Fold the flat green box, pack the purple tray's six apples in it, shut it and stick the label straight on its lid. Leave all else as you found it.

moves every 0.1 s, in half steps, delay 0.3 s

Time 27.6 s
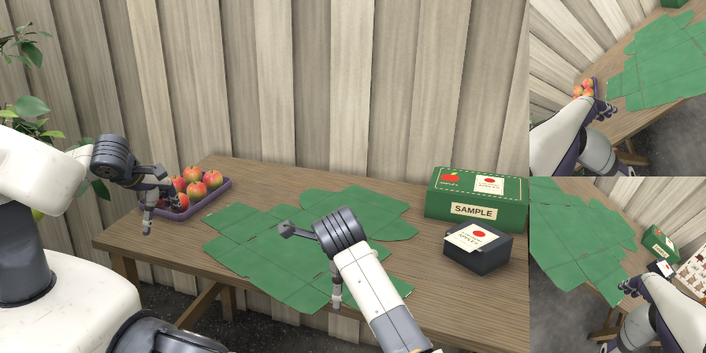C526 R532655440500600500542500591096t515488623i521606624m504606625r487607622l472604602e550645350 L433638488500600500458500409096t515512623i521394624m504394625r487393622l472396602e346618485

hold
R498500501
R495500503502500504500
R486502507504500509500
R475502512507500514500e500500500
R462502518510500520500e501498502
R451500524512500525500e501498502
R439498525514500533500e499502503
R429496528516500541500e498504501
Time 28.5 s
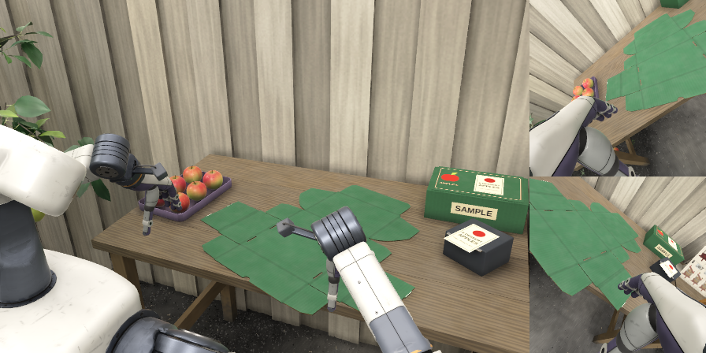C526 R528655442494600503542500591096t515488623i521606624m504606625r487607622l472604602e550646350 L433638488500600500458500409096t515512623i521394624m504394625r487393622l472396602e346618485

R420490528515502550500e500502500
R410484526515504557500e499504503
R402476523512504565500e499508503
R399468520509506573500e497508504
R397456517504506582500e499508503
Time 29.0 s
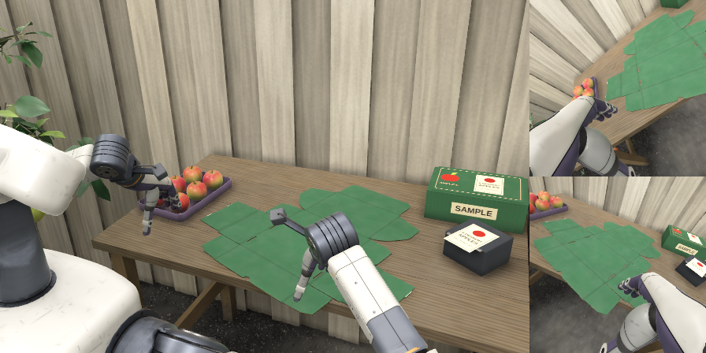C526 R511654449464592514542502591096t515488623i521606624m504606625r487607622l472604602e549646351 L433638488500600500458500409096t515512623i521394624m504394625r487393622l472396602e346618485

R401444512499508589500e499506503
R408434507494508598500e497506504
R418424504486510604500e499504503
R433418504480508610500e498508505
R452412506474508615500e496508506
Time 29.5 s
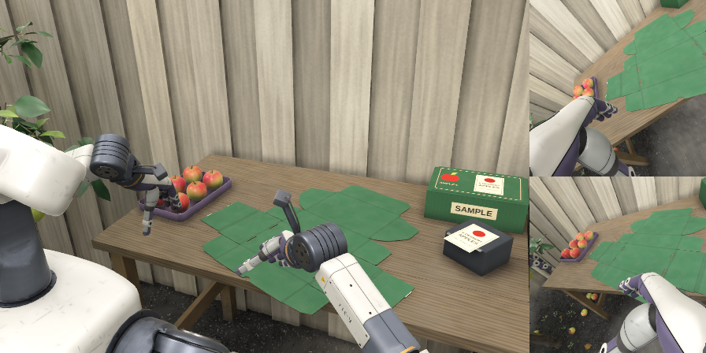C526 R484643454416550522538525589096t515488623i521606624m504606625r487607622l472604602e549648352 L433638488500600500458500409096t515512623i521394624m504394625r487393622l472396602e346618485

R473416509466506619500e496510506
R494420512458504625500e496508506
R515432517453502627500e496510506
R532446525450502631500
R548466530448500632500
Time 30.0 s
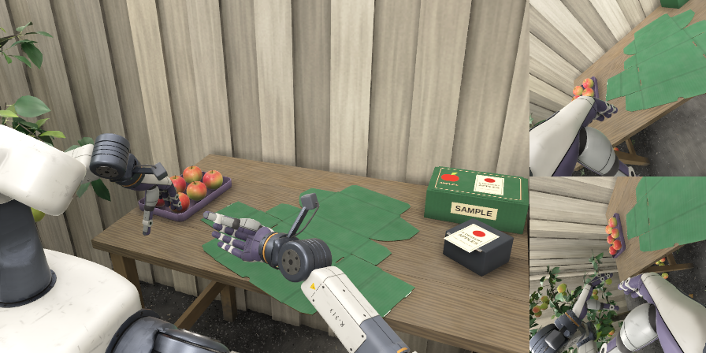C526 R468619455411464529499563577096t515488623i521606624m504606625r487607622l472604602e548649354 L433638488500600500458500409096t515512623i521394624m504394625r487393622l472396602e346618485

R559484534447500633500e495510513
R565504537445498634500e497504517
R564522540446498637500e499502525
R556538542448498636500e496506533
R545548543450498635500e497500544
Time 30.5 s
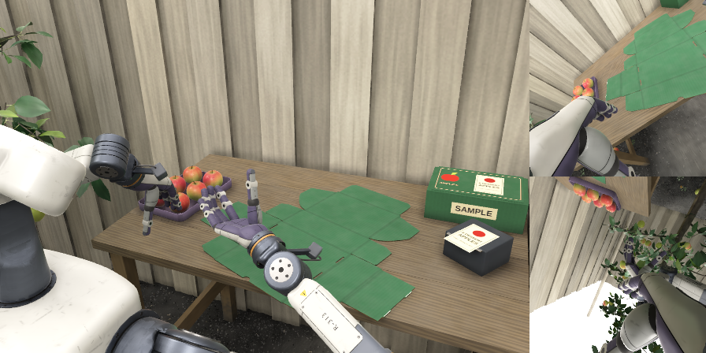C526 R478605462479420556433553551096t515488623i521606624m504606625r487607622l472604602e547652356 L433638488500600500458500409096t515512623i521394624m504394625r487393622l472396602e346618485

R528554540451498633500e498494550
R507556532454500625500e496488560
R486554527455502618500e495482567
R470550517455506604500e495476571
R460546508456508592500e494468570
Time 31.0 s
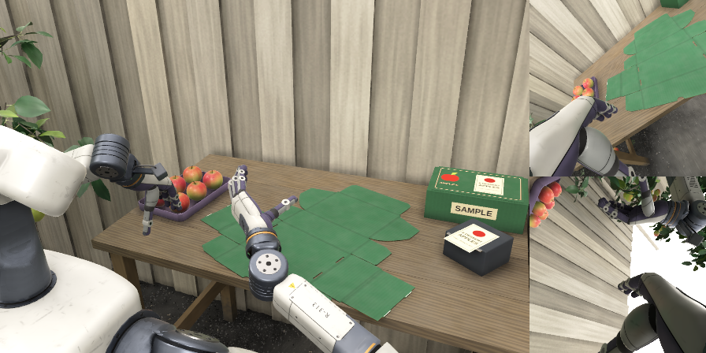C526 R495617474550486585417465543096t515488623i521606624m504606625r487607622l472604602e547652365 L433638488500600500458500409096t515512623i521394624m504394625r487393622l472396602e346618485

R453542499457510581500e493464568
R451538490457514572500e493462563
R453536481458516560500e488456562
R456534474457518550500e489456554
R462530467459520540500e487458551
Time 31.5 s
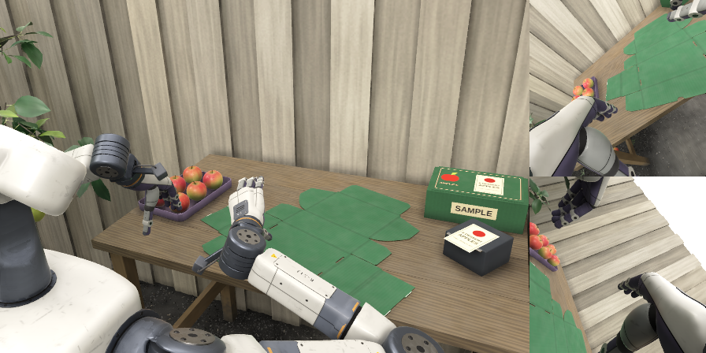C526 R487633478533560573471433568096t515488623i521606624m504606625r487607622l472604602e545645382 L433638488500600500458500409096t515512623i521394624m504394625r487393622l472396602e346618485

R467524465465522533500e490456543
R473522462468522525500e488458539
R479518461469522519500e488460535
R484514463473520513500e490462529
R491510467478518509500e486468527
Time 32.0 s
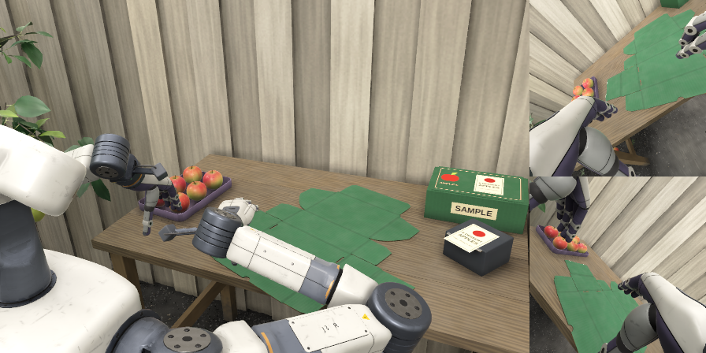C526 R476642470510590542509457590096t515488623i521606624m504606625r487607622l472604602e542635396 L433638488500600500458500409096t515512623i521394624m504394625r487393622l472396602e346618485

R492508470480516505500e489474523
R496506473484514503500e490474516
R498502481487512502500e494474512
R499502485491510500500
R499502489
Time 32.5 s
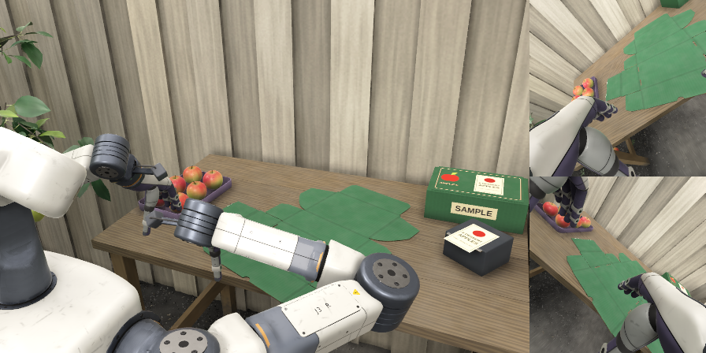C526 R472646460504598520529479593096t515488623i521606624m504606625r487607622l472604602e539627403 L433639488500600500458500409096t515512623i521394624m504394625r487393622l472396602e346619485

R500500496497502499500
hold
hold
hold
Rm500498500
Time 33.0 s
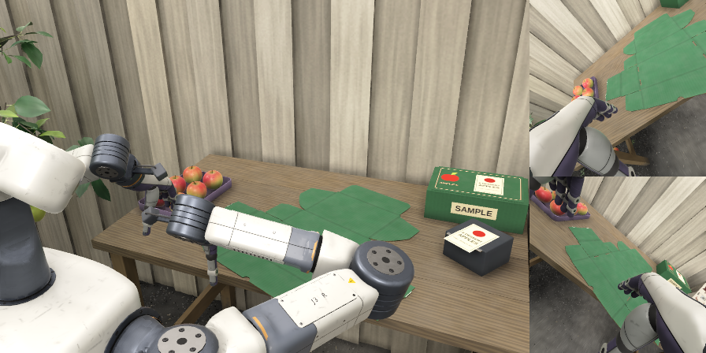C526 R471647456505599513536486592096t515488623i521606624m504606625r487607622l472604602e538623405 L433639488500600500458500409096t515512623i521394624m504394625r487393622l472396602e346618485

Ri498500500m500481499r500489501l500498501
Ri496500500m500456485r500458494l502476507
Ri495500500m502444462r502436467l506446496
Rm502458456r503448447l507438468
Ri498500500m502482468r502476456l504462454
Rl502488463
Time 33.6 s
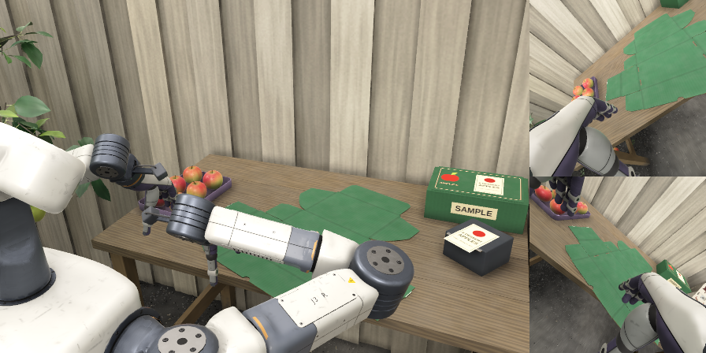C526 R471647456505599513536486592087t515488623i518605624m504573618r487578620l473590608e538623405 L433638488500600500458500409096t515512623i521394624m504394625r487393622l472396602e346618485

Rm500499494l500500484
Rt500501500i500499500m500500496r500501495l501500494
Rt500512501i500489501 L509500505500510500500
R500498500t500514501i500488501m500500498e504488498 L523502511500526500500
Rt500514499i499485495e505482496 L533502517500536500500
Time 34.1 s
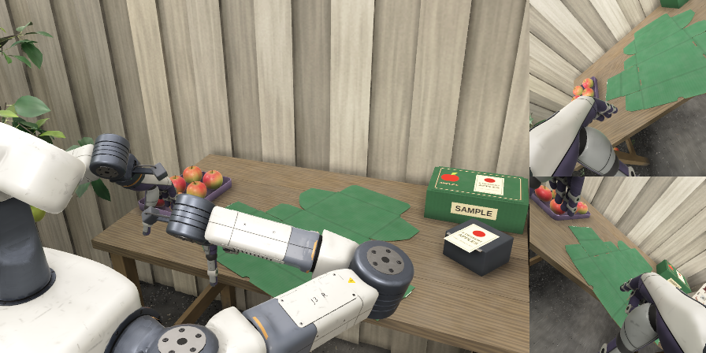C526 R471647456505599513536486592072t515488623i516605624m506544577r490540570l478538562e538623405 L433638488500600500458500409096t515512623i521394624m504394625r487393622l472396602e346618485

R501498502t500511493i500486488 L536502518502540499500
Rt500513485i500486483 L536500520502540499500
Rt500510485i501489488 L536508518500540500500
Rt501509489i501497494 L536502520502540499500
Ri501497499 L536504518502540499500
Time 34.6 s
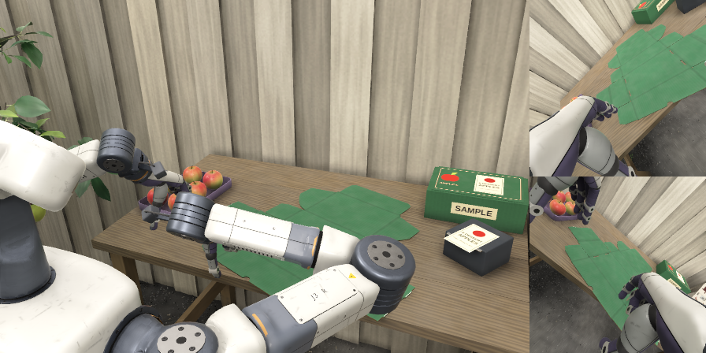C526 R471646456505599513536486592044t515505622i515585620m506544574r490540566l479539559e538620405 L438638492500600500440500420096t515512623i521394624m504394625r487393622l472396602e346619485

R500500500 L534502519502540499500
Rt500502499i500499499 L534502519502540499500
Rt500504499i500497499m500500499r500500498l500501499 L536502518502540499500
Rt500501500i499500500m501500500r500499500l500501500 L536504518500540500500
Rm500500501r500499500 L536502518500540500500
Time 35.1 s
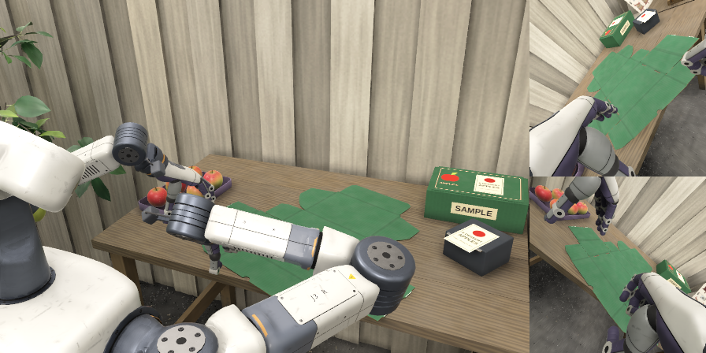C526 R471647456505599513536486592026t516518607i517575608m506544574r490540566l479539559e538621405 L448639497500600501414501450096t515512623i521394624m504394625r487393622l472396602e349622486

Ri500501500m500500501r500500501l500500501 L536502518502540499500
Rt500499500 L536502518502540499500
L536502518502540499500
L536502518500540500500
L536504518502540499500
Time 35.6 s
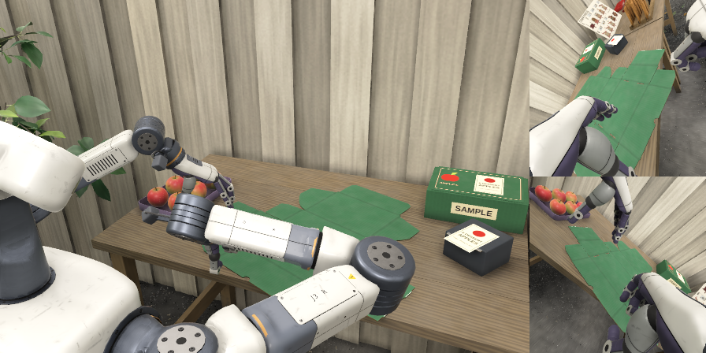C526 R471647456505599513536486592024t516520607i516574607m506544575r490540566l479540559e538621405 L457640502501600502401501483096t515512623i521394624m504394625r487393622l472396602e358624487

L536502518503540501500
L534502519503540501500
L536502518502540499500
L536504518502540499500
L536502520502540499500
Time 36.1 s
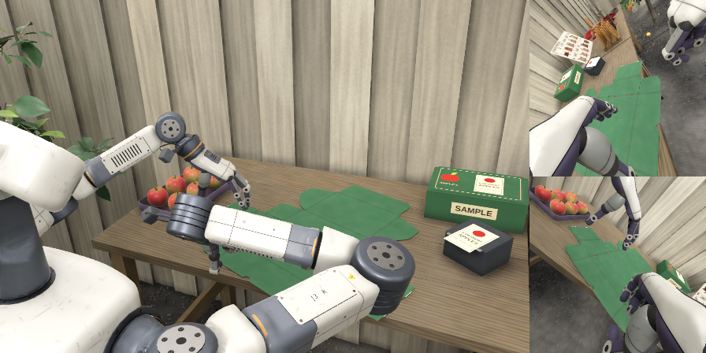C526 R471647456505599513536486592025t516520607i516574607m506544575r490540566l478539560e538621405 L466641506501600502402501519096t515512623i521394624m504394625r487393622l472396602e371624487

L536500520503540501500
L534502519501538502500
L531502518503536501500
L525502515502530499500
L515500508502518499500
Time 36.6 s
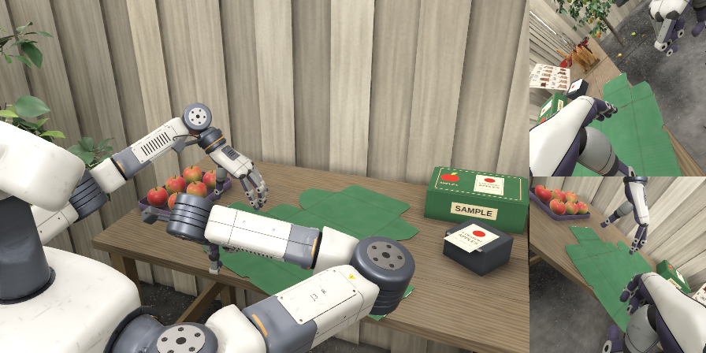C526 R471647456505599513536486592025t516519607i516574607m506544575r490540566l478539560e538621405 L476641511502600503414500552096t515512623i521394624m504394625r487393622l472396602e390620485

hold
hold
hold
hold
B506500498
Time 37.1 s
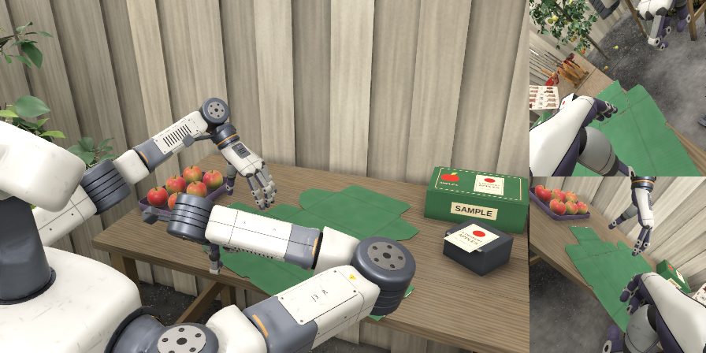C526 R471647456505599513536486592025t516519607i516574607m506544575r490540566l478539560e538621405 L480641514503600503425500566096t515512623i521394624m504394625r487393622l472396602e406612478

B519500493
B535500487
L504508509 B548500482
B555500480
B556501480
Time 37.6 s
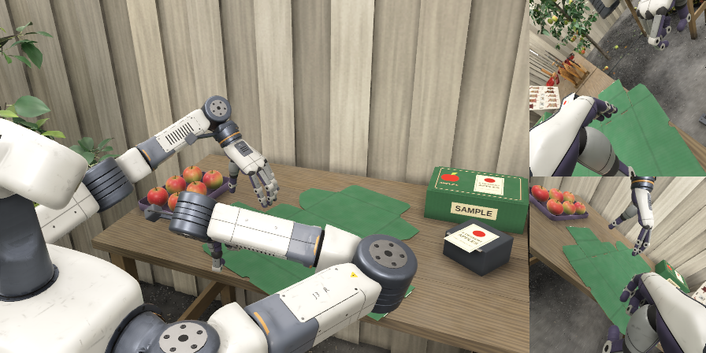C526 R474646458506599513537485592025t516519607i516574607m506544575r490540566l478539560e540621406 L483640516503600504426500567096t515512623i521394624m504394625r487393622l472396602e408612481

B548502483
L497496495500500500500 B536502487
B519501493
hold
hold
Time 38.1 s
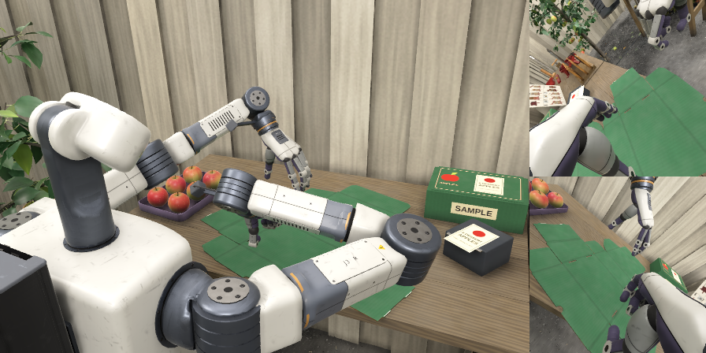C526 R492647480506599512543486589025t516519607i516574607m506544575r490540566l478539560e554621422 L505642537503600502430500572096t515512623i521394624m504394625r487393622l472396602e427612505

L496494495
hold
hold
hold
hold
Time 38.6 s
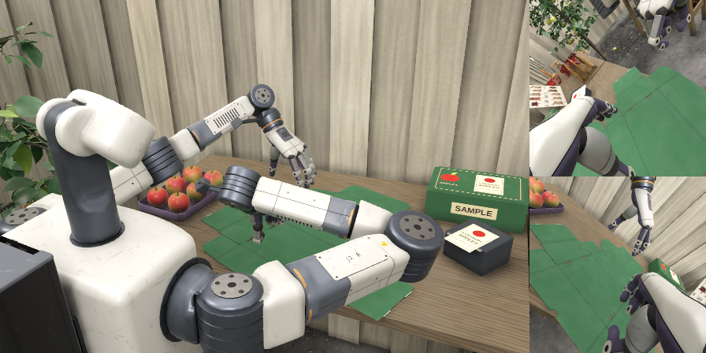C526 R493646480506599513544486589025t516519607i516574607m506544575r490540566l478539560e556621424 L507641537503600503431500572096t515512623i521394624m504394625r487393622l472396602e430612509

hold
hold
hold
R500502500 L500502500
R500510500e500510500 L500510500e500510500
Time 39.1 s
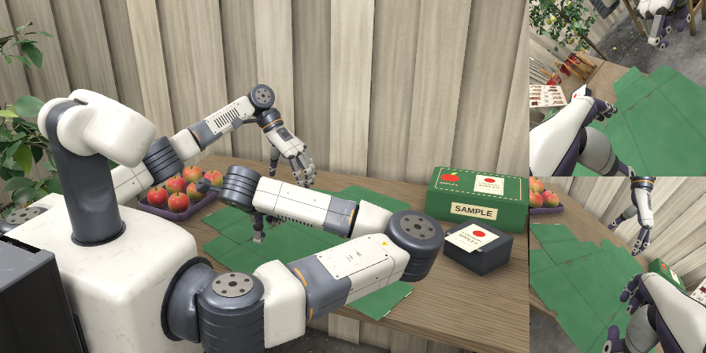C526 R494647481506599512544486589025t516519607i516574607m506544575r490540566l478539560e556621424 L507641538503600503431500572096t515512623i521394624m504394625r487393622l472396602e430612509

R500526500e500526500 L500526500e500526500
R500544500e502540499 L500544500e498542501
R500554500e502550499 L501554502e496550502
R501550502e500548500 L501550502e498548501
R500540500e500540500 L500540500e500540500
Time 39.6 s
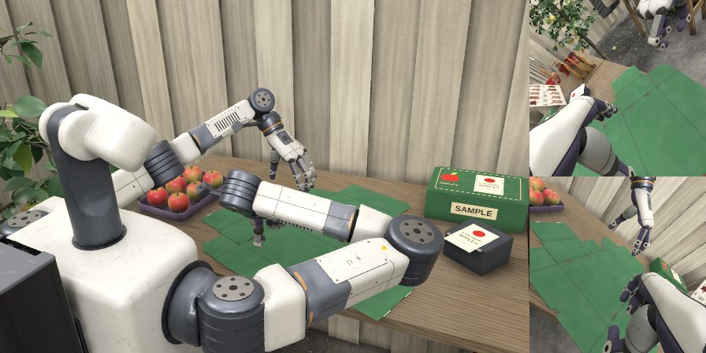C526 R494650481506599512544486589025t516519607i516574607m506544575r490540566l478539560e556623424 L507645538503600503431500572096t515512623i521394624m504394625r487393622l472396602e430614509

R500536500e500536500 L499536498e500538500
R500536500e500540500 L500538500e501540497
R500534500e500538500 L500534500e504536498
R500518500e499524503 L500518500e502520499
Le500506500
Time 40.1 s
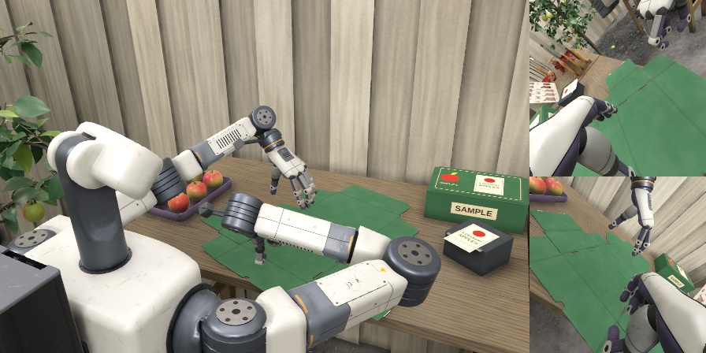C526 R494661481506599512544486589025t516519607i516574607m506544575r490540566l478539560e556634424 L507656538503600502431500572096t515512623i521394624m504394625r487393622l472396602e430626509

hold
hold
hold
hold
R500536500e506498490 L501546502
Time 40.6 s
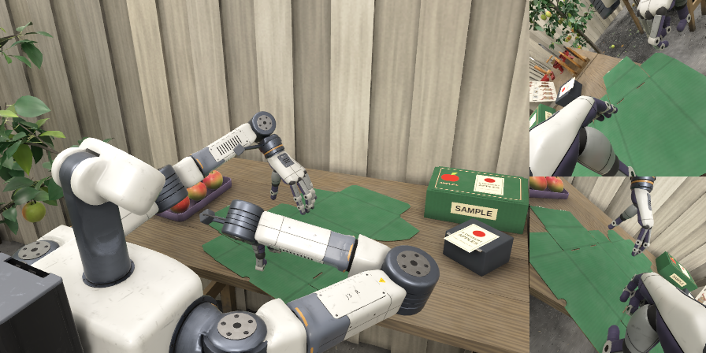C526 R494665481506599513544486589025t516519607i516574607m506544575r490540566l478539560e556639424 L507660538503600502431500572096t515512623i521394624m504394625r487393622l472396602e430630509

R498570501e507510488 L499588503
R501582502e504526489 L499612503
R499574503e503534492 L501600502
R500564500e502540490 L499580498
R499552498e502534490 L499554498
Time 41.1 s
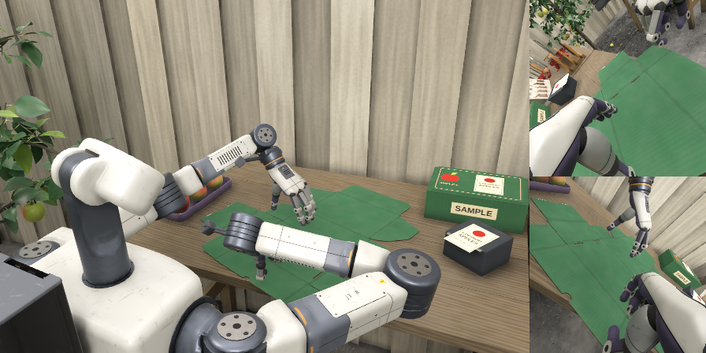C526 R494674481507599512544486589025t516519607i516574607m506544575r490540566l478539560e557640423 L507671538502600503431500572096t515512623i521394624m504394625r487393622l472396602e429636510

R499534498e500520496 L500540500
R500514500 L501530502
L499526503
hold
hold
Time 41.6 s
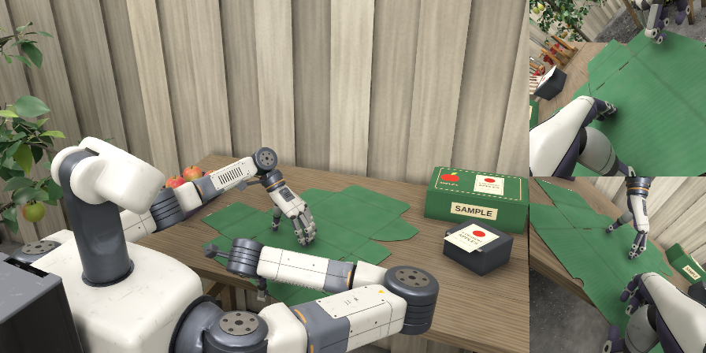C526 R493687481507599513544486589025t516519607i516574607m506544575r490540566l478539560e557648421 L507686538504600502431501572096t515512623i521394624m504394624r487393622l472396602e427646510

Lm500500502
hold
R504502505
L501524502
R504504505
Lm499499502
hold
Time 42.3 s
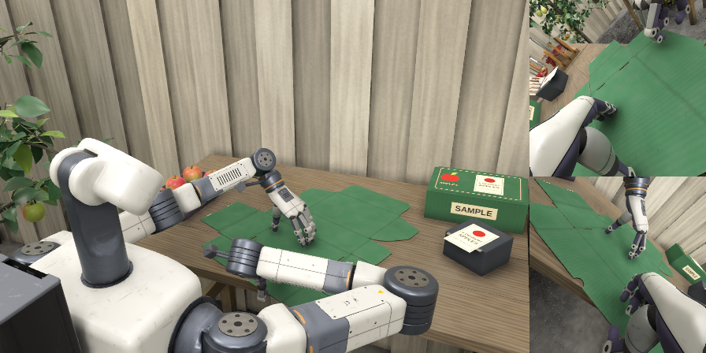C526 R493687481507599513544486589025t516519607i516574607m506544575r490540566l478539560e557648421 L507686538505600502431503572096t515512623i521394624m504394625r487393622l472396602e426647511

hold
R502512504 Lt501499500
R502522504
R502524504
R504520503
R504512505
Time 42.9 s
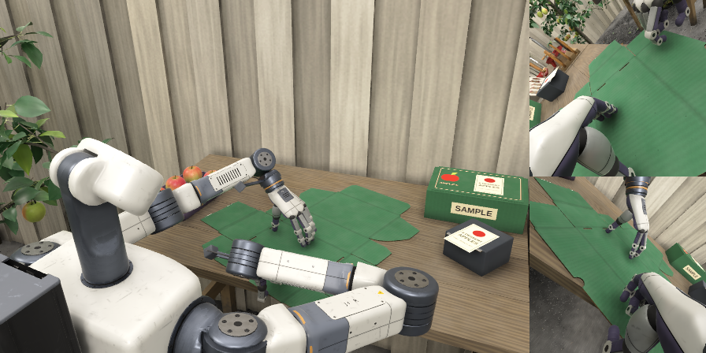C526 R493688481507599513544486589025t516519607i516574607m506544575r490540566l478539560e557648421 L507686538506600501431503572096t515512623i521394624m504394625r487393622l472396602e426647511

R508506507
R509502509
R512502510 Lm499499501
R512502510
R512502510
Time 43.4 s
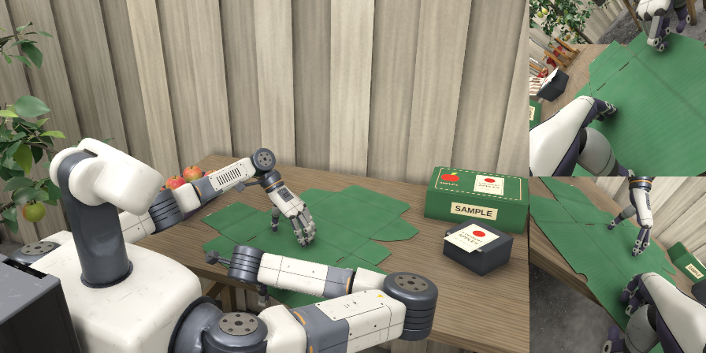C526 R494691482507599513544486589025t516519607i517574607m506544575r490540566l478539560e557651421 L507686538506600501431503572096t515513623i521394624m504394625r487393622l472396602e426647511

R506500508 Lt501498500
R504496505
R504490505 Lt502497501m499499501
R504486505 Lt502496501
R505482506t499501499
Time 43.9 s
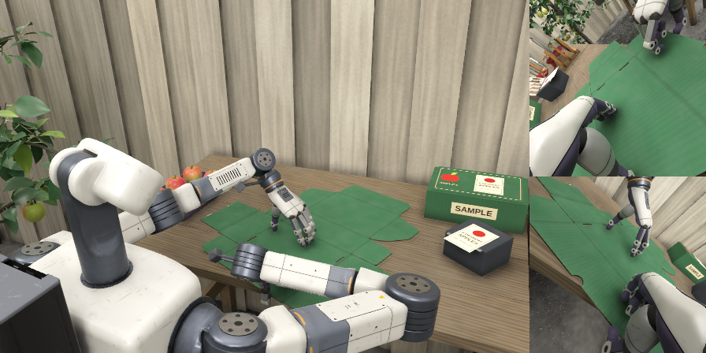C526 R495691483507599512544486589026t517519607i517574607m506544575r490540566l478539560e557650419 L507686538506600501431503572096t515512622i521394624m504394625r487393622l472396602e426647511

R505480506
R508474507 Lt502496501
R512468510e503472501
R516462515t500502498
R518460518t500503498
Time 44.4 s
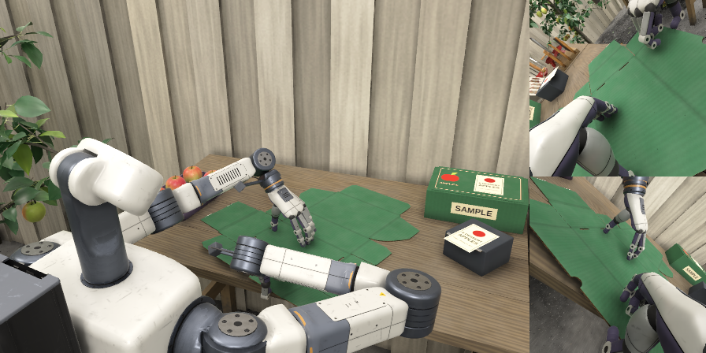C526 R496687484507599513544486589026t517518607i517574607m506544575r490540566l478539560e558648420 L507686538505600502431503572096t515511623i521394624m504393625r487393622l472396602e426647511

R521458521 Lm500500501
R526458525
R529462528t500503498 Lm500501501
R531466532
R534472533
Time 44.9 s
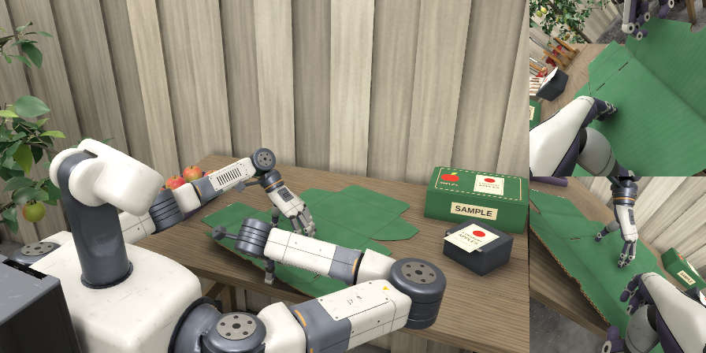C526 R499677486507599513543486589026t517519607i517574607m506544575r490540566l478539560e559642419 L507686538505600502431502572096t515511623i521394624m503393625r487393622l472396602e426647511

R534478534503500501500
R534484534510500497500 L502524499m501501502
R534490534520500490500
R537498535525502488500e506506484 Lm501501502
R540506536525502488500t500501499e508510480
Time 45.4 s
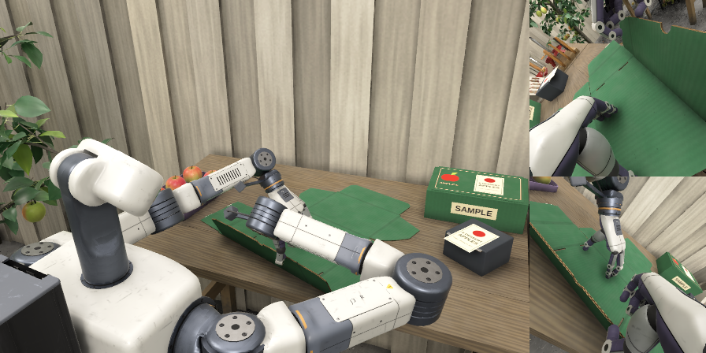C526 R506669493506599514543485589024t517520606i517574607m506544575r490540566l478539560e560639417 L507686538505600502431502572096t515511623i521394624m503393625r487393622l472396602e426647511

R546514540520500490500t501500500e509514478 Lm501502501
R549520545513500494500e506520484
R549524545t501499500e504512489
R545530543502500499500t501499500
R537532535t501498500 Lm501502501
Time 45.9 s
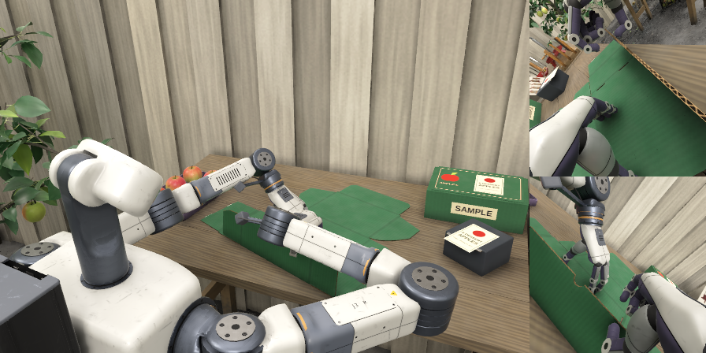C526 R515668502516593532541464584023t518521605i517574607m506544575r490540566l478539560e562640413 L507686538506600502431503572096t515511623i521394624m503393625r487393622l472396602e426647511

R530532530t501498501
R522526523
R516522515 Lm502502502
hold
R508514507
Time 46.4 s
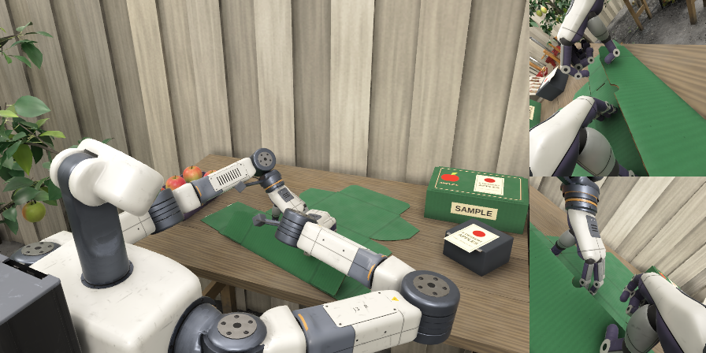C526 R524674511516593533541463583025t520519606i517574607m506544575r490540566l478539560e562644412 L507686538505600502431502572096t515511623i521394624m504393625r487393622l472396602e426647511

R494498496
R481480483
R465470470
R464464466
R482454477498496501500e503470496
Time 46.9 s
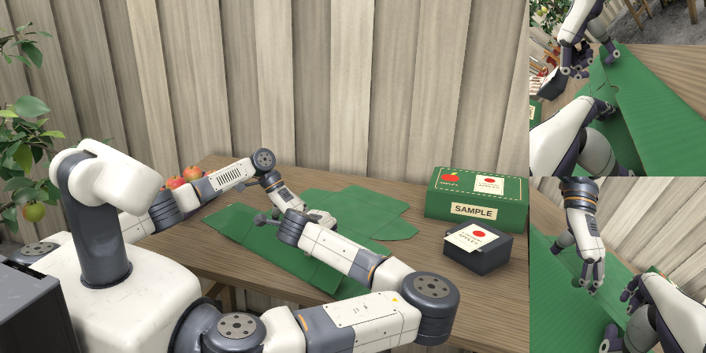C526 R524674510516593533541463583025t520519606i517574607m506544575r490540566l478539560e562644411 L507686538506600502430502572096t516511623i521394624m504394625r487393622l472396602e426647511

R510448493496490502500e508464480
R547464510495482503500t499501500e515474457
R574490524490472503500t497501500
R588514526487468502500t497501500
R588526522489464501500 Lt500497500
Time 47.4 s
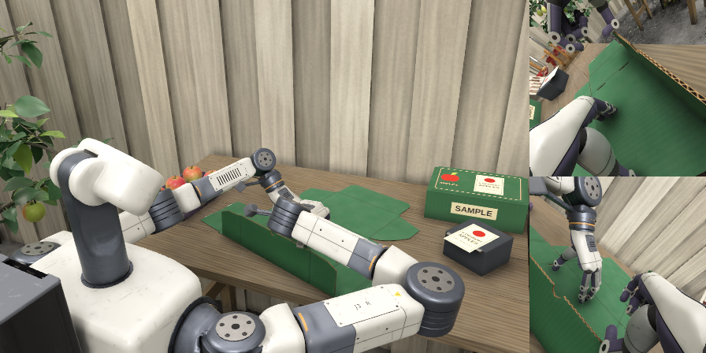C526 R519662504515593533538464586026t520518606i517574607m506544575r490540566l478539560e563638410 L507686538505600502430502572096t516510623i521394624m504394625r487393622l472396602e426647511

R587534520490464503500
R587536520490464503500t499500500 Lm501501501
R587536518489464501500 Lt499498501
R587536518489464501500
R587536518491464500500
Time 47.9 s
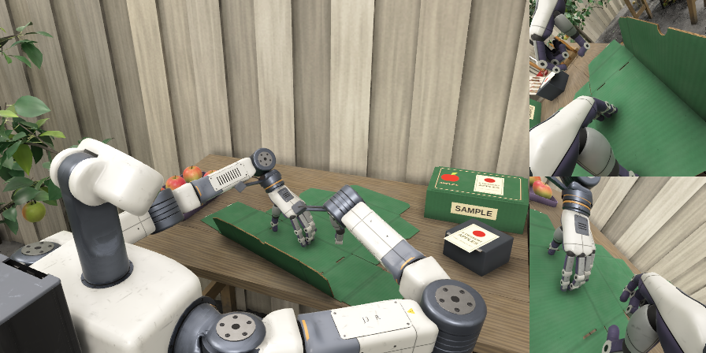C526 R540667509505596526511473596025t517519606i517574607m506544575r490540566l478539560e566638398 L507686538505600502430502572096t516510622i521394624m504393625r487393622l472396602e426647511

R583538520491464500500
R580542519490466498500 Lt499497500
R574548520491468500500
R551558513494478501500
R528562507496488500500e491518522
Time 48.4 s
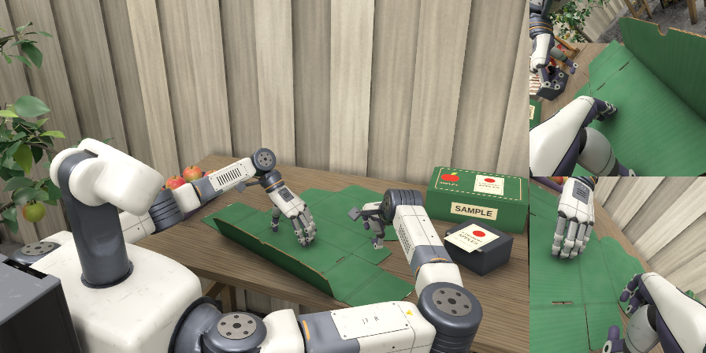C526 R561675513497598518481482597025t516519606i517574607m506544575r490540566l478539560e566641400 L507686538505600502430502572096t516510623i521394624m504394625r487393622l472396602e426647511

R512544503
hold
R502504504 Lt498498501
R501504502
hold
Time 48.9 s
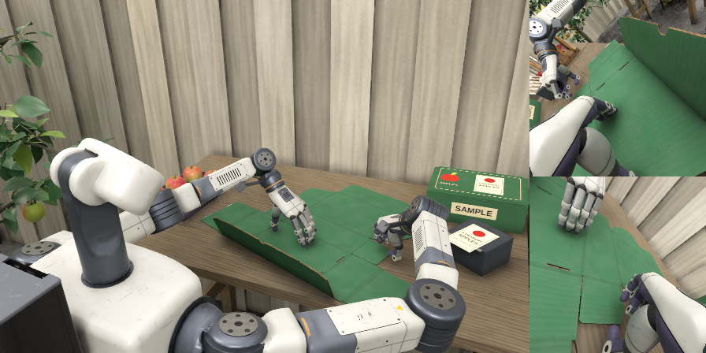C526 R570687515495599513468486594025t516519606i517574607m506544575r490540566l478539560e563646408 L507686538505600502430502572096t516510622i521394624m504393625r487393622l472396602e426647511

hold
Lt498497500
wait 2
R504512505
R505524506
R505528506500498500500
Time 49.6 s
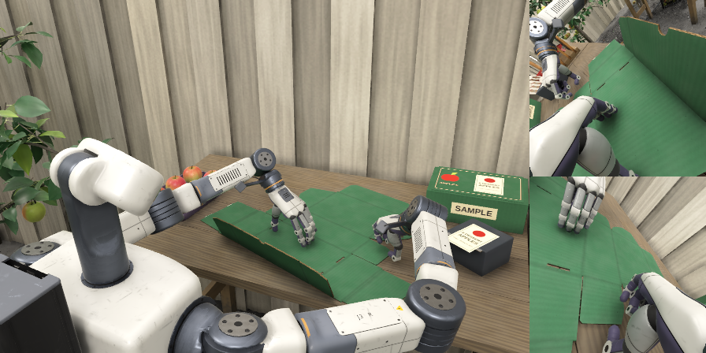C526 R570687515495599513468486594025t516519606i517574607m506544575r490540566l478539560e563646408 L507686538505600502430502572096t516510623i521394624m504393625r487393622l472396602e426647511

R504524505
R503514505
R499510507 Lm501502502
R496510511
R494510512
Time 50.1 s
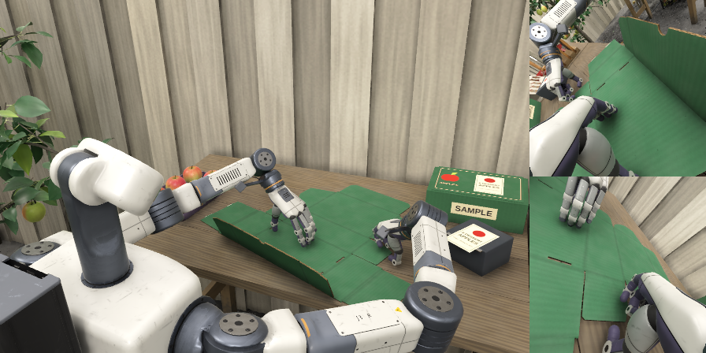C526 R570690515495599513467486593025t516520606i517574607m506544575r490540566l478539560e562648409 L507686538505600502430502572096t516510623i521394624m504393625r487393622l472396602e426647511

R493510512
R493510512t501499501
R495508509
R495506509
R497502508 Lm502501501
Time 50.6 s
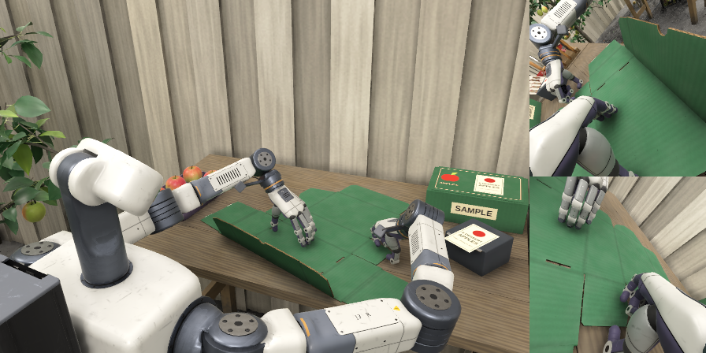C526 R569690517496599513468486594025t515519606i517574607m506544575r490540566l478539560e562648410 L507686538505600502430502572096t515510622i521394624m504394625r487393622l472396602e426647511

R497496508t503501500
R497490508
R495484509t503502499
R494478510
R490476512t503503499
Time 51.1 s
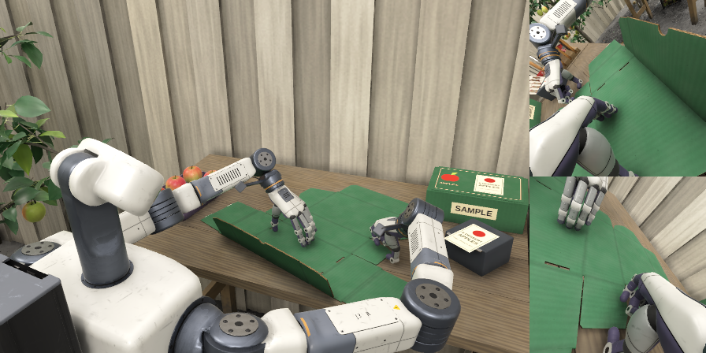C526 R569690517496599513467486594027t515518607i517574607m506544575r490540566l478539560e562648411 L507686538505600502430502572096t516510622i521394624m504394625r487393622l472396602e426647511

R487472515
R485470519t503504498
R482468522
R478470524
R474474528t504504499 Lm501500501
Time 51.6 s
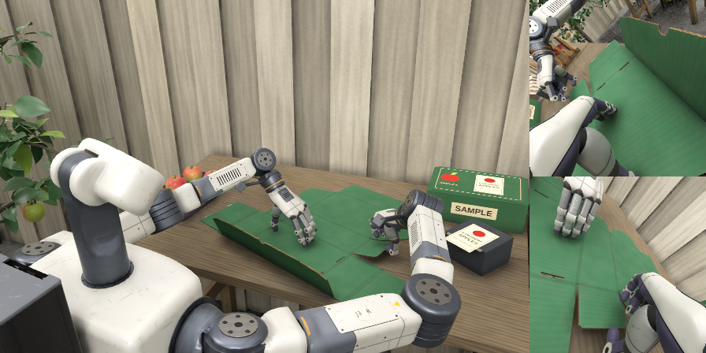C526 R568683518496599513467486594027t516517607i517574607m506544575r490540566l478539560e562645412 L507686538505600502430502572096t515510622i521394624m504394625r487393622l472396602e426647511

R473478531t504503499e493478521
R473486531
R473490531
R473496531506496504500t503500501
R472502529514492506500t502499501
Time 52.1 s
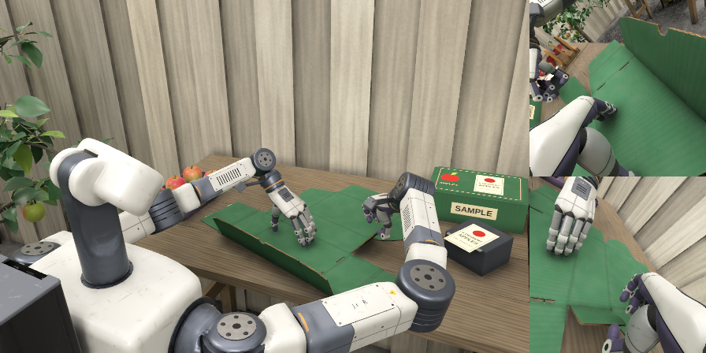C526 R563674523496599513467486593023t517521605i517574607m506544575r490540566l478539560e560641416 L507686538505600502430502572096t515510622i521394624m504394625r487393622l472396602e426647511

R470508530520486508500t501498501
R466516534520482508500t501497502
R462524536514480506500t500496502
R463532538509480505500t500495503
R465528537504480505500t499496502 Lm502501502
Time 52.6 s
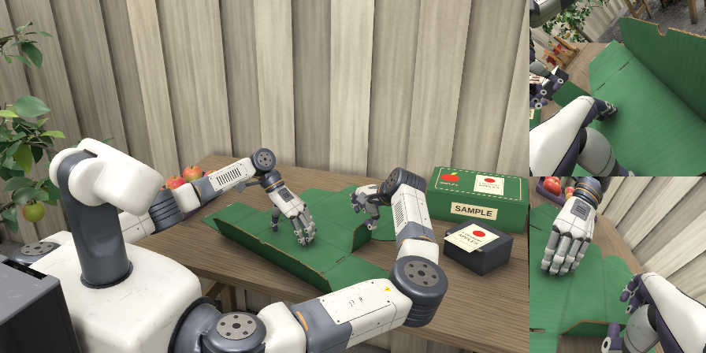C526 R556670530490597523462475589021t518523604i517574607m506544575r490540566l478539560e559641420 L507686538505600502430502572096t515510622i521394624m504394625r487393622l472396602e426647511

R464524535501480502500
R466532534500482500500
R469538533497484499500
R477544527495486498500
R482546522493490495500t500501499
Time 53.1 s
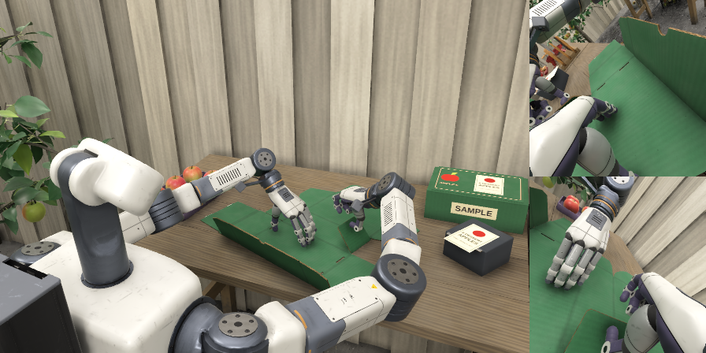C526 R545676538483595525447469579027t518518607i517574607m506544575r490540566l478539560e552647429 L507686538505600502430502572096t515510623i521394624m504394625r487393622l472396602e426647511

R489536514496494495500
R496520506
R504504503 L500526500504502505500
R505496502497500499500t501501499 L500528500507502501500m501501501
R512482492493496495500 L500530500510502497500
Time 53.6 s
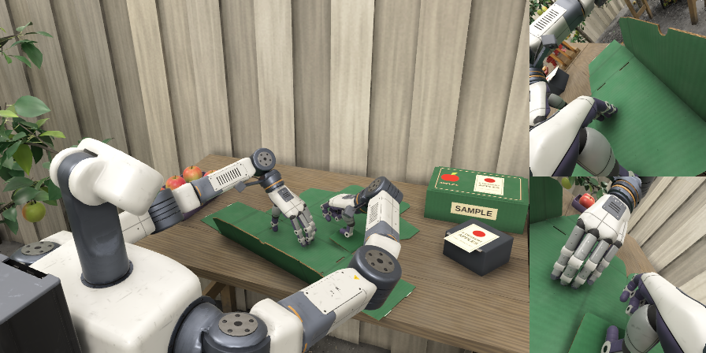C526 R540685543483596521439474575026t518518607i517574607m506544575r490540566l478539560e544649439 L507686538505600502430502572096t515510623i521394624m504393626r487393622l472396602e426647511

R522466481487494491500t500501500 L498532501510502497500
R536460469482492486500e504450503 L497534499510502497500
R542468462481490485500e505450502 L498536501509500496500
R547488459485492478500 L498536501509500496500
R548506461490494474500t499500500 L499538503509502496500
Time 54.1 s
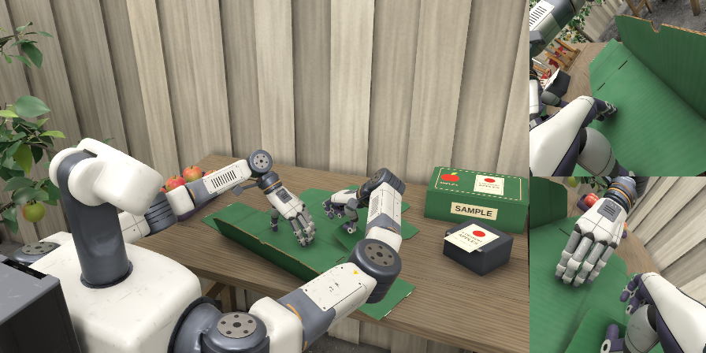C526 R543680539487598515436481575025t518520606i517574607m506544575r490540566l478539560e544645440 L507686538510599508431502572096t516510622i521394624m504394625r487393622l472396602e421650513

R539514475495496480500 L501538502506502499500m502500501
Rt499500500 L502538504t500497501
R506506504499500498500
Lt500497501
Lm502499501
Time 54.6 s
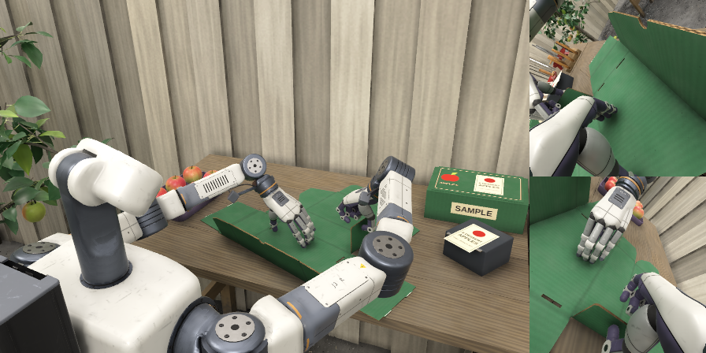C526 R553677529505600505430499572025t517520606i517574607m506544575r490540566l478539560e548638436 L507686537517597515430501572096t515511622i521394624m504394625r487393622l472396602e414654515

hold
Lm502498501
R503508507
R503510507 Lt501497501m502497500
R503510507
R505508506
hold
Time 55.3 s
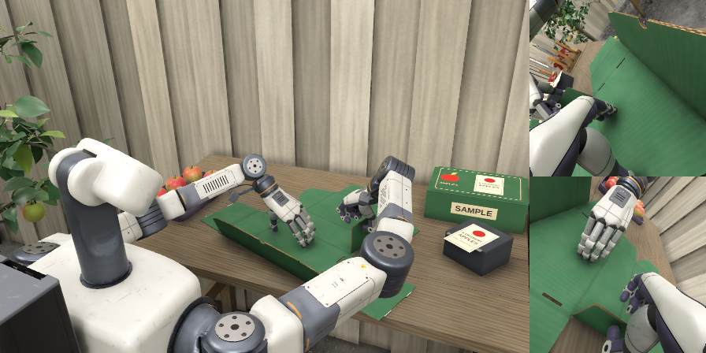C526 R553677529505600505431500572025t517520606i517574607m506544575r490540566l478539560e548638435 L507686537517597515430501572096t515511623i521394624m504395625r487393622l472396602e414654515

Li501499500
Lm502496501
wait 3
Rt500499503i500502505m500500502 Lm502496500
Rt501493512i500511514m499502517r500499509l500499502
Rt500482517i501522517m498521540r499503531l501498521 Lm502495500
Rt498473513i503524511m498544545r496532552l498517544 Lt501498500
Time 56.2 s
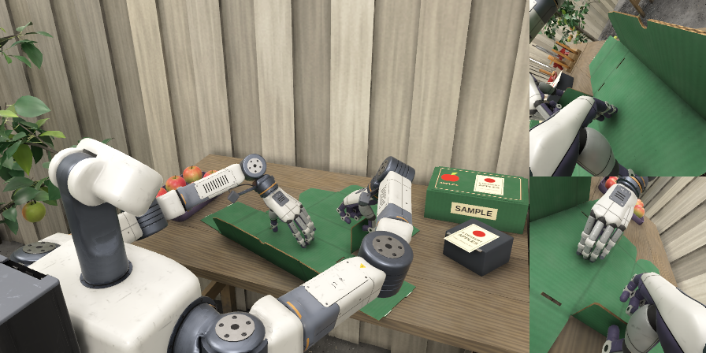C526 R553678530505600505430500572025t517519606i517574607m506544575r490540566l478539560e548638436 L507686538517597515430501572096t515510623i521394624m504394625r487393622l472396602e414654515

Rt499476505i505518503m499554532r498560545l493554543
Rt499487501m500543512r499557524l491564522
Rt499494499i502504499m500523501l495543501
Rm500510499r500516498l500520493
Ri500501500r500509498l501508496 Li500499500
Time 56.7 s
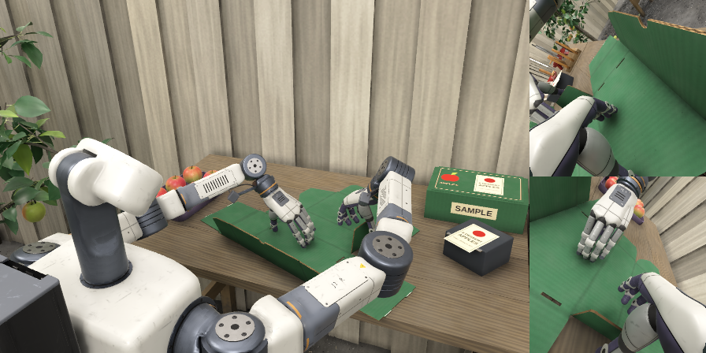C526 R553678530505600505430500572091t516491624i520603625m504590626r487581623l474571610e548638436 L507686538517597515430501572096t515510623i521394624m504394625r487393622l472396602e414654515

hold
R514502493
R531498476 Lm502495500
R532500475
R517504489 Lt502498500i500501500
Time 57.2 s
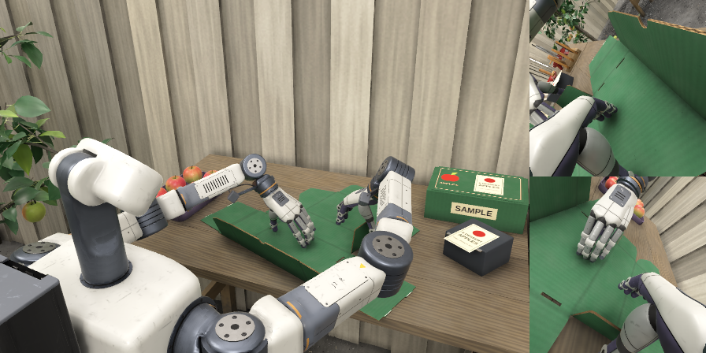C526 R553677530505600505430500572096t515488623i521606624m504606625r488607622l472604602e548638436 L507686538517597515430501572096t515510622i521393624m504394625r487393622l472396602e414654515

hold
hold
Lt502498501i500501501
Rt501504501i500498501m500498500 Li500502501
Rt504521502i501498501m500483501 Lm502495501
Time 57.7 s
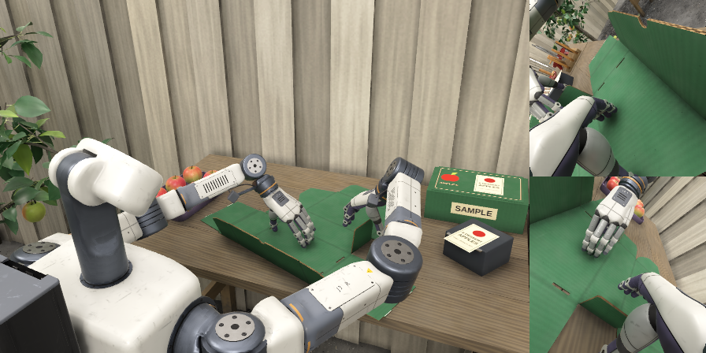C526 R557676525505600505430500572096t515488623i521606624m504606625r488607621l472604602e551638432 L507686538517597515430501572096t515510622i521393623m504394625r487393622l472396602e414654515

Rt505532503i501485504m500481501
Rt505541500i502480504m498486502
Rt503534498i502480504m499481498 Lm502494500
Rt503528496i501480501m500482497
Ri499480499m501482496
Rt501511497i498480498m501485497
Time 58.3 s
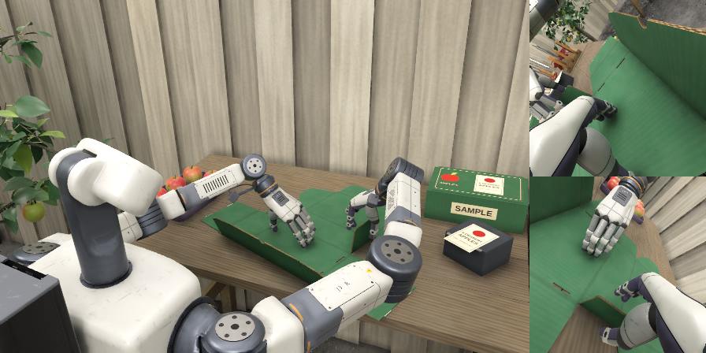C526 R557676525505600505431500572048t520524626i522587629m503588627r488607621l472604602e551638432 L507686538517597515431501572096t515511622i521394624m504394626r487393622l472396602e414654515

Rt500510497i498482497m501487498 Li500502500
Rt499508497i499487497m501487497 Lm502493499
Rt499509495i499490497m500487496
Rt498507495i499489496m500487495 Li500505502
Rt497508495i499488496 Li500507503
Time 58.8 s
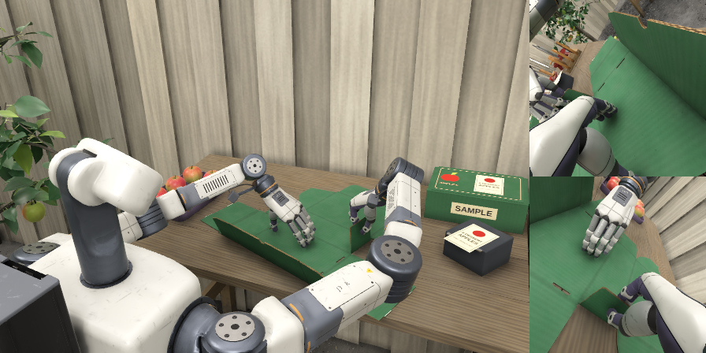C526 R557676525505600505430500572000t522547622i521561628m504562622r488607621l472604602e551638432 L507686538517597515431501572096t515510623i521395624m504394626r487393622l472396602e414654515

Rt496511494i499486495 Li501509503m500501500
Rt496517491i499486494 Li501507502m498505501
R504504505t496520490 Li502506501m498506500
R502500504499500498500 Lm499505500
R497494499499500494500 Lt503497500
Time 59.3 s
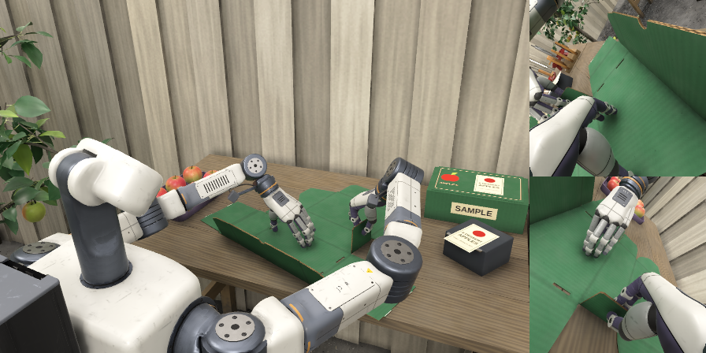C526 R557677525505600505430500572000t520542622i521555626m504555621r488607621l472604602e551638432 L507687537517598514431501572096t515511622i520396625m506388625r487393622l472396602e415653515

R490486494502502490500 Li502508502
R482482486503502488500 Li502510503
R473480482504502485500e528482457 Lt503497501i502511503
R466480476502502481500e526476456 Li502513504
R460484468503502479500e526478452
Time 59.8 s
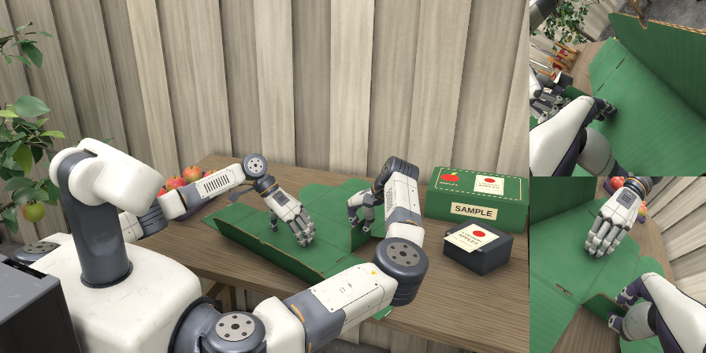C526 R556675524509599506430502572000t519543622i521556626m504556621r488607621l472604602e553638429 L507687537517598514431501572096t515511622i520395624m504393625r487393622l472396602e415653515

R454490465503502479500e523482451 Li502513503
R452498465504502480500
R452508465504504480500
R455518466504504480500 Li499512503
R459530471499504485500
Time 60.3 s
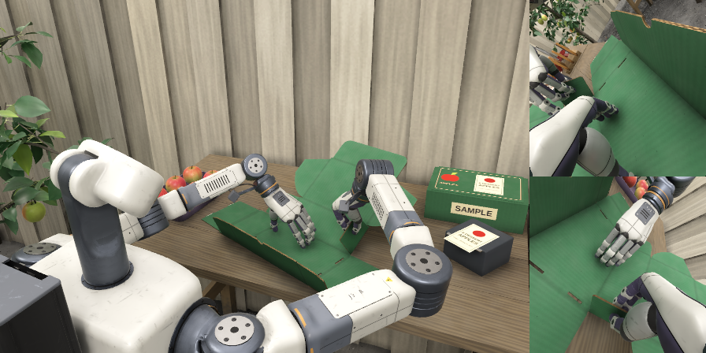C526 R547671516528595510433512574000t515542622i521555626m504555621r488607621l472604602e560634418 L507686537517598513431502573096t515512622i523396625m504394625r487393622l472396602e415654515

R463546478488502494500 Li498513503
R468560484480502505500
R484564494477502511500
R501560502480500514500
R510556506484500512500 Li499513503
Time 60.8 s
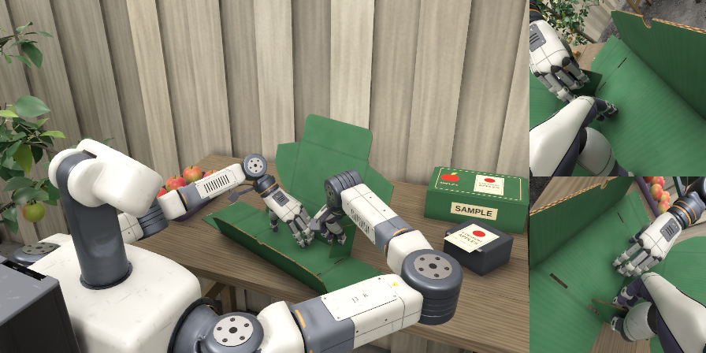C526 R537675508540591509438520576000t514542622i521556626m504553620r488607621l472604602e562633412 L507686537517598514432502573096t514511622i522396625m504394625r487393622l472396602e415654515

R510566506487500511500 Lt505497501
R509566505e497516508
R508564503e498516505
R508550503494500501500 Lt506497501
R508548503490500498500
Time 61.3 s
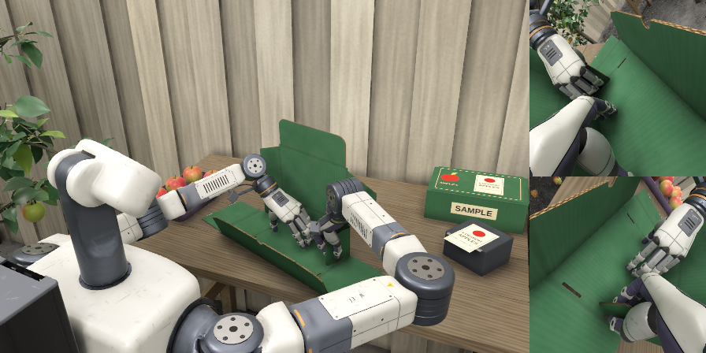C526 R535683508532595499436522574000t515541622i521555625m504552619r488607621l472604602e561636415 L507686537517598514432502573096t514511622i521396625m504394625r487393622l472396602e415654515

R504534505479502488500 Lt507497501
R501522506471506481500 Lt508497501
R501522506475504485500
R504526503483502493500
R504530500
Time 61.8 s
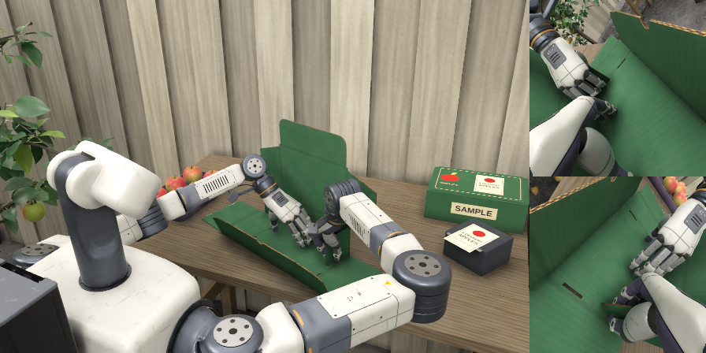C526 R535685508534594498437524574000t515539623i520554625m504551619r488607621l472604602e560636417 L507687537517597514432502573096t513512622i521396625m504394625r487393622l472396602e415654515

Lt506497500
hold
hold
hold
Lt505497501
Li499513503
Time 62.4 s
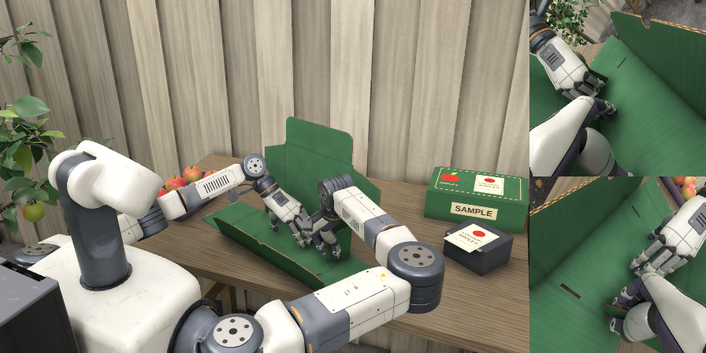C526 R534684508538592492440531574000t514539623i520554625m504551619r489608621l472604602e558634420 L507687537517598514432502573096t514512622i521396625m504394625r487393622l472396602e415654515

L500512509
R504532500491500500500 L498478510500500504500
R506534499492500502500 L483452519499494503500
R507534497493500503500 L462440532496484500500t498502501i500499500
R507532497 L440458547491472500500i500489497
R506532499490500498500 L432480557488466499500t497503500i501488497e430496521
L429494561487466500500i501491498
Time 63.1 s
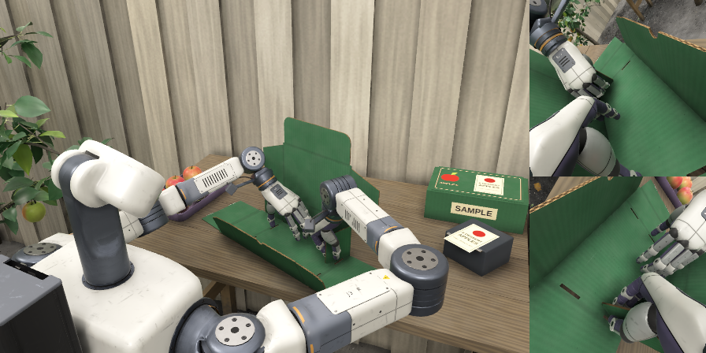C526 R534684508536593494439528574000t515539623i521554625m504550619r489606621l472604602e559634419 L504680539516598513430501571093t519509623i520408628m504394625r487393622l472396602e414652515

L428496562487466500500
L431496560488466499500
L429496561488464499500
L429496559488464499500i500498499
L429496559487464500500
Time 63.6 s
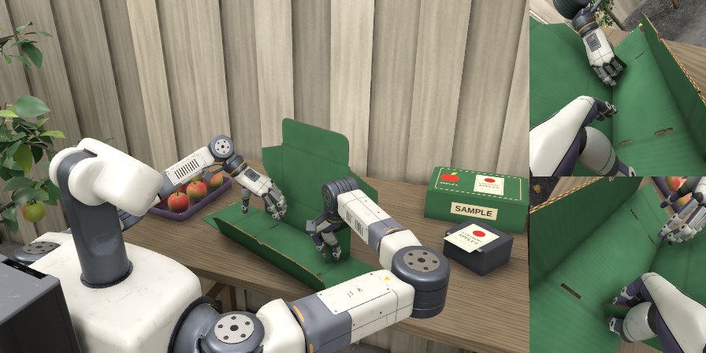C526 R535684508535594496438527574000t515539623i521554625m504551619r489606621l472604602e560635418 L486674552514599507413508548096t516513623i521396625m504394625r487393622l472396602e398651520

L432496562488464499500e445494502
L438498564488466499500e456490501
L469506564490468498500
L511514568494472496500
L548522566498476496500
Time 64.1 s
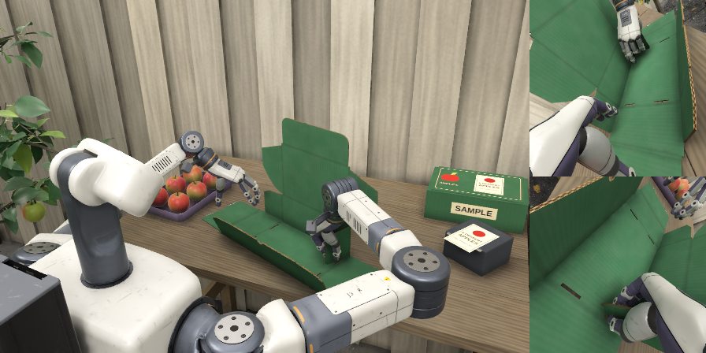C526 R535684508535594496438527574000t515539623i521554625m504551619r489606621l472604602e560635418 L467672566514599502402513517096t516513623i521398626m504394625r487393622l472396602e383651521

L564524558500480496500
L565522529501486497500
L561520493
L534514470500498500500
L500508464
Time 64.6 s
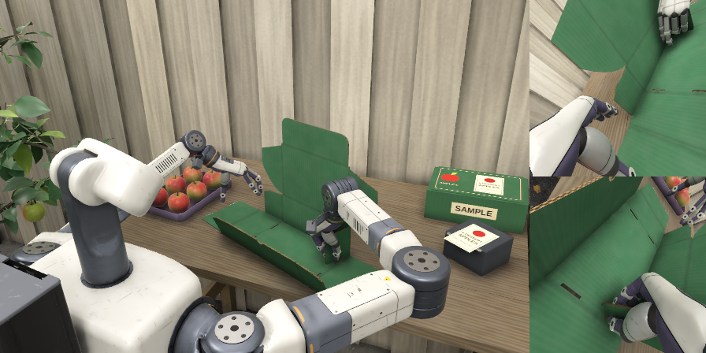C526 R535684508535594496438527574000t515539623i521554625m504551619r489606621l472604602e560635418 L473675581517599501402517494096t516513623i521398626m504394625r487393622l472396602e390649521

R506530499 L474504459i500495498e431520500
L466504452i501494498e423518497
L469506441i501494498e426520494
L479506434i501494498e436518491
L498504432
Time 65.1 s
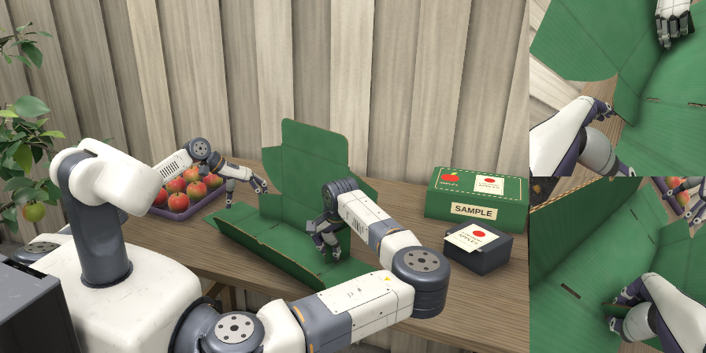C526 R534685508535594496438527574000t515539623i521554625m504551619r489606621l472604602e560635418 L475676572517598502402518492096t516513623i520398625m504394625r487393622l472396602e387653520

L512504429
L530504434
L543504441i501500500
L558504450500494500500i501501500
L566504457500486500500i501501500
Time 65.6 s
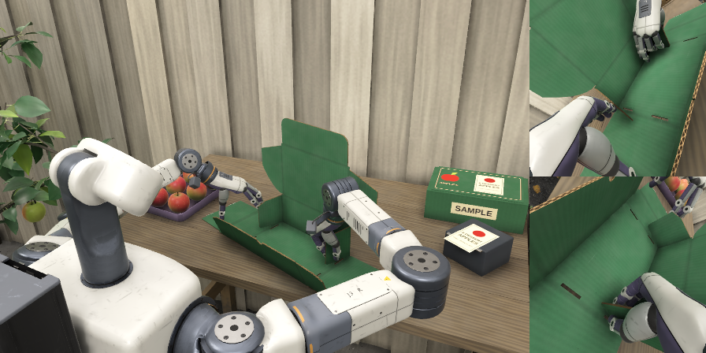C526 R535685508535594496438527574000t515539623i521554625m504551619r489606621l472604602e560635418 L473677555517598502402518492096t516513623i521391623m504394625r487393622l472396602e372657518

L570504470500480500500i501501500
L567504483498480501500
L554504496498484501500
L537504502500490500500m500499500
L521504506i499500501m500498500
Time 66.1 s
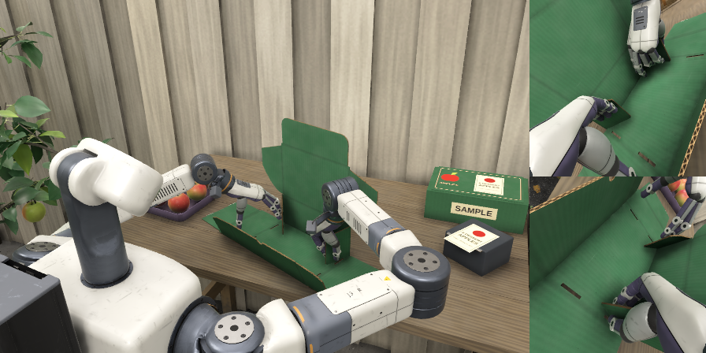C526 R535684508535594496438527574000t515539623i521554625m504551619r489606621l472604602e560635418 L487677543517598504403518482096t516512623i521394624m504395625r487393622l472396602e379658519

L507504505e501494502
L478504509500508500500e474494501
L443504515500518500500
L416506534498524501500
L413504554498524501500
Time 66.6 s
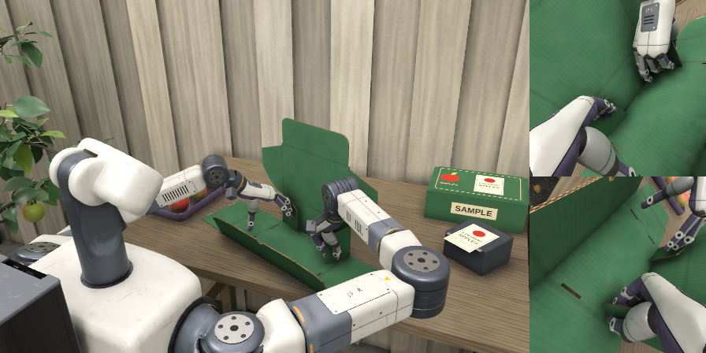C526 R535684508535594496438527574000t515539623i521554625m504551619r489606621l472604602e560635418 L493676542517598505404518477096t516512623i521394624m504394625r488394622l472396602e385657519

L432500548497524495500
L461494525496526487500
L481490507495526480500
L486490503494526478500
L486490503494526478500
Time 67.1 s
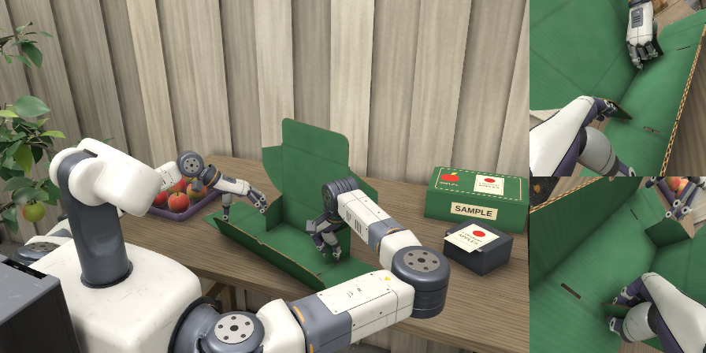C526 R535684508535594496438527574000t515539623i521554625m504551619r489606621l472604602e560635418 L475676550519598501402519494096t516513623i521394624m504393625r487393622l472396602e372657518

L487490502494528478500
L487490502496528478500
L487490502496528478500
L486492503494528478500
L485490501494528478500
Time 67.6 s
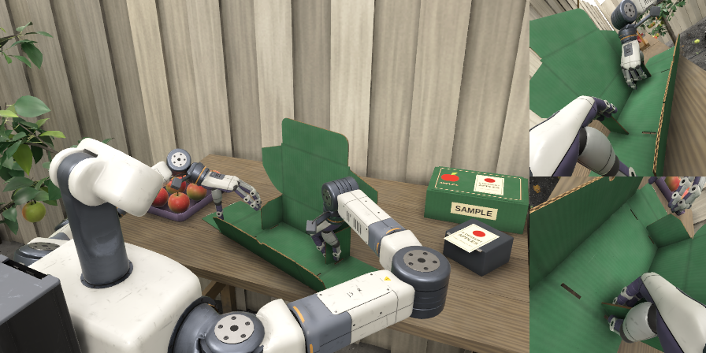C526 R535684508535594496438527574000t515539623i521554625m504551619r489606621l472604602e560635418 L471672549536593490409537516096t516513623i521394624m504393625r487393622l472396602e370662516

L477494489493524481500
L467496474495520485500e478514491
L464502458497514490500e455516484
L465508446498506496500e440518478
L494516441e457520481
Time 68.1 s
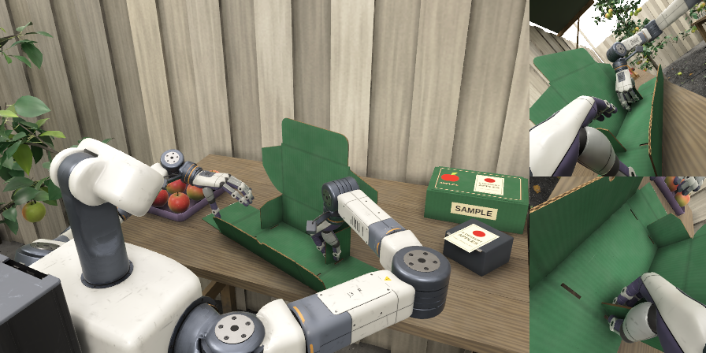C526 R535684508535594496438527574000t515539623i521554625m504551619r489606621l472604602e560635418 L466668547551583475425556535096t516513623i521394624m504393625r487393622l472396602e372666515

L528520448e488520488
L549512483e526510503
L552494524e550492516
L535488536
L518496523
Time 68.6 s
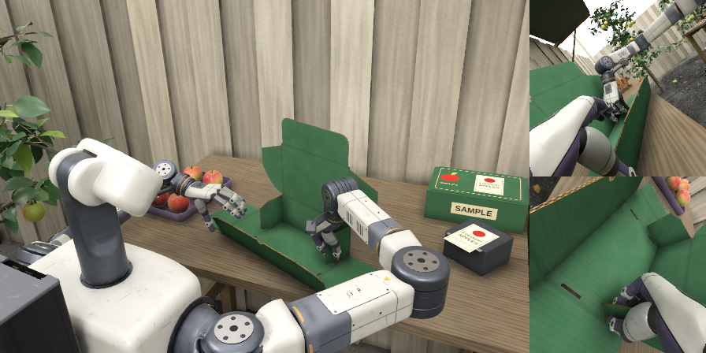C526 R535684508535594496438527574000t515539623i521554625m504551619r489606621l472604602e560635418 L464670533552581473428559538096t516513623i521394624m504393625r487393622l472396602e363671511

Lt499500500
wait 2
Lt499499500
hold
L503504507
L504506509t499500500
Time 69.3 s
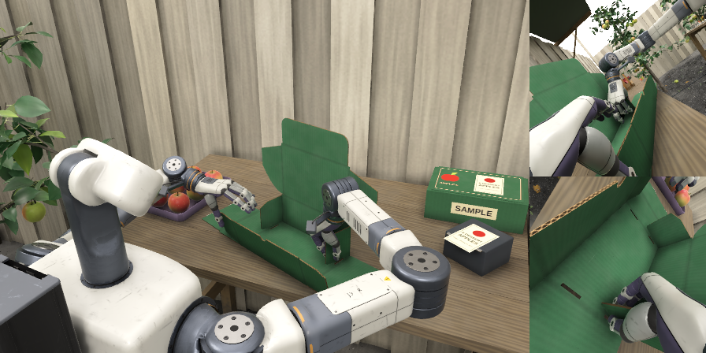C526 R535684508535594496438527574000t515539623i521554625m504551619r489606621l472604602e560635418 L469668537552581473428559538096t516513623i521394624m504393625r487393622l472396602e370669514

L506506508
hold
hold
Lt499500500
hold
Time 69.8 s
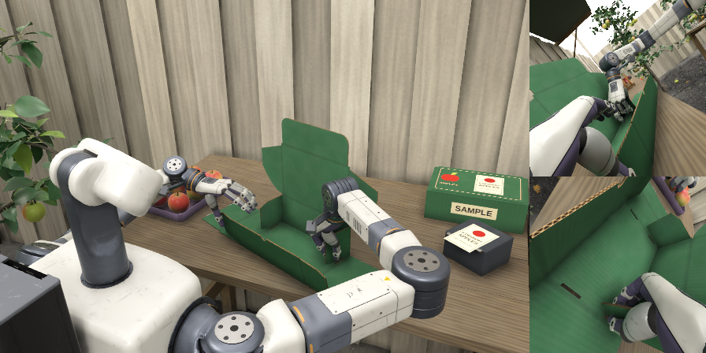C526 R535684508535594496438527574000t515539623i521554625m504551619r489606621l472604602e560635418 L470669538552581473428559538096t515512623i521394624m504393625r487393622l472396602e371669514

L512504510t499499500
L530500521
L550498529
L563496525
L567496514
L564496500t498498500
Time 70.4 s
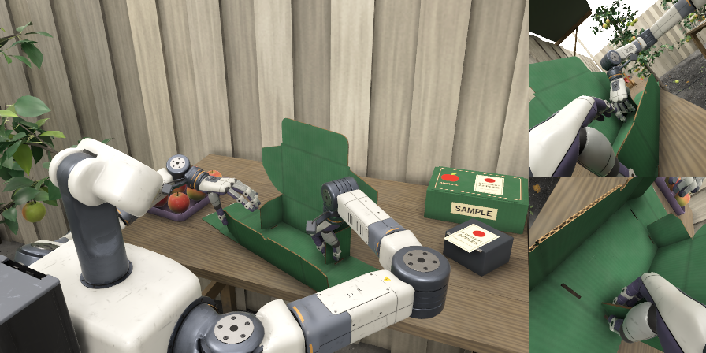C526 R535684508535593496438527574000t515539623i521554625m504551619r489606621l472604602e560635418 L473668540552581473428559538096t516513623i521394624m504393625r487393622l472396602e373669515

L562498486t498497500
L558502472t498496501
L551504462t499495501e516504497
L540506454t500494502e503508496
L527506451
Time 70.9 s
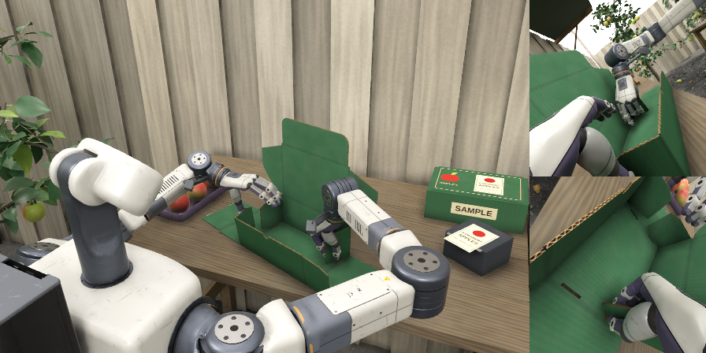C526 R535684508535594496438527574000t515539623i521554625m504551619r489606621l472604602e560635418 L488666539552581472428559538096t515512622i521394624m504393625r487393622l472396602e388666516

L514508446
L504510449t501499500
L498510459
L497508475t502500499
L497506490
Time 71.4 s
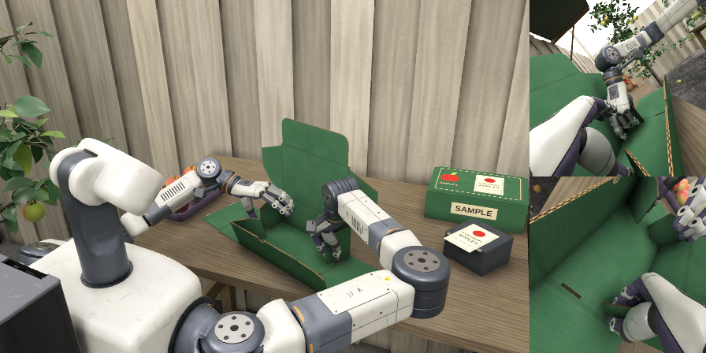C526 R535685508535594496438527574000t515539623i521554625m504551619r489606621l472604602e560635418 L495667526552581473428559538096t514508624i521394624m504393625r487393622l472396602e389669515

L503504510t502499500
L509500538t502500500
L508498563
L495498576
L476498578t501500500
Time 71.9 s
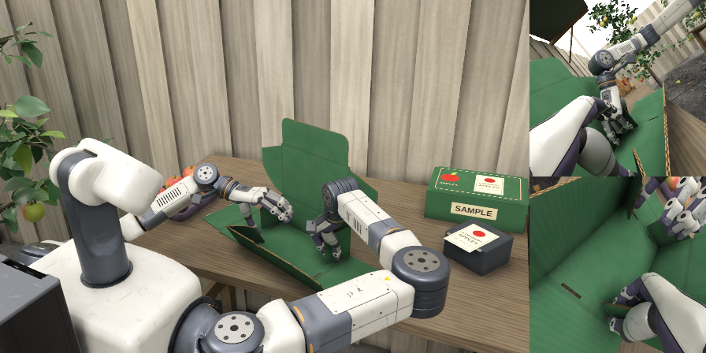C526 R535685508535594496438527574000t515539623i521554625m504551619r489606621l472604602e560635418 L495667522552581473428559538096t515508623i521394624m504393625r487393622l472396602e385671514

L454502571t500502500e486480509
L448506554t499504500e475486508
L467506532
hold
hold
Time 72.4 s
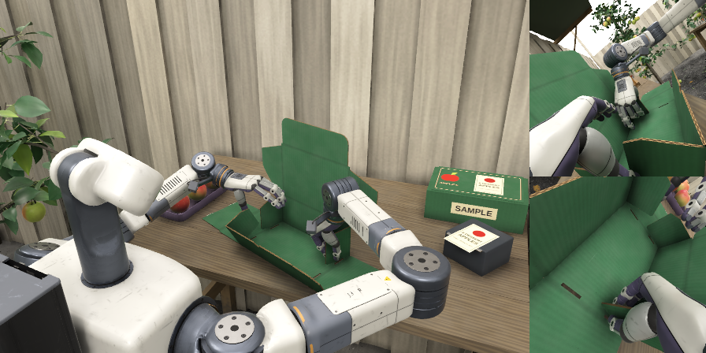C526 R535685508535594496438527574000t515539623i521554625m504551619r489606621l472604602e560635418 L488667539552581473429559538096t516509623i521394624m504393625r487393622l472396602e389666516

hold
hold
hold
Lt510500500i500505501m500504500r500504500l500503501
Lt520511495i501508502m500518501r500512502l500514507
Lt518517492i501519504m499519501r499519503l497517507
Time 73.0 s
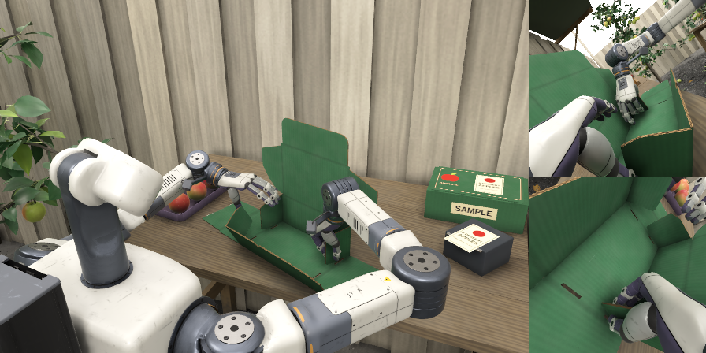C526 R535685508535594496438527574000t515539623i521554625m504551619r489606621l472604602e560635418 L485667541552581473428559538096t515512623i521394624m504393625r487393622l472396602e387666517

Lt516515491i502520503m499515502r497520502l496517506
Lt516508493i501520502m499513502r498519500l497515504
Lt517503493i500520499m500513501r500519499l496507502
Lt516501494i499519498m500514500r502516498
Lt516502493i499517498m501514499r502515498l498498500
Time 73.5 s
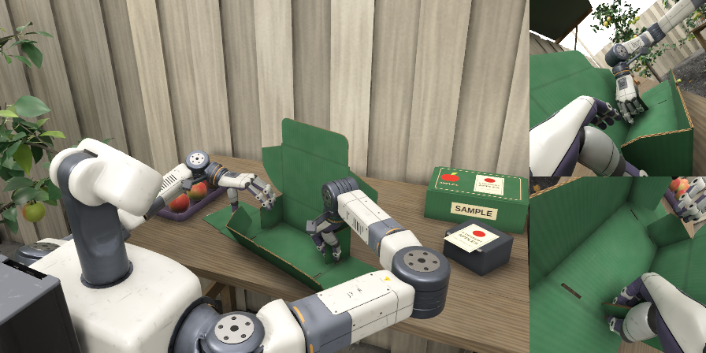C526 R535685508535594496438527574000t515539623i521554625m504551619r489606621l472604602e560635418 L485667541552581473428559538096t538527615i522415628m503413627r485415624l469417611e387666517

Li499510498m501514498r501511498l500499500
Lt513500494m501512498
Lt516501489l500501500
Lt518501487m500504499l500501500
Lt516501487l500501500
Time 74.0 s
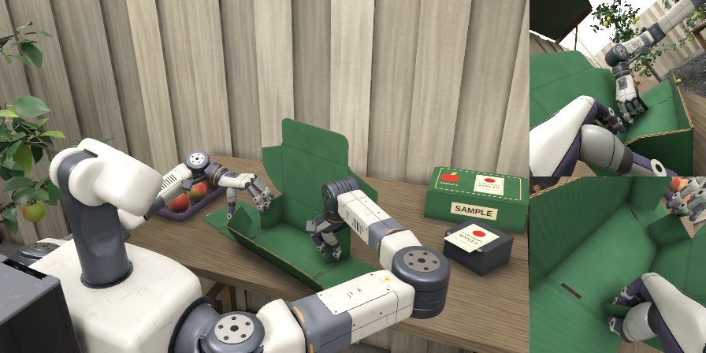C526 R535685508535594496438527574000t515539623i521554625m504551619r489606621l472604602e560635418 L485667541552581473428559538072t563524609i521440626m504435626r487438622l467422612e387666517

L499510498504506503500t513498490l501503500
L493522490509518509500t514496488l502504500
L488532484513526514500t515495486
L486534480514530515500t514495485l502504499
L485536478514530515500t512495486
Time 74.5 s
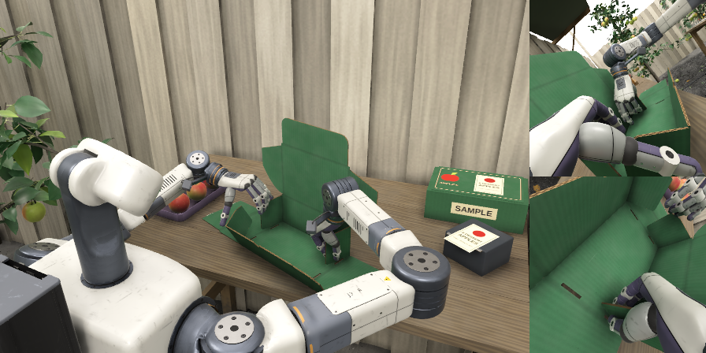C526 R535685508535594496438527574000t515539623i521554625m504551619r489606621l472604602e560635418 L485668541550582473429557541067t587522592i521440625m504440625r487440621l468425612e387666517

L485536478514530515500t511495484l501504499
L489542483513526514500t510494484l502505499
L495548489509518509500t507496486l502506499
L502546499503508505500l502505498
L511534508l501504499
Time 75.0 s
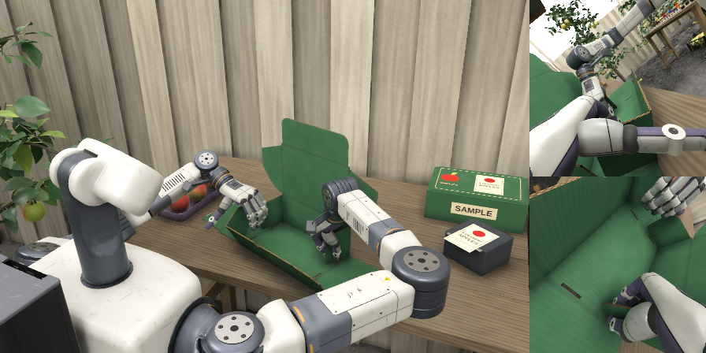C526 R535685508535594496438527574000t515539623i521554625m504551619r489606621l472604602e560635418 L480675535534590473435543563058t607513573i521440625m504440625r487440621l470431611e391663518

L520520513
L523514515501500502500
L523516515
L523516515500500500500
L523516515
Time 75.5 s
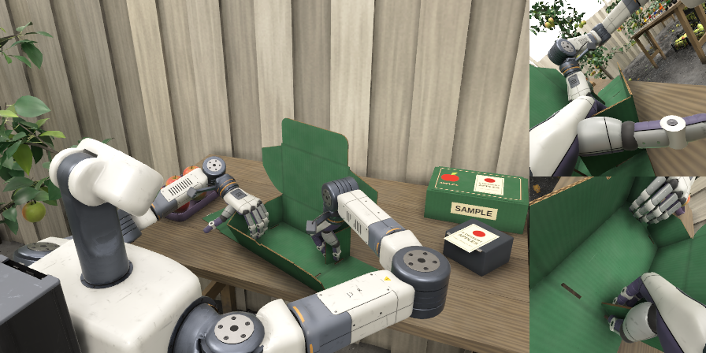C526 R535685508535594496438527574000t515539623i521554625m504551619r489607621l472604602e560635418 L481683534528592474439538570054t614509559i521440625m504440625r487440621l472438610e395664517

L523516515
L523516515
L523516515
L523514515
L523514515
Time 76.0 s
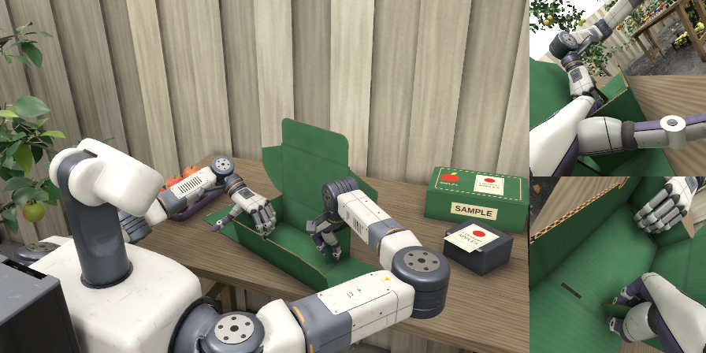C526 R535685508535594496438527574000t515539623i521554625m504551619r489607621l472604602e560635418 L486685537527593474439537570054t614509559i521440625m504440625r487440621l472438610e402661517

L520514513
L512518510
L505522506
L503528505
L504528505
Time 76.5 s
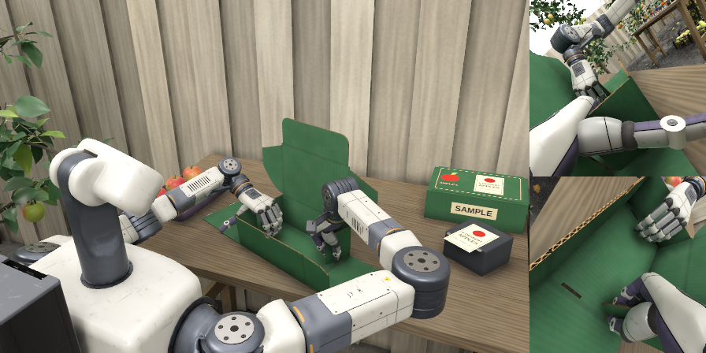C526 R535684508535593496438527574000t515539623i521554625m504551619r488607621l472604602e560635418 L491686540528593475439537570054t614509559i521440625m504440625r487440621l472438610e410658515

L504528503
hold
hold
R505524502t501518493i500491497m500498499
R505518502t500506498i500497499m500499500 Li500501501
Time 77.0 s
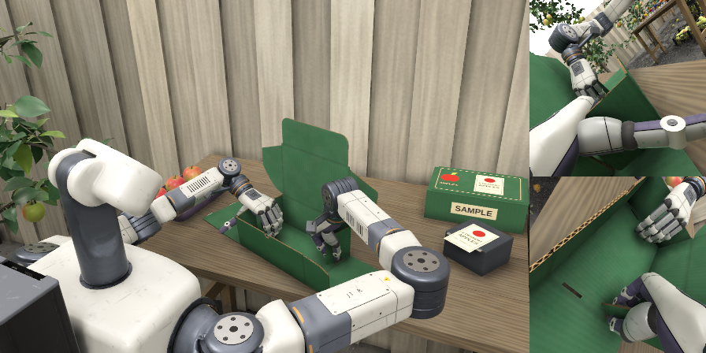C526 R535684508535593496438527574000t515539623i521554625m504551619r488607621l472604602e560635418 L491687540529593477439537571054t614509559i521440625m504440625r487440621l472438610e409658515

R505514502t500499500i500501500m500501500r500501500 Li501501501
R504508500493502499500t500497500i500503500m500503500
R499488494505502506500t500495500i500505500m500505501
R493464486519502511500t500480500i500521499m499520504r500499501 Li500501499
R493444481529504515500t500468501i500528501m500528506 Li499501498
R493444481534504515500t500461501i500539500m500541505r500499501 Li498499498
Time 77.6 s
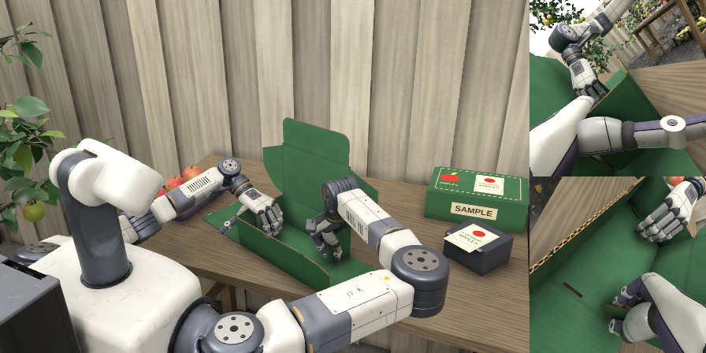C526 R535684507535593494439528574003t515536623i521556625m504553619r488609621l472604602e560635418 L491687540529593477440537571054t614509559i522441626m504440625r487440621l472438610e409658515

R497442484536504514500t500468499i500529500m501533503r500499500 Li498500498
R497442484535506512500m500524500 Li499500500
R497442486534508510500i500509498m500511499e513498436 Li501500501
R498448483532508511500m500505499e511496435
R505474473527510518500 Li501500501
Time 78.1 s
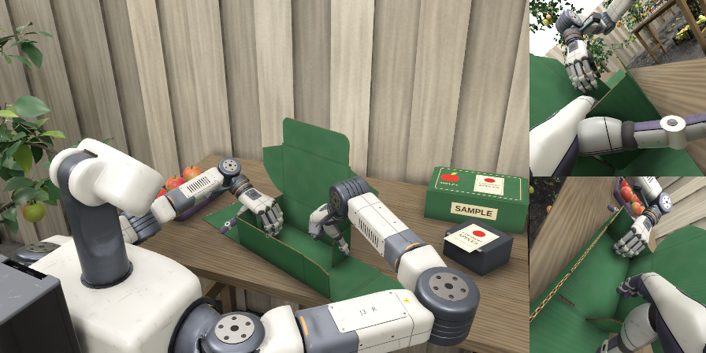C526 R532669503524595520439499579092t515492624i521600626m504598626r488607622l472604602e565635402 L491687540529593478439536571054t614509559i520440624m504440625r487440621l472438610e409659515

R509504464519514526500
R513522458515514531500
R512524456513514531500 Li500501501
R509524455513514531500t500499500
R509524455515516531500
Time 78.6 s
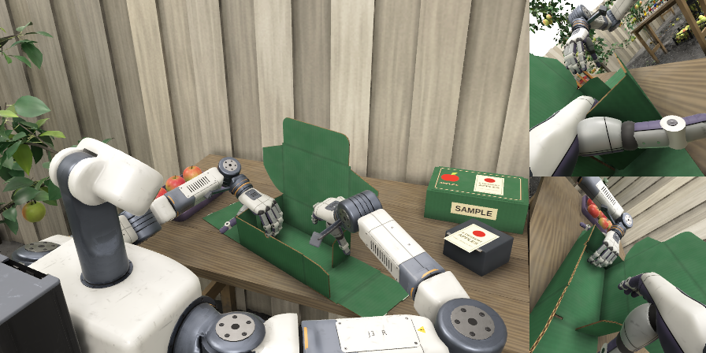C526 R532661496513590541450470581096t515489623i521606624m504606625r488607621l472604602e568637384 L491687541529593477439536571054t614509559i521440625m504440625r487440621l472438610e409659515

R509524455515516531500 Li501500500
R508524456515514531500 Li501499499
R493524453512512525500 Li501496499
R472522451508510521500 Li501495499
R450516471504506513500
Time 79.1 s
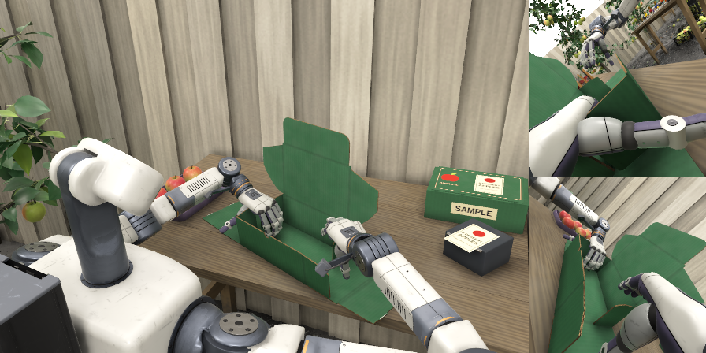C526 R533666484495585552472449581096t515488623i521606624m504606625r488607621l472604602e566640363 L491687541530593477440537570053t614509559i521441626m504440625r487440621l472438610e409658515

R440510500 Lt501497501i499501500
R441508533 Lt503492499i499503500
R456504555 Lt503489500
R490502554 Lt502489500i500502500
R527500542 Lt501493499
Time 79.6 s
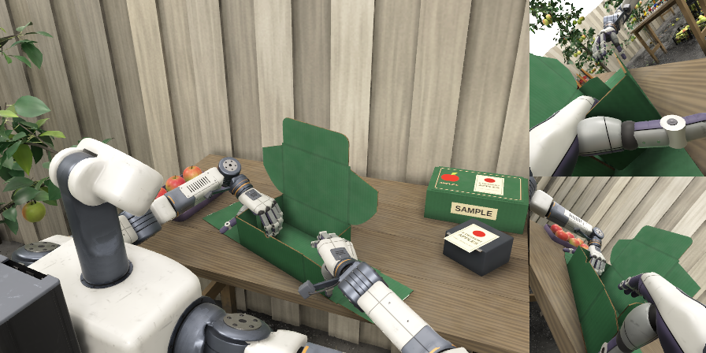C526 R524669476488581558484441579096t515488623i521606624m504606625r488607621l472604602e563641353 L491687540529593477439536571055t614508559i522437625m504440625r487440621l472438610e409659515

R546500540 Lt501498496
R546502549e508490530 Lt502503494i500502501
R535502559 Lt502506492i499503501l500500499
R525502566 Lt501509490l501499499
R508502567 Lt494515498l502499500
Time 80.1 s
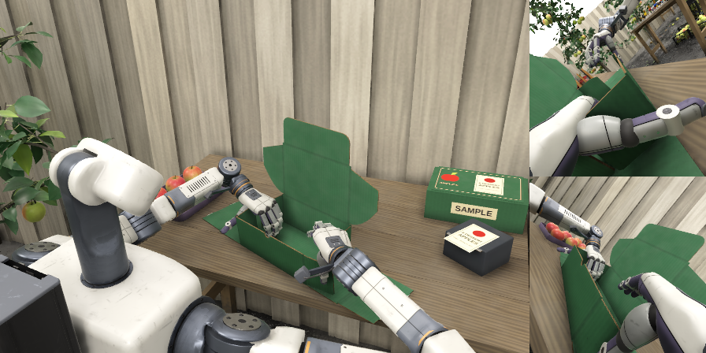C526 R523669488488581557484441579096t516487623i521606624m504606625r488607621l472604602e566645365 L491687540529593478439536571041t618496556i521440625m504440625r487440621l473438610e409659515

R497502566t498502501 Lt488519509i500502498l502499500
R482502564t498503501 Lt483519519i501499499l502499500
R471504559 Lt486510522i502496499
R459504549t499503501 Lt491505517i502497499
R457504539t499503501 Lt498500506
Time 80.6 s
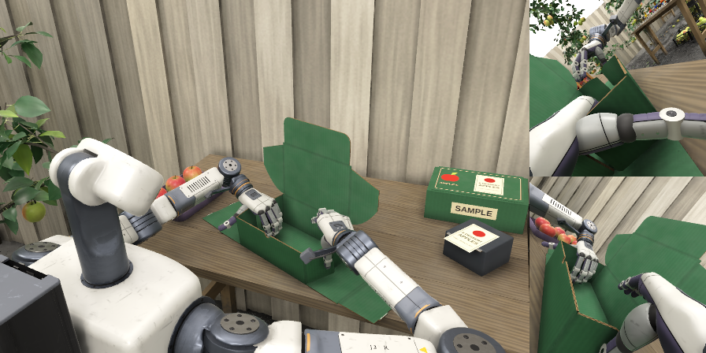C526 R526668503488581557484441579096t515486622i521606624m504606625r488607621l472604602e567646379 L491687540529593476440537571061t611516555i520441626m504440625r487440621l474437609e409658515

R459504525t500503501 Lt509494489i500501500l499501500
R463506516t501503501 Lt508494490i499502501
R467506509 Lt507494492
R472504507t502502501 Lt507492489i499502500
R484504503t503501500 Lt507492490i498503500
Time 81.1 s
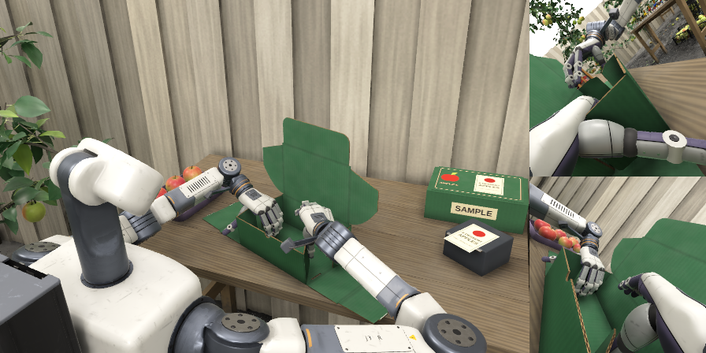C526 R515668512488581557484441579096t513488623i521606624m504606625r488607621l472604602e566651393 L491687541529593478440536571065t606519568i522438625m504440625r487440621l473437609e409659515

R497504504t503500500 Lt507492489i498504500
R518504505 Lt506492488i498505499
R537504502t502499500 Lt505491485
R557502490 Lt503496491i501504498
R570502475 Lt500500499i502503498
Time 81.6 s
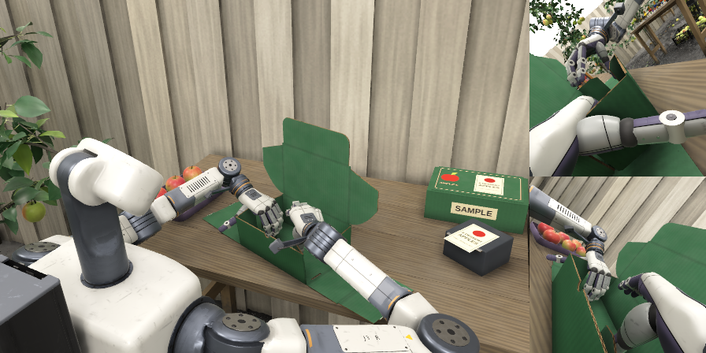C526 R510668512488581558484441579096t515489623i521606624m504606625r488607621l472604602e565654396 L491687540529593477440537571052t617507553i520440626m504440625r487440621l472438609e409659515

R569504453t500499499 Li503502498
R554504443t499499500e507464419 Li503502498l501500500
R531504458 Li503500499l502499500
R511504486 Li501498501
hold
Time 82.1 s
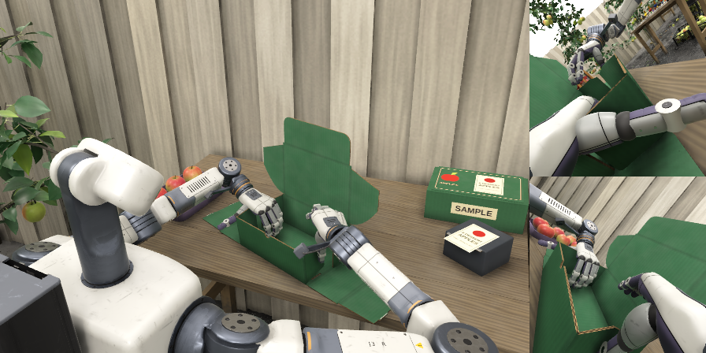C526 R523668507488581558484441579096t516488623i521606624m504606625r488607621l472604602e567649385 L491687540530593477440537571047t620503544i521442624m504440625r487440621l473438609e409659515

hold
Li496499502l496501500
Li496501501
Li496501501l496501500
Ri499500500m500488500r500495501 Li496499501l496501500
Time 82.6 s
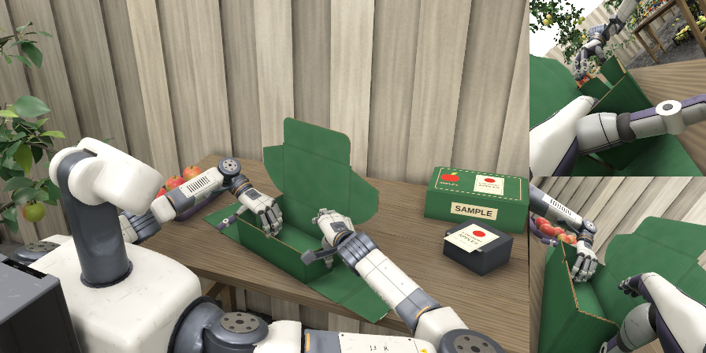C526 R527668501488581558484441579096t515488623i521606624m504606625r488607621l472604602e567645378 L491687541529593477439536571047t619503545i523441624m504440625r487440621l474437609e409658515

Ri497500500m500462491r500472499l501485506 Li498498501l496501500
Ri495500500m501444468r501440478l505454502 Li501497500
Rm502453454r502441452l507437478
Ri497500500m502476460r502464449l505452455
Rm501494479r501491466l503480459 Li503501499
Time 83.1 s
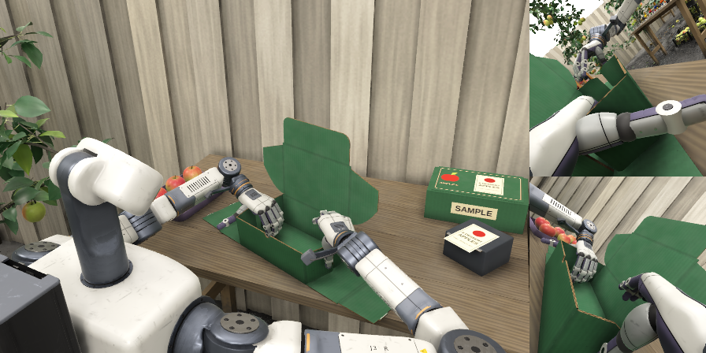C526 R527668501488581558484441579090t515488623i519606624m504579621r488589622l473596606e567645378 L491687540529593476440537571048t619503545i518441626m504440625r487440621l467439609e409658515

Rm501499492l500498477 Li504502499
Rr500501496l500501493 Li504503499
Rl500501497 Li502504499
R510504497497500499500t500513502i500487502l501501498 Li499504500
R534506479488502499500t500516501i500483500 Li496503500
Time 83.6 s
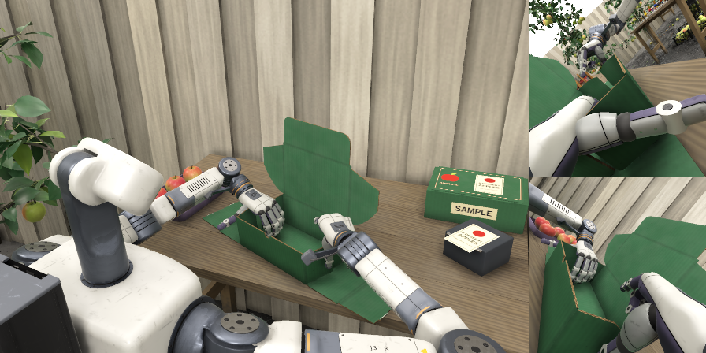C526 R527668501488581558484441579072t515488623i515606624m506544575r490540567l478538562e567645378 L491687540530593477440536571048t619503545i523440625m504440625r487440621l466439609e409659515

R557508461480504496500t500514499i500485497
R568510452476504496500t500509494i500488488 Li496499500
R567512450474504497500t500510487i501488483
R565510451474504497500t501511484i501490487 Li498498500
R563510452476502496500t500510487i500497493 Li501498500
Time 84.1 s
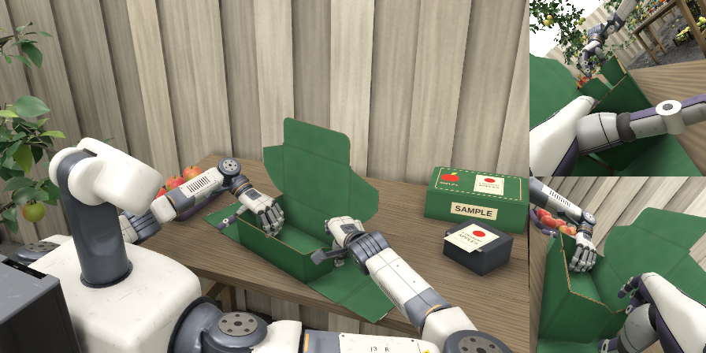C526 R534669494491586551484449584047t515504624i515588623m507544574r490540566l479539560e567641373 L491687540529593476440537571048t619503545i521441625m504440625r487440621l466439609e409658515

R566508452477502498500t500505494i500497499 Li503499499
R566510452476504496500t500503498i500498500 Li504500499
R566512452474504497500t500502499 Li503501500
R562516454476504496500t500501500 Li500501501
R556526460479504497500t500501500
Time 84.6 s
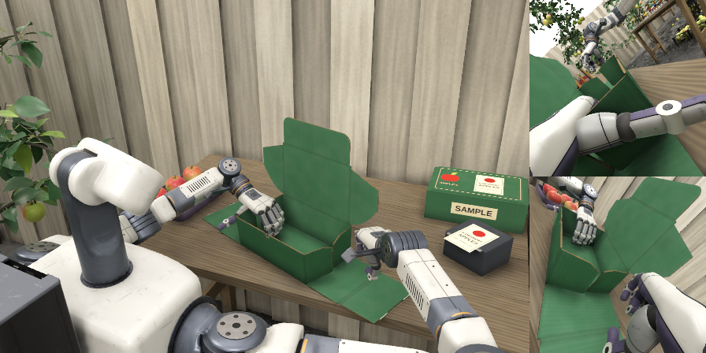C526 R551671480494595532485468593027t516518607i516576608m507544574r490540566l479539560e566637362 L491687540529593477440536571048t619503545i521439625m504440625r487440621l466439609e409659515

R543538470483502497500 Li497502501
R528550484 Li496502500
R515554495496502500500
R507556501
R504550503 Li501502499
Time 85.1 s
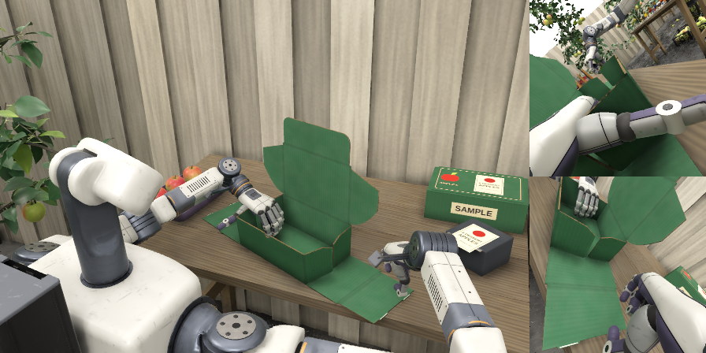C526 R564677468498599515487485598025t516519607i516574608m507544574r490540566l479539560e564637357 L491687540529593477440537571048t619503545i521440626m504440625r487440621l466439609e409658515

R503532505
hold
hold
hold
hold
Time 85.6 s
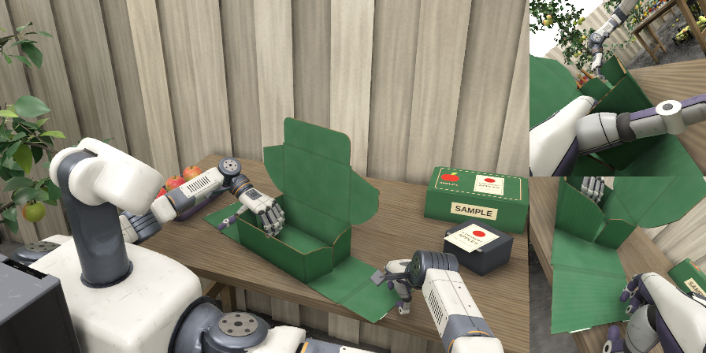C526 R565687468498599514488485598025t516520607i516574608m507544574r490540566l479539560e564638356 L491687540530593477440537571048t619503545i519441625m504440625r487440621l466439609e409658515

R502504504
R502502504
hold
R502502504
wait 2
R502514504
R502526504
R502528504
R503520505
R501512506
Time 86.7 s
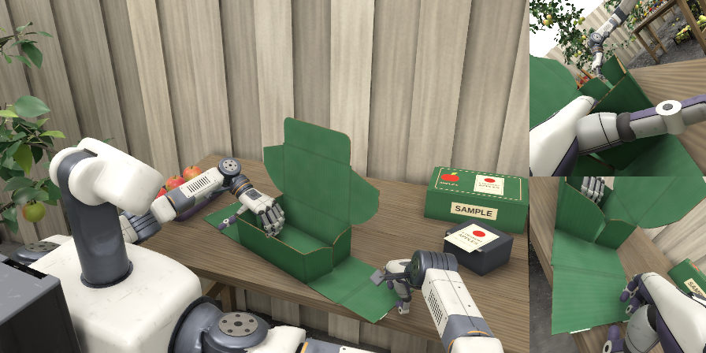C526 R565687468498599514488485598025t516520607i516574608m507544574r490540566l479539560e564639356 L491687540530593477440537571048t619503545i520441625m504440625r487440621l466439609e409659515

R498512510t501500500
R495512513
R494512514
R493512512t501499501
R494510512
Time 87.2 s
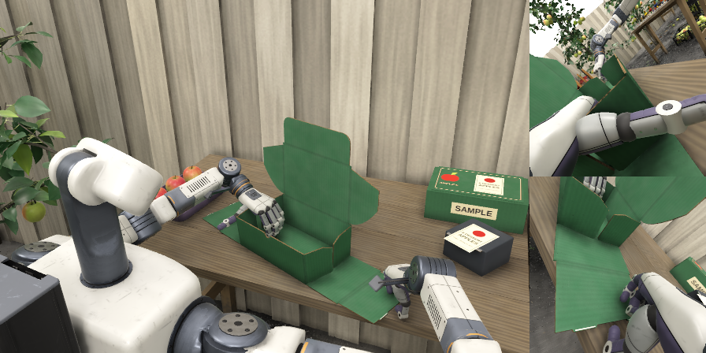C526 R564690468499599514488486598025t516519606i516574608m507544574r490540566l479539560e564639357 L491687540530593477439537571048t619503545i520441625m504440625r487440621l466439609e409658515

R494508512t502500501
R496506511t503500501
R496500511e503494505
R496494511t504501500e502492504
R496486511
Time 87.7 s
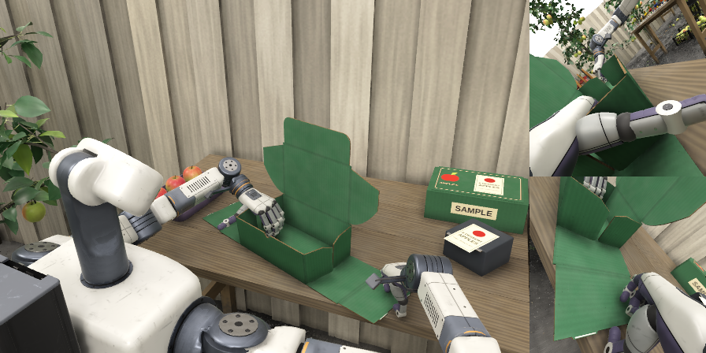C526 R563690469499599514488486598026t514519606i516574608m507544574r490540566l479539560e565639358 L491687540529593477439537571048t619503545i520441625m504440625r487440621l466439609e409658515

R494480510t505502499
R493476512t505503498
R490470516
R487464520t504504498
R483462524t504504498
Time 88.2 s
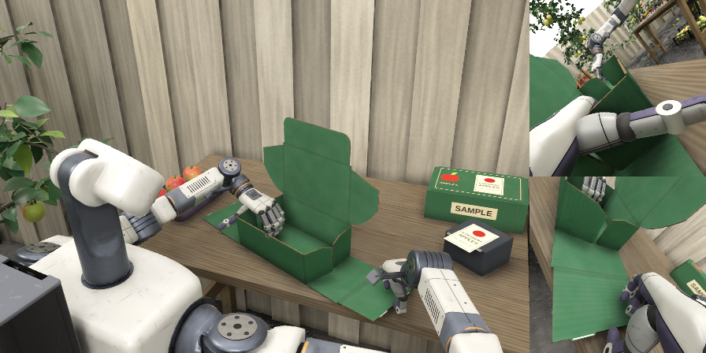C526 R563687469498599514488486598027t515517608i516574608m507544574r490540566l479539560e565638358 L491687540529593477439537571047t619503545i520442625m504440625r487440621l466439609e409659515

R478462528t505505498
R475464532
R473468535t505504498
R472474538498500501500
R471482541
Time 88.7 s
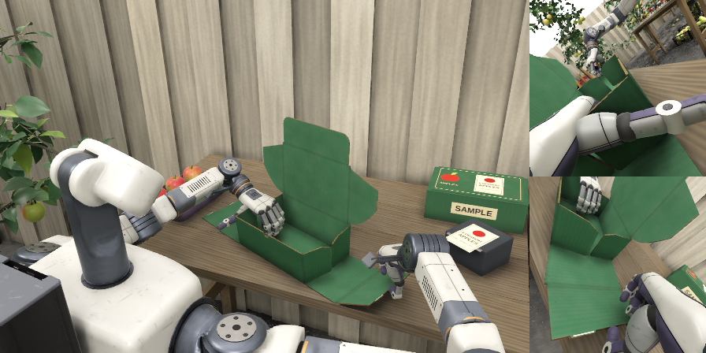C526 R561678472499599514488486598026t517518606i516574608m507544574r490540566l479539560e565637361 L491687540529593477439537571046t619503545i520443625m504440625r487440621l466439609e409658515

R470488539500498500500
R467496538510490502500t501499501
R466500534522480505500
R467508529526472507500t500497502
R473516527523472507500t500497502
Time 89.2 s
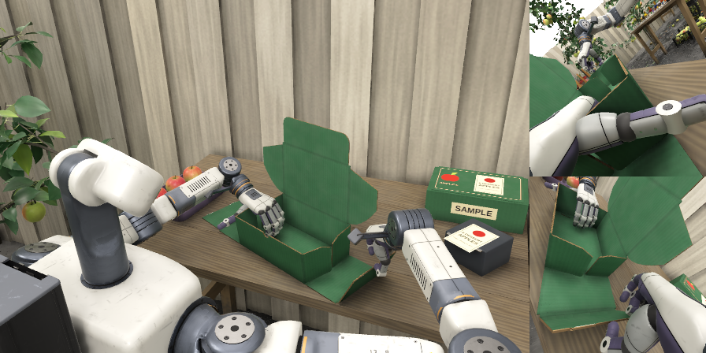C526 R554669479498599514487486598022t520523604i516574608m507544574r490540566l479539560e567635369 L491687540529593477439537571047t619503545i520443625m504440625r487440621l466439609e409658515

R483518519515484504500t500495503
R494520510505494502500t499493503 L501528502
Rt499491504
Rt498495502
hold
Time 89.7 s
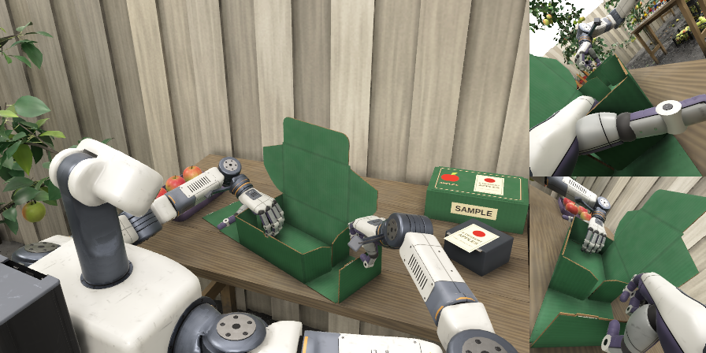C526 R547667486490595531470468590019t519525604i516574608m507544574r490540566l479539560e567638370 L491687540529593477439537571047t619503545i520443625m504440625r487440621l466439609e409658515

Rt499500500
Rt500501499
Rt499497501i501495500
R502506504496498497500t499498501e502490504
R504508503495496494500t499498501i501495500
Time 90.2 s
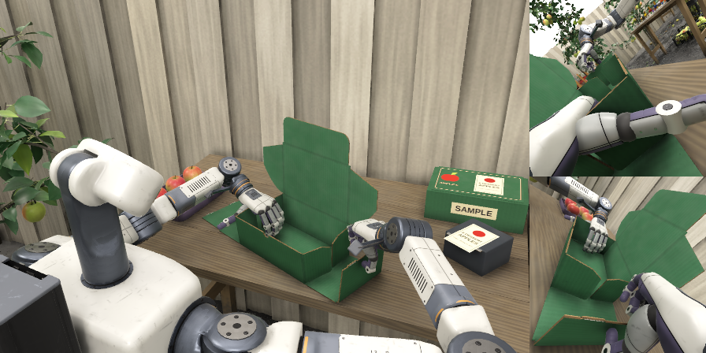C526 R547669486490595531470467590029t517516608i516574608m507544574r490540566l479539560e567639369 L491687541529593477440537571047t619503545i520442625m504440625r487440621l466439609e409658515

R503508501494494492500t499500500i500495500
R503510501492494493500i500495500
R503508501492494493500i501495500
R503508501492494493500i501495500
R502510499492494493500i500495500
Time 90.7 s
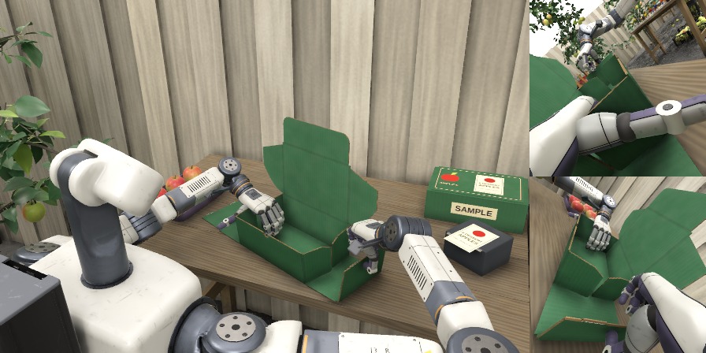C526 R547670485492596528467471590028t516514609i517568608m507544574r490540566l479539560e567637370 L491687541529593477440537571047t619503545i520442625m504440625r487440621l466439609e409658515

R503510501492494493500i500495500
R503510501493494490500i500495500
R503510501493494490500i501495500
R502510499492494493500i500495500
R502510499492494493500i501495500
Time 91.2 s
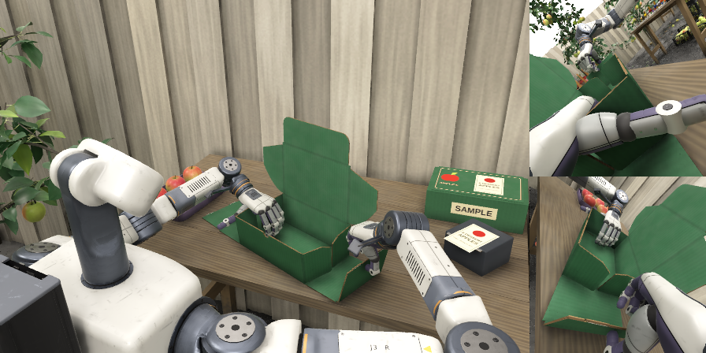C526 R547671484498598522460479589024t515514609i518561608m507544574r490540566l479539560e567637372 L491687541529593477440537571047t619503545i520442625m504440625r487440621l466439609e409658515

R502510499492494493500i501495500
R500510500492494493500t501504500i501498498r500500499l500500499
R503508501492494493500t501510499i501495495m500500497r500500497l500500497
R503508501494494492500t502516497i502491492
R504506503495496494500t501515497i502490494m500500497r500500497l501500497
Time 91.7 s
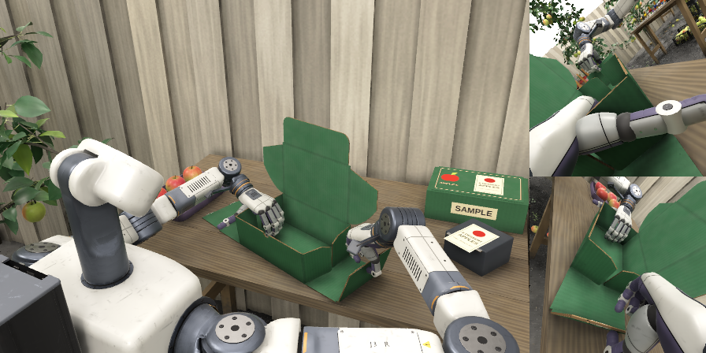C526 R547673482504599516454488588020t515514609i519553608m507544574r490540566l479539560e568636374 L491687541529593477440537571047t619503545i520442625m504440625r487440621l466439609e409658515

R502506504t501513495i502490495m500500497r500500497l501501497
Rt502514493i501491497m500500497
Rt502511494i501493498m500500497r500500497l500500498
R503500505t502511493i502491496m500500497r500501497l500500498
R503494505t502512490i502489493m500500497l500500498
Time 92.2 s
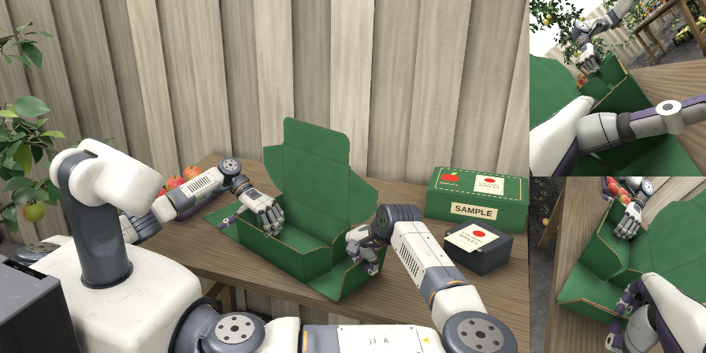C526 R547674481509599511450495586000t516529607i521544601m507544570r490540562l479540556e568635376 L491687541529593477440537571047t619503545i520442625m504440625r487440621l466439609e409658515

R502486508m500500497r500501497l500501498
R500480509497500499500m500500497r500501498l500501498
R494472516494502496500m500501498
R487466524488502494500
R479462530486502494500t503511490m500501499r500501499l500501499
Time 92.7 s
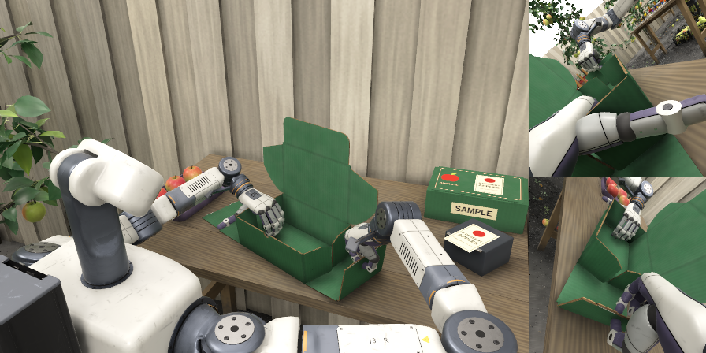C526 R547672481509599512450494586000t516531609i520545604m507544565r490541558l478540553e568635377 L491687541529593477440537571047t619503545i520442625m504440625r487440621l466439609e409658515

R477460536486502494500
R471462541486502494500
R465464548485502492500e487460578
R459470553482504491500t503511490i503488490e479458590
R455476559481504489500e472458594
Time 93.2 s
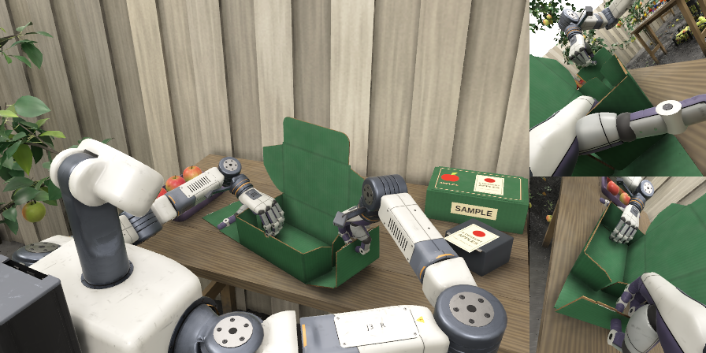C526 R543663486514599503451504587000t516531609i520545605m507545563r490542556l478542551e567630387 L491687541529593477440537571047t619503545i520442625m504440625r487440621l466439609e409658515

R453486563480504490500e464464600
R451494564480504490500e457466599
R451506564480504490500e451472592
R455512559482504491500
R472514543488502494500
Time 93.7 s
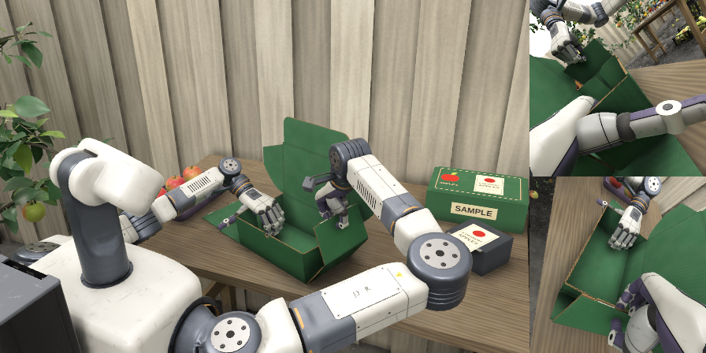C526 R533654497523597488454522586000t515531610i520546606m507546562r490542556l478542551e562620410 L491687541529593477439537571047t619503545i520442625m504440625r487440621l466439609e409658515

Ri503486487
R503512507
hold
R504512505501502502500
hold
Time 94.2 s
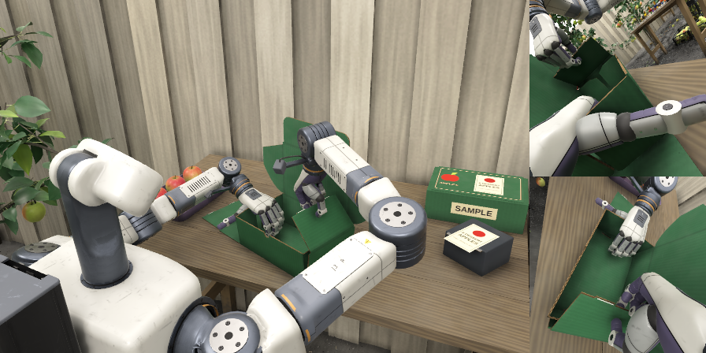C526 R523654508530592475457536583000t514531610i520546606m507546562r490542556l478542551e552615427 L491687541529593477439537571047t619503545i520442625m504440625r487440621l466439609e409658515

hold
Rt504511492i502489492
Rt504503501i500498504m500495507r500499502l500499501
Rt502489512i497524520m498502536r500494521l503494510
Rt497469515i497550519m496533559r497513555l503497536
Rt497462511i500555510m498560553r496553563l498525554
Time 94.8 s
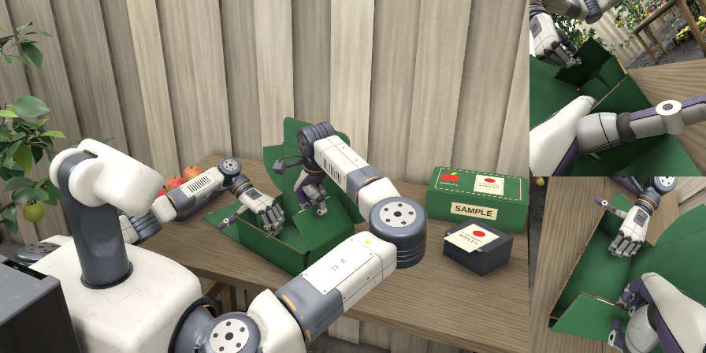C526 R523654507530592475458536583000t514531610i520546606m507546562r490542556l478542551e552615427 L491687541529593477439537571047t619503545i520442625m504440625r487440621l466439609e409658515

Rt499473503m501559527r496564543l491564542
Rt501485498i502514497m500535505r499548513l492559519
Rt503490497i502505499m500513499r501519499l496540496
Rt503492497r501511498l500511496
Rl500508496
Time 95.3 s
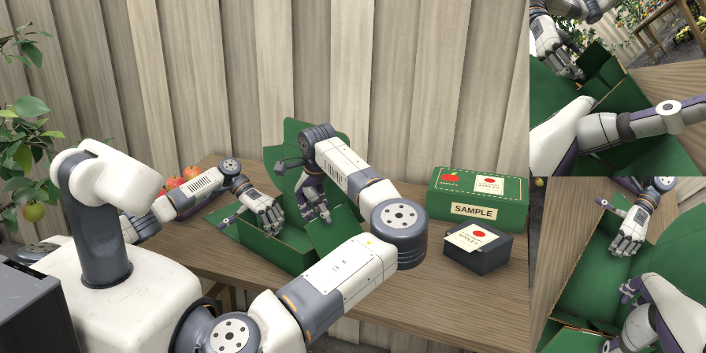C526 R524655507529593475458535584088t513494625i519601625m504593626r486582623l475562608e552616426 L491687541529593477439537571047t619503545i520442625m504440625r487440621l466439609e409658515

R504496500504500503500t500514502i501491501m500491500r500492499l501492503
R505476491518498509500t499521503i500488501m500488500l500492504
R504458480529496515500t499515503i500488500m500488500r500488500
R505450473535494517500t500500501i500490500m500488500l500494502
R508452470535494517500t500509500i500498500m500498500r500496500l500498501
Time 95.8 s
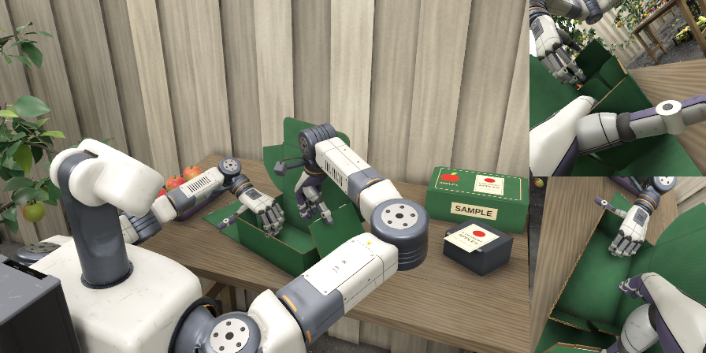C526 R524654507528593476458534584096t516486622i521603625m504604625r487603622l472601604e552616426 L491687541529593477440537571047t619503545i520442625m504440625r487440621l466439609e409658515

R517456465535494517500t501527499i500492501m500496500l500499500
R533468453532496516500t503545493i500484500m500494499e536526400
R555488435528496516500t504545488i499477498m500487499r500497500l500497501e534536381
R572502423526496516500t499483500i500504499m500498500r500497500l500498501e526542365
R581512419523496515500
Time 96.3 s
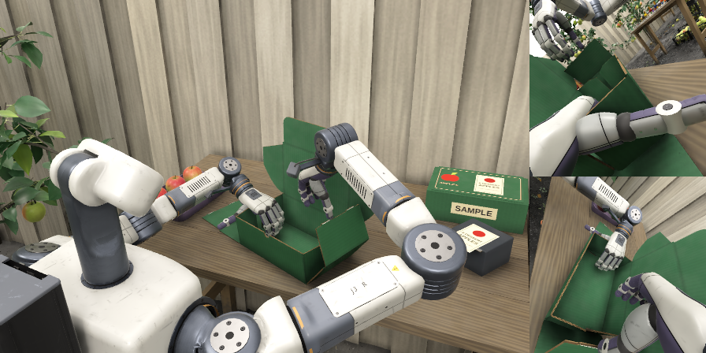C526 R524642501516599506451503587066t515509625i521588626m504591625r487590622l472591608e562619407 L491687541529593477440537571047t619503545i520442625m504440625r487440621l466439609e409658515

R571512430520498513500
R540510463
R514506493
R502504508
hold
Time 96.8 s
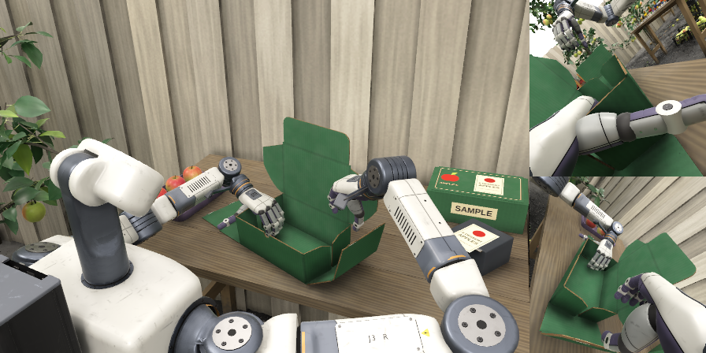C526 R540641482503596529450477583060t515511624i521585625m504586625r487587622l472589609e567629376 L491687541529593477439537571047t619503545i520442625m504440625r487440621l466439609e409658515

hold
hold
R533518473509500505500
R562534443516500510500
R573552431519502511500
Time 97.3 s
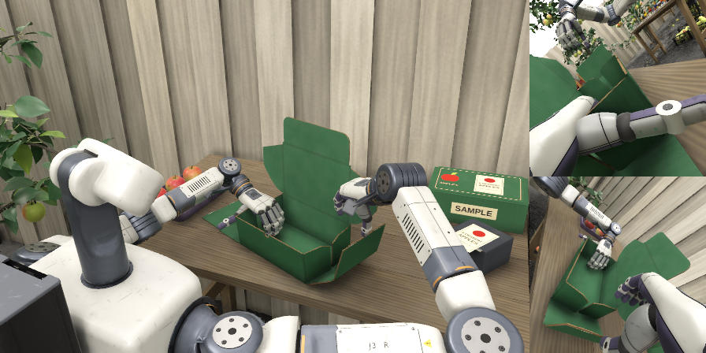C526 R542641481503596530450476583064t515507624i521586625m504586625r487587622l472589609e567630373 L491687541529593477439537571047t619503545i520442625m504440625r487440621l466439609e409658515

R560566444516502510500
R534584470512500506500
R513596494508498503500
R498598510504498503500
R492586520504500503500
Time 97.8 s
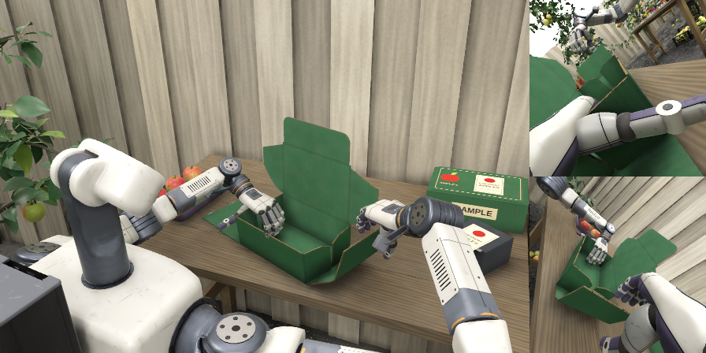C526 R553650469497591541453463580064t515507624i521586625m504586625r487587622l472589609e563635354 L491687540529593477440537571047t619503545i520443625m504440625r487440621l466439609e409658515

R475554535
R462518550501498502500
R461490552504494503500
R471476550506488504500e516500546
R474472546509486505500
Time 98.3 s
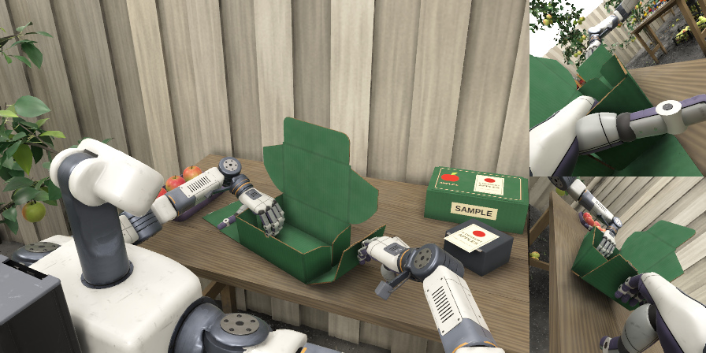C526 R552670470494589546453457577064t515507624i521586625m504586625r487587622l472589609e562638351 L491687541529593477439537571047t619503545i520442625m504440625r487440621l466439609e409658515

R471472550509484505500
R466480554509484505500
R464486558507484505500
R463492560508484507500
R459498562508484507500i500502500
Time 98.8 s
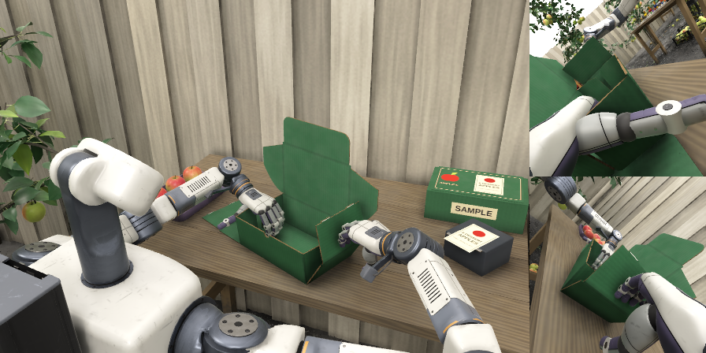C526 R543664482487586550447452570064t515507624i521585625m504586625r487587622l472589609e566639362 L491687541529593477439537571047t619503545i520442625m504440625r487440621l466439609e409658515

R456506566508484507500e503520570
R455514564507486505500i501502500e500516569
R463520547498492496500
R474524524488496488500
R486522513480502481500
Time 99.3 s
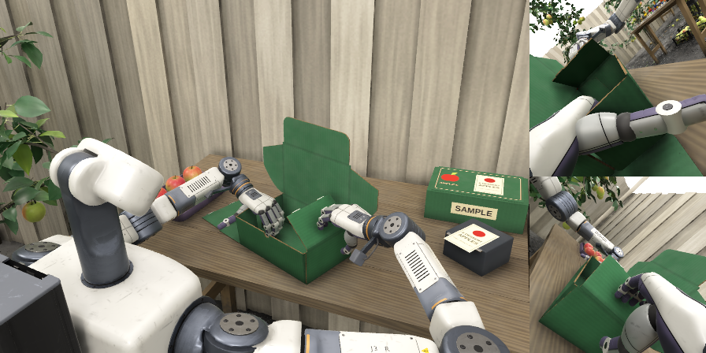C526 R533662495476582553441445559064t515507624i521586625m504586625r487587622l472589609e567644379 L491687541529593477439537571047t619503545i520442625m504440625r487440621l466439609e409658515

R494524512477506476500
R500524513481506474500
R503528514483506475500i500499500
R507530514484506477500i499499500
R507532514486506480500i499498500
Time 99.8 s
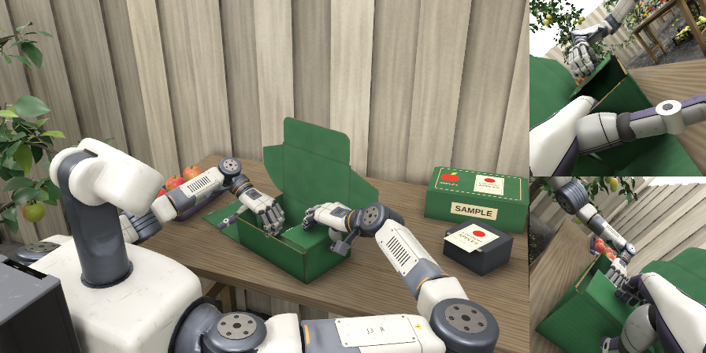C526 R525666502481587546435454560065t515507624i522588625m504586625r487587622l472589609e567639390 L491687541529593477439537571047t619503545i520442625m504440625r487440621l466439609e409658515

R507532514487506482500
R507532514487506482500
R506522513i500498500
R503512507496502495500
hold
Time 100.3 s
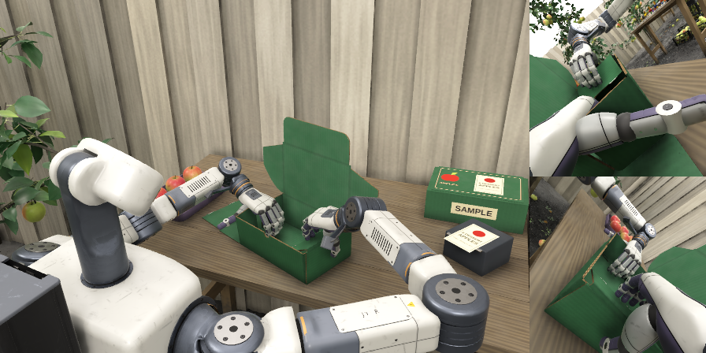C526 R526673505503595533431478569065t515507624i521587625m504586625r487587622l472589609e567633396 L491687541529593477440537571047t619503545i520442625m504440625r487440621l466439609e409658515

hold
Ri500498500
R505508506t500507500i500499500m500495500r500495500l500497500e498492505
R506514508497500499500e498492505
R509518509496500497500m500495500r500495500l500497500e498498510 Le505502497
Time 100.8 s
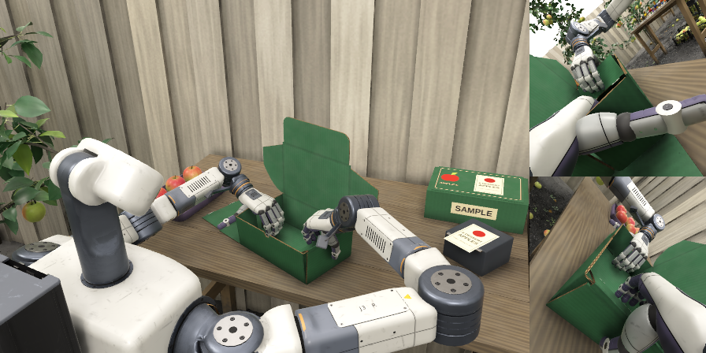C526 R527675505509595529431485571065t515507624i521587625m504586625r487587622l472589609e566631399 L491687541529593477440537571047t619503545i520442625m504440625r487440621l466439609e409658515

R509520505494502496500t500507500i500495500m500499500r500496500l500495500
R508518503496502495500t502524497i500486500m500494499
R507520501496502495500t503539490i500477498m500489498
R505518502494502496500t504541486i499477497m500489498
R502518504495502498500t505540484i499480495m500490498r500498500l500499500
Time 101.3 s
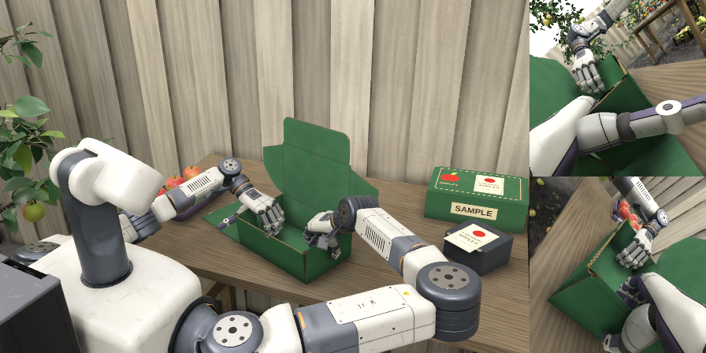C526 R528678506511596526431488572054t515514624i521585625m504582625r487581622l472583610e566631400 L491687541529593477440537571047t619503545i520442625m504440625r487440621l466439609e409658516

R499518507496500497500t505538484i499478494m500488498r500490500l500491500
R497518508496500497500i500478493m500488497r500489500l500490500 Li502495502
R498516505t506529487i500479493m500489497r500490500l500490499 Li504490503
R496518506i500482494 Li506486503
R498518505498498501500 Li506485503
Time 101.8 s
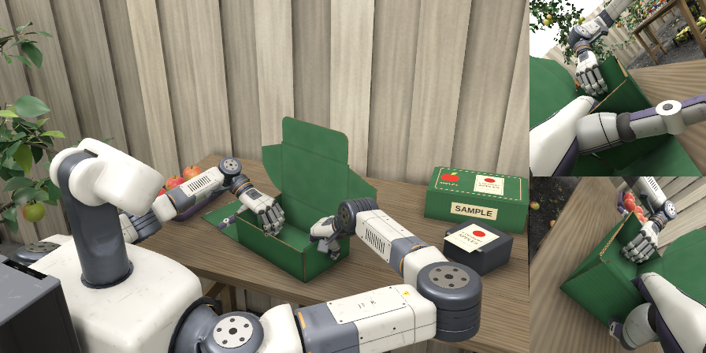C526 R530681504515596523432493573016t514536620i520567624m504567623r487574622l472576610e566630400 L491687541529593477440537571046t619503545i520445624m504440625r487440621l466439609e409657516

R498518505m500494498r500499500 Li500497500
R500516504 Li497506499
R499516503t506523489m500494498 Li496509498
R501516502t507526488i499481493m500489497r500495500l500495500 Li497507499
R501516502t507525489
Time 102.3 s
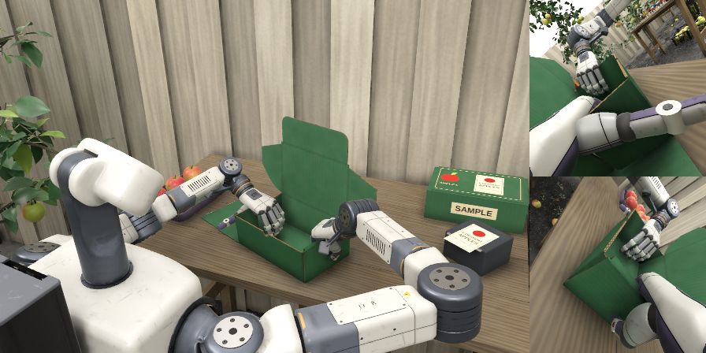C526 R531682503516596522433494574007t514541619i521562623m504563622r487567622l472569609e566630400 L491687540528593477439536571052t619503545i525432627m504440625r487440621l466439609e409657516

R501516502i500481493m501489497r500495500 Li499503499
R503518501t507524488i500481492m501488495l500498500 Li499505498
R504518500r501493498 Li499506498
Ri499480491r501492497 Li500505498
R503522501 Li501504499
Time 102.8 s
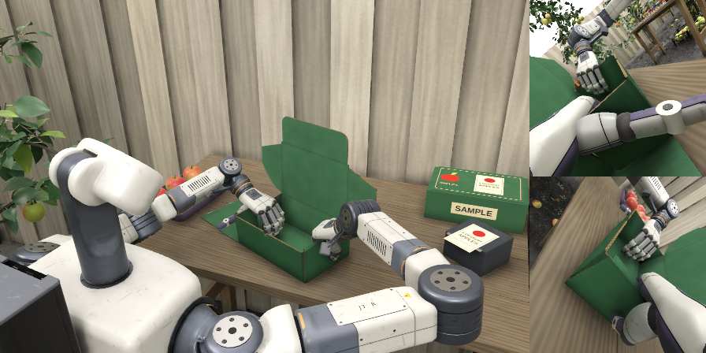C526 R532682503516596523432494573003t514544619i521561624m504562624r487563622l472564609e566631399 L491687540528593477440536571049t619503545i521440626m504440625r487440621l466439609e410657516

R503528501l501498500 Li501503500
R503536501
R503546501t507527484i500483493m501491497r500494498 Li500497501
R504554500 Li500494501
R504560500 Li500491501
R504564500493500499500 Li500492501
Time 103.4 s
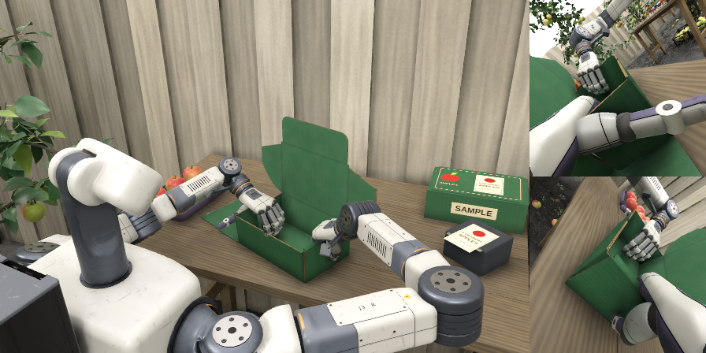C526 R532682503515596524432493573003t513543620i520560623m504561623r488561621l473563609e566631398 L491687540529593477439537571047t619503545i521443625m504440625r487440621l466439609e410657516

Li500500501
Li500504500
Li500506499
hold
Rt506523489i501488496m500494498r501496499l500499500
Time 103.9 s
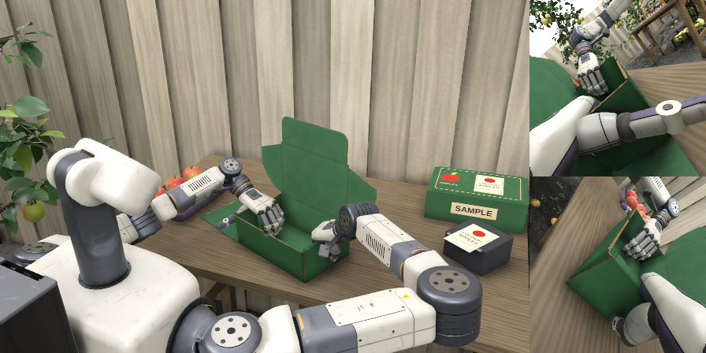C526 R531683503516596523433494574003t513542620i519559623m505560623r487561621l473562609e566632399 L491687540528593476440536571050t619503545i521436627m504440625r487440621l466439609e411657515

R506562499t502508497i501496499m500498499r500499500
R506564499t500499500i500501500m500501500r500501500l500501500
R508564498t500498500i499504500m500504500r500504500l500504500 Li500501500
R510558497t501497499i499506500m500506500r500506500l500506500 Li500502500
R512558497t502485502i500513502m500511502r500511500l500512500
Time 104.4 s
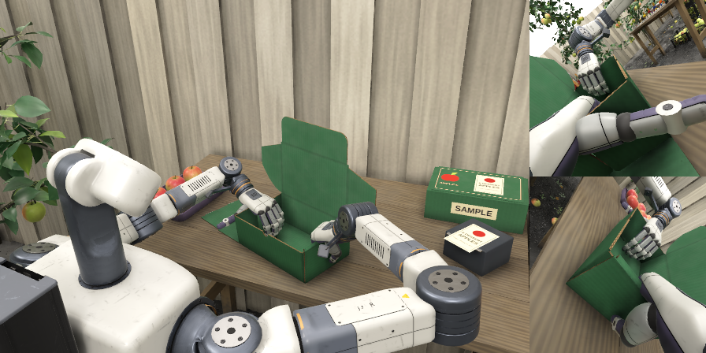C526 R531684503516596522433494574005t512540621i520559623m504560623r487560621l473562609e566632399 L491687540527593476440536571048t619503545i521440625m504440625r487440621l466439609e411657515

Rt504481503i501510502m500510502r500511500l500511500 Li500503499
Ri502507502
Rt501493502i502503501m500504501 Li500503498
Rt500499501
Rl500501500
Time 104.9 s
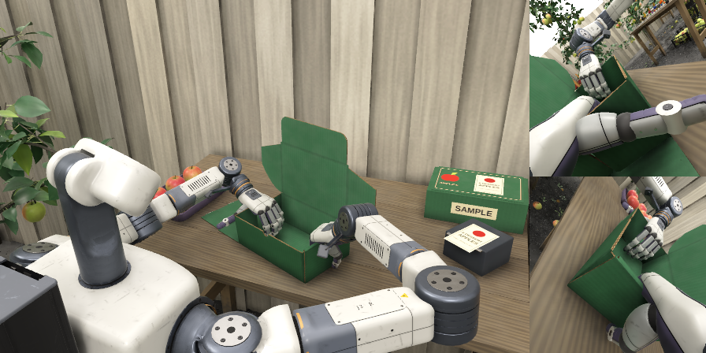C526 R530685503514597521433494574034t514523623i519572625m504572625r487573621l473575609e566632400 L491687540528593476440536571048t619503545i521441626m504440625r487440621l466439609e410657515

Ri500501500 Li500496502
hold
Li500496502
Li500496502
hold
R513546498 L505520502i499500500
R508526503e500498500 L504508503i500503498
R507510505 L504482503
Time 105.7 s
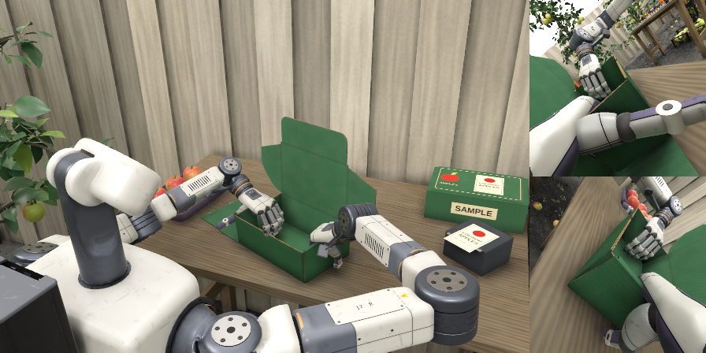C526 R530685503514597521433494574040t515519624i521574625m504574626r487575621l473577609e566632400 L490687540528593476440536571050t619503545i521437627m504440625r487440621l466439609e410657515

R506494504 L504450503i501502499
R505484502 L501424506498496501500i500501500
R503480501 L493412512503490501500
R505484493 L483416519506482504500
R515494481 L474428528508476507500
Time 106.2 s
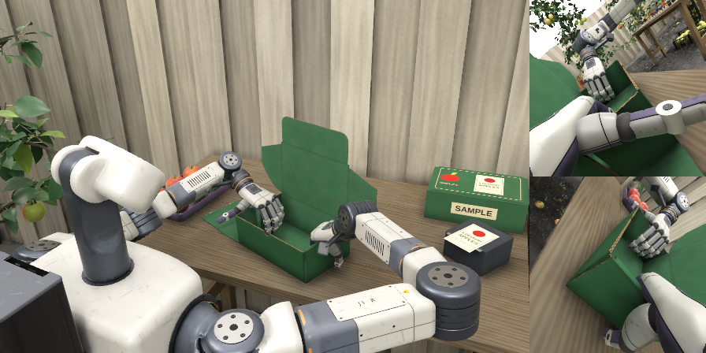C526 R531684503515597520432496574040t515519624i521574625m504574626r487575621l473577609e566631400 L491681541527593475439537570048t619503545i521440625m504440625r487440621l466439609e409655516

R526500472 L474434533511472508500
R529502468 L475436535512470507500e455464517
R526502467e505504464 L480450527509476505500
R525502470e504496462 L489478514
R528502471
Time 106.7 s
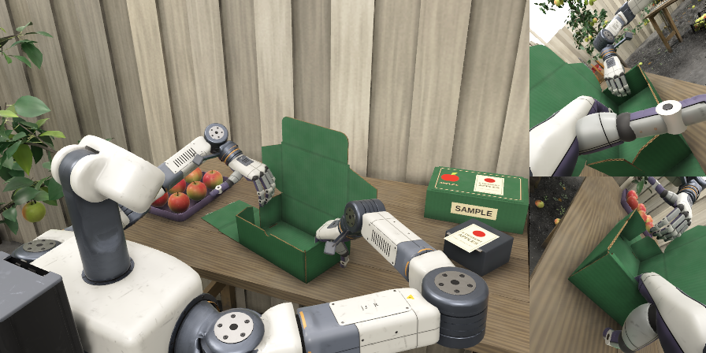C526 R535681500516596521432495573041t515519624i521575626m504575626r487575621l473577609e566630396 L486661547526596486425529559048t619503545i521441626m504440625r487440621l466439609e402647519

R530502470 L502502499500500500500
R527502469 L502500499
R525502470
R515502481
R501502502
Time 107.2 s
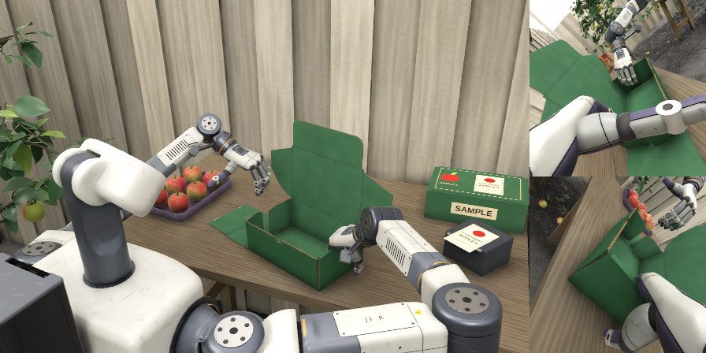C526 R542681492516596521432495573041t515519624i521575626m504575626r487575621l473577609e568631387 L484656550525596491420526554048t619503545i521441626m504440625r487440621l466439609e397644521

R491502513
R492500511
hold
hold
hold
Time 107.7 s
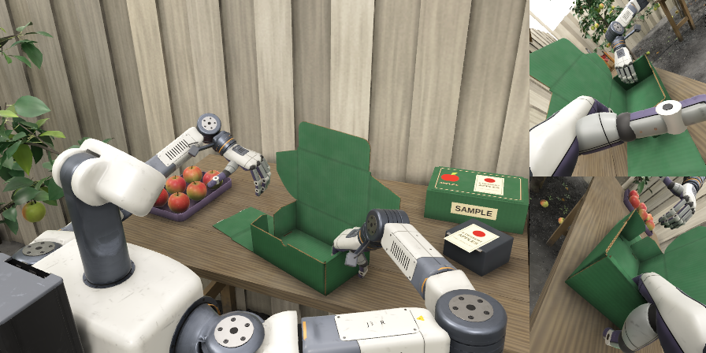C526 R543681490516597521432495573041t515519624i521575626m504575626r487575621l473577609e568632384 L484656550526596491420526554048t619503545i521441626m504440625r487440621l466439609e397644521

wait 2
R499500498 L499500498
R498500496 L498498496
L496498497
L497500499
R500500500
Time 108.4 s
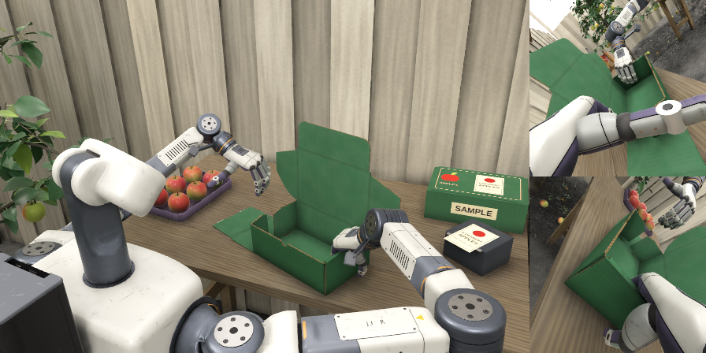C526 R543681490516597521432495573041t515519624i521575626m504575626r487575621l473577609e568632384 L484656550525596491420526554048t620503545i521441626m504440625r487440621l466439609e397644521

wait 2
Lt498502505i500497501m500501500
Lt485510532i499485503m500508494r501506497l501502499
Lt459515557i497468502m501518474r502518482l506513493
Lt428511564i496461498m502516458r503523461l511521477
Lt411500546i495469495m502508462r502512455l511520460
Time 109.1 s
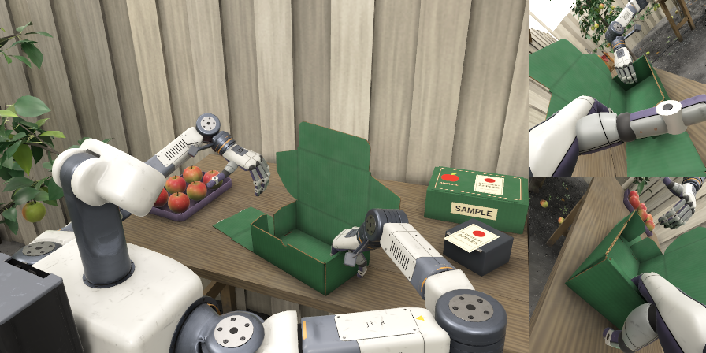C526 R543681490516597521432495573041t515519624i521575626m504575626r487575621l473577609e568632384 L483656550526596491420526554048t619503546i521440626m504441625r487440621l466439609e397644521

Lm501498475r501502465l509508460
Ll502499477
Lm500499496r500499495l500498492
Lt497500501m500500499r500500498l500499497
hold
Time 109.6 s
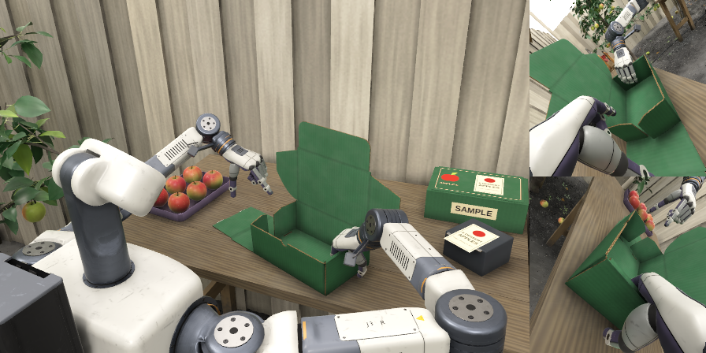C526 R543681490516596521432495573041t515519624i521575626m504575626r487575621l473577609e568632384 L483656550526596491420526554073t526515622i516396624m506458579r490461573l479463570e397644521

R500500500497500499500t500490500i500510500m500510500r500510500l500510500 L494508510501496502500t499484501i500510501r500500499
R501500502491500500500t500478500i500522500m500521500r500522500l499521497 L481522529500486504500t500485502i500512502
R502498504484502499500t500477500i500523500m500522500r500521501l499520496 L468534549500478509500t500486501i500513500
R500498504481502498500m500515499r500514500l500512496 L463540556498476510500t500494501i500512491
R502498504481502498500r500506500 L464540555498476510500i500511487
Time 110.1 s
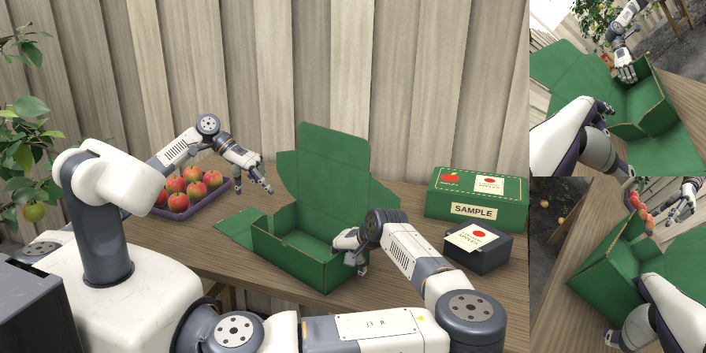C526 R543681490516597520432496573044t515518624i521576626m504576626r487577621l473579609e568632384 L483656550525596492419526553069t515511623i515397625m506456574r490460566l479461560e396644521

R504498503481502498500 L464540555500476509500t500500497i501511484
R504498503481502498500 L468538553500478509500t500495493i501509490
R502500504483502497500 L470540548500478509500t501490486i501504495
R502500504484502499500 L474544542499482507500t500489484i500503499
R504498503482502500500 L479546530500486504500t500491488
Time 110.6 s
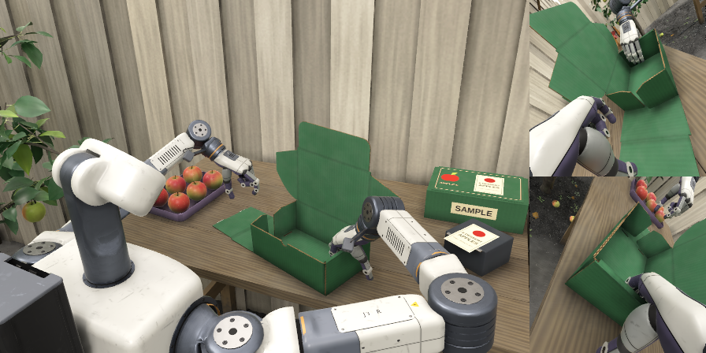C526 R544680490517598505433508574090t515495624i521599626m504599625r487599622l472599605e567629391 L474666564519598495409519536043t515496625i515419613m506456574r490460566l479461560e392646521

R501502502484500499500 L488548521500490504500t500497503i501507498m500500499r500500499l500500499
R501512502 L494548512t500504503i500501500m499500500e496512497
R500522500 L497548504t500498497i500500499m499500500
R502524499 L500546500t501490492i501505498m500500498r500499498l501500499
R500526500 L500540500t500498495i500498500m501500500r500500501l501500500
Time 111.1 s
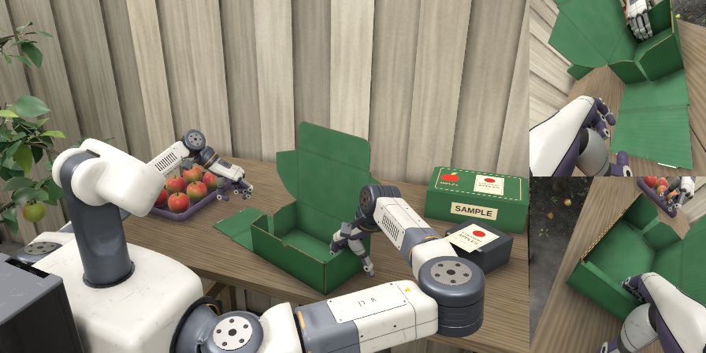C526 R544680490518598490434520573090t515495624i521599626m504599625r487600622l472599605e565627399 L468677573514599496403514522026t516482609i516427608m506456574r490460566l478461560e390649521

R500528500 L500520500t500500499
R501534497 Ll500500501
L504502503
Ri501503499 L504504505500500500500
Ri502504499
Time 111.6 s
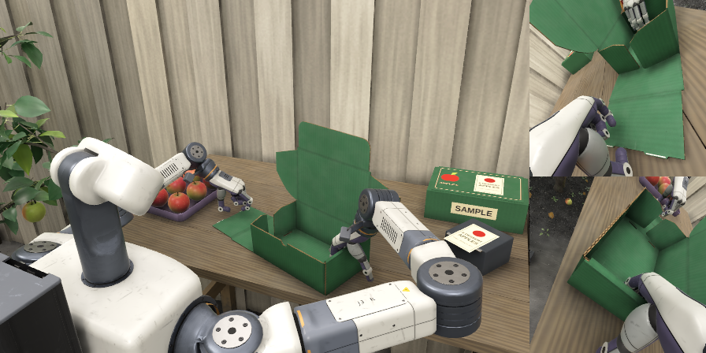C526 R544683490518598491434519573089t515495624i521598626m504599625r487600622l472599605e566628399 L467686574513599497403514521022t516479606i517429606m506457573r490460565l479461559e390652520

hold
hold
Ri502505499
hold
Ri502506499 L504504505
L505504506
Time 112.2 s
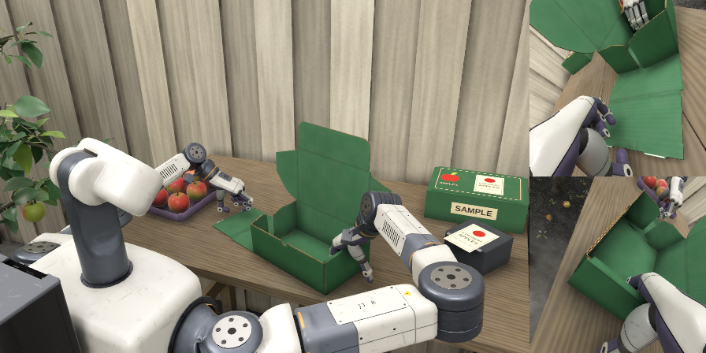C526 R544684490516598493434516573089t515495624i521597626m504599625r487600622l472599605e566629398 L467687573514599497403514521025t516480607i517425607m507457574r490460566l479461560e390653520

Ri502506499
hold
Ri502507498
hold
L502506504
L502514504
Ri502507498 L503524505
Ri502508499 L503528505
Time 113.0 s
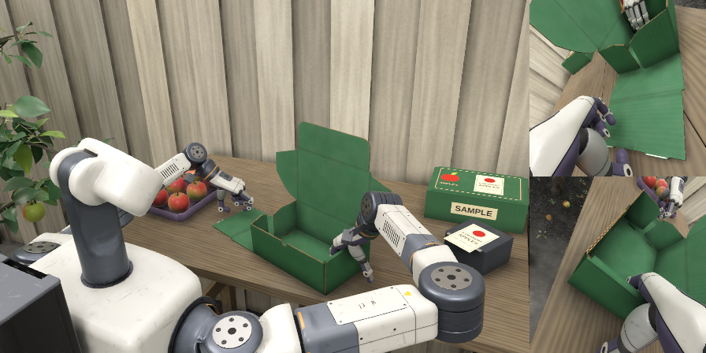C526 R544684490516598493434516573089t515495624i521598625m504599625r487600622l472599605e566629398 L468687574514599497403514521025t516480607i517425607m507457574r490460566l479461560e390652520

L503524505
L504516503
L504512500
Ri502508497 L508510498
L509510496t501501500
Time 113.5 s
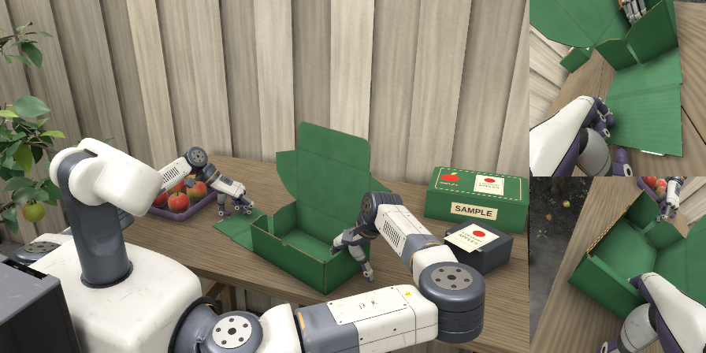C526 R544684490516598493434516574089t515495624i521598626m504599625r487600622l472599605e566629398 L468690574514599497403514521025t516480606i517425607m507457574r490460566l479461560e391654520

Ri503510496 L513510494
Ri503509496 L511510495
Ri503510495m499501501 L509508496t504500500
Ri503510494 L509506496
Ri503511494 L508502498t505499500
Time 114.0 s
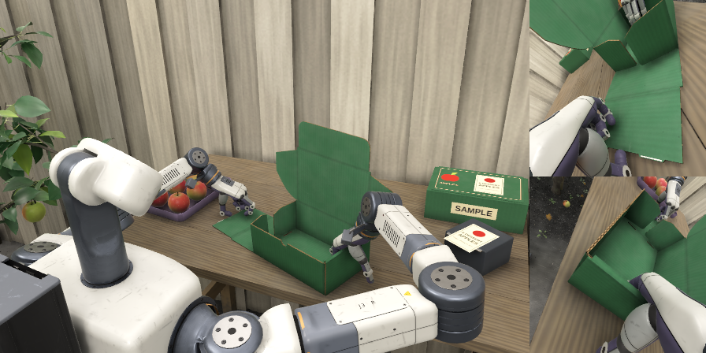C526 R544684490517598493434516573089t515495624i521598627m504598625r487600622l472599605e566629398 L469690573514599498403514521026t514481606i517425607m507457574r490460566l479461560e390655520

Ri502510495 L510494497t506499500
Ri500504499 L509486496
Ri498496503m501505502 L510478493
Ri498492504m501506502 L512474492t504497499
Ri498490504m501507502 L514472491
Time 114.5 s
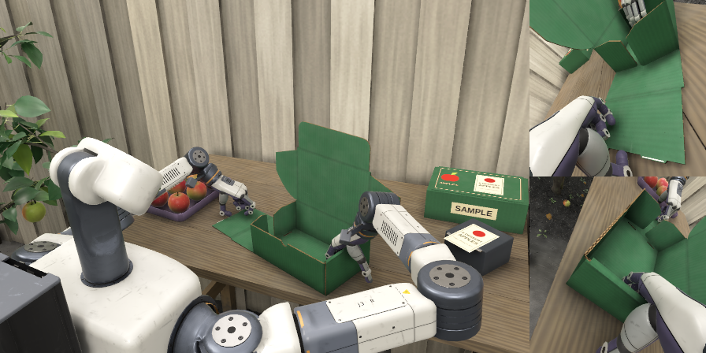C526 R543684491517598493434517573093t515495624i524608620m503596624r487600622l472599605e566629398 L469689573514599497403514521027t516482607i517425607m507457574r490460566l479461560e390654520

Ri498489504m501508502 L519468489
Ri497487504m501509502 L522462485t504496498
Ri497486504m502511502 L525462479
Ri498486503m502512501 L528464475t504495498e500484504
Ri499487503m502513501 L533468473e499484503
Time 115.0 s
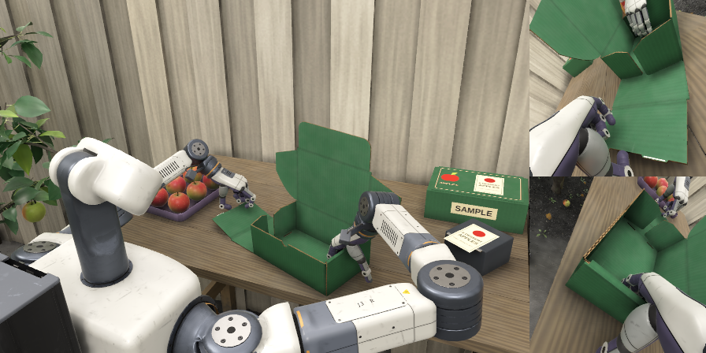C526 R543684491517598493434516573091t515495624i522607623m503594625r487600622l472599605e566629398 L470682571514599497403514521027t517483607i517425607m507457574r490460566l479461560e390652520

Rm502514500e497496512 L538472468
Ri500488503m502515500 L539480466t503497499
Rm502515499 L537488466
Ri500490502m502516499 L535496467496508491500t501499500
L533500466493520481500
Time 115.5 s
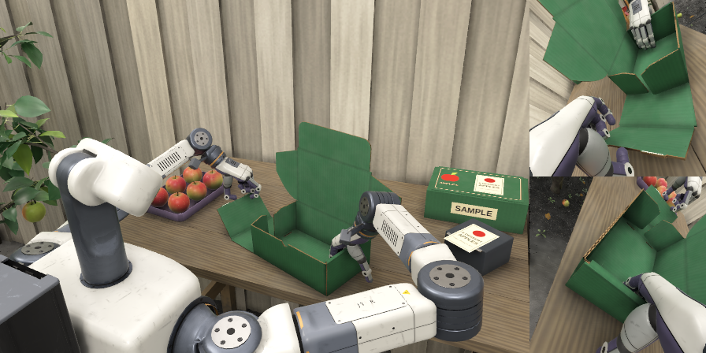C526 R543684491517598493434516574088t515495624i520600626m504595626r487600622l472599605e566629398 L475671565514599497403514521024t518479605i517425607m507457574r490460566l479461560e390647521

Ri501490501m501515499 L529508468490526476500t500501501
L524514473490528476500t501502502
Ri501491501m501514499 L517518481494520483500t501503502
Ri501492501m501514498 Lt500506503
Ri501493501m501514498 L504520500497502499500t499507503
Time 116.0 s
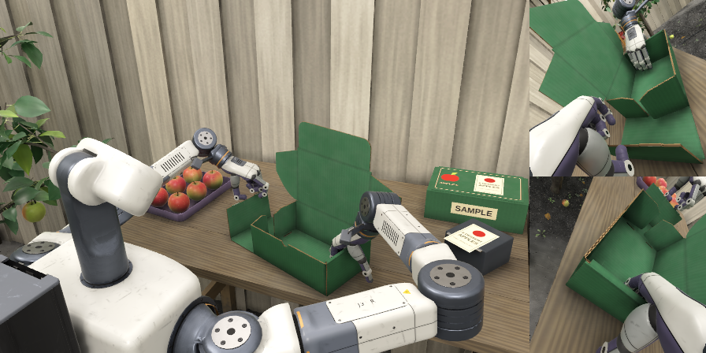C526 R543684490517598494435516574089t515495624i520598626m504599626r487600622l472599605e566628398 L483667556526596491410527533021t519476604i517425607m507457574r490460566l479461560e392649521

L504512505t499506502
Ri501495501m500509499 Lt499503501
Ri501496501m500505500
Ri502497500m499503500 Lt499500500
Rm499501501 Lt500499500
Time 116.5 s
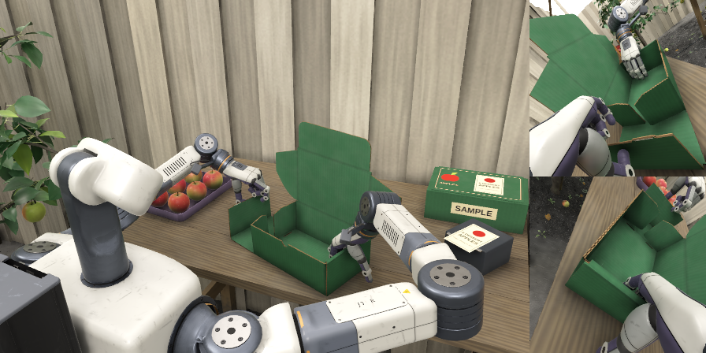C526 R543684491516598494434516574092t515495624i520596626m505607624r487600622l472599605e566628398 L484669554530595487414533538027t518483607i517425607m507457574r490460566l479461560e394652520

Ri502497501m499499501 Lt500498499
Ri502498501m499498501 L505506502t501498499
Ri502499501m499496502 Lt501498499
Ri502500500m498495501
Ri502501500m498493501 Lt501498499
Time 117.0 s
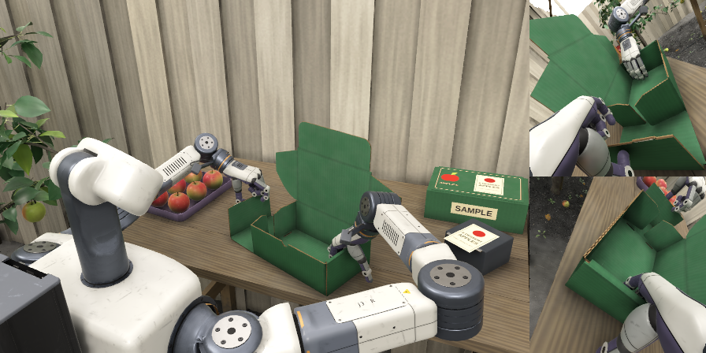C526 R543684491516598494434516574092t515495624i520596626m505607624r487600622l472599605e566628398 L484669554530594487414533538027t518483607i517425607m507457574r490460566l479461560e394652520

Rm498492502
Ri503502500m499492502 L503504501501500502500t498500500i500505500
Ri503503500m500493501 L501506502504502503500
Rm500492501 L497508504507506505500
Ri503504499m500491501 L498508505508506507500i500505500
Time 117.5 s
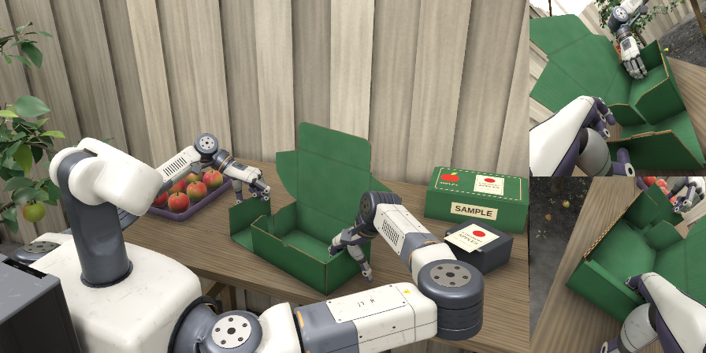C526 R543684491516598494434516574090t515495624i520596626m503604625r487600622l472599605e566628398 L484669554530595487414533538025t519481606i517426607m507457574r490460566l479461560e394652520

Ri503504499 L500508504510506506500
Ri503504499 L499510503510506506500i501505500
R503530496490500494500i503504500m500499500 L497510504508506507500i501505500
Ri503505500 L497510504508506507500
Rm500501500 L497508504508506507500i500504500
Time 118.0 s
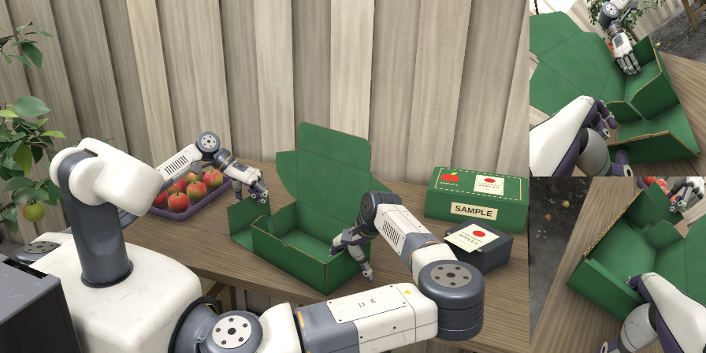C526 R544684490516598493434516574087t515495624i521597626m503596626r487600622l472599605e566628398 L483670555526596492414527543022t516482606i517433607m507457574r490460566l479461560e394651520

Ri502505499m500503500 L497510504510506506500i500504500
Ri502505498 L497510504509506505500i500504500
Rm501504500 L497510504507506505500i500505500
Rm501504499 L497510504508506507500i500505500
Ri502505498 L498510505508506507500i501505500
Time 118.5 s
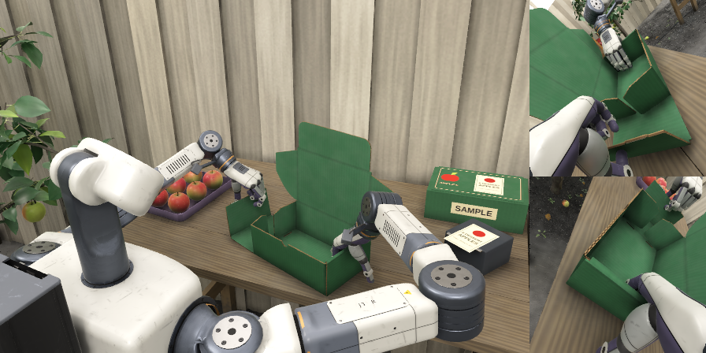C526 R544684490516598493435516574088t515495624i521598627m503596626r487600622l472599605e566628398 L481672555519598499415517551019t516482606i518440608m507457574r490460566l479461560e395650520

L497510504508506507500i501505500
Rm500502500 L497510504508504507500i500501500
Ri502505499 L499508503507504505500t500495499i500503497m500500499r500499498l500500499
L500506504t501489498i502507495m500500497r500500497l500500497
Lt502484496i503511492l501500497
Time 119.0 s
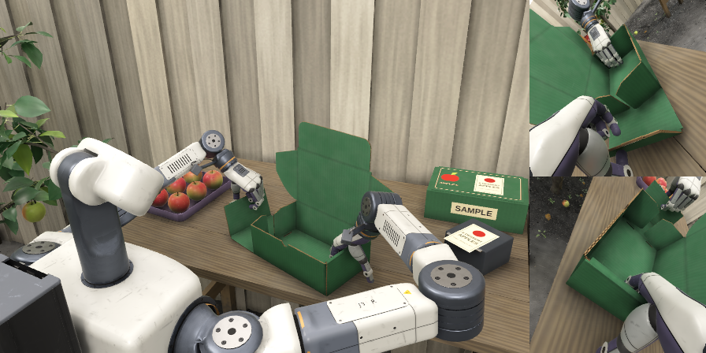C526 R544684490516598493435516574090t515495624i521599625m504600625r487600622l472599605e566628398 L480674555514599505418508556015t516482606i519447608m507457574r490460566l479461560e395649520

Lm500500497r500500497
L504502503500500500500t502485495i502511495m500500497r500500497l501499498
Ri501506499 L505496502t502485493m500500497r500500497l500500498
L505490502i502511496m500500497r500500497l500500498
L507484501501500502500i502511493m500500497r500500497l500500498
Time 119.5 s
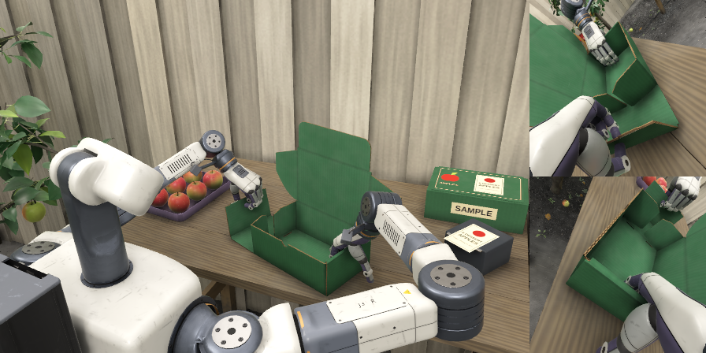C526 R544684490517598493435516574090t515495624i521599625m504599625r487600622l472599605e566628398 L479674556512599508418506557000t517470606i521455601m507456570r490459563l479461557e395648521

R500530500m500501501 L510478497502500504500t502487490l500499498
L518470491503498507500i503512492m500500497r500499497l500499498
L523464484505498511500
Ri502506499 L529460477508498512500
L533462473509496514500i503512490m500500497r499499499l500499499e526462499
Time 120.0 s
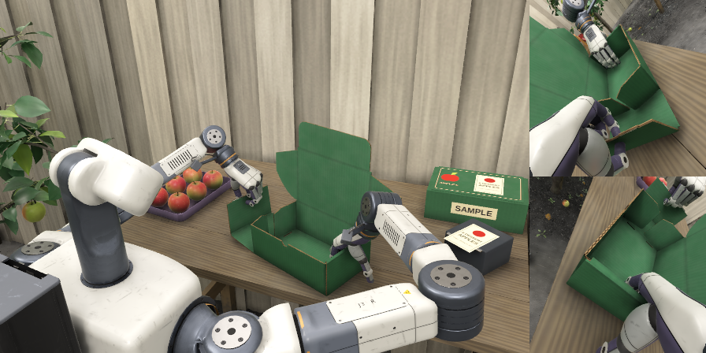C526 R544684490517598493435516574090t515495624i521599625m504600625r487600622l472599605e566628398 L480669554511599509418504558000t517469609i520455604m507455567r491460559l479460553e396646521

Ri502507499 L541462465509496514500e531460496
Re497498512 L547462459510496515500e540456492
L552468452511498517500r500499499
L557476448511496519500
Ri502509497 L562484445511496517500
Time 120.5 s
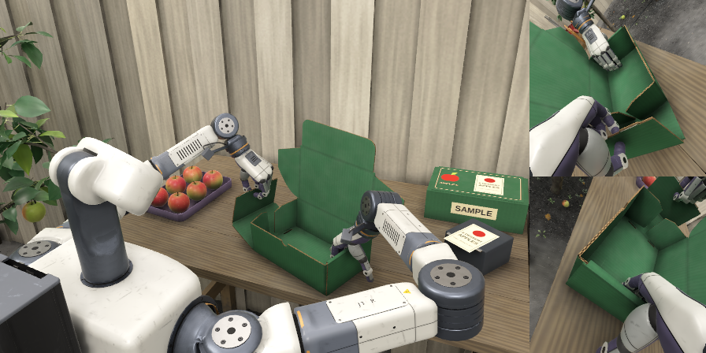C526 R544683490517598494434516574089t515495624i521597627m504599626r487600622l472599605e566628398 L486659547499599517417490555000t516469610i520454606m507455563r490458557l478458552e402638520

Ri502510496 L567492441511498517500i504515485l500500499
Ri501505497 L559504447511496517500t504489491
Ri501504497m500503501 L548510457510496515500
Ri500504497 L530512479
Ri500503496 L512510497501498502500
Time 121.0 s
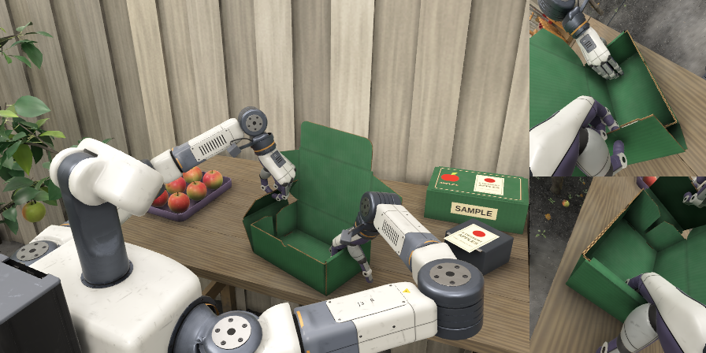C526 R544684491517598494434516574091t515495624i522602625m504599624r487600622l472599605e566628398 L499654534483595528420471552000t515467608i520452608m507455563r490457556l478458551e415629516

Ri500500498m501502501
Ri500499500m501502502
Ri499498501 L504510505t505490492i504516484
Ri499497502 Lt505490493i504515487
Ri499496502m501504503 Lt505495500i501506501m499503508r500501502l500500501
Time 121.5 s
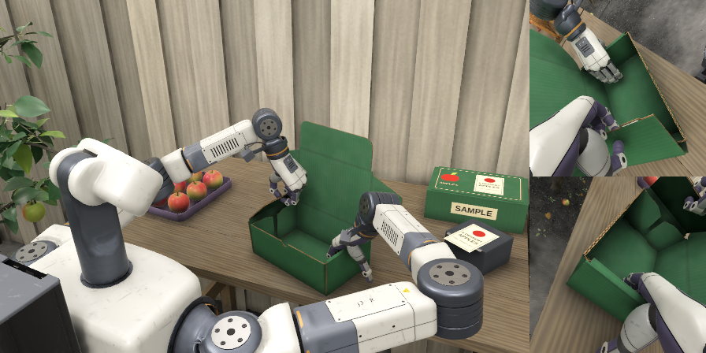C526 R543684491517598493434517574092t515495624i522605622m503598624r487600622l472599605e566628398 L503654529478592532421464549000t515467608i520452608m507454563r490457556l478458551e422627513

Ri499495503 Lt501512513i498482517m499500531r500506518l503505509
Ri499494502 Lt501532517i499455519m497472556r498490552l503504533
Ri499494502m501505502 Lt495538512i501448512m498447553r496450563l499479554
Lt495528503i500462500m499445531r496433545l491440544
Ri499495501m501506501 Lt500514498i500482496r499451516l490437520
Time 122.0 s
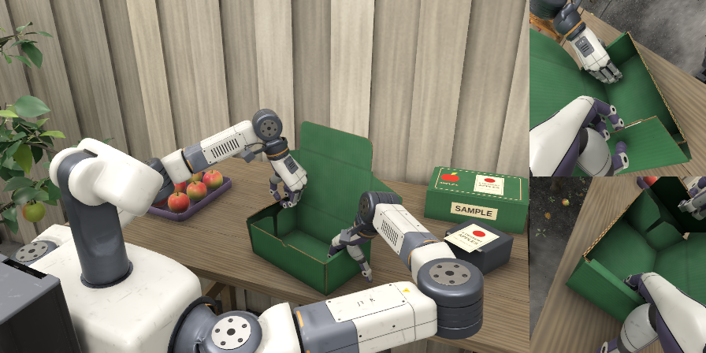C526 R543684491517598494434516574091t515495624i522603624m504598625r487600622l472599605e566628398 L503655529478592531421464549006t517473616i523445620m506458582r490463566l480462556e422627513

Ri499494501 Lt502510497m500483499r501480500l496461499
Rm502507501 Lt504509498i499496499m500491499r501490498l500485495
Ri500494502
Rm502508501 L502498504496500497500t501488502i500509501m500509500r500504499l500510504
L491480504491502486500t500496501i500516501m500512500r500511500l500506503
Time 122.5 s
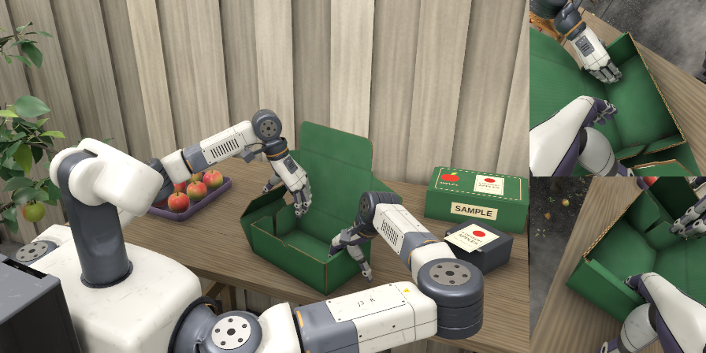C526 R543684491517598494434516574090t515495624i521600625m504598626r487600622l472599605e566628398 L503655530478593531420465549096t514512623i521395624m504398625r487400623l472403606e422628513

L481460507485504474500i500514501m500512500r500512500l500506503
Rm501507500 L471452509481506469500t500502500m500506500r500507500l500502501e439510525
L470452512480506468500t500479503i500503501r500505500e438510523
Rm500508500 L467456518480506468500t501461502i500511501m500506500
Ri500498500 L458464533480506468500t503447495i500520500m500510500
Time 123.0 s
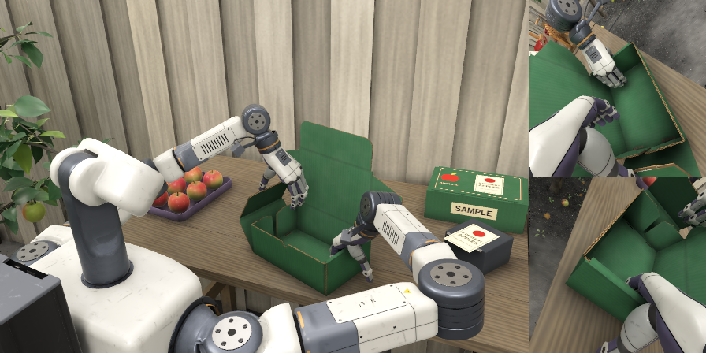C526 R544684491517598494435516574089t515495624i521598626m505599626r487600622l472599605e566628398 L501649530491596525418479553088t515511623i521409625m504407625r487406622l472406608e417629515

L441484557480504472500t503456490i500521498m500512499r500503500l500502501
L429500579482502476500t499515499i500494499m500501500r500503500
Ri501498500 L424512590482502477500t498532503m500496500
Rm500508500 L434514583486502480500
L461510552492502488500
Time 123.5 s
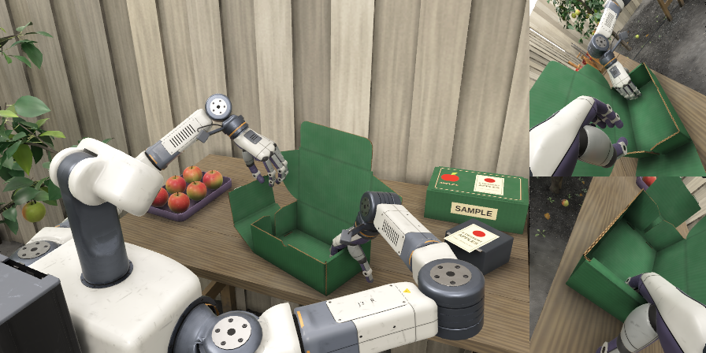C526 R544684490517598494435516574089t515495624i520598626m504599626r487600622l472599605e566628398 L489640537518598508419510557017t517456620i521430625m504419625r488411622l472410609e401634520

Ri501499500 L488506521
L504504505t500502500
Rm500508500
Rm500508500
L485512525496500495500
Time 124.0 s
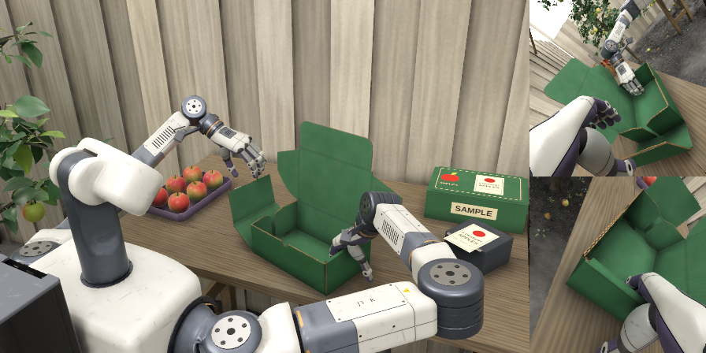C526 R544684491517598494435516574089t515495624i520599625m504599625r487600622l472599605e566628398 L478641550530595500422525557063t515492624i521414625m504414625r488413622l472410609e392639522

Ri502499501 L460524555490500489500
L445544574488500484500
L447560570488500484500e477524498
L467580547491500486500
L487590524494500492500
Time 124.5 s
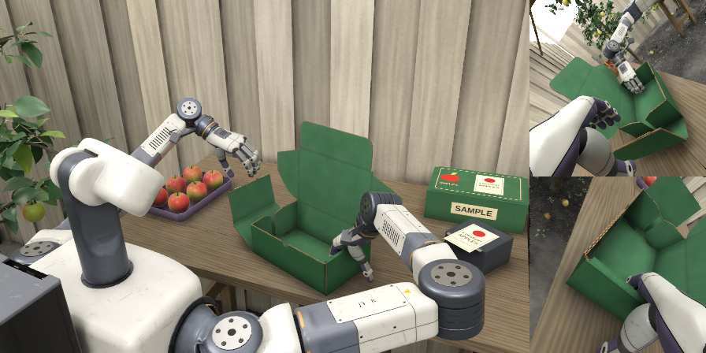C526 R544684490517598494435516574090t515495624i521599625m504600625r487600622l472599605e566628398 L473644556535594497423531556064t515493624i521414625m504414625r488413622l472410609e391641522

Rm499507500 L503598505496500495500
L510592497496500495500
L523570482
L539534466
L547498459498504496500e503512496
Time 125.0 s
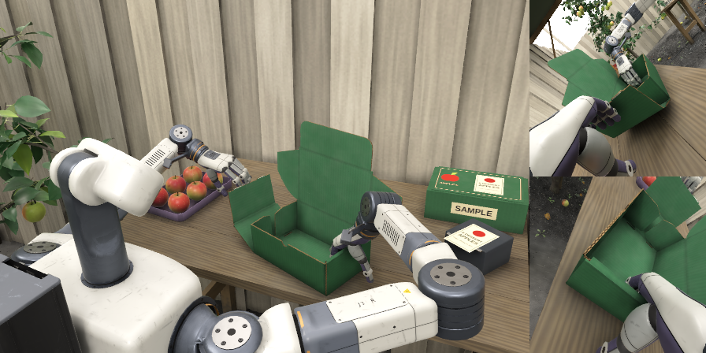C526 R544684490517598494435516574090t515495624i521599625m504600625r487600622l472599605e566628398 L467664563544590491427541554064t515493624i521414625m504414625r488413622l472410609e387651521

L542480464497510495500
Ri503499501 L542474468494516492500
L543476470494516492500
Ri503500500 L548478466494516492500i501499500
L549482463494516492500i501498500
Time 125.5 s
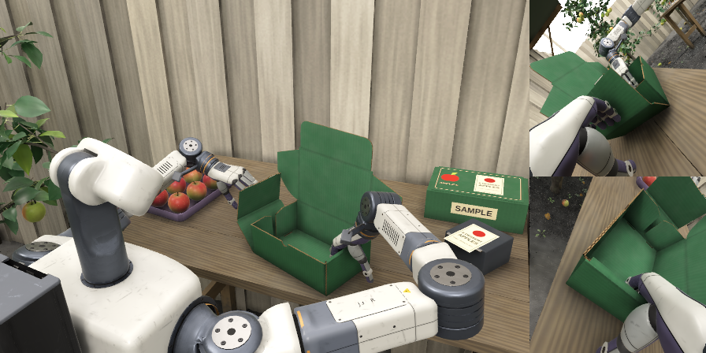C526 R544684490517598494435516574090t515495624i520599626m504600625r487600622l472599605e566628398 L476667554546588487431545556064t515493624i521415625m504414625r488413622l472410609e387658519

L553490459494516492500
Rm498504500 L554496456492516493500
Rm498502500 L557504452492516493500i500498500
Ri503501500m499500500 L559510452492516493500i500498500
Rm499499501 L548518457500512500500e531506490
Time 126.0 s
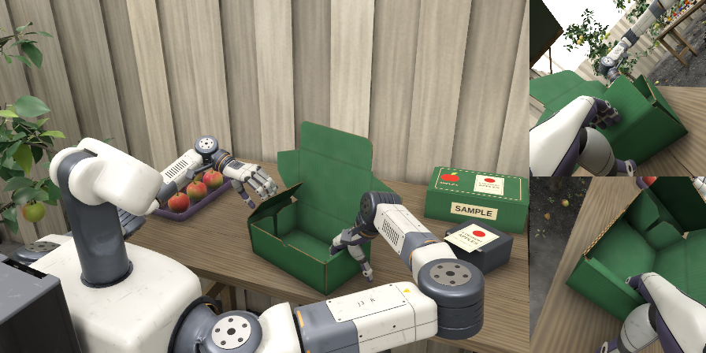C526 R544684491517598494435516574091t515495624i521598626m504603625r487600622l472599605e566628398 L488662543550583476443553563064t515493624i521415626m504414625r488413622l472410609e398657518

Rm500498501 L528524466509506509500e506500499
Rm500497501 L513524480519500515500
Ri503502500m500496501 L508522494524496517500
Rm500495501 L511522499527494518500
Rm500494501 L512526503528492516500
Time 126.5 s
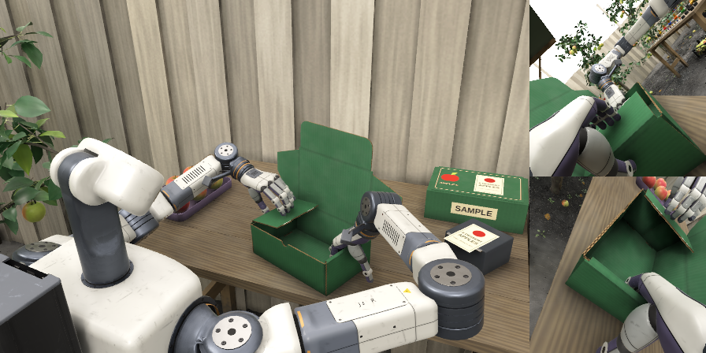C526 R544684491517598494435516574092t515495624i521598626m503605625r487600622l472599605e566628398 L498665532547583471449552569065t515493624i521412625m504414625r488413622l472410609e407658516

Ri503503499m500493501 L513530505524494513500
L512532507521494512500i499502500
Ri503503499m501494501 L514532506519494511500
L514532506520494510500
L511526504516496510500i500502500
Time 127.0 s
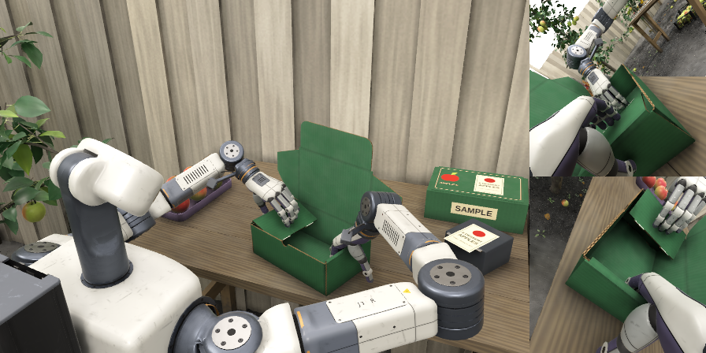C526 R544684491517598494435516574090t515495624i521598626m503601625r487600622l472599605e566628398 L500670532536593493440529575066t515493624i521412625m504414625r488413622l472410609e405656517

Ri503504499 L506516504i500502500
Rm501494500
Li501502500
Ri503504499
Rm500502500 L504506505t500495500i501501500m500505500r500505500l500504500
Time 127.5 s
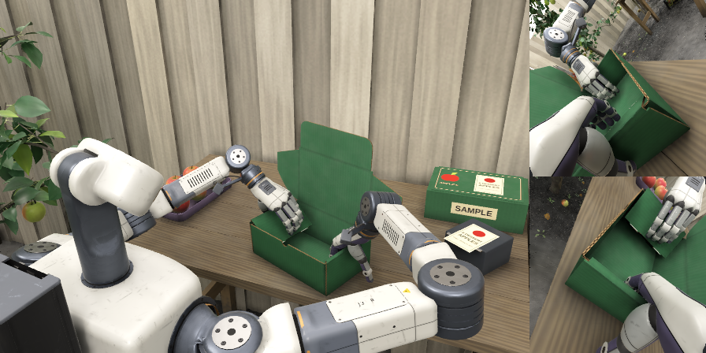C526 R544684491517598494435516574090t515495624i521598625m504600625r487600622l472599605e566628398 L502675533529595506436515575065t515493624i520413625m504414625r488413622l472410609e405655517

Rm500504500 L505510506501500502500
L508516507504498503500t500499500m500505500r500505500l500504500
Ri503503500m500504500 L506520508504498503500t500501500m500505500r500505500l500504500
Rm499504500 L503520507504498503500t500498500i499502500m499500500l500505500
Rm499504500 L500518509504498505500t500489500i499506500m500501500
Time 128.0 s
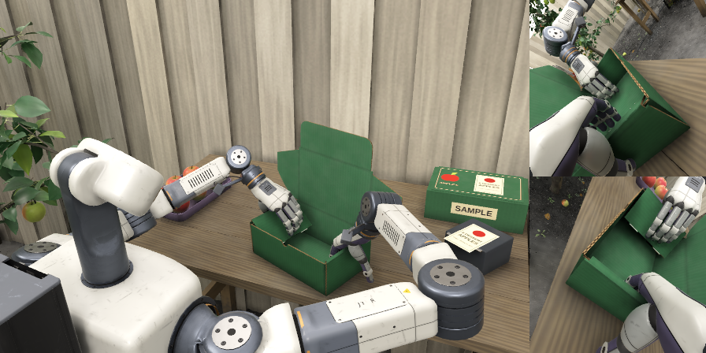C526 R544684490517598493435516574089t515495624i521600625m504596625r487600622l472599605e566628398 L502676533529596506436514575061t515491624i522414625m504418625r488417622l472415609e406655517

Ri502502500m499504500 L498518510504498505500t500491500i500504500
L498516510504498505500t500493500i500505500m500502500r500502500l500501500
L500516509504498505500t501494499i500506500m500504500r500503500l500503500
Rm500503500 L500516509t501493499i500507500m500505500r500504500
L500514509502500504500t500492499i500508500m500505500r500504500l500504500
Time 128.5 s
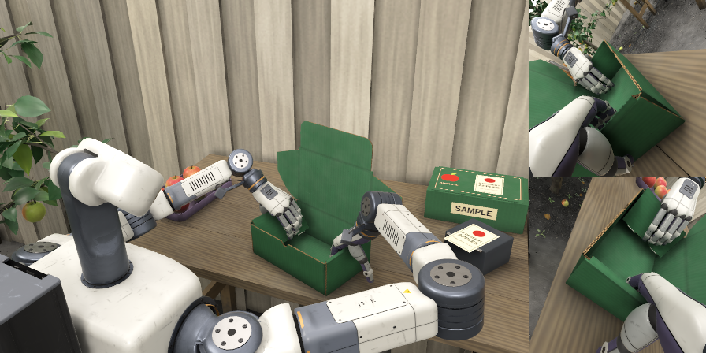C526 R544684490517598493435516574090t515495624i521600625m504599625r487600622l472599605e566628398 L502680534526596511434510575052t515485624i521417625m504419625r488421622l472420609e406656517

L498514510t500492499i500508499m500505499r500504500l500504500
Rm501503500 L497512508501500502500t500491499i500508499m500505499r500504500l500504500
L497512508t500490499i499508499m500505500r500504500l500504500
L498508510501500502500t501490499i499509499m500505500r500503500
Ri502502500 L498508510t502489498i500510499m500506499r500503500l500503500
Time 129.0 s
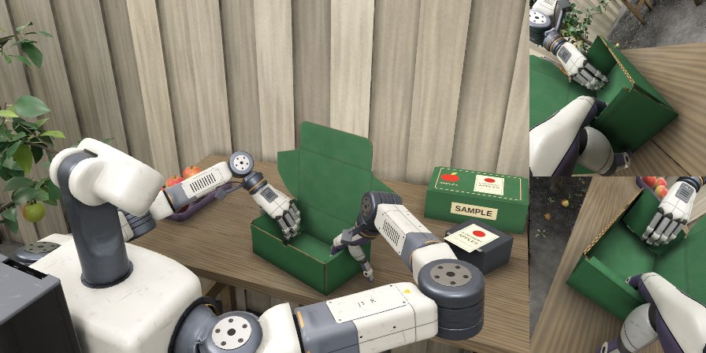C526 R544684490517598493435516574090t515495624i521600625m503599625r487600622l472599605e566628398 L501682536523596513434506574037t515477623i521425625m504426625r488427622l472425609e406656517

L498506510t502488497i500511498m500508498r500504500l501504500
Ri502501500 L496506511t502488497i500512498m500508498r500505500
L496506511t502488497i499512497m500508498r500504499l500503500
Rm501502500 L496506511t502488497i499512497m500508498r500505499l500502500
L496504511t502487497i500512497m500508498r500505498l500502500
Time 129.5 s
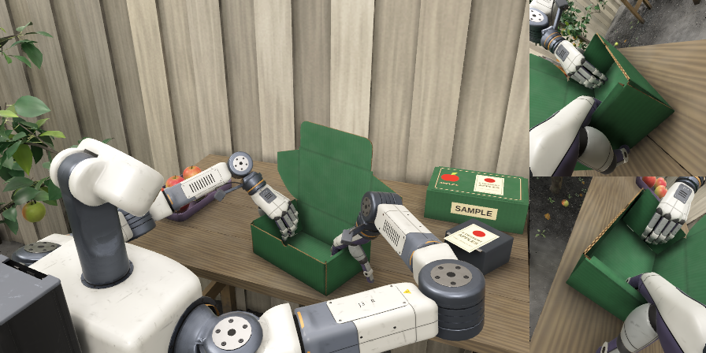C526 R544684490517598493435516574091t515495624i521600626m504600625r487600622l472599605e566628398 L500683537523596514434505575027t515471623i521429625m504430625r488431622l472431609e405656517

Rm501501500 Lt502487496i500512497l500502500
L499506507t502486496i500513497m501508498r500504499l500502500
L499512507t502485495i499513497m501509498l500503500
Rm500501501 L501520506t503484495i499513497
Ri502501499 L501528506t503482494i499513496m500508497r501503499l500502500
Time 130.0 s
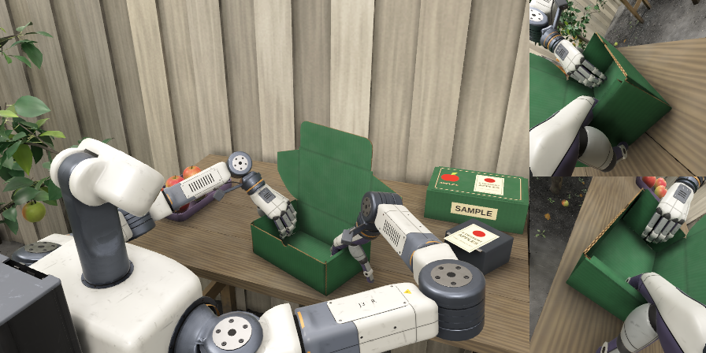C526 R544684490516598494435516574091t515495624i521600626m504600625r487600622l472599605e566628398 L499683538522596514434505575017t515466622i521434624m504434625r487435621l472434609e405656517

Rm500500501 L501536506t503481493i500513496m500508497r501503499l500502500
L501544506t503478491r500502500l500502500
Ri503500500 L501548506497500499500t504476490
L501550506t504476490i499511496m500506498r500501500
Lt504475489r500502500
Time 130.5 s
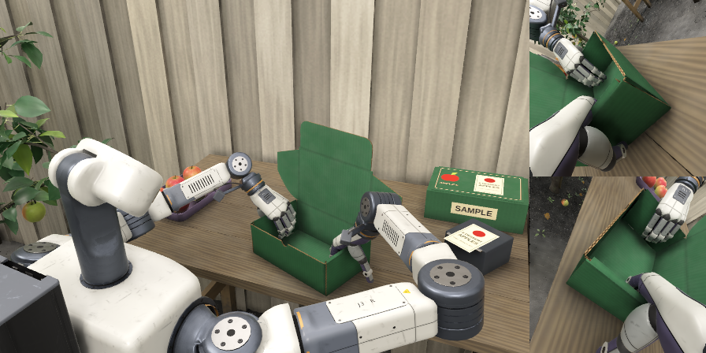C526 R544684490517598494435516574090t515495624i521600625m504600625r487600622l472599605e566628398 L499684538522596515433504574011t514465622i521439624m504439624r488439620l472437609e405656517

Rm502500501 Lt505475489
Lt505474488i500510496r500502500
Lt505473488m500504498r500502499
Lt505473487i500510496r500502499
R504518500i502499501 Lt503484494i500505498m500502499r500501500
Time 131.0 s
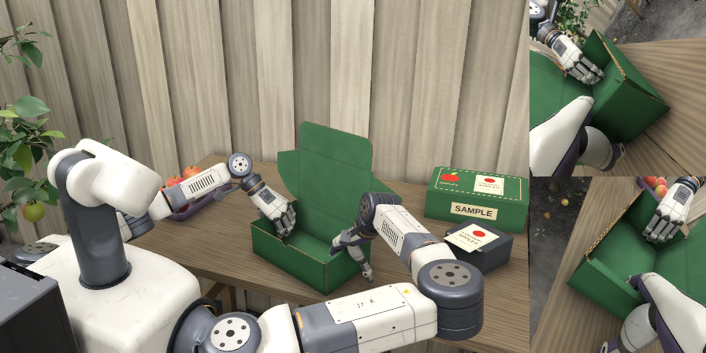C526 R544684490517598494435516574090t515495624i522600625m503600625r487600622l472599605e566628398 L499684538520597516432502573006t513463622i520443623m504442623r488441621l472439609e405656517

R506492499m502500501 L503552505t500499500i499500500m500499500r500499501e489524496
R504478500496498497500i501498501 L503554505t500502500i500497500m500497500r500497501l500498500e489524496
R500484504511496499500i499499500m502498500 L501556506t500503500i500495501m500495501r500495500l500495500
R497502504521496501500i498500500 L501552506t501508500i500489501m500489501r500490500l500490500
R497514504526496503500m500499500 Lt502513501i500485502m500487502r500489500l500489500
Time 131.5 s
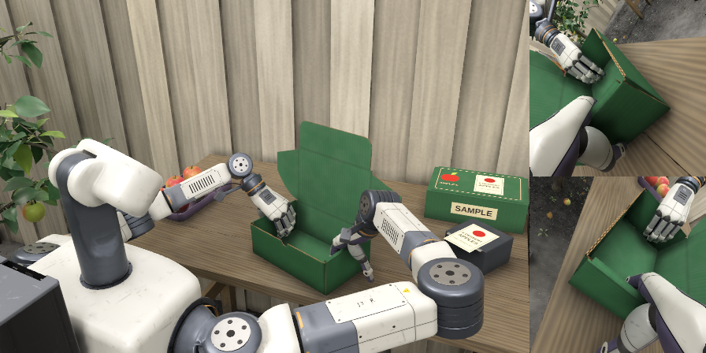C526 R544683489518598492435518574091t515495624i523600625m504601626r487600622l472599605e566627398 L499684538520597516432502573006t513465622i520444623m504443623r488442621l472439609e405656517

R497514504530496503500m499500500 Lt502514501i501482502m500489501r500489501l500489500
R495514504530494503500m498500500 Lt501508501i501483502r500493501l500494500
R498520505526496503500 Lt501502501i501484502
R499536507 Lt500499501i501486502m500499501r500498500
R501546506
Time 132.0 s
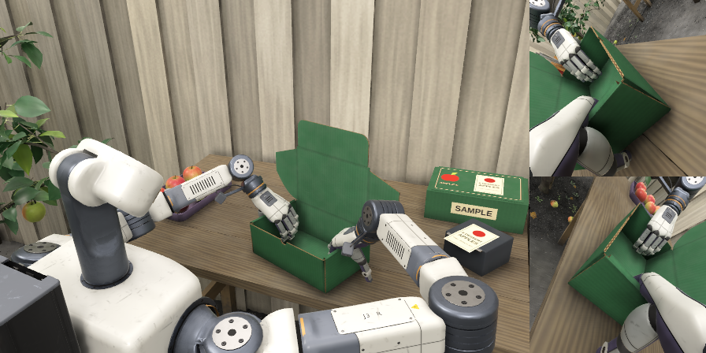C526 R543681490517598513432502574090t515495624i521599626m505599626r487600622l472599605e567630390 L500686537521597514432504574036t515481623i520432624m504428625r488428621l472425609e405656517

R503548505 Li502492501
R505550502
hold
Li502494501
hold
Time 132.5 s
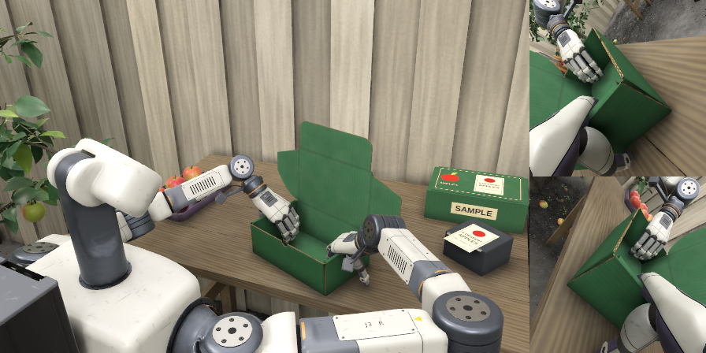C526 R541684491514596522432494573090t515495624i521599626m504599626r487600622l472599605e568633386 L500686537521597515432503573042t515481624i521423625m504426626r488425622l472424609e405656517

Li502495501
R510542502 L494546514
R507522501 L494520514i502496501
R507492501 L492490515
R505456502e499478489 L494452514497504495500i502498501
R503420501 L495418509i500503500
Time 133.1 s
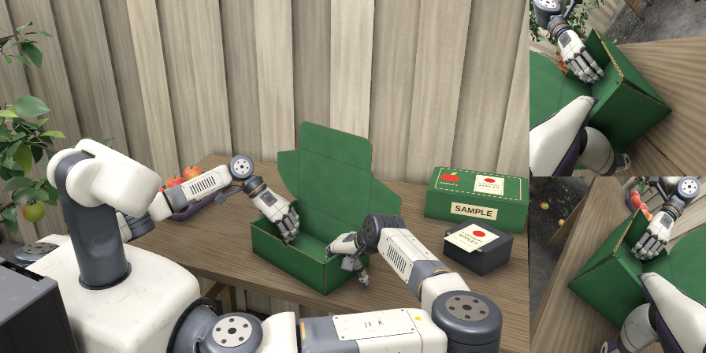C526 R541685491514597521432494573090t515495624i521599626m504599626r487600622l472599605e568634386 L500685537521597515432503573042t515481624i521423625m504426626r488425622l472424609e405656517

R496404495504502498500 L496400495497500495500i499505499
R497406493504504500500 L494406492498496496500i498505499e495454507
R491424486506512504500 L488422490497488495500
R484438481507522505500 L478440486494478492500
R478456473508528507500 L469454482491472491500
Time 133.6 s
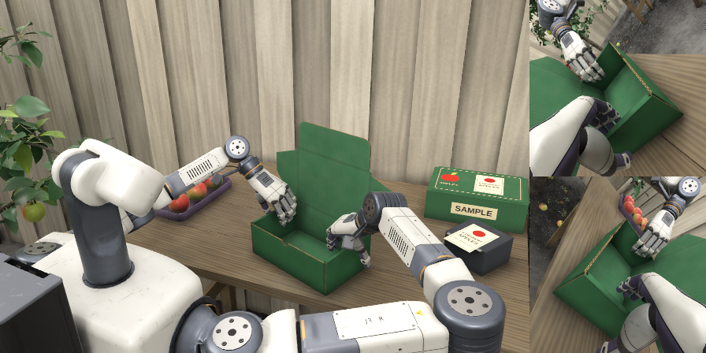C526 R541669490516597521432495573090t515495624i521599626m504599626r487600622l472599605e567629385 L498669538522597514432505573041t515481624i522424626m504426626r488425622l472424609e406650518

R475460472508530507500 L468462480492472493500
R477466471508530507500 L470466479492472493500
R479470475508528507500 L473470482492472493500
R487480482506518504500 L481482489493480495500
L491492495
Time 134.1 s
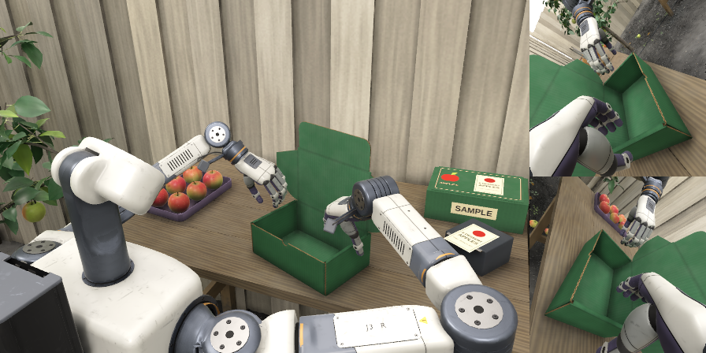C526 R537655485515596524450487585090t515495624i521599626m504599626r487600622l472599605e567624377 L492655534525596514420513558040t515481624i521425626m504426626r488425622l472424609e395647521

R500500500
hold
hold
hold
hold
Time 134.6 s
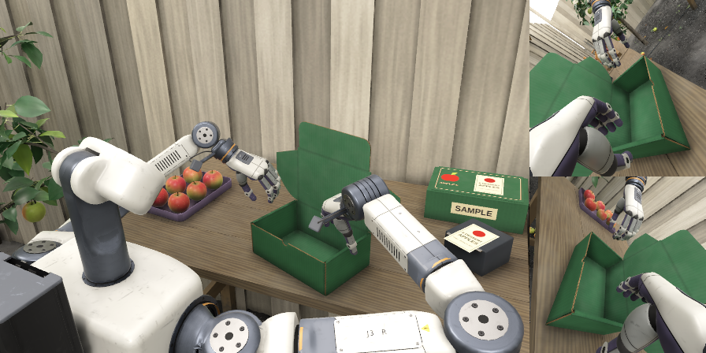C526 R535651482516595526459483590090t515495624i521599626m504599626r487600622l472599605e567624373 L489651532527595513414518548040t515481624i521425626m504426626r488425622l472424609e388647521

L499500498
R499502498 L497498499
R499502498
hold
hold
hold
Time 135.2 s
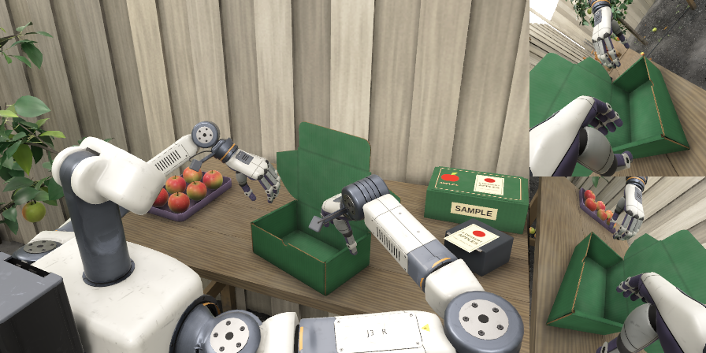C526 R535651482516595526459483590090t515495624i521599626m504599626r487600622l472599605e567624373 L489651532527596513414518548040t515481624i521425626m504426626r488425622l472424609e388647521

Le508512498
Le522532494
Le537550489
Le541554484
Le545550483
Le546544480
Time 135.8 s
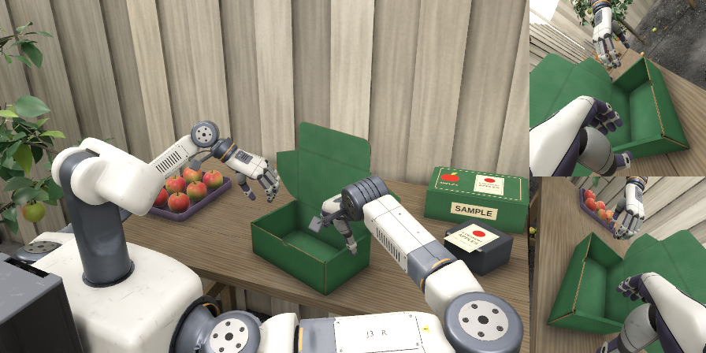C526 R535651482516595526459483590090t515495624i521599626m504599626r487600622l472599605e567624373 L489651532527595513414518548040t515481624i521425626m504426626r488425622l472424609e390650521

Le549542478
hold
Le514512493
hold
hold
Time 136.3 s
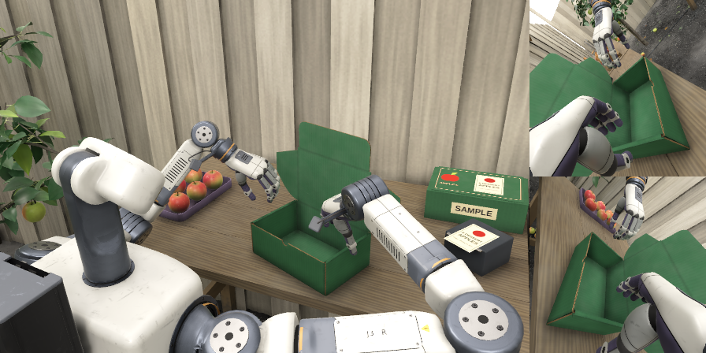C526 R535651482516595526459483590090t515495624i521599626m504599626r487600622l472599605e567624373 L489651532527595513414518548040t515481624i521425626m504426626r488425622l472424609e401662516

hold
R500498500e498490501 L500496500
R500486500e499478498 L500486500e500486500
R500468500e500466500 L499468498e500470500
R500452500e501458502 L499452498e500456500
R500444500e499452503 L500444500e503448501
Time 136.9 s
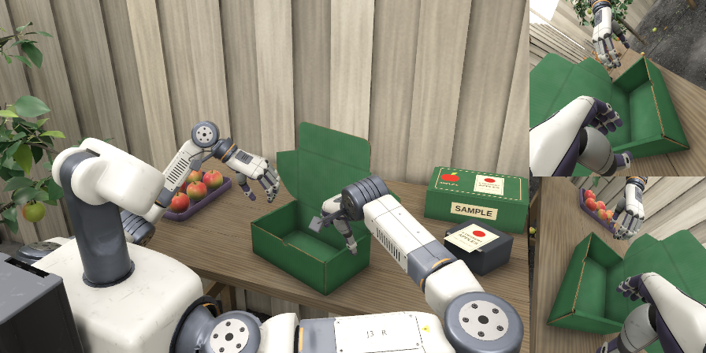C526 R535651482516595526459483590090t515495624i521599626m504599626r487600622l472599605e567623373 L489651532527595513414518548040t515481624i521425626m504426626r488425622l472424609e403663515

R500448500e501452502 L500450500e503450501
R500454500e500454500 L500454500e500454500
R500458500e500456500 L500456500e498456501
R500462500e500458500 L500462500e498460501
R500478500e501466497 L500478500e496472497
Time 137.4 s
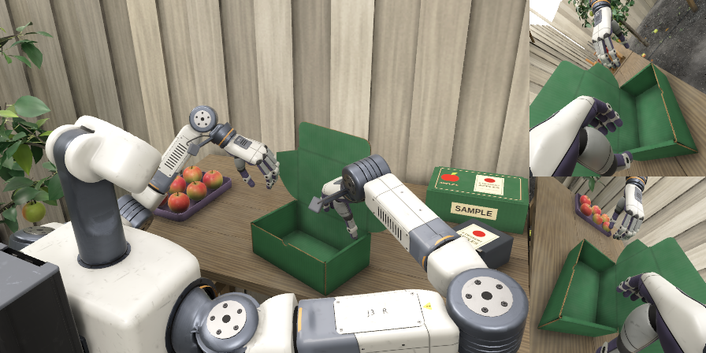C526 R535639482516595526459483590090t515495624i521599626m504599626r487600622l472599605e566613373 L489639532527596513414518548040t515481624i521425626m504426626r488425622l472424609e404653516

R500492500e501484497
hold
hold
hold
L500498500
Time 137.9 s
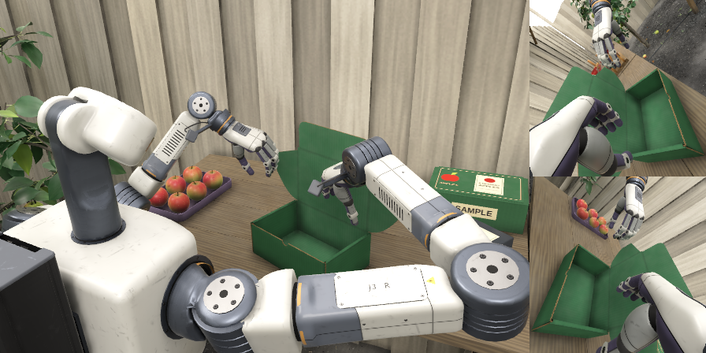C526 R535632482516595526459483590090t515495624i521599626m504599626r487600622l472599605e566604373 L489632532527595513414518548040t515481624i521425626m504426626r488425622l472424609e403644515

B500500499
B498500490
B496500476
B495500466
B496500470
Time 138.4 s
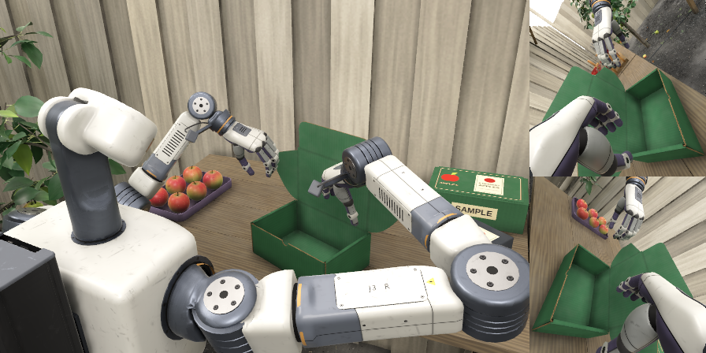C526 R535632481516595526459483590090t515495624i521599626m504599626r487600622l472599605e566604372 L489632532527595513414518548040t515481624i521425626m504426626r488425622l472424609e403645515

hold
R497500504498500501500
hold
R499500503
hold
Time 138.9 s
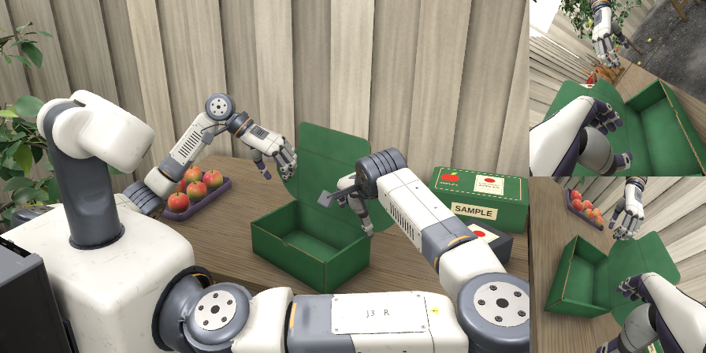C526 R541632470518595525467482593090t515495624i521599626m504599626r487600622l472599605e563604359 L500632524528596511418517555040t515481624i521425626m504426626r488425622l472424609e413645515

hold
hold
hold
hold
Lt500504501i501495501m500497500r500502499
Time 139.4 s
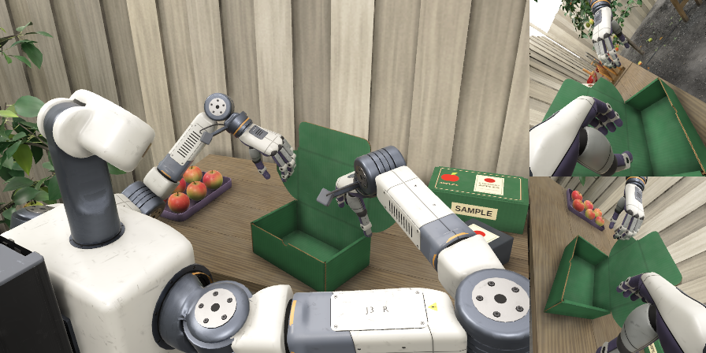C526 R541632471517596524467483593090t515495624i521599626m504599626r487600622l472599605e563604360 L499632524528595511418517555040t515481624i521425626m504426626r488425622l472424609e412645515

Lt500514502i501485502m501489501r500516492l501505499
Lt500524500i502475500m502478501r501530476l505526489
Lt500526498i502475498m502473500r502530457l507538467
Lt500518497m502478499r500518456l506530457
Lm501488498r501505471l502512465
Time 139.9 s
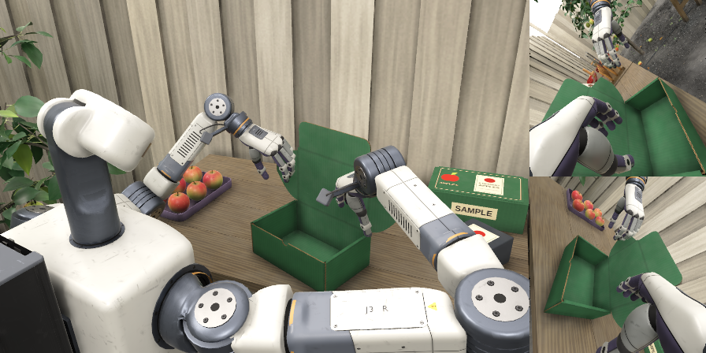C526 R541632471517596524467483593090t515495624i521599626m504599626r487600622l472599605e563604360 L499632524528596511418518555050t515486626i521419627m504422626r488430620l472425609e412645515

Lr501501491l500501484
Lr501500498l501499495
Lr500500498l501500498
Rt500499500i500501500m500501500r500498500 Lr500500498l501500498
Rt500497500i501503500m501503500r500479497l501490504 Lr500500498
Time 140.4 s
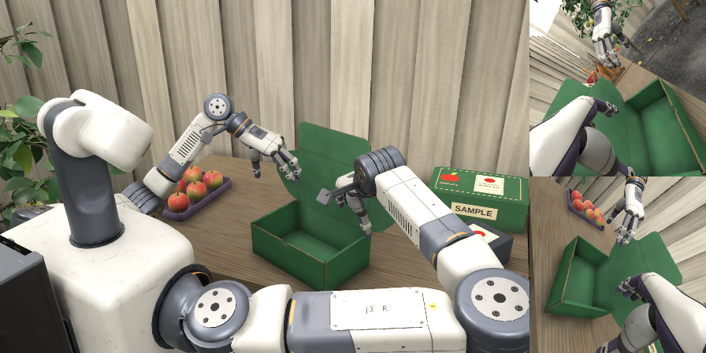C526 R541632471517596524467483593090t515495624i521599626m504599626r487600622l472599605e563604360 L499632525528595511418518555096t515512623i523396625m506394625r490460569l479462564e412645515

Rt500495499i502505499m502505500r501451481l504462502 Ll500500499
Rt500495499i502505499m502506500r503446457l507442480
Rr503464453l505452456 Ll500499499
Rr502488464l503478456
Rl500498476
Rl500502492
R502500499501502502500t500511501i500493500m500493499r500500498l500501495 L495502504500496500500t500494501i500507500m500508500l500500499
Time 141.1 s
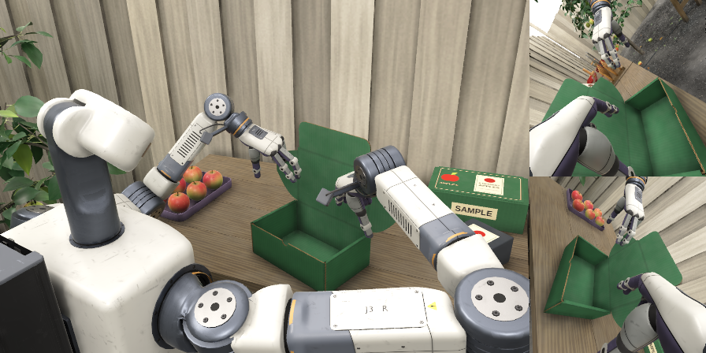C526 R541632471517596524467483593096t515489623i523605625m506605626r490541583l479541587e563604360 L499632525528596511418518555096t515512623i523396625m506393625r490460567l479462561e412645515

R510504497503512510500t500516501i500488500m500488499 L483506519497484499500t500489501i500511500m500513500
R520506495503522521500i500488500 L469510537496470497500t500492501m500513500
R524508495504526527500t500511500i500488500m501488500 L462512545496462497500t500495500m500506500
R526508494506528526500t500513500i500487500m501487500 L460514546496462497500m500501500
R526510494505528524500t500514500i500487500m500488500 L460514546495462498500t501492501i500504501m500503500r500500498l500500499
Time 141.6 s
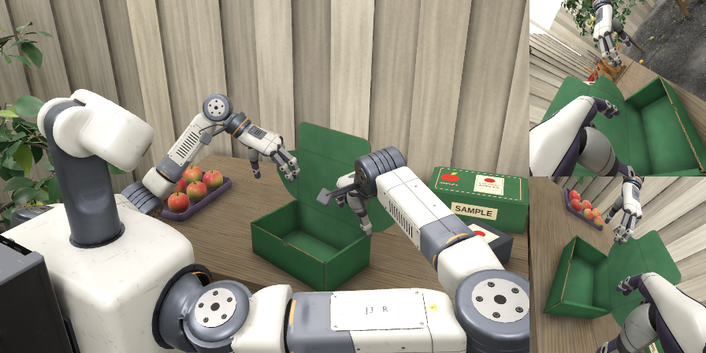C526 R541632471517596524468482593092t515494624i523600626m506602625r490540567l478539561e563604359 L498632525527596511417518553095t515508624i523401626m506398625r490460567l479461560e411645515

R525508492505528524500t500512500i500488500m500488500 L461514548495462498500t500499500i500501500m500501500r500500499l500499500
R523508493506526526500t500509500i500493500m500488500 L462512545496462497500t500499500
R523508493506526526500t500502500i500495500m500490500 L462514545496462497500r500500501l500500501
R526508494505526524500t500502500i500496500m500495500 L462514545496462497500i500499500
R526510494505528524500t501503499m500499500 L463514547496464497500
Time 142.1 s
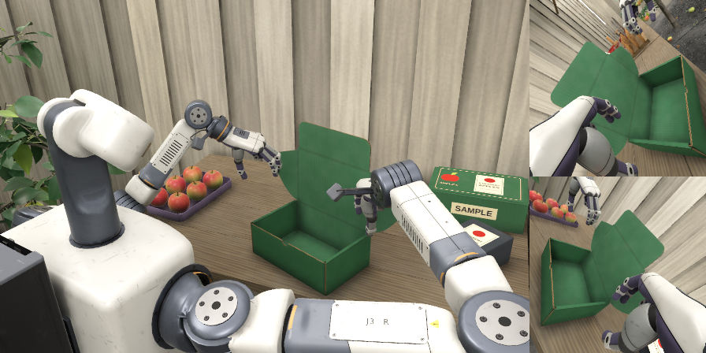C526 R547634469500596526498474596048t515517624i523578625m506581625r490540566l478539559e562608353 L488636538525596516404521520074t515498625i523410626m506408625r490460565l478461559e399651516

R525510492506528526500t501514497i500493499m500495499r500500498l501500498 L461514548496462497500
R523510493505528524500t500504500i500498500m500498500r500500499l501500500 L460512546495462498500l501500500
R523508493505526524500t501509498i500495499m500494499r500501498l501500498 L462512545495462498500
R523510493503526525500t500493502i500503501m500502501r500500501l500500501 L462512545496462497500
R525510492504528527500t500494501r500500501 L463514547496462497500
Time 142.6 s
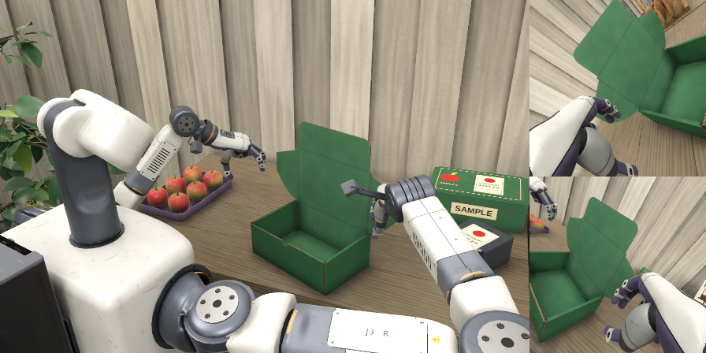C526 R553637468485593533527472592031t515525624i523570625m506571625r490540566l478539559e561611348 L478639550521596521404524486076t515499625i523408625m506408625r490460566l478461560e389654515

R523510493505528524500m500504501 L463514547496462497500
R523510493505528524500 L461514548496462497500
R523510493505526524500 L460514546496462500500
R523508493506526526500 L462514545495462498500
R522510491506528526500 L463512547496462497500
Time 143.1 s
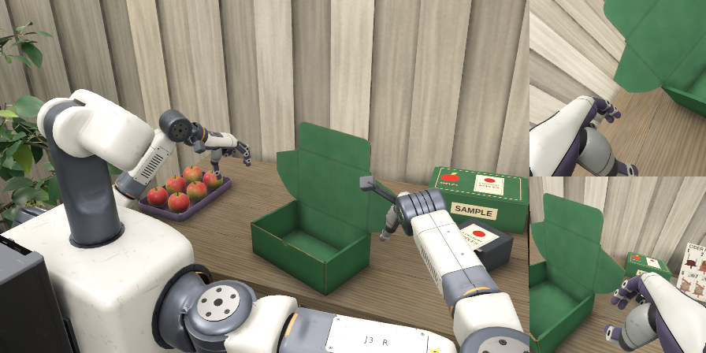C526 R558639466474587542554478581032t515524624i523571626m506571625r490540566l479539559e560613344 L467643562516596523415525454076t515499625i523408625m506408625r490460566l479461560e383656514

R522510491505528524500 L463514547496462497500
R521510492505526524500 L461512548497462499500
R522508494505526524500 L463514547496462500500
R522510494504524522500 L463514547495462498500
R513506496503516514500 L463512547496464497500
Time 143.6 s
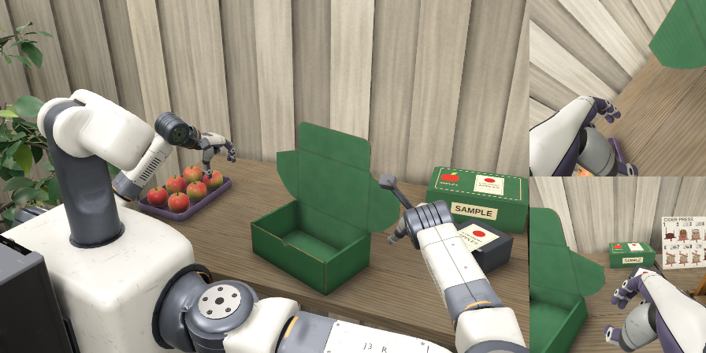C526 R564641465466578553576489564034t515523624i523571626m506571625r490540566l479539559e558614340 L457646574511597523436524428076t515499625i523408625m506408625r490460566l479461560e381657513

L461512548496462497500
L461512548496462497500
L463514547496462497500
R500500500 L463514547497462499500
L462516545496462500500
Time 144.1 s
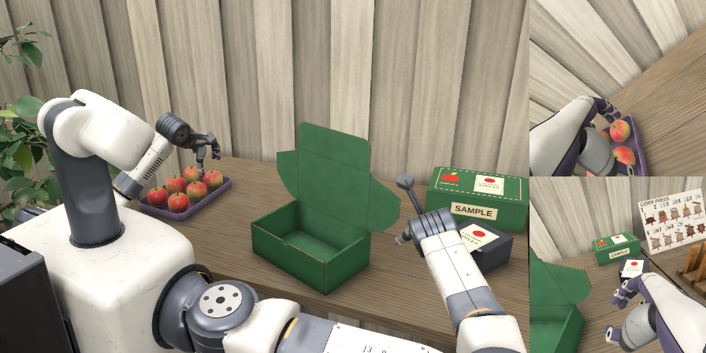C526 R568642464464571561586500551034t515523624i523571626m506571625r490540566l479539559e558615339 L447650586505597522464522410076t515499625i523408625m506408625r490460566l479461560e381656514

L461520548495462498500
L464532544496464497500
L474556533499474498500
L486568518500486500500
L495550507
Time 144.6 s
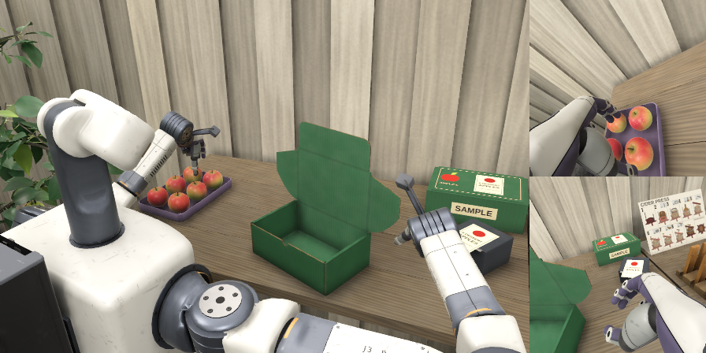C526 R568642464464571561586500551034t515523624i523571626m506571625r490540566l479539559e558615339 L437654598500598518496518402076t515499625i523408625m506408625r490460566l479461560e385654515

L498518501500498500500
hold
hold
hold
hold
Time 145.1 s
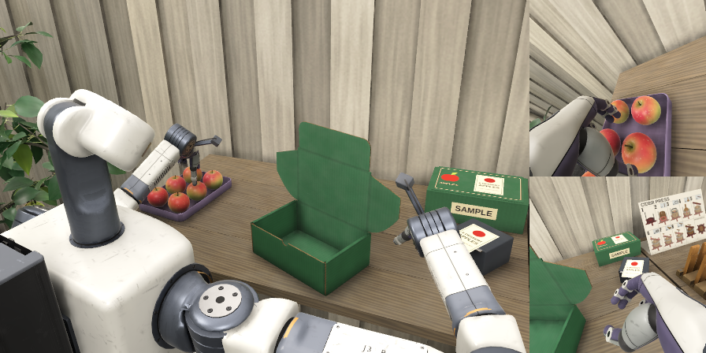C526 R568642464464571561586500551034t515523624i523571626m506571625r490540566l479539559e558615339 L433665603499598517509517402076t515499625i523408625m506408625r490460566l479461560e386657514

hold
R501500502
hold
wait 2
L499516503t500504500i500496500m500496500
L499534503
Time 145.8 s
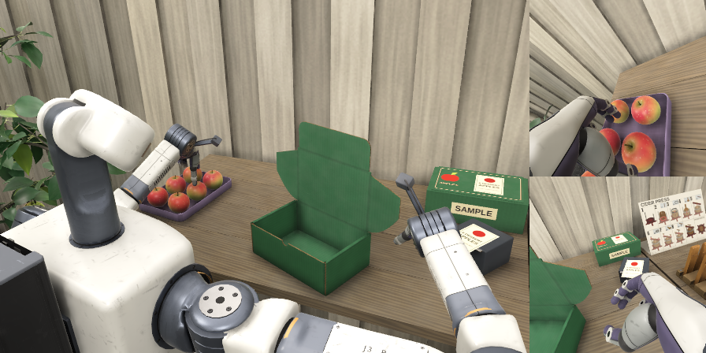C526 R568642464464571561586500551034t515523624i523571626m506571625r490540566l479539559e558615339 L433665602499598517509517402076t515499625i523408625m506408625r490460566l479461560e386657514

L499550503
L500550500
L500546500
L500536500
L498528501
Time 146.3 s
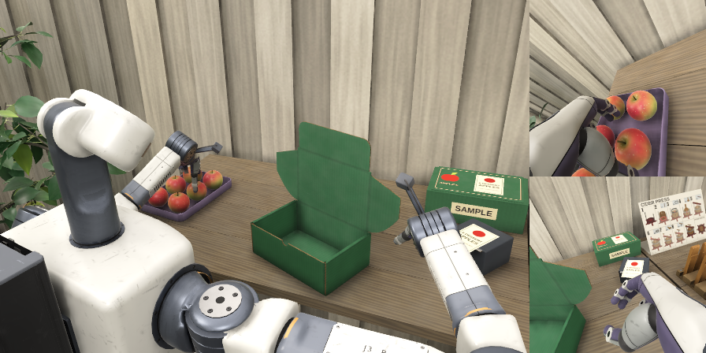C526 R568642464464571561586500551034t515523624i523571626m506571625r490540566l479539559e558615339 L433672603499599517509517402084t515503625i523404625m506404625r490460566l479461560e385659512

L500518500
L500508500
hold
hold
Lt500496500i500505500m500505500
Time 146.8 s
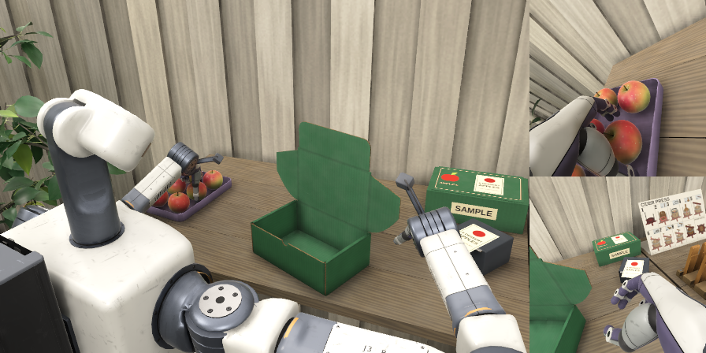C526 R568642464464571561586500551034t515523624i523571626m506571625r490540566l479539559e558615339 L433679603499598517509517402084t515503625i523404625m506404625r490460566l479461560e384663510

hold
Lt500496500i500505500m500505500
Lt500496500i500505500m500505500
Lt500496500i500506500m500505500
Lt500496500i500505500m500505500
Lt500496500i500505500m500505500
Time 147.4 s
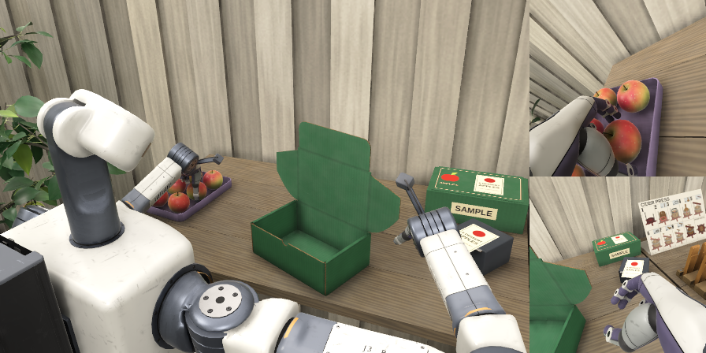C526 R568642464464571561586500551034t515523624i523571626m506571625r490540566l479539559e558615339 L433680603499598517509517402075t515499625i523409625m506409625r490460566l479461560e384663510

Lt500496500i500505500m500505500
Lt500501500i500505500m500505500
Lt500498500i500501500m500501500
Lt500491500i500502500m500502500r500500498l500500498
Lt501484500i500504500m500504500r500500497l500500497
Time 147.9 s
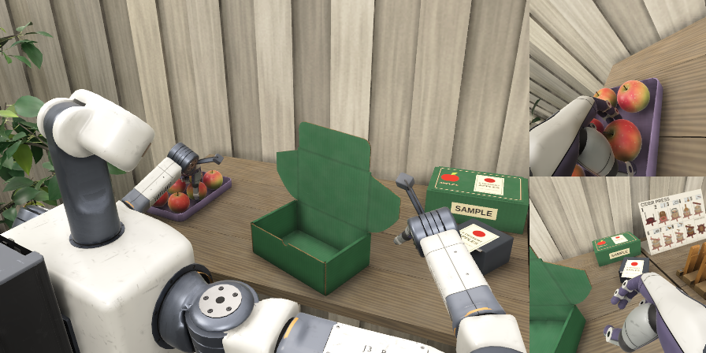C526 R568642464464571561586500551034t515523624i523571626m506571625r490540566l479539559e558615339 L433680603499598517509517402064t515495625i523417625m506416625r490460566l479461560e384663510

Lt501484500i500506500m500506499l501500497
Lt501484499i500508499m500508498r500500497l501500497
Lt500486499m500509498r500500497
Ll500500498
Lt500485499i499507500r500500497l500500498
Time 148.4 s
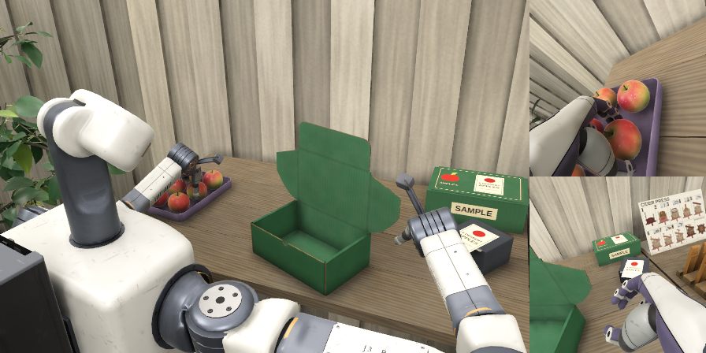C526 R568642464464571561586500551034t515523624i523571626m506571625r490540566l479539559e558615339 L433680603499598517509517402062t515493625i524417625m506416625r490460563l479461557e384663510

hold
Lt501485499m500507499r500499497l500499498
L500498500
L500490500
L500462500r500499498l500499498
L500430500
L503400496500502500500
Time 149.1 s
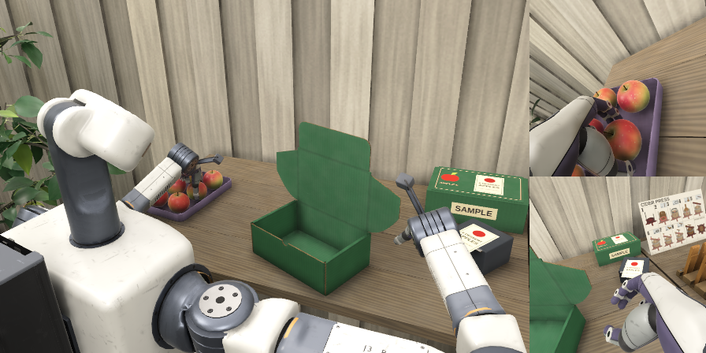C526 R568642464464571561586500551034t515523624i523571626m506571625r490540566l479539559e558615339 L433680603499598517509517402061t515493624i524418625m506417625r490460558l479460553e384663510

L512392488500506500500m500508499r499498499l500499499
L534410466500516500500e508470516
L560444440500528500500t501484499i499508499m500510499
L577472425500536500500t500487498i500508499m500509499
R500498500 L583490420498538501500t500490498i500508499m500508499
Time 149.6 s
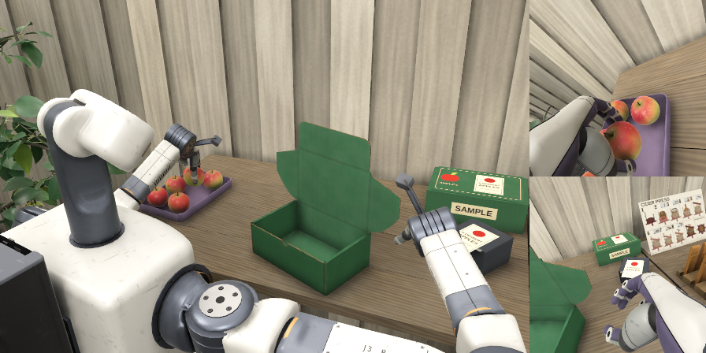C526 R568642464464571561586500551034t515523624i523571626m506571625r490540566l479539559e558615339 L434662602499598517508517402058t515491624i524420625m506417625r490459556l478459551e387656514

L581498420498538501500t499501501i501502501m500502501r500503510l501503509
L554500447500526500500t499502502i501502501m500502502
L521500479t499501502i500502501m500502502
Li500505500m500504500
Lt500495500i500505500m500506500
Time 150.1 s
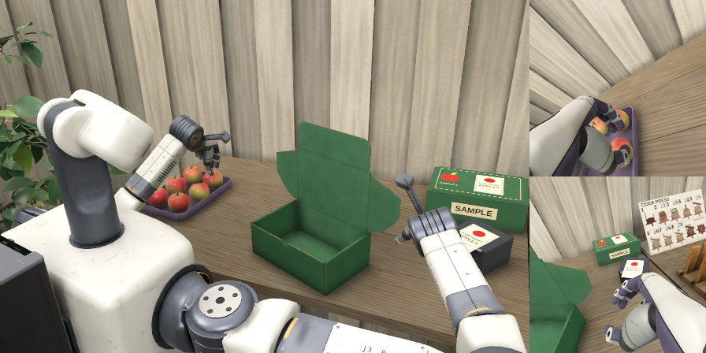C526 R568642464464571561586500551034t515523624i523571626m506571625r490540566l479539559e558615339 L452654584503598517479517404027t516472623i523431624m506430624r490458558l478459552e390658513

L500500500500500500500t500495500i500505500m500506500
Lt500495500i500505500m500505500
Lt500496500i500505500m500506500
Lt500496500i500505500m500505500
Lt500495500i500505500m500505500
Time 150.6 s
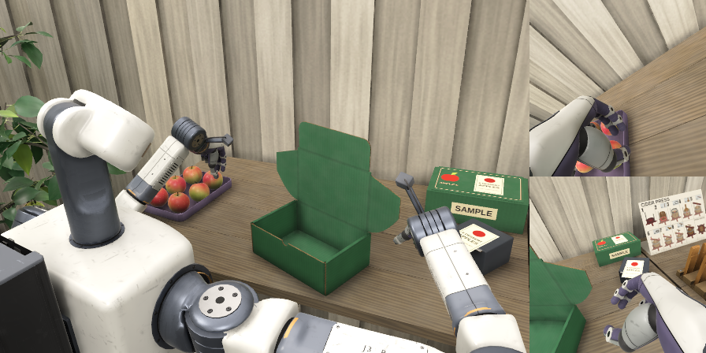C526 R568642464464571561586500551034t515523624i523571626m506571625r490540566l479539559e558615339 L455654581504598517474518405020t515471624i524436625m506436626r490460566l479461559e390659513

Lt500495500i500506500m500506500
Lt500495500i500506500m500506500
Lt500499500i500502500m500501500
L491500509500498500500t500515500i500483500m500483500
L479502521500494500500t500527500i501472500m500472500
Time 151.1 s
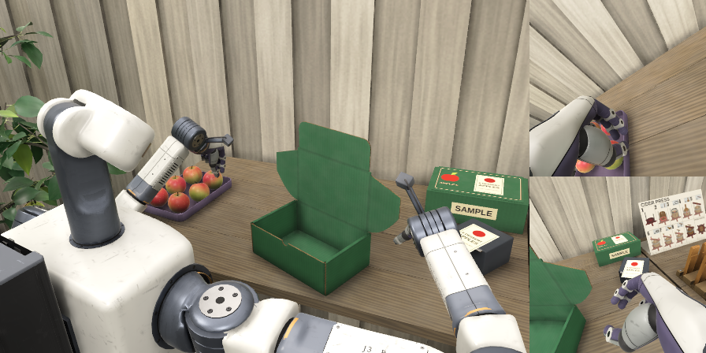C526 R568642464464571561586500551034t515523624i523571626m506571625r490540566l479539559e558615339 L455654581504598517474518405006t515464625i524444626m506444626r490460566l479461559e390659513

L472502529500492500500t500536499i501468500m500469500
L468502531500492500500t500526499i499473499m500474499
L470500530500492500500i499484499
L469500528500492500500
L471500527500492500500
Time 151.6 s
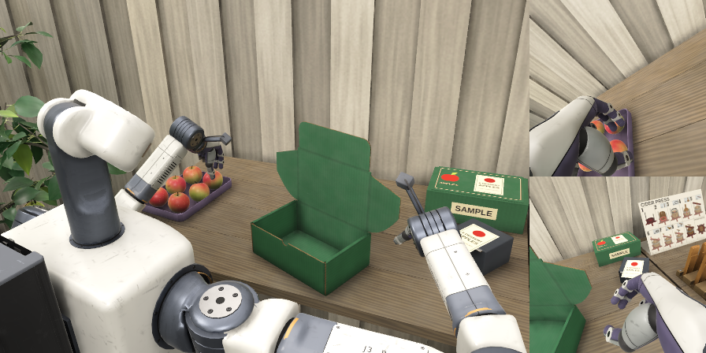C526 R568642464464571561586500551034t515523624i523571626m506571625r490540566l479539559e558615339 L452654585504598517477518404050t516486625i525422626m506421626r490460566l479461559e389658513

L470502530500490500500
L470502530500490500500
L468502531500492500500
L469508528500492500500
L473516527500492500500
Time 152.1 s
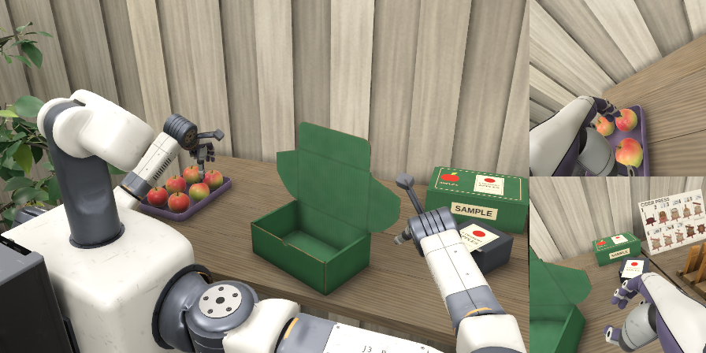C526 R568642464464571561586500551034t515523624i523571626m506571625r490540566l479539559e558615339 L444654592503598517484517403080t515501624i524406625m506406625r490460566l479461559e387656514

L479526521
L487532515500496500500
L492538506
L496542502
L500532500
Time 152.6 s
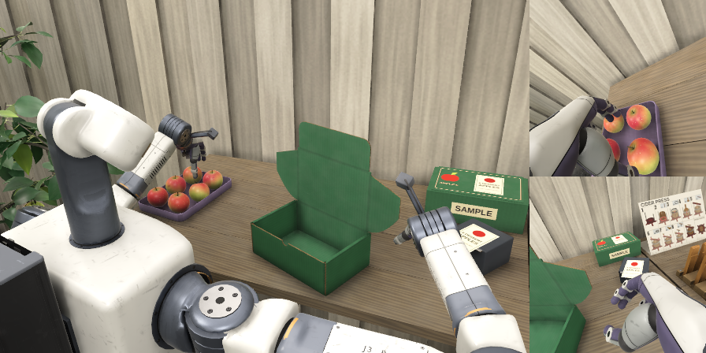C526 R568642464464571561586500551034t515523624i523571626m506571625r490540566l479539559e558615339 L437657599502599517491517402081t515501624i524406625m506406625r490460566l479461559e385656514

hold
hold
hold
hold
L498516501t500501500i500499500m500499500
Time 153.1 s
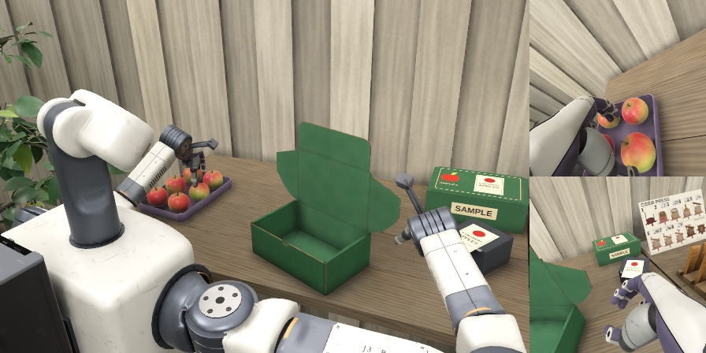C526 R568642464464571561586500551034t515523624i523571626m506571625r490540566l479539559e558615339 L436665600501599517492517402081t515501624i524406625m506406625r490460566l479461559e384659512

L496534502t500502500i500498500m500498500
L496548502
L500550500
L502546499
L500538500
L500526500
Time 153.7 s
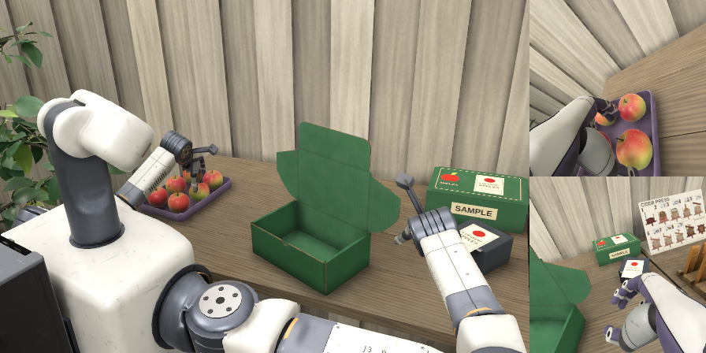C526 R568642464464571561586500551034t515523624i523571626m506571625r490540566l479539559e558615339 L435670600501599517492517402084t515503624i524404625m506404625r490460566l479461559e383661511

L499518498
L500510500
hold
hold
hold
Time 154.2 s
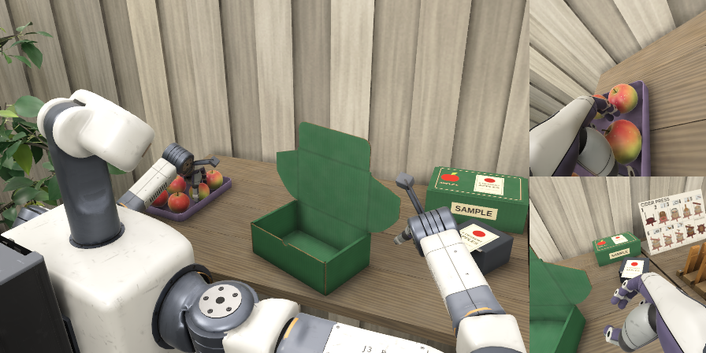C526 R568642464464571561586500551034t515523624i523571626m506571625r490540566l479539559e558615339 L435679600501599517492517402084t515503624i524404625m506404625r490460566l479461559e382665509

hold
Lt500493500i500506500m500506500
hold
Lt500493500i500505500
Lt500493500i500506500m500505500
Lt500493500m500505500
Lt500494500i500505500m500505500
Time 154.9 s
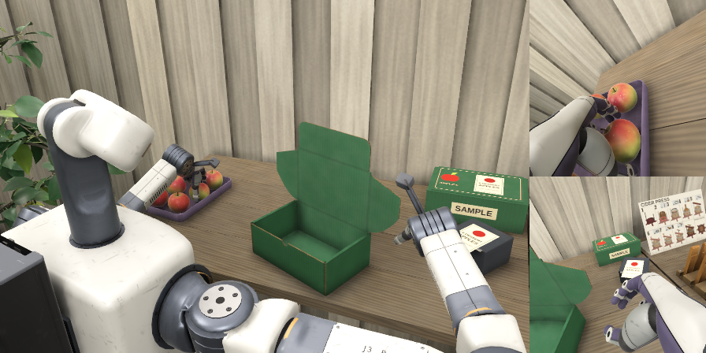C526 R568642464464571561586500551034t515523624i523571626m506571625r490540566l479539559e558615339 L435680600501599517492517402073t515497624i524409625m506409625r490460566l479461559e382665509

Lt500494500i500505500m500505500
Lt500499500i500501500m500500501
Lt500493500i500502500m500502500
Lt500487500i499505500m500505499r500499497l500500498
Lt500484499i499507500m500508499r500500497l501500497
hold
Lt501485499i499508500m500508499r500500497l501499497
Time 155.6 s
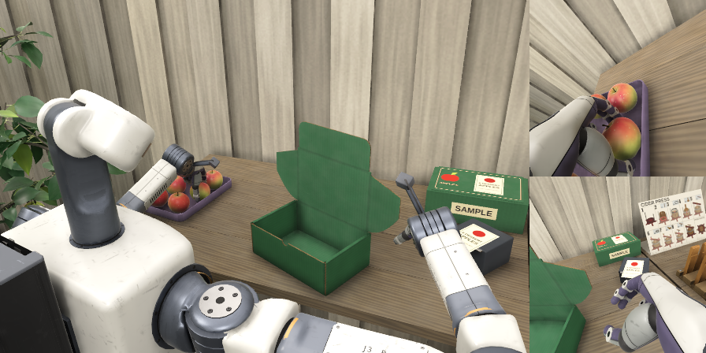C526 R568642464464571561586500551034t515523624i523571626m506571625r490540566l479539559e558615339 L435680600501599517492517402063t515492624i524415625m506413626r490460566l479461559e382665509

hold
Lr500500497l500500498
Lr500499497l500500498
hold
L500496500r500499497l500499498
L500490500
L500462500
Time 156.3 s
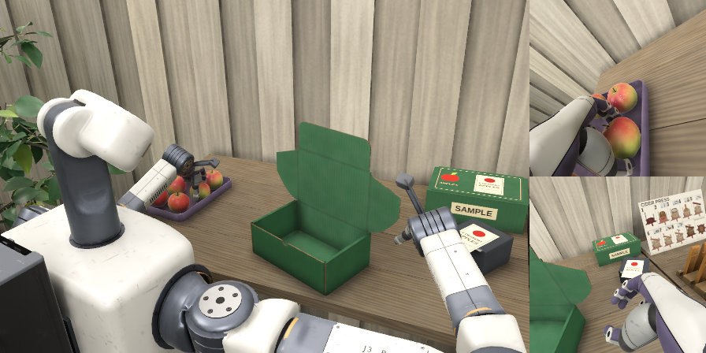C526 R568642464464571561586500551034t515523624i523571626m506571625r490540566l479539559e558615339 L435680600501599517492517402060t515490624i524415625m506414625r490460560l479461554e382665509

L500434500r500499499l500499499e501470520
L503404496500502500500
L510394488500504500500
L533410468500514500500r500499499l500499499
L557440443500524500500
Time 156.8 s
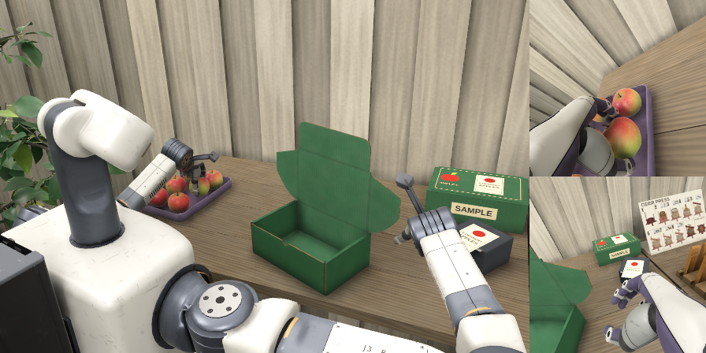C526 R568642464464571561586500551034t515523624i523571626m506571625r490540566l479539559e558615339 L435673600501599517492517402060t515490624i524415625m506414625r490459557l478459552e382662510

L575470426500532500500
L580486421500536500500
L583496420500536500500
L583496420500536500500
L583496420498536501500
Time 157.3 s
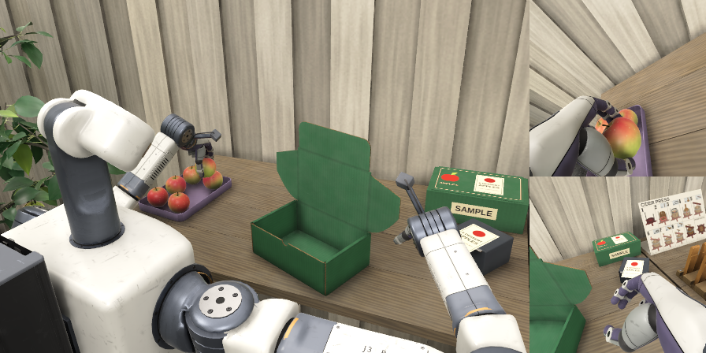C526 R568642464464571561586500551034t515523624i523571626m506571625r490540566l479539559e558615339 L446654590504598517478518404060t515490624i523415625m506414625r490458556l478458551e386657514

L583496420498536501500
L583496420499536498500
L584496417499536498500
L583494420499536498500
L581494420500536500500
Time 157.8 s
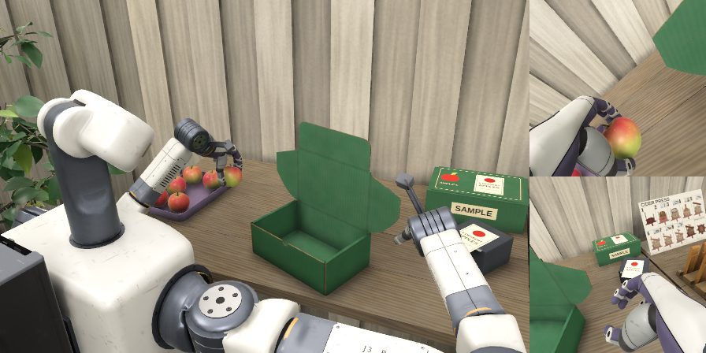C526 R568642464464571561586500551034t515523624i523571626m506571625r490540566l479539559e558615339 L467653570508599515448517416060t515490624i523415625m506414625r490458556l478458551e393660512

L583496420500536500500
L583496420500536500500
L583494420499536498500
L583494420499536498500
L583496420500536500500e549484492
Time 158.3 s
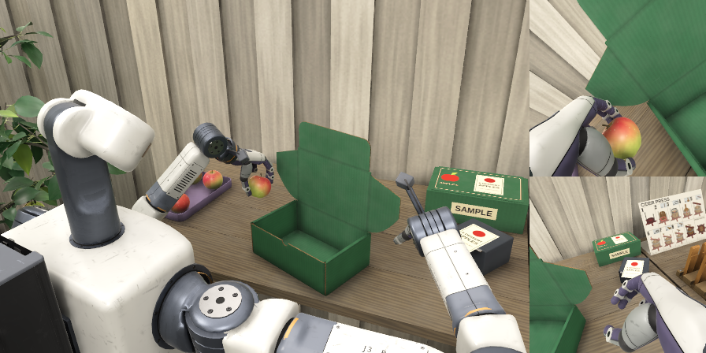C526 R568642464464571561586500551034t515523624i523571626m506571625r490540566l479539559e558615339 L489652549513599511425517437060t515490624i523415625m506414625r490458556l478458551e404662509

L583494420500536500500e536468505
L583494420500536500500e527450518
L581494420497536499500e528444517
L580496421497536499500e543456501
L580498421499534498500e557474484
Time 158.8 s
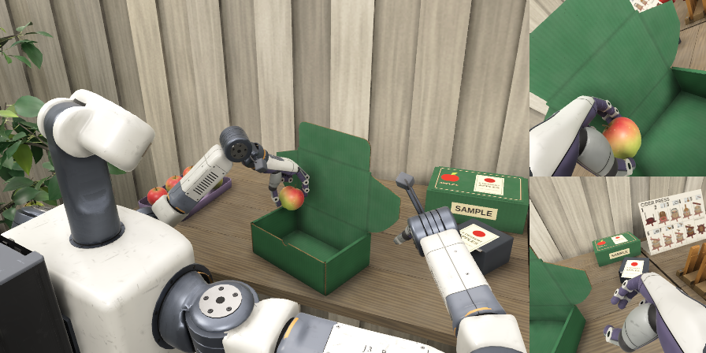C526 R568642464464571561586500551034t515523624i523571626m506571625r490540566l479539559e558615339 L511651528516599507408517464060t515490624i523415625m506414625r490458556l478458551e416658508

L571514432499530498500e554494474
L558528445499524498500e541502475
L532524469500514500500e522504485
hold
hold
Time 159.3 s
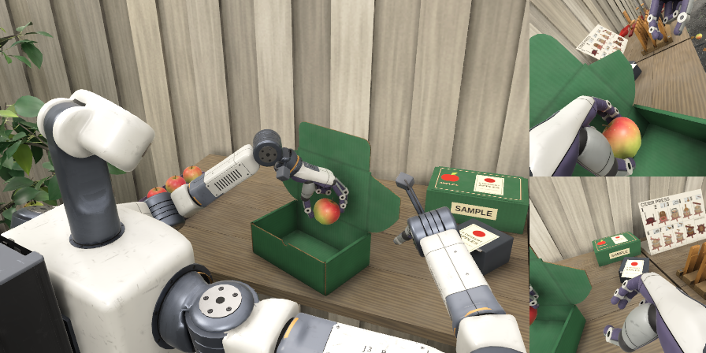C526 R568642464464571561586500551034t515523624i523571626m506571625r490540566l479539559e558615339 L531651508517599501402517493060t515490624i523415625m506414625r490458556l478458551e428649507

hold
hold
L502514499
L504532498
L501556497
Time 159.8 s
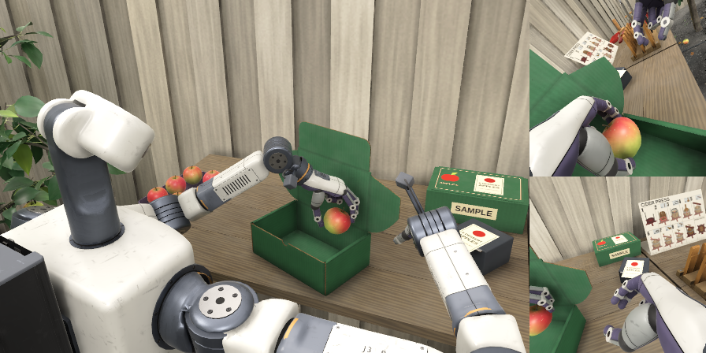C526 R568642464464571561586500551034t515523624i523571626m506571625r490540566l479539559e558615339 L535654504517599500401517499060t515490624i523415625m506414625r490458556l478458551e431649505

L500568500
L500572500
L500568500
L499558498
L500546500
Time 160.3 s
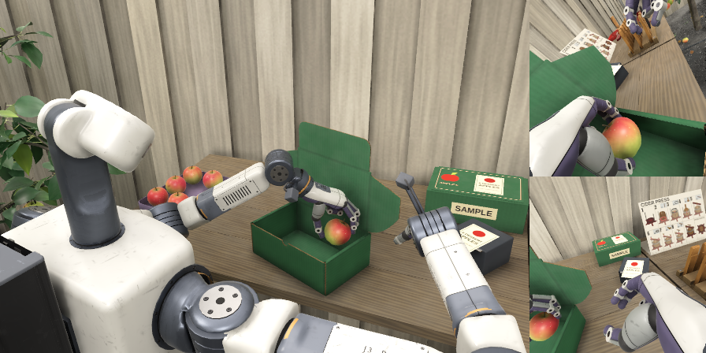C526 R568642464464571561586500551034t515523624i523571626m506571625r490540566l479539559e558615339 L536662504517599500401517499060t515490624i523415625m506414625r490458556l478458551e429654503

L500532500
L498522501
hold
L500502500
hold
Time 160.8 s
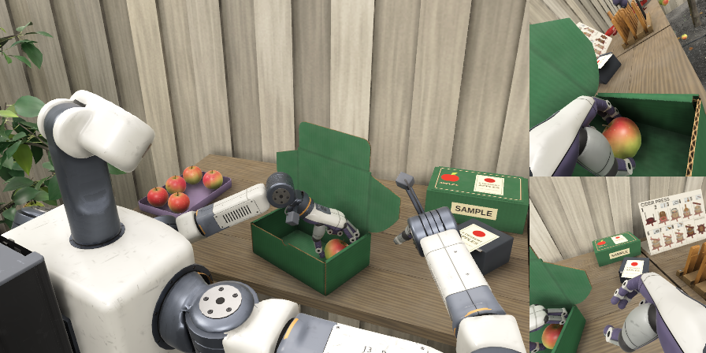C526 R568642464464571561586500551034t515523624i523571626m506571625r490540566l479539559e558615339 L536678504517599500401517499060t515490624i523415625m506414625r490458556l478458551e426661500

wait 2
Lt501488499i500506500m500506499
Lt500496500i500502500m500502500
L500500500t500501500i500499500m500499500
Lt500503500i500497500m500497500
Lt500505500i500495500m500495500
Lt500509500i500493500m500492500r500500503l501502503
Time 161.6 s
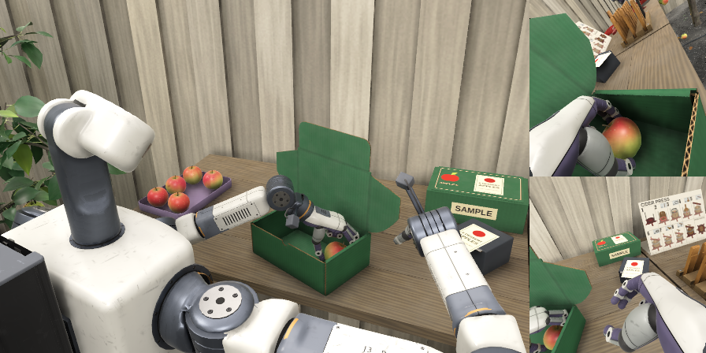C526 R568642464464571561586500551034t515523624i523571626m506571625r490540566l479539559e558615339 L536679504517599500401517499061t515490624i524415626m506414625r490458556l478458551e426662500

Lt500507500i500495500m500496500r500501504l501503505
Lt500503500i500498500r500502507l500501503
Lr500500504l500501505
Lr500500504
Lr500500502l501501504
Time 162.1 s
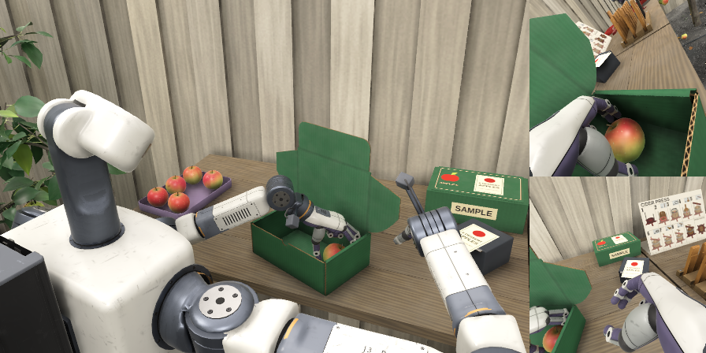C526 R568642464464571561586500551034t515523624i523571626m506571625r490540566l479539559e558615339 L536679504517599500401517499077t515499624i524408626m506407625r490458559l478460554e426662500

L500494500r500500502
L500486500r500500502
L500468500r500501501
L500450500r500501501
L500422500
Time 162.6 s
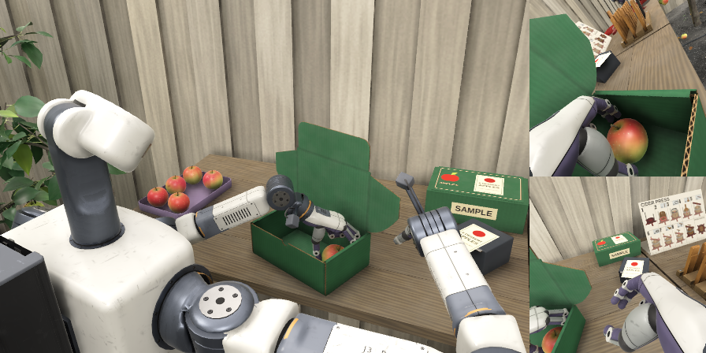C526 R568642464464571561586500551034t515523624i523571626m506571625r490540566l479539559e558615339 L536679504517599500401517499077t515499624i524408626m506407625r490459564l479461559e426662500

L496402502
L482400518500496500500
L462422536503490501500
L439456558503486501500
L423484571503482501500
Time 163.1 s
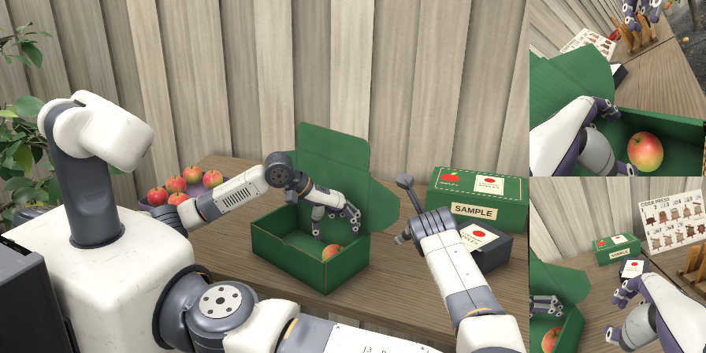C526 R568642464464571561586500551034t515523624i523571626m506571625r490540566l479539559e558615339 L535661504517598500402517499077t515499624i524408626m506407625r490460566l479461559e429655503

L415500577503480501500
L414502579504480503500
L417502576504480503500
L417502576504480503500
L416502579504480503500
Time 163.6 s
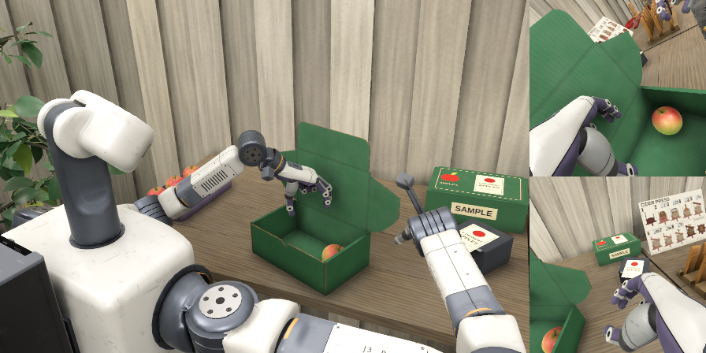C526 R568642464464571561586500551034t515523624i523571626m506571625r490540566l479539559e558615339 L518653520516599505403517485077t515499624i524408626m506407625r490460566l479461559e418652510

L417502580504480503500
L419500581504480503500
L425502583504480503500e439488512
L427502589504480503500
L434500592504480503500
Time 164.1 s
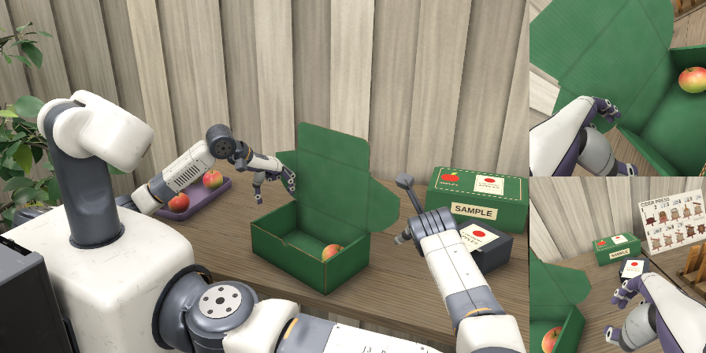C526 R568642464464571561586500551034t515523624i523571626m506571625r490540566l479539559e558615339 L496653541513599511406516468077t515499624i524408626m506407625r490460566l479461559e400653515

L438502597504480503500
L441500598504480500500
L443502599505480502500
L442500599504480503500
L442500601504480503500
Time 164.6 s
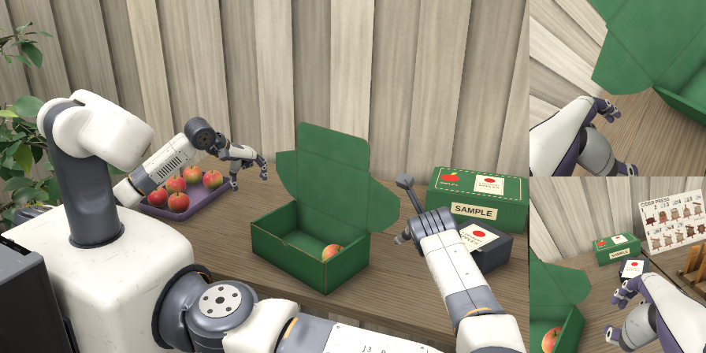C526 R568642464464571561586500551034t515523624i523571626m506571625r490540566l479539559e558615339 L478654564509598515413515453077t515499624i524408626m506407625r490460566l479461559e388650517

L442500601505480502500
L444502600505480502500
L443500599505480502500
L445500598505480502500
L445502598505480502500
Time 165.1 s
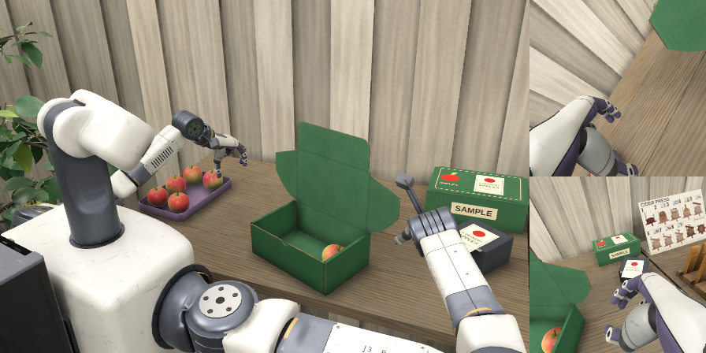C526 R568642464464571561586500551034t515523624i523571626m506571625r490540566l479539559e558615339 L463654590504598520422515439077t515499624i524408626m506407625r490460566l479461559e385645519

L447506597505482502500
L451516591504482500500
L466542563503488501500
L481566534503492501500
L494554512
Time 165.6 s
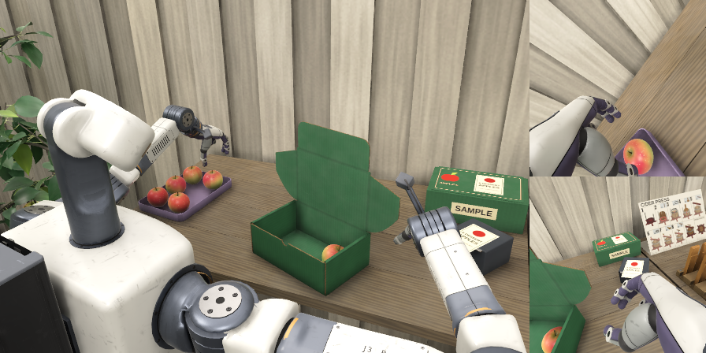C526 R568642464464571561586500551034t515523624i523571626m506571625r490540566l479539559e558615339 L448655615499597523434517427077t515499624i524408626m506407625r490460566l479461559e389637521

hold
hold
L502498499
hold
hold
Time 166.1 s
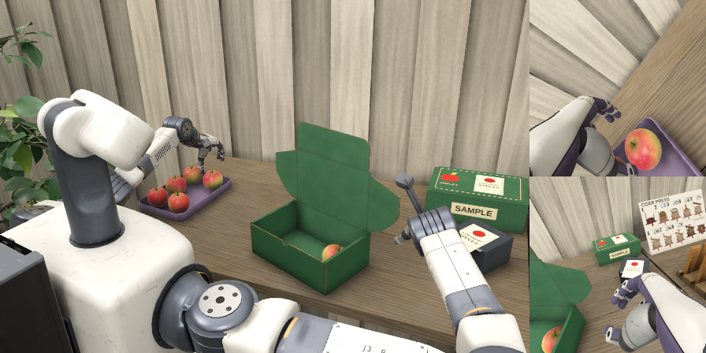C526 R568642464464571561586500551034t515523624i523571626m506571625r490540566l479539559e558615339 L445665622498597524437517424077t515499624i524408626m506407625r490460566l479461559e393637521

L501518502t500504500i500496500m500496500
L498534501
L498550501m500497500
L498552501
L500548500
L502538499
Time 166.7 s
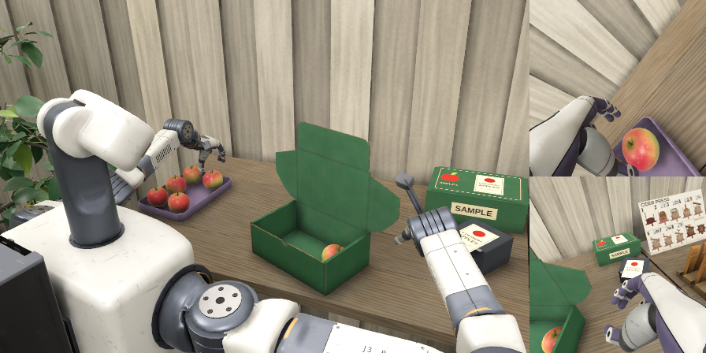C526 R568642464464571561586500551034t515523624i523571626m506571625r490540566l479539559e558615339 L445668622498597524437517424083t515502624i524405626m506404625r490460566l479461559e393638521

L502524499
L500518500
hold
L500504500
hold
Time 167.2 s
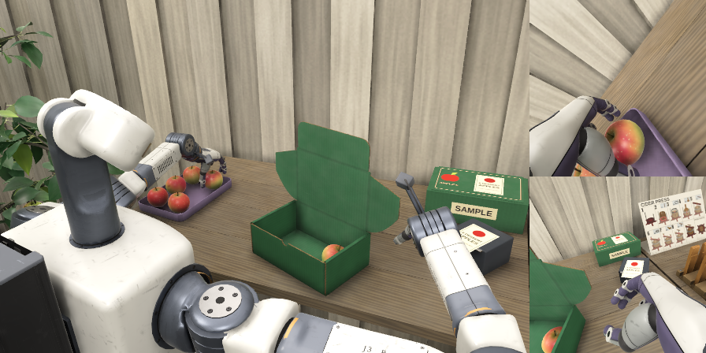C526 R568642464464571561586500551034t515523624i523571626m506571625r490540566l479539559e558615339 L445678622498597524437517424084t515503624i524404626m506404625r490460566l479461559e393642520

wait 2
Lt500495500i500504500m500505500
hold
Li500504500m500505500
Lt500496500i500504500m500505500
Lt500496500i500504500m500505500
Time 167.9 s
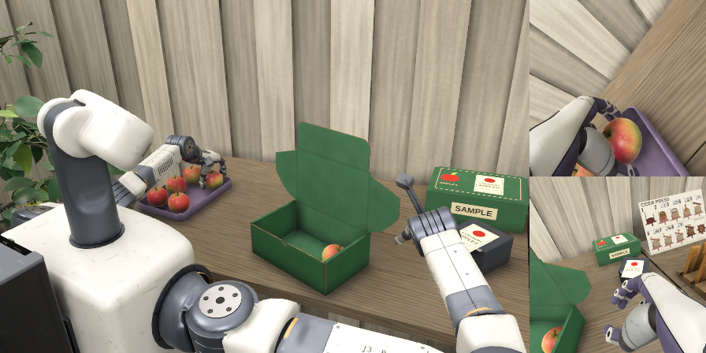C526 R568642464464571561586500551034t515523624i523571626m506571625r490540566l479539559e558615339 L445680622498597524437517424083t515502625i524405626m506405625r490460566l479461559e394643520

Lt500496500i500504500m500505500
Lt500496500i500504500m500505500
Lt500501500i500504500m500505500
Li500504500m500499500
Li500504500m500499500
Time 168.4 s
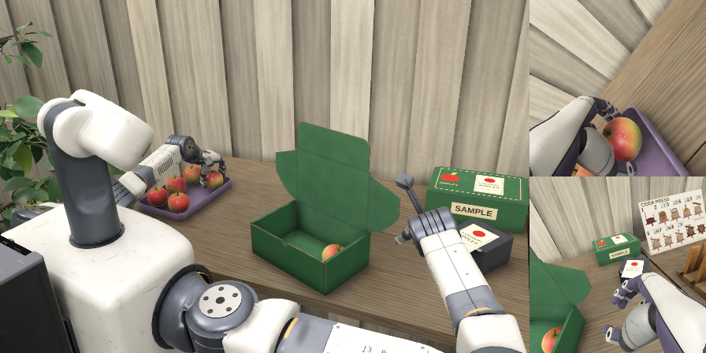C526 R568642464464571561586500551034t515523624i523571626m506571625r490540566l479539559e558615339 L445680622498597524437517424068t515495624i524411626m506413625r490460566l479461559e394643520

Li500505500
Lt500496500i500501500m500503500
Lt500490500i499503500m500506499r500500498l500499498
Lt500484500i499505500m500508499r500500497l501500497
Li499507500l501500497
Lt501485500i500508500m500508499r500500497l501500498
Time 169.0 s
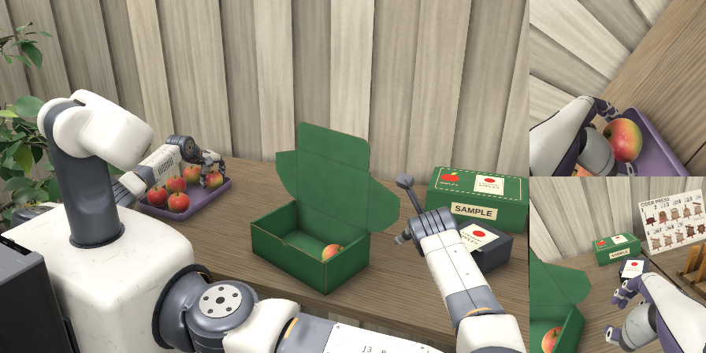C526 R568642464464571561586500551034t515523624i523571626m506571625r490540566l479539559e558615339 L445680622498597524437517424066t515496624i524416626m506414626r490460566l479461559e394643520

Li500508499r500500497l500500498
Lt501485499l500500498
Lr500500497l500500498
hold
Lr500499497l500499498
L500496500
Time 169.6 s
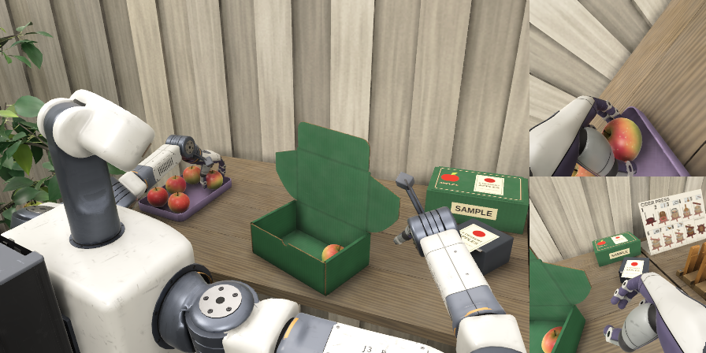C526 R568642464464571561586500551034t515523624i523571626m506571625r490540566l479539559e558615339 L444680622498597524437517424063t515494625i524417625m506416625r491460560l479461555e394643520

L500488500
L500462500i499507500r499499499l500499499
L502432499
L503404496500502500500
L507394488500504500500r500499499l500499499e490458512
L520410459500512500500
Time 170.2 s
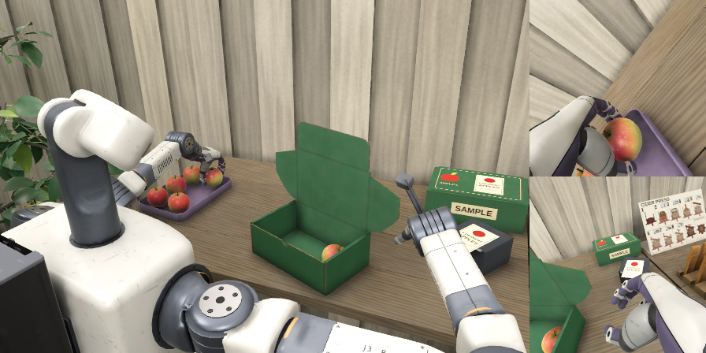C526 R568642464464571561586500551034t515523624i523571626m506571625r490540566l479539559e558615339 L444675622498597524437517424063t515494624i524417625m506416625r490459557l479459552e393642520

L537438429500520500500
L549470409498526501500
L556486400498528501500
L557496397500530500500
L558498396499530498500
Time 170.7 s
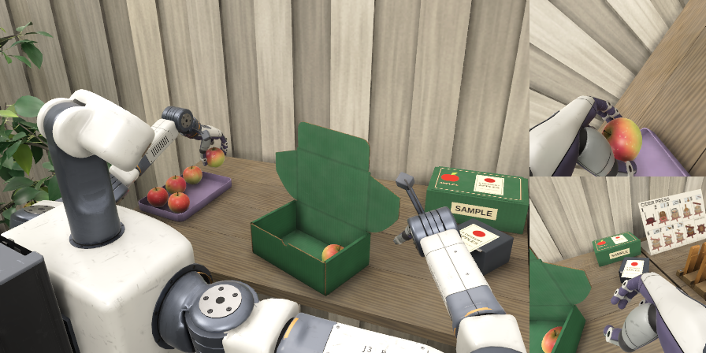C526 R568642464464571561586500551034t515523624i523571626m506571625r490540566l479539559e558615339 L450654612500597525430518431063t515494624i524417625m506416625r490458556l478458551e389637521

L558496396497530499500
L557496397498530501500
L558496399500530500500e497514495
L557498397499530498500
L558494399497530499500
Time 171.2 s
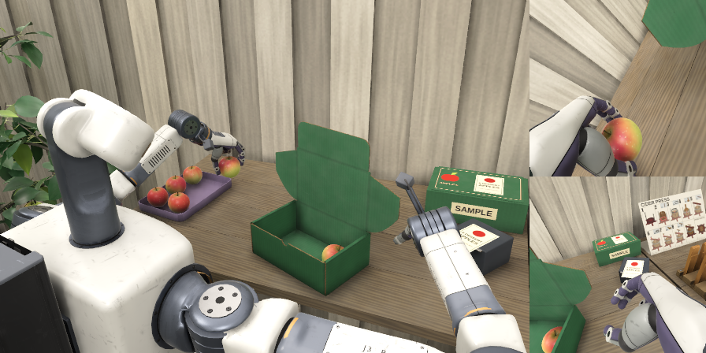C526 R568642464464571561586500551034t515523624i523571626m506571625r490540566l479539559e558615339 L465653586506597524415517451063t515494624i524417625m506416625r490458556l478458551e383645519

L559496398498532501500
L564496402498530501500
L567496405500530500500
L575494412499530498500
L583494420499530498500
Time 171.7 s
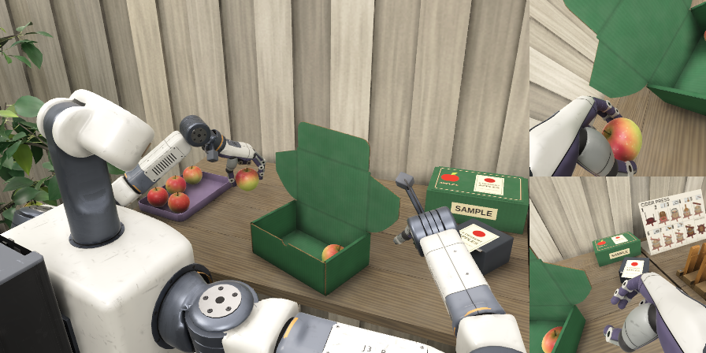C526 R568642464464571561586500551034t515523624i523571626m506571625r490540566l479539559e558615339 L480652560512597522405517475063t515494624i524417625m506416625r490458556l478458551e385649517

L590494430498530501500
L594496437498530501500
L585512446500526500500
L567526459499520498500
L538522477
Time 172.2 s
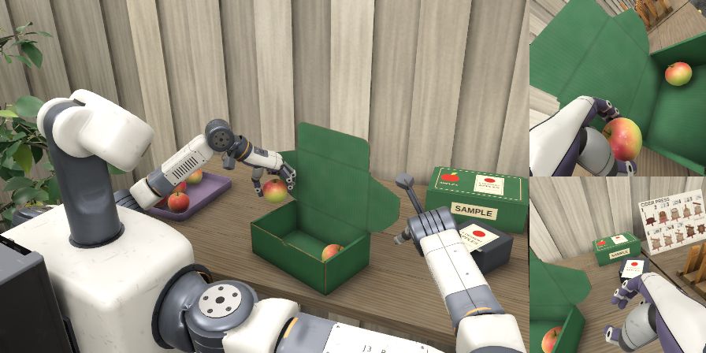C526 R568642464464571561586500551034t515523624i523571626m506571625r490540566l479539559e558615339 L501651539517597517401517501063t515494624i524417625m506416625r490458556l478458551e399650516

hold
L500500500502500499500
hold
hold
L497514499
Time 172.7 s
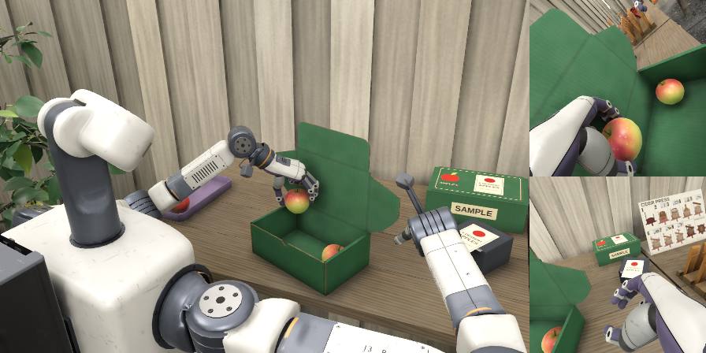C526 R568642464464571561586500551034t515523624i523571626m506571625r490540566l479539559e558615339 L513654532519597514402517512063t515494624i524417625m506416625r490458556l478458551e411650514

L496532500
L496556502
L498568501
L500574500
L500568500
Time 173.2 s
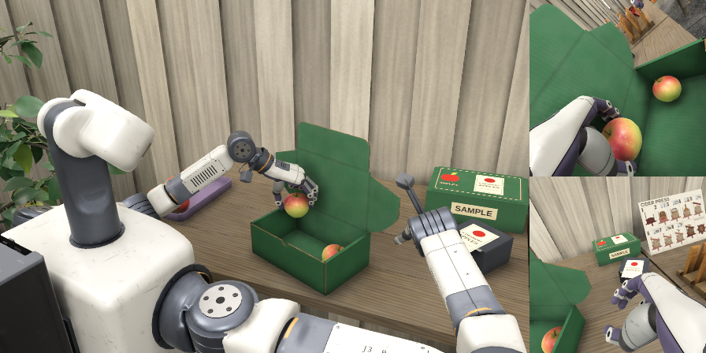C526 R568642464464571561586500551034t515523624i523571626m506571625r490540566l479539559e558615339 L512659532519597515402517513063t515494624i524417625m506416625r490458556l478458551e410652513

L500556500
L499544498
L500532500
L500520500
L500510500
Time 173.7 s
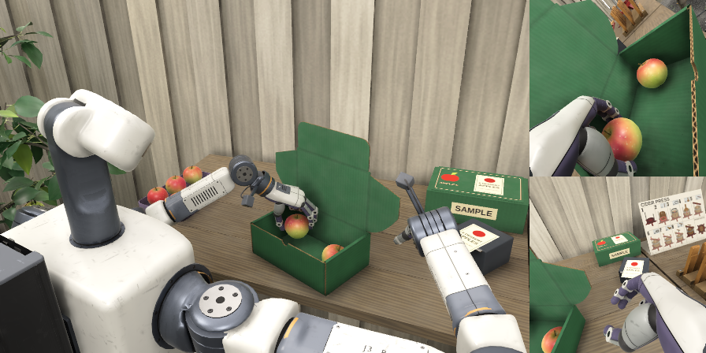C526 R568642464464571561586500551034t515523624i523571626m506571625r490540566l479539559e558615339 L512675532519597515402517513063t515494624i524417625m506416625r490458556l478458551e406660510

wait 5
L500498500
hold
L500498500
hold
hold
Lt500493500i500504500m500504500
Lt501500500i500501500m500501500
Lt500502500i500498500m500498500
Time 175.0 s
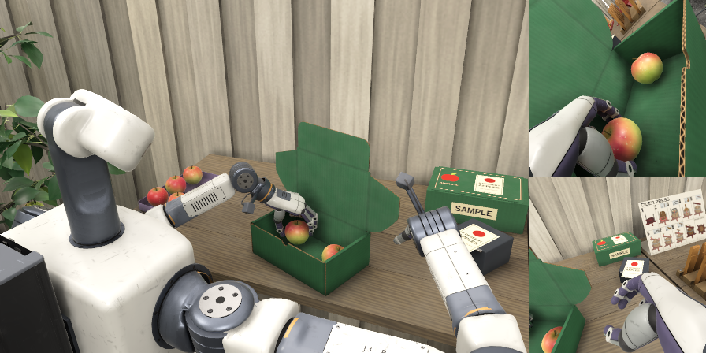C526 R568642464464571561586500551034t515523624i523571626m506571625r490540566l479539559e558615339 L512679532519597515402517513063t515494624i524417625m506416625r490458556l478458551e406662509

Lt500504500i500495500m500496500
Lt499505500i500491500m500492500r500501502l500501501
Lr500503503l501503503
Lt500501500i500496500m500496500r500501506l500501504
Lt500498500r500501504l500501503
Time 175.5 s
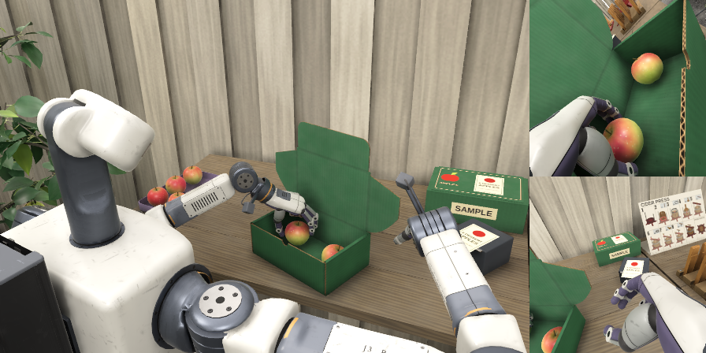C526 R568642464464571561586500551034t515523624i523571626m506571625r490540566l479539559e558615339 L512679532519597515402517513070t516498624i524413626m506413626r490458556l478458551e406662509

Lt500498500r500500503l500499504
Lr500500502l501501504
L500498500r500500502l501501504
L500492500r500500502
L500478500r500500502
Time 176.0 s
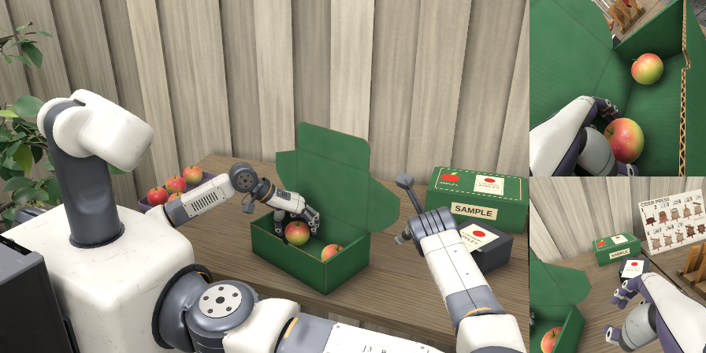C526 R568642464464571561586500551034t515523624i523571626m506571625r490540566l479539559e558615339 L512679532519597515402517513077t515499624i524407626m506407626r490460562l478460556e406662509

L500462500r500500502
L500436500
L500406500
L493396503498494501500
L477410513497484499500
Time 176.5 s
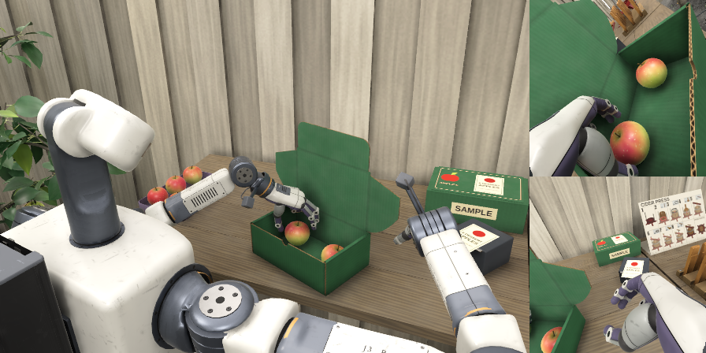C526 R568642464464571561586500551034t515523624i523571626m506571625r490540566l479539559e558615339 L512674532519597515402517513077t515499624i524407626m506407626r490460565l479461559e406660510

L459442525496472500500
L448474530496466500500
L442494532496462500500
L442502532495460498500
L443502534495460498500
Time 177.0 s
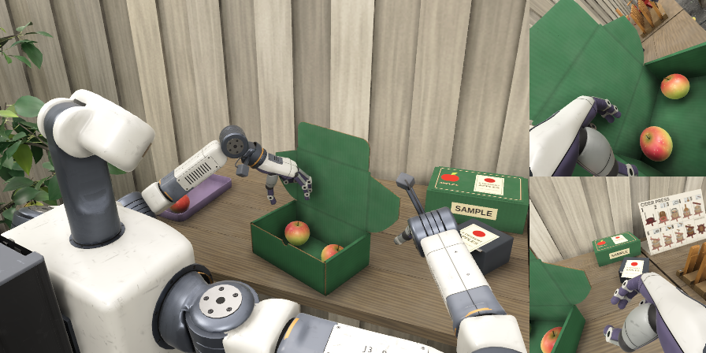C526 R568642464464571561586500551034t515523624i523571626m506571625r490540566l479539559e558615339 L507653535517597516402518499077t515499624i524407626m506407626r490460566l479461559e407651514

L443502534494460501500
L441500535494460501500
L441500533494462501500
L442502532496462500500e461500503
L442502532496460500500
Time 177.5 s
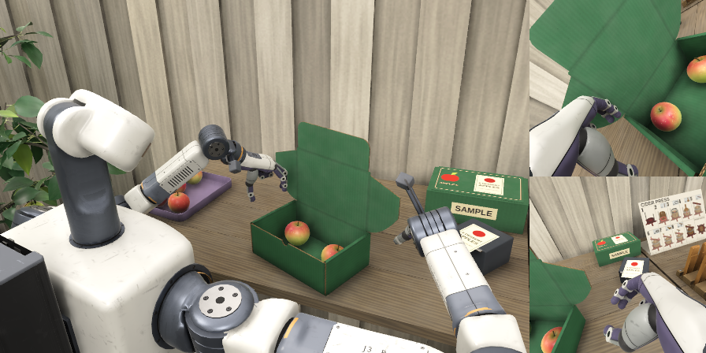C526 R568642464464571561586500551034t515523624i523571626m506571625r490540566l479539559e558615339 L492653544512598516408518464077t515499624i524407626m506407626r490460566l479461559e396653515

L442502532496460500500
L441500535495460498500
L443500534493462499500
L443500534494462501500
L443500534496460500500
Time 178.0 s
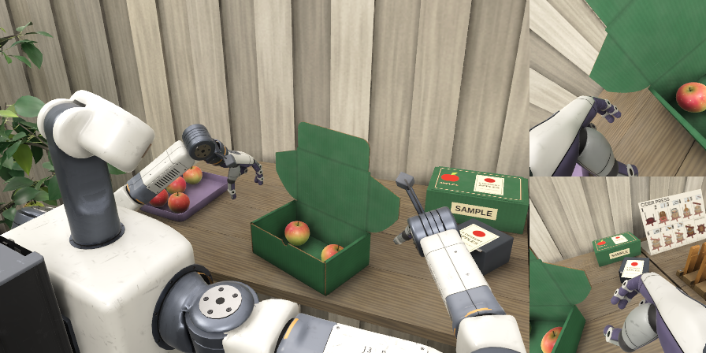C526 R568642464464571561586500551034t515523624i523571626m506571625r490540566l479539559e558615339 L476653552508599515427516434077t515499624i524407626m506407626r490460566l479461559e387654515

L442502532496460500500
L442502532494462501500
L441500535494462501500
L441502535496460500500
L441502535496460500500
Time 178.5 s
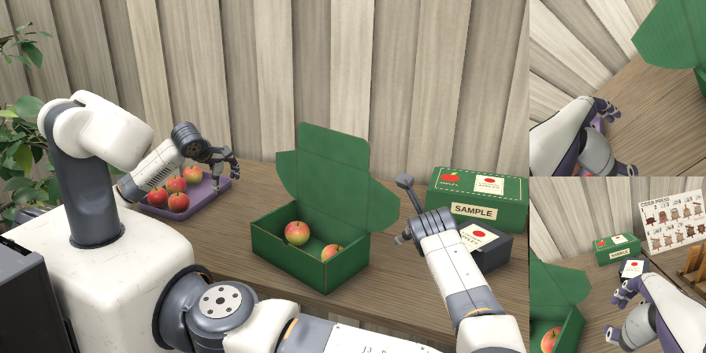C526 R568642464464571561586500551034t515523624i523571626m506571625r490540566l479539559e558615339 L461654561504599512454512412077t515499624i524407626m506407626r490460566l479461559e381654515

L441502533496460500500
L441500533496460500500
L443500534494462501500
L441500535494462501500e491486504
L443500534496460500500e491484504
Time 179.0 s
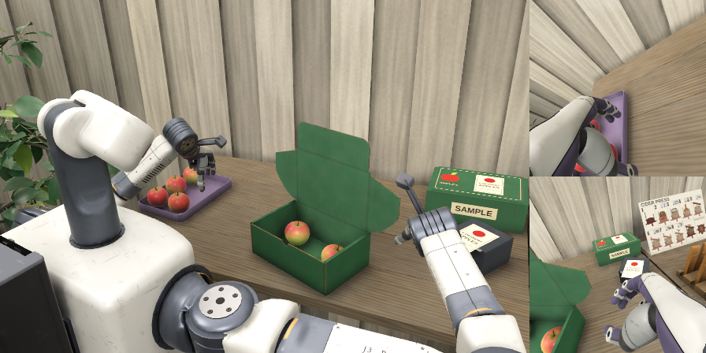C526 R568642464464571561586500551034t515523624i523571626m506571625r490540566l479539559e558615339 L446654569501600508487508401077t515499624i524407626m506407626r490460566l479461559e377653515

L441500535496460500500
L441504535495460498500
L441510533495460498500
L450530529496466500500
L466558521496478502500
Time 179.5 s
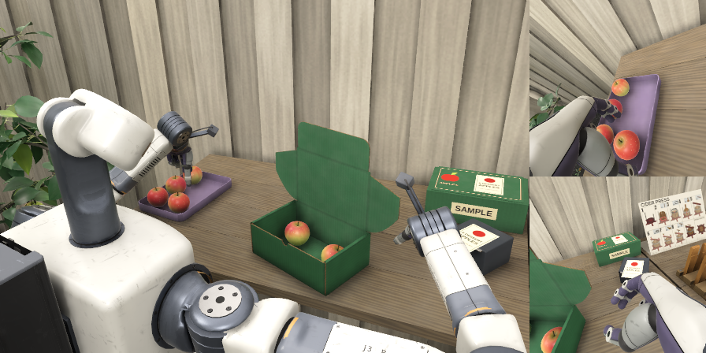C526 R568642464464571561586500551034t515523624i523571626m506571625r490540566l479539559e558615339 L431654578500600503522503403077t515499624i524407626m506407626r490460566l479461559e375650516

L483562511498490501500
L493538503500496500500
hold
hold
hold
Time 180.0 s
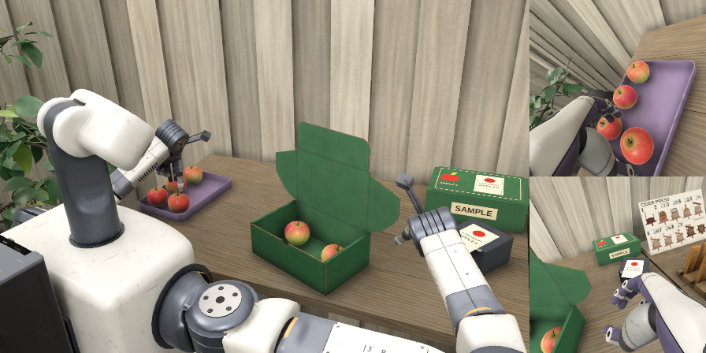C526 R568642464464571561586500551034t515523624i523571626m506571625r490540566l479539559e558615339 L421664583500600500542500409077t515499624i524407626m506407626r490460566l479461559e373652515

L499516503t500504500i500496500m500496500
L497534504
L497548504t500503500
L500550500
L502546499
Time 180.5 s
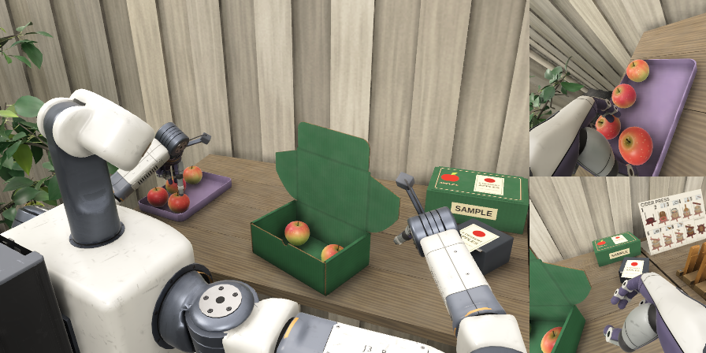C526 R568642464464571561586500551034t515523624i523571626m506571625r490540566l479539559e558615339 L421667583500600500543500410081t515501624i524405626m506405626r490460566l479461559e373653514

L500538500
L500526500
L500518500
L500508500
hold
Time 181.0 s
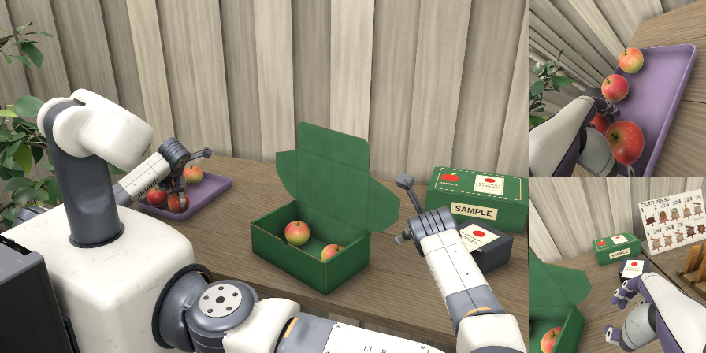C526 R568642464464571561586500551034t515523624i523571626m506571625r490540566l479539559e558615339 L421678584500600500543500410085t515503624i524404626m506404626r490460566l479461559e371658511

hold
Lt500494500i500504500m500504500
hold
Li500504500m500505500
Lt500495500i500504500m500505500
Lt500494500i500504500m500505500
Li500504500m500505500
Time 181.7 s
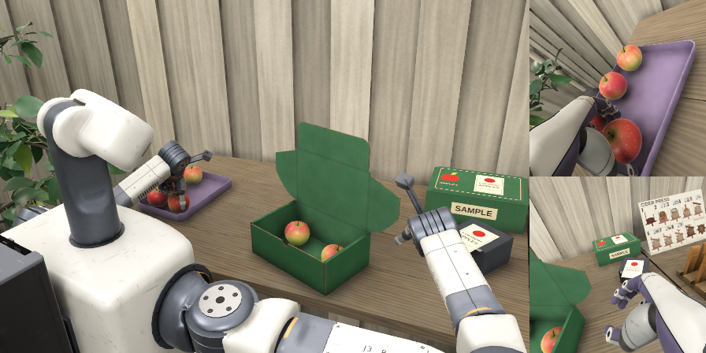C526 R568642464464571561586500551034t515523624i523571626m506571625r490540566l479539559e558615339 L421679584500600500543500409076t515498624i524407626m506407626r490460566l479461559e371659511

Lt500495500i500504500m500505500
Lt499500500i500504500m500505500
Li500504500m500500499
Li500504500m500499500
Lt500498500i499500500m500501500
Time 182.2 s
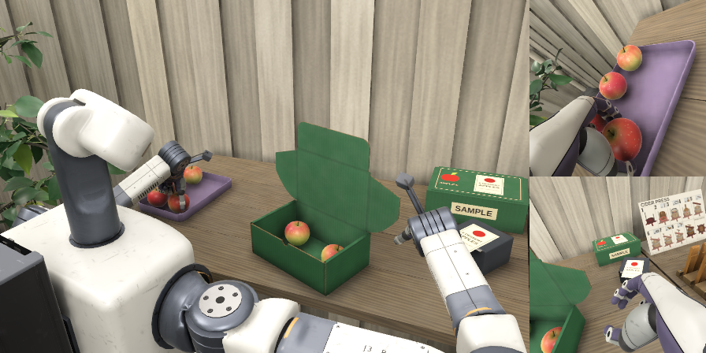C526 R568642464464571561586500551034t515523624i523571626m506571625r490540566l479539559e558615339 L421679584500600500543500409065t515493624i524413626m506413626r490460566l479461559e371659511

Lt501492500i499502500m500504500r500500499l500500499
Lt501486500i499505500m500507499r500500497l500500497
Lt501484500i500507500m500508499l501500497
Lr500500497
Lt501485499i500508500m500509499r500500497l501499497
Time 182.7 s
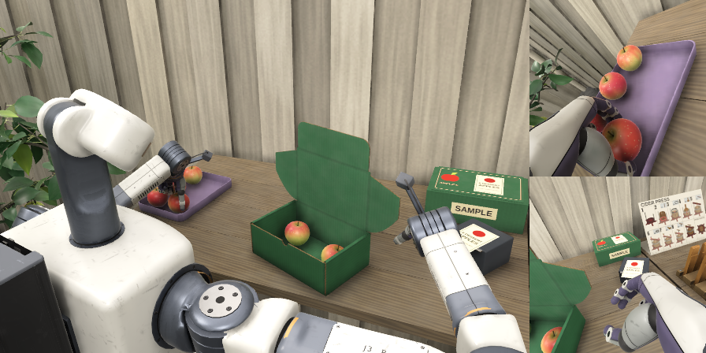C526 R568642464464571561586500551034t515523624i523571626m506571625r490540566l479539559e558615339 L421679584500600500543500409064t515493624i524414626m506414626r490460565l479461559e371659511

hold
Lr500500497
Lr500499497l500500498
hold
hold
L500498500r499499498l500499498
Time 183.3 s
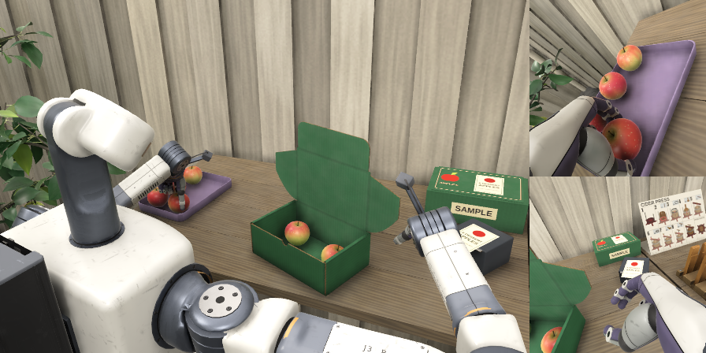C526 R568642464464571561586500551034t515523624i523571626m506571625r490540566l479539559e558615339 L421679584500600500543500410062t515492625i524415626m506414625r490460560l479460554e371659511

L500490500e498490505
L500462500e502480513
L500430500r500498499l500499499e507470519
L505402496500502500500
L511392490500508500500
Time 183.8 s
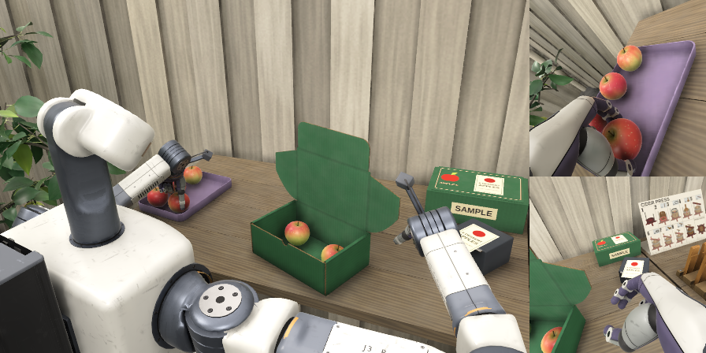C526 R568642464464571561586500551034t515523624i523571626m506571625r490540566l479539559e558615339 L421678584500600500542500409062t515492625i524415626m506414625r490459557l479459551e371658511

L527410478500520500500
L542444467500532500500
L550474460500540500500
L551488459500540500500
L551496458500540500500
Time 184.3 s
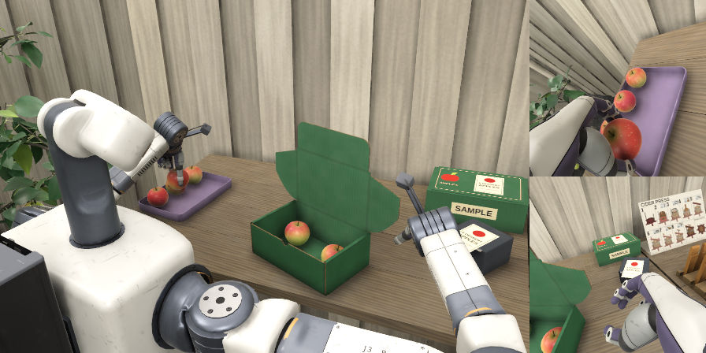C526 R568642464464571561586500551034t515523624i523571626m506571625r490540566l479539559e558615339 L425656580500600500534500406062t515492625i524415626m506414625r490457556l478458551e374650516

L551496458500540500500
L551496458500540500500
L552496457499540498500e504502500
L551498458497540499500
L550496460500542500500
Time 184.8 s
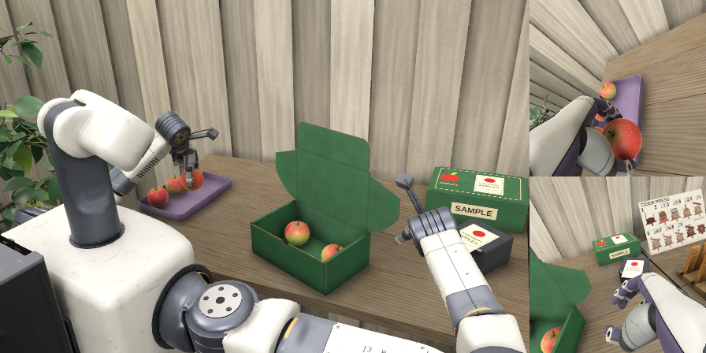C526 R568642464464571561586500551034t515523624i523571626m506571625r490540566l479539559e558615339 L438653570500600500499500400062t515492625i524415626m506414625r490457556l478458551e375651515

L551496459500540500500
L551496458500540500500
L552496457499540498500
L551496458499540498500
L551496458500540500500
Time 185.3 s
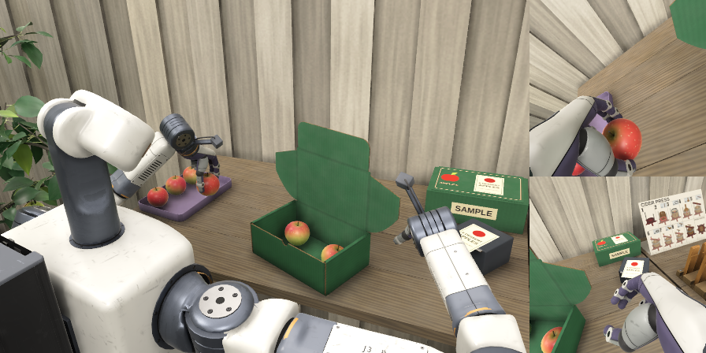C526 R568642464464571561586500551034t515523624i523571626m506571625r490540566l479539559e558615339 L451653559500600500464500407062t515492625i524415626m506414625r490457556l478458551e377652515

L551496458500540500500
L551496458500540500500
L551496459499540498500
L551496459500540500500
L551496458500540500500
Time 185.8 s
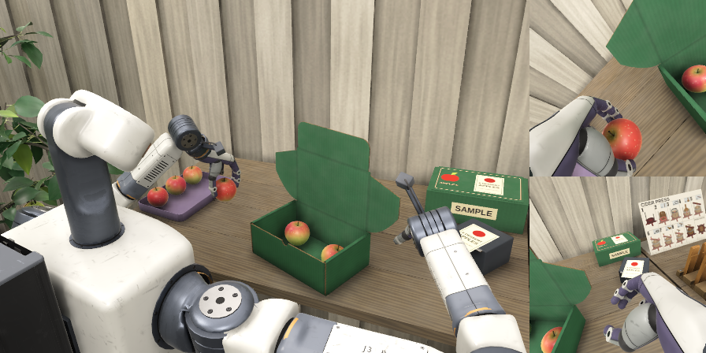C526 R568642464464571561586500551034t515523624i523571626m506571625r490540566l479539559e558615339 L464652549500600500433500425062t515492625i524415626m506414625r490457556l478458551e383653516

L551496458500540500500
L551496458497542499500
L551496458497540499500
L551496458500540500500
L551496459502540499500
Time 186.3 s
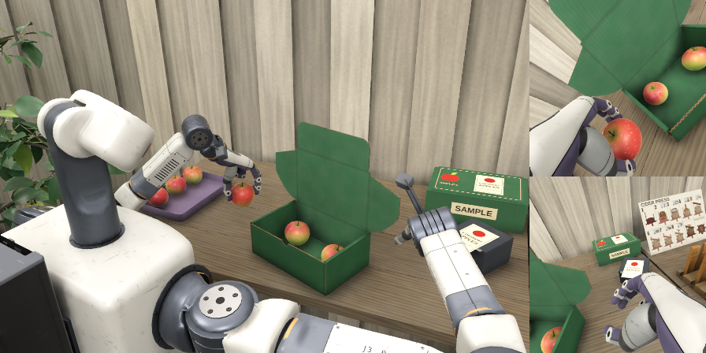C526 R568642464464571561586500551034t515523624i523571626m506571625r490540566l479539559e558615339 L476651539500600500413500450062t515492625i524415626m506414625r490457556l478458551e391653516

L551496458500540500500
L551496458499540498500
L549498459499538498500
L544514463500536500500
L538528468500530500500
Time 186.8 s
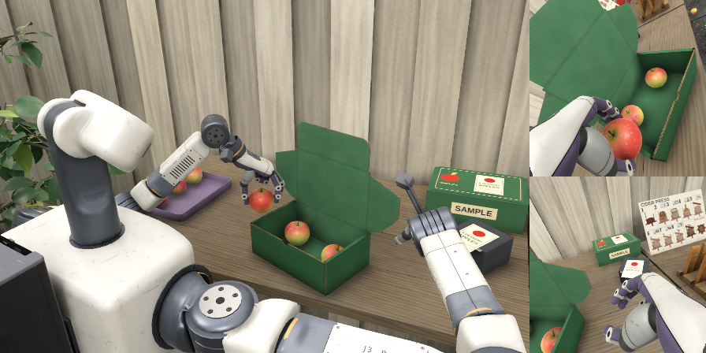C526 R568642464464571561586500551034t515523624i523571626m506571625r490540566l479539559e558615339 L490650527499600500401499488062t515492625i524415626m506414625r490457556l478458551e401651515

L523524482500518500500
hold
hold
hold
hold
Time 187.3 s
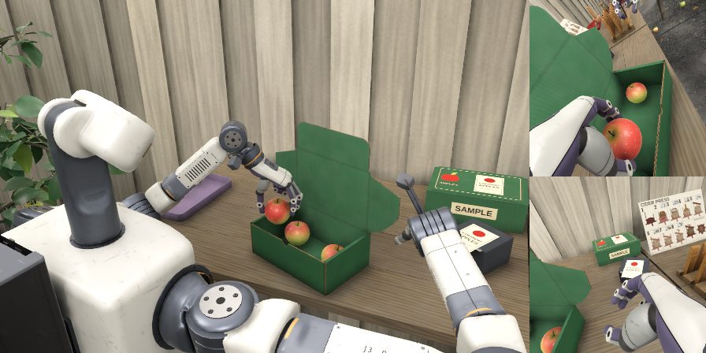C526 R568642464464571561586500551034t515523624i523571626m506571625r490540566l479539559e558615339 L499654520500600500401499513062t515492625i524415626m506414625r490457556l478458551e410651513

L500514500
L500532500
L500556500
L500568500
L500574500
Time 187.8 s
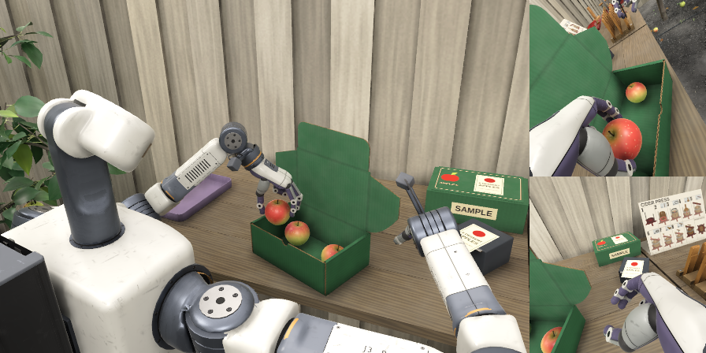C526 R568642464464571561586500551034t515523624i523571626m506571625r490540566l479539559e558615339 L499656520500600500401500513062t515492625i524415626m506414625r490457556l478458551e410652513

L500568500
L500556500
L500544500
L499532498
L499520498
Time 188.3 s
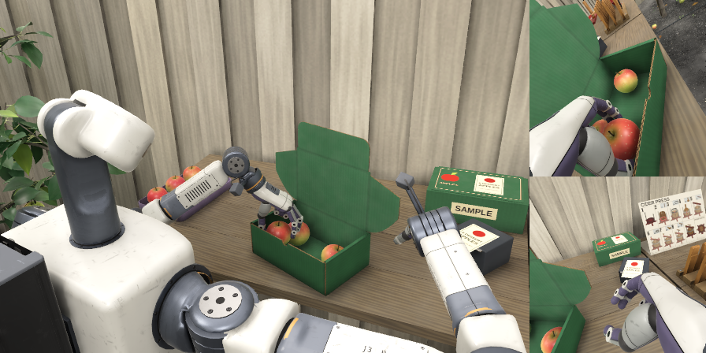C526 R568642464464571561586500551034t515523624i523571626m506571625r490540566l479539559e558615339 L499673520500600500401500513062t515492625i524415626m506414625r490457556l478458551e406660510

L500510500
hold
hold
hold
Lt500492500i499504500m500504500
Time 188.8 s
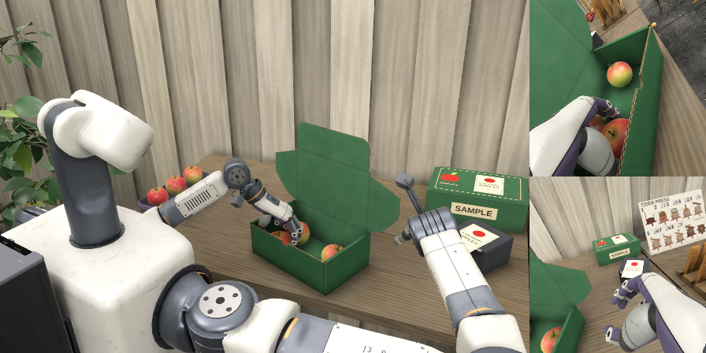C526 R568642464464571561586500551034t515523624i523571626m506571625r490540566l479539559e558615339 L499679520500600500401500513062t515492625i524415626m506414625r490457556l478458551e404664508

Lt500499500i500501500m500501500
Lt500502500i500498500m500498500
Lt500504500i500496500m500496500
Lt500505500i500493500m500493500r500501502l500501501
Lt500505500m500495500r500503503l501502505
Lt500503500r500502506l500501504
Lr500501504l501502504
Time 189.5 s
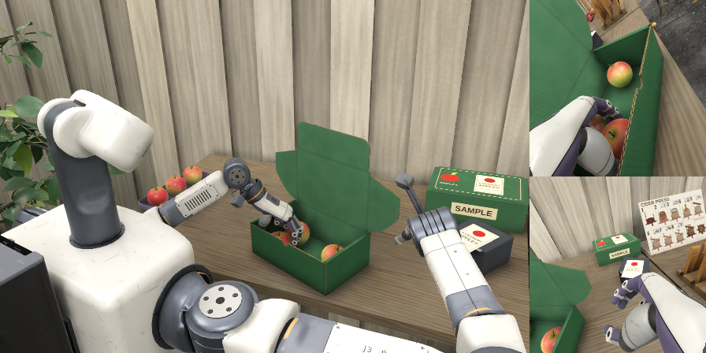C526 R568642464464571561586500551034t515523624i523571626m506571625r490540566l479539559e558615339 L499679520500600500401500513067t515494625i524413626m507412626r490457556l478458551e404664508

Ll500501504
Lr500500502l501501504
L500498500r500500502l500499503
L500492500r500500502l500500502
L500478500r500500502l500500501
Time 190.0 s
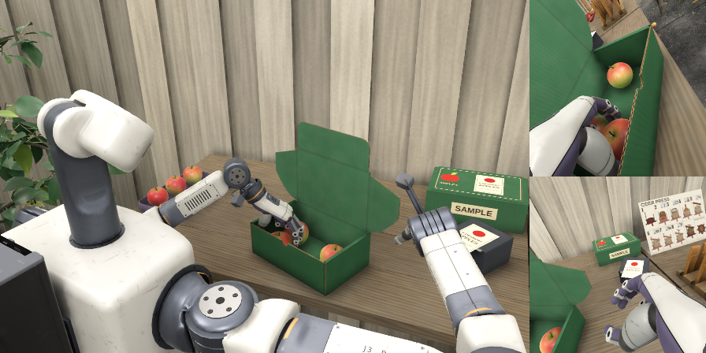C526 R568642464464571561586500551034t515523624i523571626m506571625r490540566l479539559e558615339 L499679520500600500401500513077t515499625i524408626m507407626r490459561l479461556e404664508

L500462500r500500502
L500438500r500500502
L500410500
L495400507500494500500
L483408519502486499500
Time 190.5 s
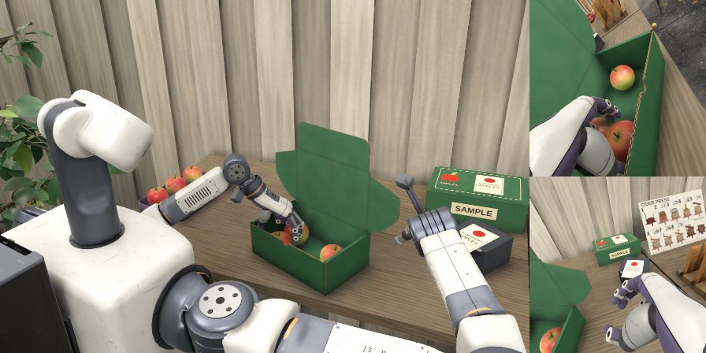C526 R568642464464571561586500551034t515523624i523571626m506571625r490540566l479539559e558615339 L499675520500600500401500513077t515499625i524408626m507407626r490460565l478461559e405662509

L468438535503476501500
L456470548504466503500
L452494552504462503500
L451502555505462502500
L451502555505462502500
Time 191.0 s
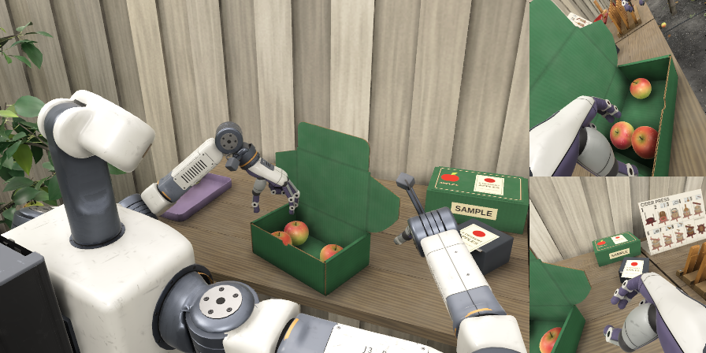C526 R568642464464571561586500551034t515523624i523571626m506571625r490540566l479539559e558615339 L496654524500600501400500504077t515499625i524408626m507407626r490460566l478461559e407652514

L451500555507462501500
L453500554505462502500
L451502555505462502500
L451502555505462502500
L450502553505462502500
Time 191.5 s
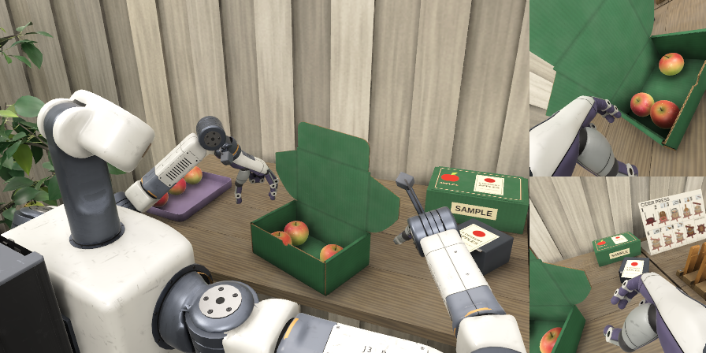C526 R568642464464571561586500551034t515523624i523571626m506571625r490540566l479539559e558615339 L484653537497600505405499470077t515499625i524408626m507407626r490460566l478461559e396652516

L452500552505462502500
L453500554505460502500
L453500554505462502500
L451502555505462502500
L451502555507462501500
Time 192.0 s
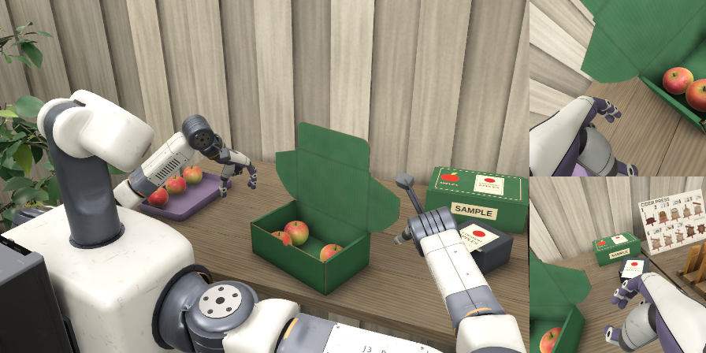C526 R568642464464571561586500551034t515523624i523571626m506571625r490540566l479539559e558615339 L471653551494600508420500440077t515499625i524408626m507407626r490460566l478461559e388651517

L453500554507462501500
L453500554505462502500
L453500554505462502500
L452502557505462502500
L452500557505462502500
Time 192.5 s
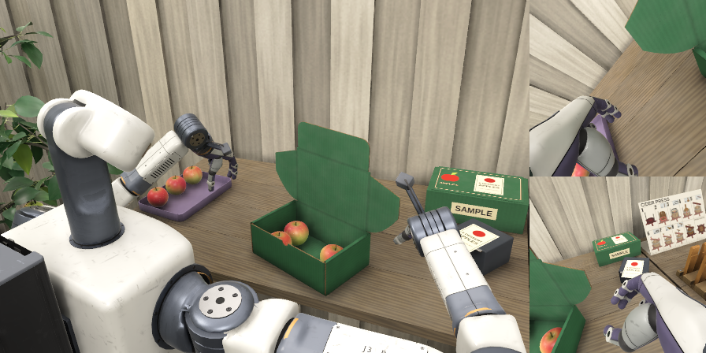C526 R568642464464571561586500551034t515523624i523571626m506571625r490540566l479539559e558615339 L458654565490599510445503417077t515499625i524408626m507407626r490460566l478461559e383650517

L451500555505462502500
L453502554505462502500e498484505
L453502554505462502500
L451500555505460502500
L453502554505462502500
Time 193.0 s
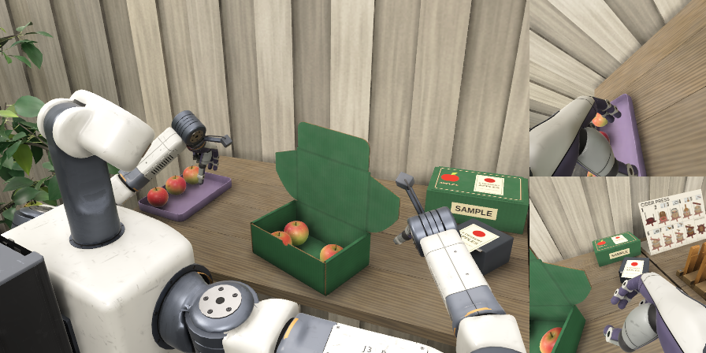C526 R568642464464571561586500551034t515523624i523571626m506571625r490540566l479539559e558615339 L447653578486599510473505404077t515499625i524408626m507407626r490460566l478461559e382648518

L454500556505462502500
L453500554506462504500
L451500555506462504500
L451502555507462501500
L452500557507462501500
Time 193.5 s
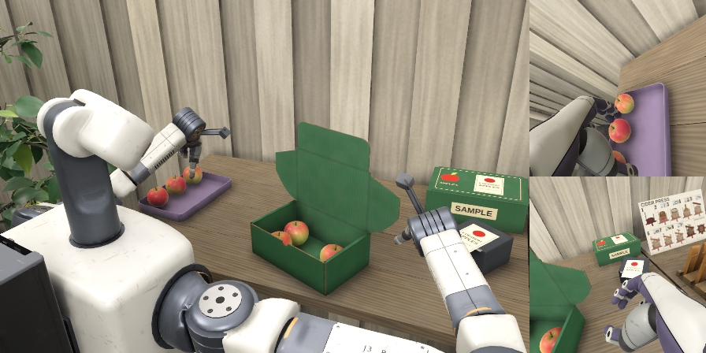C526 R568642464464571561586500551034t515523624i523571626m506571625r490540566l479539559e558615339 L433654594481598508510510401077t515499625i524408626m507407626r490460566l478461559e384643519

L453504554505462502500
L454508556505462502500
L460530546505468502500
L475558530505478502500
L487564515503490501500
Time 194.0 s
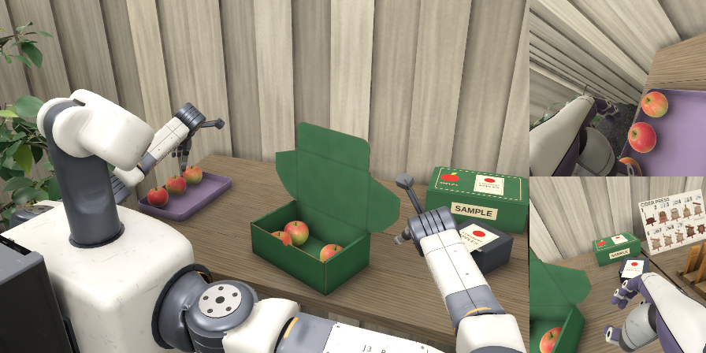C526 R568642464464571561586500551034t515523624i523571626m506571625r490540566l479539559e558615339 L420654608477597505542514411077t515499625i524408626m507407626r490460566l478461559e392637521

L495538507
hold
hold
hold
L500516500t500504500i499496500m500496500
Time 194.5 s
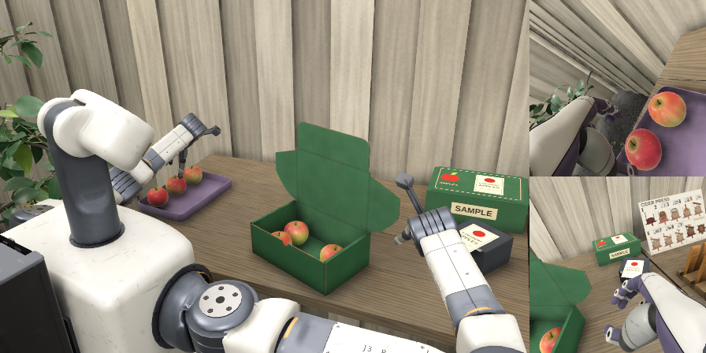C526 R568642464464571561586500551034t515523624i523571626m506571625r490540566l479539559e558615339 L414665615476597503557517419077t515499625i524408626m507407626r490460566l478461559e398635521

L498536501
L498550501
L500550500
L502544499
L499538498
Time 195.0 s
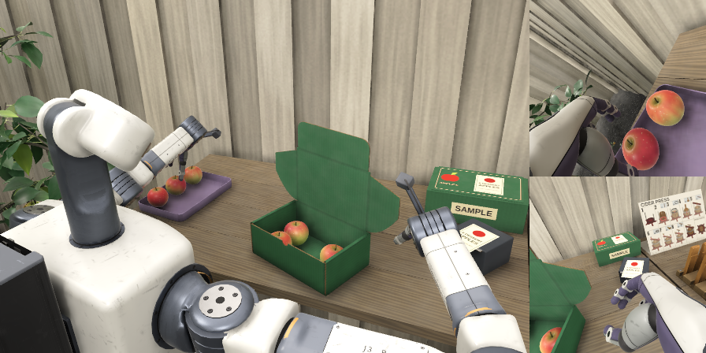C526 R568642464464571561586500551034t515523624i523571626m506571625r490540566l479539559e558615339 L414668615476597504557517419083t515502625i524404626m507404626r490460566l478461559e398636521

L500526500
L500518500
L500510500
hold
hold
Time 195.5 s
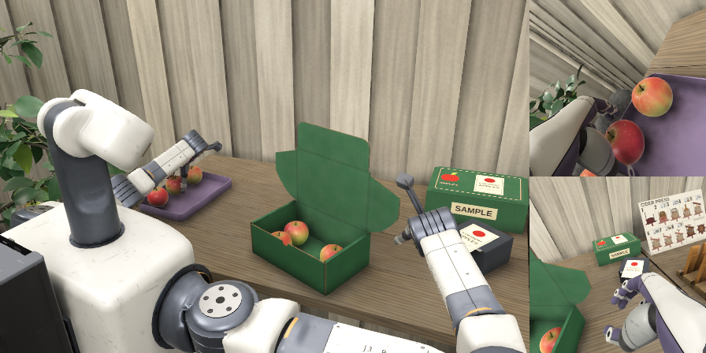C526 R568642464464571561586500551034t515523624i523571626m506571625r490540566l479539559e558615339 L414678615476597504557517419085t515503625i523404626m507403626r490460566l478461559e399641520

hold
Lt500496500i500504500m500504500
hold
Lt500496500m500504500
Lt500496500i500503500m500505500
Lt500496500i500503500m500505500
Li500503500m500505500
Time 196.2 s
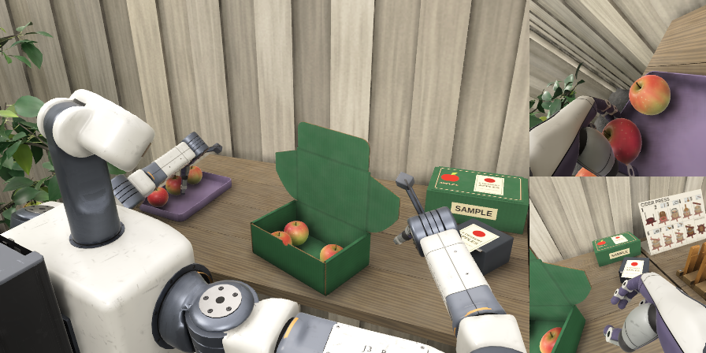C526 R568642464464571561586500551034t515523624i523571626m506571625r490540566l479539559e558615339 L414680615476597504557517419079t515500625i523407626m507406626r490460566l478461559e399641519

Lt500496500i500503500m500505500
Li500503500m500505500
Lt500496500i500503500m500505500
Lt500502500i500504500m500500499
hold
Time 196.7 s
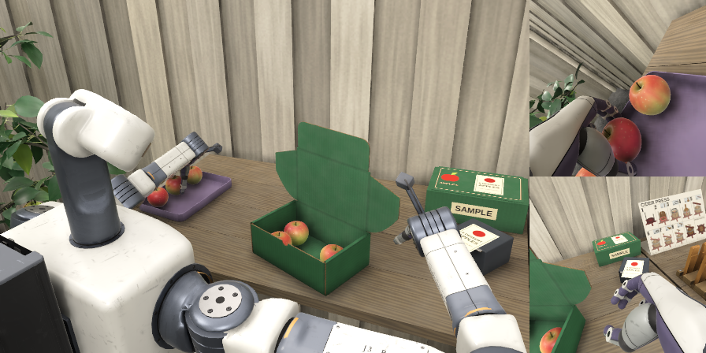C526 R568642464464571561586500551034t515523624i523571626m506571625r490540566l479539559e558615339 L414679615476597504557517419069t515496625i523411626m507413626r490460566l478461559e399641519

Li500504500m500499500
Lt500498500i501500500m500501500
Lt500491500i500502500m500504500r500500499l501500499
Lt500486500i500505500m500507499r500500497l501500497
Lt501485500i499507500m500507499
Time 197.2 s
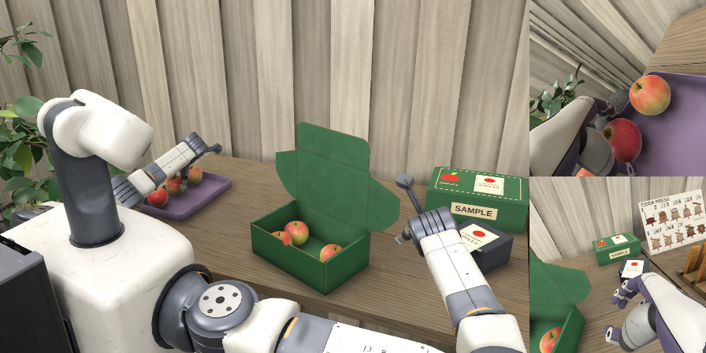C526 R568642464464571561586500551034t515523624i523571626m506571625r490540566l479539559e558615339 L414679615476597504557517419068t515497625i523415626m506414625r490460566l478461559e399641519

Li499508500m500509499r500500497
Lt501486499r500500497l501499497
hold
Lr500500497
Lr500500497l500500498
hold
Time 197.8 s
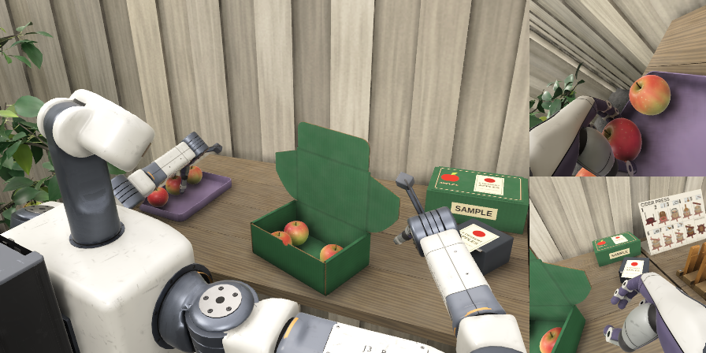C526 R568642464464571561586500551034t515523624i523571626m506571625r490540566l479539559e558615339 L414679615476597504557517419063t515494625i523416626m506416625r490460561l479461555e399641519

L500498500
L500494500i500507499m500507499r499499498l500499498
L500478500
L500450500
L502420499e492464511
L505396496t500485500r500498499l500499499
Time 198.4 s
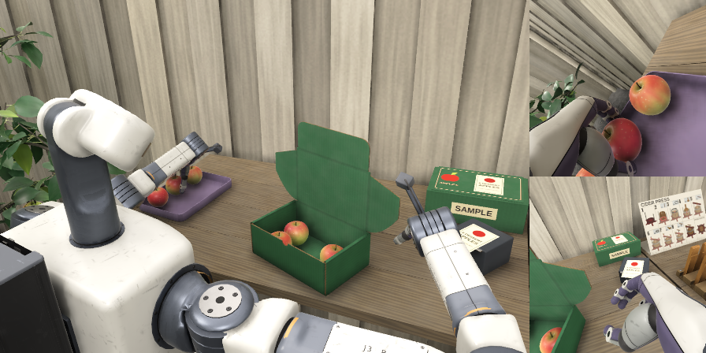C526 R568642464464571561586500551034t515523624i523571626m506571625r490540566l479539559e558615339 L414679615476597504557517419063t515494624i524416626m507416625r490460558l479460552e399641519

L516400483500510500500
L536424465500524500500
L550456451500534500500
L557480443500538500500
L559494443498538501500
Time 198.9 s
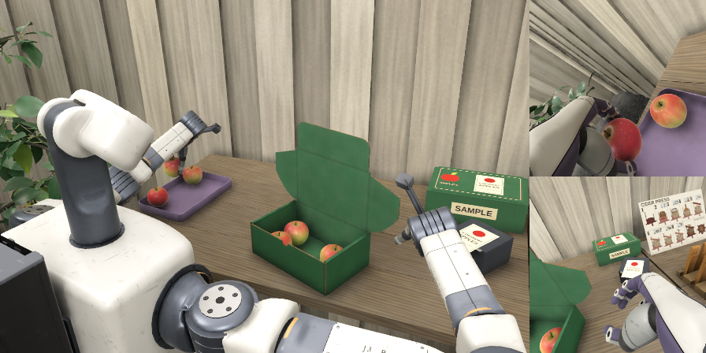C526 R568642464464571561586500551034t515523624i523571626m506571625r490540566l479539559e558615339 L415660614476597505555517418063t515494624i524416625m507416625r490458556l478458551e396634522

L559498443498538501500
L559498443499538498500
L559498443499540498500e479522493
L559496443500540500500e482514495
L559496443498538501500
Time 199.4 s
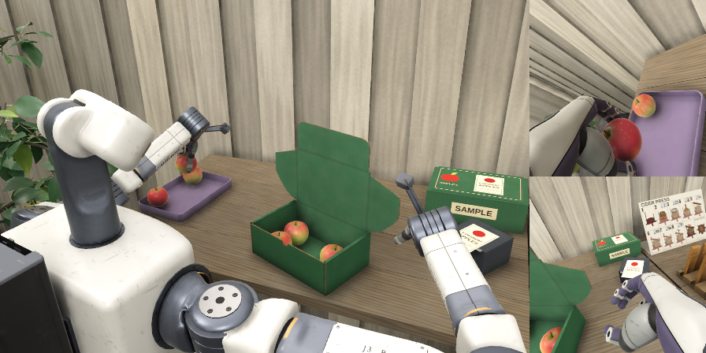C526 R568642464464571561586500551034t515523624i523571626m506571625r490540566l479539559e558615339 L429654600478597512526518405063t515494625i524416625m507416625r490457556l478458550e388642520

L561498442498538501500
L560498444499538498500
L558498445499540498500
L557496443499540498500
L559496443500538500500
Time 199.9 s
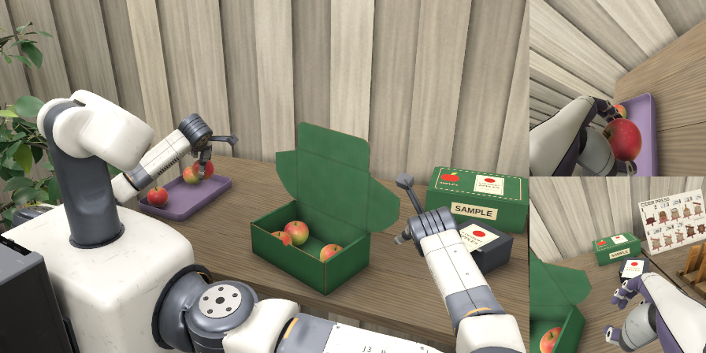C526 R568642464464571561586500551034t515523624i523571626m506571625r490540566l479539559e558615339 L445653586483597519492517402063t515494625i524416625m507416625r490457556l478458550e384647518

L559498443500538500500
L560498444498540501500e506502499
L558496445498540501500
L557494443499538498500
L557496443499538498500
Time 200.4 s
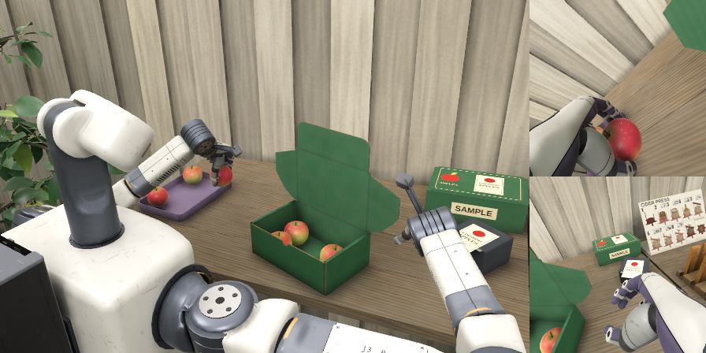C526 R568642464464571561586500551034t515523624i523571626m506571625r490540566l479539559e558615339 L460652572491597523460518410063t515494625i524416625m507416625r490457556l478458550e385650517

L558498445500538500500
L559496447500538500500
L561496446499540498500
L561496446499540498500
L561496446500538500500
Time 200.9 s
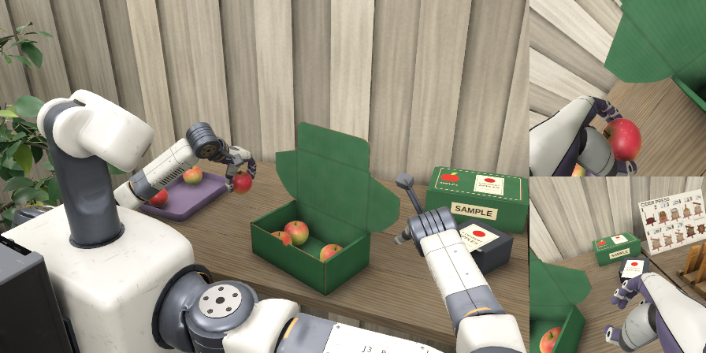C526 R568642464464571561586500551034t515523624i523571626m506571625r490540566l479539559e558615339 L475652558499597524431517429063t515494625i524416625m507416625r490457556l478458550e389651517

L561496448500538500500
L562498450500538500500
L563498452499538498500
L563496452499538498500
L565496451500540500500
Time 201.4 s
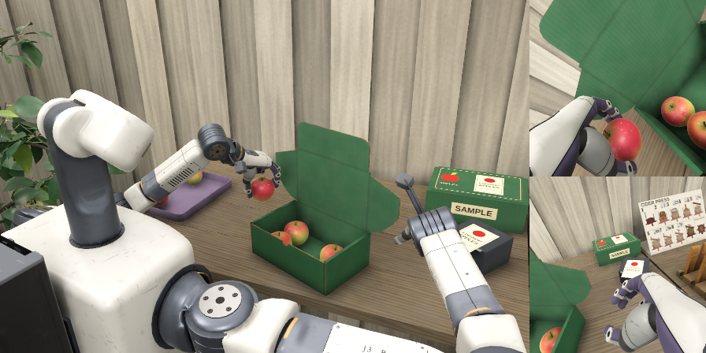C526 R568642464464571561586500551034t515523624i523571626m506571625r490540566l479539559e558615339 L491651544507597523411517457063t515494625i524416625m507416625r490457556l478458550e396651516

L565496451500540500500
L565496451500538500500
L565496451499538498500
L563496452500538500500
L560506458500536500500
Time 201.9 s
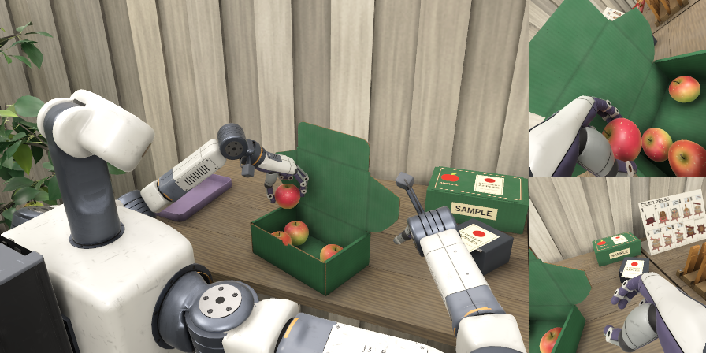C526 R568642464464571561586500551034t515523624i523571626m506571625r490540566l479539559e558615339 L507651533514597520402517486063t515494625i524416625m507416625r490457556l478458550e408650515

L554524460500532500500
L538528473499522498500
L518516487
hold
L497500499500500500500
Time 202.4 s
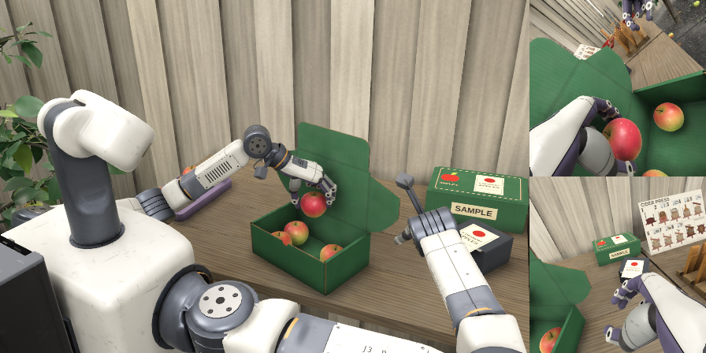C526 R568642464464571561586500551034t515523624i523571626m506571625r490540566l479539559e558615339 L524652520520597513404517521063t515494625i524416625m507416625r490457556l478458550e421647511

hold
L498502501
L497514504
L495530504
L496554502
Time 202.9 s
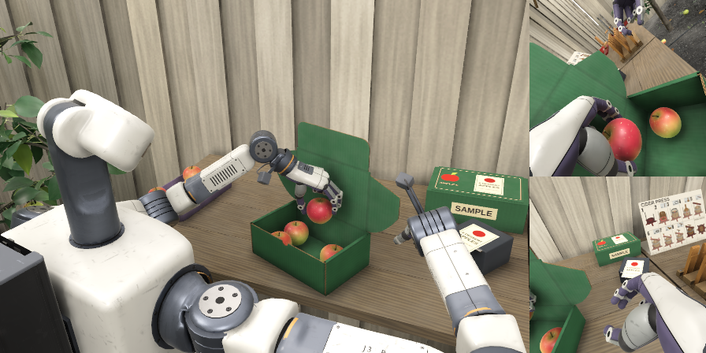C526 R568642464464571561586500551034t515523624i523571626m506571625r490540566l479539559e558615339 L527654518521597512405517526063t515494625i524416625m507416625r490457556l478458550e423648510

L498568501
L500574500
L500568500
L500558500
L500546500
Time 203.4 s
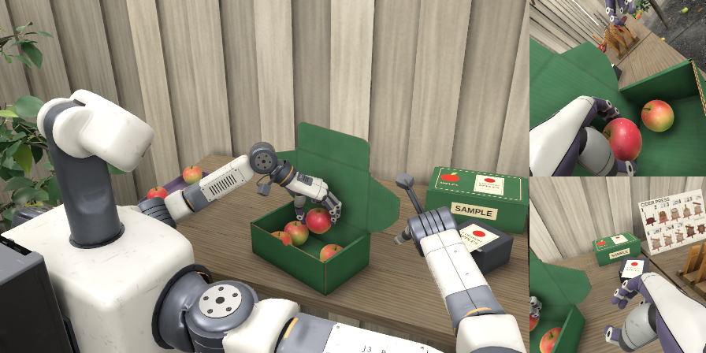C526 R568642464464571561586500551034t515523624i523571626m506571625r490540566l479539559e558615339 L526664518521597512405517526063t515494625i524416625m507416625r490457556l478458550e420653508

L500530500
L499520498
hold
hold
L500500500
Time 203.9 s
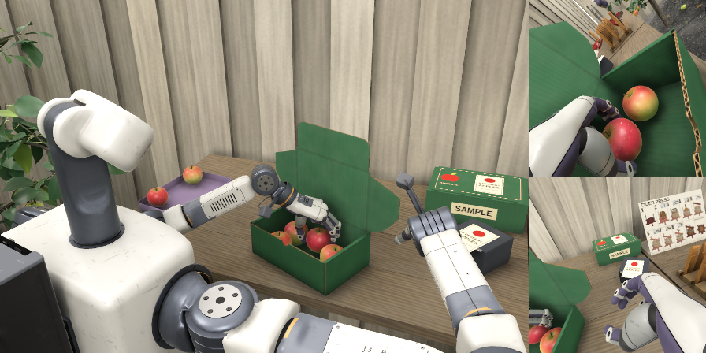C526 R568642464464571561586500551034t515523624i523571626m506571625r490540566l479539559e558615339 L526678518521597512405517526063t515494625i524416625m507416625r490457556l478458550e418660506

L500500500
hold
Lt501493500i499503500m500504499
Lt500499500i500501500m500501500
Lt500502500i500498500m500498500
Lt500504500i500496500m500495500
Lt500505500i500491500m500491500r500501502l500501501
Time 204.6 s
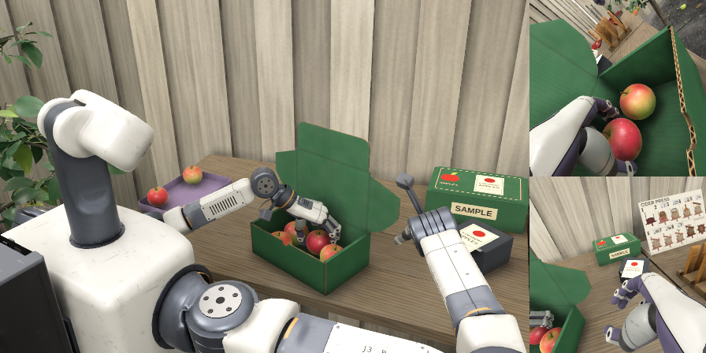C526 R568642464464571561586500551034t515523624i523571626m506571625r490540566l479539559e558615339 L526679518521597512405517526064t515494625i524416625m507416625r490457556l478458550e417661505

Li500493500m500493500r500503503l501502505
Lt499500500i500496500r500502506l500501504
Lr500501504l501502504
Lt500498500l500501504
Lr500500502l501501504
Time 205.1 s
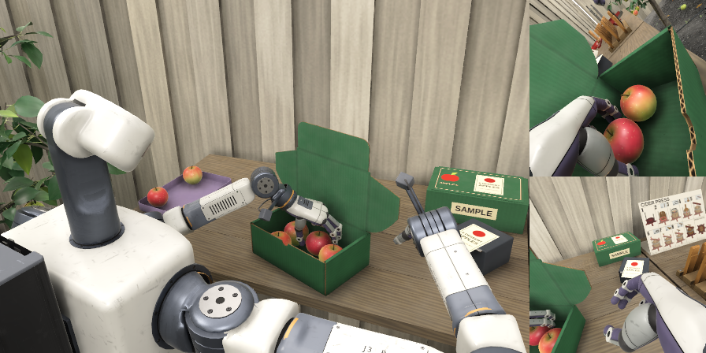C526 R568642464464571561586500551034t515523624i523571626m506571625r490540566l479539559e558615339 L526679518521597512405517526078t515500625i524408625m507408625r490459558l478459552e418661505

L500498500r500500502l500499503
L500492500r500500502l501500502
L500478500r500500502l500500501
L500462500r500500502
L500436500r500500502e509464518
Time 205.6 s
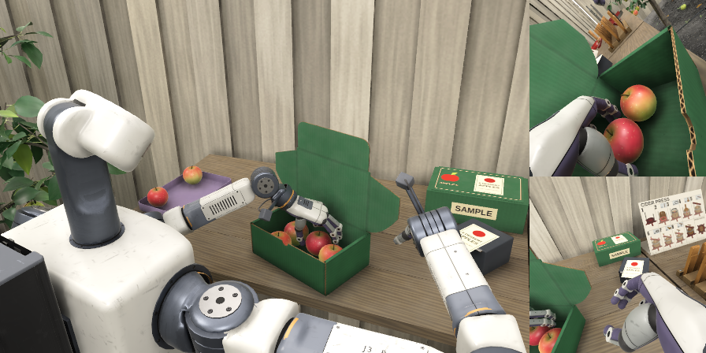C526 R568642464464571561586500551034t515523624i523571626m506571625r490540566l479539559e558615339 L526679518521597512405517526077t515499624i524407625m507407625r490460562l479461558e418660505

L500406500
L489398510500494500500
L468410525497486499500
L442440541496476497500
L422474555496468495500
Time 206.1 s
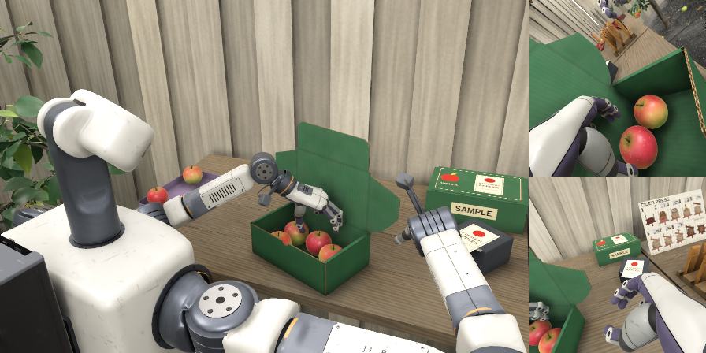C526 R568642464464571561586500551034t515523624i523571626m506571625r490540566l479539559e558615339 L526666518521597512405517526077t515499624i524407625m507407625r490460566l478461559e419654509

L412496562493462495500m500501500
L410502566493460495500
L412502565493460495500
L414502566494460496500
L416502570494460496500
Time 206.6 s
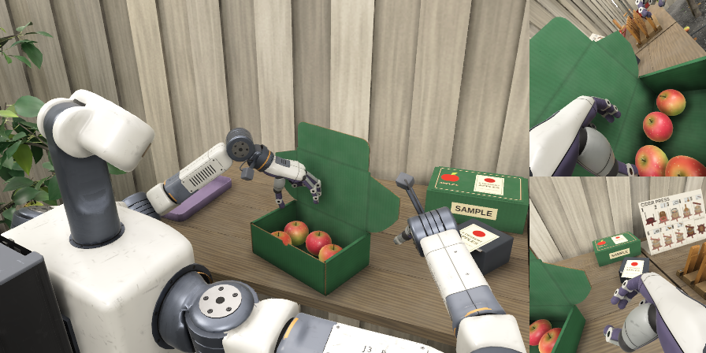C526 R568642464464571561586500551034t515523624i523571626m506571625r490540566l479539559e558615339 L511653529521597514402521503077t515499624i524407625m507407625r490460566l478461559e407652514

L418502573495462494500
L421502576495462494500
L427502580494462496500
L434500583494460496500
L437500586496460495500
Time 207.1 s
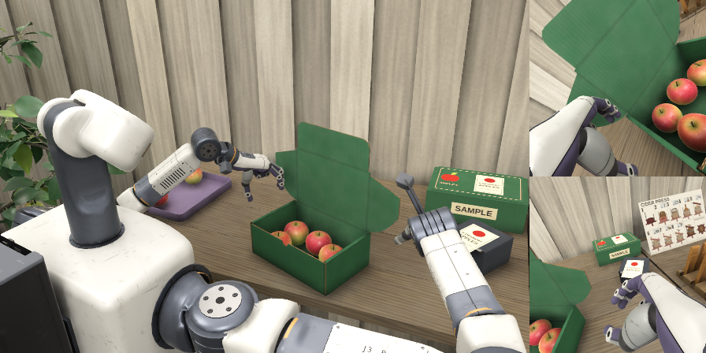C526 R568642464464571561586500551034t515523624i523571626m506571625r490540566l479539559e558615339 L489653546521596516409525468076t515499624i524407625m507408625r490460566l478461559e389655515

L438502588496460495500
L438502588493462495500
L438502588493462495500
L439500590496460495500
L439500590496460495500
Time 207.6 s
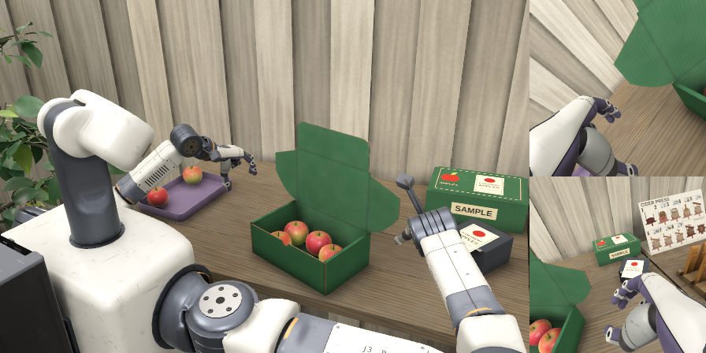C526 R568642464464571561586500551034t515523624i523571626m506571625r490540566l479539559e558615339 L473653565520596517424526440076t515499624i524407625m507408625r490460566l478461559e379655514

L437500590496460495500
L437500590496460495500
L439502590496460495500
L439500590495460494500
L439502590496460495500
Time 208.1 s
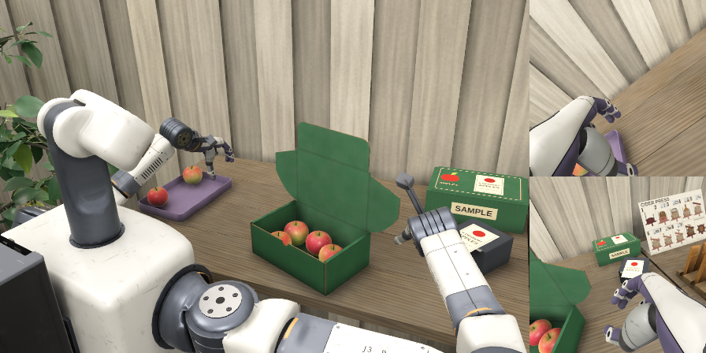C526 R568642464464571561586500551034t515523624i523571626m506571625r490540566l479539559e558615339 L455654591518597518454525415076t515499624i524407625m507408625r490460566l478461559e378652515

L441500589496462495500
L441500589496460495500
L440502587496462495500
L445506584496464495500
L451522573496468495500
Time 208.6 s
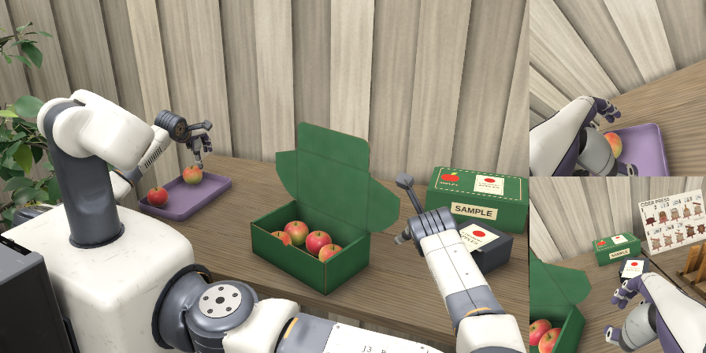C526 R568642464464571561586500551034t515523624i523571626m506571625r490540566l479539559e558615339 L439654614516597519487522403076t515499625i524407625m507408625r490460566l478461559e383645519

L469552546499478498500
L485566525500488500500
L496546511
hold
hold
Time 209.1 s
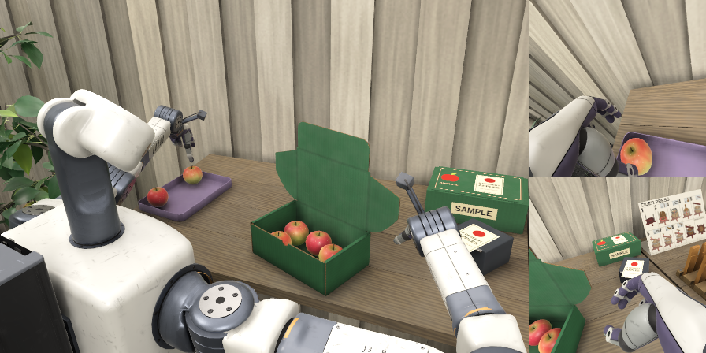C526 R568642464464571561586500551034t515523624i523571626m506571625r490540566l479539559e558615339 L426657632515597519514517402076t515499625i524407625m507408625r490460566l478461559e394632522

hold
L500518500t500504500i500497500m500496500
L498536501i500496500
L498548501
L500550500
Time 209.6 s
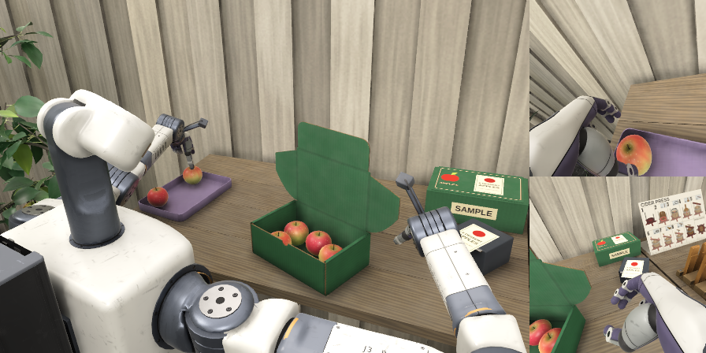C526 R568642464464571561586500551034t515523624i523571626m506571625r490540566l479539559e558615339 L425665634514597520517517403076t515499624i524407625m507408625r490460566l478461559e396632522

L502544499
L502538499
L500528500
L500518500
L500508500
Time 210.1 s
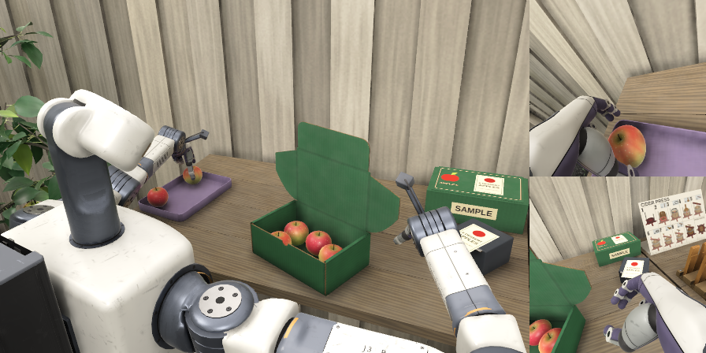C526 R568642464464571561586500551034t515523624i523571626m506571625r490540566l479539559e558615339 L425675634514597520517517403084t515503624i524404625m507404625r490460566l478461559e397636521

L500502500
hold
hold
hold
Lt500495500i500505500m500505500
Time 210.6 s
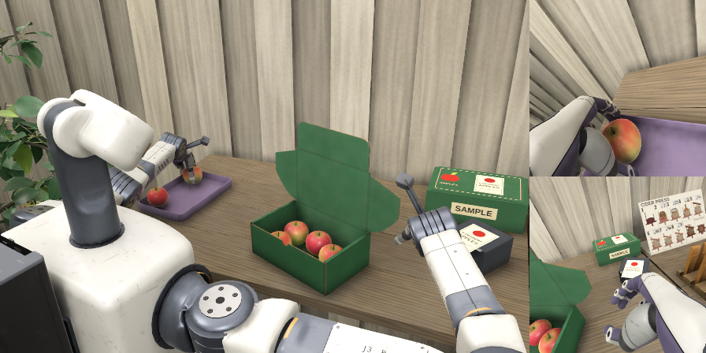C526 R568642464464571561586500551034t515523624i523571626m506571625r490540566l479539559e558615339 L425680634514597520517517403084t515503624i524404625m507404625r490460566l478461559e398636521

hold
Li500505500m500505500
Lt500496500i500505500m500505500
Lt500496500i500505500m500505500
Lt500496500i500505500m500505500
Lt500496500i500505500m500505500
Lt500496500i500505500m500505500
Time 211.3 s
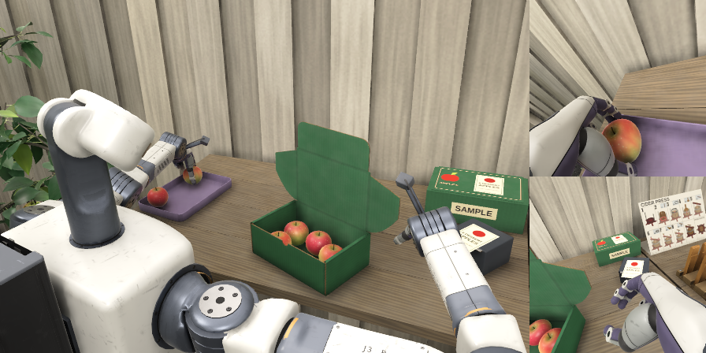C526 R568642464464571561586500551034t515523624i523571626m506571625r490540566l479539559e558615339 L425679634514597520517517403071t515497625i524411625m507411625r490460566l478461559e398636521

Lt499500500i500501500m499500500
Lt500494500i500502500m500502500
Lt501488500i499504500m500504499r500500497l501500498
Lt501484500i499507500m500507499
Lr500500497l501499497
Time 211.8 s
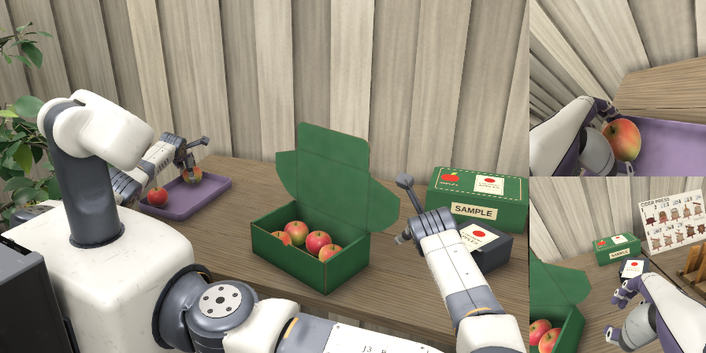C526 R568642464464571561586500551034t515523624i523571626m506571625r490540566l479539559e558615339 L425679634514597520517517403065t515495624i524415625m506415625r490460566l478461559e398636521

Lt501485499i499508500m500508499r500500497
Ll501500498
Lr500500497l500500498
Lt500486499r500500497l500500498
hold
L500498500r500499497l500499498
L500496500
L500478500
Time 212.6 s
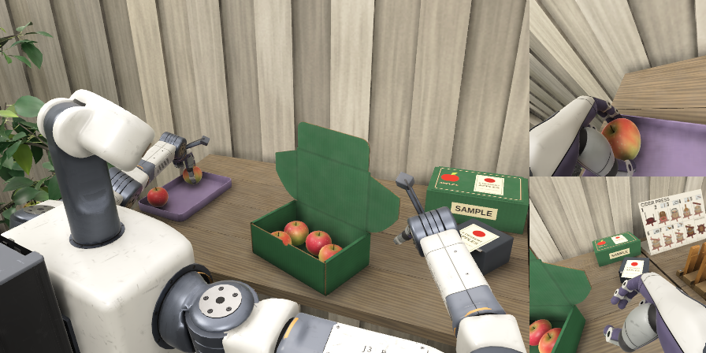C526 R568642464464571561586500551034t515523624i523571626m506571625r490540566l479539559e558615339 L425679634514597520517517403062t515492625i523416626m506416625r490460559l479460554e398636521

L500448500r500499499l500499498
L501416497
L504396494500502500500
L515400480501510502500r499499499e472488502
L531424454501522502500e454520498
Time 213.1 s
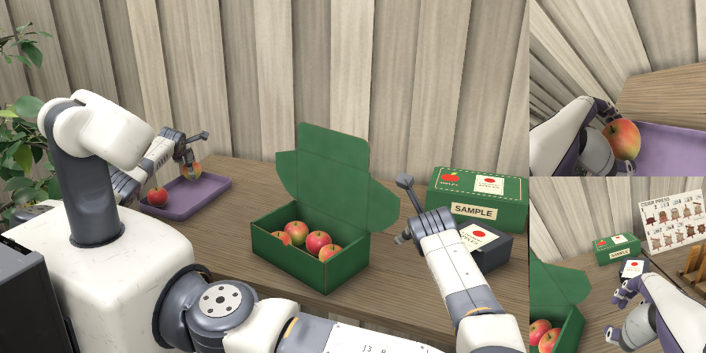C526 R568642464464571561586500551034t515523624i523571626m506571625r490540566l479539559e558615339 L425673634514597520517517403062t515493625i523416626m506416625r490459557l478459552e397636521

L544460430501534502500e445550491
L551482422503538501500e448556485
L552494419503540501500
L554498418501540502500
L554500418501540502500
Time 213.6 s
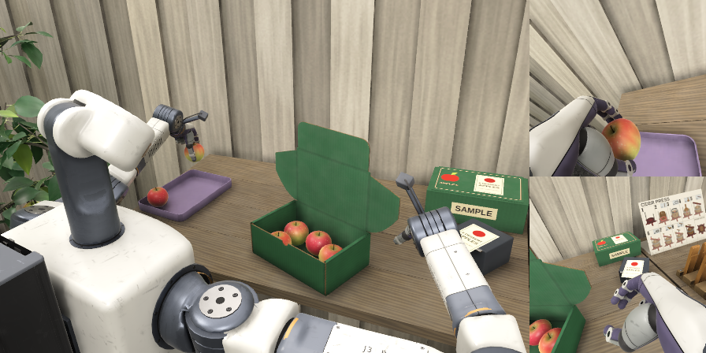C526 R568642464464571561586500551034t515523624i523571626m506571625r490540566l479539559e558615339 L432654623516597519500519402062t515493625i523416626m506416625r490458556l478458551e389637521

L554498418503540501500
L554498418503542501500
L555498420501542502500
L553498421501540502500
L553498421503540501500
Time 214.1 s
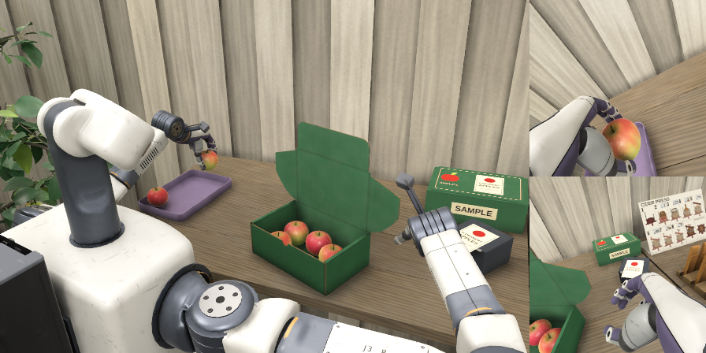C526 R568642464464571561586500551034t515523624i523571626m506571625r490540566l479539559e558615339 L446653603520597515467521408062t515493625i523416626m506416625r490458556l478458551e380648517

L555498420503540501500
L555496420501540502500
L554496418501540502500
L553496421503540501500
L555498420503540501500
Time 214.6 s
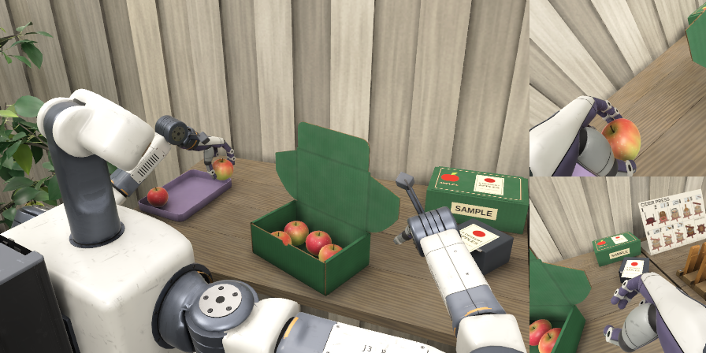C526 R568642464464571561586500551034t515523624i523571626m506571625r490540566l479539559e558615339 L460652582523597510437523426062t515493625i523416626m506416625r490458556l478458551e378653515

L555496420504538503500
L553496421502538504500
L553496421501538502500
L553496421501540502500
L555496420503540501500
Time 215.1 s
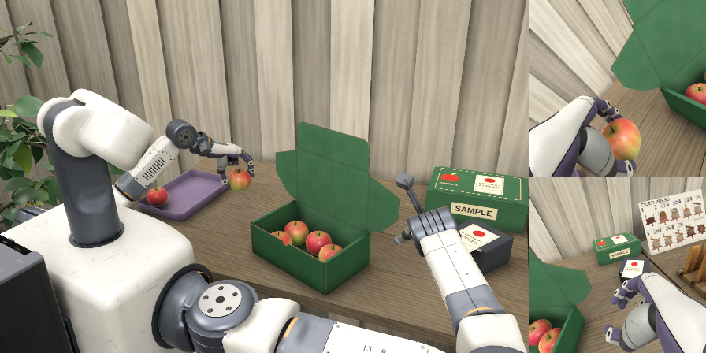C526 R568642464464571561586500551034t515523624i523571626m506571625r490540566l479539559e558615339 L473652561523597505415522453062t515493625i523416626m506416625r490458556l478458551e381655514

L555496420503540501500
L555496420503540501500
L553496421504538503500
L553496421504538503500
L555496420502538504500
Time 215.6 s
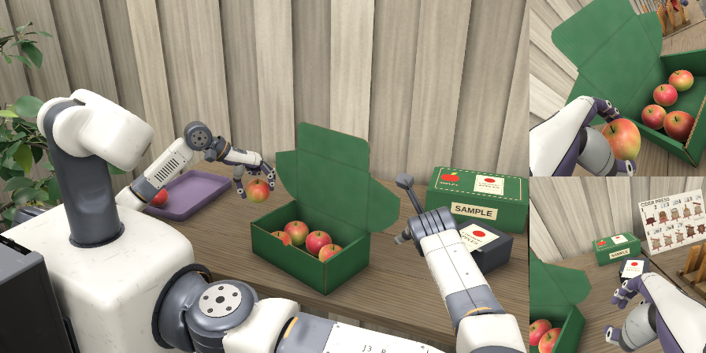C526 R568642464464571561586500551034t515523624i523571626m506571625r490540566l479539559e558615339 L487651541522598499403522486062t515493625i523416626m506416625r490458556l478458551e390655514

L555494420501540502500
L555496420501540502500
L553496421503538501500
L551506426503536501500
L544522434503532501500
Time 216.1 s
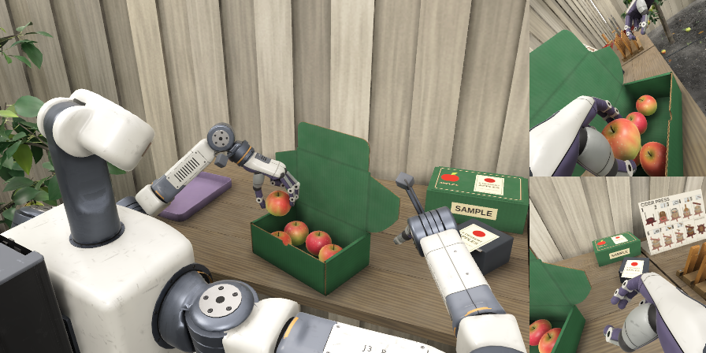C526 R568642464464571561586500551034t515523624i523571626m506571625r490540566l479539559e558615339 L501650520518598494404519520062t515493625i523416626m506416625r490458556l478458551e404654513

L531528454501522502500
L514516478500510500500
hold
hold
hold
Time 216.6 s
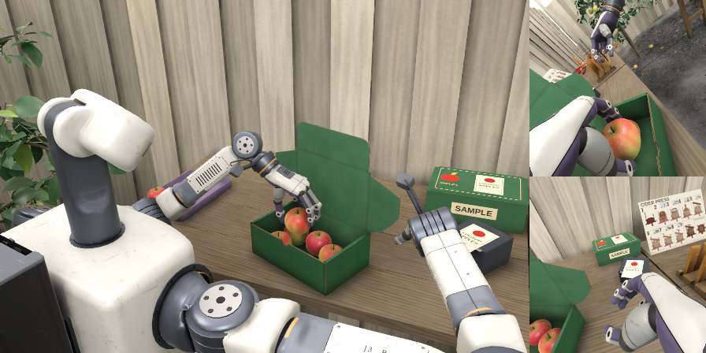C526 R568642464464571561586500551034t515523624i523571626m506571625r490540566l479539559e558615339 L512654505515599492412517545062t515493625i523416626m506416625r490458556l478458551e417653510

L501516502
L501534502
L498556501
L498568501
L498572501
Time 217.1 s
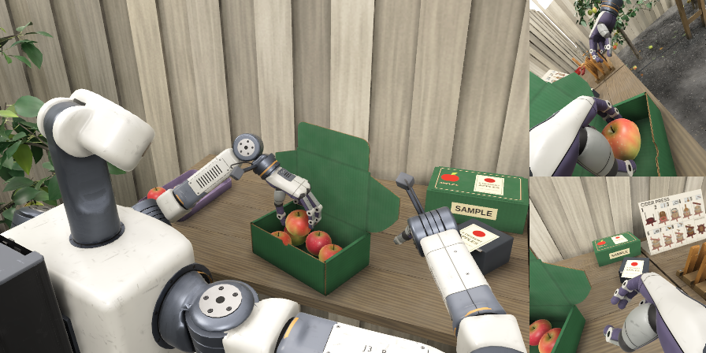C526 R568642464464571561586500551034t515523624i523571626m506571625r490540566l479539559e558615339 L512656504516598492412518545062t515493625i523416626m506416625r490458556l478458551e417654509

L500568500
L500556500
L501544497
L505526496498498501500
L510514488496494502500
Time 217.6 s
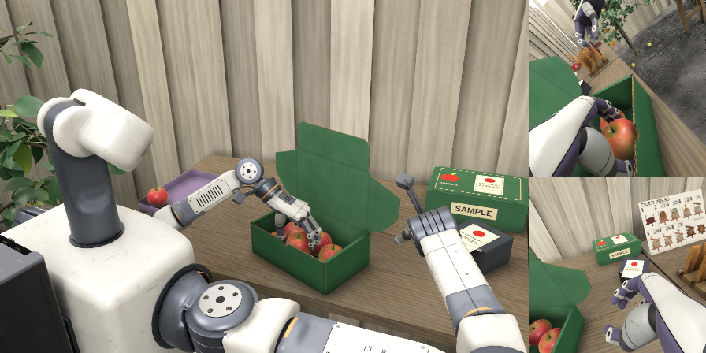C526 R568642464464571561586500551034t515523624i523571626m506571625r490540566l479539559e558615339 L512673505516598492412518545062t515493625i523416626m506416625r490458556l478458551e413662506

L521504479493490503500
L528500471489488505500
L532498469487486504500
L532500469487484504500
L528500471487486504500
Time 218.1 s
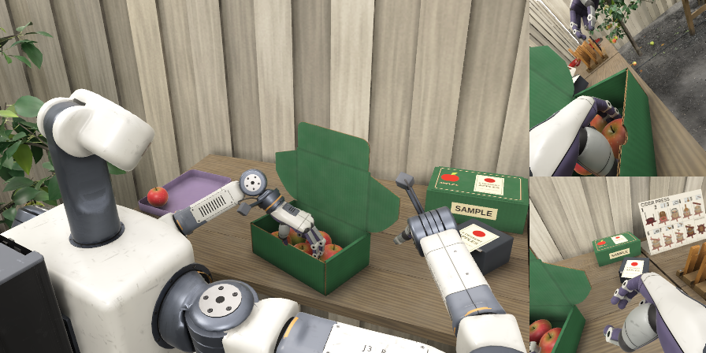C526 R568642464464571561586500551034t515523624i523571626m506571625r490540566l479539559e558615339 L515678501514598489410518540062t515493625i523416626m506416625r490458556l478458551e413666504

L524500475489488505500
L516504483493492503500
L511506490
hold
hold
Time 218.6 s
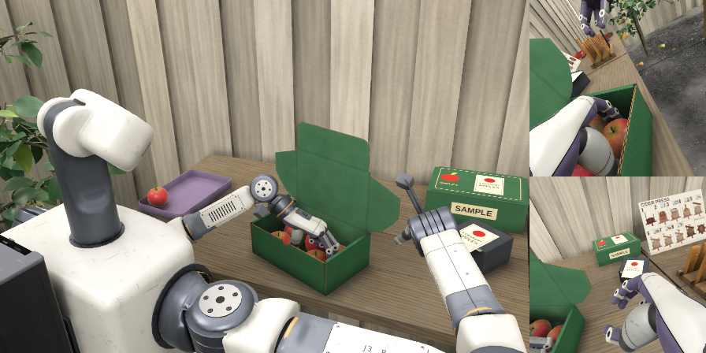C526 R568642464464571561586500551034t515523624i523571626m506571625r490540566l479539559e558615339 L521678495512597480406517528062t515493625i523416626m506416625r490458556l478458551e419666500

hold
Lt500492500i500504500m500504500
L500500500t501500500i500501500m500501500
Lt500502500i500498500m500498500
Lt500504500i500496500m500496500
Lt500505500i500492500m500492500r500501502l500501501
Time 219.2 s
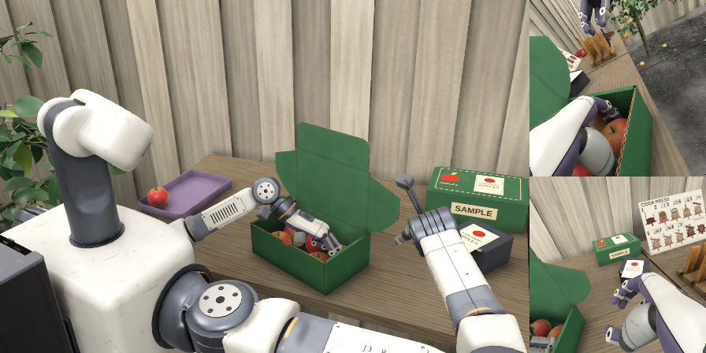C526 R568642464464571561586500551034t515523624i523571626m506571625r490540566l479539559e558615339 L523679493512597479405517526063t515493625i524416626m506415625r490458556l478458551e420667499

Lr501503503l501503503
Lt500502500i500496500r500502506l501502505
Lm500499500r500501504
Lr500500503
Lr500500502l500499503
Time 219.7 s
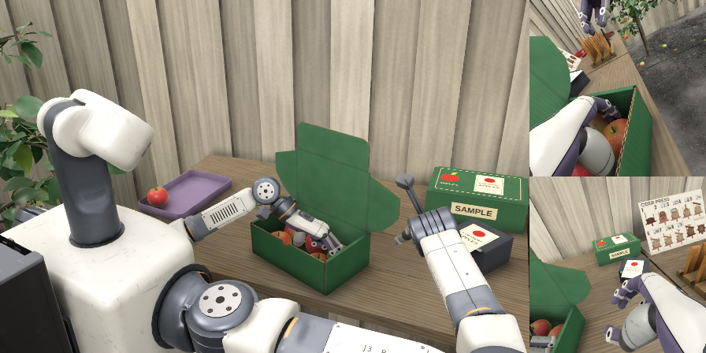C526 R568642464464571561586500551034t515523624i523571626m506571625r490540566l479539559e558615339 L523679493512597479405517526077t515499624i524408626m507408626r490460558l478461553e420667499

L500496500r500500502
L500492500r500500502l500500502
L500478500r500500502l500500501
L499462498r500500502l500500501
L500436500l500500501
L500408500e518454524
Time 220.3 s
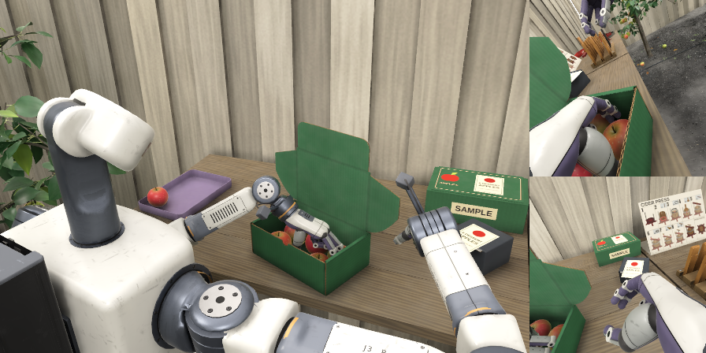C526 R568642464464571561586500551034t515523624i523571626m506571625r490540566l479539559e558615339 L523678493512597479405517526077t515499624i524407626m507407626r490460564l478460558e420666499

L492398506500494500500e510450531
L476410518500484500500e483452539
L458442533498472501500l501501500e453468541
L445474547498466501500e436490533
L439498549500462500500e430510521
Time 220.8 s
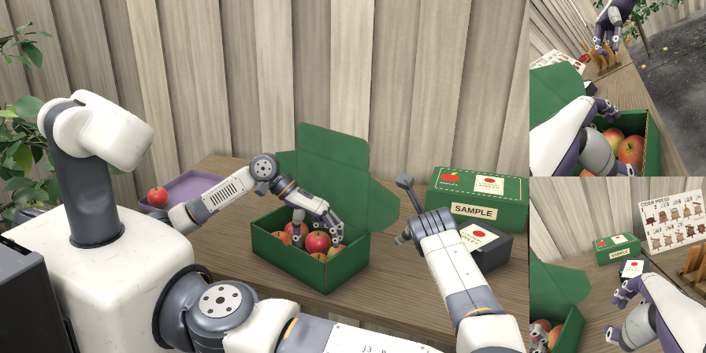C526 R568642464464571561586500551034t515523624i523571626m506571625r490540566l479539559e558615339 L523663493512597479405518526077t515499624i524407626m507407626r490460566l478460559e423658504

L439506552500460500500
L439504549500462500500
L438504550500460500500
L438504550500460500500
L439504549500462500500
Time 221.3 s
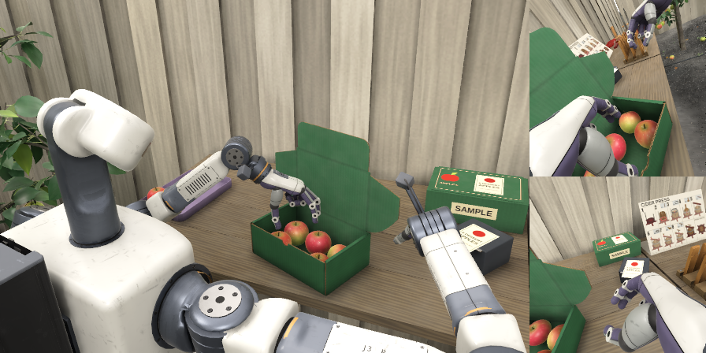C526 R568642464464571561586500551034t515523624i523571626m506571625r490540566l479539559e558615339 L509654505518597483402517496077t515499624i524407626m507407626r490460566l479461559e408656511

L439504549501462502500
L439504549501460502500
L439504552500460500500
L438504550498460501500
L439504549500460500500
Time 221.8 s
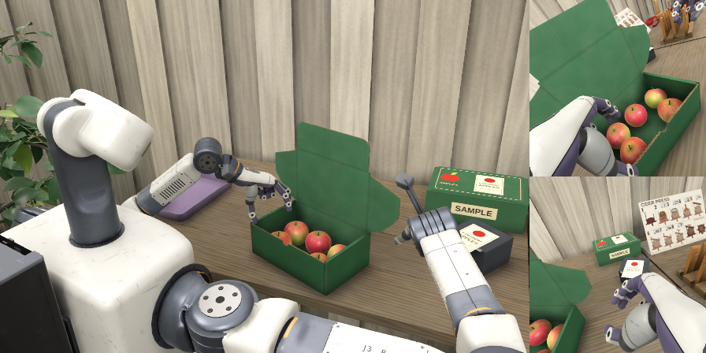C526 R568642464464571561586500551034t515523624i523571626m506571625r490540566l479539559e558615339 L493655517523597490409518463077t515499624i524407626m507407626r490460566l479461559e392659512

L439504549501460502500
L441504548501462502500
L439504549500462500500
L440502551500460500500
L440504551501460502500
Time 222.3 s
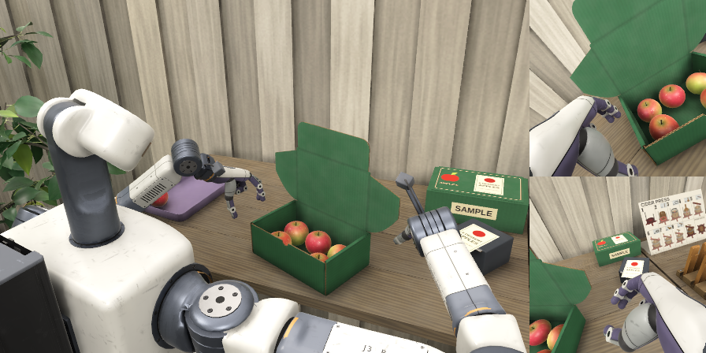C526 R568642464464571561586500551034t515523624i523571626m506571625r490540566l479539559e558615339 L478655531525597499428518433077t515499624i524407626m507407626r490460566l479461559e379660512

L441502548501460502500
L441504548500460500500
L441504548500462500500
L440504551500462500500
L440504551498460501500
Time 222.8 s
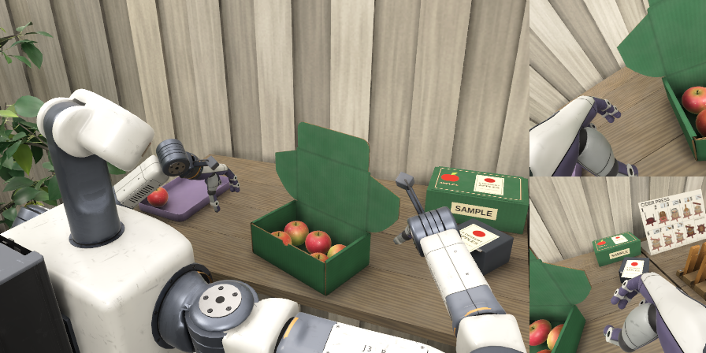C526 R568642464464571561586500551034t515523624i523571626m506571625r490540566l479539559e558615339 L462656544523597508456518412077t515499624i524407626m507407626r490460566l479461559e370659510

L440504551499460503500e483490502
L441504548501460502500e483490502
L441504548501460502500
L439504549500460500500
L442502550500462500500
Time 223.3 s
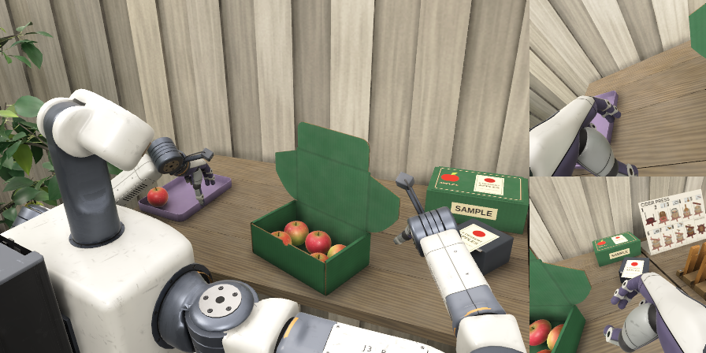C526 R568642464464571561586500551034t515523624i523571626m506571625r490540566l479539559e558615339 L447657557519597514488517402077t515499624i524407626m507407626r490460566l479461559e365658509

L442504550500460500500
L442504550501460502500
L442504550501460502500
L440502551501460502500
L442502550500460500500e504486509
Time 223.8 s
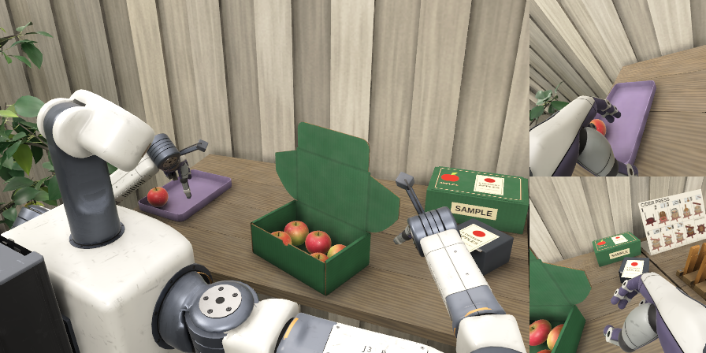C526 R568642464464571561586500551034t515523624i523571626m506571625r490540566l479539559e558615339 L431658570513597520523517404077t515499624i524407626m507407626r490460566l479461559e363656510

L442502550500460500500
L440504551501460502500
L441504553501460502500
L446514549501464502500
L453532541502470499500
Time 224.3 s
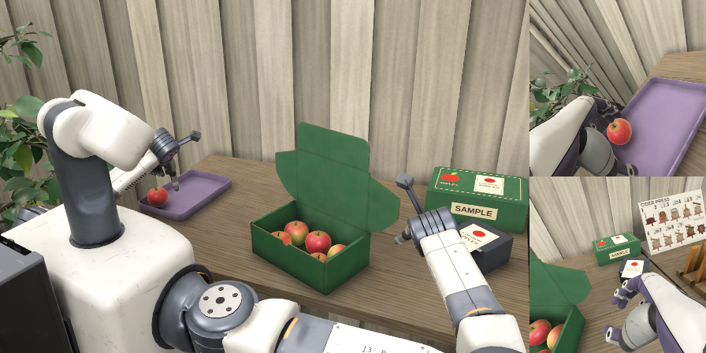C526 R568642464464571561586500551034t515523624i523571626m506571625r490540566l479539559e558615339 L416659583505597523555517418077t515499624i524407626m507407626r490460566l479461559e364654511

L467536527502478499500
L484520512
L497504504
L502500499501500502500
hold
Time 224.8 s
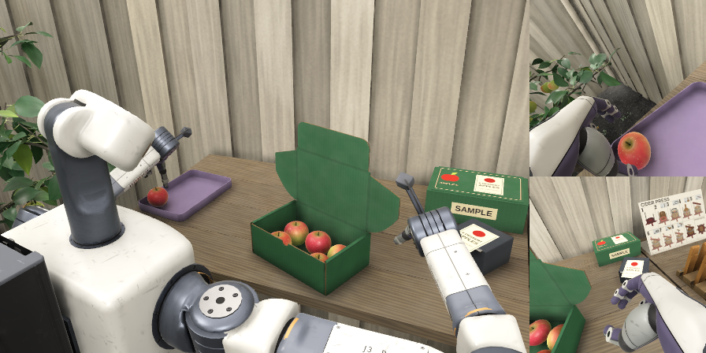C526 R568642464464571561586500551034t515523624i523571626m506571625r490540566l479539559e558615339 L403664594498597524576517437077t515499624i524407626m507407626r490460566l479461559e367653513

hold
L499516503t500504500i500496500m500496500
L497534504
L496548502t500503500
L498548501
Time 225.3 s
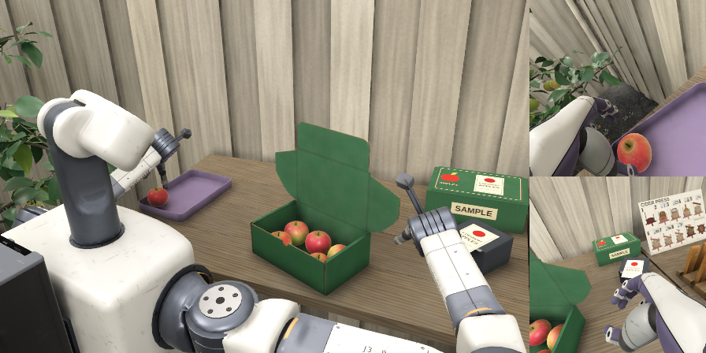C526 R568642464464571561586500551034t515523624i523571626m506571625r490540566l479539559e558615339 L402665594497597524577518438077t515499624i524407626m507407626r490460566l479461559e367654513

L500546500
L500538500e495508494
L500526500
L498516501
L500510500
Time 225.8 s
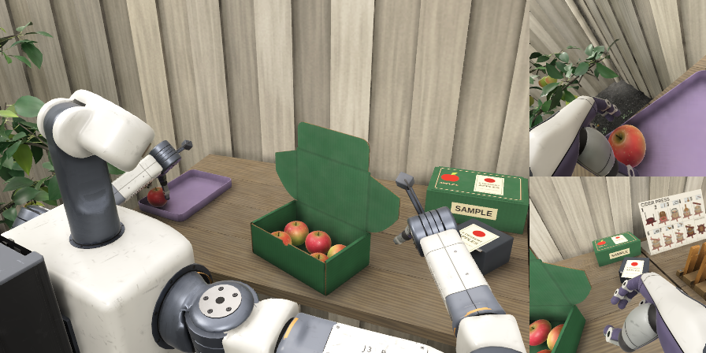C526 R568642464464571561586500551034t515523624i523571626m506571625r490540566l479539559e558615339 L402675595497597524577518438085t515503624i524404626m507404626r490460566l479461559e367658510

hold
hold
hold
Le507510497
L500498500e526530490
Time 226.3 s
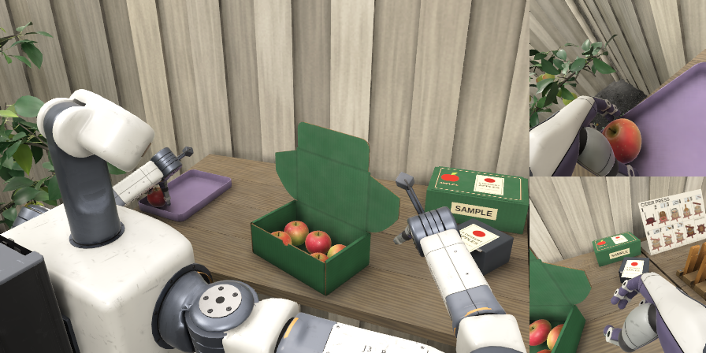C526 R568642464464571561586500551034t515523624i523571626m506571625r490540566l479539559e558615339 L402680595497597524577518438085t515503624i524404626m507404626r490460566l479461559e366659509

Le540544483
Le550548480
Le554544478
Le558542478
Le563536478
Le566532477
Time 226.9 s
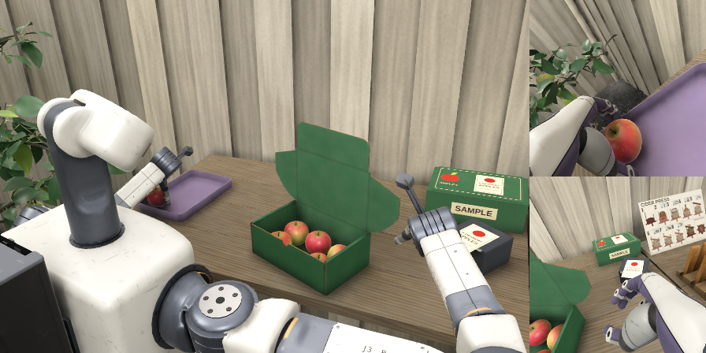C526 R568642464464571561586500551034t515523624i523571626m506571625r490540566l479539559e558615339 L402679595498597524577517438085t515503624i524404626m507404626r490460566l479461559e373666507

Le566526477
hold
hold
L498500501
hold
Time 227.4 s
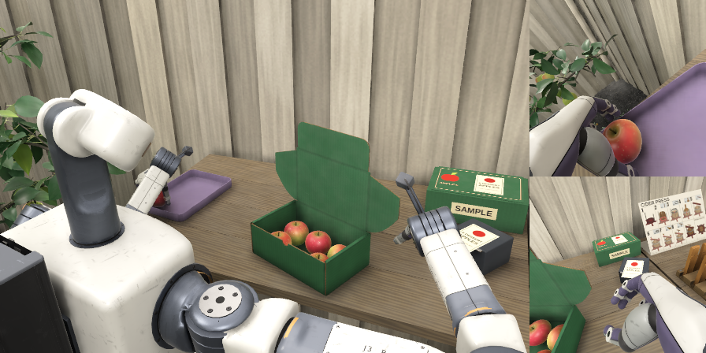C526 R568642464464571561586500551034t515523624i523571626m506571625r490540566l479539559e558615339 L402679595498597524577517438085t515503624i524404626m507404626r490460566l479461559e389675501

hold
hold
hold
R500502500e500492500 Le505496496
Re500484500 L500502500e505490493
Re500476500 Le502484490
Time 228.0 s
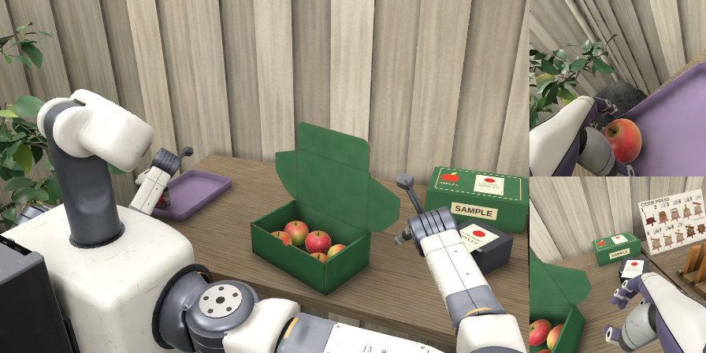C526 R568642464464571561586500551034t515523624i523571626m506571625r490540566l479539559e558615339 L402679595497597524577518438085t515503624i524404626m507404626r490460566l479461559e390675500

Re500472500 Le497478490
Re500468500 Le497474488
Re501466502 Le497472486
Re501464502 Le498470487
Re502462504 L500500500e497468488
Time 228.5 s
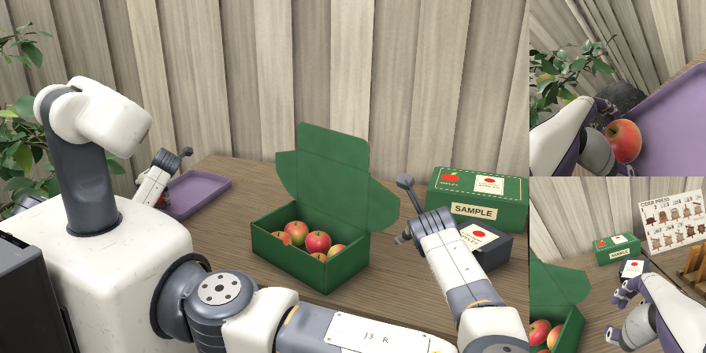C526 R568642464464571561586500551034t515523624i523571626m506571625r490540566l479539559e558611339 L402679595497597524577518438085t515503624i524404626m507404626r490460566l479461559e390672499

R500500500e502466504 Le497472490
Re502470504 L500500500e498474492
R500500500e502476504 Le499478494
Re501482502 L500498500
hold
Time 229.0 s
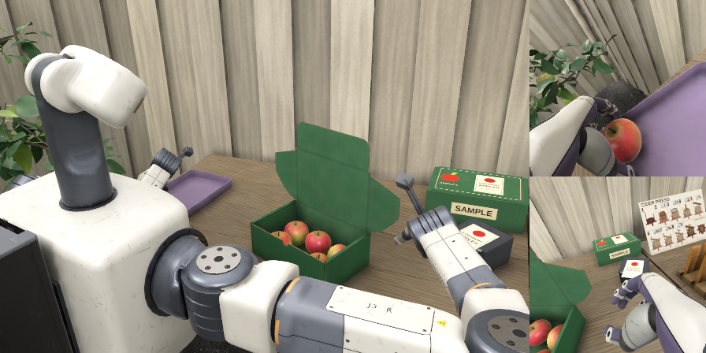C526 R568642464464571561586500551034t515523624i523571626m506571625r490540566l479539559e558602339 L402680595497597524577518438085t515503624i524404626m507404626r490460566l479461559e390665495

hold
hold
hold
R500496500 Lt500497500i500502500m500503500
L500498500499500498500t500495500i500504500m500505500
hold
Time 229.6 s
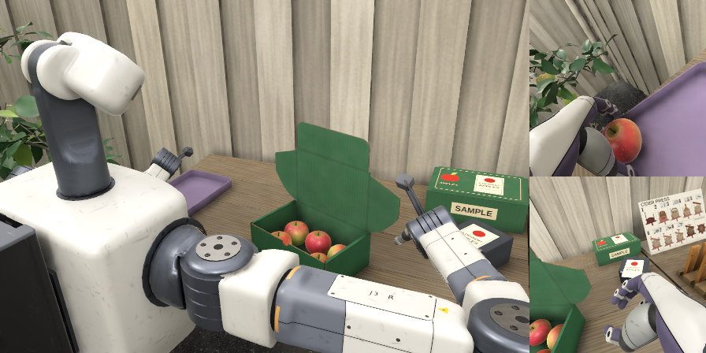C526 R568643464464571561586500551034t515523624i523571626m506571625r490540566l479539559e558598340 L402680595497597524577518438085t515503624i524404626m507404626r490460566l479461559e389662494

Lt500496500i500504500m500505500
Lt500496500i500504500m500505500
Lt500496500i500504500m500505500
Lt500496500i500504500m500505500
Lt500496500i500504500m500505500
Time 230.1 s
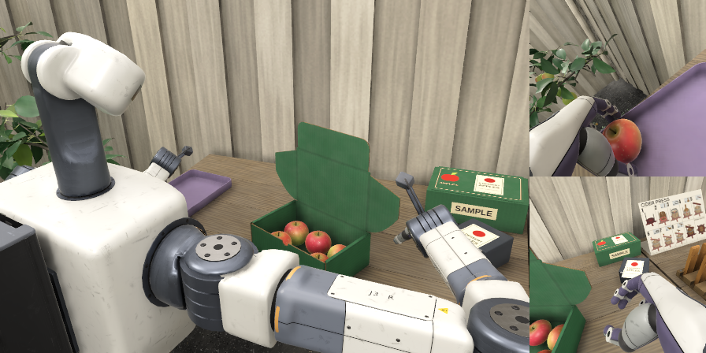C526 R568642464464571561586500551034t515523624i523571626m506571625r490540566l479539559e558598340 L402679595498597524577517438075t515498625i524408626m507409626r490460566l479461559e389662494

L500498500t500496500i500504500m500505500
L500490500t500501500i500504500m500500499
L500462500i500504500
L502432499i500504500m500499500
L510412493500506500500i500505500
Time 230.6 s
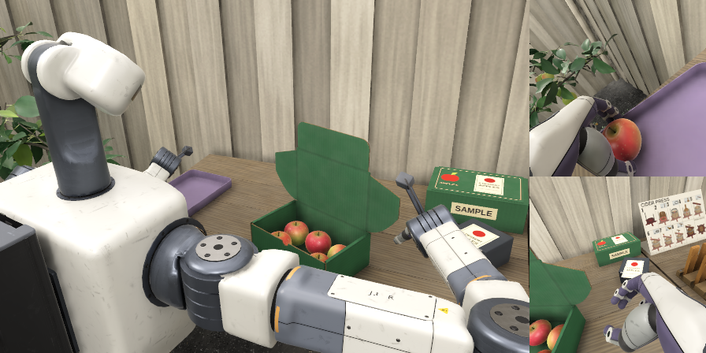C526 R568642464464571561586500551034t515523624i523571626m506571625r490540566l479539559e558598340 L402679595498597524577517438064t515494624i524414626m506415626r490460566l479461559e389662494

L521408483500514500500i500505500
L534436470500526500500i500505500
L549468459500534500500i500505500
L557492452500540500500i500506500e485522474
L559494452500540500500i500506500
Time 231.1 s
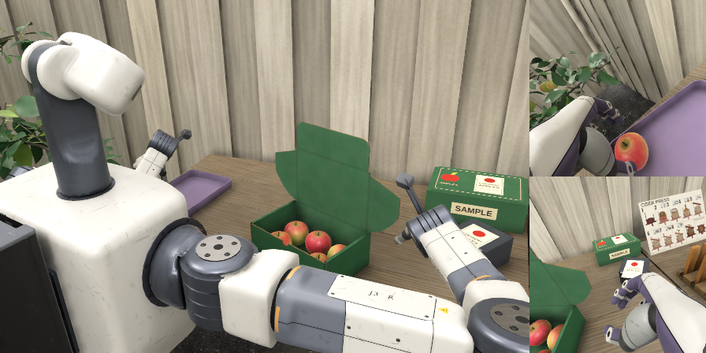C526 R568642464464571561586500551034t515523624i523571626m506571625r490540566l479539559e558598340 L404663593499597524574517435062t515495625i524421626m506414626r490460566l479461559e391658498

L556494455500540500500i500506500
L558494454500540500500i500506500
L558494454500540500500i500506500
L557496452500540500500i500506500
L557494452499540498500i500506500
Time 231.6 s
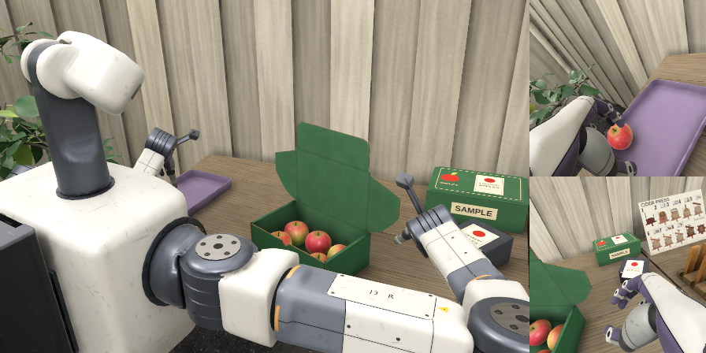C526 R568642464464571561586500551034t515523624i523571626m506571625r490540566l479539559e558598340 L418658582507597524549517414058t515495625i524429626m506414626r490460566l479461559e388663492

L558494454499540498500i500506500
L558494454500542500500i500506500
L558494454500540500500i500507500e491504495
L557494452500540500500i500507500
L556494455499540498500i500507500
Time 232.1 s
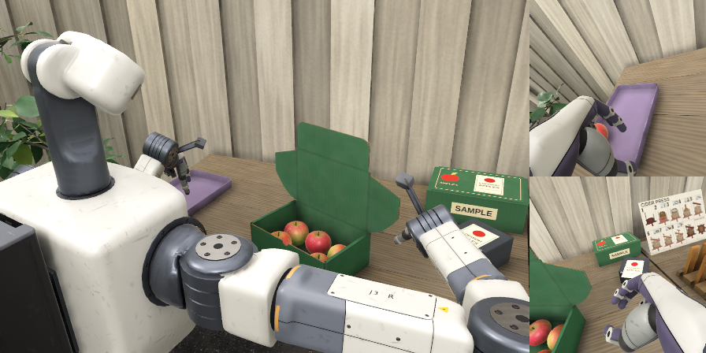C526 R568642464464571561586500551034t515523624i523571626m506571625r490540566l479539559e558598340 L433656570515597520516518403054t515495625i524439626m506414626r490460566l479461559e387666488

L558494454497542499500t500495500i500503499m500502500
L558494454498540501500t500489500i499504498m500506499r500499498l500499499
L558492454500540500500t500494500i500503499m500505500r500500501l500500501
L558494454499540498500t500494500i501499500m500505500r500500501l500500501
L558494454499540498500t500494500m500505500l500500501
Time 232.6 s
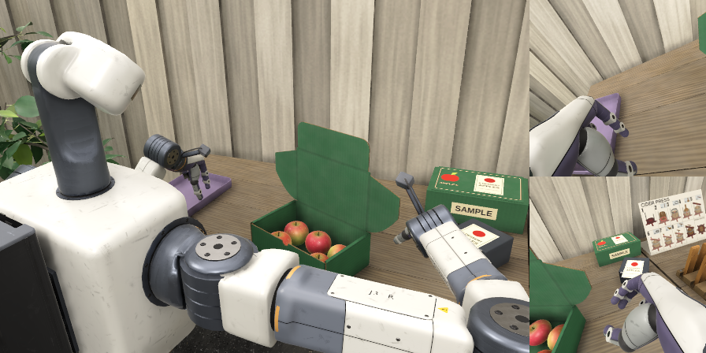C526 R568642464464571561586500551034t515523624i523571626m506571625r490540566l479539559e558598340 L448655558521597513480517403048t515494625i524447626m506415626r490460566l479461559e386667487

L559494456500540500500t500493500m500505500
L559494456500540500500t500493500i501496501m500505500
L558494454499540498500t500493500m500505500
L558494454499540498500t500493500m500505500
L560494453500540500500t500493500m500505500
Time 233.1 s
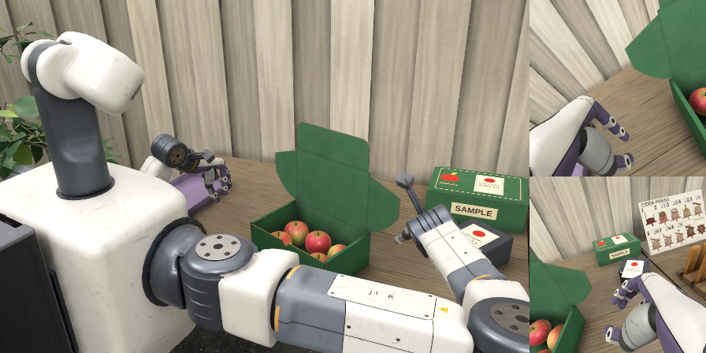C526 R568642464464571561586500551034t515523624i523571626m506571625r490540566l479539559e558598340 L463653546524597505448517416029t515482625i523454624m506423625r490460566l479461560e389667488

L560494453500540500500t500493500m500505500
L560494453500540500500t500493500m500505500
L559494456499540498500t499494500m500505500
L560494455499540498500t499494500m500505500
L558496454500540500500t500494500m500505500
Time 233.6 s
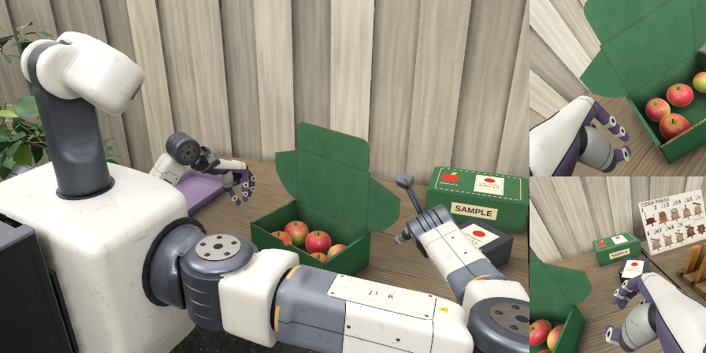C526 R568642464464571561586500551034t515523624i523571626m506571625r490540566l479539559e558598340 L478652533524597497422517440015t516472625i523454624m506431625r490460566l479461560e395664490

L560496453500540500500t500494500m500505500
L560496453499540498500t500494500m500505500e529474519
L560496453499540498500t500493499m500505500e526468525
L559496456500540500500m500505500e525460532
R500500500 L559498456500540500500m500505500e531462527
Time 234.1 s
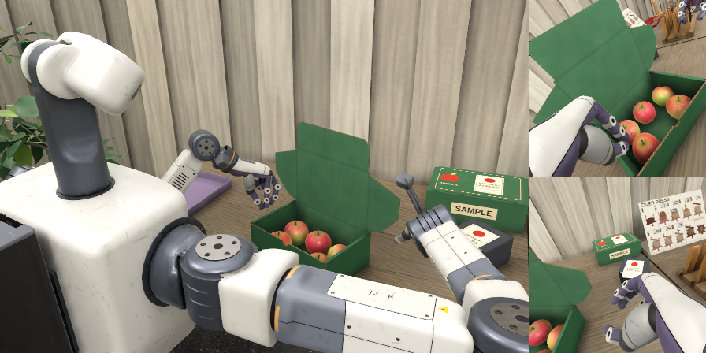C526 R568642464464571561586500551034t515523624i523571626m506571625r490540566l479539559e558598340 L493651521521597489406517471003t515464625i523453624m506439625r490460566l479461560e404660493

L552512461500534500500m500505500e524466522
L543526466499528498500i500498500m500501499e513474518
L524524482499516498500t501493498i500500499m500501499r500500498l500500498e502484513
Lr500500497l500500497
L500500500r500500497
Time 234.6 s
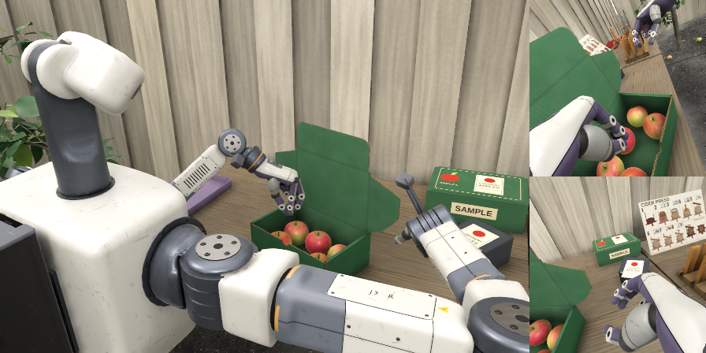C526 R568642464464571561586500551034t515523624i523571626m506571625r490540566l479539559e558598340 L508651510516597482402517505000t514461625i523452625m506446626r490460566l479461560e411651500

L499500498500500500500r500500497l501500497
Lr500499498l500499498
L489500510500492500500t501498499i501495501m500497501
L465500528500476500500t501515502i503479504m500481503r500500502l500500501
L447502541500464500500t501534501i502460502m500469502l501501503
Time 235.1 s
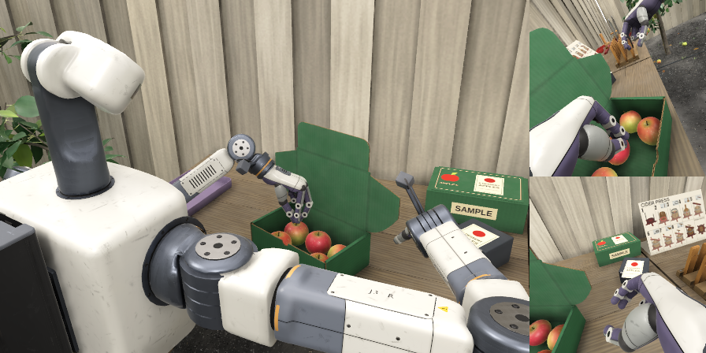C526 R568642464464571561586500551034t515523624i523571626m506571625r490540566l479539559e558598340 L511654507515597480402518512000t514460625i523452625m506447625r490460563l479461557e412649501

L440504545500460500500t500539500i502456500m500468500l501501504
L441502544500460500500t500528498i499472497m500475498r500500502
L441504544500460500500i498487497r500500502
L443504543500460500500m500494499
L441504544500460500500
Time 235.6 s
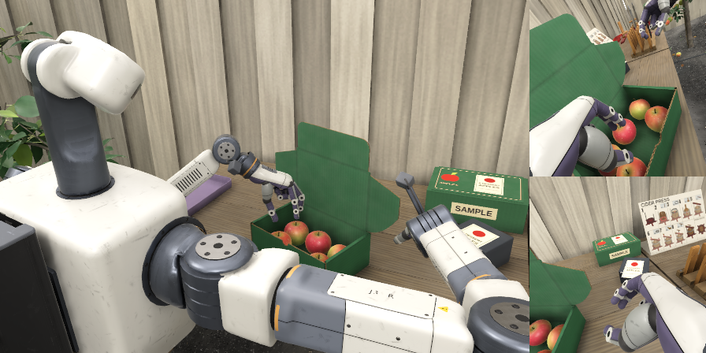C526 R568642464464571561586500551034t515523624i523571626m506571625r490540566l479539559e558598340 L503654514519597484402518491054t515487626i526418628m506419627r490460564l479461558e402652502

L442502546500460500500
L443502543500460500500
L443504543501460502500
L441504544501460502500
L443504543498462501500
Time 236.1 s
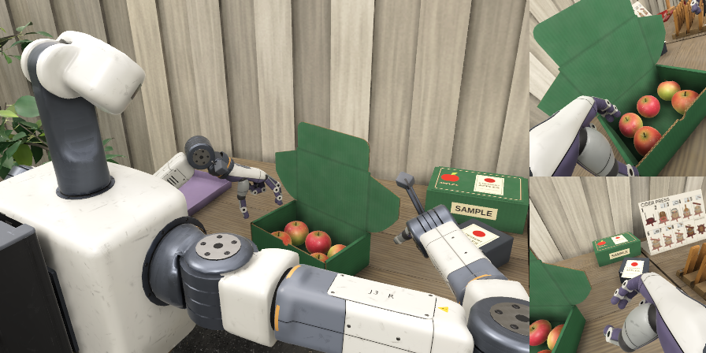C526 R568642464464571561586500551034t515523624i523571626m506571625r490540566l479539559e558598340 L488655526524597492411518457080t515501624i524406625m507406625r490460566l479461560e388656500

L444502545500460500500
L443504543500460500500
L443502543501460502500
L443504543499460503500
L444502545500460500500
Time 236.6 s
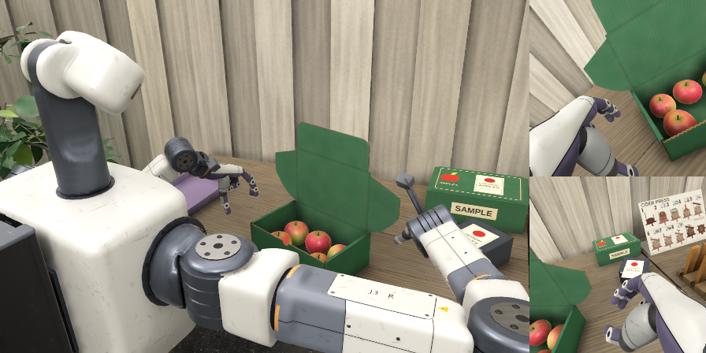C526 R568642464464571561586500551034t515523624i523571626m506571625r490540566l479539559e558598340 L473656537525597500432518429080t515501624i524406625m507406625r490460566l479461560e378658497

L444504545500460500500
L444504545501460502500
L443504543501460502500
L443504543500460500500
L446502544500460500500
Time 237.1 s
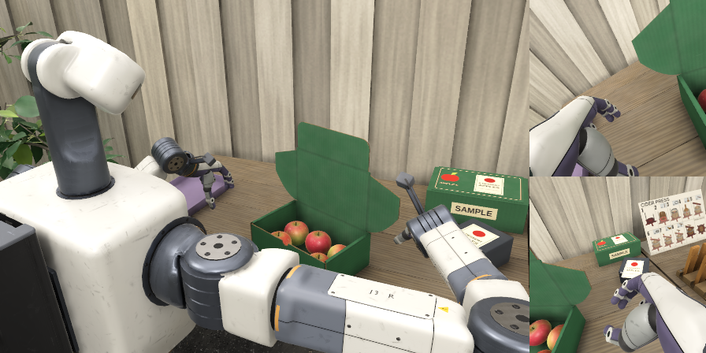C526 R568642464464571561586500551034t515523624i523571626m506571625r490540566l479539559e558598340 L458656549524597508461517410080t515501624i524406625m507406625r490460566l479461560e373659495

L444502545500460500500
L446502544501460502500
L444504545501460502500
L446502544500460500500
L446502544500460500500
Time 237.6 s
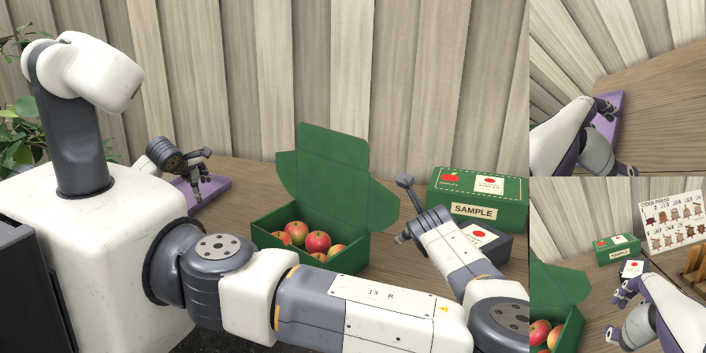C526 R568642464464571561586500551034t515523624i523571626m506571625r490540566l479539559e558598340 L444657560519597516495517402080t515501624i524406625m507406625r490460566l479461560e372659494

L444502545501460502500
L444504545499460503500
L446502544500460500500
L446502544500460500500
L444504545501460502500e509484518
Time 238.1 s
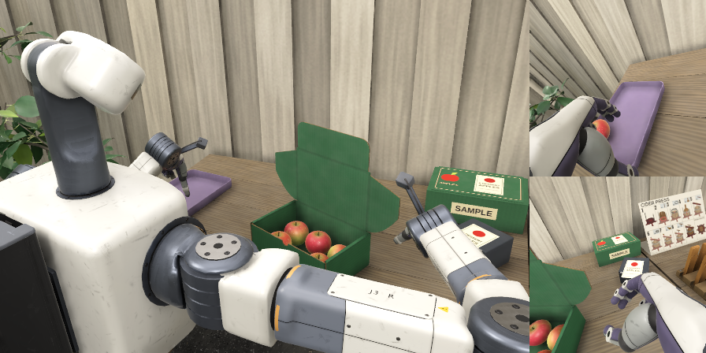C526 R568642464464571561586500551034t515523624i523571626m506571625r490540566l479539559e558598340 L429658572512597521530517406080t515501624i524406625m507406625r490460566l479461560e373659495

L444502545501462502500
L444502545500462500500
L444504545500460500500
L449516542500462500500
L458534536501468502500
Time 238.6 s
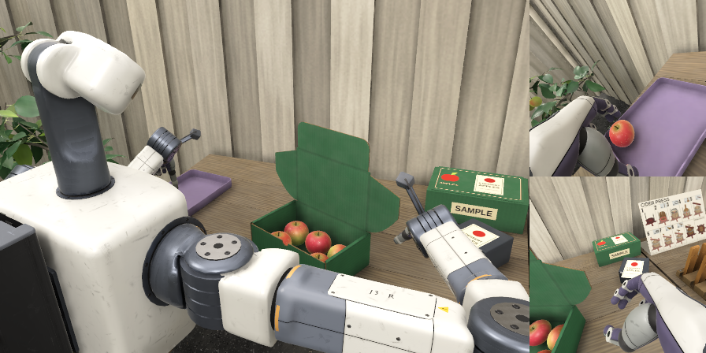C526 R568642464464571561586500551034t515523624i523571626m506571625r490540566l479539559e558598340 L414659584504597524560517422080t515501624i524406625m507406625r490460566l479461560e376655499

L470536526501478502500
L486522511
hold
L501500497500500500500
hold
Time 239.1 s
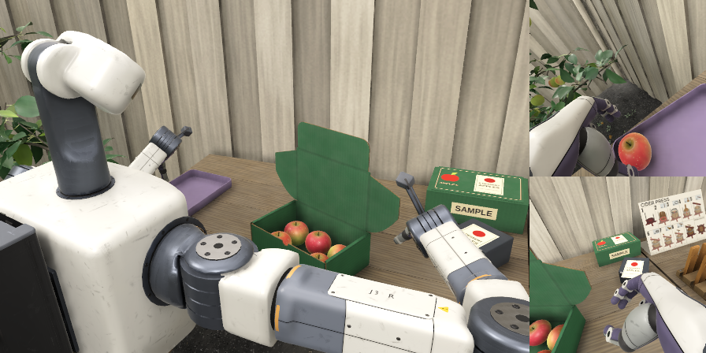C526 R568642464464571561586500551034t515523624i523571626m506571625r490540566l479539559e558598340 L402664593496597524580517443080t515501624i524406625m507406625r490460566l479461560e381652503

L500502500t500502500i500498500m500498500
L499518503
L497534504
L499546503
L498550501
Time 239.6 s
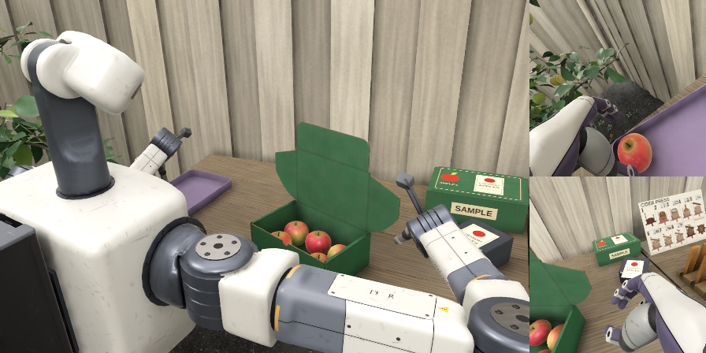C526 R568642464464571561586500551034t515523624i523571626m506571625r490540566l479539559e558598340 L402665593496597524581517444081t515501624i524405625m507405625r490460566l479461560e381652503

L500548500
L500536500e495508494
L502528499e496504495
L500518500
hold
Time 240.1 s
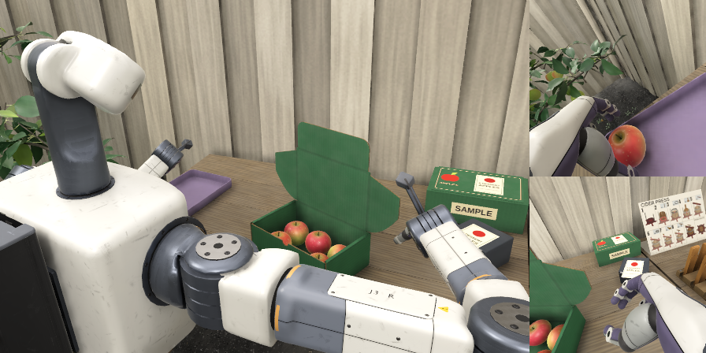C526 R568642464464571561586500551034t515523624i523571626m506571625r490540566l479539559e558598340 L401675594496597524581517444084t515503624i524404625m507404625r490460566l479461560e381655500

hold
hold
Lt500495500i500505500m500505500
hold
Lt500495500m500505500
Lt500495500i500505500m500505500
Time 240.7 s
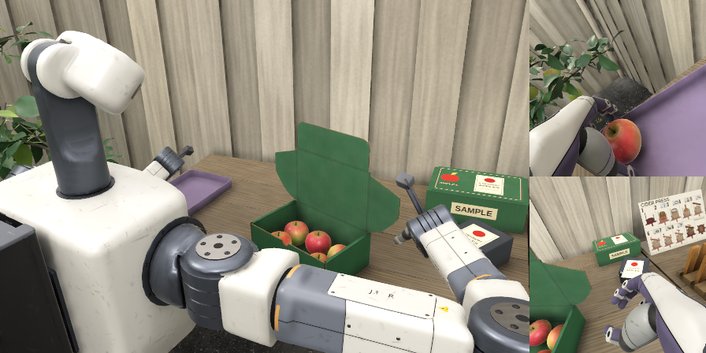C526 R568642464464571561586500551034t515523624i523571626m506571625r490540566l479539559e558598340 L401679594496597524581517444084t515503624i524404625m507404625r490460566l479461560e380656499

Lt500495500i500505500m500505500
Lt500495500i500505500m500505500
Lt500496500i500505500m500505500
Lt500496500i500505500m500505500
Lt500501500i500505500m499500500
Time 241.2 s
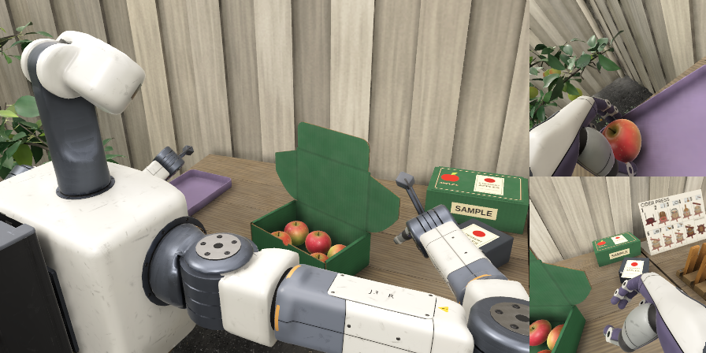C526 R568642464464571561586500551034t515523624i523571626m506571625r490540566l479539559e558598340 L401679594496597524581517444069t515495624i524412625m507412625r490460566l479461560e380656499

Lt500495500i500501500m500502500
Lt500489500i500503500m500504499r500500498l500500498
Lt501483499i499505500m500507499r500500497l500500497
Lt501485499i499506500
Lt501485499i499508500m500508499r500500497l501500497
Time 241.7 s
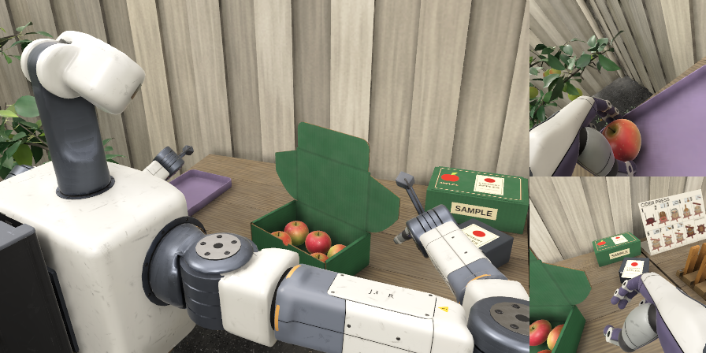C526 R568642464464571561586500551034t515523624i523571626m506571625r490540566l479539559e558598340 L401679594496597524581517444064t515494624i524416625m506415625r490460566l479461560e380656499

Lr500500497
Ll501499498
Lm500508499r500500497l500500498
hold
Lr499499497l500500498
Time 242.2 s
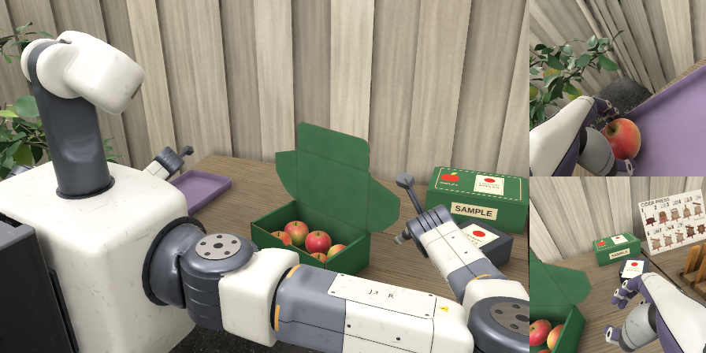C526 R568642464464571561586500551034t515523624i523571626m506571625r490540566l479539559e558598340 L401679594496597524581517444061t515491624i523415626m506415625r491460561l479461556e380656499

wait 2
L499498498r500499499l500499499
L499490498
L500464500
L502436499r500499499l500499499
L512416492500506500500
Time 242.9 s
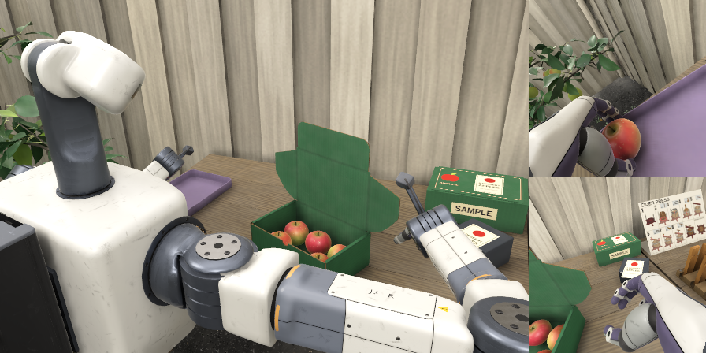C526 R568642464464571561586500551034t515523624i523571626m506571625r490540566l479539559e558598340 L401679594496597524581517444061t515491624i523416626m506415625r490459557l479460552e380656499

L522416481500516500500
L536438469500528500500
L547470459500534500500e479510488
L554490456500538500500
L554494456500538500500
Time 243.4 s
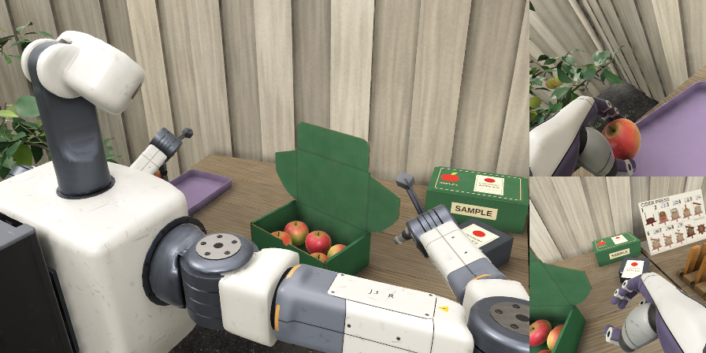C526 R568642464464571561586500551034t515523624i523571626m506571625r490540566l479539559e558598340 L404662591498597525577517438061t515491624i523416626m506416625r490458556l478459551e380653502

L554494456500538500500
L556494455499540498500
L556492455499540498500
L554492456500538500500
L552492457500538500500e488504493
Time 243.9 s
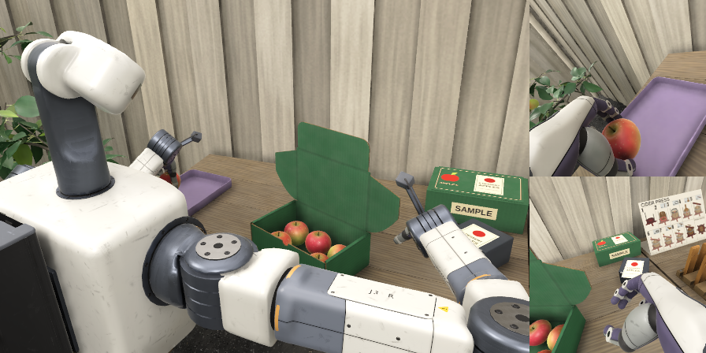C526 R568642464464571561586500551034t515523624i523571626m506571625r490540566l479539559e558598340 L418659580506597524552518416061t515491624i523416626m506416625r490458556l478459551e375657498

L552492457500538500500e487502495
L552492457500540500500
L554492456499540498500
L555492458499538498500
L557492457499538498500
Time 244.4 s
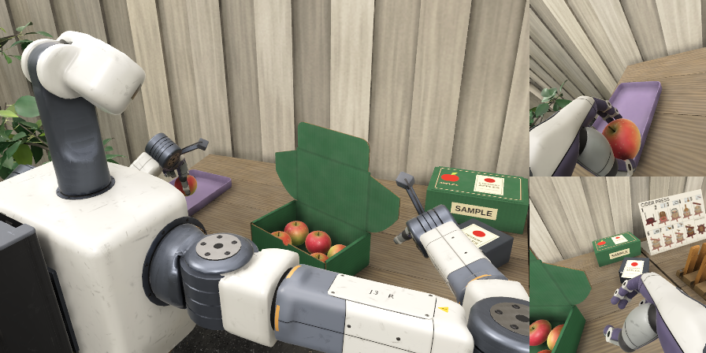C526 R568642464464571561586500551034t515523624i523571626m506571625r490540566l479539559e558598340 L433657569513597521520518404061t515491624i523416626m506416625r490458556l478459551e373659495

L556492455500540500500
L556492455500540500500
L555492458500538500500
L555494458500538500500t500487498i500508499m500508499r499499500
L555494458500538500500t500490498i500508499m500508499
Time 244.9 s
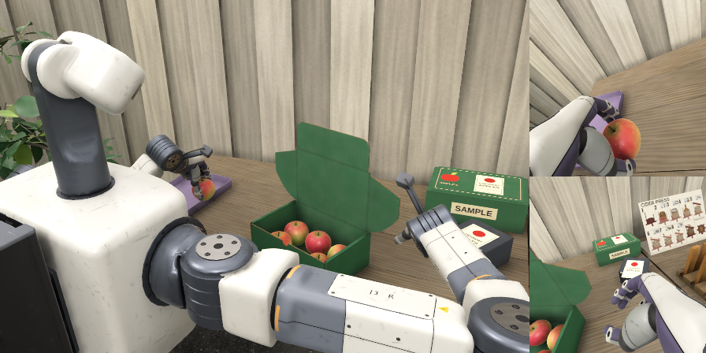C526 R568642464464571561586500551034t515523624i523571626m506571625r490540566l479539559e558598340 L446656559519597515490517402061t515491624i523416626m506416625r490458556l478459551e373660494

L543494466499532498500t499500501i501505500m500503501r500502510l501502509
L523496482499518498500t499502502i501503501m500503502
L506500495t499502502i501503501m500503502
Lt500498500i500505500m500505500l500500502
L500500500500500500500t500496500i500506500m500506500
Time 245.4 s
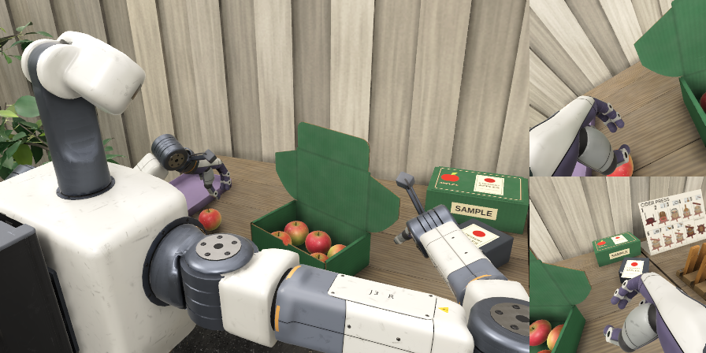C526 R568642464464571561586500551034t515523624i523571626m506571625r490540566l479539559e558598340 L460654547523597508457518411030t515473623i523429625m506428625r490459561l479460555e375659495

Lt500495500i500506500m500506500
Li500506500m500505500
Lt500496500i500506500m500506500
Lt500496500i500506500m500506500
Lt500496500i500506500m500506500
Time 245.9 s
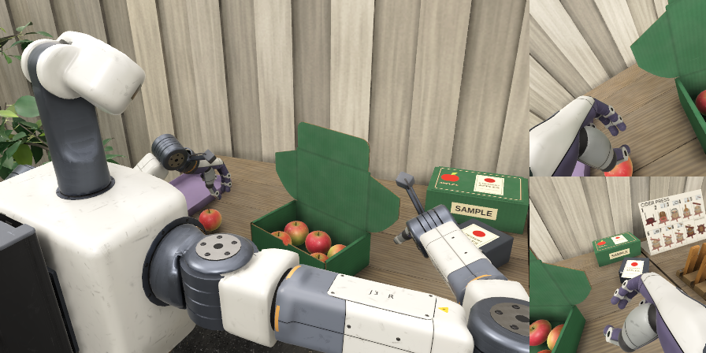C526 R568642464464571561586500551034t515523624i523571626m506571625r490540566l479539559e558598340 L461654547523597508456518412021t515471624i524436626m506435626r490460566l479461560e375659495

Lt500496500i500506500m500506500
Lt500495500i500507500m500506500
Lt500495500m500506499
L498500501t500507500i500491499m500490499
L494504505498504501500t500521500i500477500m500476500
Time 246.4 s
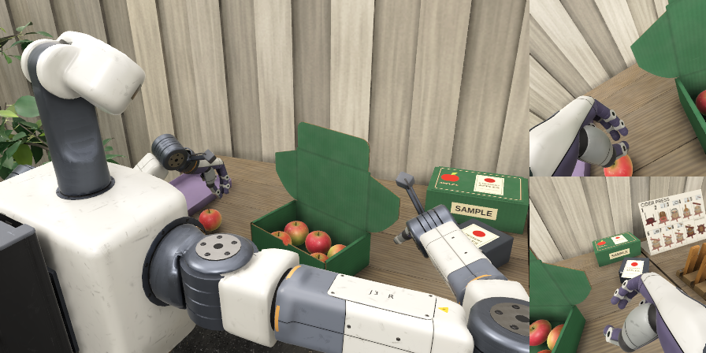C526 R568642464464571561586500551034t515523624i523571626m506571625r490540566l479539559e558598340 L460654547523597508456518412005t515465624i524445626m506445626r490460566l479461560e375659495

L489506510495508503500t500532500i500464500m500470501
L486506513495508503500t500533500i500469501m500471501
L486504513495508504500i499477499m500477500
L486506513495508504500m500486499
L486506513495508503500
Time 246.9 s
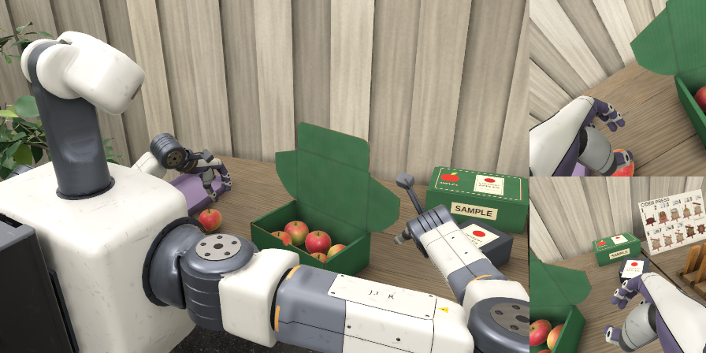C526 R568642464464571561586500551034t515523624i523571626m506571625r490540566l479539559e558598340 L459655548523597505453515413050t515486625i524421627m506422626r490460566l479461560e374658496

L486506513495508503500
L486508513495508504500
L486508513495508504500
L488506512495508503500
L487506511495508503500
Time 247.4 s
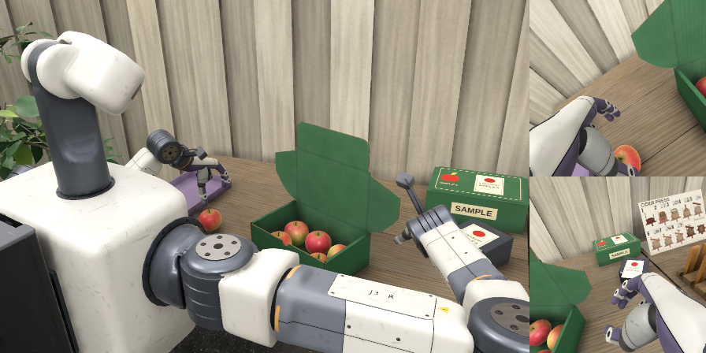C526 R568642464464571561586500551034t515523624i523571626m506571625r490540566l479539559e558598340 L455656551520598499447510416084t515503625i524404626m506404625r490460566l479461560e372656498

L487508511495508503500
L487510511495508504500
L488510512495506504500
L489512510495506504500
L491514509496506502500
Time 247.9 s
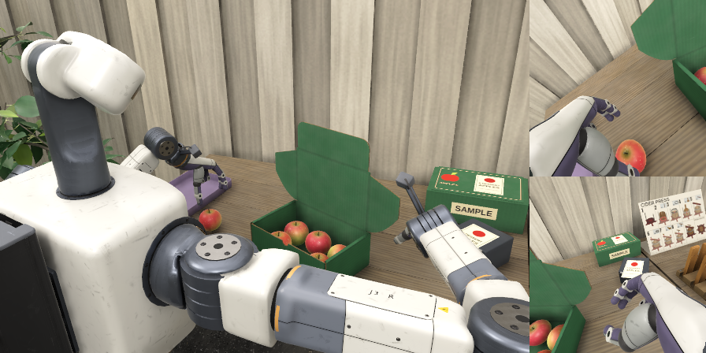C526 R568642464464571561586500551034t515523624i523571626m506571625r490540566l479539559e558598340 L452658554517598494441505419084t515503625i524404626m506404625r490460566l479461560e370654499

L492516506496504502500
L494518505498502501500
L496520502
L500520500
L500518500
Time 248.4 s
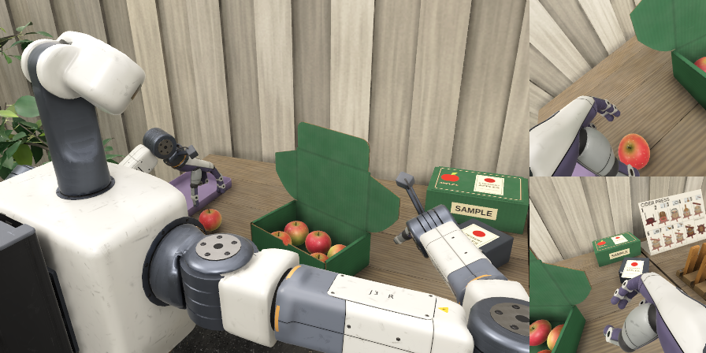C526 R568642464464571561586500551034t515523624i523571626m506571625r490540566l479539559e558598340 L449662556514598489437500423084t515503625i524404626m506404625r490460566l479461560e369653500

L500516500
L500510500
hold
hold
L500516500
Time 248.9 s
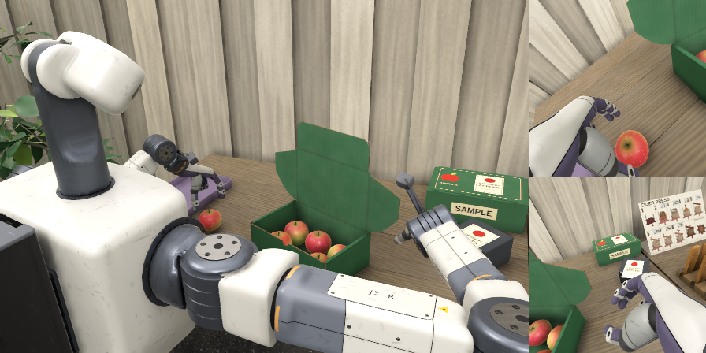C526 R568642464464571561586500551034t515523624i523571626m506571625r490540566l479539559e558598340 L449666556514598489436500423084t515503625i524404626m506404625r490460566l479461560e368654498

L501532502
L500546500
L500548500
L500548500
L500540500
L500528500
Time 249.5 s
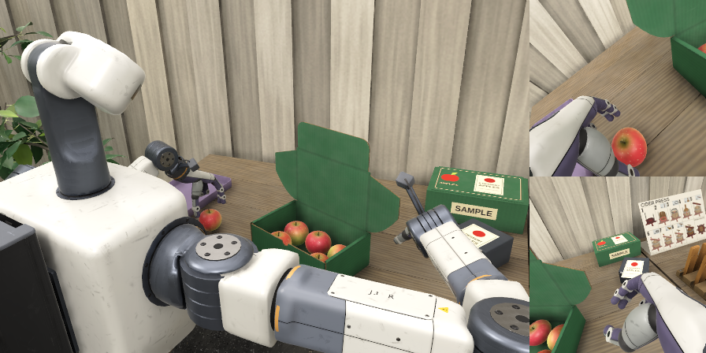C526 R568642464464571561586500551034t515523624i523571626m506571625r490540566l479539559e558598340 L449672557514598489436500423084t515503625i524404626m506404625r490460566l479461560e367656496

L500520500
hold
L500504500
hold
hold
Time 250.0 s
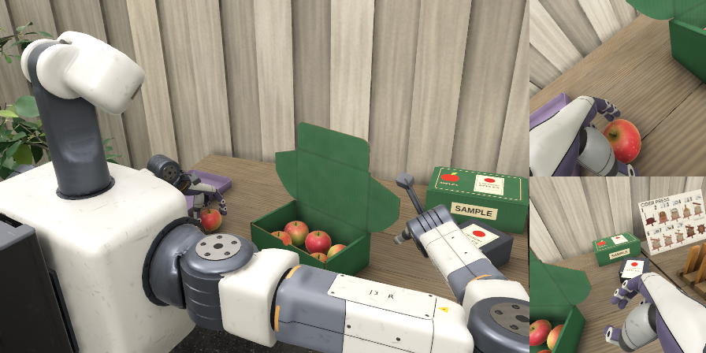C526 R568642464464571561586500551034t515523624i523571626m506571625r490540566l479539559e558598340 L449681557514598489436500423084t515503625i524404626m506404625r490460566l479461560e367659493

Lt500496500i500504500m500505500
hold
Li500504500m500505500
Lt500497500i500504500m500505500
Lt500497500i500504500m500505500
Lt500497500i500504500m500505500
Lt500497500i500504500m500505500
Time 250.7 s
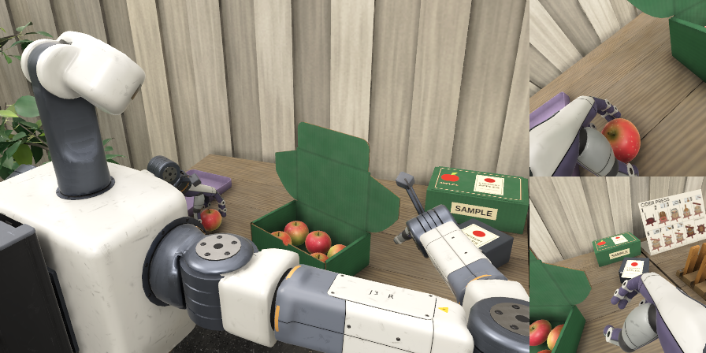C526 R568642464464571561586500551034t515523624i523571626m506571625r490540566l479539559e558598340 L449681557514598489436500423076t515499625i523408626m506409625r490460566l479461560e367659493

Lt500497500i500504500m500505500
Lt500497500i500504500m500505500
Lt499502500i500504500m500500499
Li500504500m500499500
Li500505500
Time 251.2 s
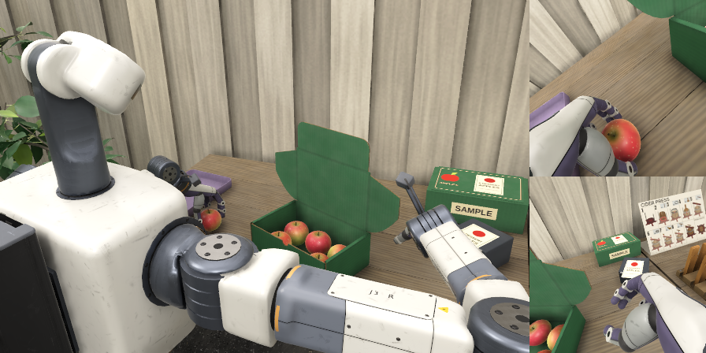C526 R568642464464571561586500551034t515523624i523571626m506571625r490540566l479539559e558598340 L449681557514598489436500423066t516495625i523414626m506416625r490460566l479461560e367659493

Lt500498500i500501500m500502500
Lt501489500i500503500m500506499r500500498l500500498
Lt501482499i500507499m500509498r500500497
Lt501481499i499509499m500508498l501500497
Lt501481499i499511499m500510499r500500497
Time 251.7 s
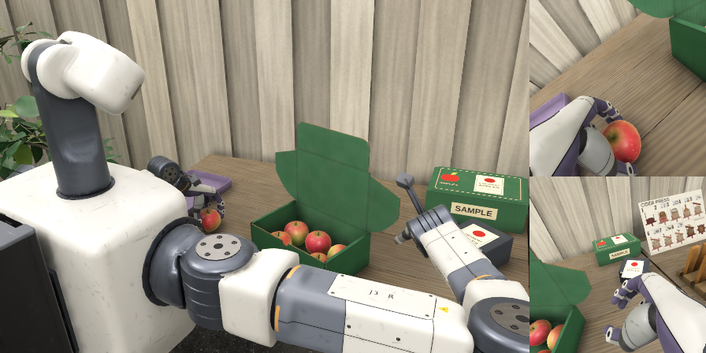C526 R568642464464571561586500551034t515523624i523571626m506571625r490540566l479539559e558598340 L449681557514598489436500423066t515497625i524419626m506416625r490460566l479461560e367659493

Li499511499m500511499r500500497l501499497
Lt500481499
Lm500510498r500500497l500500498
Ll500500498
Lr500499497l500500498
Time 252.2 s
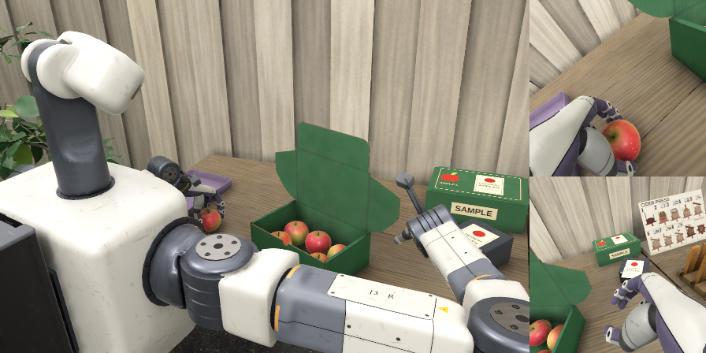C526 R568642464464571561586500551034t515523624i523571626m506571625r490540566l479539559e558598340 L449681557514598489436500423061t515494625i524419625m506418625r490460562l479460556e367659493

hold
Ll500499498
hold
Lr499499499
L500498500
L500496500
L500478500r500499499l500499499
L500454500
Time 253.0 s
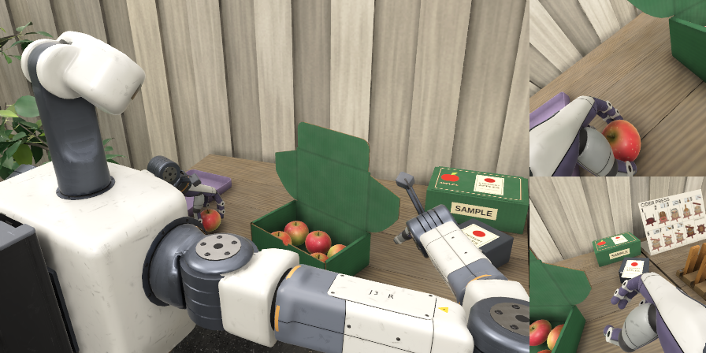C526 R568642464464571561586500551034t515523624i523571626m506571625r490540566l479539559e558598340 L449681557514598489436500423061t515494625i524420625m506419625r490459557l478459552e367659493

L500424500
L500404500500502500500
L514402489498508501500
L539420470498518501500
L561446451500526500500
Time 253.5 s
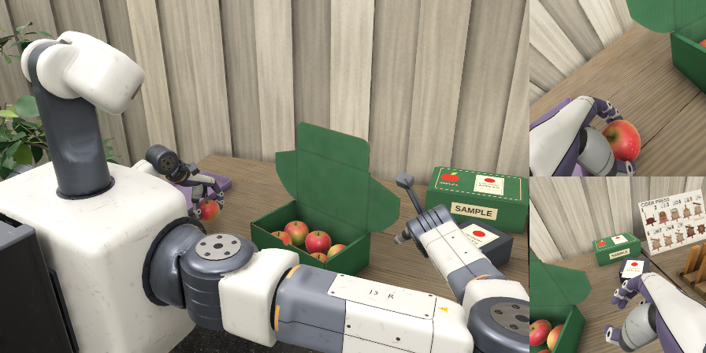C526 R568642464464571561586500551034t515523624i523571626m506571625r490540566l479539559e558598340 L449671557514598489436500423061t515494625i524420625m506419625r490458556l478458551e367656496

L576468441500532500500
L582480436500536500500
L585484432500538500500
L581488434500536500500
L583490433500536500500
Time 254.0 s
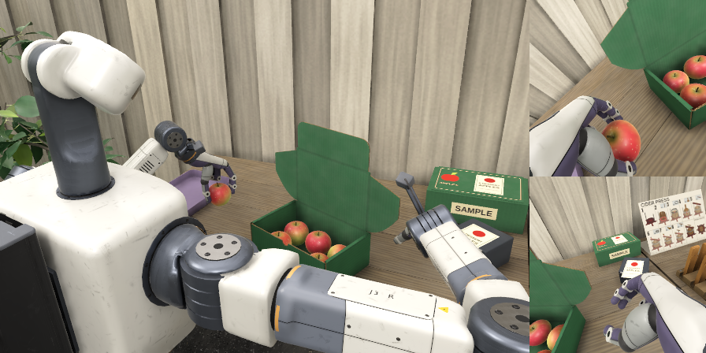C526 R568642464464571561586500551034t515523624i523571626m506571625r490540566l479539559e558598340 L462655546511599487422500437060t515494625i524420625m506419625r490458556l478458551e375651503

L583492433500538500500
L585492432500538500500
L583494433499536498500
L583494433499536498500
L581496434500536500500
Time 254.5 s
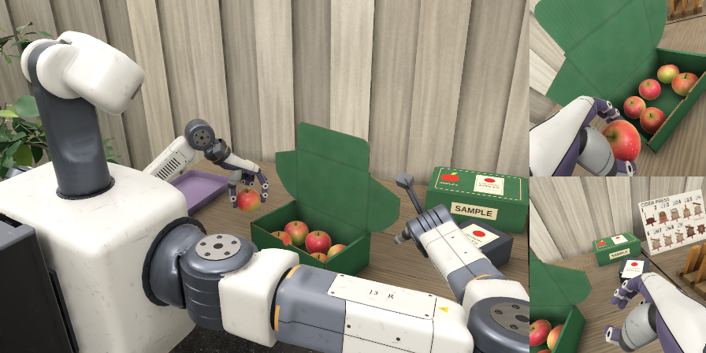C526 R568642464464571561586500551034t515523624i523571626m506571625r490540566l479539559e558598340 L483652529505599484406500466060t515494625i524420625m506419625r490458556l478458551e392650505

L581496434500536500500
L577506438500534500500e561476497
L564522449499528498500e545482496
L543526466499518498500e528492493
L519516484499508498500t502480499r500499500
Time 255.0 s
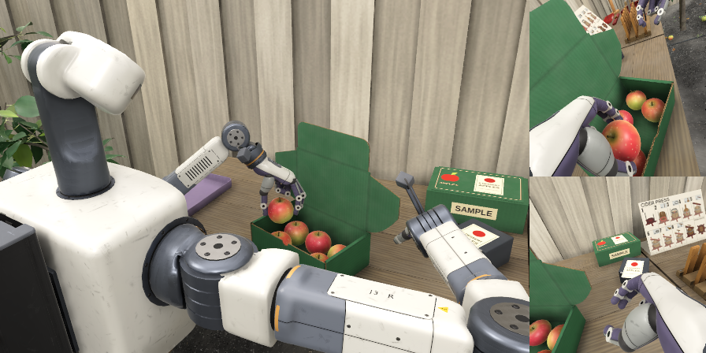C526 R568642464464571561586500551034t515523624i523571626m506571625r490540566l479539559e558598340 L504651512500599483400500497060t515494625i524420625m506419625r490458556l478458551e411646504

hold
L498500501500500500500
hold
L501502502
L501514502500504500500
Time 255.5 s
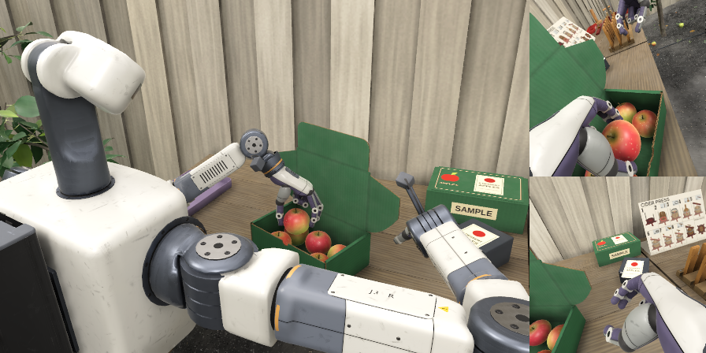C526 R568642464464571561586500551034t515523624i523571626m506571625r490540566l479539559e558598340 L512655506499598483400500509060t515494625i524420625m506419625r490457556l478458551e417644503

L499532503500506500500
L498554501500506500500
L498568501
L500574500
L500568500
L500558500
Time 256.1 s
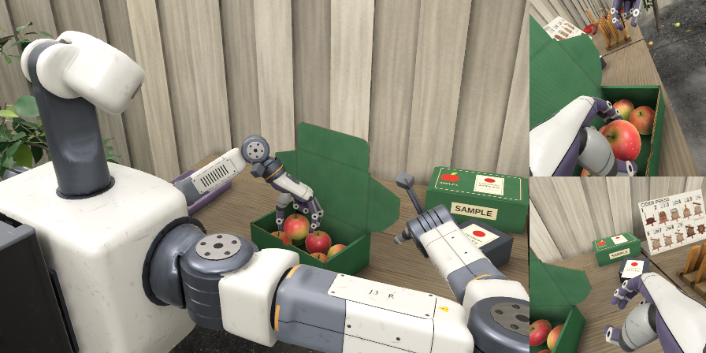C526 R568642464464571561586500551034t515523624i523571626m506571625r490540566l479539559e558598340 L512661507498598483401500512060t516494625i524420625m506419625r490457556l478458551e416646502

L500546500
L500532500t500480499
L500520500
L500508500
hold
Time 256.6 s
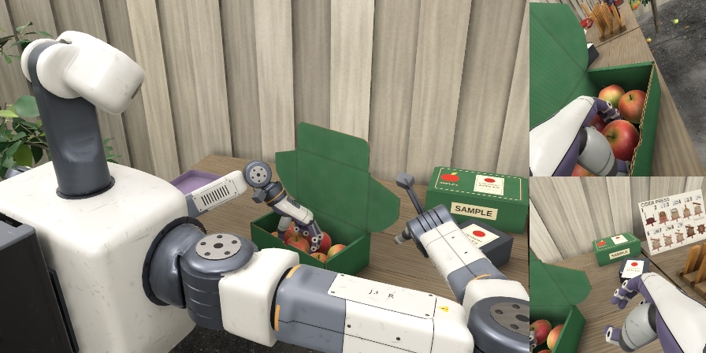C526 R568642464464571561586500551034t515523624i523571626m506571625r490540566l479539559e558598340 L512678507498598483401500513060t516494625i524420625m506419625r490457556l478458551e414651498

hold
hold
Lt500485499i499508499m500507498
Lt500495500i500503500m500503500
Lt500501500i500499500m500499500
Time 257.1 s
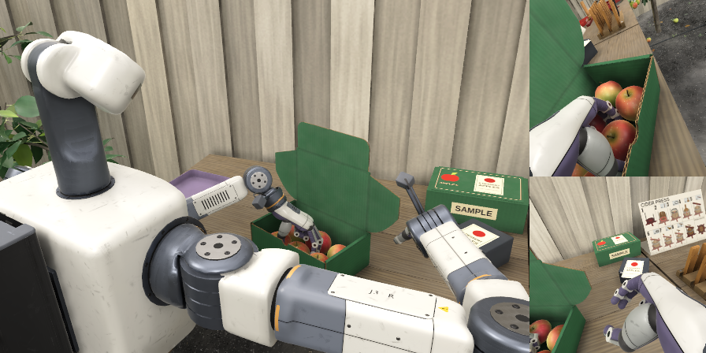C526 R568642464464571561586500551034t515523624i523571626m506571625r490540566l479539559e558598340 L512681507498598483401500513060t515494625i524420625m506419625r490457556l478458551e414652498

Lt500503500i500496500m500497500
Lt500504500i500495500m500495500
Lt500506500i500488500m500489500r500502503l500502504
Lt500503500i500491500m500492500r500503504l500501503
Lt500499500r500502506l501502506
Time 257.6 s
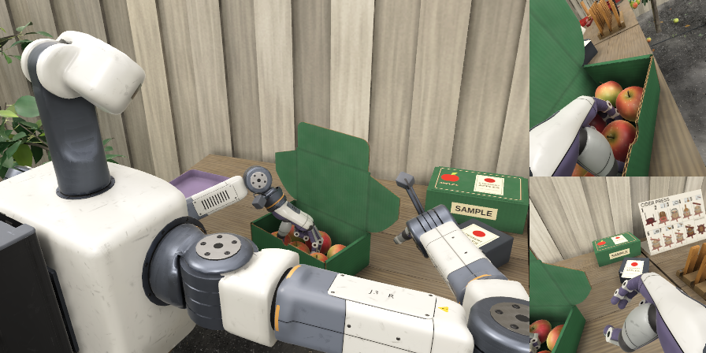C526 R568642464464571561586500551034t515523624i523571626m506571625r490540566l479539559e558598340 L512681507498598483401500513064t515496624i524419626m506417625r490457556l478458551e413652498

Li500499500l501500503
Ll500500503
Lr500500502l500500502
L500494500r500500502
L500486500r500500502
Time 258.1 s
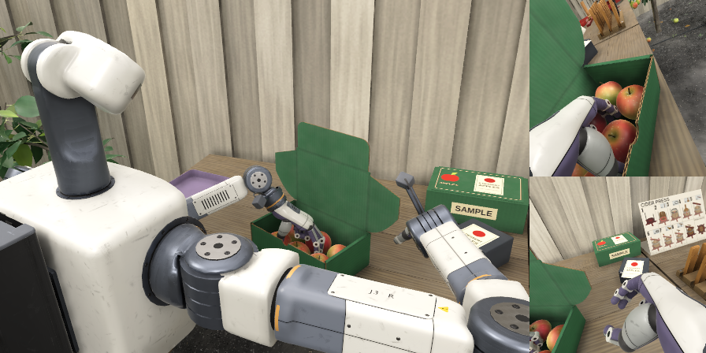C526 R568642464464571561586500551034t515523624i523571626m506571625r490540566l479539559e558598340 L512680507498598483401500513077t515500625i524408626m506408625r490460562l479460556e413652498

L500468500r500500502l500500501
L500448500
L500422500
L498408501r500500501l501501501
L492402511505504496500
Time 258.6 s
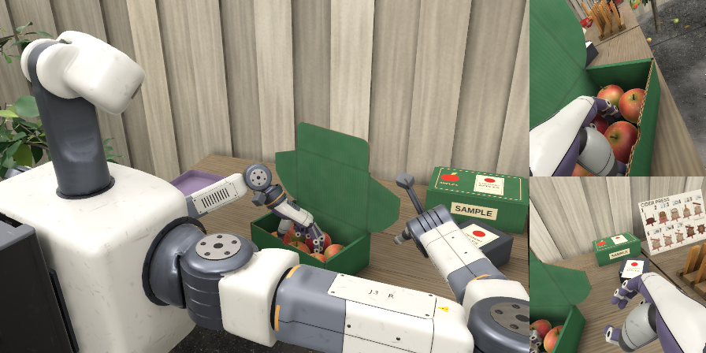C526 R568642464464571561586500551034t515523624i523571626m506571625r490540566l479539559e558598340 L512678507498599483401500513077t515499624i524407626m506408625r490460565l478460558e414652498

L482414522507508492500
L467444538514514489500
L457474550519518484500
L454492556521522483500
L452496557522522481500
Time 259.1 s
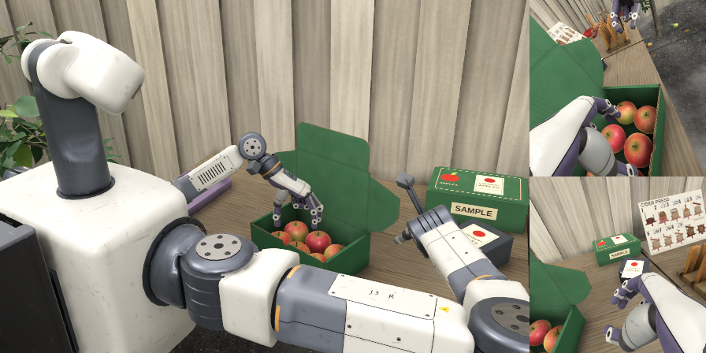C526 R568642464464571561586500551034t515523624i523571626m506571625r490540566l479539559e558598340 L510656509500599486401502515077t515499624i524407626m506408625r490460566l479461560e415644504

L454496556522522481500
L454496556522520481500
L454496556523520482500
L456498552521520483500
L470498535513514489500
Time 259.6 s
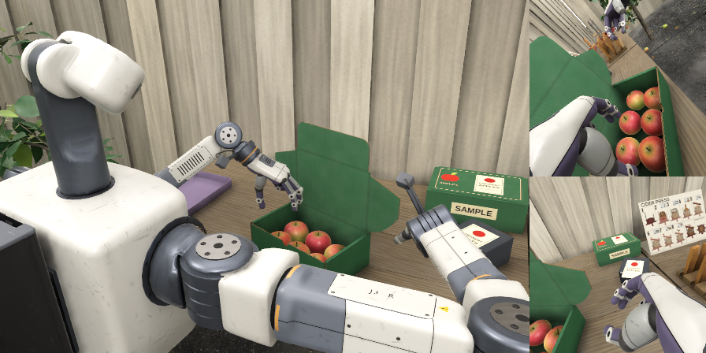C526 R568642464464571561586500551034t515523624i523571626m506571625r490540566l479539559e558598340 L499652523515599503407513534077t515499624i524407626m506408625r490460566l479461560e403644508

hold
hold
hold
hold
hold
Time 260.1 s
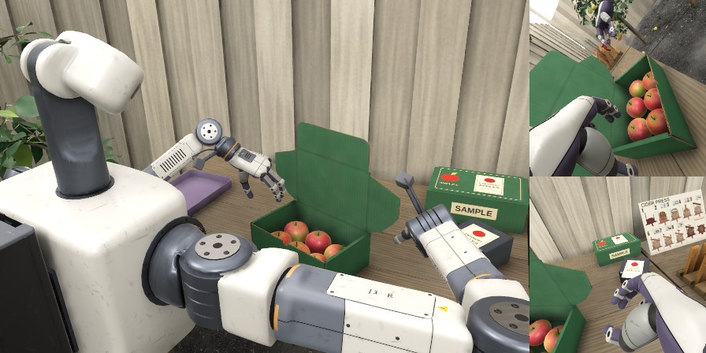C526 R568642464464571561586500551034t515523624i523571626m506571625r490540566l479539559e558598340 L491651534527595513414518548077t515499624i524407626m506408625r490460566l479461560e394644509

hold
Re499510498 Le498500501
hold
Re499516498 Le500500500
hold
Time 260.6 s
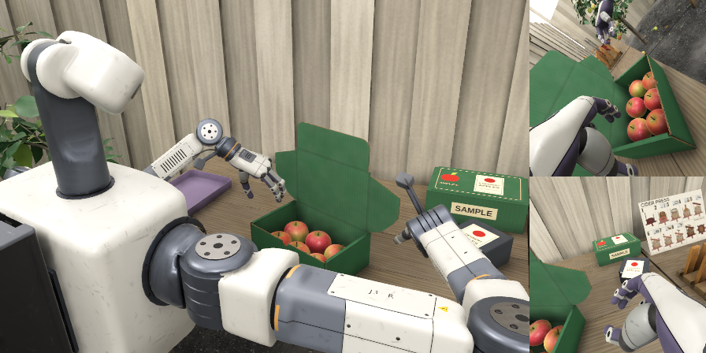C526 R568642464464571561586500551034t515523624i523571626m506571625r490540566l479539559e558598340 L491651533527595513414517548077t515499624i524407626m506408625r490460566l479461560e394644509

Re496514497
hold
Re497518499 Le499502498
hold
Re496518497
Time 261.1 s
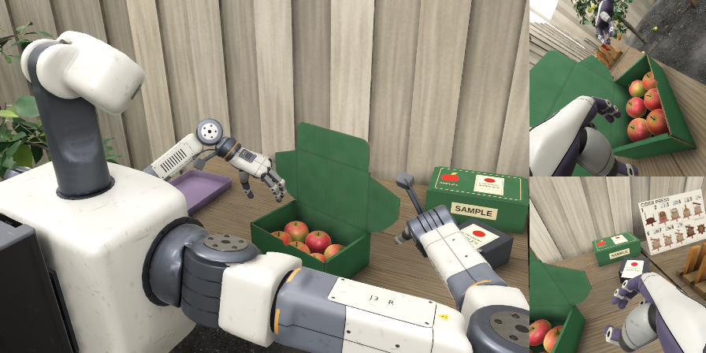C526 R568642464464571561586500551034t515523624i523571626m506571625r490540566l479539559e558601340 L491651533527595513414517548077t515499624i524407626m506408625r490460566l479461560e394644509

hold
Re496520497
Re496522497
Re496530500
Re496526502
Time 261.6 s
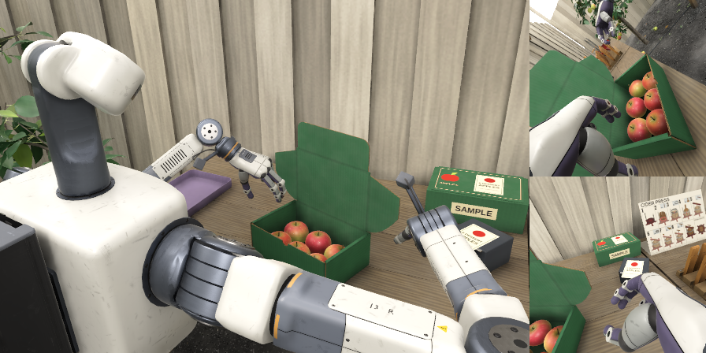C526 R568642464464571561586500551034t515523624i523571626m506571625r490540566l479539559e557604339 L491651533527595513414517548077t515499624i524407626m506408625r490460566l479461560e394644509

Re496528500
Re494534501
Re493540503
Re492538502
hold
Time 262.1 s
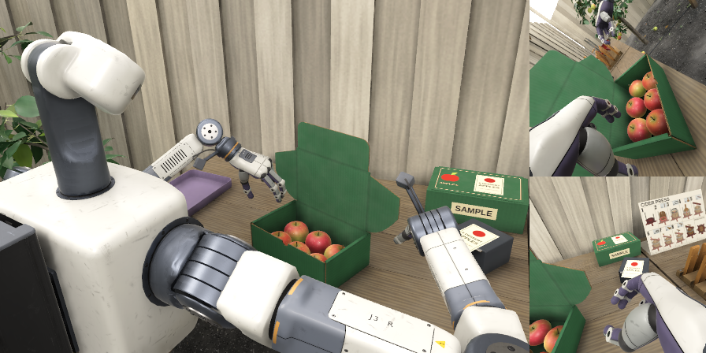C526 R568642464464571561586500551034t515523624i523571626m506571625r490540566l479539559e557611339 L491651533527595513414517548077t515499624i524407626m506408625r490460566l479461560e394644509

hold
hold
B498500497
B491498486
B480496469
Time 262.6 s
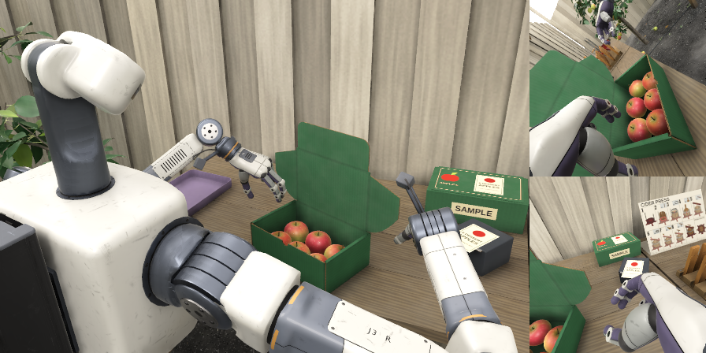C526 R568642464464571561586500551034t515523624i523571626m506571625r490540566l479539559e555618340 L491651533527595513414517548077t515499624i524407626m506408625r490460566l479461560e394644509

B471495456
B470494454
B478495466
B490497484
hold
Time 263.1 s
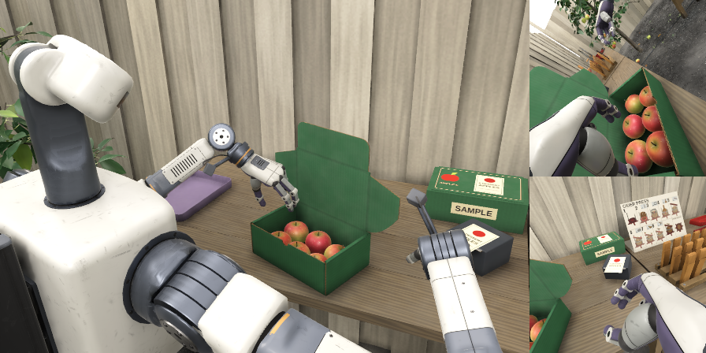C526 R570642447469571563590500544034t515523624i523571626m506571625r490540566l479539559e548618323 L499651522527596511418517554077t515499624i524407626m506408625r490460566l479461560e400644505

hold
hold
hold
hold
hold
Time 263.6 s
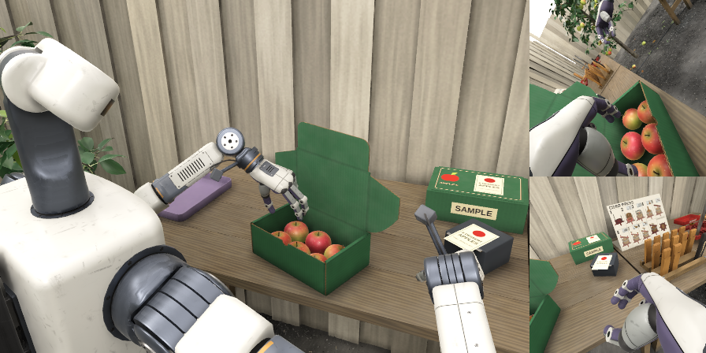C526 R571642433473571565592500539034t515523624i523571626m506571625r490540566l479539559e541618310 L505651512528596509421517559077t515499624i524407626m506408625r490460566l479461560e405644500

hold
R504498545495496498500 L491498518492486502500t500493500i500506500m500507500
R504494587489492496500 L482492531484474503500t500488500i500511500m500512500
R505492615488490493500 L476490543479466503500t500489500i500511500m500512500
R506492617486490494500 L477494544479466503500t500490500i500511500m500512500
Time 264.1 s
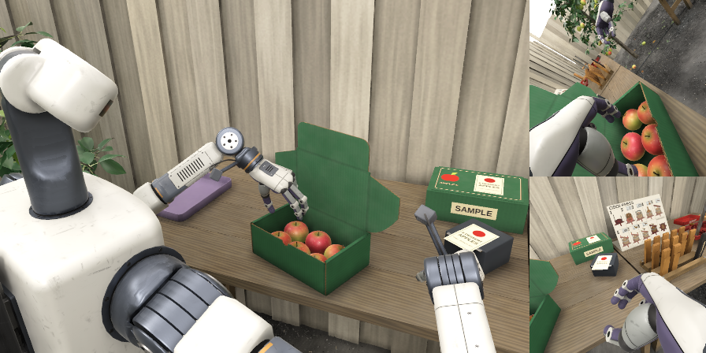C526 R571642432473571565592500539034t515523624i523571626m506571625r490540566l479539559e541618310 L504651511528596509421517559077t515499624i524407626m506408625r490460566l479461560e405644500

R504492614486490494500 L475494541479466503500t500490500i500512500m500511500
R502488610488490493500 L476490538482466504500t500491500i500505500m500505500
R503490607489492492500 L476490538482466504500t500497500i500505500m500504500
R507492606491492495500 L477490540480466505500t500497500
R516496597500494500500 L475492541479466503500t500498499i500504499m500502499
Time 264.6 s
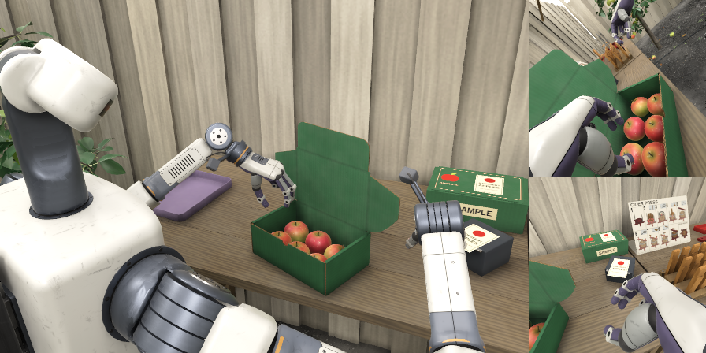C526 R572640460471579554588500547034t515523624i523571626m506571625r490540566l479539559e548633343 L498649521523597500407523529042t515482625i524426626m506426625r490460566l479461560e400644501

R521496579509498505500 L475492541479466503500t501491499i499506499m500505499r500500498l500500498
R515498544 L476492538481466502500t500499500i499500500m500500501r500500499l500499500
R507498514505502502500 L476490538482466504500i500498500m500499500r500500501l500500501
L476492538480466505500m500498500r500500501l500500501
L476490538480466505500m500499500
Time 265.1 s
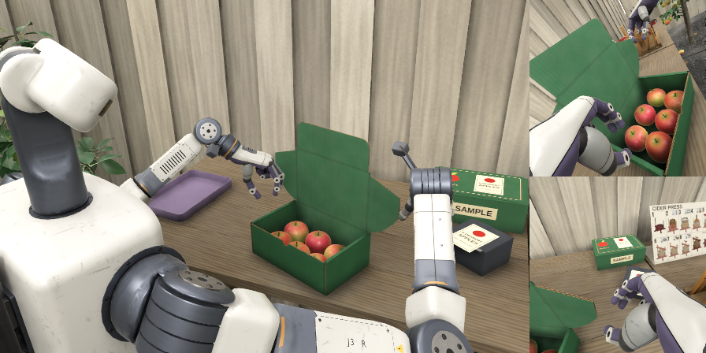C526 R575639484469580551586501552034t515523624i523571626m506571625r490540566l479539559e549632370 L492647531522597489402521496029t515475624i523431625m506431625r490460565l479461559e396643502

L477492540480466505500
L475492541482466504500
L476492543481466502500
R500500500 L478492542481466502500
L482492545479466503500
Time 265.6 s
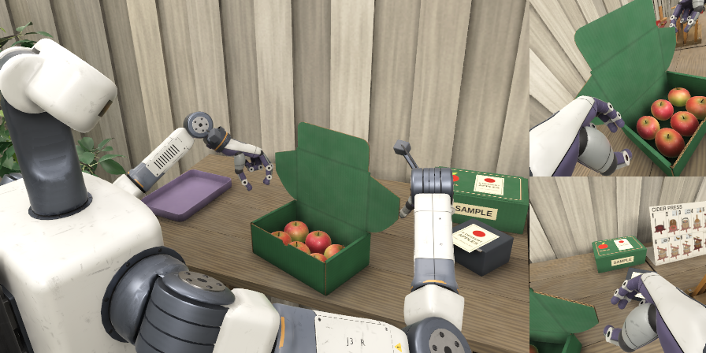C526 R576639485469580552586500551034t515523624i523571626m506571625r490540566l479539559e548632372 L486644541523595479408514464034t515478624i524428625m506428625r490460566l479461560e393642504

L486492549480466501500
L495490558481466498500
L505490564482466495500
L521488576482466491500
L537490582484468485500
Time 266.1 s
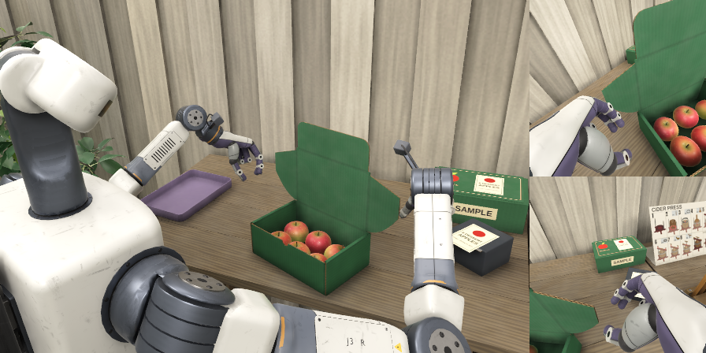C526 R576639485469580552586500551034t515523624i523571626m506571625r490540566l479539559e548632372 L481642551528591471421505439034t515478624i524428625m506428625r490460566l479461560e392639505

L557492568485478483500
L566494548488488484500
L549496523493496490500
hold
hold
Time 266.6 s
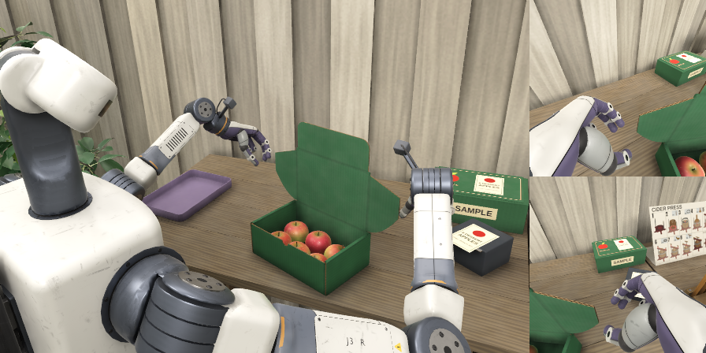C526 R576639485469580552586500551034t515523624i523571626m506571625r490540566l479539559e548632372 L491639570547581465441499419035t515478624i524428625m506428625r490460566l479461560e403632508

L498500501
hold
hold
hold
R489502514516500510500t500505500i500494500m500495500 L508502489489498483500t500495500i500504500m500505500
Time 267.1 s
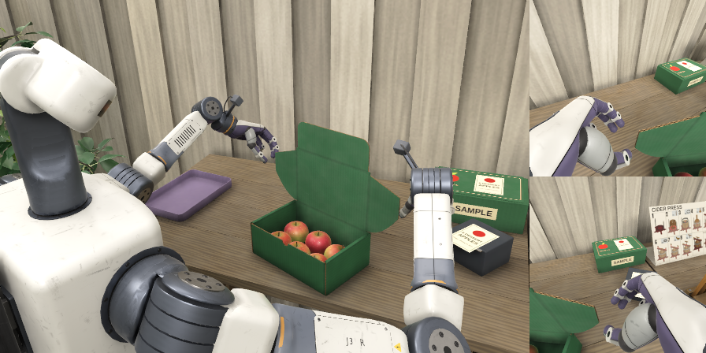C526 R575639485469580552586500551034t515523624i523571626m506571625r490540566l479539559e548632372 L495639572549579464442499419035t515478624i524428625m506428625r490460566l479461560e409628508

R477504527531498518500e487532491 L518504478478498468500
R471508532538498524500t500505500i500493500m500495500 L522510472474500464500t500495500i500504500m500505500
R476506527537500522500t500504500i500493500m500495500 L524506473476500465500t500495500i500504500m500505500
R480506523531502518500t500504500i500493500m500495500 L522506476480500472500t500496500i500504500m500505500
R485504516522500514500t500504500i500493500m500494500 L514504482486500480500t500496500i500504500m500506500
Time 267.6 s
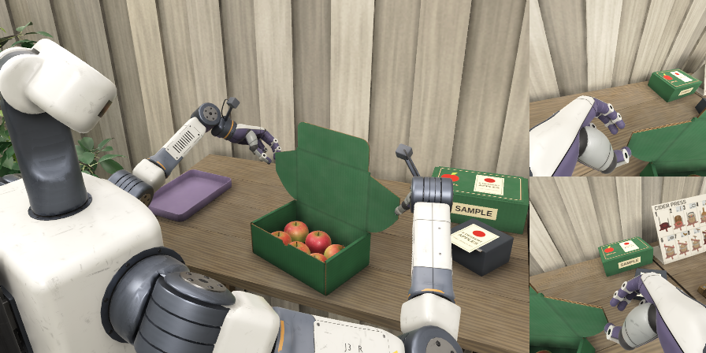C526 R572639488462569562585500552025t515527624i523566626m506567625r490540566l479539559e547635371 L498639569560568458443500418027t515474624i524432625m506433625r490460566l479461560e409632506

R491502509512500507500t500504500i500493499m500494500 L507502492492500488500t500496500i500504500m500506500
Rt499504500i500493499m500494500 Lt500496500i500504500m500506500
Rt499504500i500494500m500494500 Lt500496500i500504500m500506500
Rt500504500i500496500m500494500 Lt500495500i500504500m500506500
Rt500505500m500494500 Lt500495500i500504500m500506500
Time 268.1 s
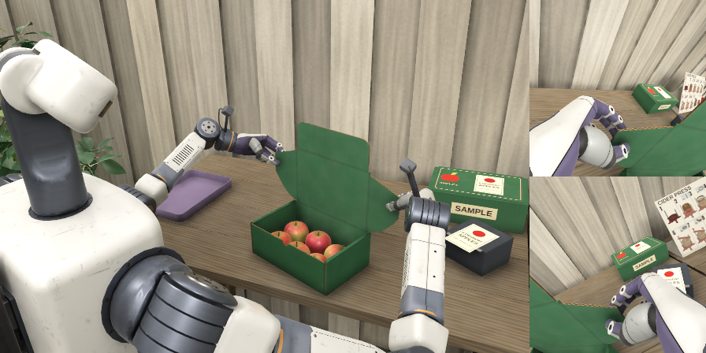C526 R568639493455550574586500552012t516532624i524557626m506560626r490540566l479539559e542643371 L502639564571550450443500418015t515468624i524437625m506440626r490460566l479461560e410639502

R496500497499502498500t500505500 L498500496500498500500t500495500i500504501
R486500489499514498500t501505498i499496498m500497498 L488500488501484502500t500500499i500504500m500501499
R471502481498528501500t502515494i498491496m499493495r500501498l500500498 L479500475501470502500i500506500
R459502475500538500500t503524489i496486494m498488492r500500497l501500497 L472502460500462500500t500493498i499504499m499506498
R451500477500540500500t503527488i496486494m498487492 L473500453499462498500t501481494i498507497m499511495r500500498l500500498
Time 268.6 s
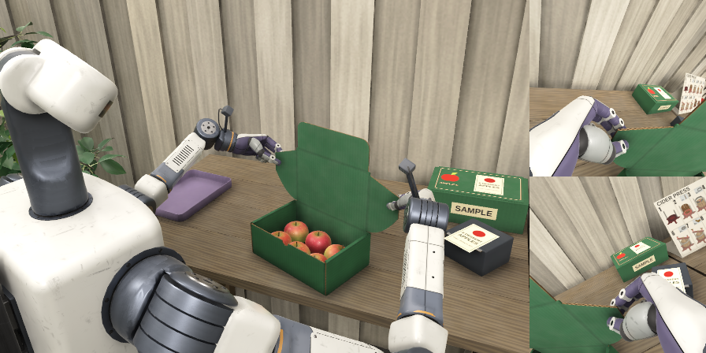C526 R568639493456550574586500551001t515536625i524551626m507553626r490540566l479539559e542644370 L502639564571550450443500418004t515463625i524443626m507447627r490460566l479461560e410640502

R445502482500540500500m499486492r500500497l501501497 L476502447499462498500t503473489i497510494m498516492r500500497l501500497
R437502489500540500500t506525488r500500497 L484502439500462500500t504472488i498511495m498518490r500500497
R429502496500540500500l500500498e442544541 L495502429500462500500t505474488r500500497l501499497
R427502509502538499500m496488494r500500497l500500498e440536556 L503502428499462498500i497512495r500500497
R431504518500538500500t503526488i493485493m497491495l500500498e439528567 L513504431499462498500r500500497l500500498
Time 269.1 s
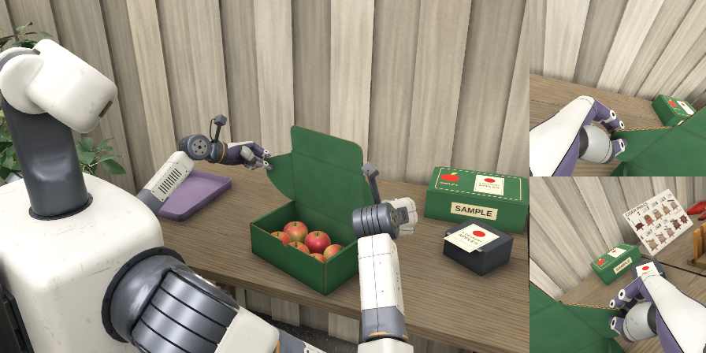C526 R560640488480551584597500523000t513539624i525549625m503552625r490540563l479539556e534654368 L496640556583550475471500404000t514460624i523448625m508446627r490460564l479461558e398656492

R434504525500538500500e451514573 L520506437498462501500r500500497l500500498
R442504532500532500500m501494496r500501498l500501498e471494568 L528506444498468501500e544522452
R448508534500524500500e488482557 L530510448498476501500r500499497l500499498e523510473
R451524517498510501500e499490525 L514526451497488499500e487510486
R452544497r499501499l500501499e497508488 L493546454t501473488i498516493l500499498e461518479
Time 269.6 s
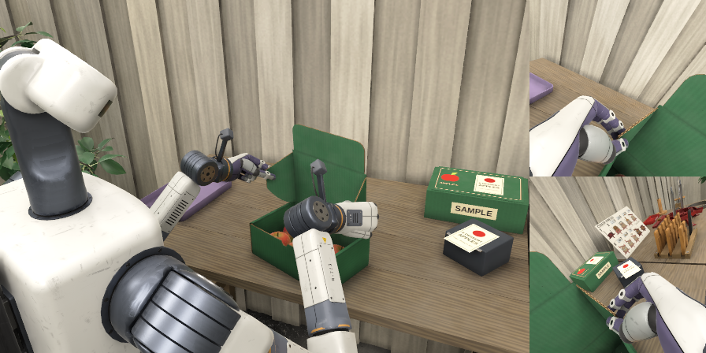C526 R544640489514550586599500484000t517536624i525552626m506550624r490540559l479540553e520663381 L496640540586550509509501400000t516461624i522446625m507447626r490460560l479460554e402668476

R453562485e488524466 L482566458
R457574485497492504500e483530460 L482576462t500474488i498518492m497520489r499499499
R465578488t500526489i493478491r500501499e475532459 L486582471m497522488l500499499
R475576494e473530462 L493578481
R486554503 L502556490r500498499
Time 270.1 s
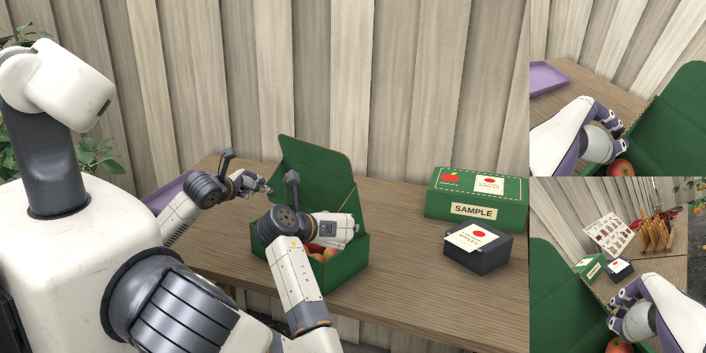C526 R535648487525549584596499473002t517537624i526557627m505552625r490541557l478542551e518663384 L494647531585548519521502402003t516461624i521443626m508444628r490459557l478459552e398673468

R493532508t502525489i492475490r500501499
Ri492474488
Lm499518489
hold
R499506507498496501500t504526489m501492497 L508508498t500486495i500509496m500510495
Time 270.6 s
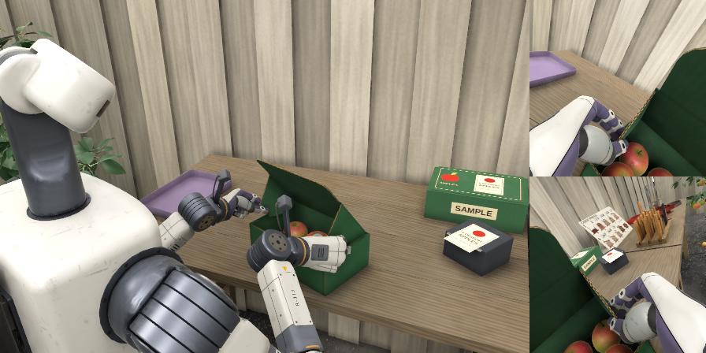C526 R531658484524548584596499473002t514537624i526557628m505551624r490542556l478542551e513669377 L490658528585548519520502402002t515462624i521443626m506446627r490457556l478458551e390677460

R500502504500498500500 L505504502498504501500t499500500i500499500m499500500
R499502503500500500500i494475489 L504504503498502501500t499502500i499498500m499498500
Rt501527488m499493497 L502504504500500500500t499504500i499496500m499496500
R496502506 Lt499511500i500491500m499485499r500501502l500501501
R496502506 L501502502t500522500i501481499m500476499r500500504l501503503
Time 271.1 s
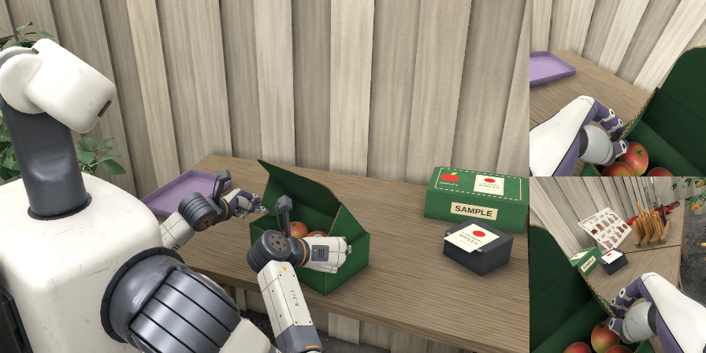C526 R532658484525548584596499472001t517537624i524554627m506550624r490543556l478542551e512669377 L491658528585549519521502402004t516463624i522442626m506446627r490457556l478458551e390677460

L501500502t500518500i502476498m500480499r500501504l500501504
Li503479497m501489499r500503504l501502504
L490494494i502495500r500503504l501501506
L474486479i501504501m501500500r500501504l501501504
Rt500528488m500496498 L462478472499504503500i500508502r500500504
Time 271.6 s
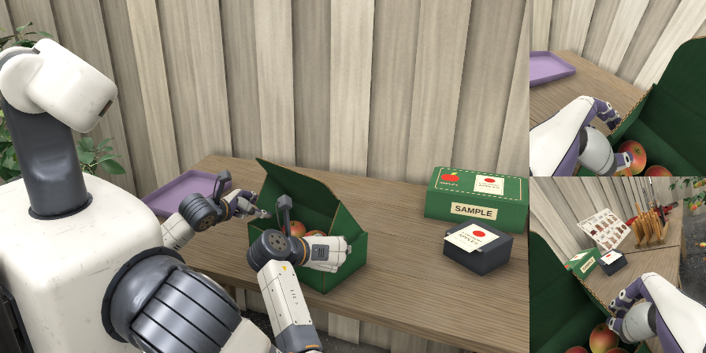C526 R532658484526548584596499472000t517537624i524552626m505549624r490543556l478542551e512669377 L491659528585549519520502402047t515483625i522420625m505422626r490458560l478460554e390677460

L456476474498512510500r500500502l500500501
L457478481497522517500r500500502l500500501
L461482488497528521500
Rt499527488 L467480496502530521500
L475472503509528522500e457456572
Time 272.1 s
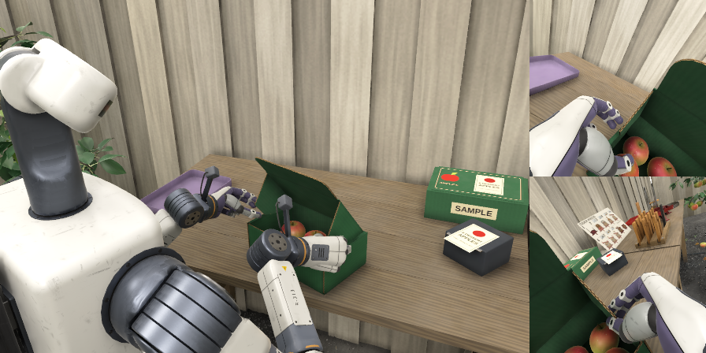C526 R532658484525548584596499472000t517537624i524552626m506550624r490543556l478542551e512669377 L483654522584552514515502401049t515485624i524421626m507421626r490460565l479461559e385677460

L481468507511526523500e466452572
L485466510513526523500
L485466510515528522500
L482466509515528522500
Rt499527488i494478489m500496499 L482464509515526522500
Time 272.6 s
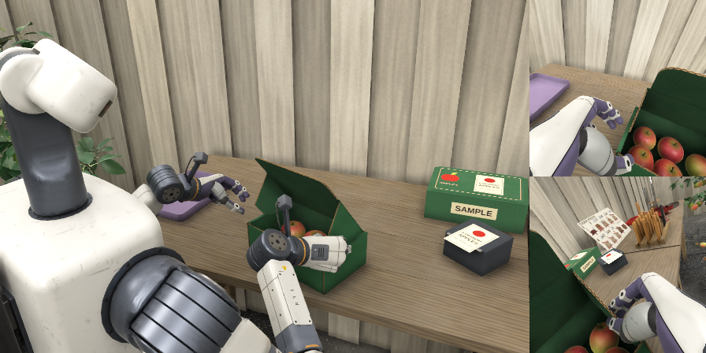C526 R532658484525548584596499472000t516537624i524552626m506550624r490543556l478542551e512669378 L476648521573568498490507401049t515485624i524422626m507421626r490460566l479461560e373667476

L484464508515526522500
L486464509513526523500
L488466508513526523500
L491464509515526522500
L496460506515526522500
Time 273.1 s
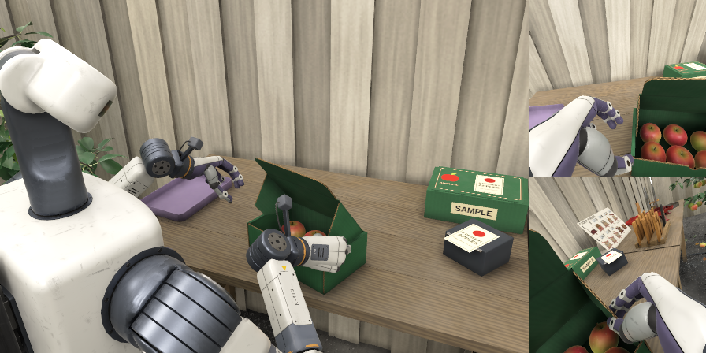C526 R532658484525549584596499472000t515537624i523553626m506550625r490543556l478542551e512669378 L471640523557582492465516408049t515485624i524422626m507421626r490460566l479461560e368654490

L504456505515526522500
L513452505516526523500
L529444504516526523500
L545434501514524524500
L559428498516524523500
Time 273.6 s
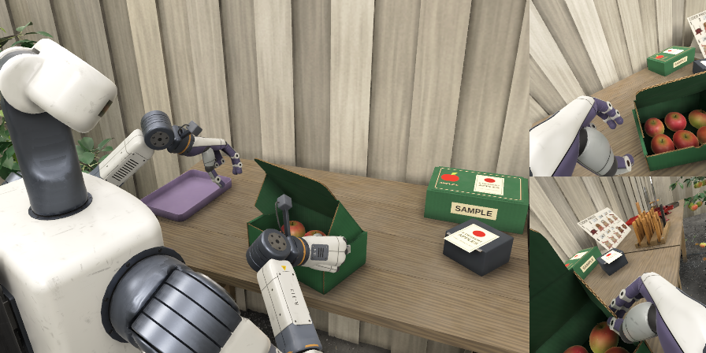C526 R532658485525549584596499472000t515537624i523553626m506551625r490543556l478542551e512669378 L469630525538592492441518421049t515485624i524422626m507421626r490460566l479461560e370642501

L565424497516524523500
L569432495515522522500
L576442492514522520500
L581470488513518514500
L580506481509510505500
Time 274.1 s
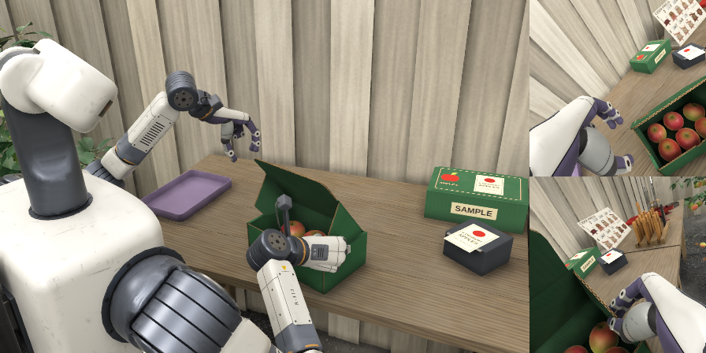C526 R532658485525549584596499472000t515537624i523553626m506551625r490543556l478542551e512669378 L481613525516599499423512438049t515485624i524422626m507421626r490460566l479461560e391626511

L578532478504504498500
L575542477502502495500
L575542477502502495500
L575542475502504495500
L559534480503502496500
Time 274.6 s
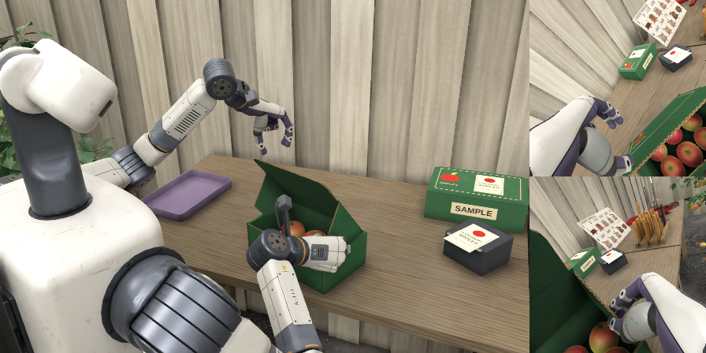C526 R532658485525549584596499472000t515537624i523553626m506551625r490543556l478542551e512669378 L501611521509599506415510448049t515485624i524422626m507421626r490460566l479461560e411618511

L531518490
hold
hold
hold
hold
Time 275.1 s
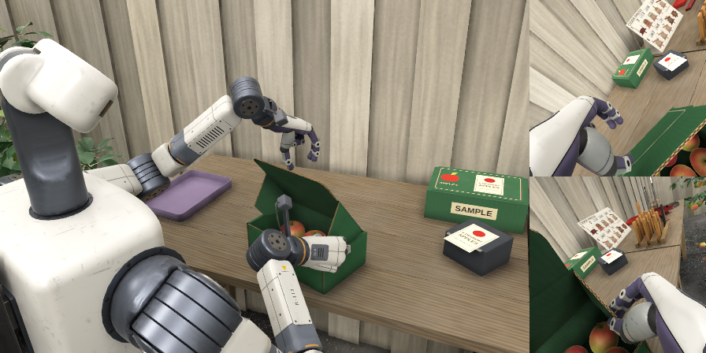C526 R532658485525549584596499472000t514537624i523553626m506551625r490543556l478542551e512669378 L515619517512599507415514449049t515485624i524422626m507421626r490460566l479461560e421621507

Rt500527488i494477488m500497498
L488502497
Ri494478489 L469508486500496500500
L452520474502494495500
L448538461506496488500
L453556463510498484500
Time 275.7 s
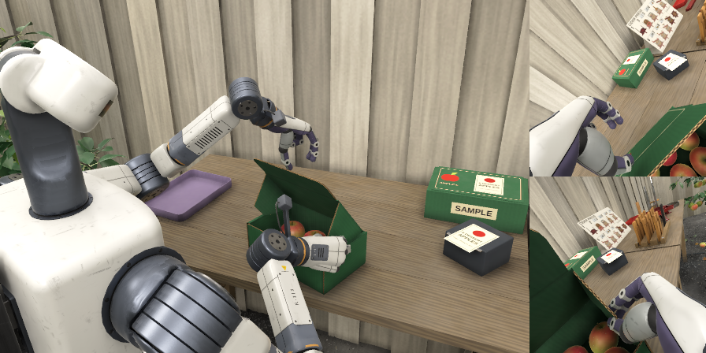C526 R532659485525549584596499472000t515536624i524552626m506550625r490543556l478542551e512669378 L514619516512599507415514449049t515485624i524422626m507421626r490460566l479461560e420622507

L465574470513500480500t499506501
Ri493477488m500498499 L481580485514500478500t499509501
L496576497516502474500t499511501
L505566515516502474500t499512501e438550477
L509554533515500477500t499510501e447536481
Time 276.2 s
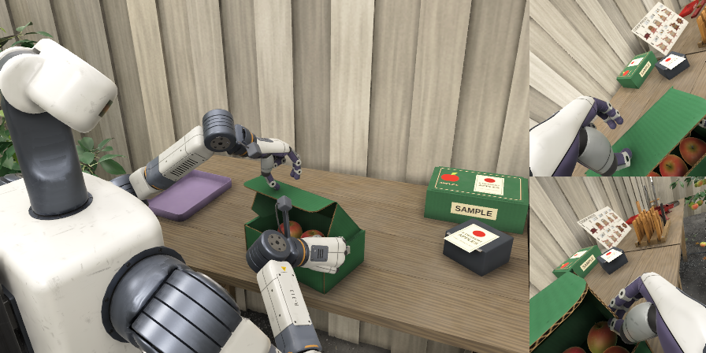C526 R531659485525549584596499472000t513536624i525552626m506550625r490543556l478542551e512669378 L504630509524596515419529448041t516477623i524422626m507421626r490460566l479461560e406634506

Rt503528488m500498500 L509540538510500484500
L505522524t499495500i500502500m500503499
L503508510504500498500t500483498i499505499m500506498r500500498l500500498
Lt499484499m500505499r500500497
Lt499490499m500503500l501500497
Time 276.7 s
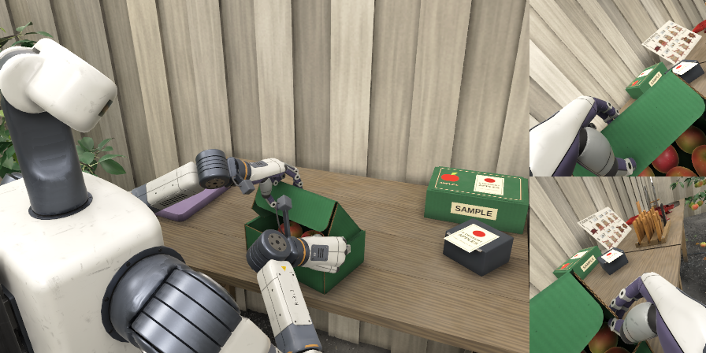C526 R532659485525548584596499472000t513536624i523552626m507550625r490543556l478542551e512669378 L506641514542587526427549453056t516491625i524419626m507421626r490460566l479461560e392645501

L499504503500500500500i500504500r500499498l501499498
Rt503524490i495480490 L499504503t500497499i500502500l500499499
R499500498t501510497i498491497m500499500 Lt500499500i500501500m500501500r499500500
R500500500t500499500i500501500m500501500 Lt500501500i499500500m500499500r500501501l500501501
R501502502500500500500t500497500i500503500m500503500 Lt500502501i500498500m500498500l500501501
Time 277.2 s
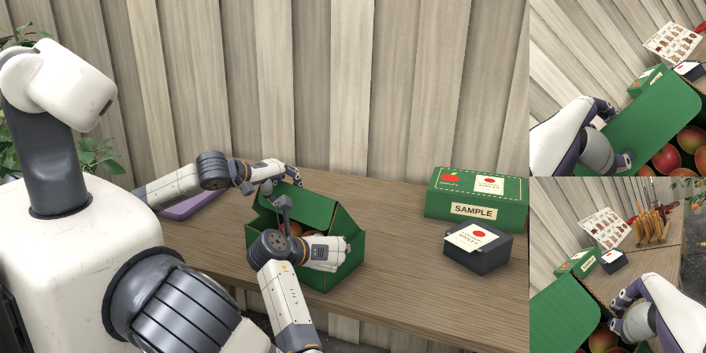C526 R532659485525549584596499472000t513536624i523552626m507551625r490543556l478542551e512669378 L506641515542586527427550454047t516482624i524419625m507422625r490459563l479460556e392646501

Rt500495500i500507501m500505500 Lt500502500
R499502503t500487500i500516499m500517500r500499504l500499503
Rt501487500i500518499m500517500 Lt499500500
Rt501494500i500510499r500498507l501498506
Rt501500500m499505500l500499503
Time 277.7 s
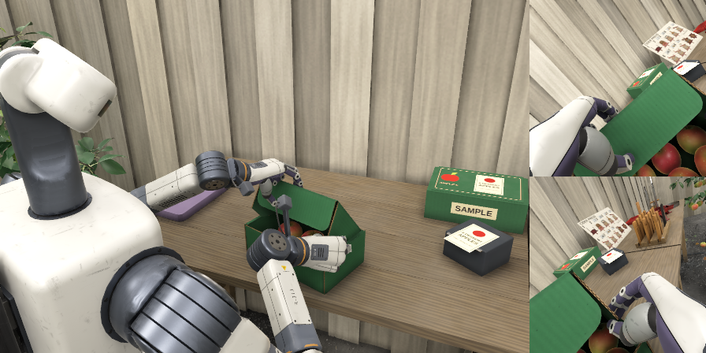C526 R532659485525548584596499472009t513532624i524557627m507554625r490543556l478542551e512669378 L506641514542587527427550454052t517485625i524417625m507420626r490460563l478461557e392646501

R490494489r500500503
R477486476i500499500r500500502l500500502
R470480466496494500500r500500502
R472478465492488502500e514500478
R480480468487482502500r500500502l501500502 Lt498499500
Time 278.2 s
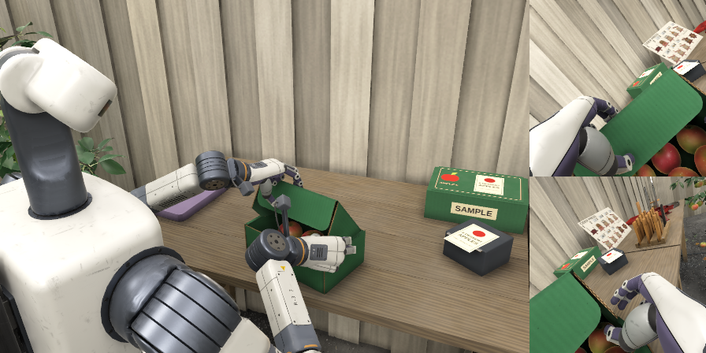C526 R530658484525549584596499472031t515524624i524570626m506570625r490541563l478540556e512669378 L506641514542587527427550454052t516485625i524416625m507420626r490460563l478461557e392646501

R490484474486476503500 L501504502
R494488478484472503500 L493518490506496490500m500501499
R494488478481470502500 L480538476515490477500i499501500
R501486475480470501500r500499500 L475550472518492469500
R515486471479468497500e555466462 L479548475520496468500
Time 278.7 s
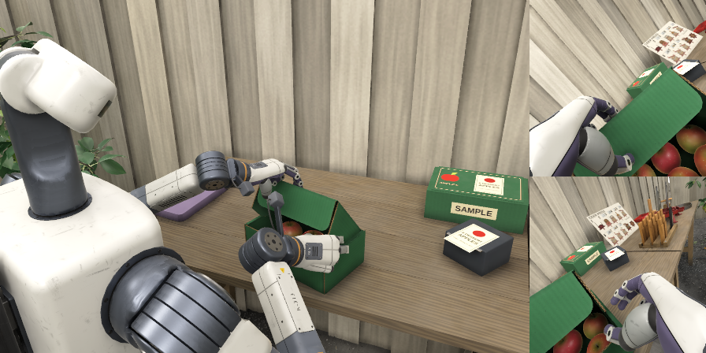C526 R524653475512556582599498487031t515524624i524570626m506570625r490541566l479539559e515669372 L505641514543586527427551454052t516485625i524416625m507420626r490460563l478461557e392646501

R525486470480468496500e559460456 L485542483519500475500i500502500
R529488468479468494500e558456454 L488538484515500480500t501499500m500503500
R526488467479468494500 L491530486
R526486467478468495500 L492526488501500497500
R525486468479468497500 L492518488494500510500t502498500m500504500
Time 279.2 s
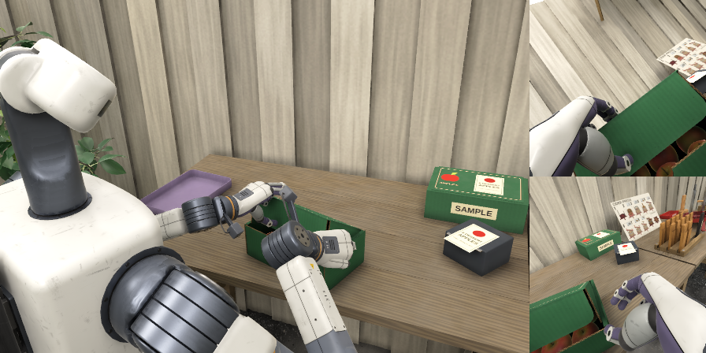C526 R526650468492570571599497514031t515524624i524570626m506570625r490540566l479539559e527662364 L501651509559569542443572461053t514485625i523416625m507419625r490460564l478461557e380660488

R526488467479468497500 L489514487488500517500m500505499
R525488470479468494500 L489516487485500520500t502496500i500502500
R524486471479470494500 L486524485487500520500t500499500
R515490480486478498500 L483544484489502519500m500505499
R506494490 L483566484490502516500t500501500e485500496
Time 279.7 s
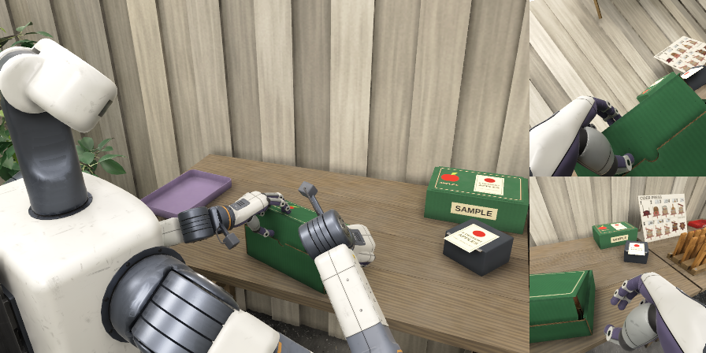C526 R532648459478582552591498542031t515524624i524570626m506570625r490540566l479539559e539650353 L498656506556573539441568458052t516484625i523417625m507419625r490460564l478461557e377662485

L488560490492500511500t500501500e488502494
L496532495i500502500e496502495
L500512500499500503500e499502498
R500502500 L500506500
hold
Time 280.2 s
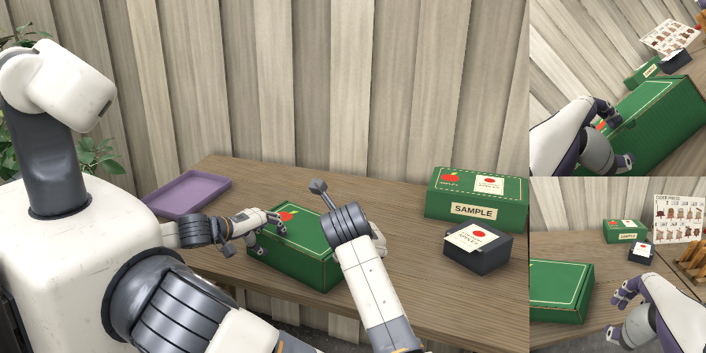C526 R535646455473587542585500553031t515524624i524570626m506570625r490540566l479539559e543644349 L495668502547582532432557453050t516484625i523418625m507421625r490460564l478461557e375661485

L500504500m499503500
hold
L500502500
L501486502
L501464502498500501500
L506448513496508506500t500502500m501500500l500500501
L512448521494518514500t499502500m500497500r500500501
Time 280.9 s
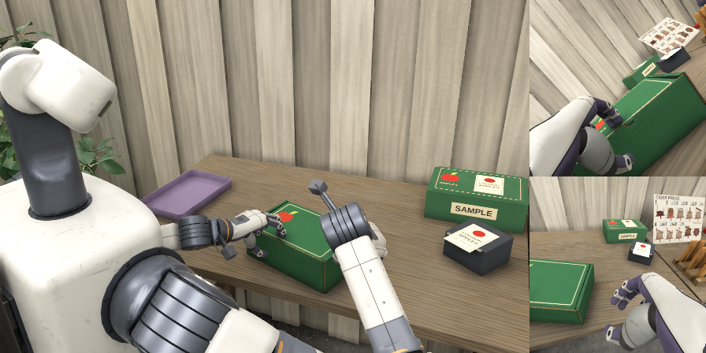C526 R535646455473586542585500553031t515524624i524570626m506570625r490540566l479539559e543644349 L495668502546583532432556453049t516484625i523420625m506420625r490460564l478461557e375661485

L517454530492526520500i501500500r500500502l501500502
L518462532491528522500
L518464532491528522500t500501500
L518464532490528520500
L518466529488530521500
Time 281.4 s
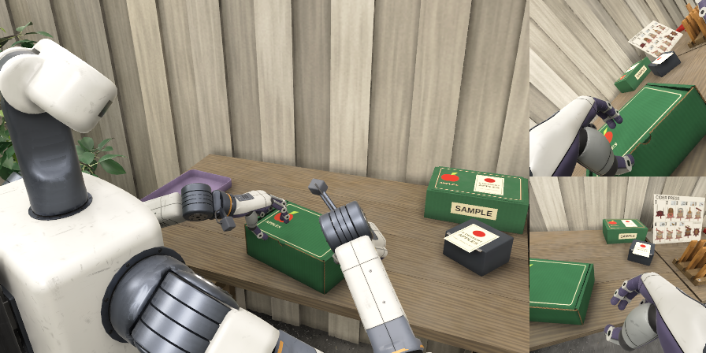C526 R535646455473587542585500553031t515524624i524570626m506570625r490540566l479539559e543644349 L497658506540589523421546460051t515486625i524420625m506421625r490460565l479461559e378652496

L518468529490528520500
L512476521494520514500r500500501e525454524
hold
L500498500498502501500
hold
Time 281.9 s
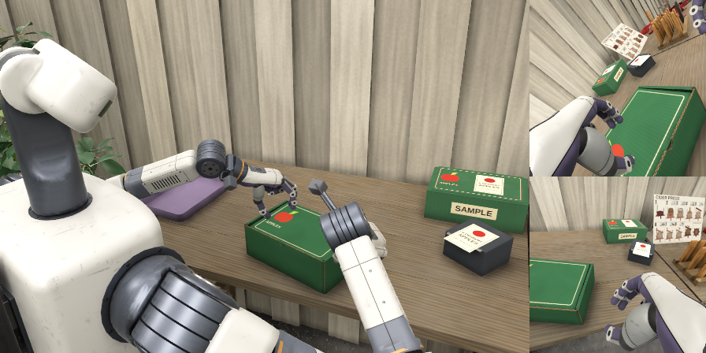C526 R535646455473587542585500553031t515524624i524570626m506570625r490540566l479539559e543644349 L501649514527596507406528478052t515486625i524420625m506420625r490460566l479461559e385635508

hold
B502501500
B510503500
B518505500
L502504504 B518506500
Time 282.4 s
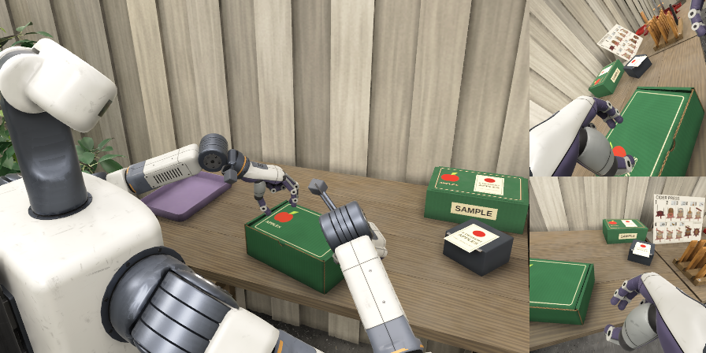C526 R535646455473586542585500553031t515524624i524570626m506570625r490540566l479539559e543644349 L501649514526597505406526480052t515486625i524420625m506420625r490460566l479461559e387632509

hold
hold
hold
hold
hold
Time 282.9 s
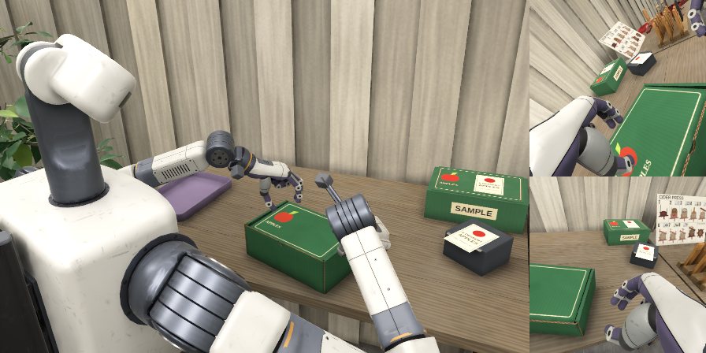C526 R538647463473587542585501553031t515524624i524570626m506570625r490540566l479539559e545644355 L504650521525597505406526480052t515486625i524420625m506420625r490460566l479461559e389632515

hold
hold
hold
hold
hold
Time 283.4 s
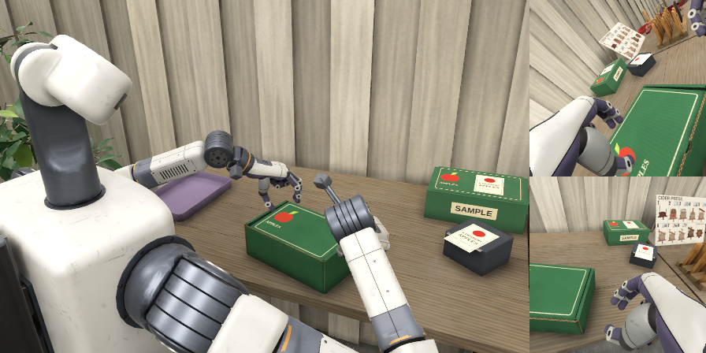C526 R537647461473587542585501553031t515524624i524570626m506570625r490540566l479539559e545644355 L504649520526597505406526480052t515486625i524420625m506420625r490460566l479461559e389632514

R521506512505502487500 L503500514499510512500t500497499i500502500m500502500
R541512520511504472500 L504496527499518521500t500488499i500512500m500511500
R553516521514506464500 L508492534499524525500t500488500
R554514520514506464500 L509494531500524527500t500489500i500512500m500511500
R553514521512506465500 L506494530500524527500t500491500i500512500m500511500
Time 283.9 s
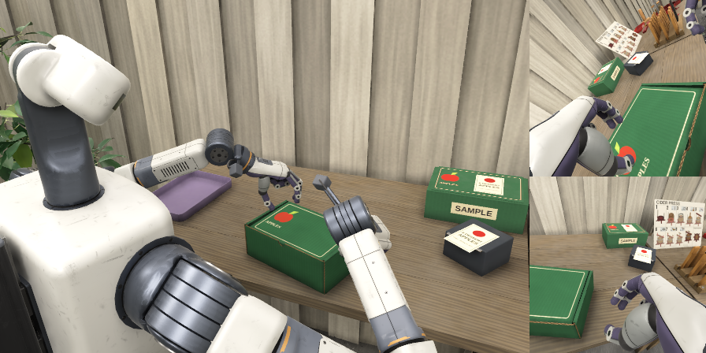C526 R540647462479587544585494552031t515524624i524570626m506570625r490540566l479539559e545644355 L503649521521598504404522484049t515485624i524421625m506421625r490460566l479461560e390631515

R552514524514506464500 L506494530500524527500t500491500i500510500m500511500
R550516525514504464500 L506494530500524527500t500492500i500506500m500504500
R552516524514504464500 L505494529501522524500t500498500i500503500m500503500
R553516523514506464500e483520502 L504496518499516516500
R552516524514506464500e482522504 L502498508t500496498i499504499m500504499r500499499l500500499
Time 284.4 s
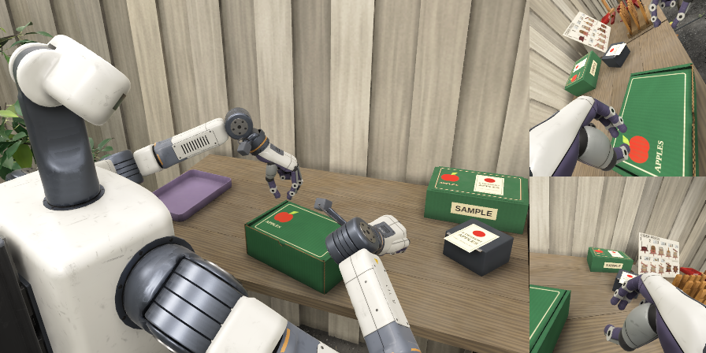C526 R554650468508583555581462546031t515524624i524570626m506570625r490540566l479539559e542648353 L504647529499600501400499505014t515468624i524440626m506440625r490460566l479461560e402622518

R552516524514506464500 Lt500498500i499500500m500501500r500499500l500499500
R552516524514506464500 Lt500495499i499502499m500502499r500500499
R553516523514506464500 Lt501491497i499504498m500504498r500500497l500500498
R553518523514506464500 Lt500502500i500499500m500499500r500501500l500501500
R553516523514506464500e465536533 Lt499503501i501497501m500498501r500500501
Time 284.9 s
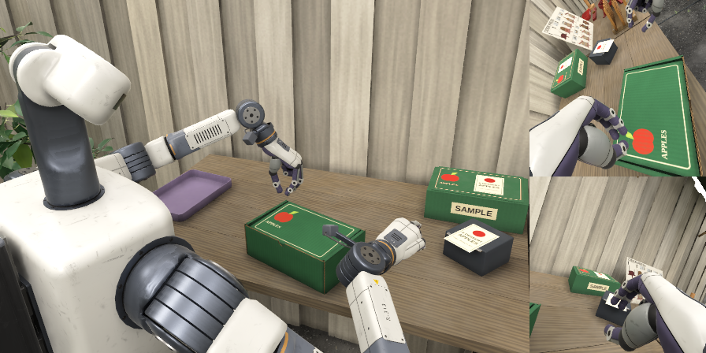C526 R569654475534570563566434536031t515524624i524570626m506570625r490540566l479539559e538653353 L504646532489599501402489514007t516464624i523443625m506442625r490459566l479461559e411617517

R553518523514506464500e464534540
R559522525514506464500e473524549
R560530528513506467500e487508555 Lt500501501
R557536530509504473500e506490557
R552540530506502481500
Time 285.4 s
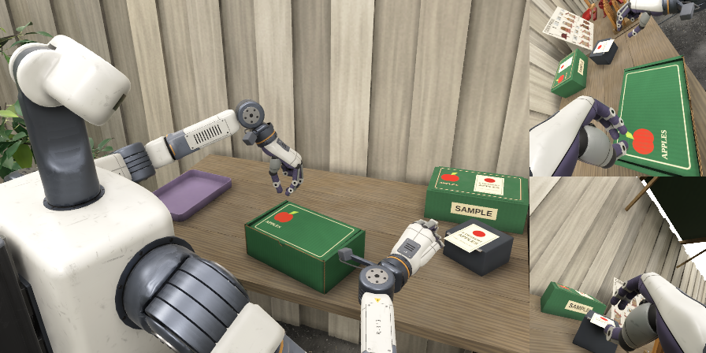C526 R584658481556548568544414524031t515524624i524570626m506570625r490540566l479539559e529662360 L504646532489599501402489514008t515464624i524442625m506442625r490460566l479461559e411617517

R547544528
R541540525
R524526513
R511510504
hold
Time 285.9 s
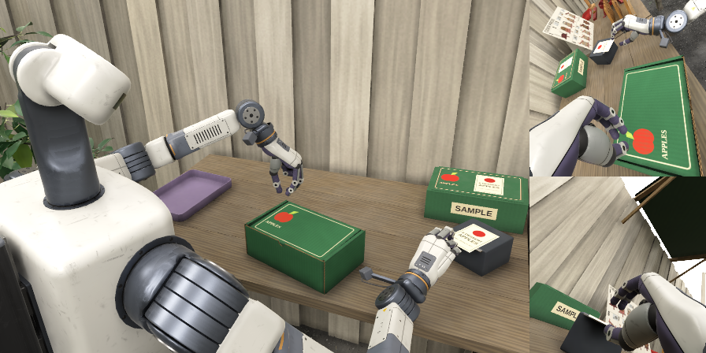C526 R597667489564533569529406518031t515524624i524570626m506570625r490540566l479539559e530660375 L504646532489599501402489514009t515465625i524442625m506442625r490460566l479461559e411617517

hold
hold
R512502507
R523502515
R532498520
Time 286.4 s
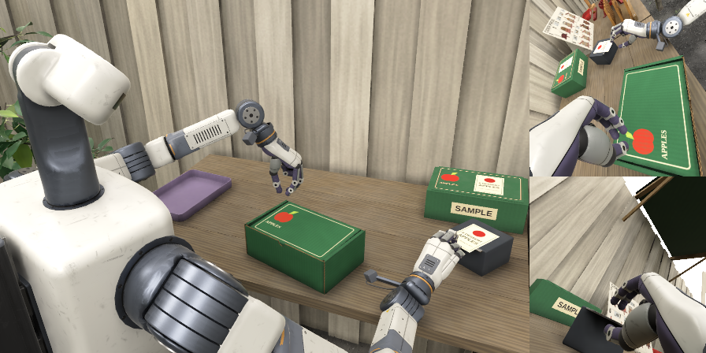C526 R600669490564533569529406518031t515524624i524570626m506570625r490540566l479539559e531658379 L504646532489599501402489514009t515465625i524442625m506442625r490460566l479461559e411617517

R535500521
R532500520
R525500515
R516500510
R509500505
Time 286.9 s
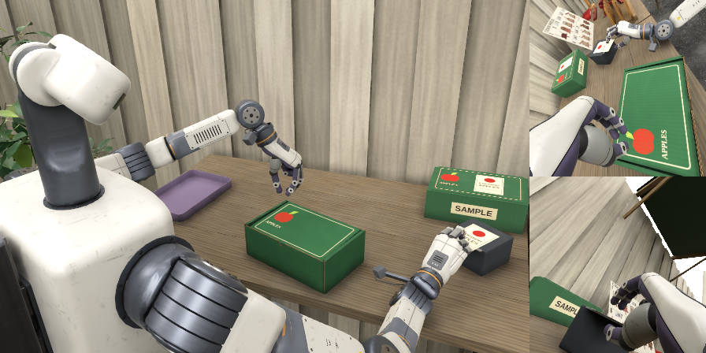C526 R606670494564533569529406518031t515524624i524570626m506570625r490540566l479539559e533654385 L504646532489599501402489514009t515465625i524442625m506442625r490460566l479461559e411617517

R504500503
hold
R500500500
hold
hold
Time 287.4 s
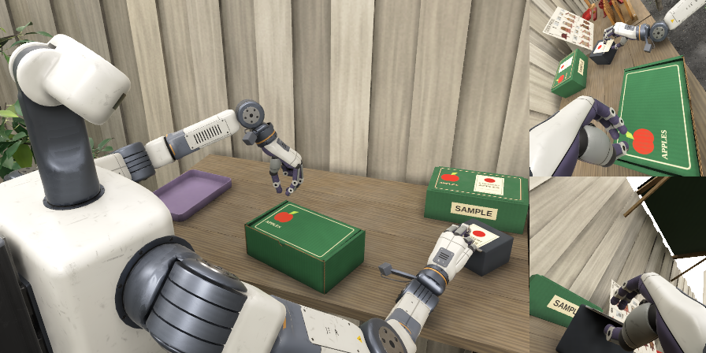C526 R609670496564533569529406518031t515524624i524570626m506570625r490540566l479539559e534650391 L504646532489599501402489514009t515465625i524442625m506442625r490460566l479461559e411617517

hold
Rt500505500i500494500m500495500
hold
Rt500505500i500494500m500495500
Rt500505500i500493500m500495500
Rt500504500i500494500m500495500
Rt500504500i500493500m500495500
Rt500505500i500493500m500494500
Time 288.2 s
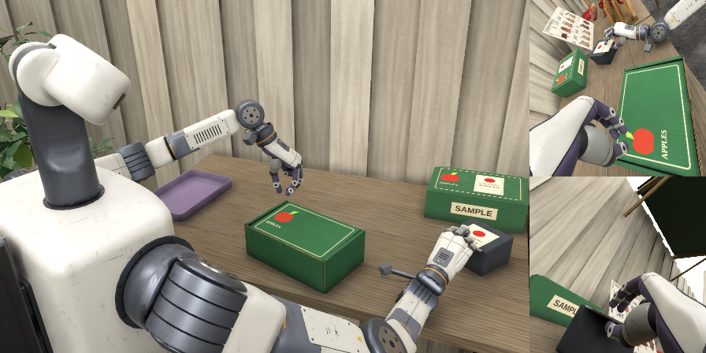C526 R609670496564533569529406518020t515529624i524563626m506564626r490540566l479539559e534650391 L504646532489599501402489514009t515465625i524442625m506442625r490460566l479461559e411617517

Rt500505500i500493500m500495500
Rt500505500i500494499m500494500
Rt500505500m500494500
Rt500505500
Rt500506500
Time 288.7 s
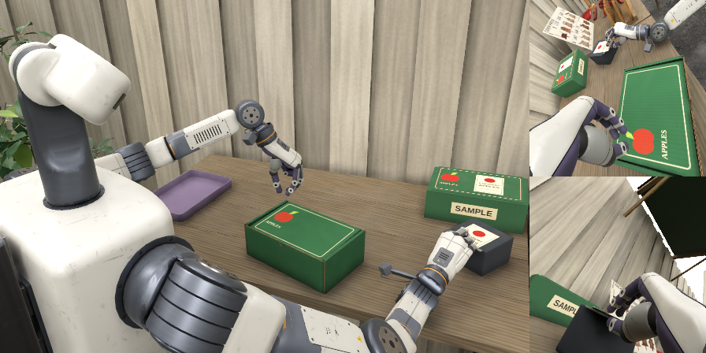C526 R609670496564533569529406518004t515536625i524553626m506556626r490540566l479539559e534650391 L504646532489599501402489514009t515465625i524442625m506442625r490460566l479461559e410617517

Rt501506498i499496499m500497498
Rt501510496i498493498m500494497r500500497l500500498
Rt502515493i497491496m499492495
Rr500500497l501500497
Ri498493497m499494496r500500497
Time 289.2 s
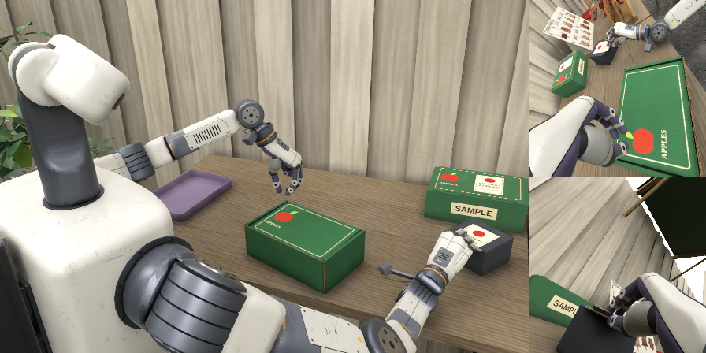C526 R609670496564533569529406518000t515539625i524551626m506553626r490540566l479539559e534651391 L504646532489599501402489514009t515465625i524442625m506442625r490460566l479461559e411617517

Rt502514495m500494497r500500497l501501498
Rr500500497l500500498
Rr500500497l500500498
Rl500500498
Rr500501497l500501498
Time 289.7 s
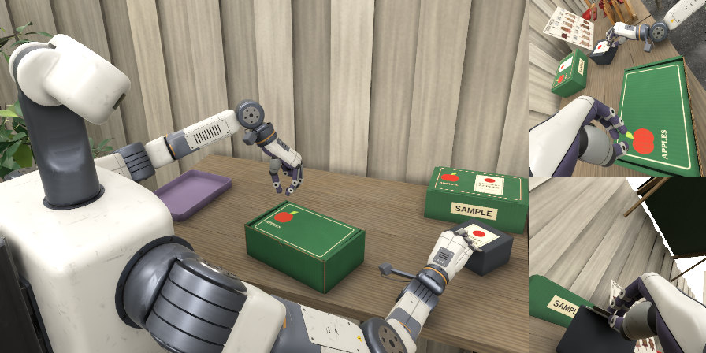C526 R609670496564533569529406518000t515540624i524550625m506552625r490540561l479540555e534650391 L504646532489599501402489514009t515465625i524442625m506442625r490460566l479461559e411617517

hold
R497496499
R494490496r499501499l500501498
R490482494
R485472492
R480454490t501513495r500502499
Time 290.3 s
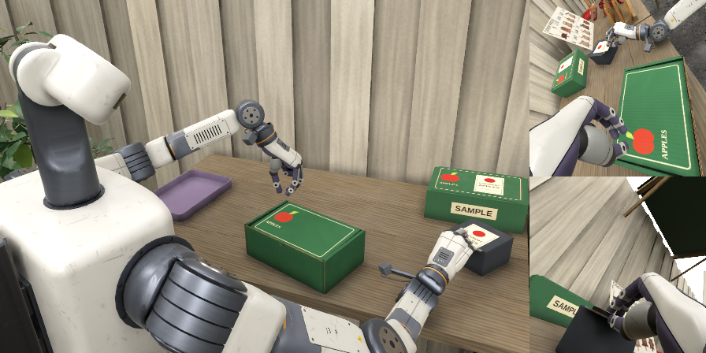C526 R609669496564533569529406518000t515540624i524550625m506552625r490541557l479541552e534650391 L504646532489599501402489514009t515465625i524442625m506442625r490460566l479461559e410617517

R471442490
R446446493500496500500
R416458501502494499500e480534459
R398472505503492501500
R391478509503492501500
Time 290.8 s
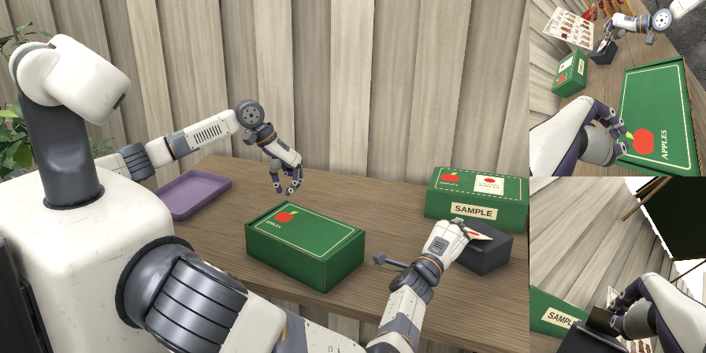C526 R604659494564534569530406518000t515540624i524550625m506552625r490543556l478542551e534654383 L504646532489599501402489514009t515465625i524442625m506442625r490460566l479461559e410617517

R392482510501490502500 L500500500
R390482511500490500500
R391482509502492499500
R391482509503492501500
R392482510503492501500e468520498
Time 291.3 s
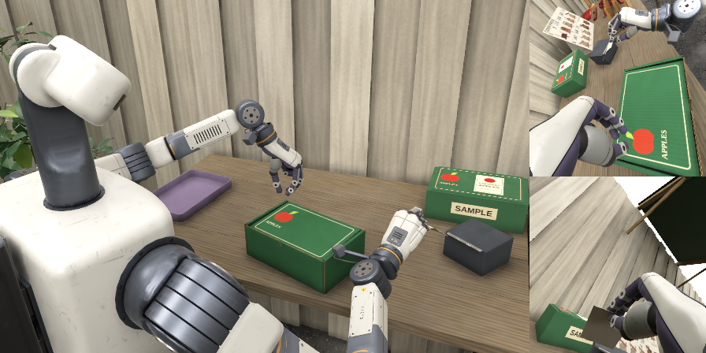C526 R578652495559534574529406519000t515540624i524550625m506552625r490543556l478542551e526663375 L504646532489599501402489514009t515465625i524442625m506442625r490460566l479461559e411618517

R390482511500490500500e469518500
R393484509500492500500e468518502
R391484509501492502500e463518507
R393482508503492501500e462518509
R391482509503490501500e460518513
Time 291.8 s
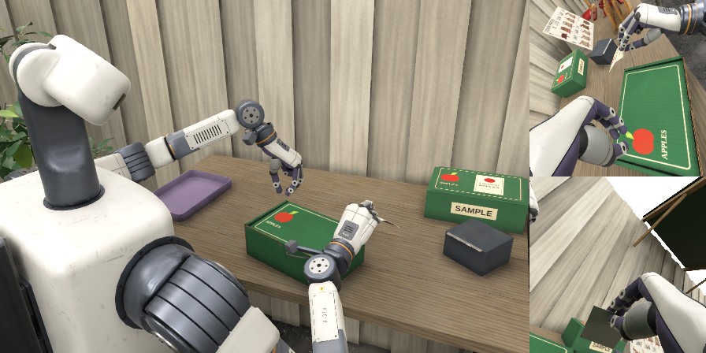C526 R552648497554533578528406520000t515540624i524550625m506552625r490543556l478542551e517670373 L504646532489599501402489514009t515465625i524442625m506442625r490460566l479461559e411617517

R393484509501490502500e459516516
R400488513501492502500e460512519
R437506522502494499500
R477526531502496499500
R501526524
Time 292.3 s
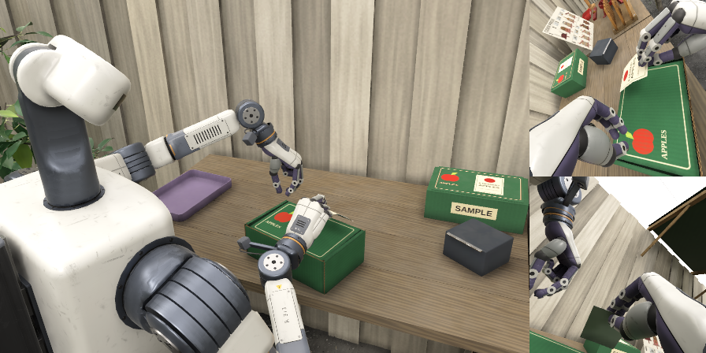C526 R521643500547533582528406521000t515540624i524550625m506552625r490543556l478542551e507674376 L504646532489599501402489514009t515465625i524442625m506442625r490460566l479461559e411618517

hold
hold
hold
hold
R505510506501498502500 L527512487
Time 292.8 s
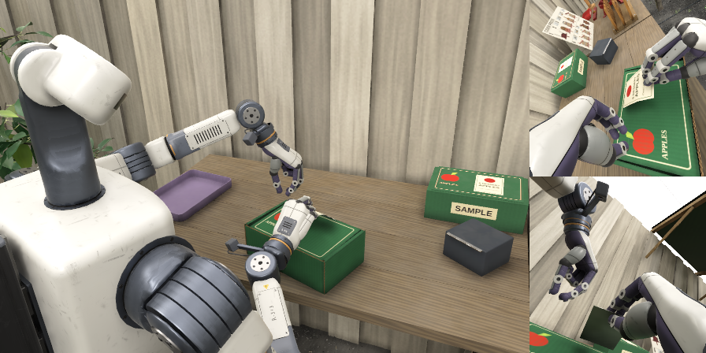C526 R516647505545532583527406521000t515540624i524550625m506552625r490543556l478542551e503675380 L505647532489599501402489514009t515465625i524442625m506442625r490460566l479461559e410617517

R511520513502496504500 L555524471
R509526509 L572532461
R503524501 L566530466
R493524495501500502500 L541518478
R488524490
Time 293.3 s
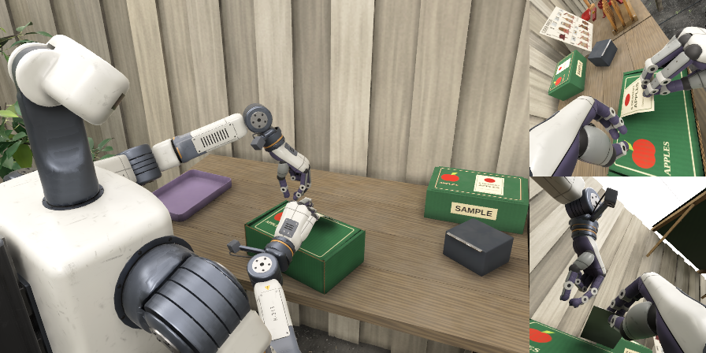C526 R516649506544532584528406521000t515540624i524550625m506552625r490543556l478542551e504675380 L509649530489599501402489514009t515465625i524442625m506442625r490460566l479461559e415618516

R488524490
R491522491 L498500501
R495518494
R497512495
R498506496
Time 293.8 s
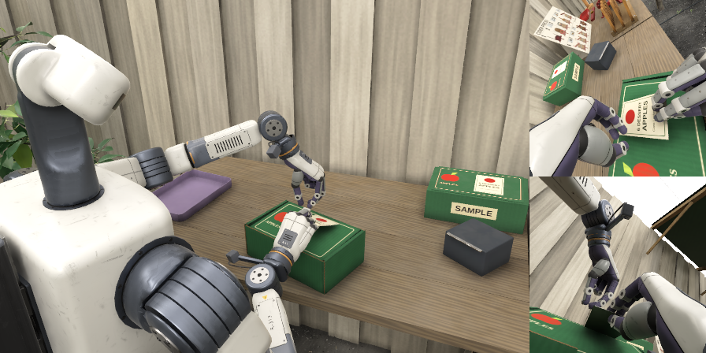C526 R515655504543532585529406520000t515540624i524550625m506552625r490543556l478542551e503675378 L518652525489599501402489514009t515465625i524442625m506442625r490460566l479461559e423619513

hold
hold
hold
Rt501512496i498492497 L524516477
R500500500499500498500 L545532456
R502500499 L543544457500500500500
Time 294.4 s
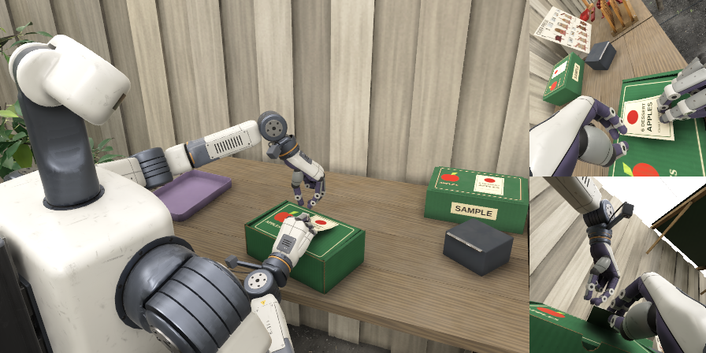C526 R515658503543532585529406520000t515540624i524550625m506552625r490543556l478542551e503676376 L518653525489599501402489514009t515465625i524442625m506442625r490460566l479461559e422619513

L522542481
L504534494
L499522498
R500500500 L500516500e496500502
L500520500
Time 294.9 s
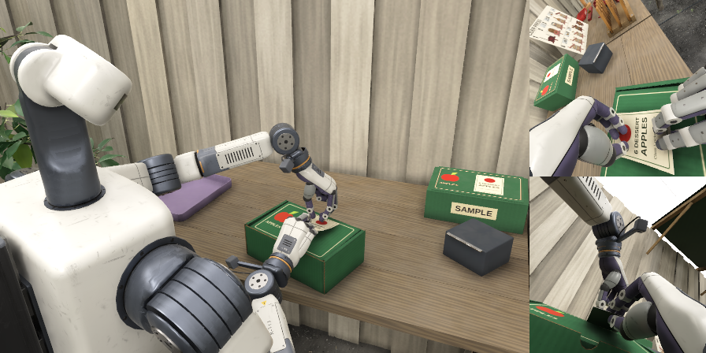C526 R515658503543532585528406521000t515540624i524549625m506551625r490543556l478542551e503676376 L525660518489599501402489514009t515465625i524442625m506442625r490460566l479461559e428623510

Rm500496498
hold
Li501496502m501498502
Li501495502
Lt500499500m501497502
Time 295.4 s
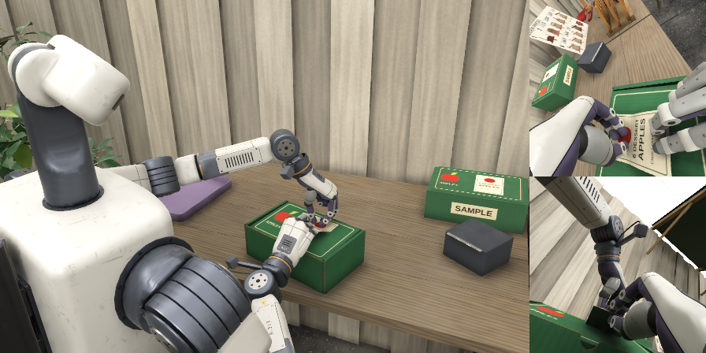C526 R515658503543532585528406521000t515539624i524549625m506551625r490543556l478542551e503676376 L526662518491600501401491514007t515465625i523445624m506443624r490460566l479461559e428623509

Rt501507498i498496499m500498499 L495518503i501494502
R500498500t501500500i500499500m500499500 Li501493502m500496502
R500496500t500498500i500502500m500502500
R501494502t500496500i501505500m500505500 Li501492502m500496502
R501492502t500492499i501513500m500511500r500499502l500499501 Lt500501500m500495502
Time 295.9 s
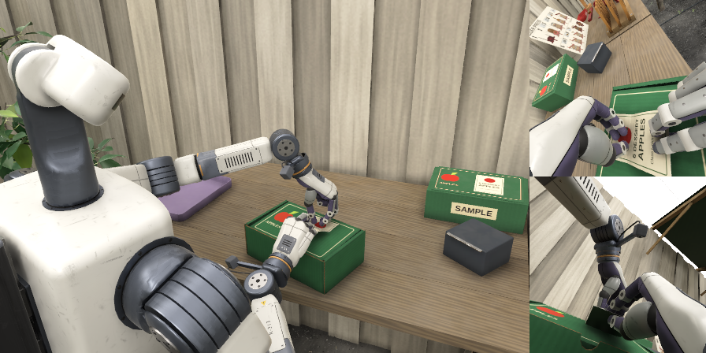C526 R515658503543532585528406521000t515539624i524550625m507551625r490543556l478542551e503676376 L526662518491600501401491514006t515465625i523445625m506443624r490460566l479461559e427623510

R501492502t501492499i500509499r500497503l500498505
R500496500t501494499i500511500r500498506l500499504 Li501492503m500495503
R497498499t502497499i499505500r500499504l501498504 Li501491503
R496500495t502500499i500503500r500500503l501499504 Lm501495503
R496500495t502502499r500500502l501499504
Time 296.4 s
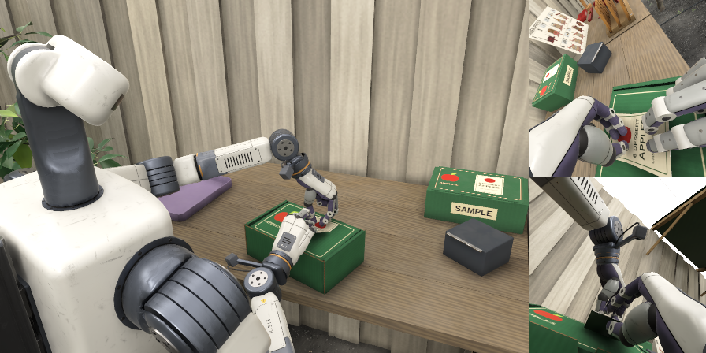C526 R515656503543531585528406521012t514530625i524555626m507558625r490542557l478541551e503676377 L526662518491600501401491514007t515465625i523444625m506443624r490460566l479461559e427623510

R493502495t502505499r500500502 Li502490502
R493500495t502506499r500500502
R492500493t503507499r500500502l500500501 Li502490502m500494503
R492500493t503507499r500500502
R492500493t503507499 Li502490503
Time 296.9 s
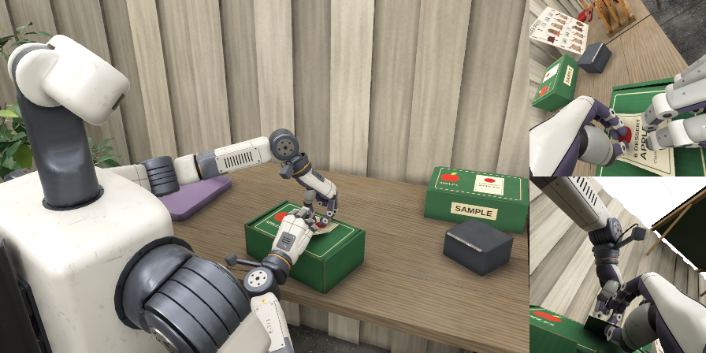C526 R514656503543531584528406521024t514524624i524562625m507562625r490540563l479539559e503676376 L526662518491600501401491514008t515465625i523443625m506443625r490460566l479461559e427623510

R492498493t503507499r500500501 Li502490503
R492498493t503507499 Lm500493503
R492498493498498501500t503507499 Li502489503
R490500494t503507499
R489500492
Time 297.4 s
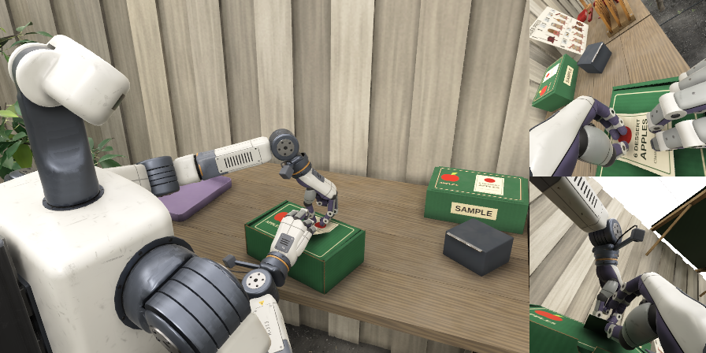C526 R514656502543531584528406521020t515527624i524562625m507562625r490540566l478539560e502676375 L526662518491600501401491514008t515465625i523443625m506443625r490460566l479461559e427623510

R492500493500500500500t500502499
R501502497t498499500 Li503490502
R503504501t498498501
Rt499498501
Lm501495503
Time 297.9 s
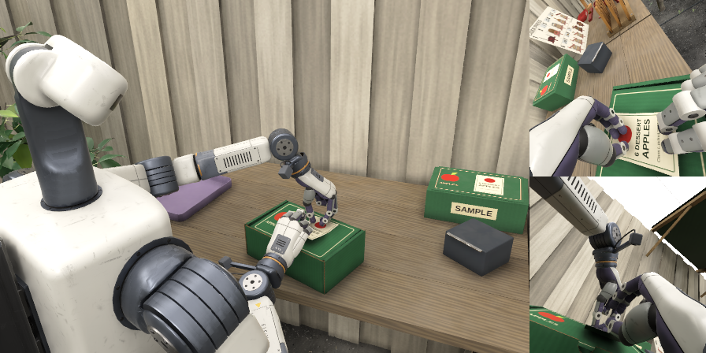C526 R511655499543531585527406521013t517534624i524562625m507562625r490540566l478539560e501677373 L525662518491600501401491514009t515465625i523441626m506441626r490460566l479461559e427623510

hold
hold
Li502490502
hold
R504504505 Lm500495503
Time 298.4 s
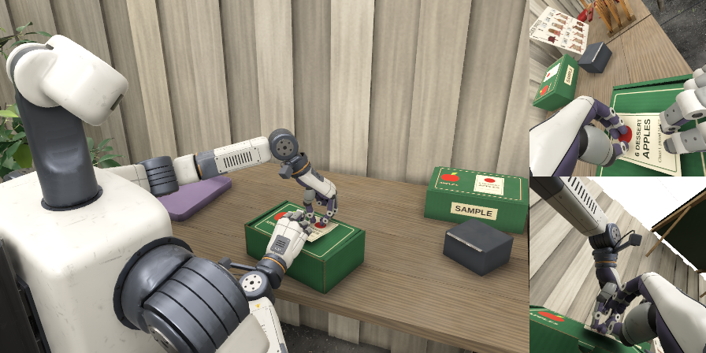C526 R511655499543531585527406521016t515531624i524562625m507562625r490540566l478539560e501677373 L525662518491600501401491514009t515465625i524441625m507441625r490460566l479461559e427623510

hold
hold
Li501492503
hold
R504504503 Li501492502
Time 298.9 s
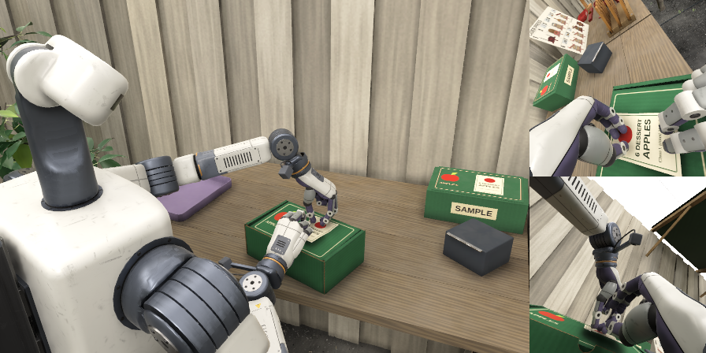C526 R511656500543531585527406521016t515531624i524562625m507562625r490540566l478539560e501677373 L526662518491600502401491514009t515465625i524441625m506441625r490460566l479461559e427623510

R503504501
R502504499 Lm500495502
R498502496
R496502497 Li501492502m501495502
R495502494 Li501493502
R491502491
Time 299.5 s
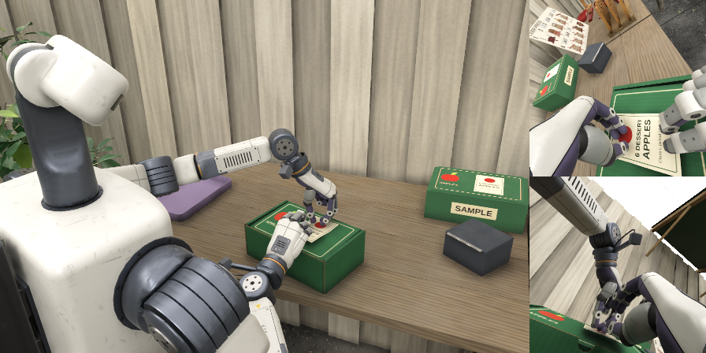C526 R511656499543531585527406521016t515531624i524562625m507562625r490540566l478539560e501677373 L526662518491600501401491514009t515465625i524441626m506442626r490460566l479461559e427623510

R487502486
R481500480
R476498469 L499516503m500495501
R471492454 L499504503i502493501
R476486441e497504448 L498494501m500496501
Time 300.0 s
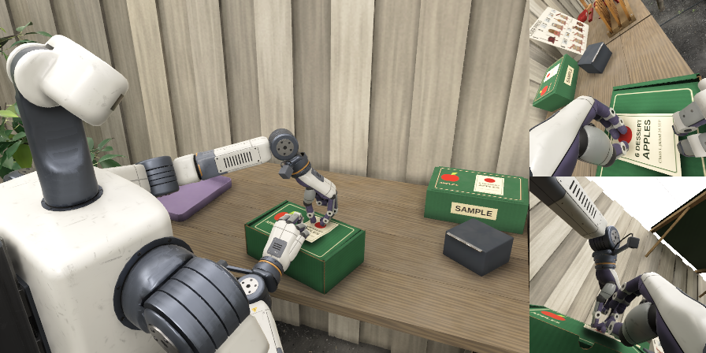C526 R509656496543531585527406521016t515531624i524562625m507562625r490540566l478539560e500678371 L526662518491600501401491514009t515465625i524441626m506441626r490460566l479461559e427623510

R488480435 L498486496i501495501
R503474434 L491484486i500499500m500501500
R518470436 L477490471i499505499m500504499
R528468438 L468502467i499506499
R532468442 L475514476i499505499
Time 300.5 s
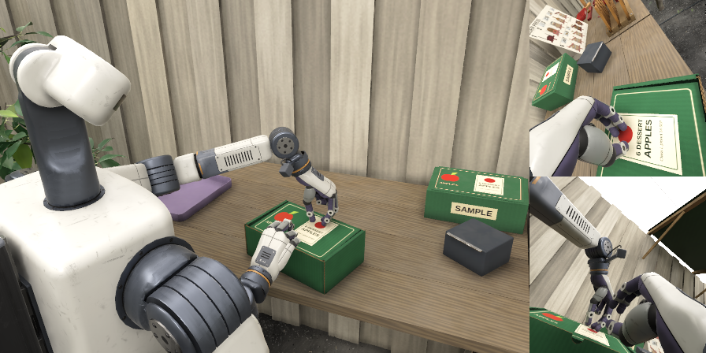C526 R503653484543532585527406521016t515531624i524562625m507562625r490540566l478539560e499679360 L525661518490599501401490514014t515465625i525435627m507437627r490460566l479461559e427623510

R526476454 L488522488
R515488475 L497526495
L499520498i500501500
L498516501
L496510502
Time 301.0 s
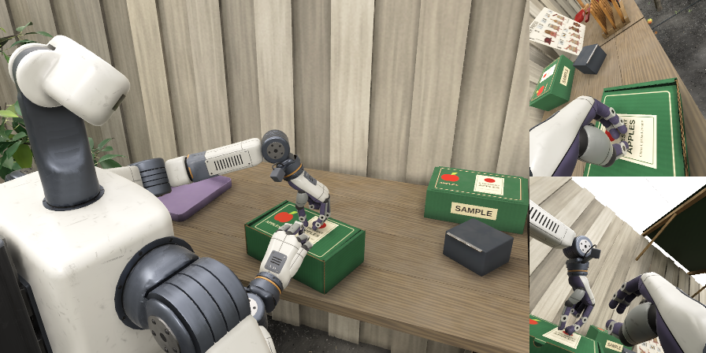C526 R509645469543532585528406521016t515531624i524562625m507562625r490540566l478539560e504675345 L520662512490599501401490514010t515465625i524441626m507441626r490460566l479461559e421625512

R501500502 L496502502
L495494498
L490486494i500499500
L483484484
L473490471
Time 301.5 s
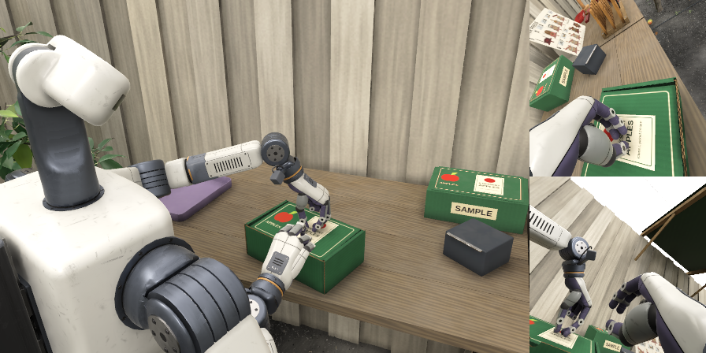C526 R509645468543532585527406521016t515531624i524562625m507562625r490540566l478539560e504675344 L520662511491600501401490514008t515465625i524442625m506442625r490460566l479461559e421626511

L470502466
L477512476
L487520486
L495524494
L499522498
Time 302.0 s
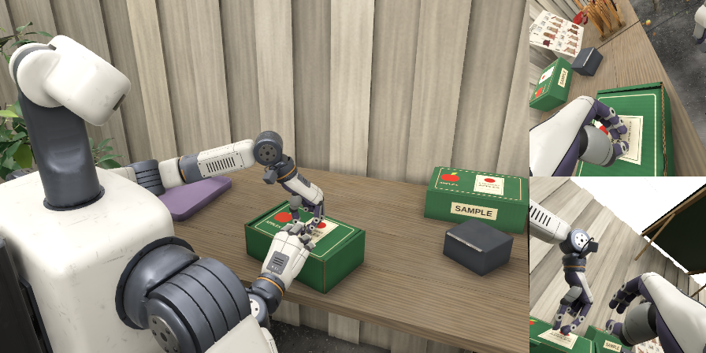C526 R509644468543532585527406521016t515531624i524562625m507562625r490540566l478539560e504675344 L515660506490599501401490514009t515465625i524441625m506441625r490460566l479461559e417627513

hold
hold
hold
L496510502
L496500502m500497501
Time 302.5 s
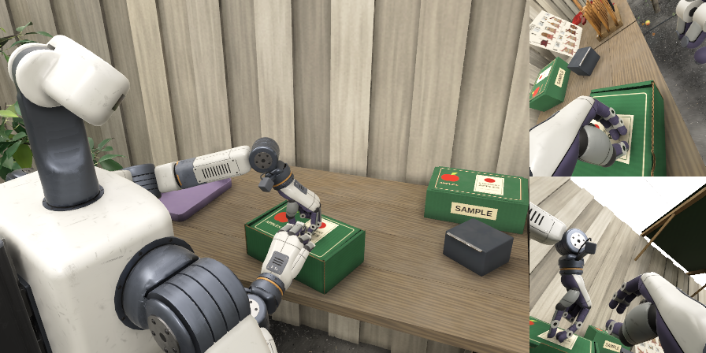C526 R509644468543532585527406521016t515531624i524562625m507562625r490540566l478539560e504675344 L514663504491600501401490514007t515465625i523443625m506443625r490460566l479461559e415629512

L496494502i501498501
L499494503i501498501m500498501
R500500500 Li500500501m500500501
L502498499i500501500m500501500
hold
hold
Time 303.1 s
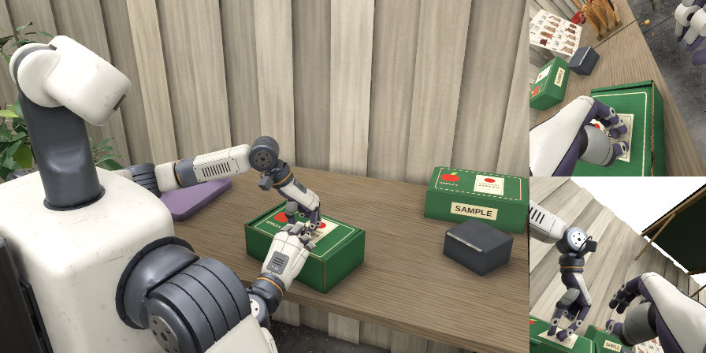C526 R509645468543532585527406521016t515531624i524562625m507562625r490540566l478539560e504675344 L513662505490599501402490514010t515465625i524441626m506441625r490460566l479461559e415628513

hold
R499500498
hold
R499498498
hold
hold
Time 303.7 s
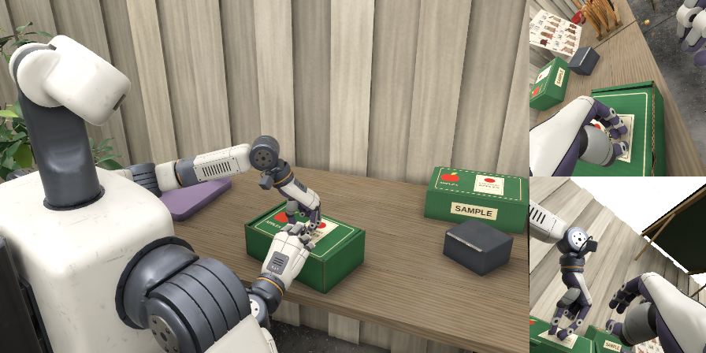C526 R509645468543532585527406521016t515531624i524562625m507562625r490540566l478539560e504675344 L513662505490599501402490514009t515465625i524442626m506441626r490460566l479461559e415628513

hold
Rt500489500i500511500m500511500 L492466502t500510500i500490500m500490500
Rt500483500i500517500m500517500 L479434503t500521500i499480500m500479500e488464517
L452428510i500481500e460464524
L420446514
L403458520
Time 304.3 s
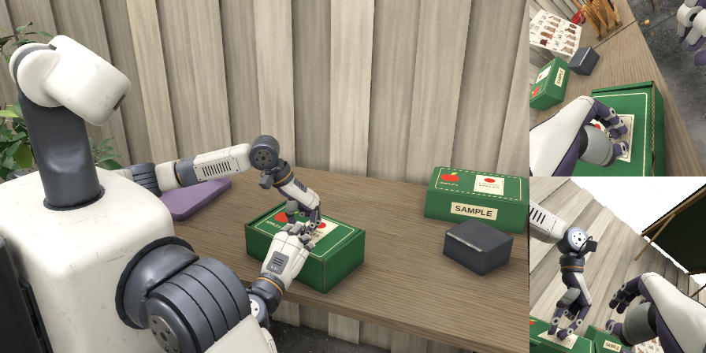C526 R509644468543532585527406521020t515529625i524564625m507564625r490540566l478539560e504675344 L513660505489599501402489514012t515467625i524440626m506440626r490460566l479461559e415627513

R498500501 L400460519
L402462519
L408464516
L439478512
L476492505
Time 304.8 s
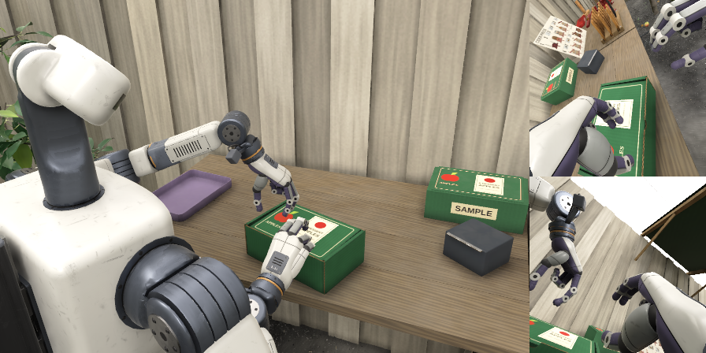C526 R509644468543532585527406521050t515514624i524579625m507579625r490540566l478539560e504675344 L494646508490600501401490514050t515486625i524421626m506420626r490460566l479461559e398621518

hold
hold
hold
hold
hold
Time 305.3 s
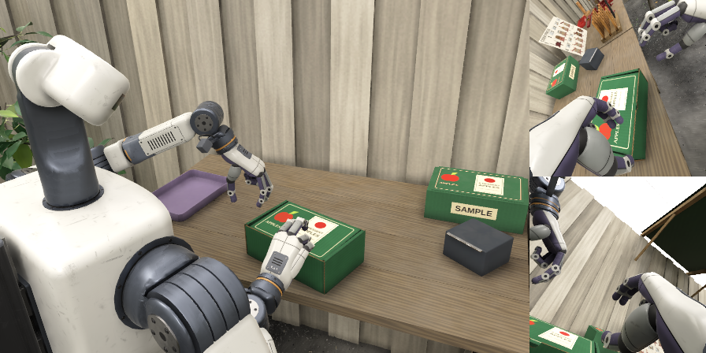C526 R509644468543532585527406521050t515514624i524579625m507579625r490540566l478539560e504675344 L481641511490599501401490514051t515486625i524421626m506420626r490460566l479461559e386619519

R498500501
hold
hold
R499498498
hold
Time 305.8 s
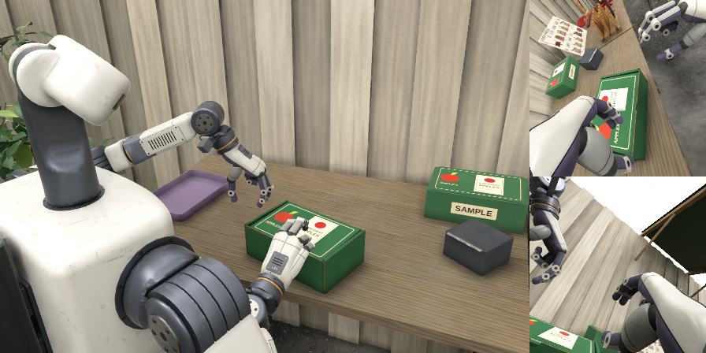C526 R509644468543532585527406521050t515514624i524579625m507579625r490540566l478539560e504675344 L481641511490599501402490514051t515486625i524421626m506420626r490460566l479461559e387619519

hold
hold
hold
hold
hold
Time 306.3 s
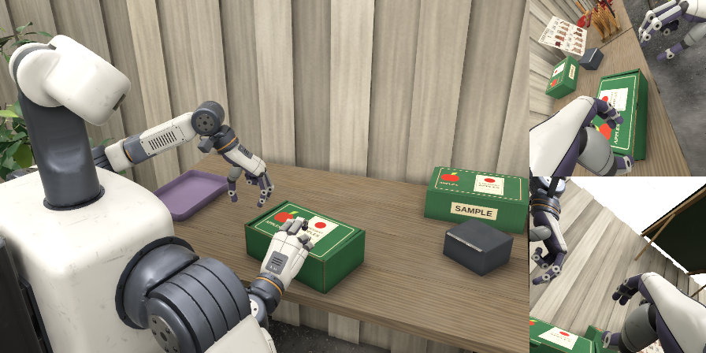C526 R509644467543532585527406521050t515514624i524579625m507579625r490540566l478539560e504675344 L481641511490599501402490514051t515486625i524421626m506420626r490460566l479461559e387619519

hold
hold
hold
hold
hold
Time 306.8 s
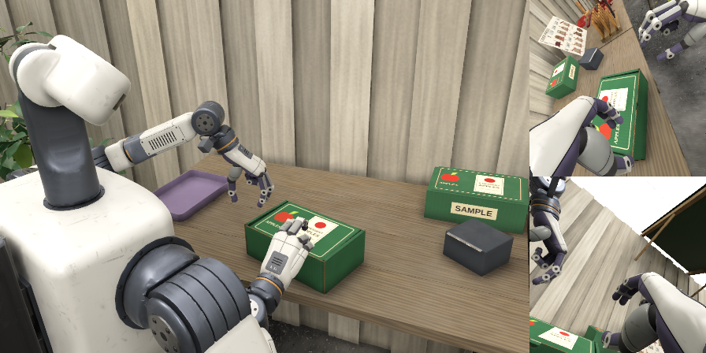C526 R509644467543532585527406521050t515514624i524579625m507579625r490540566l478539560e504675344 L481641511490599501402490514051t515486625i524421626m506420626r490460566l479461559e387619519

done
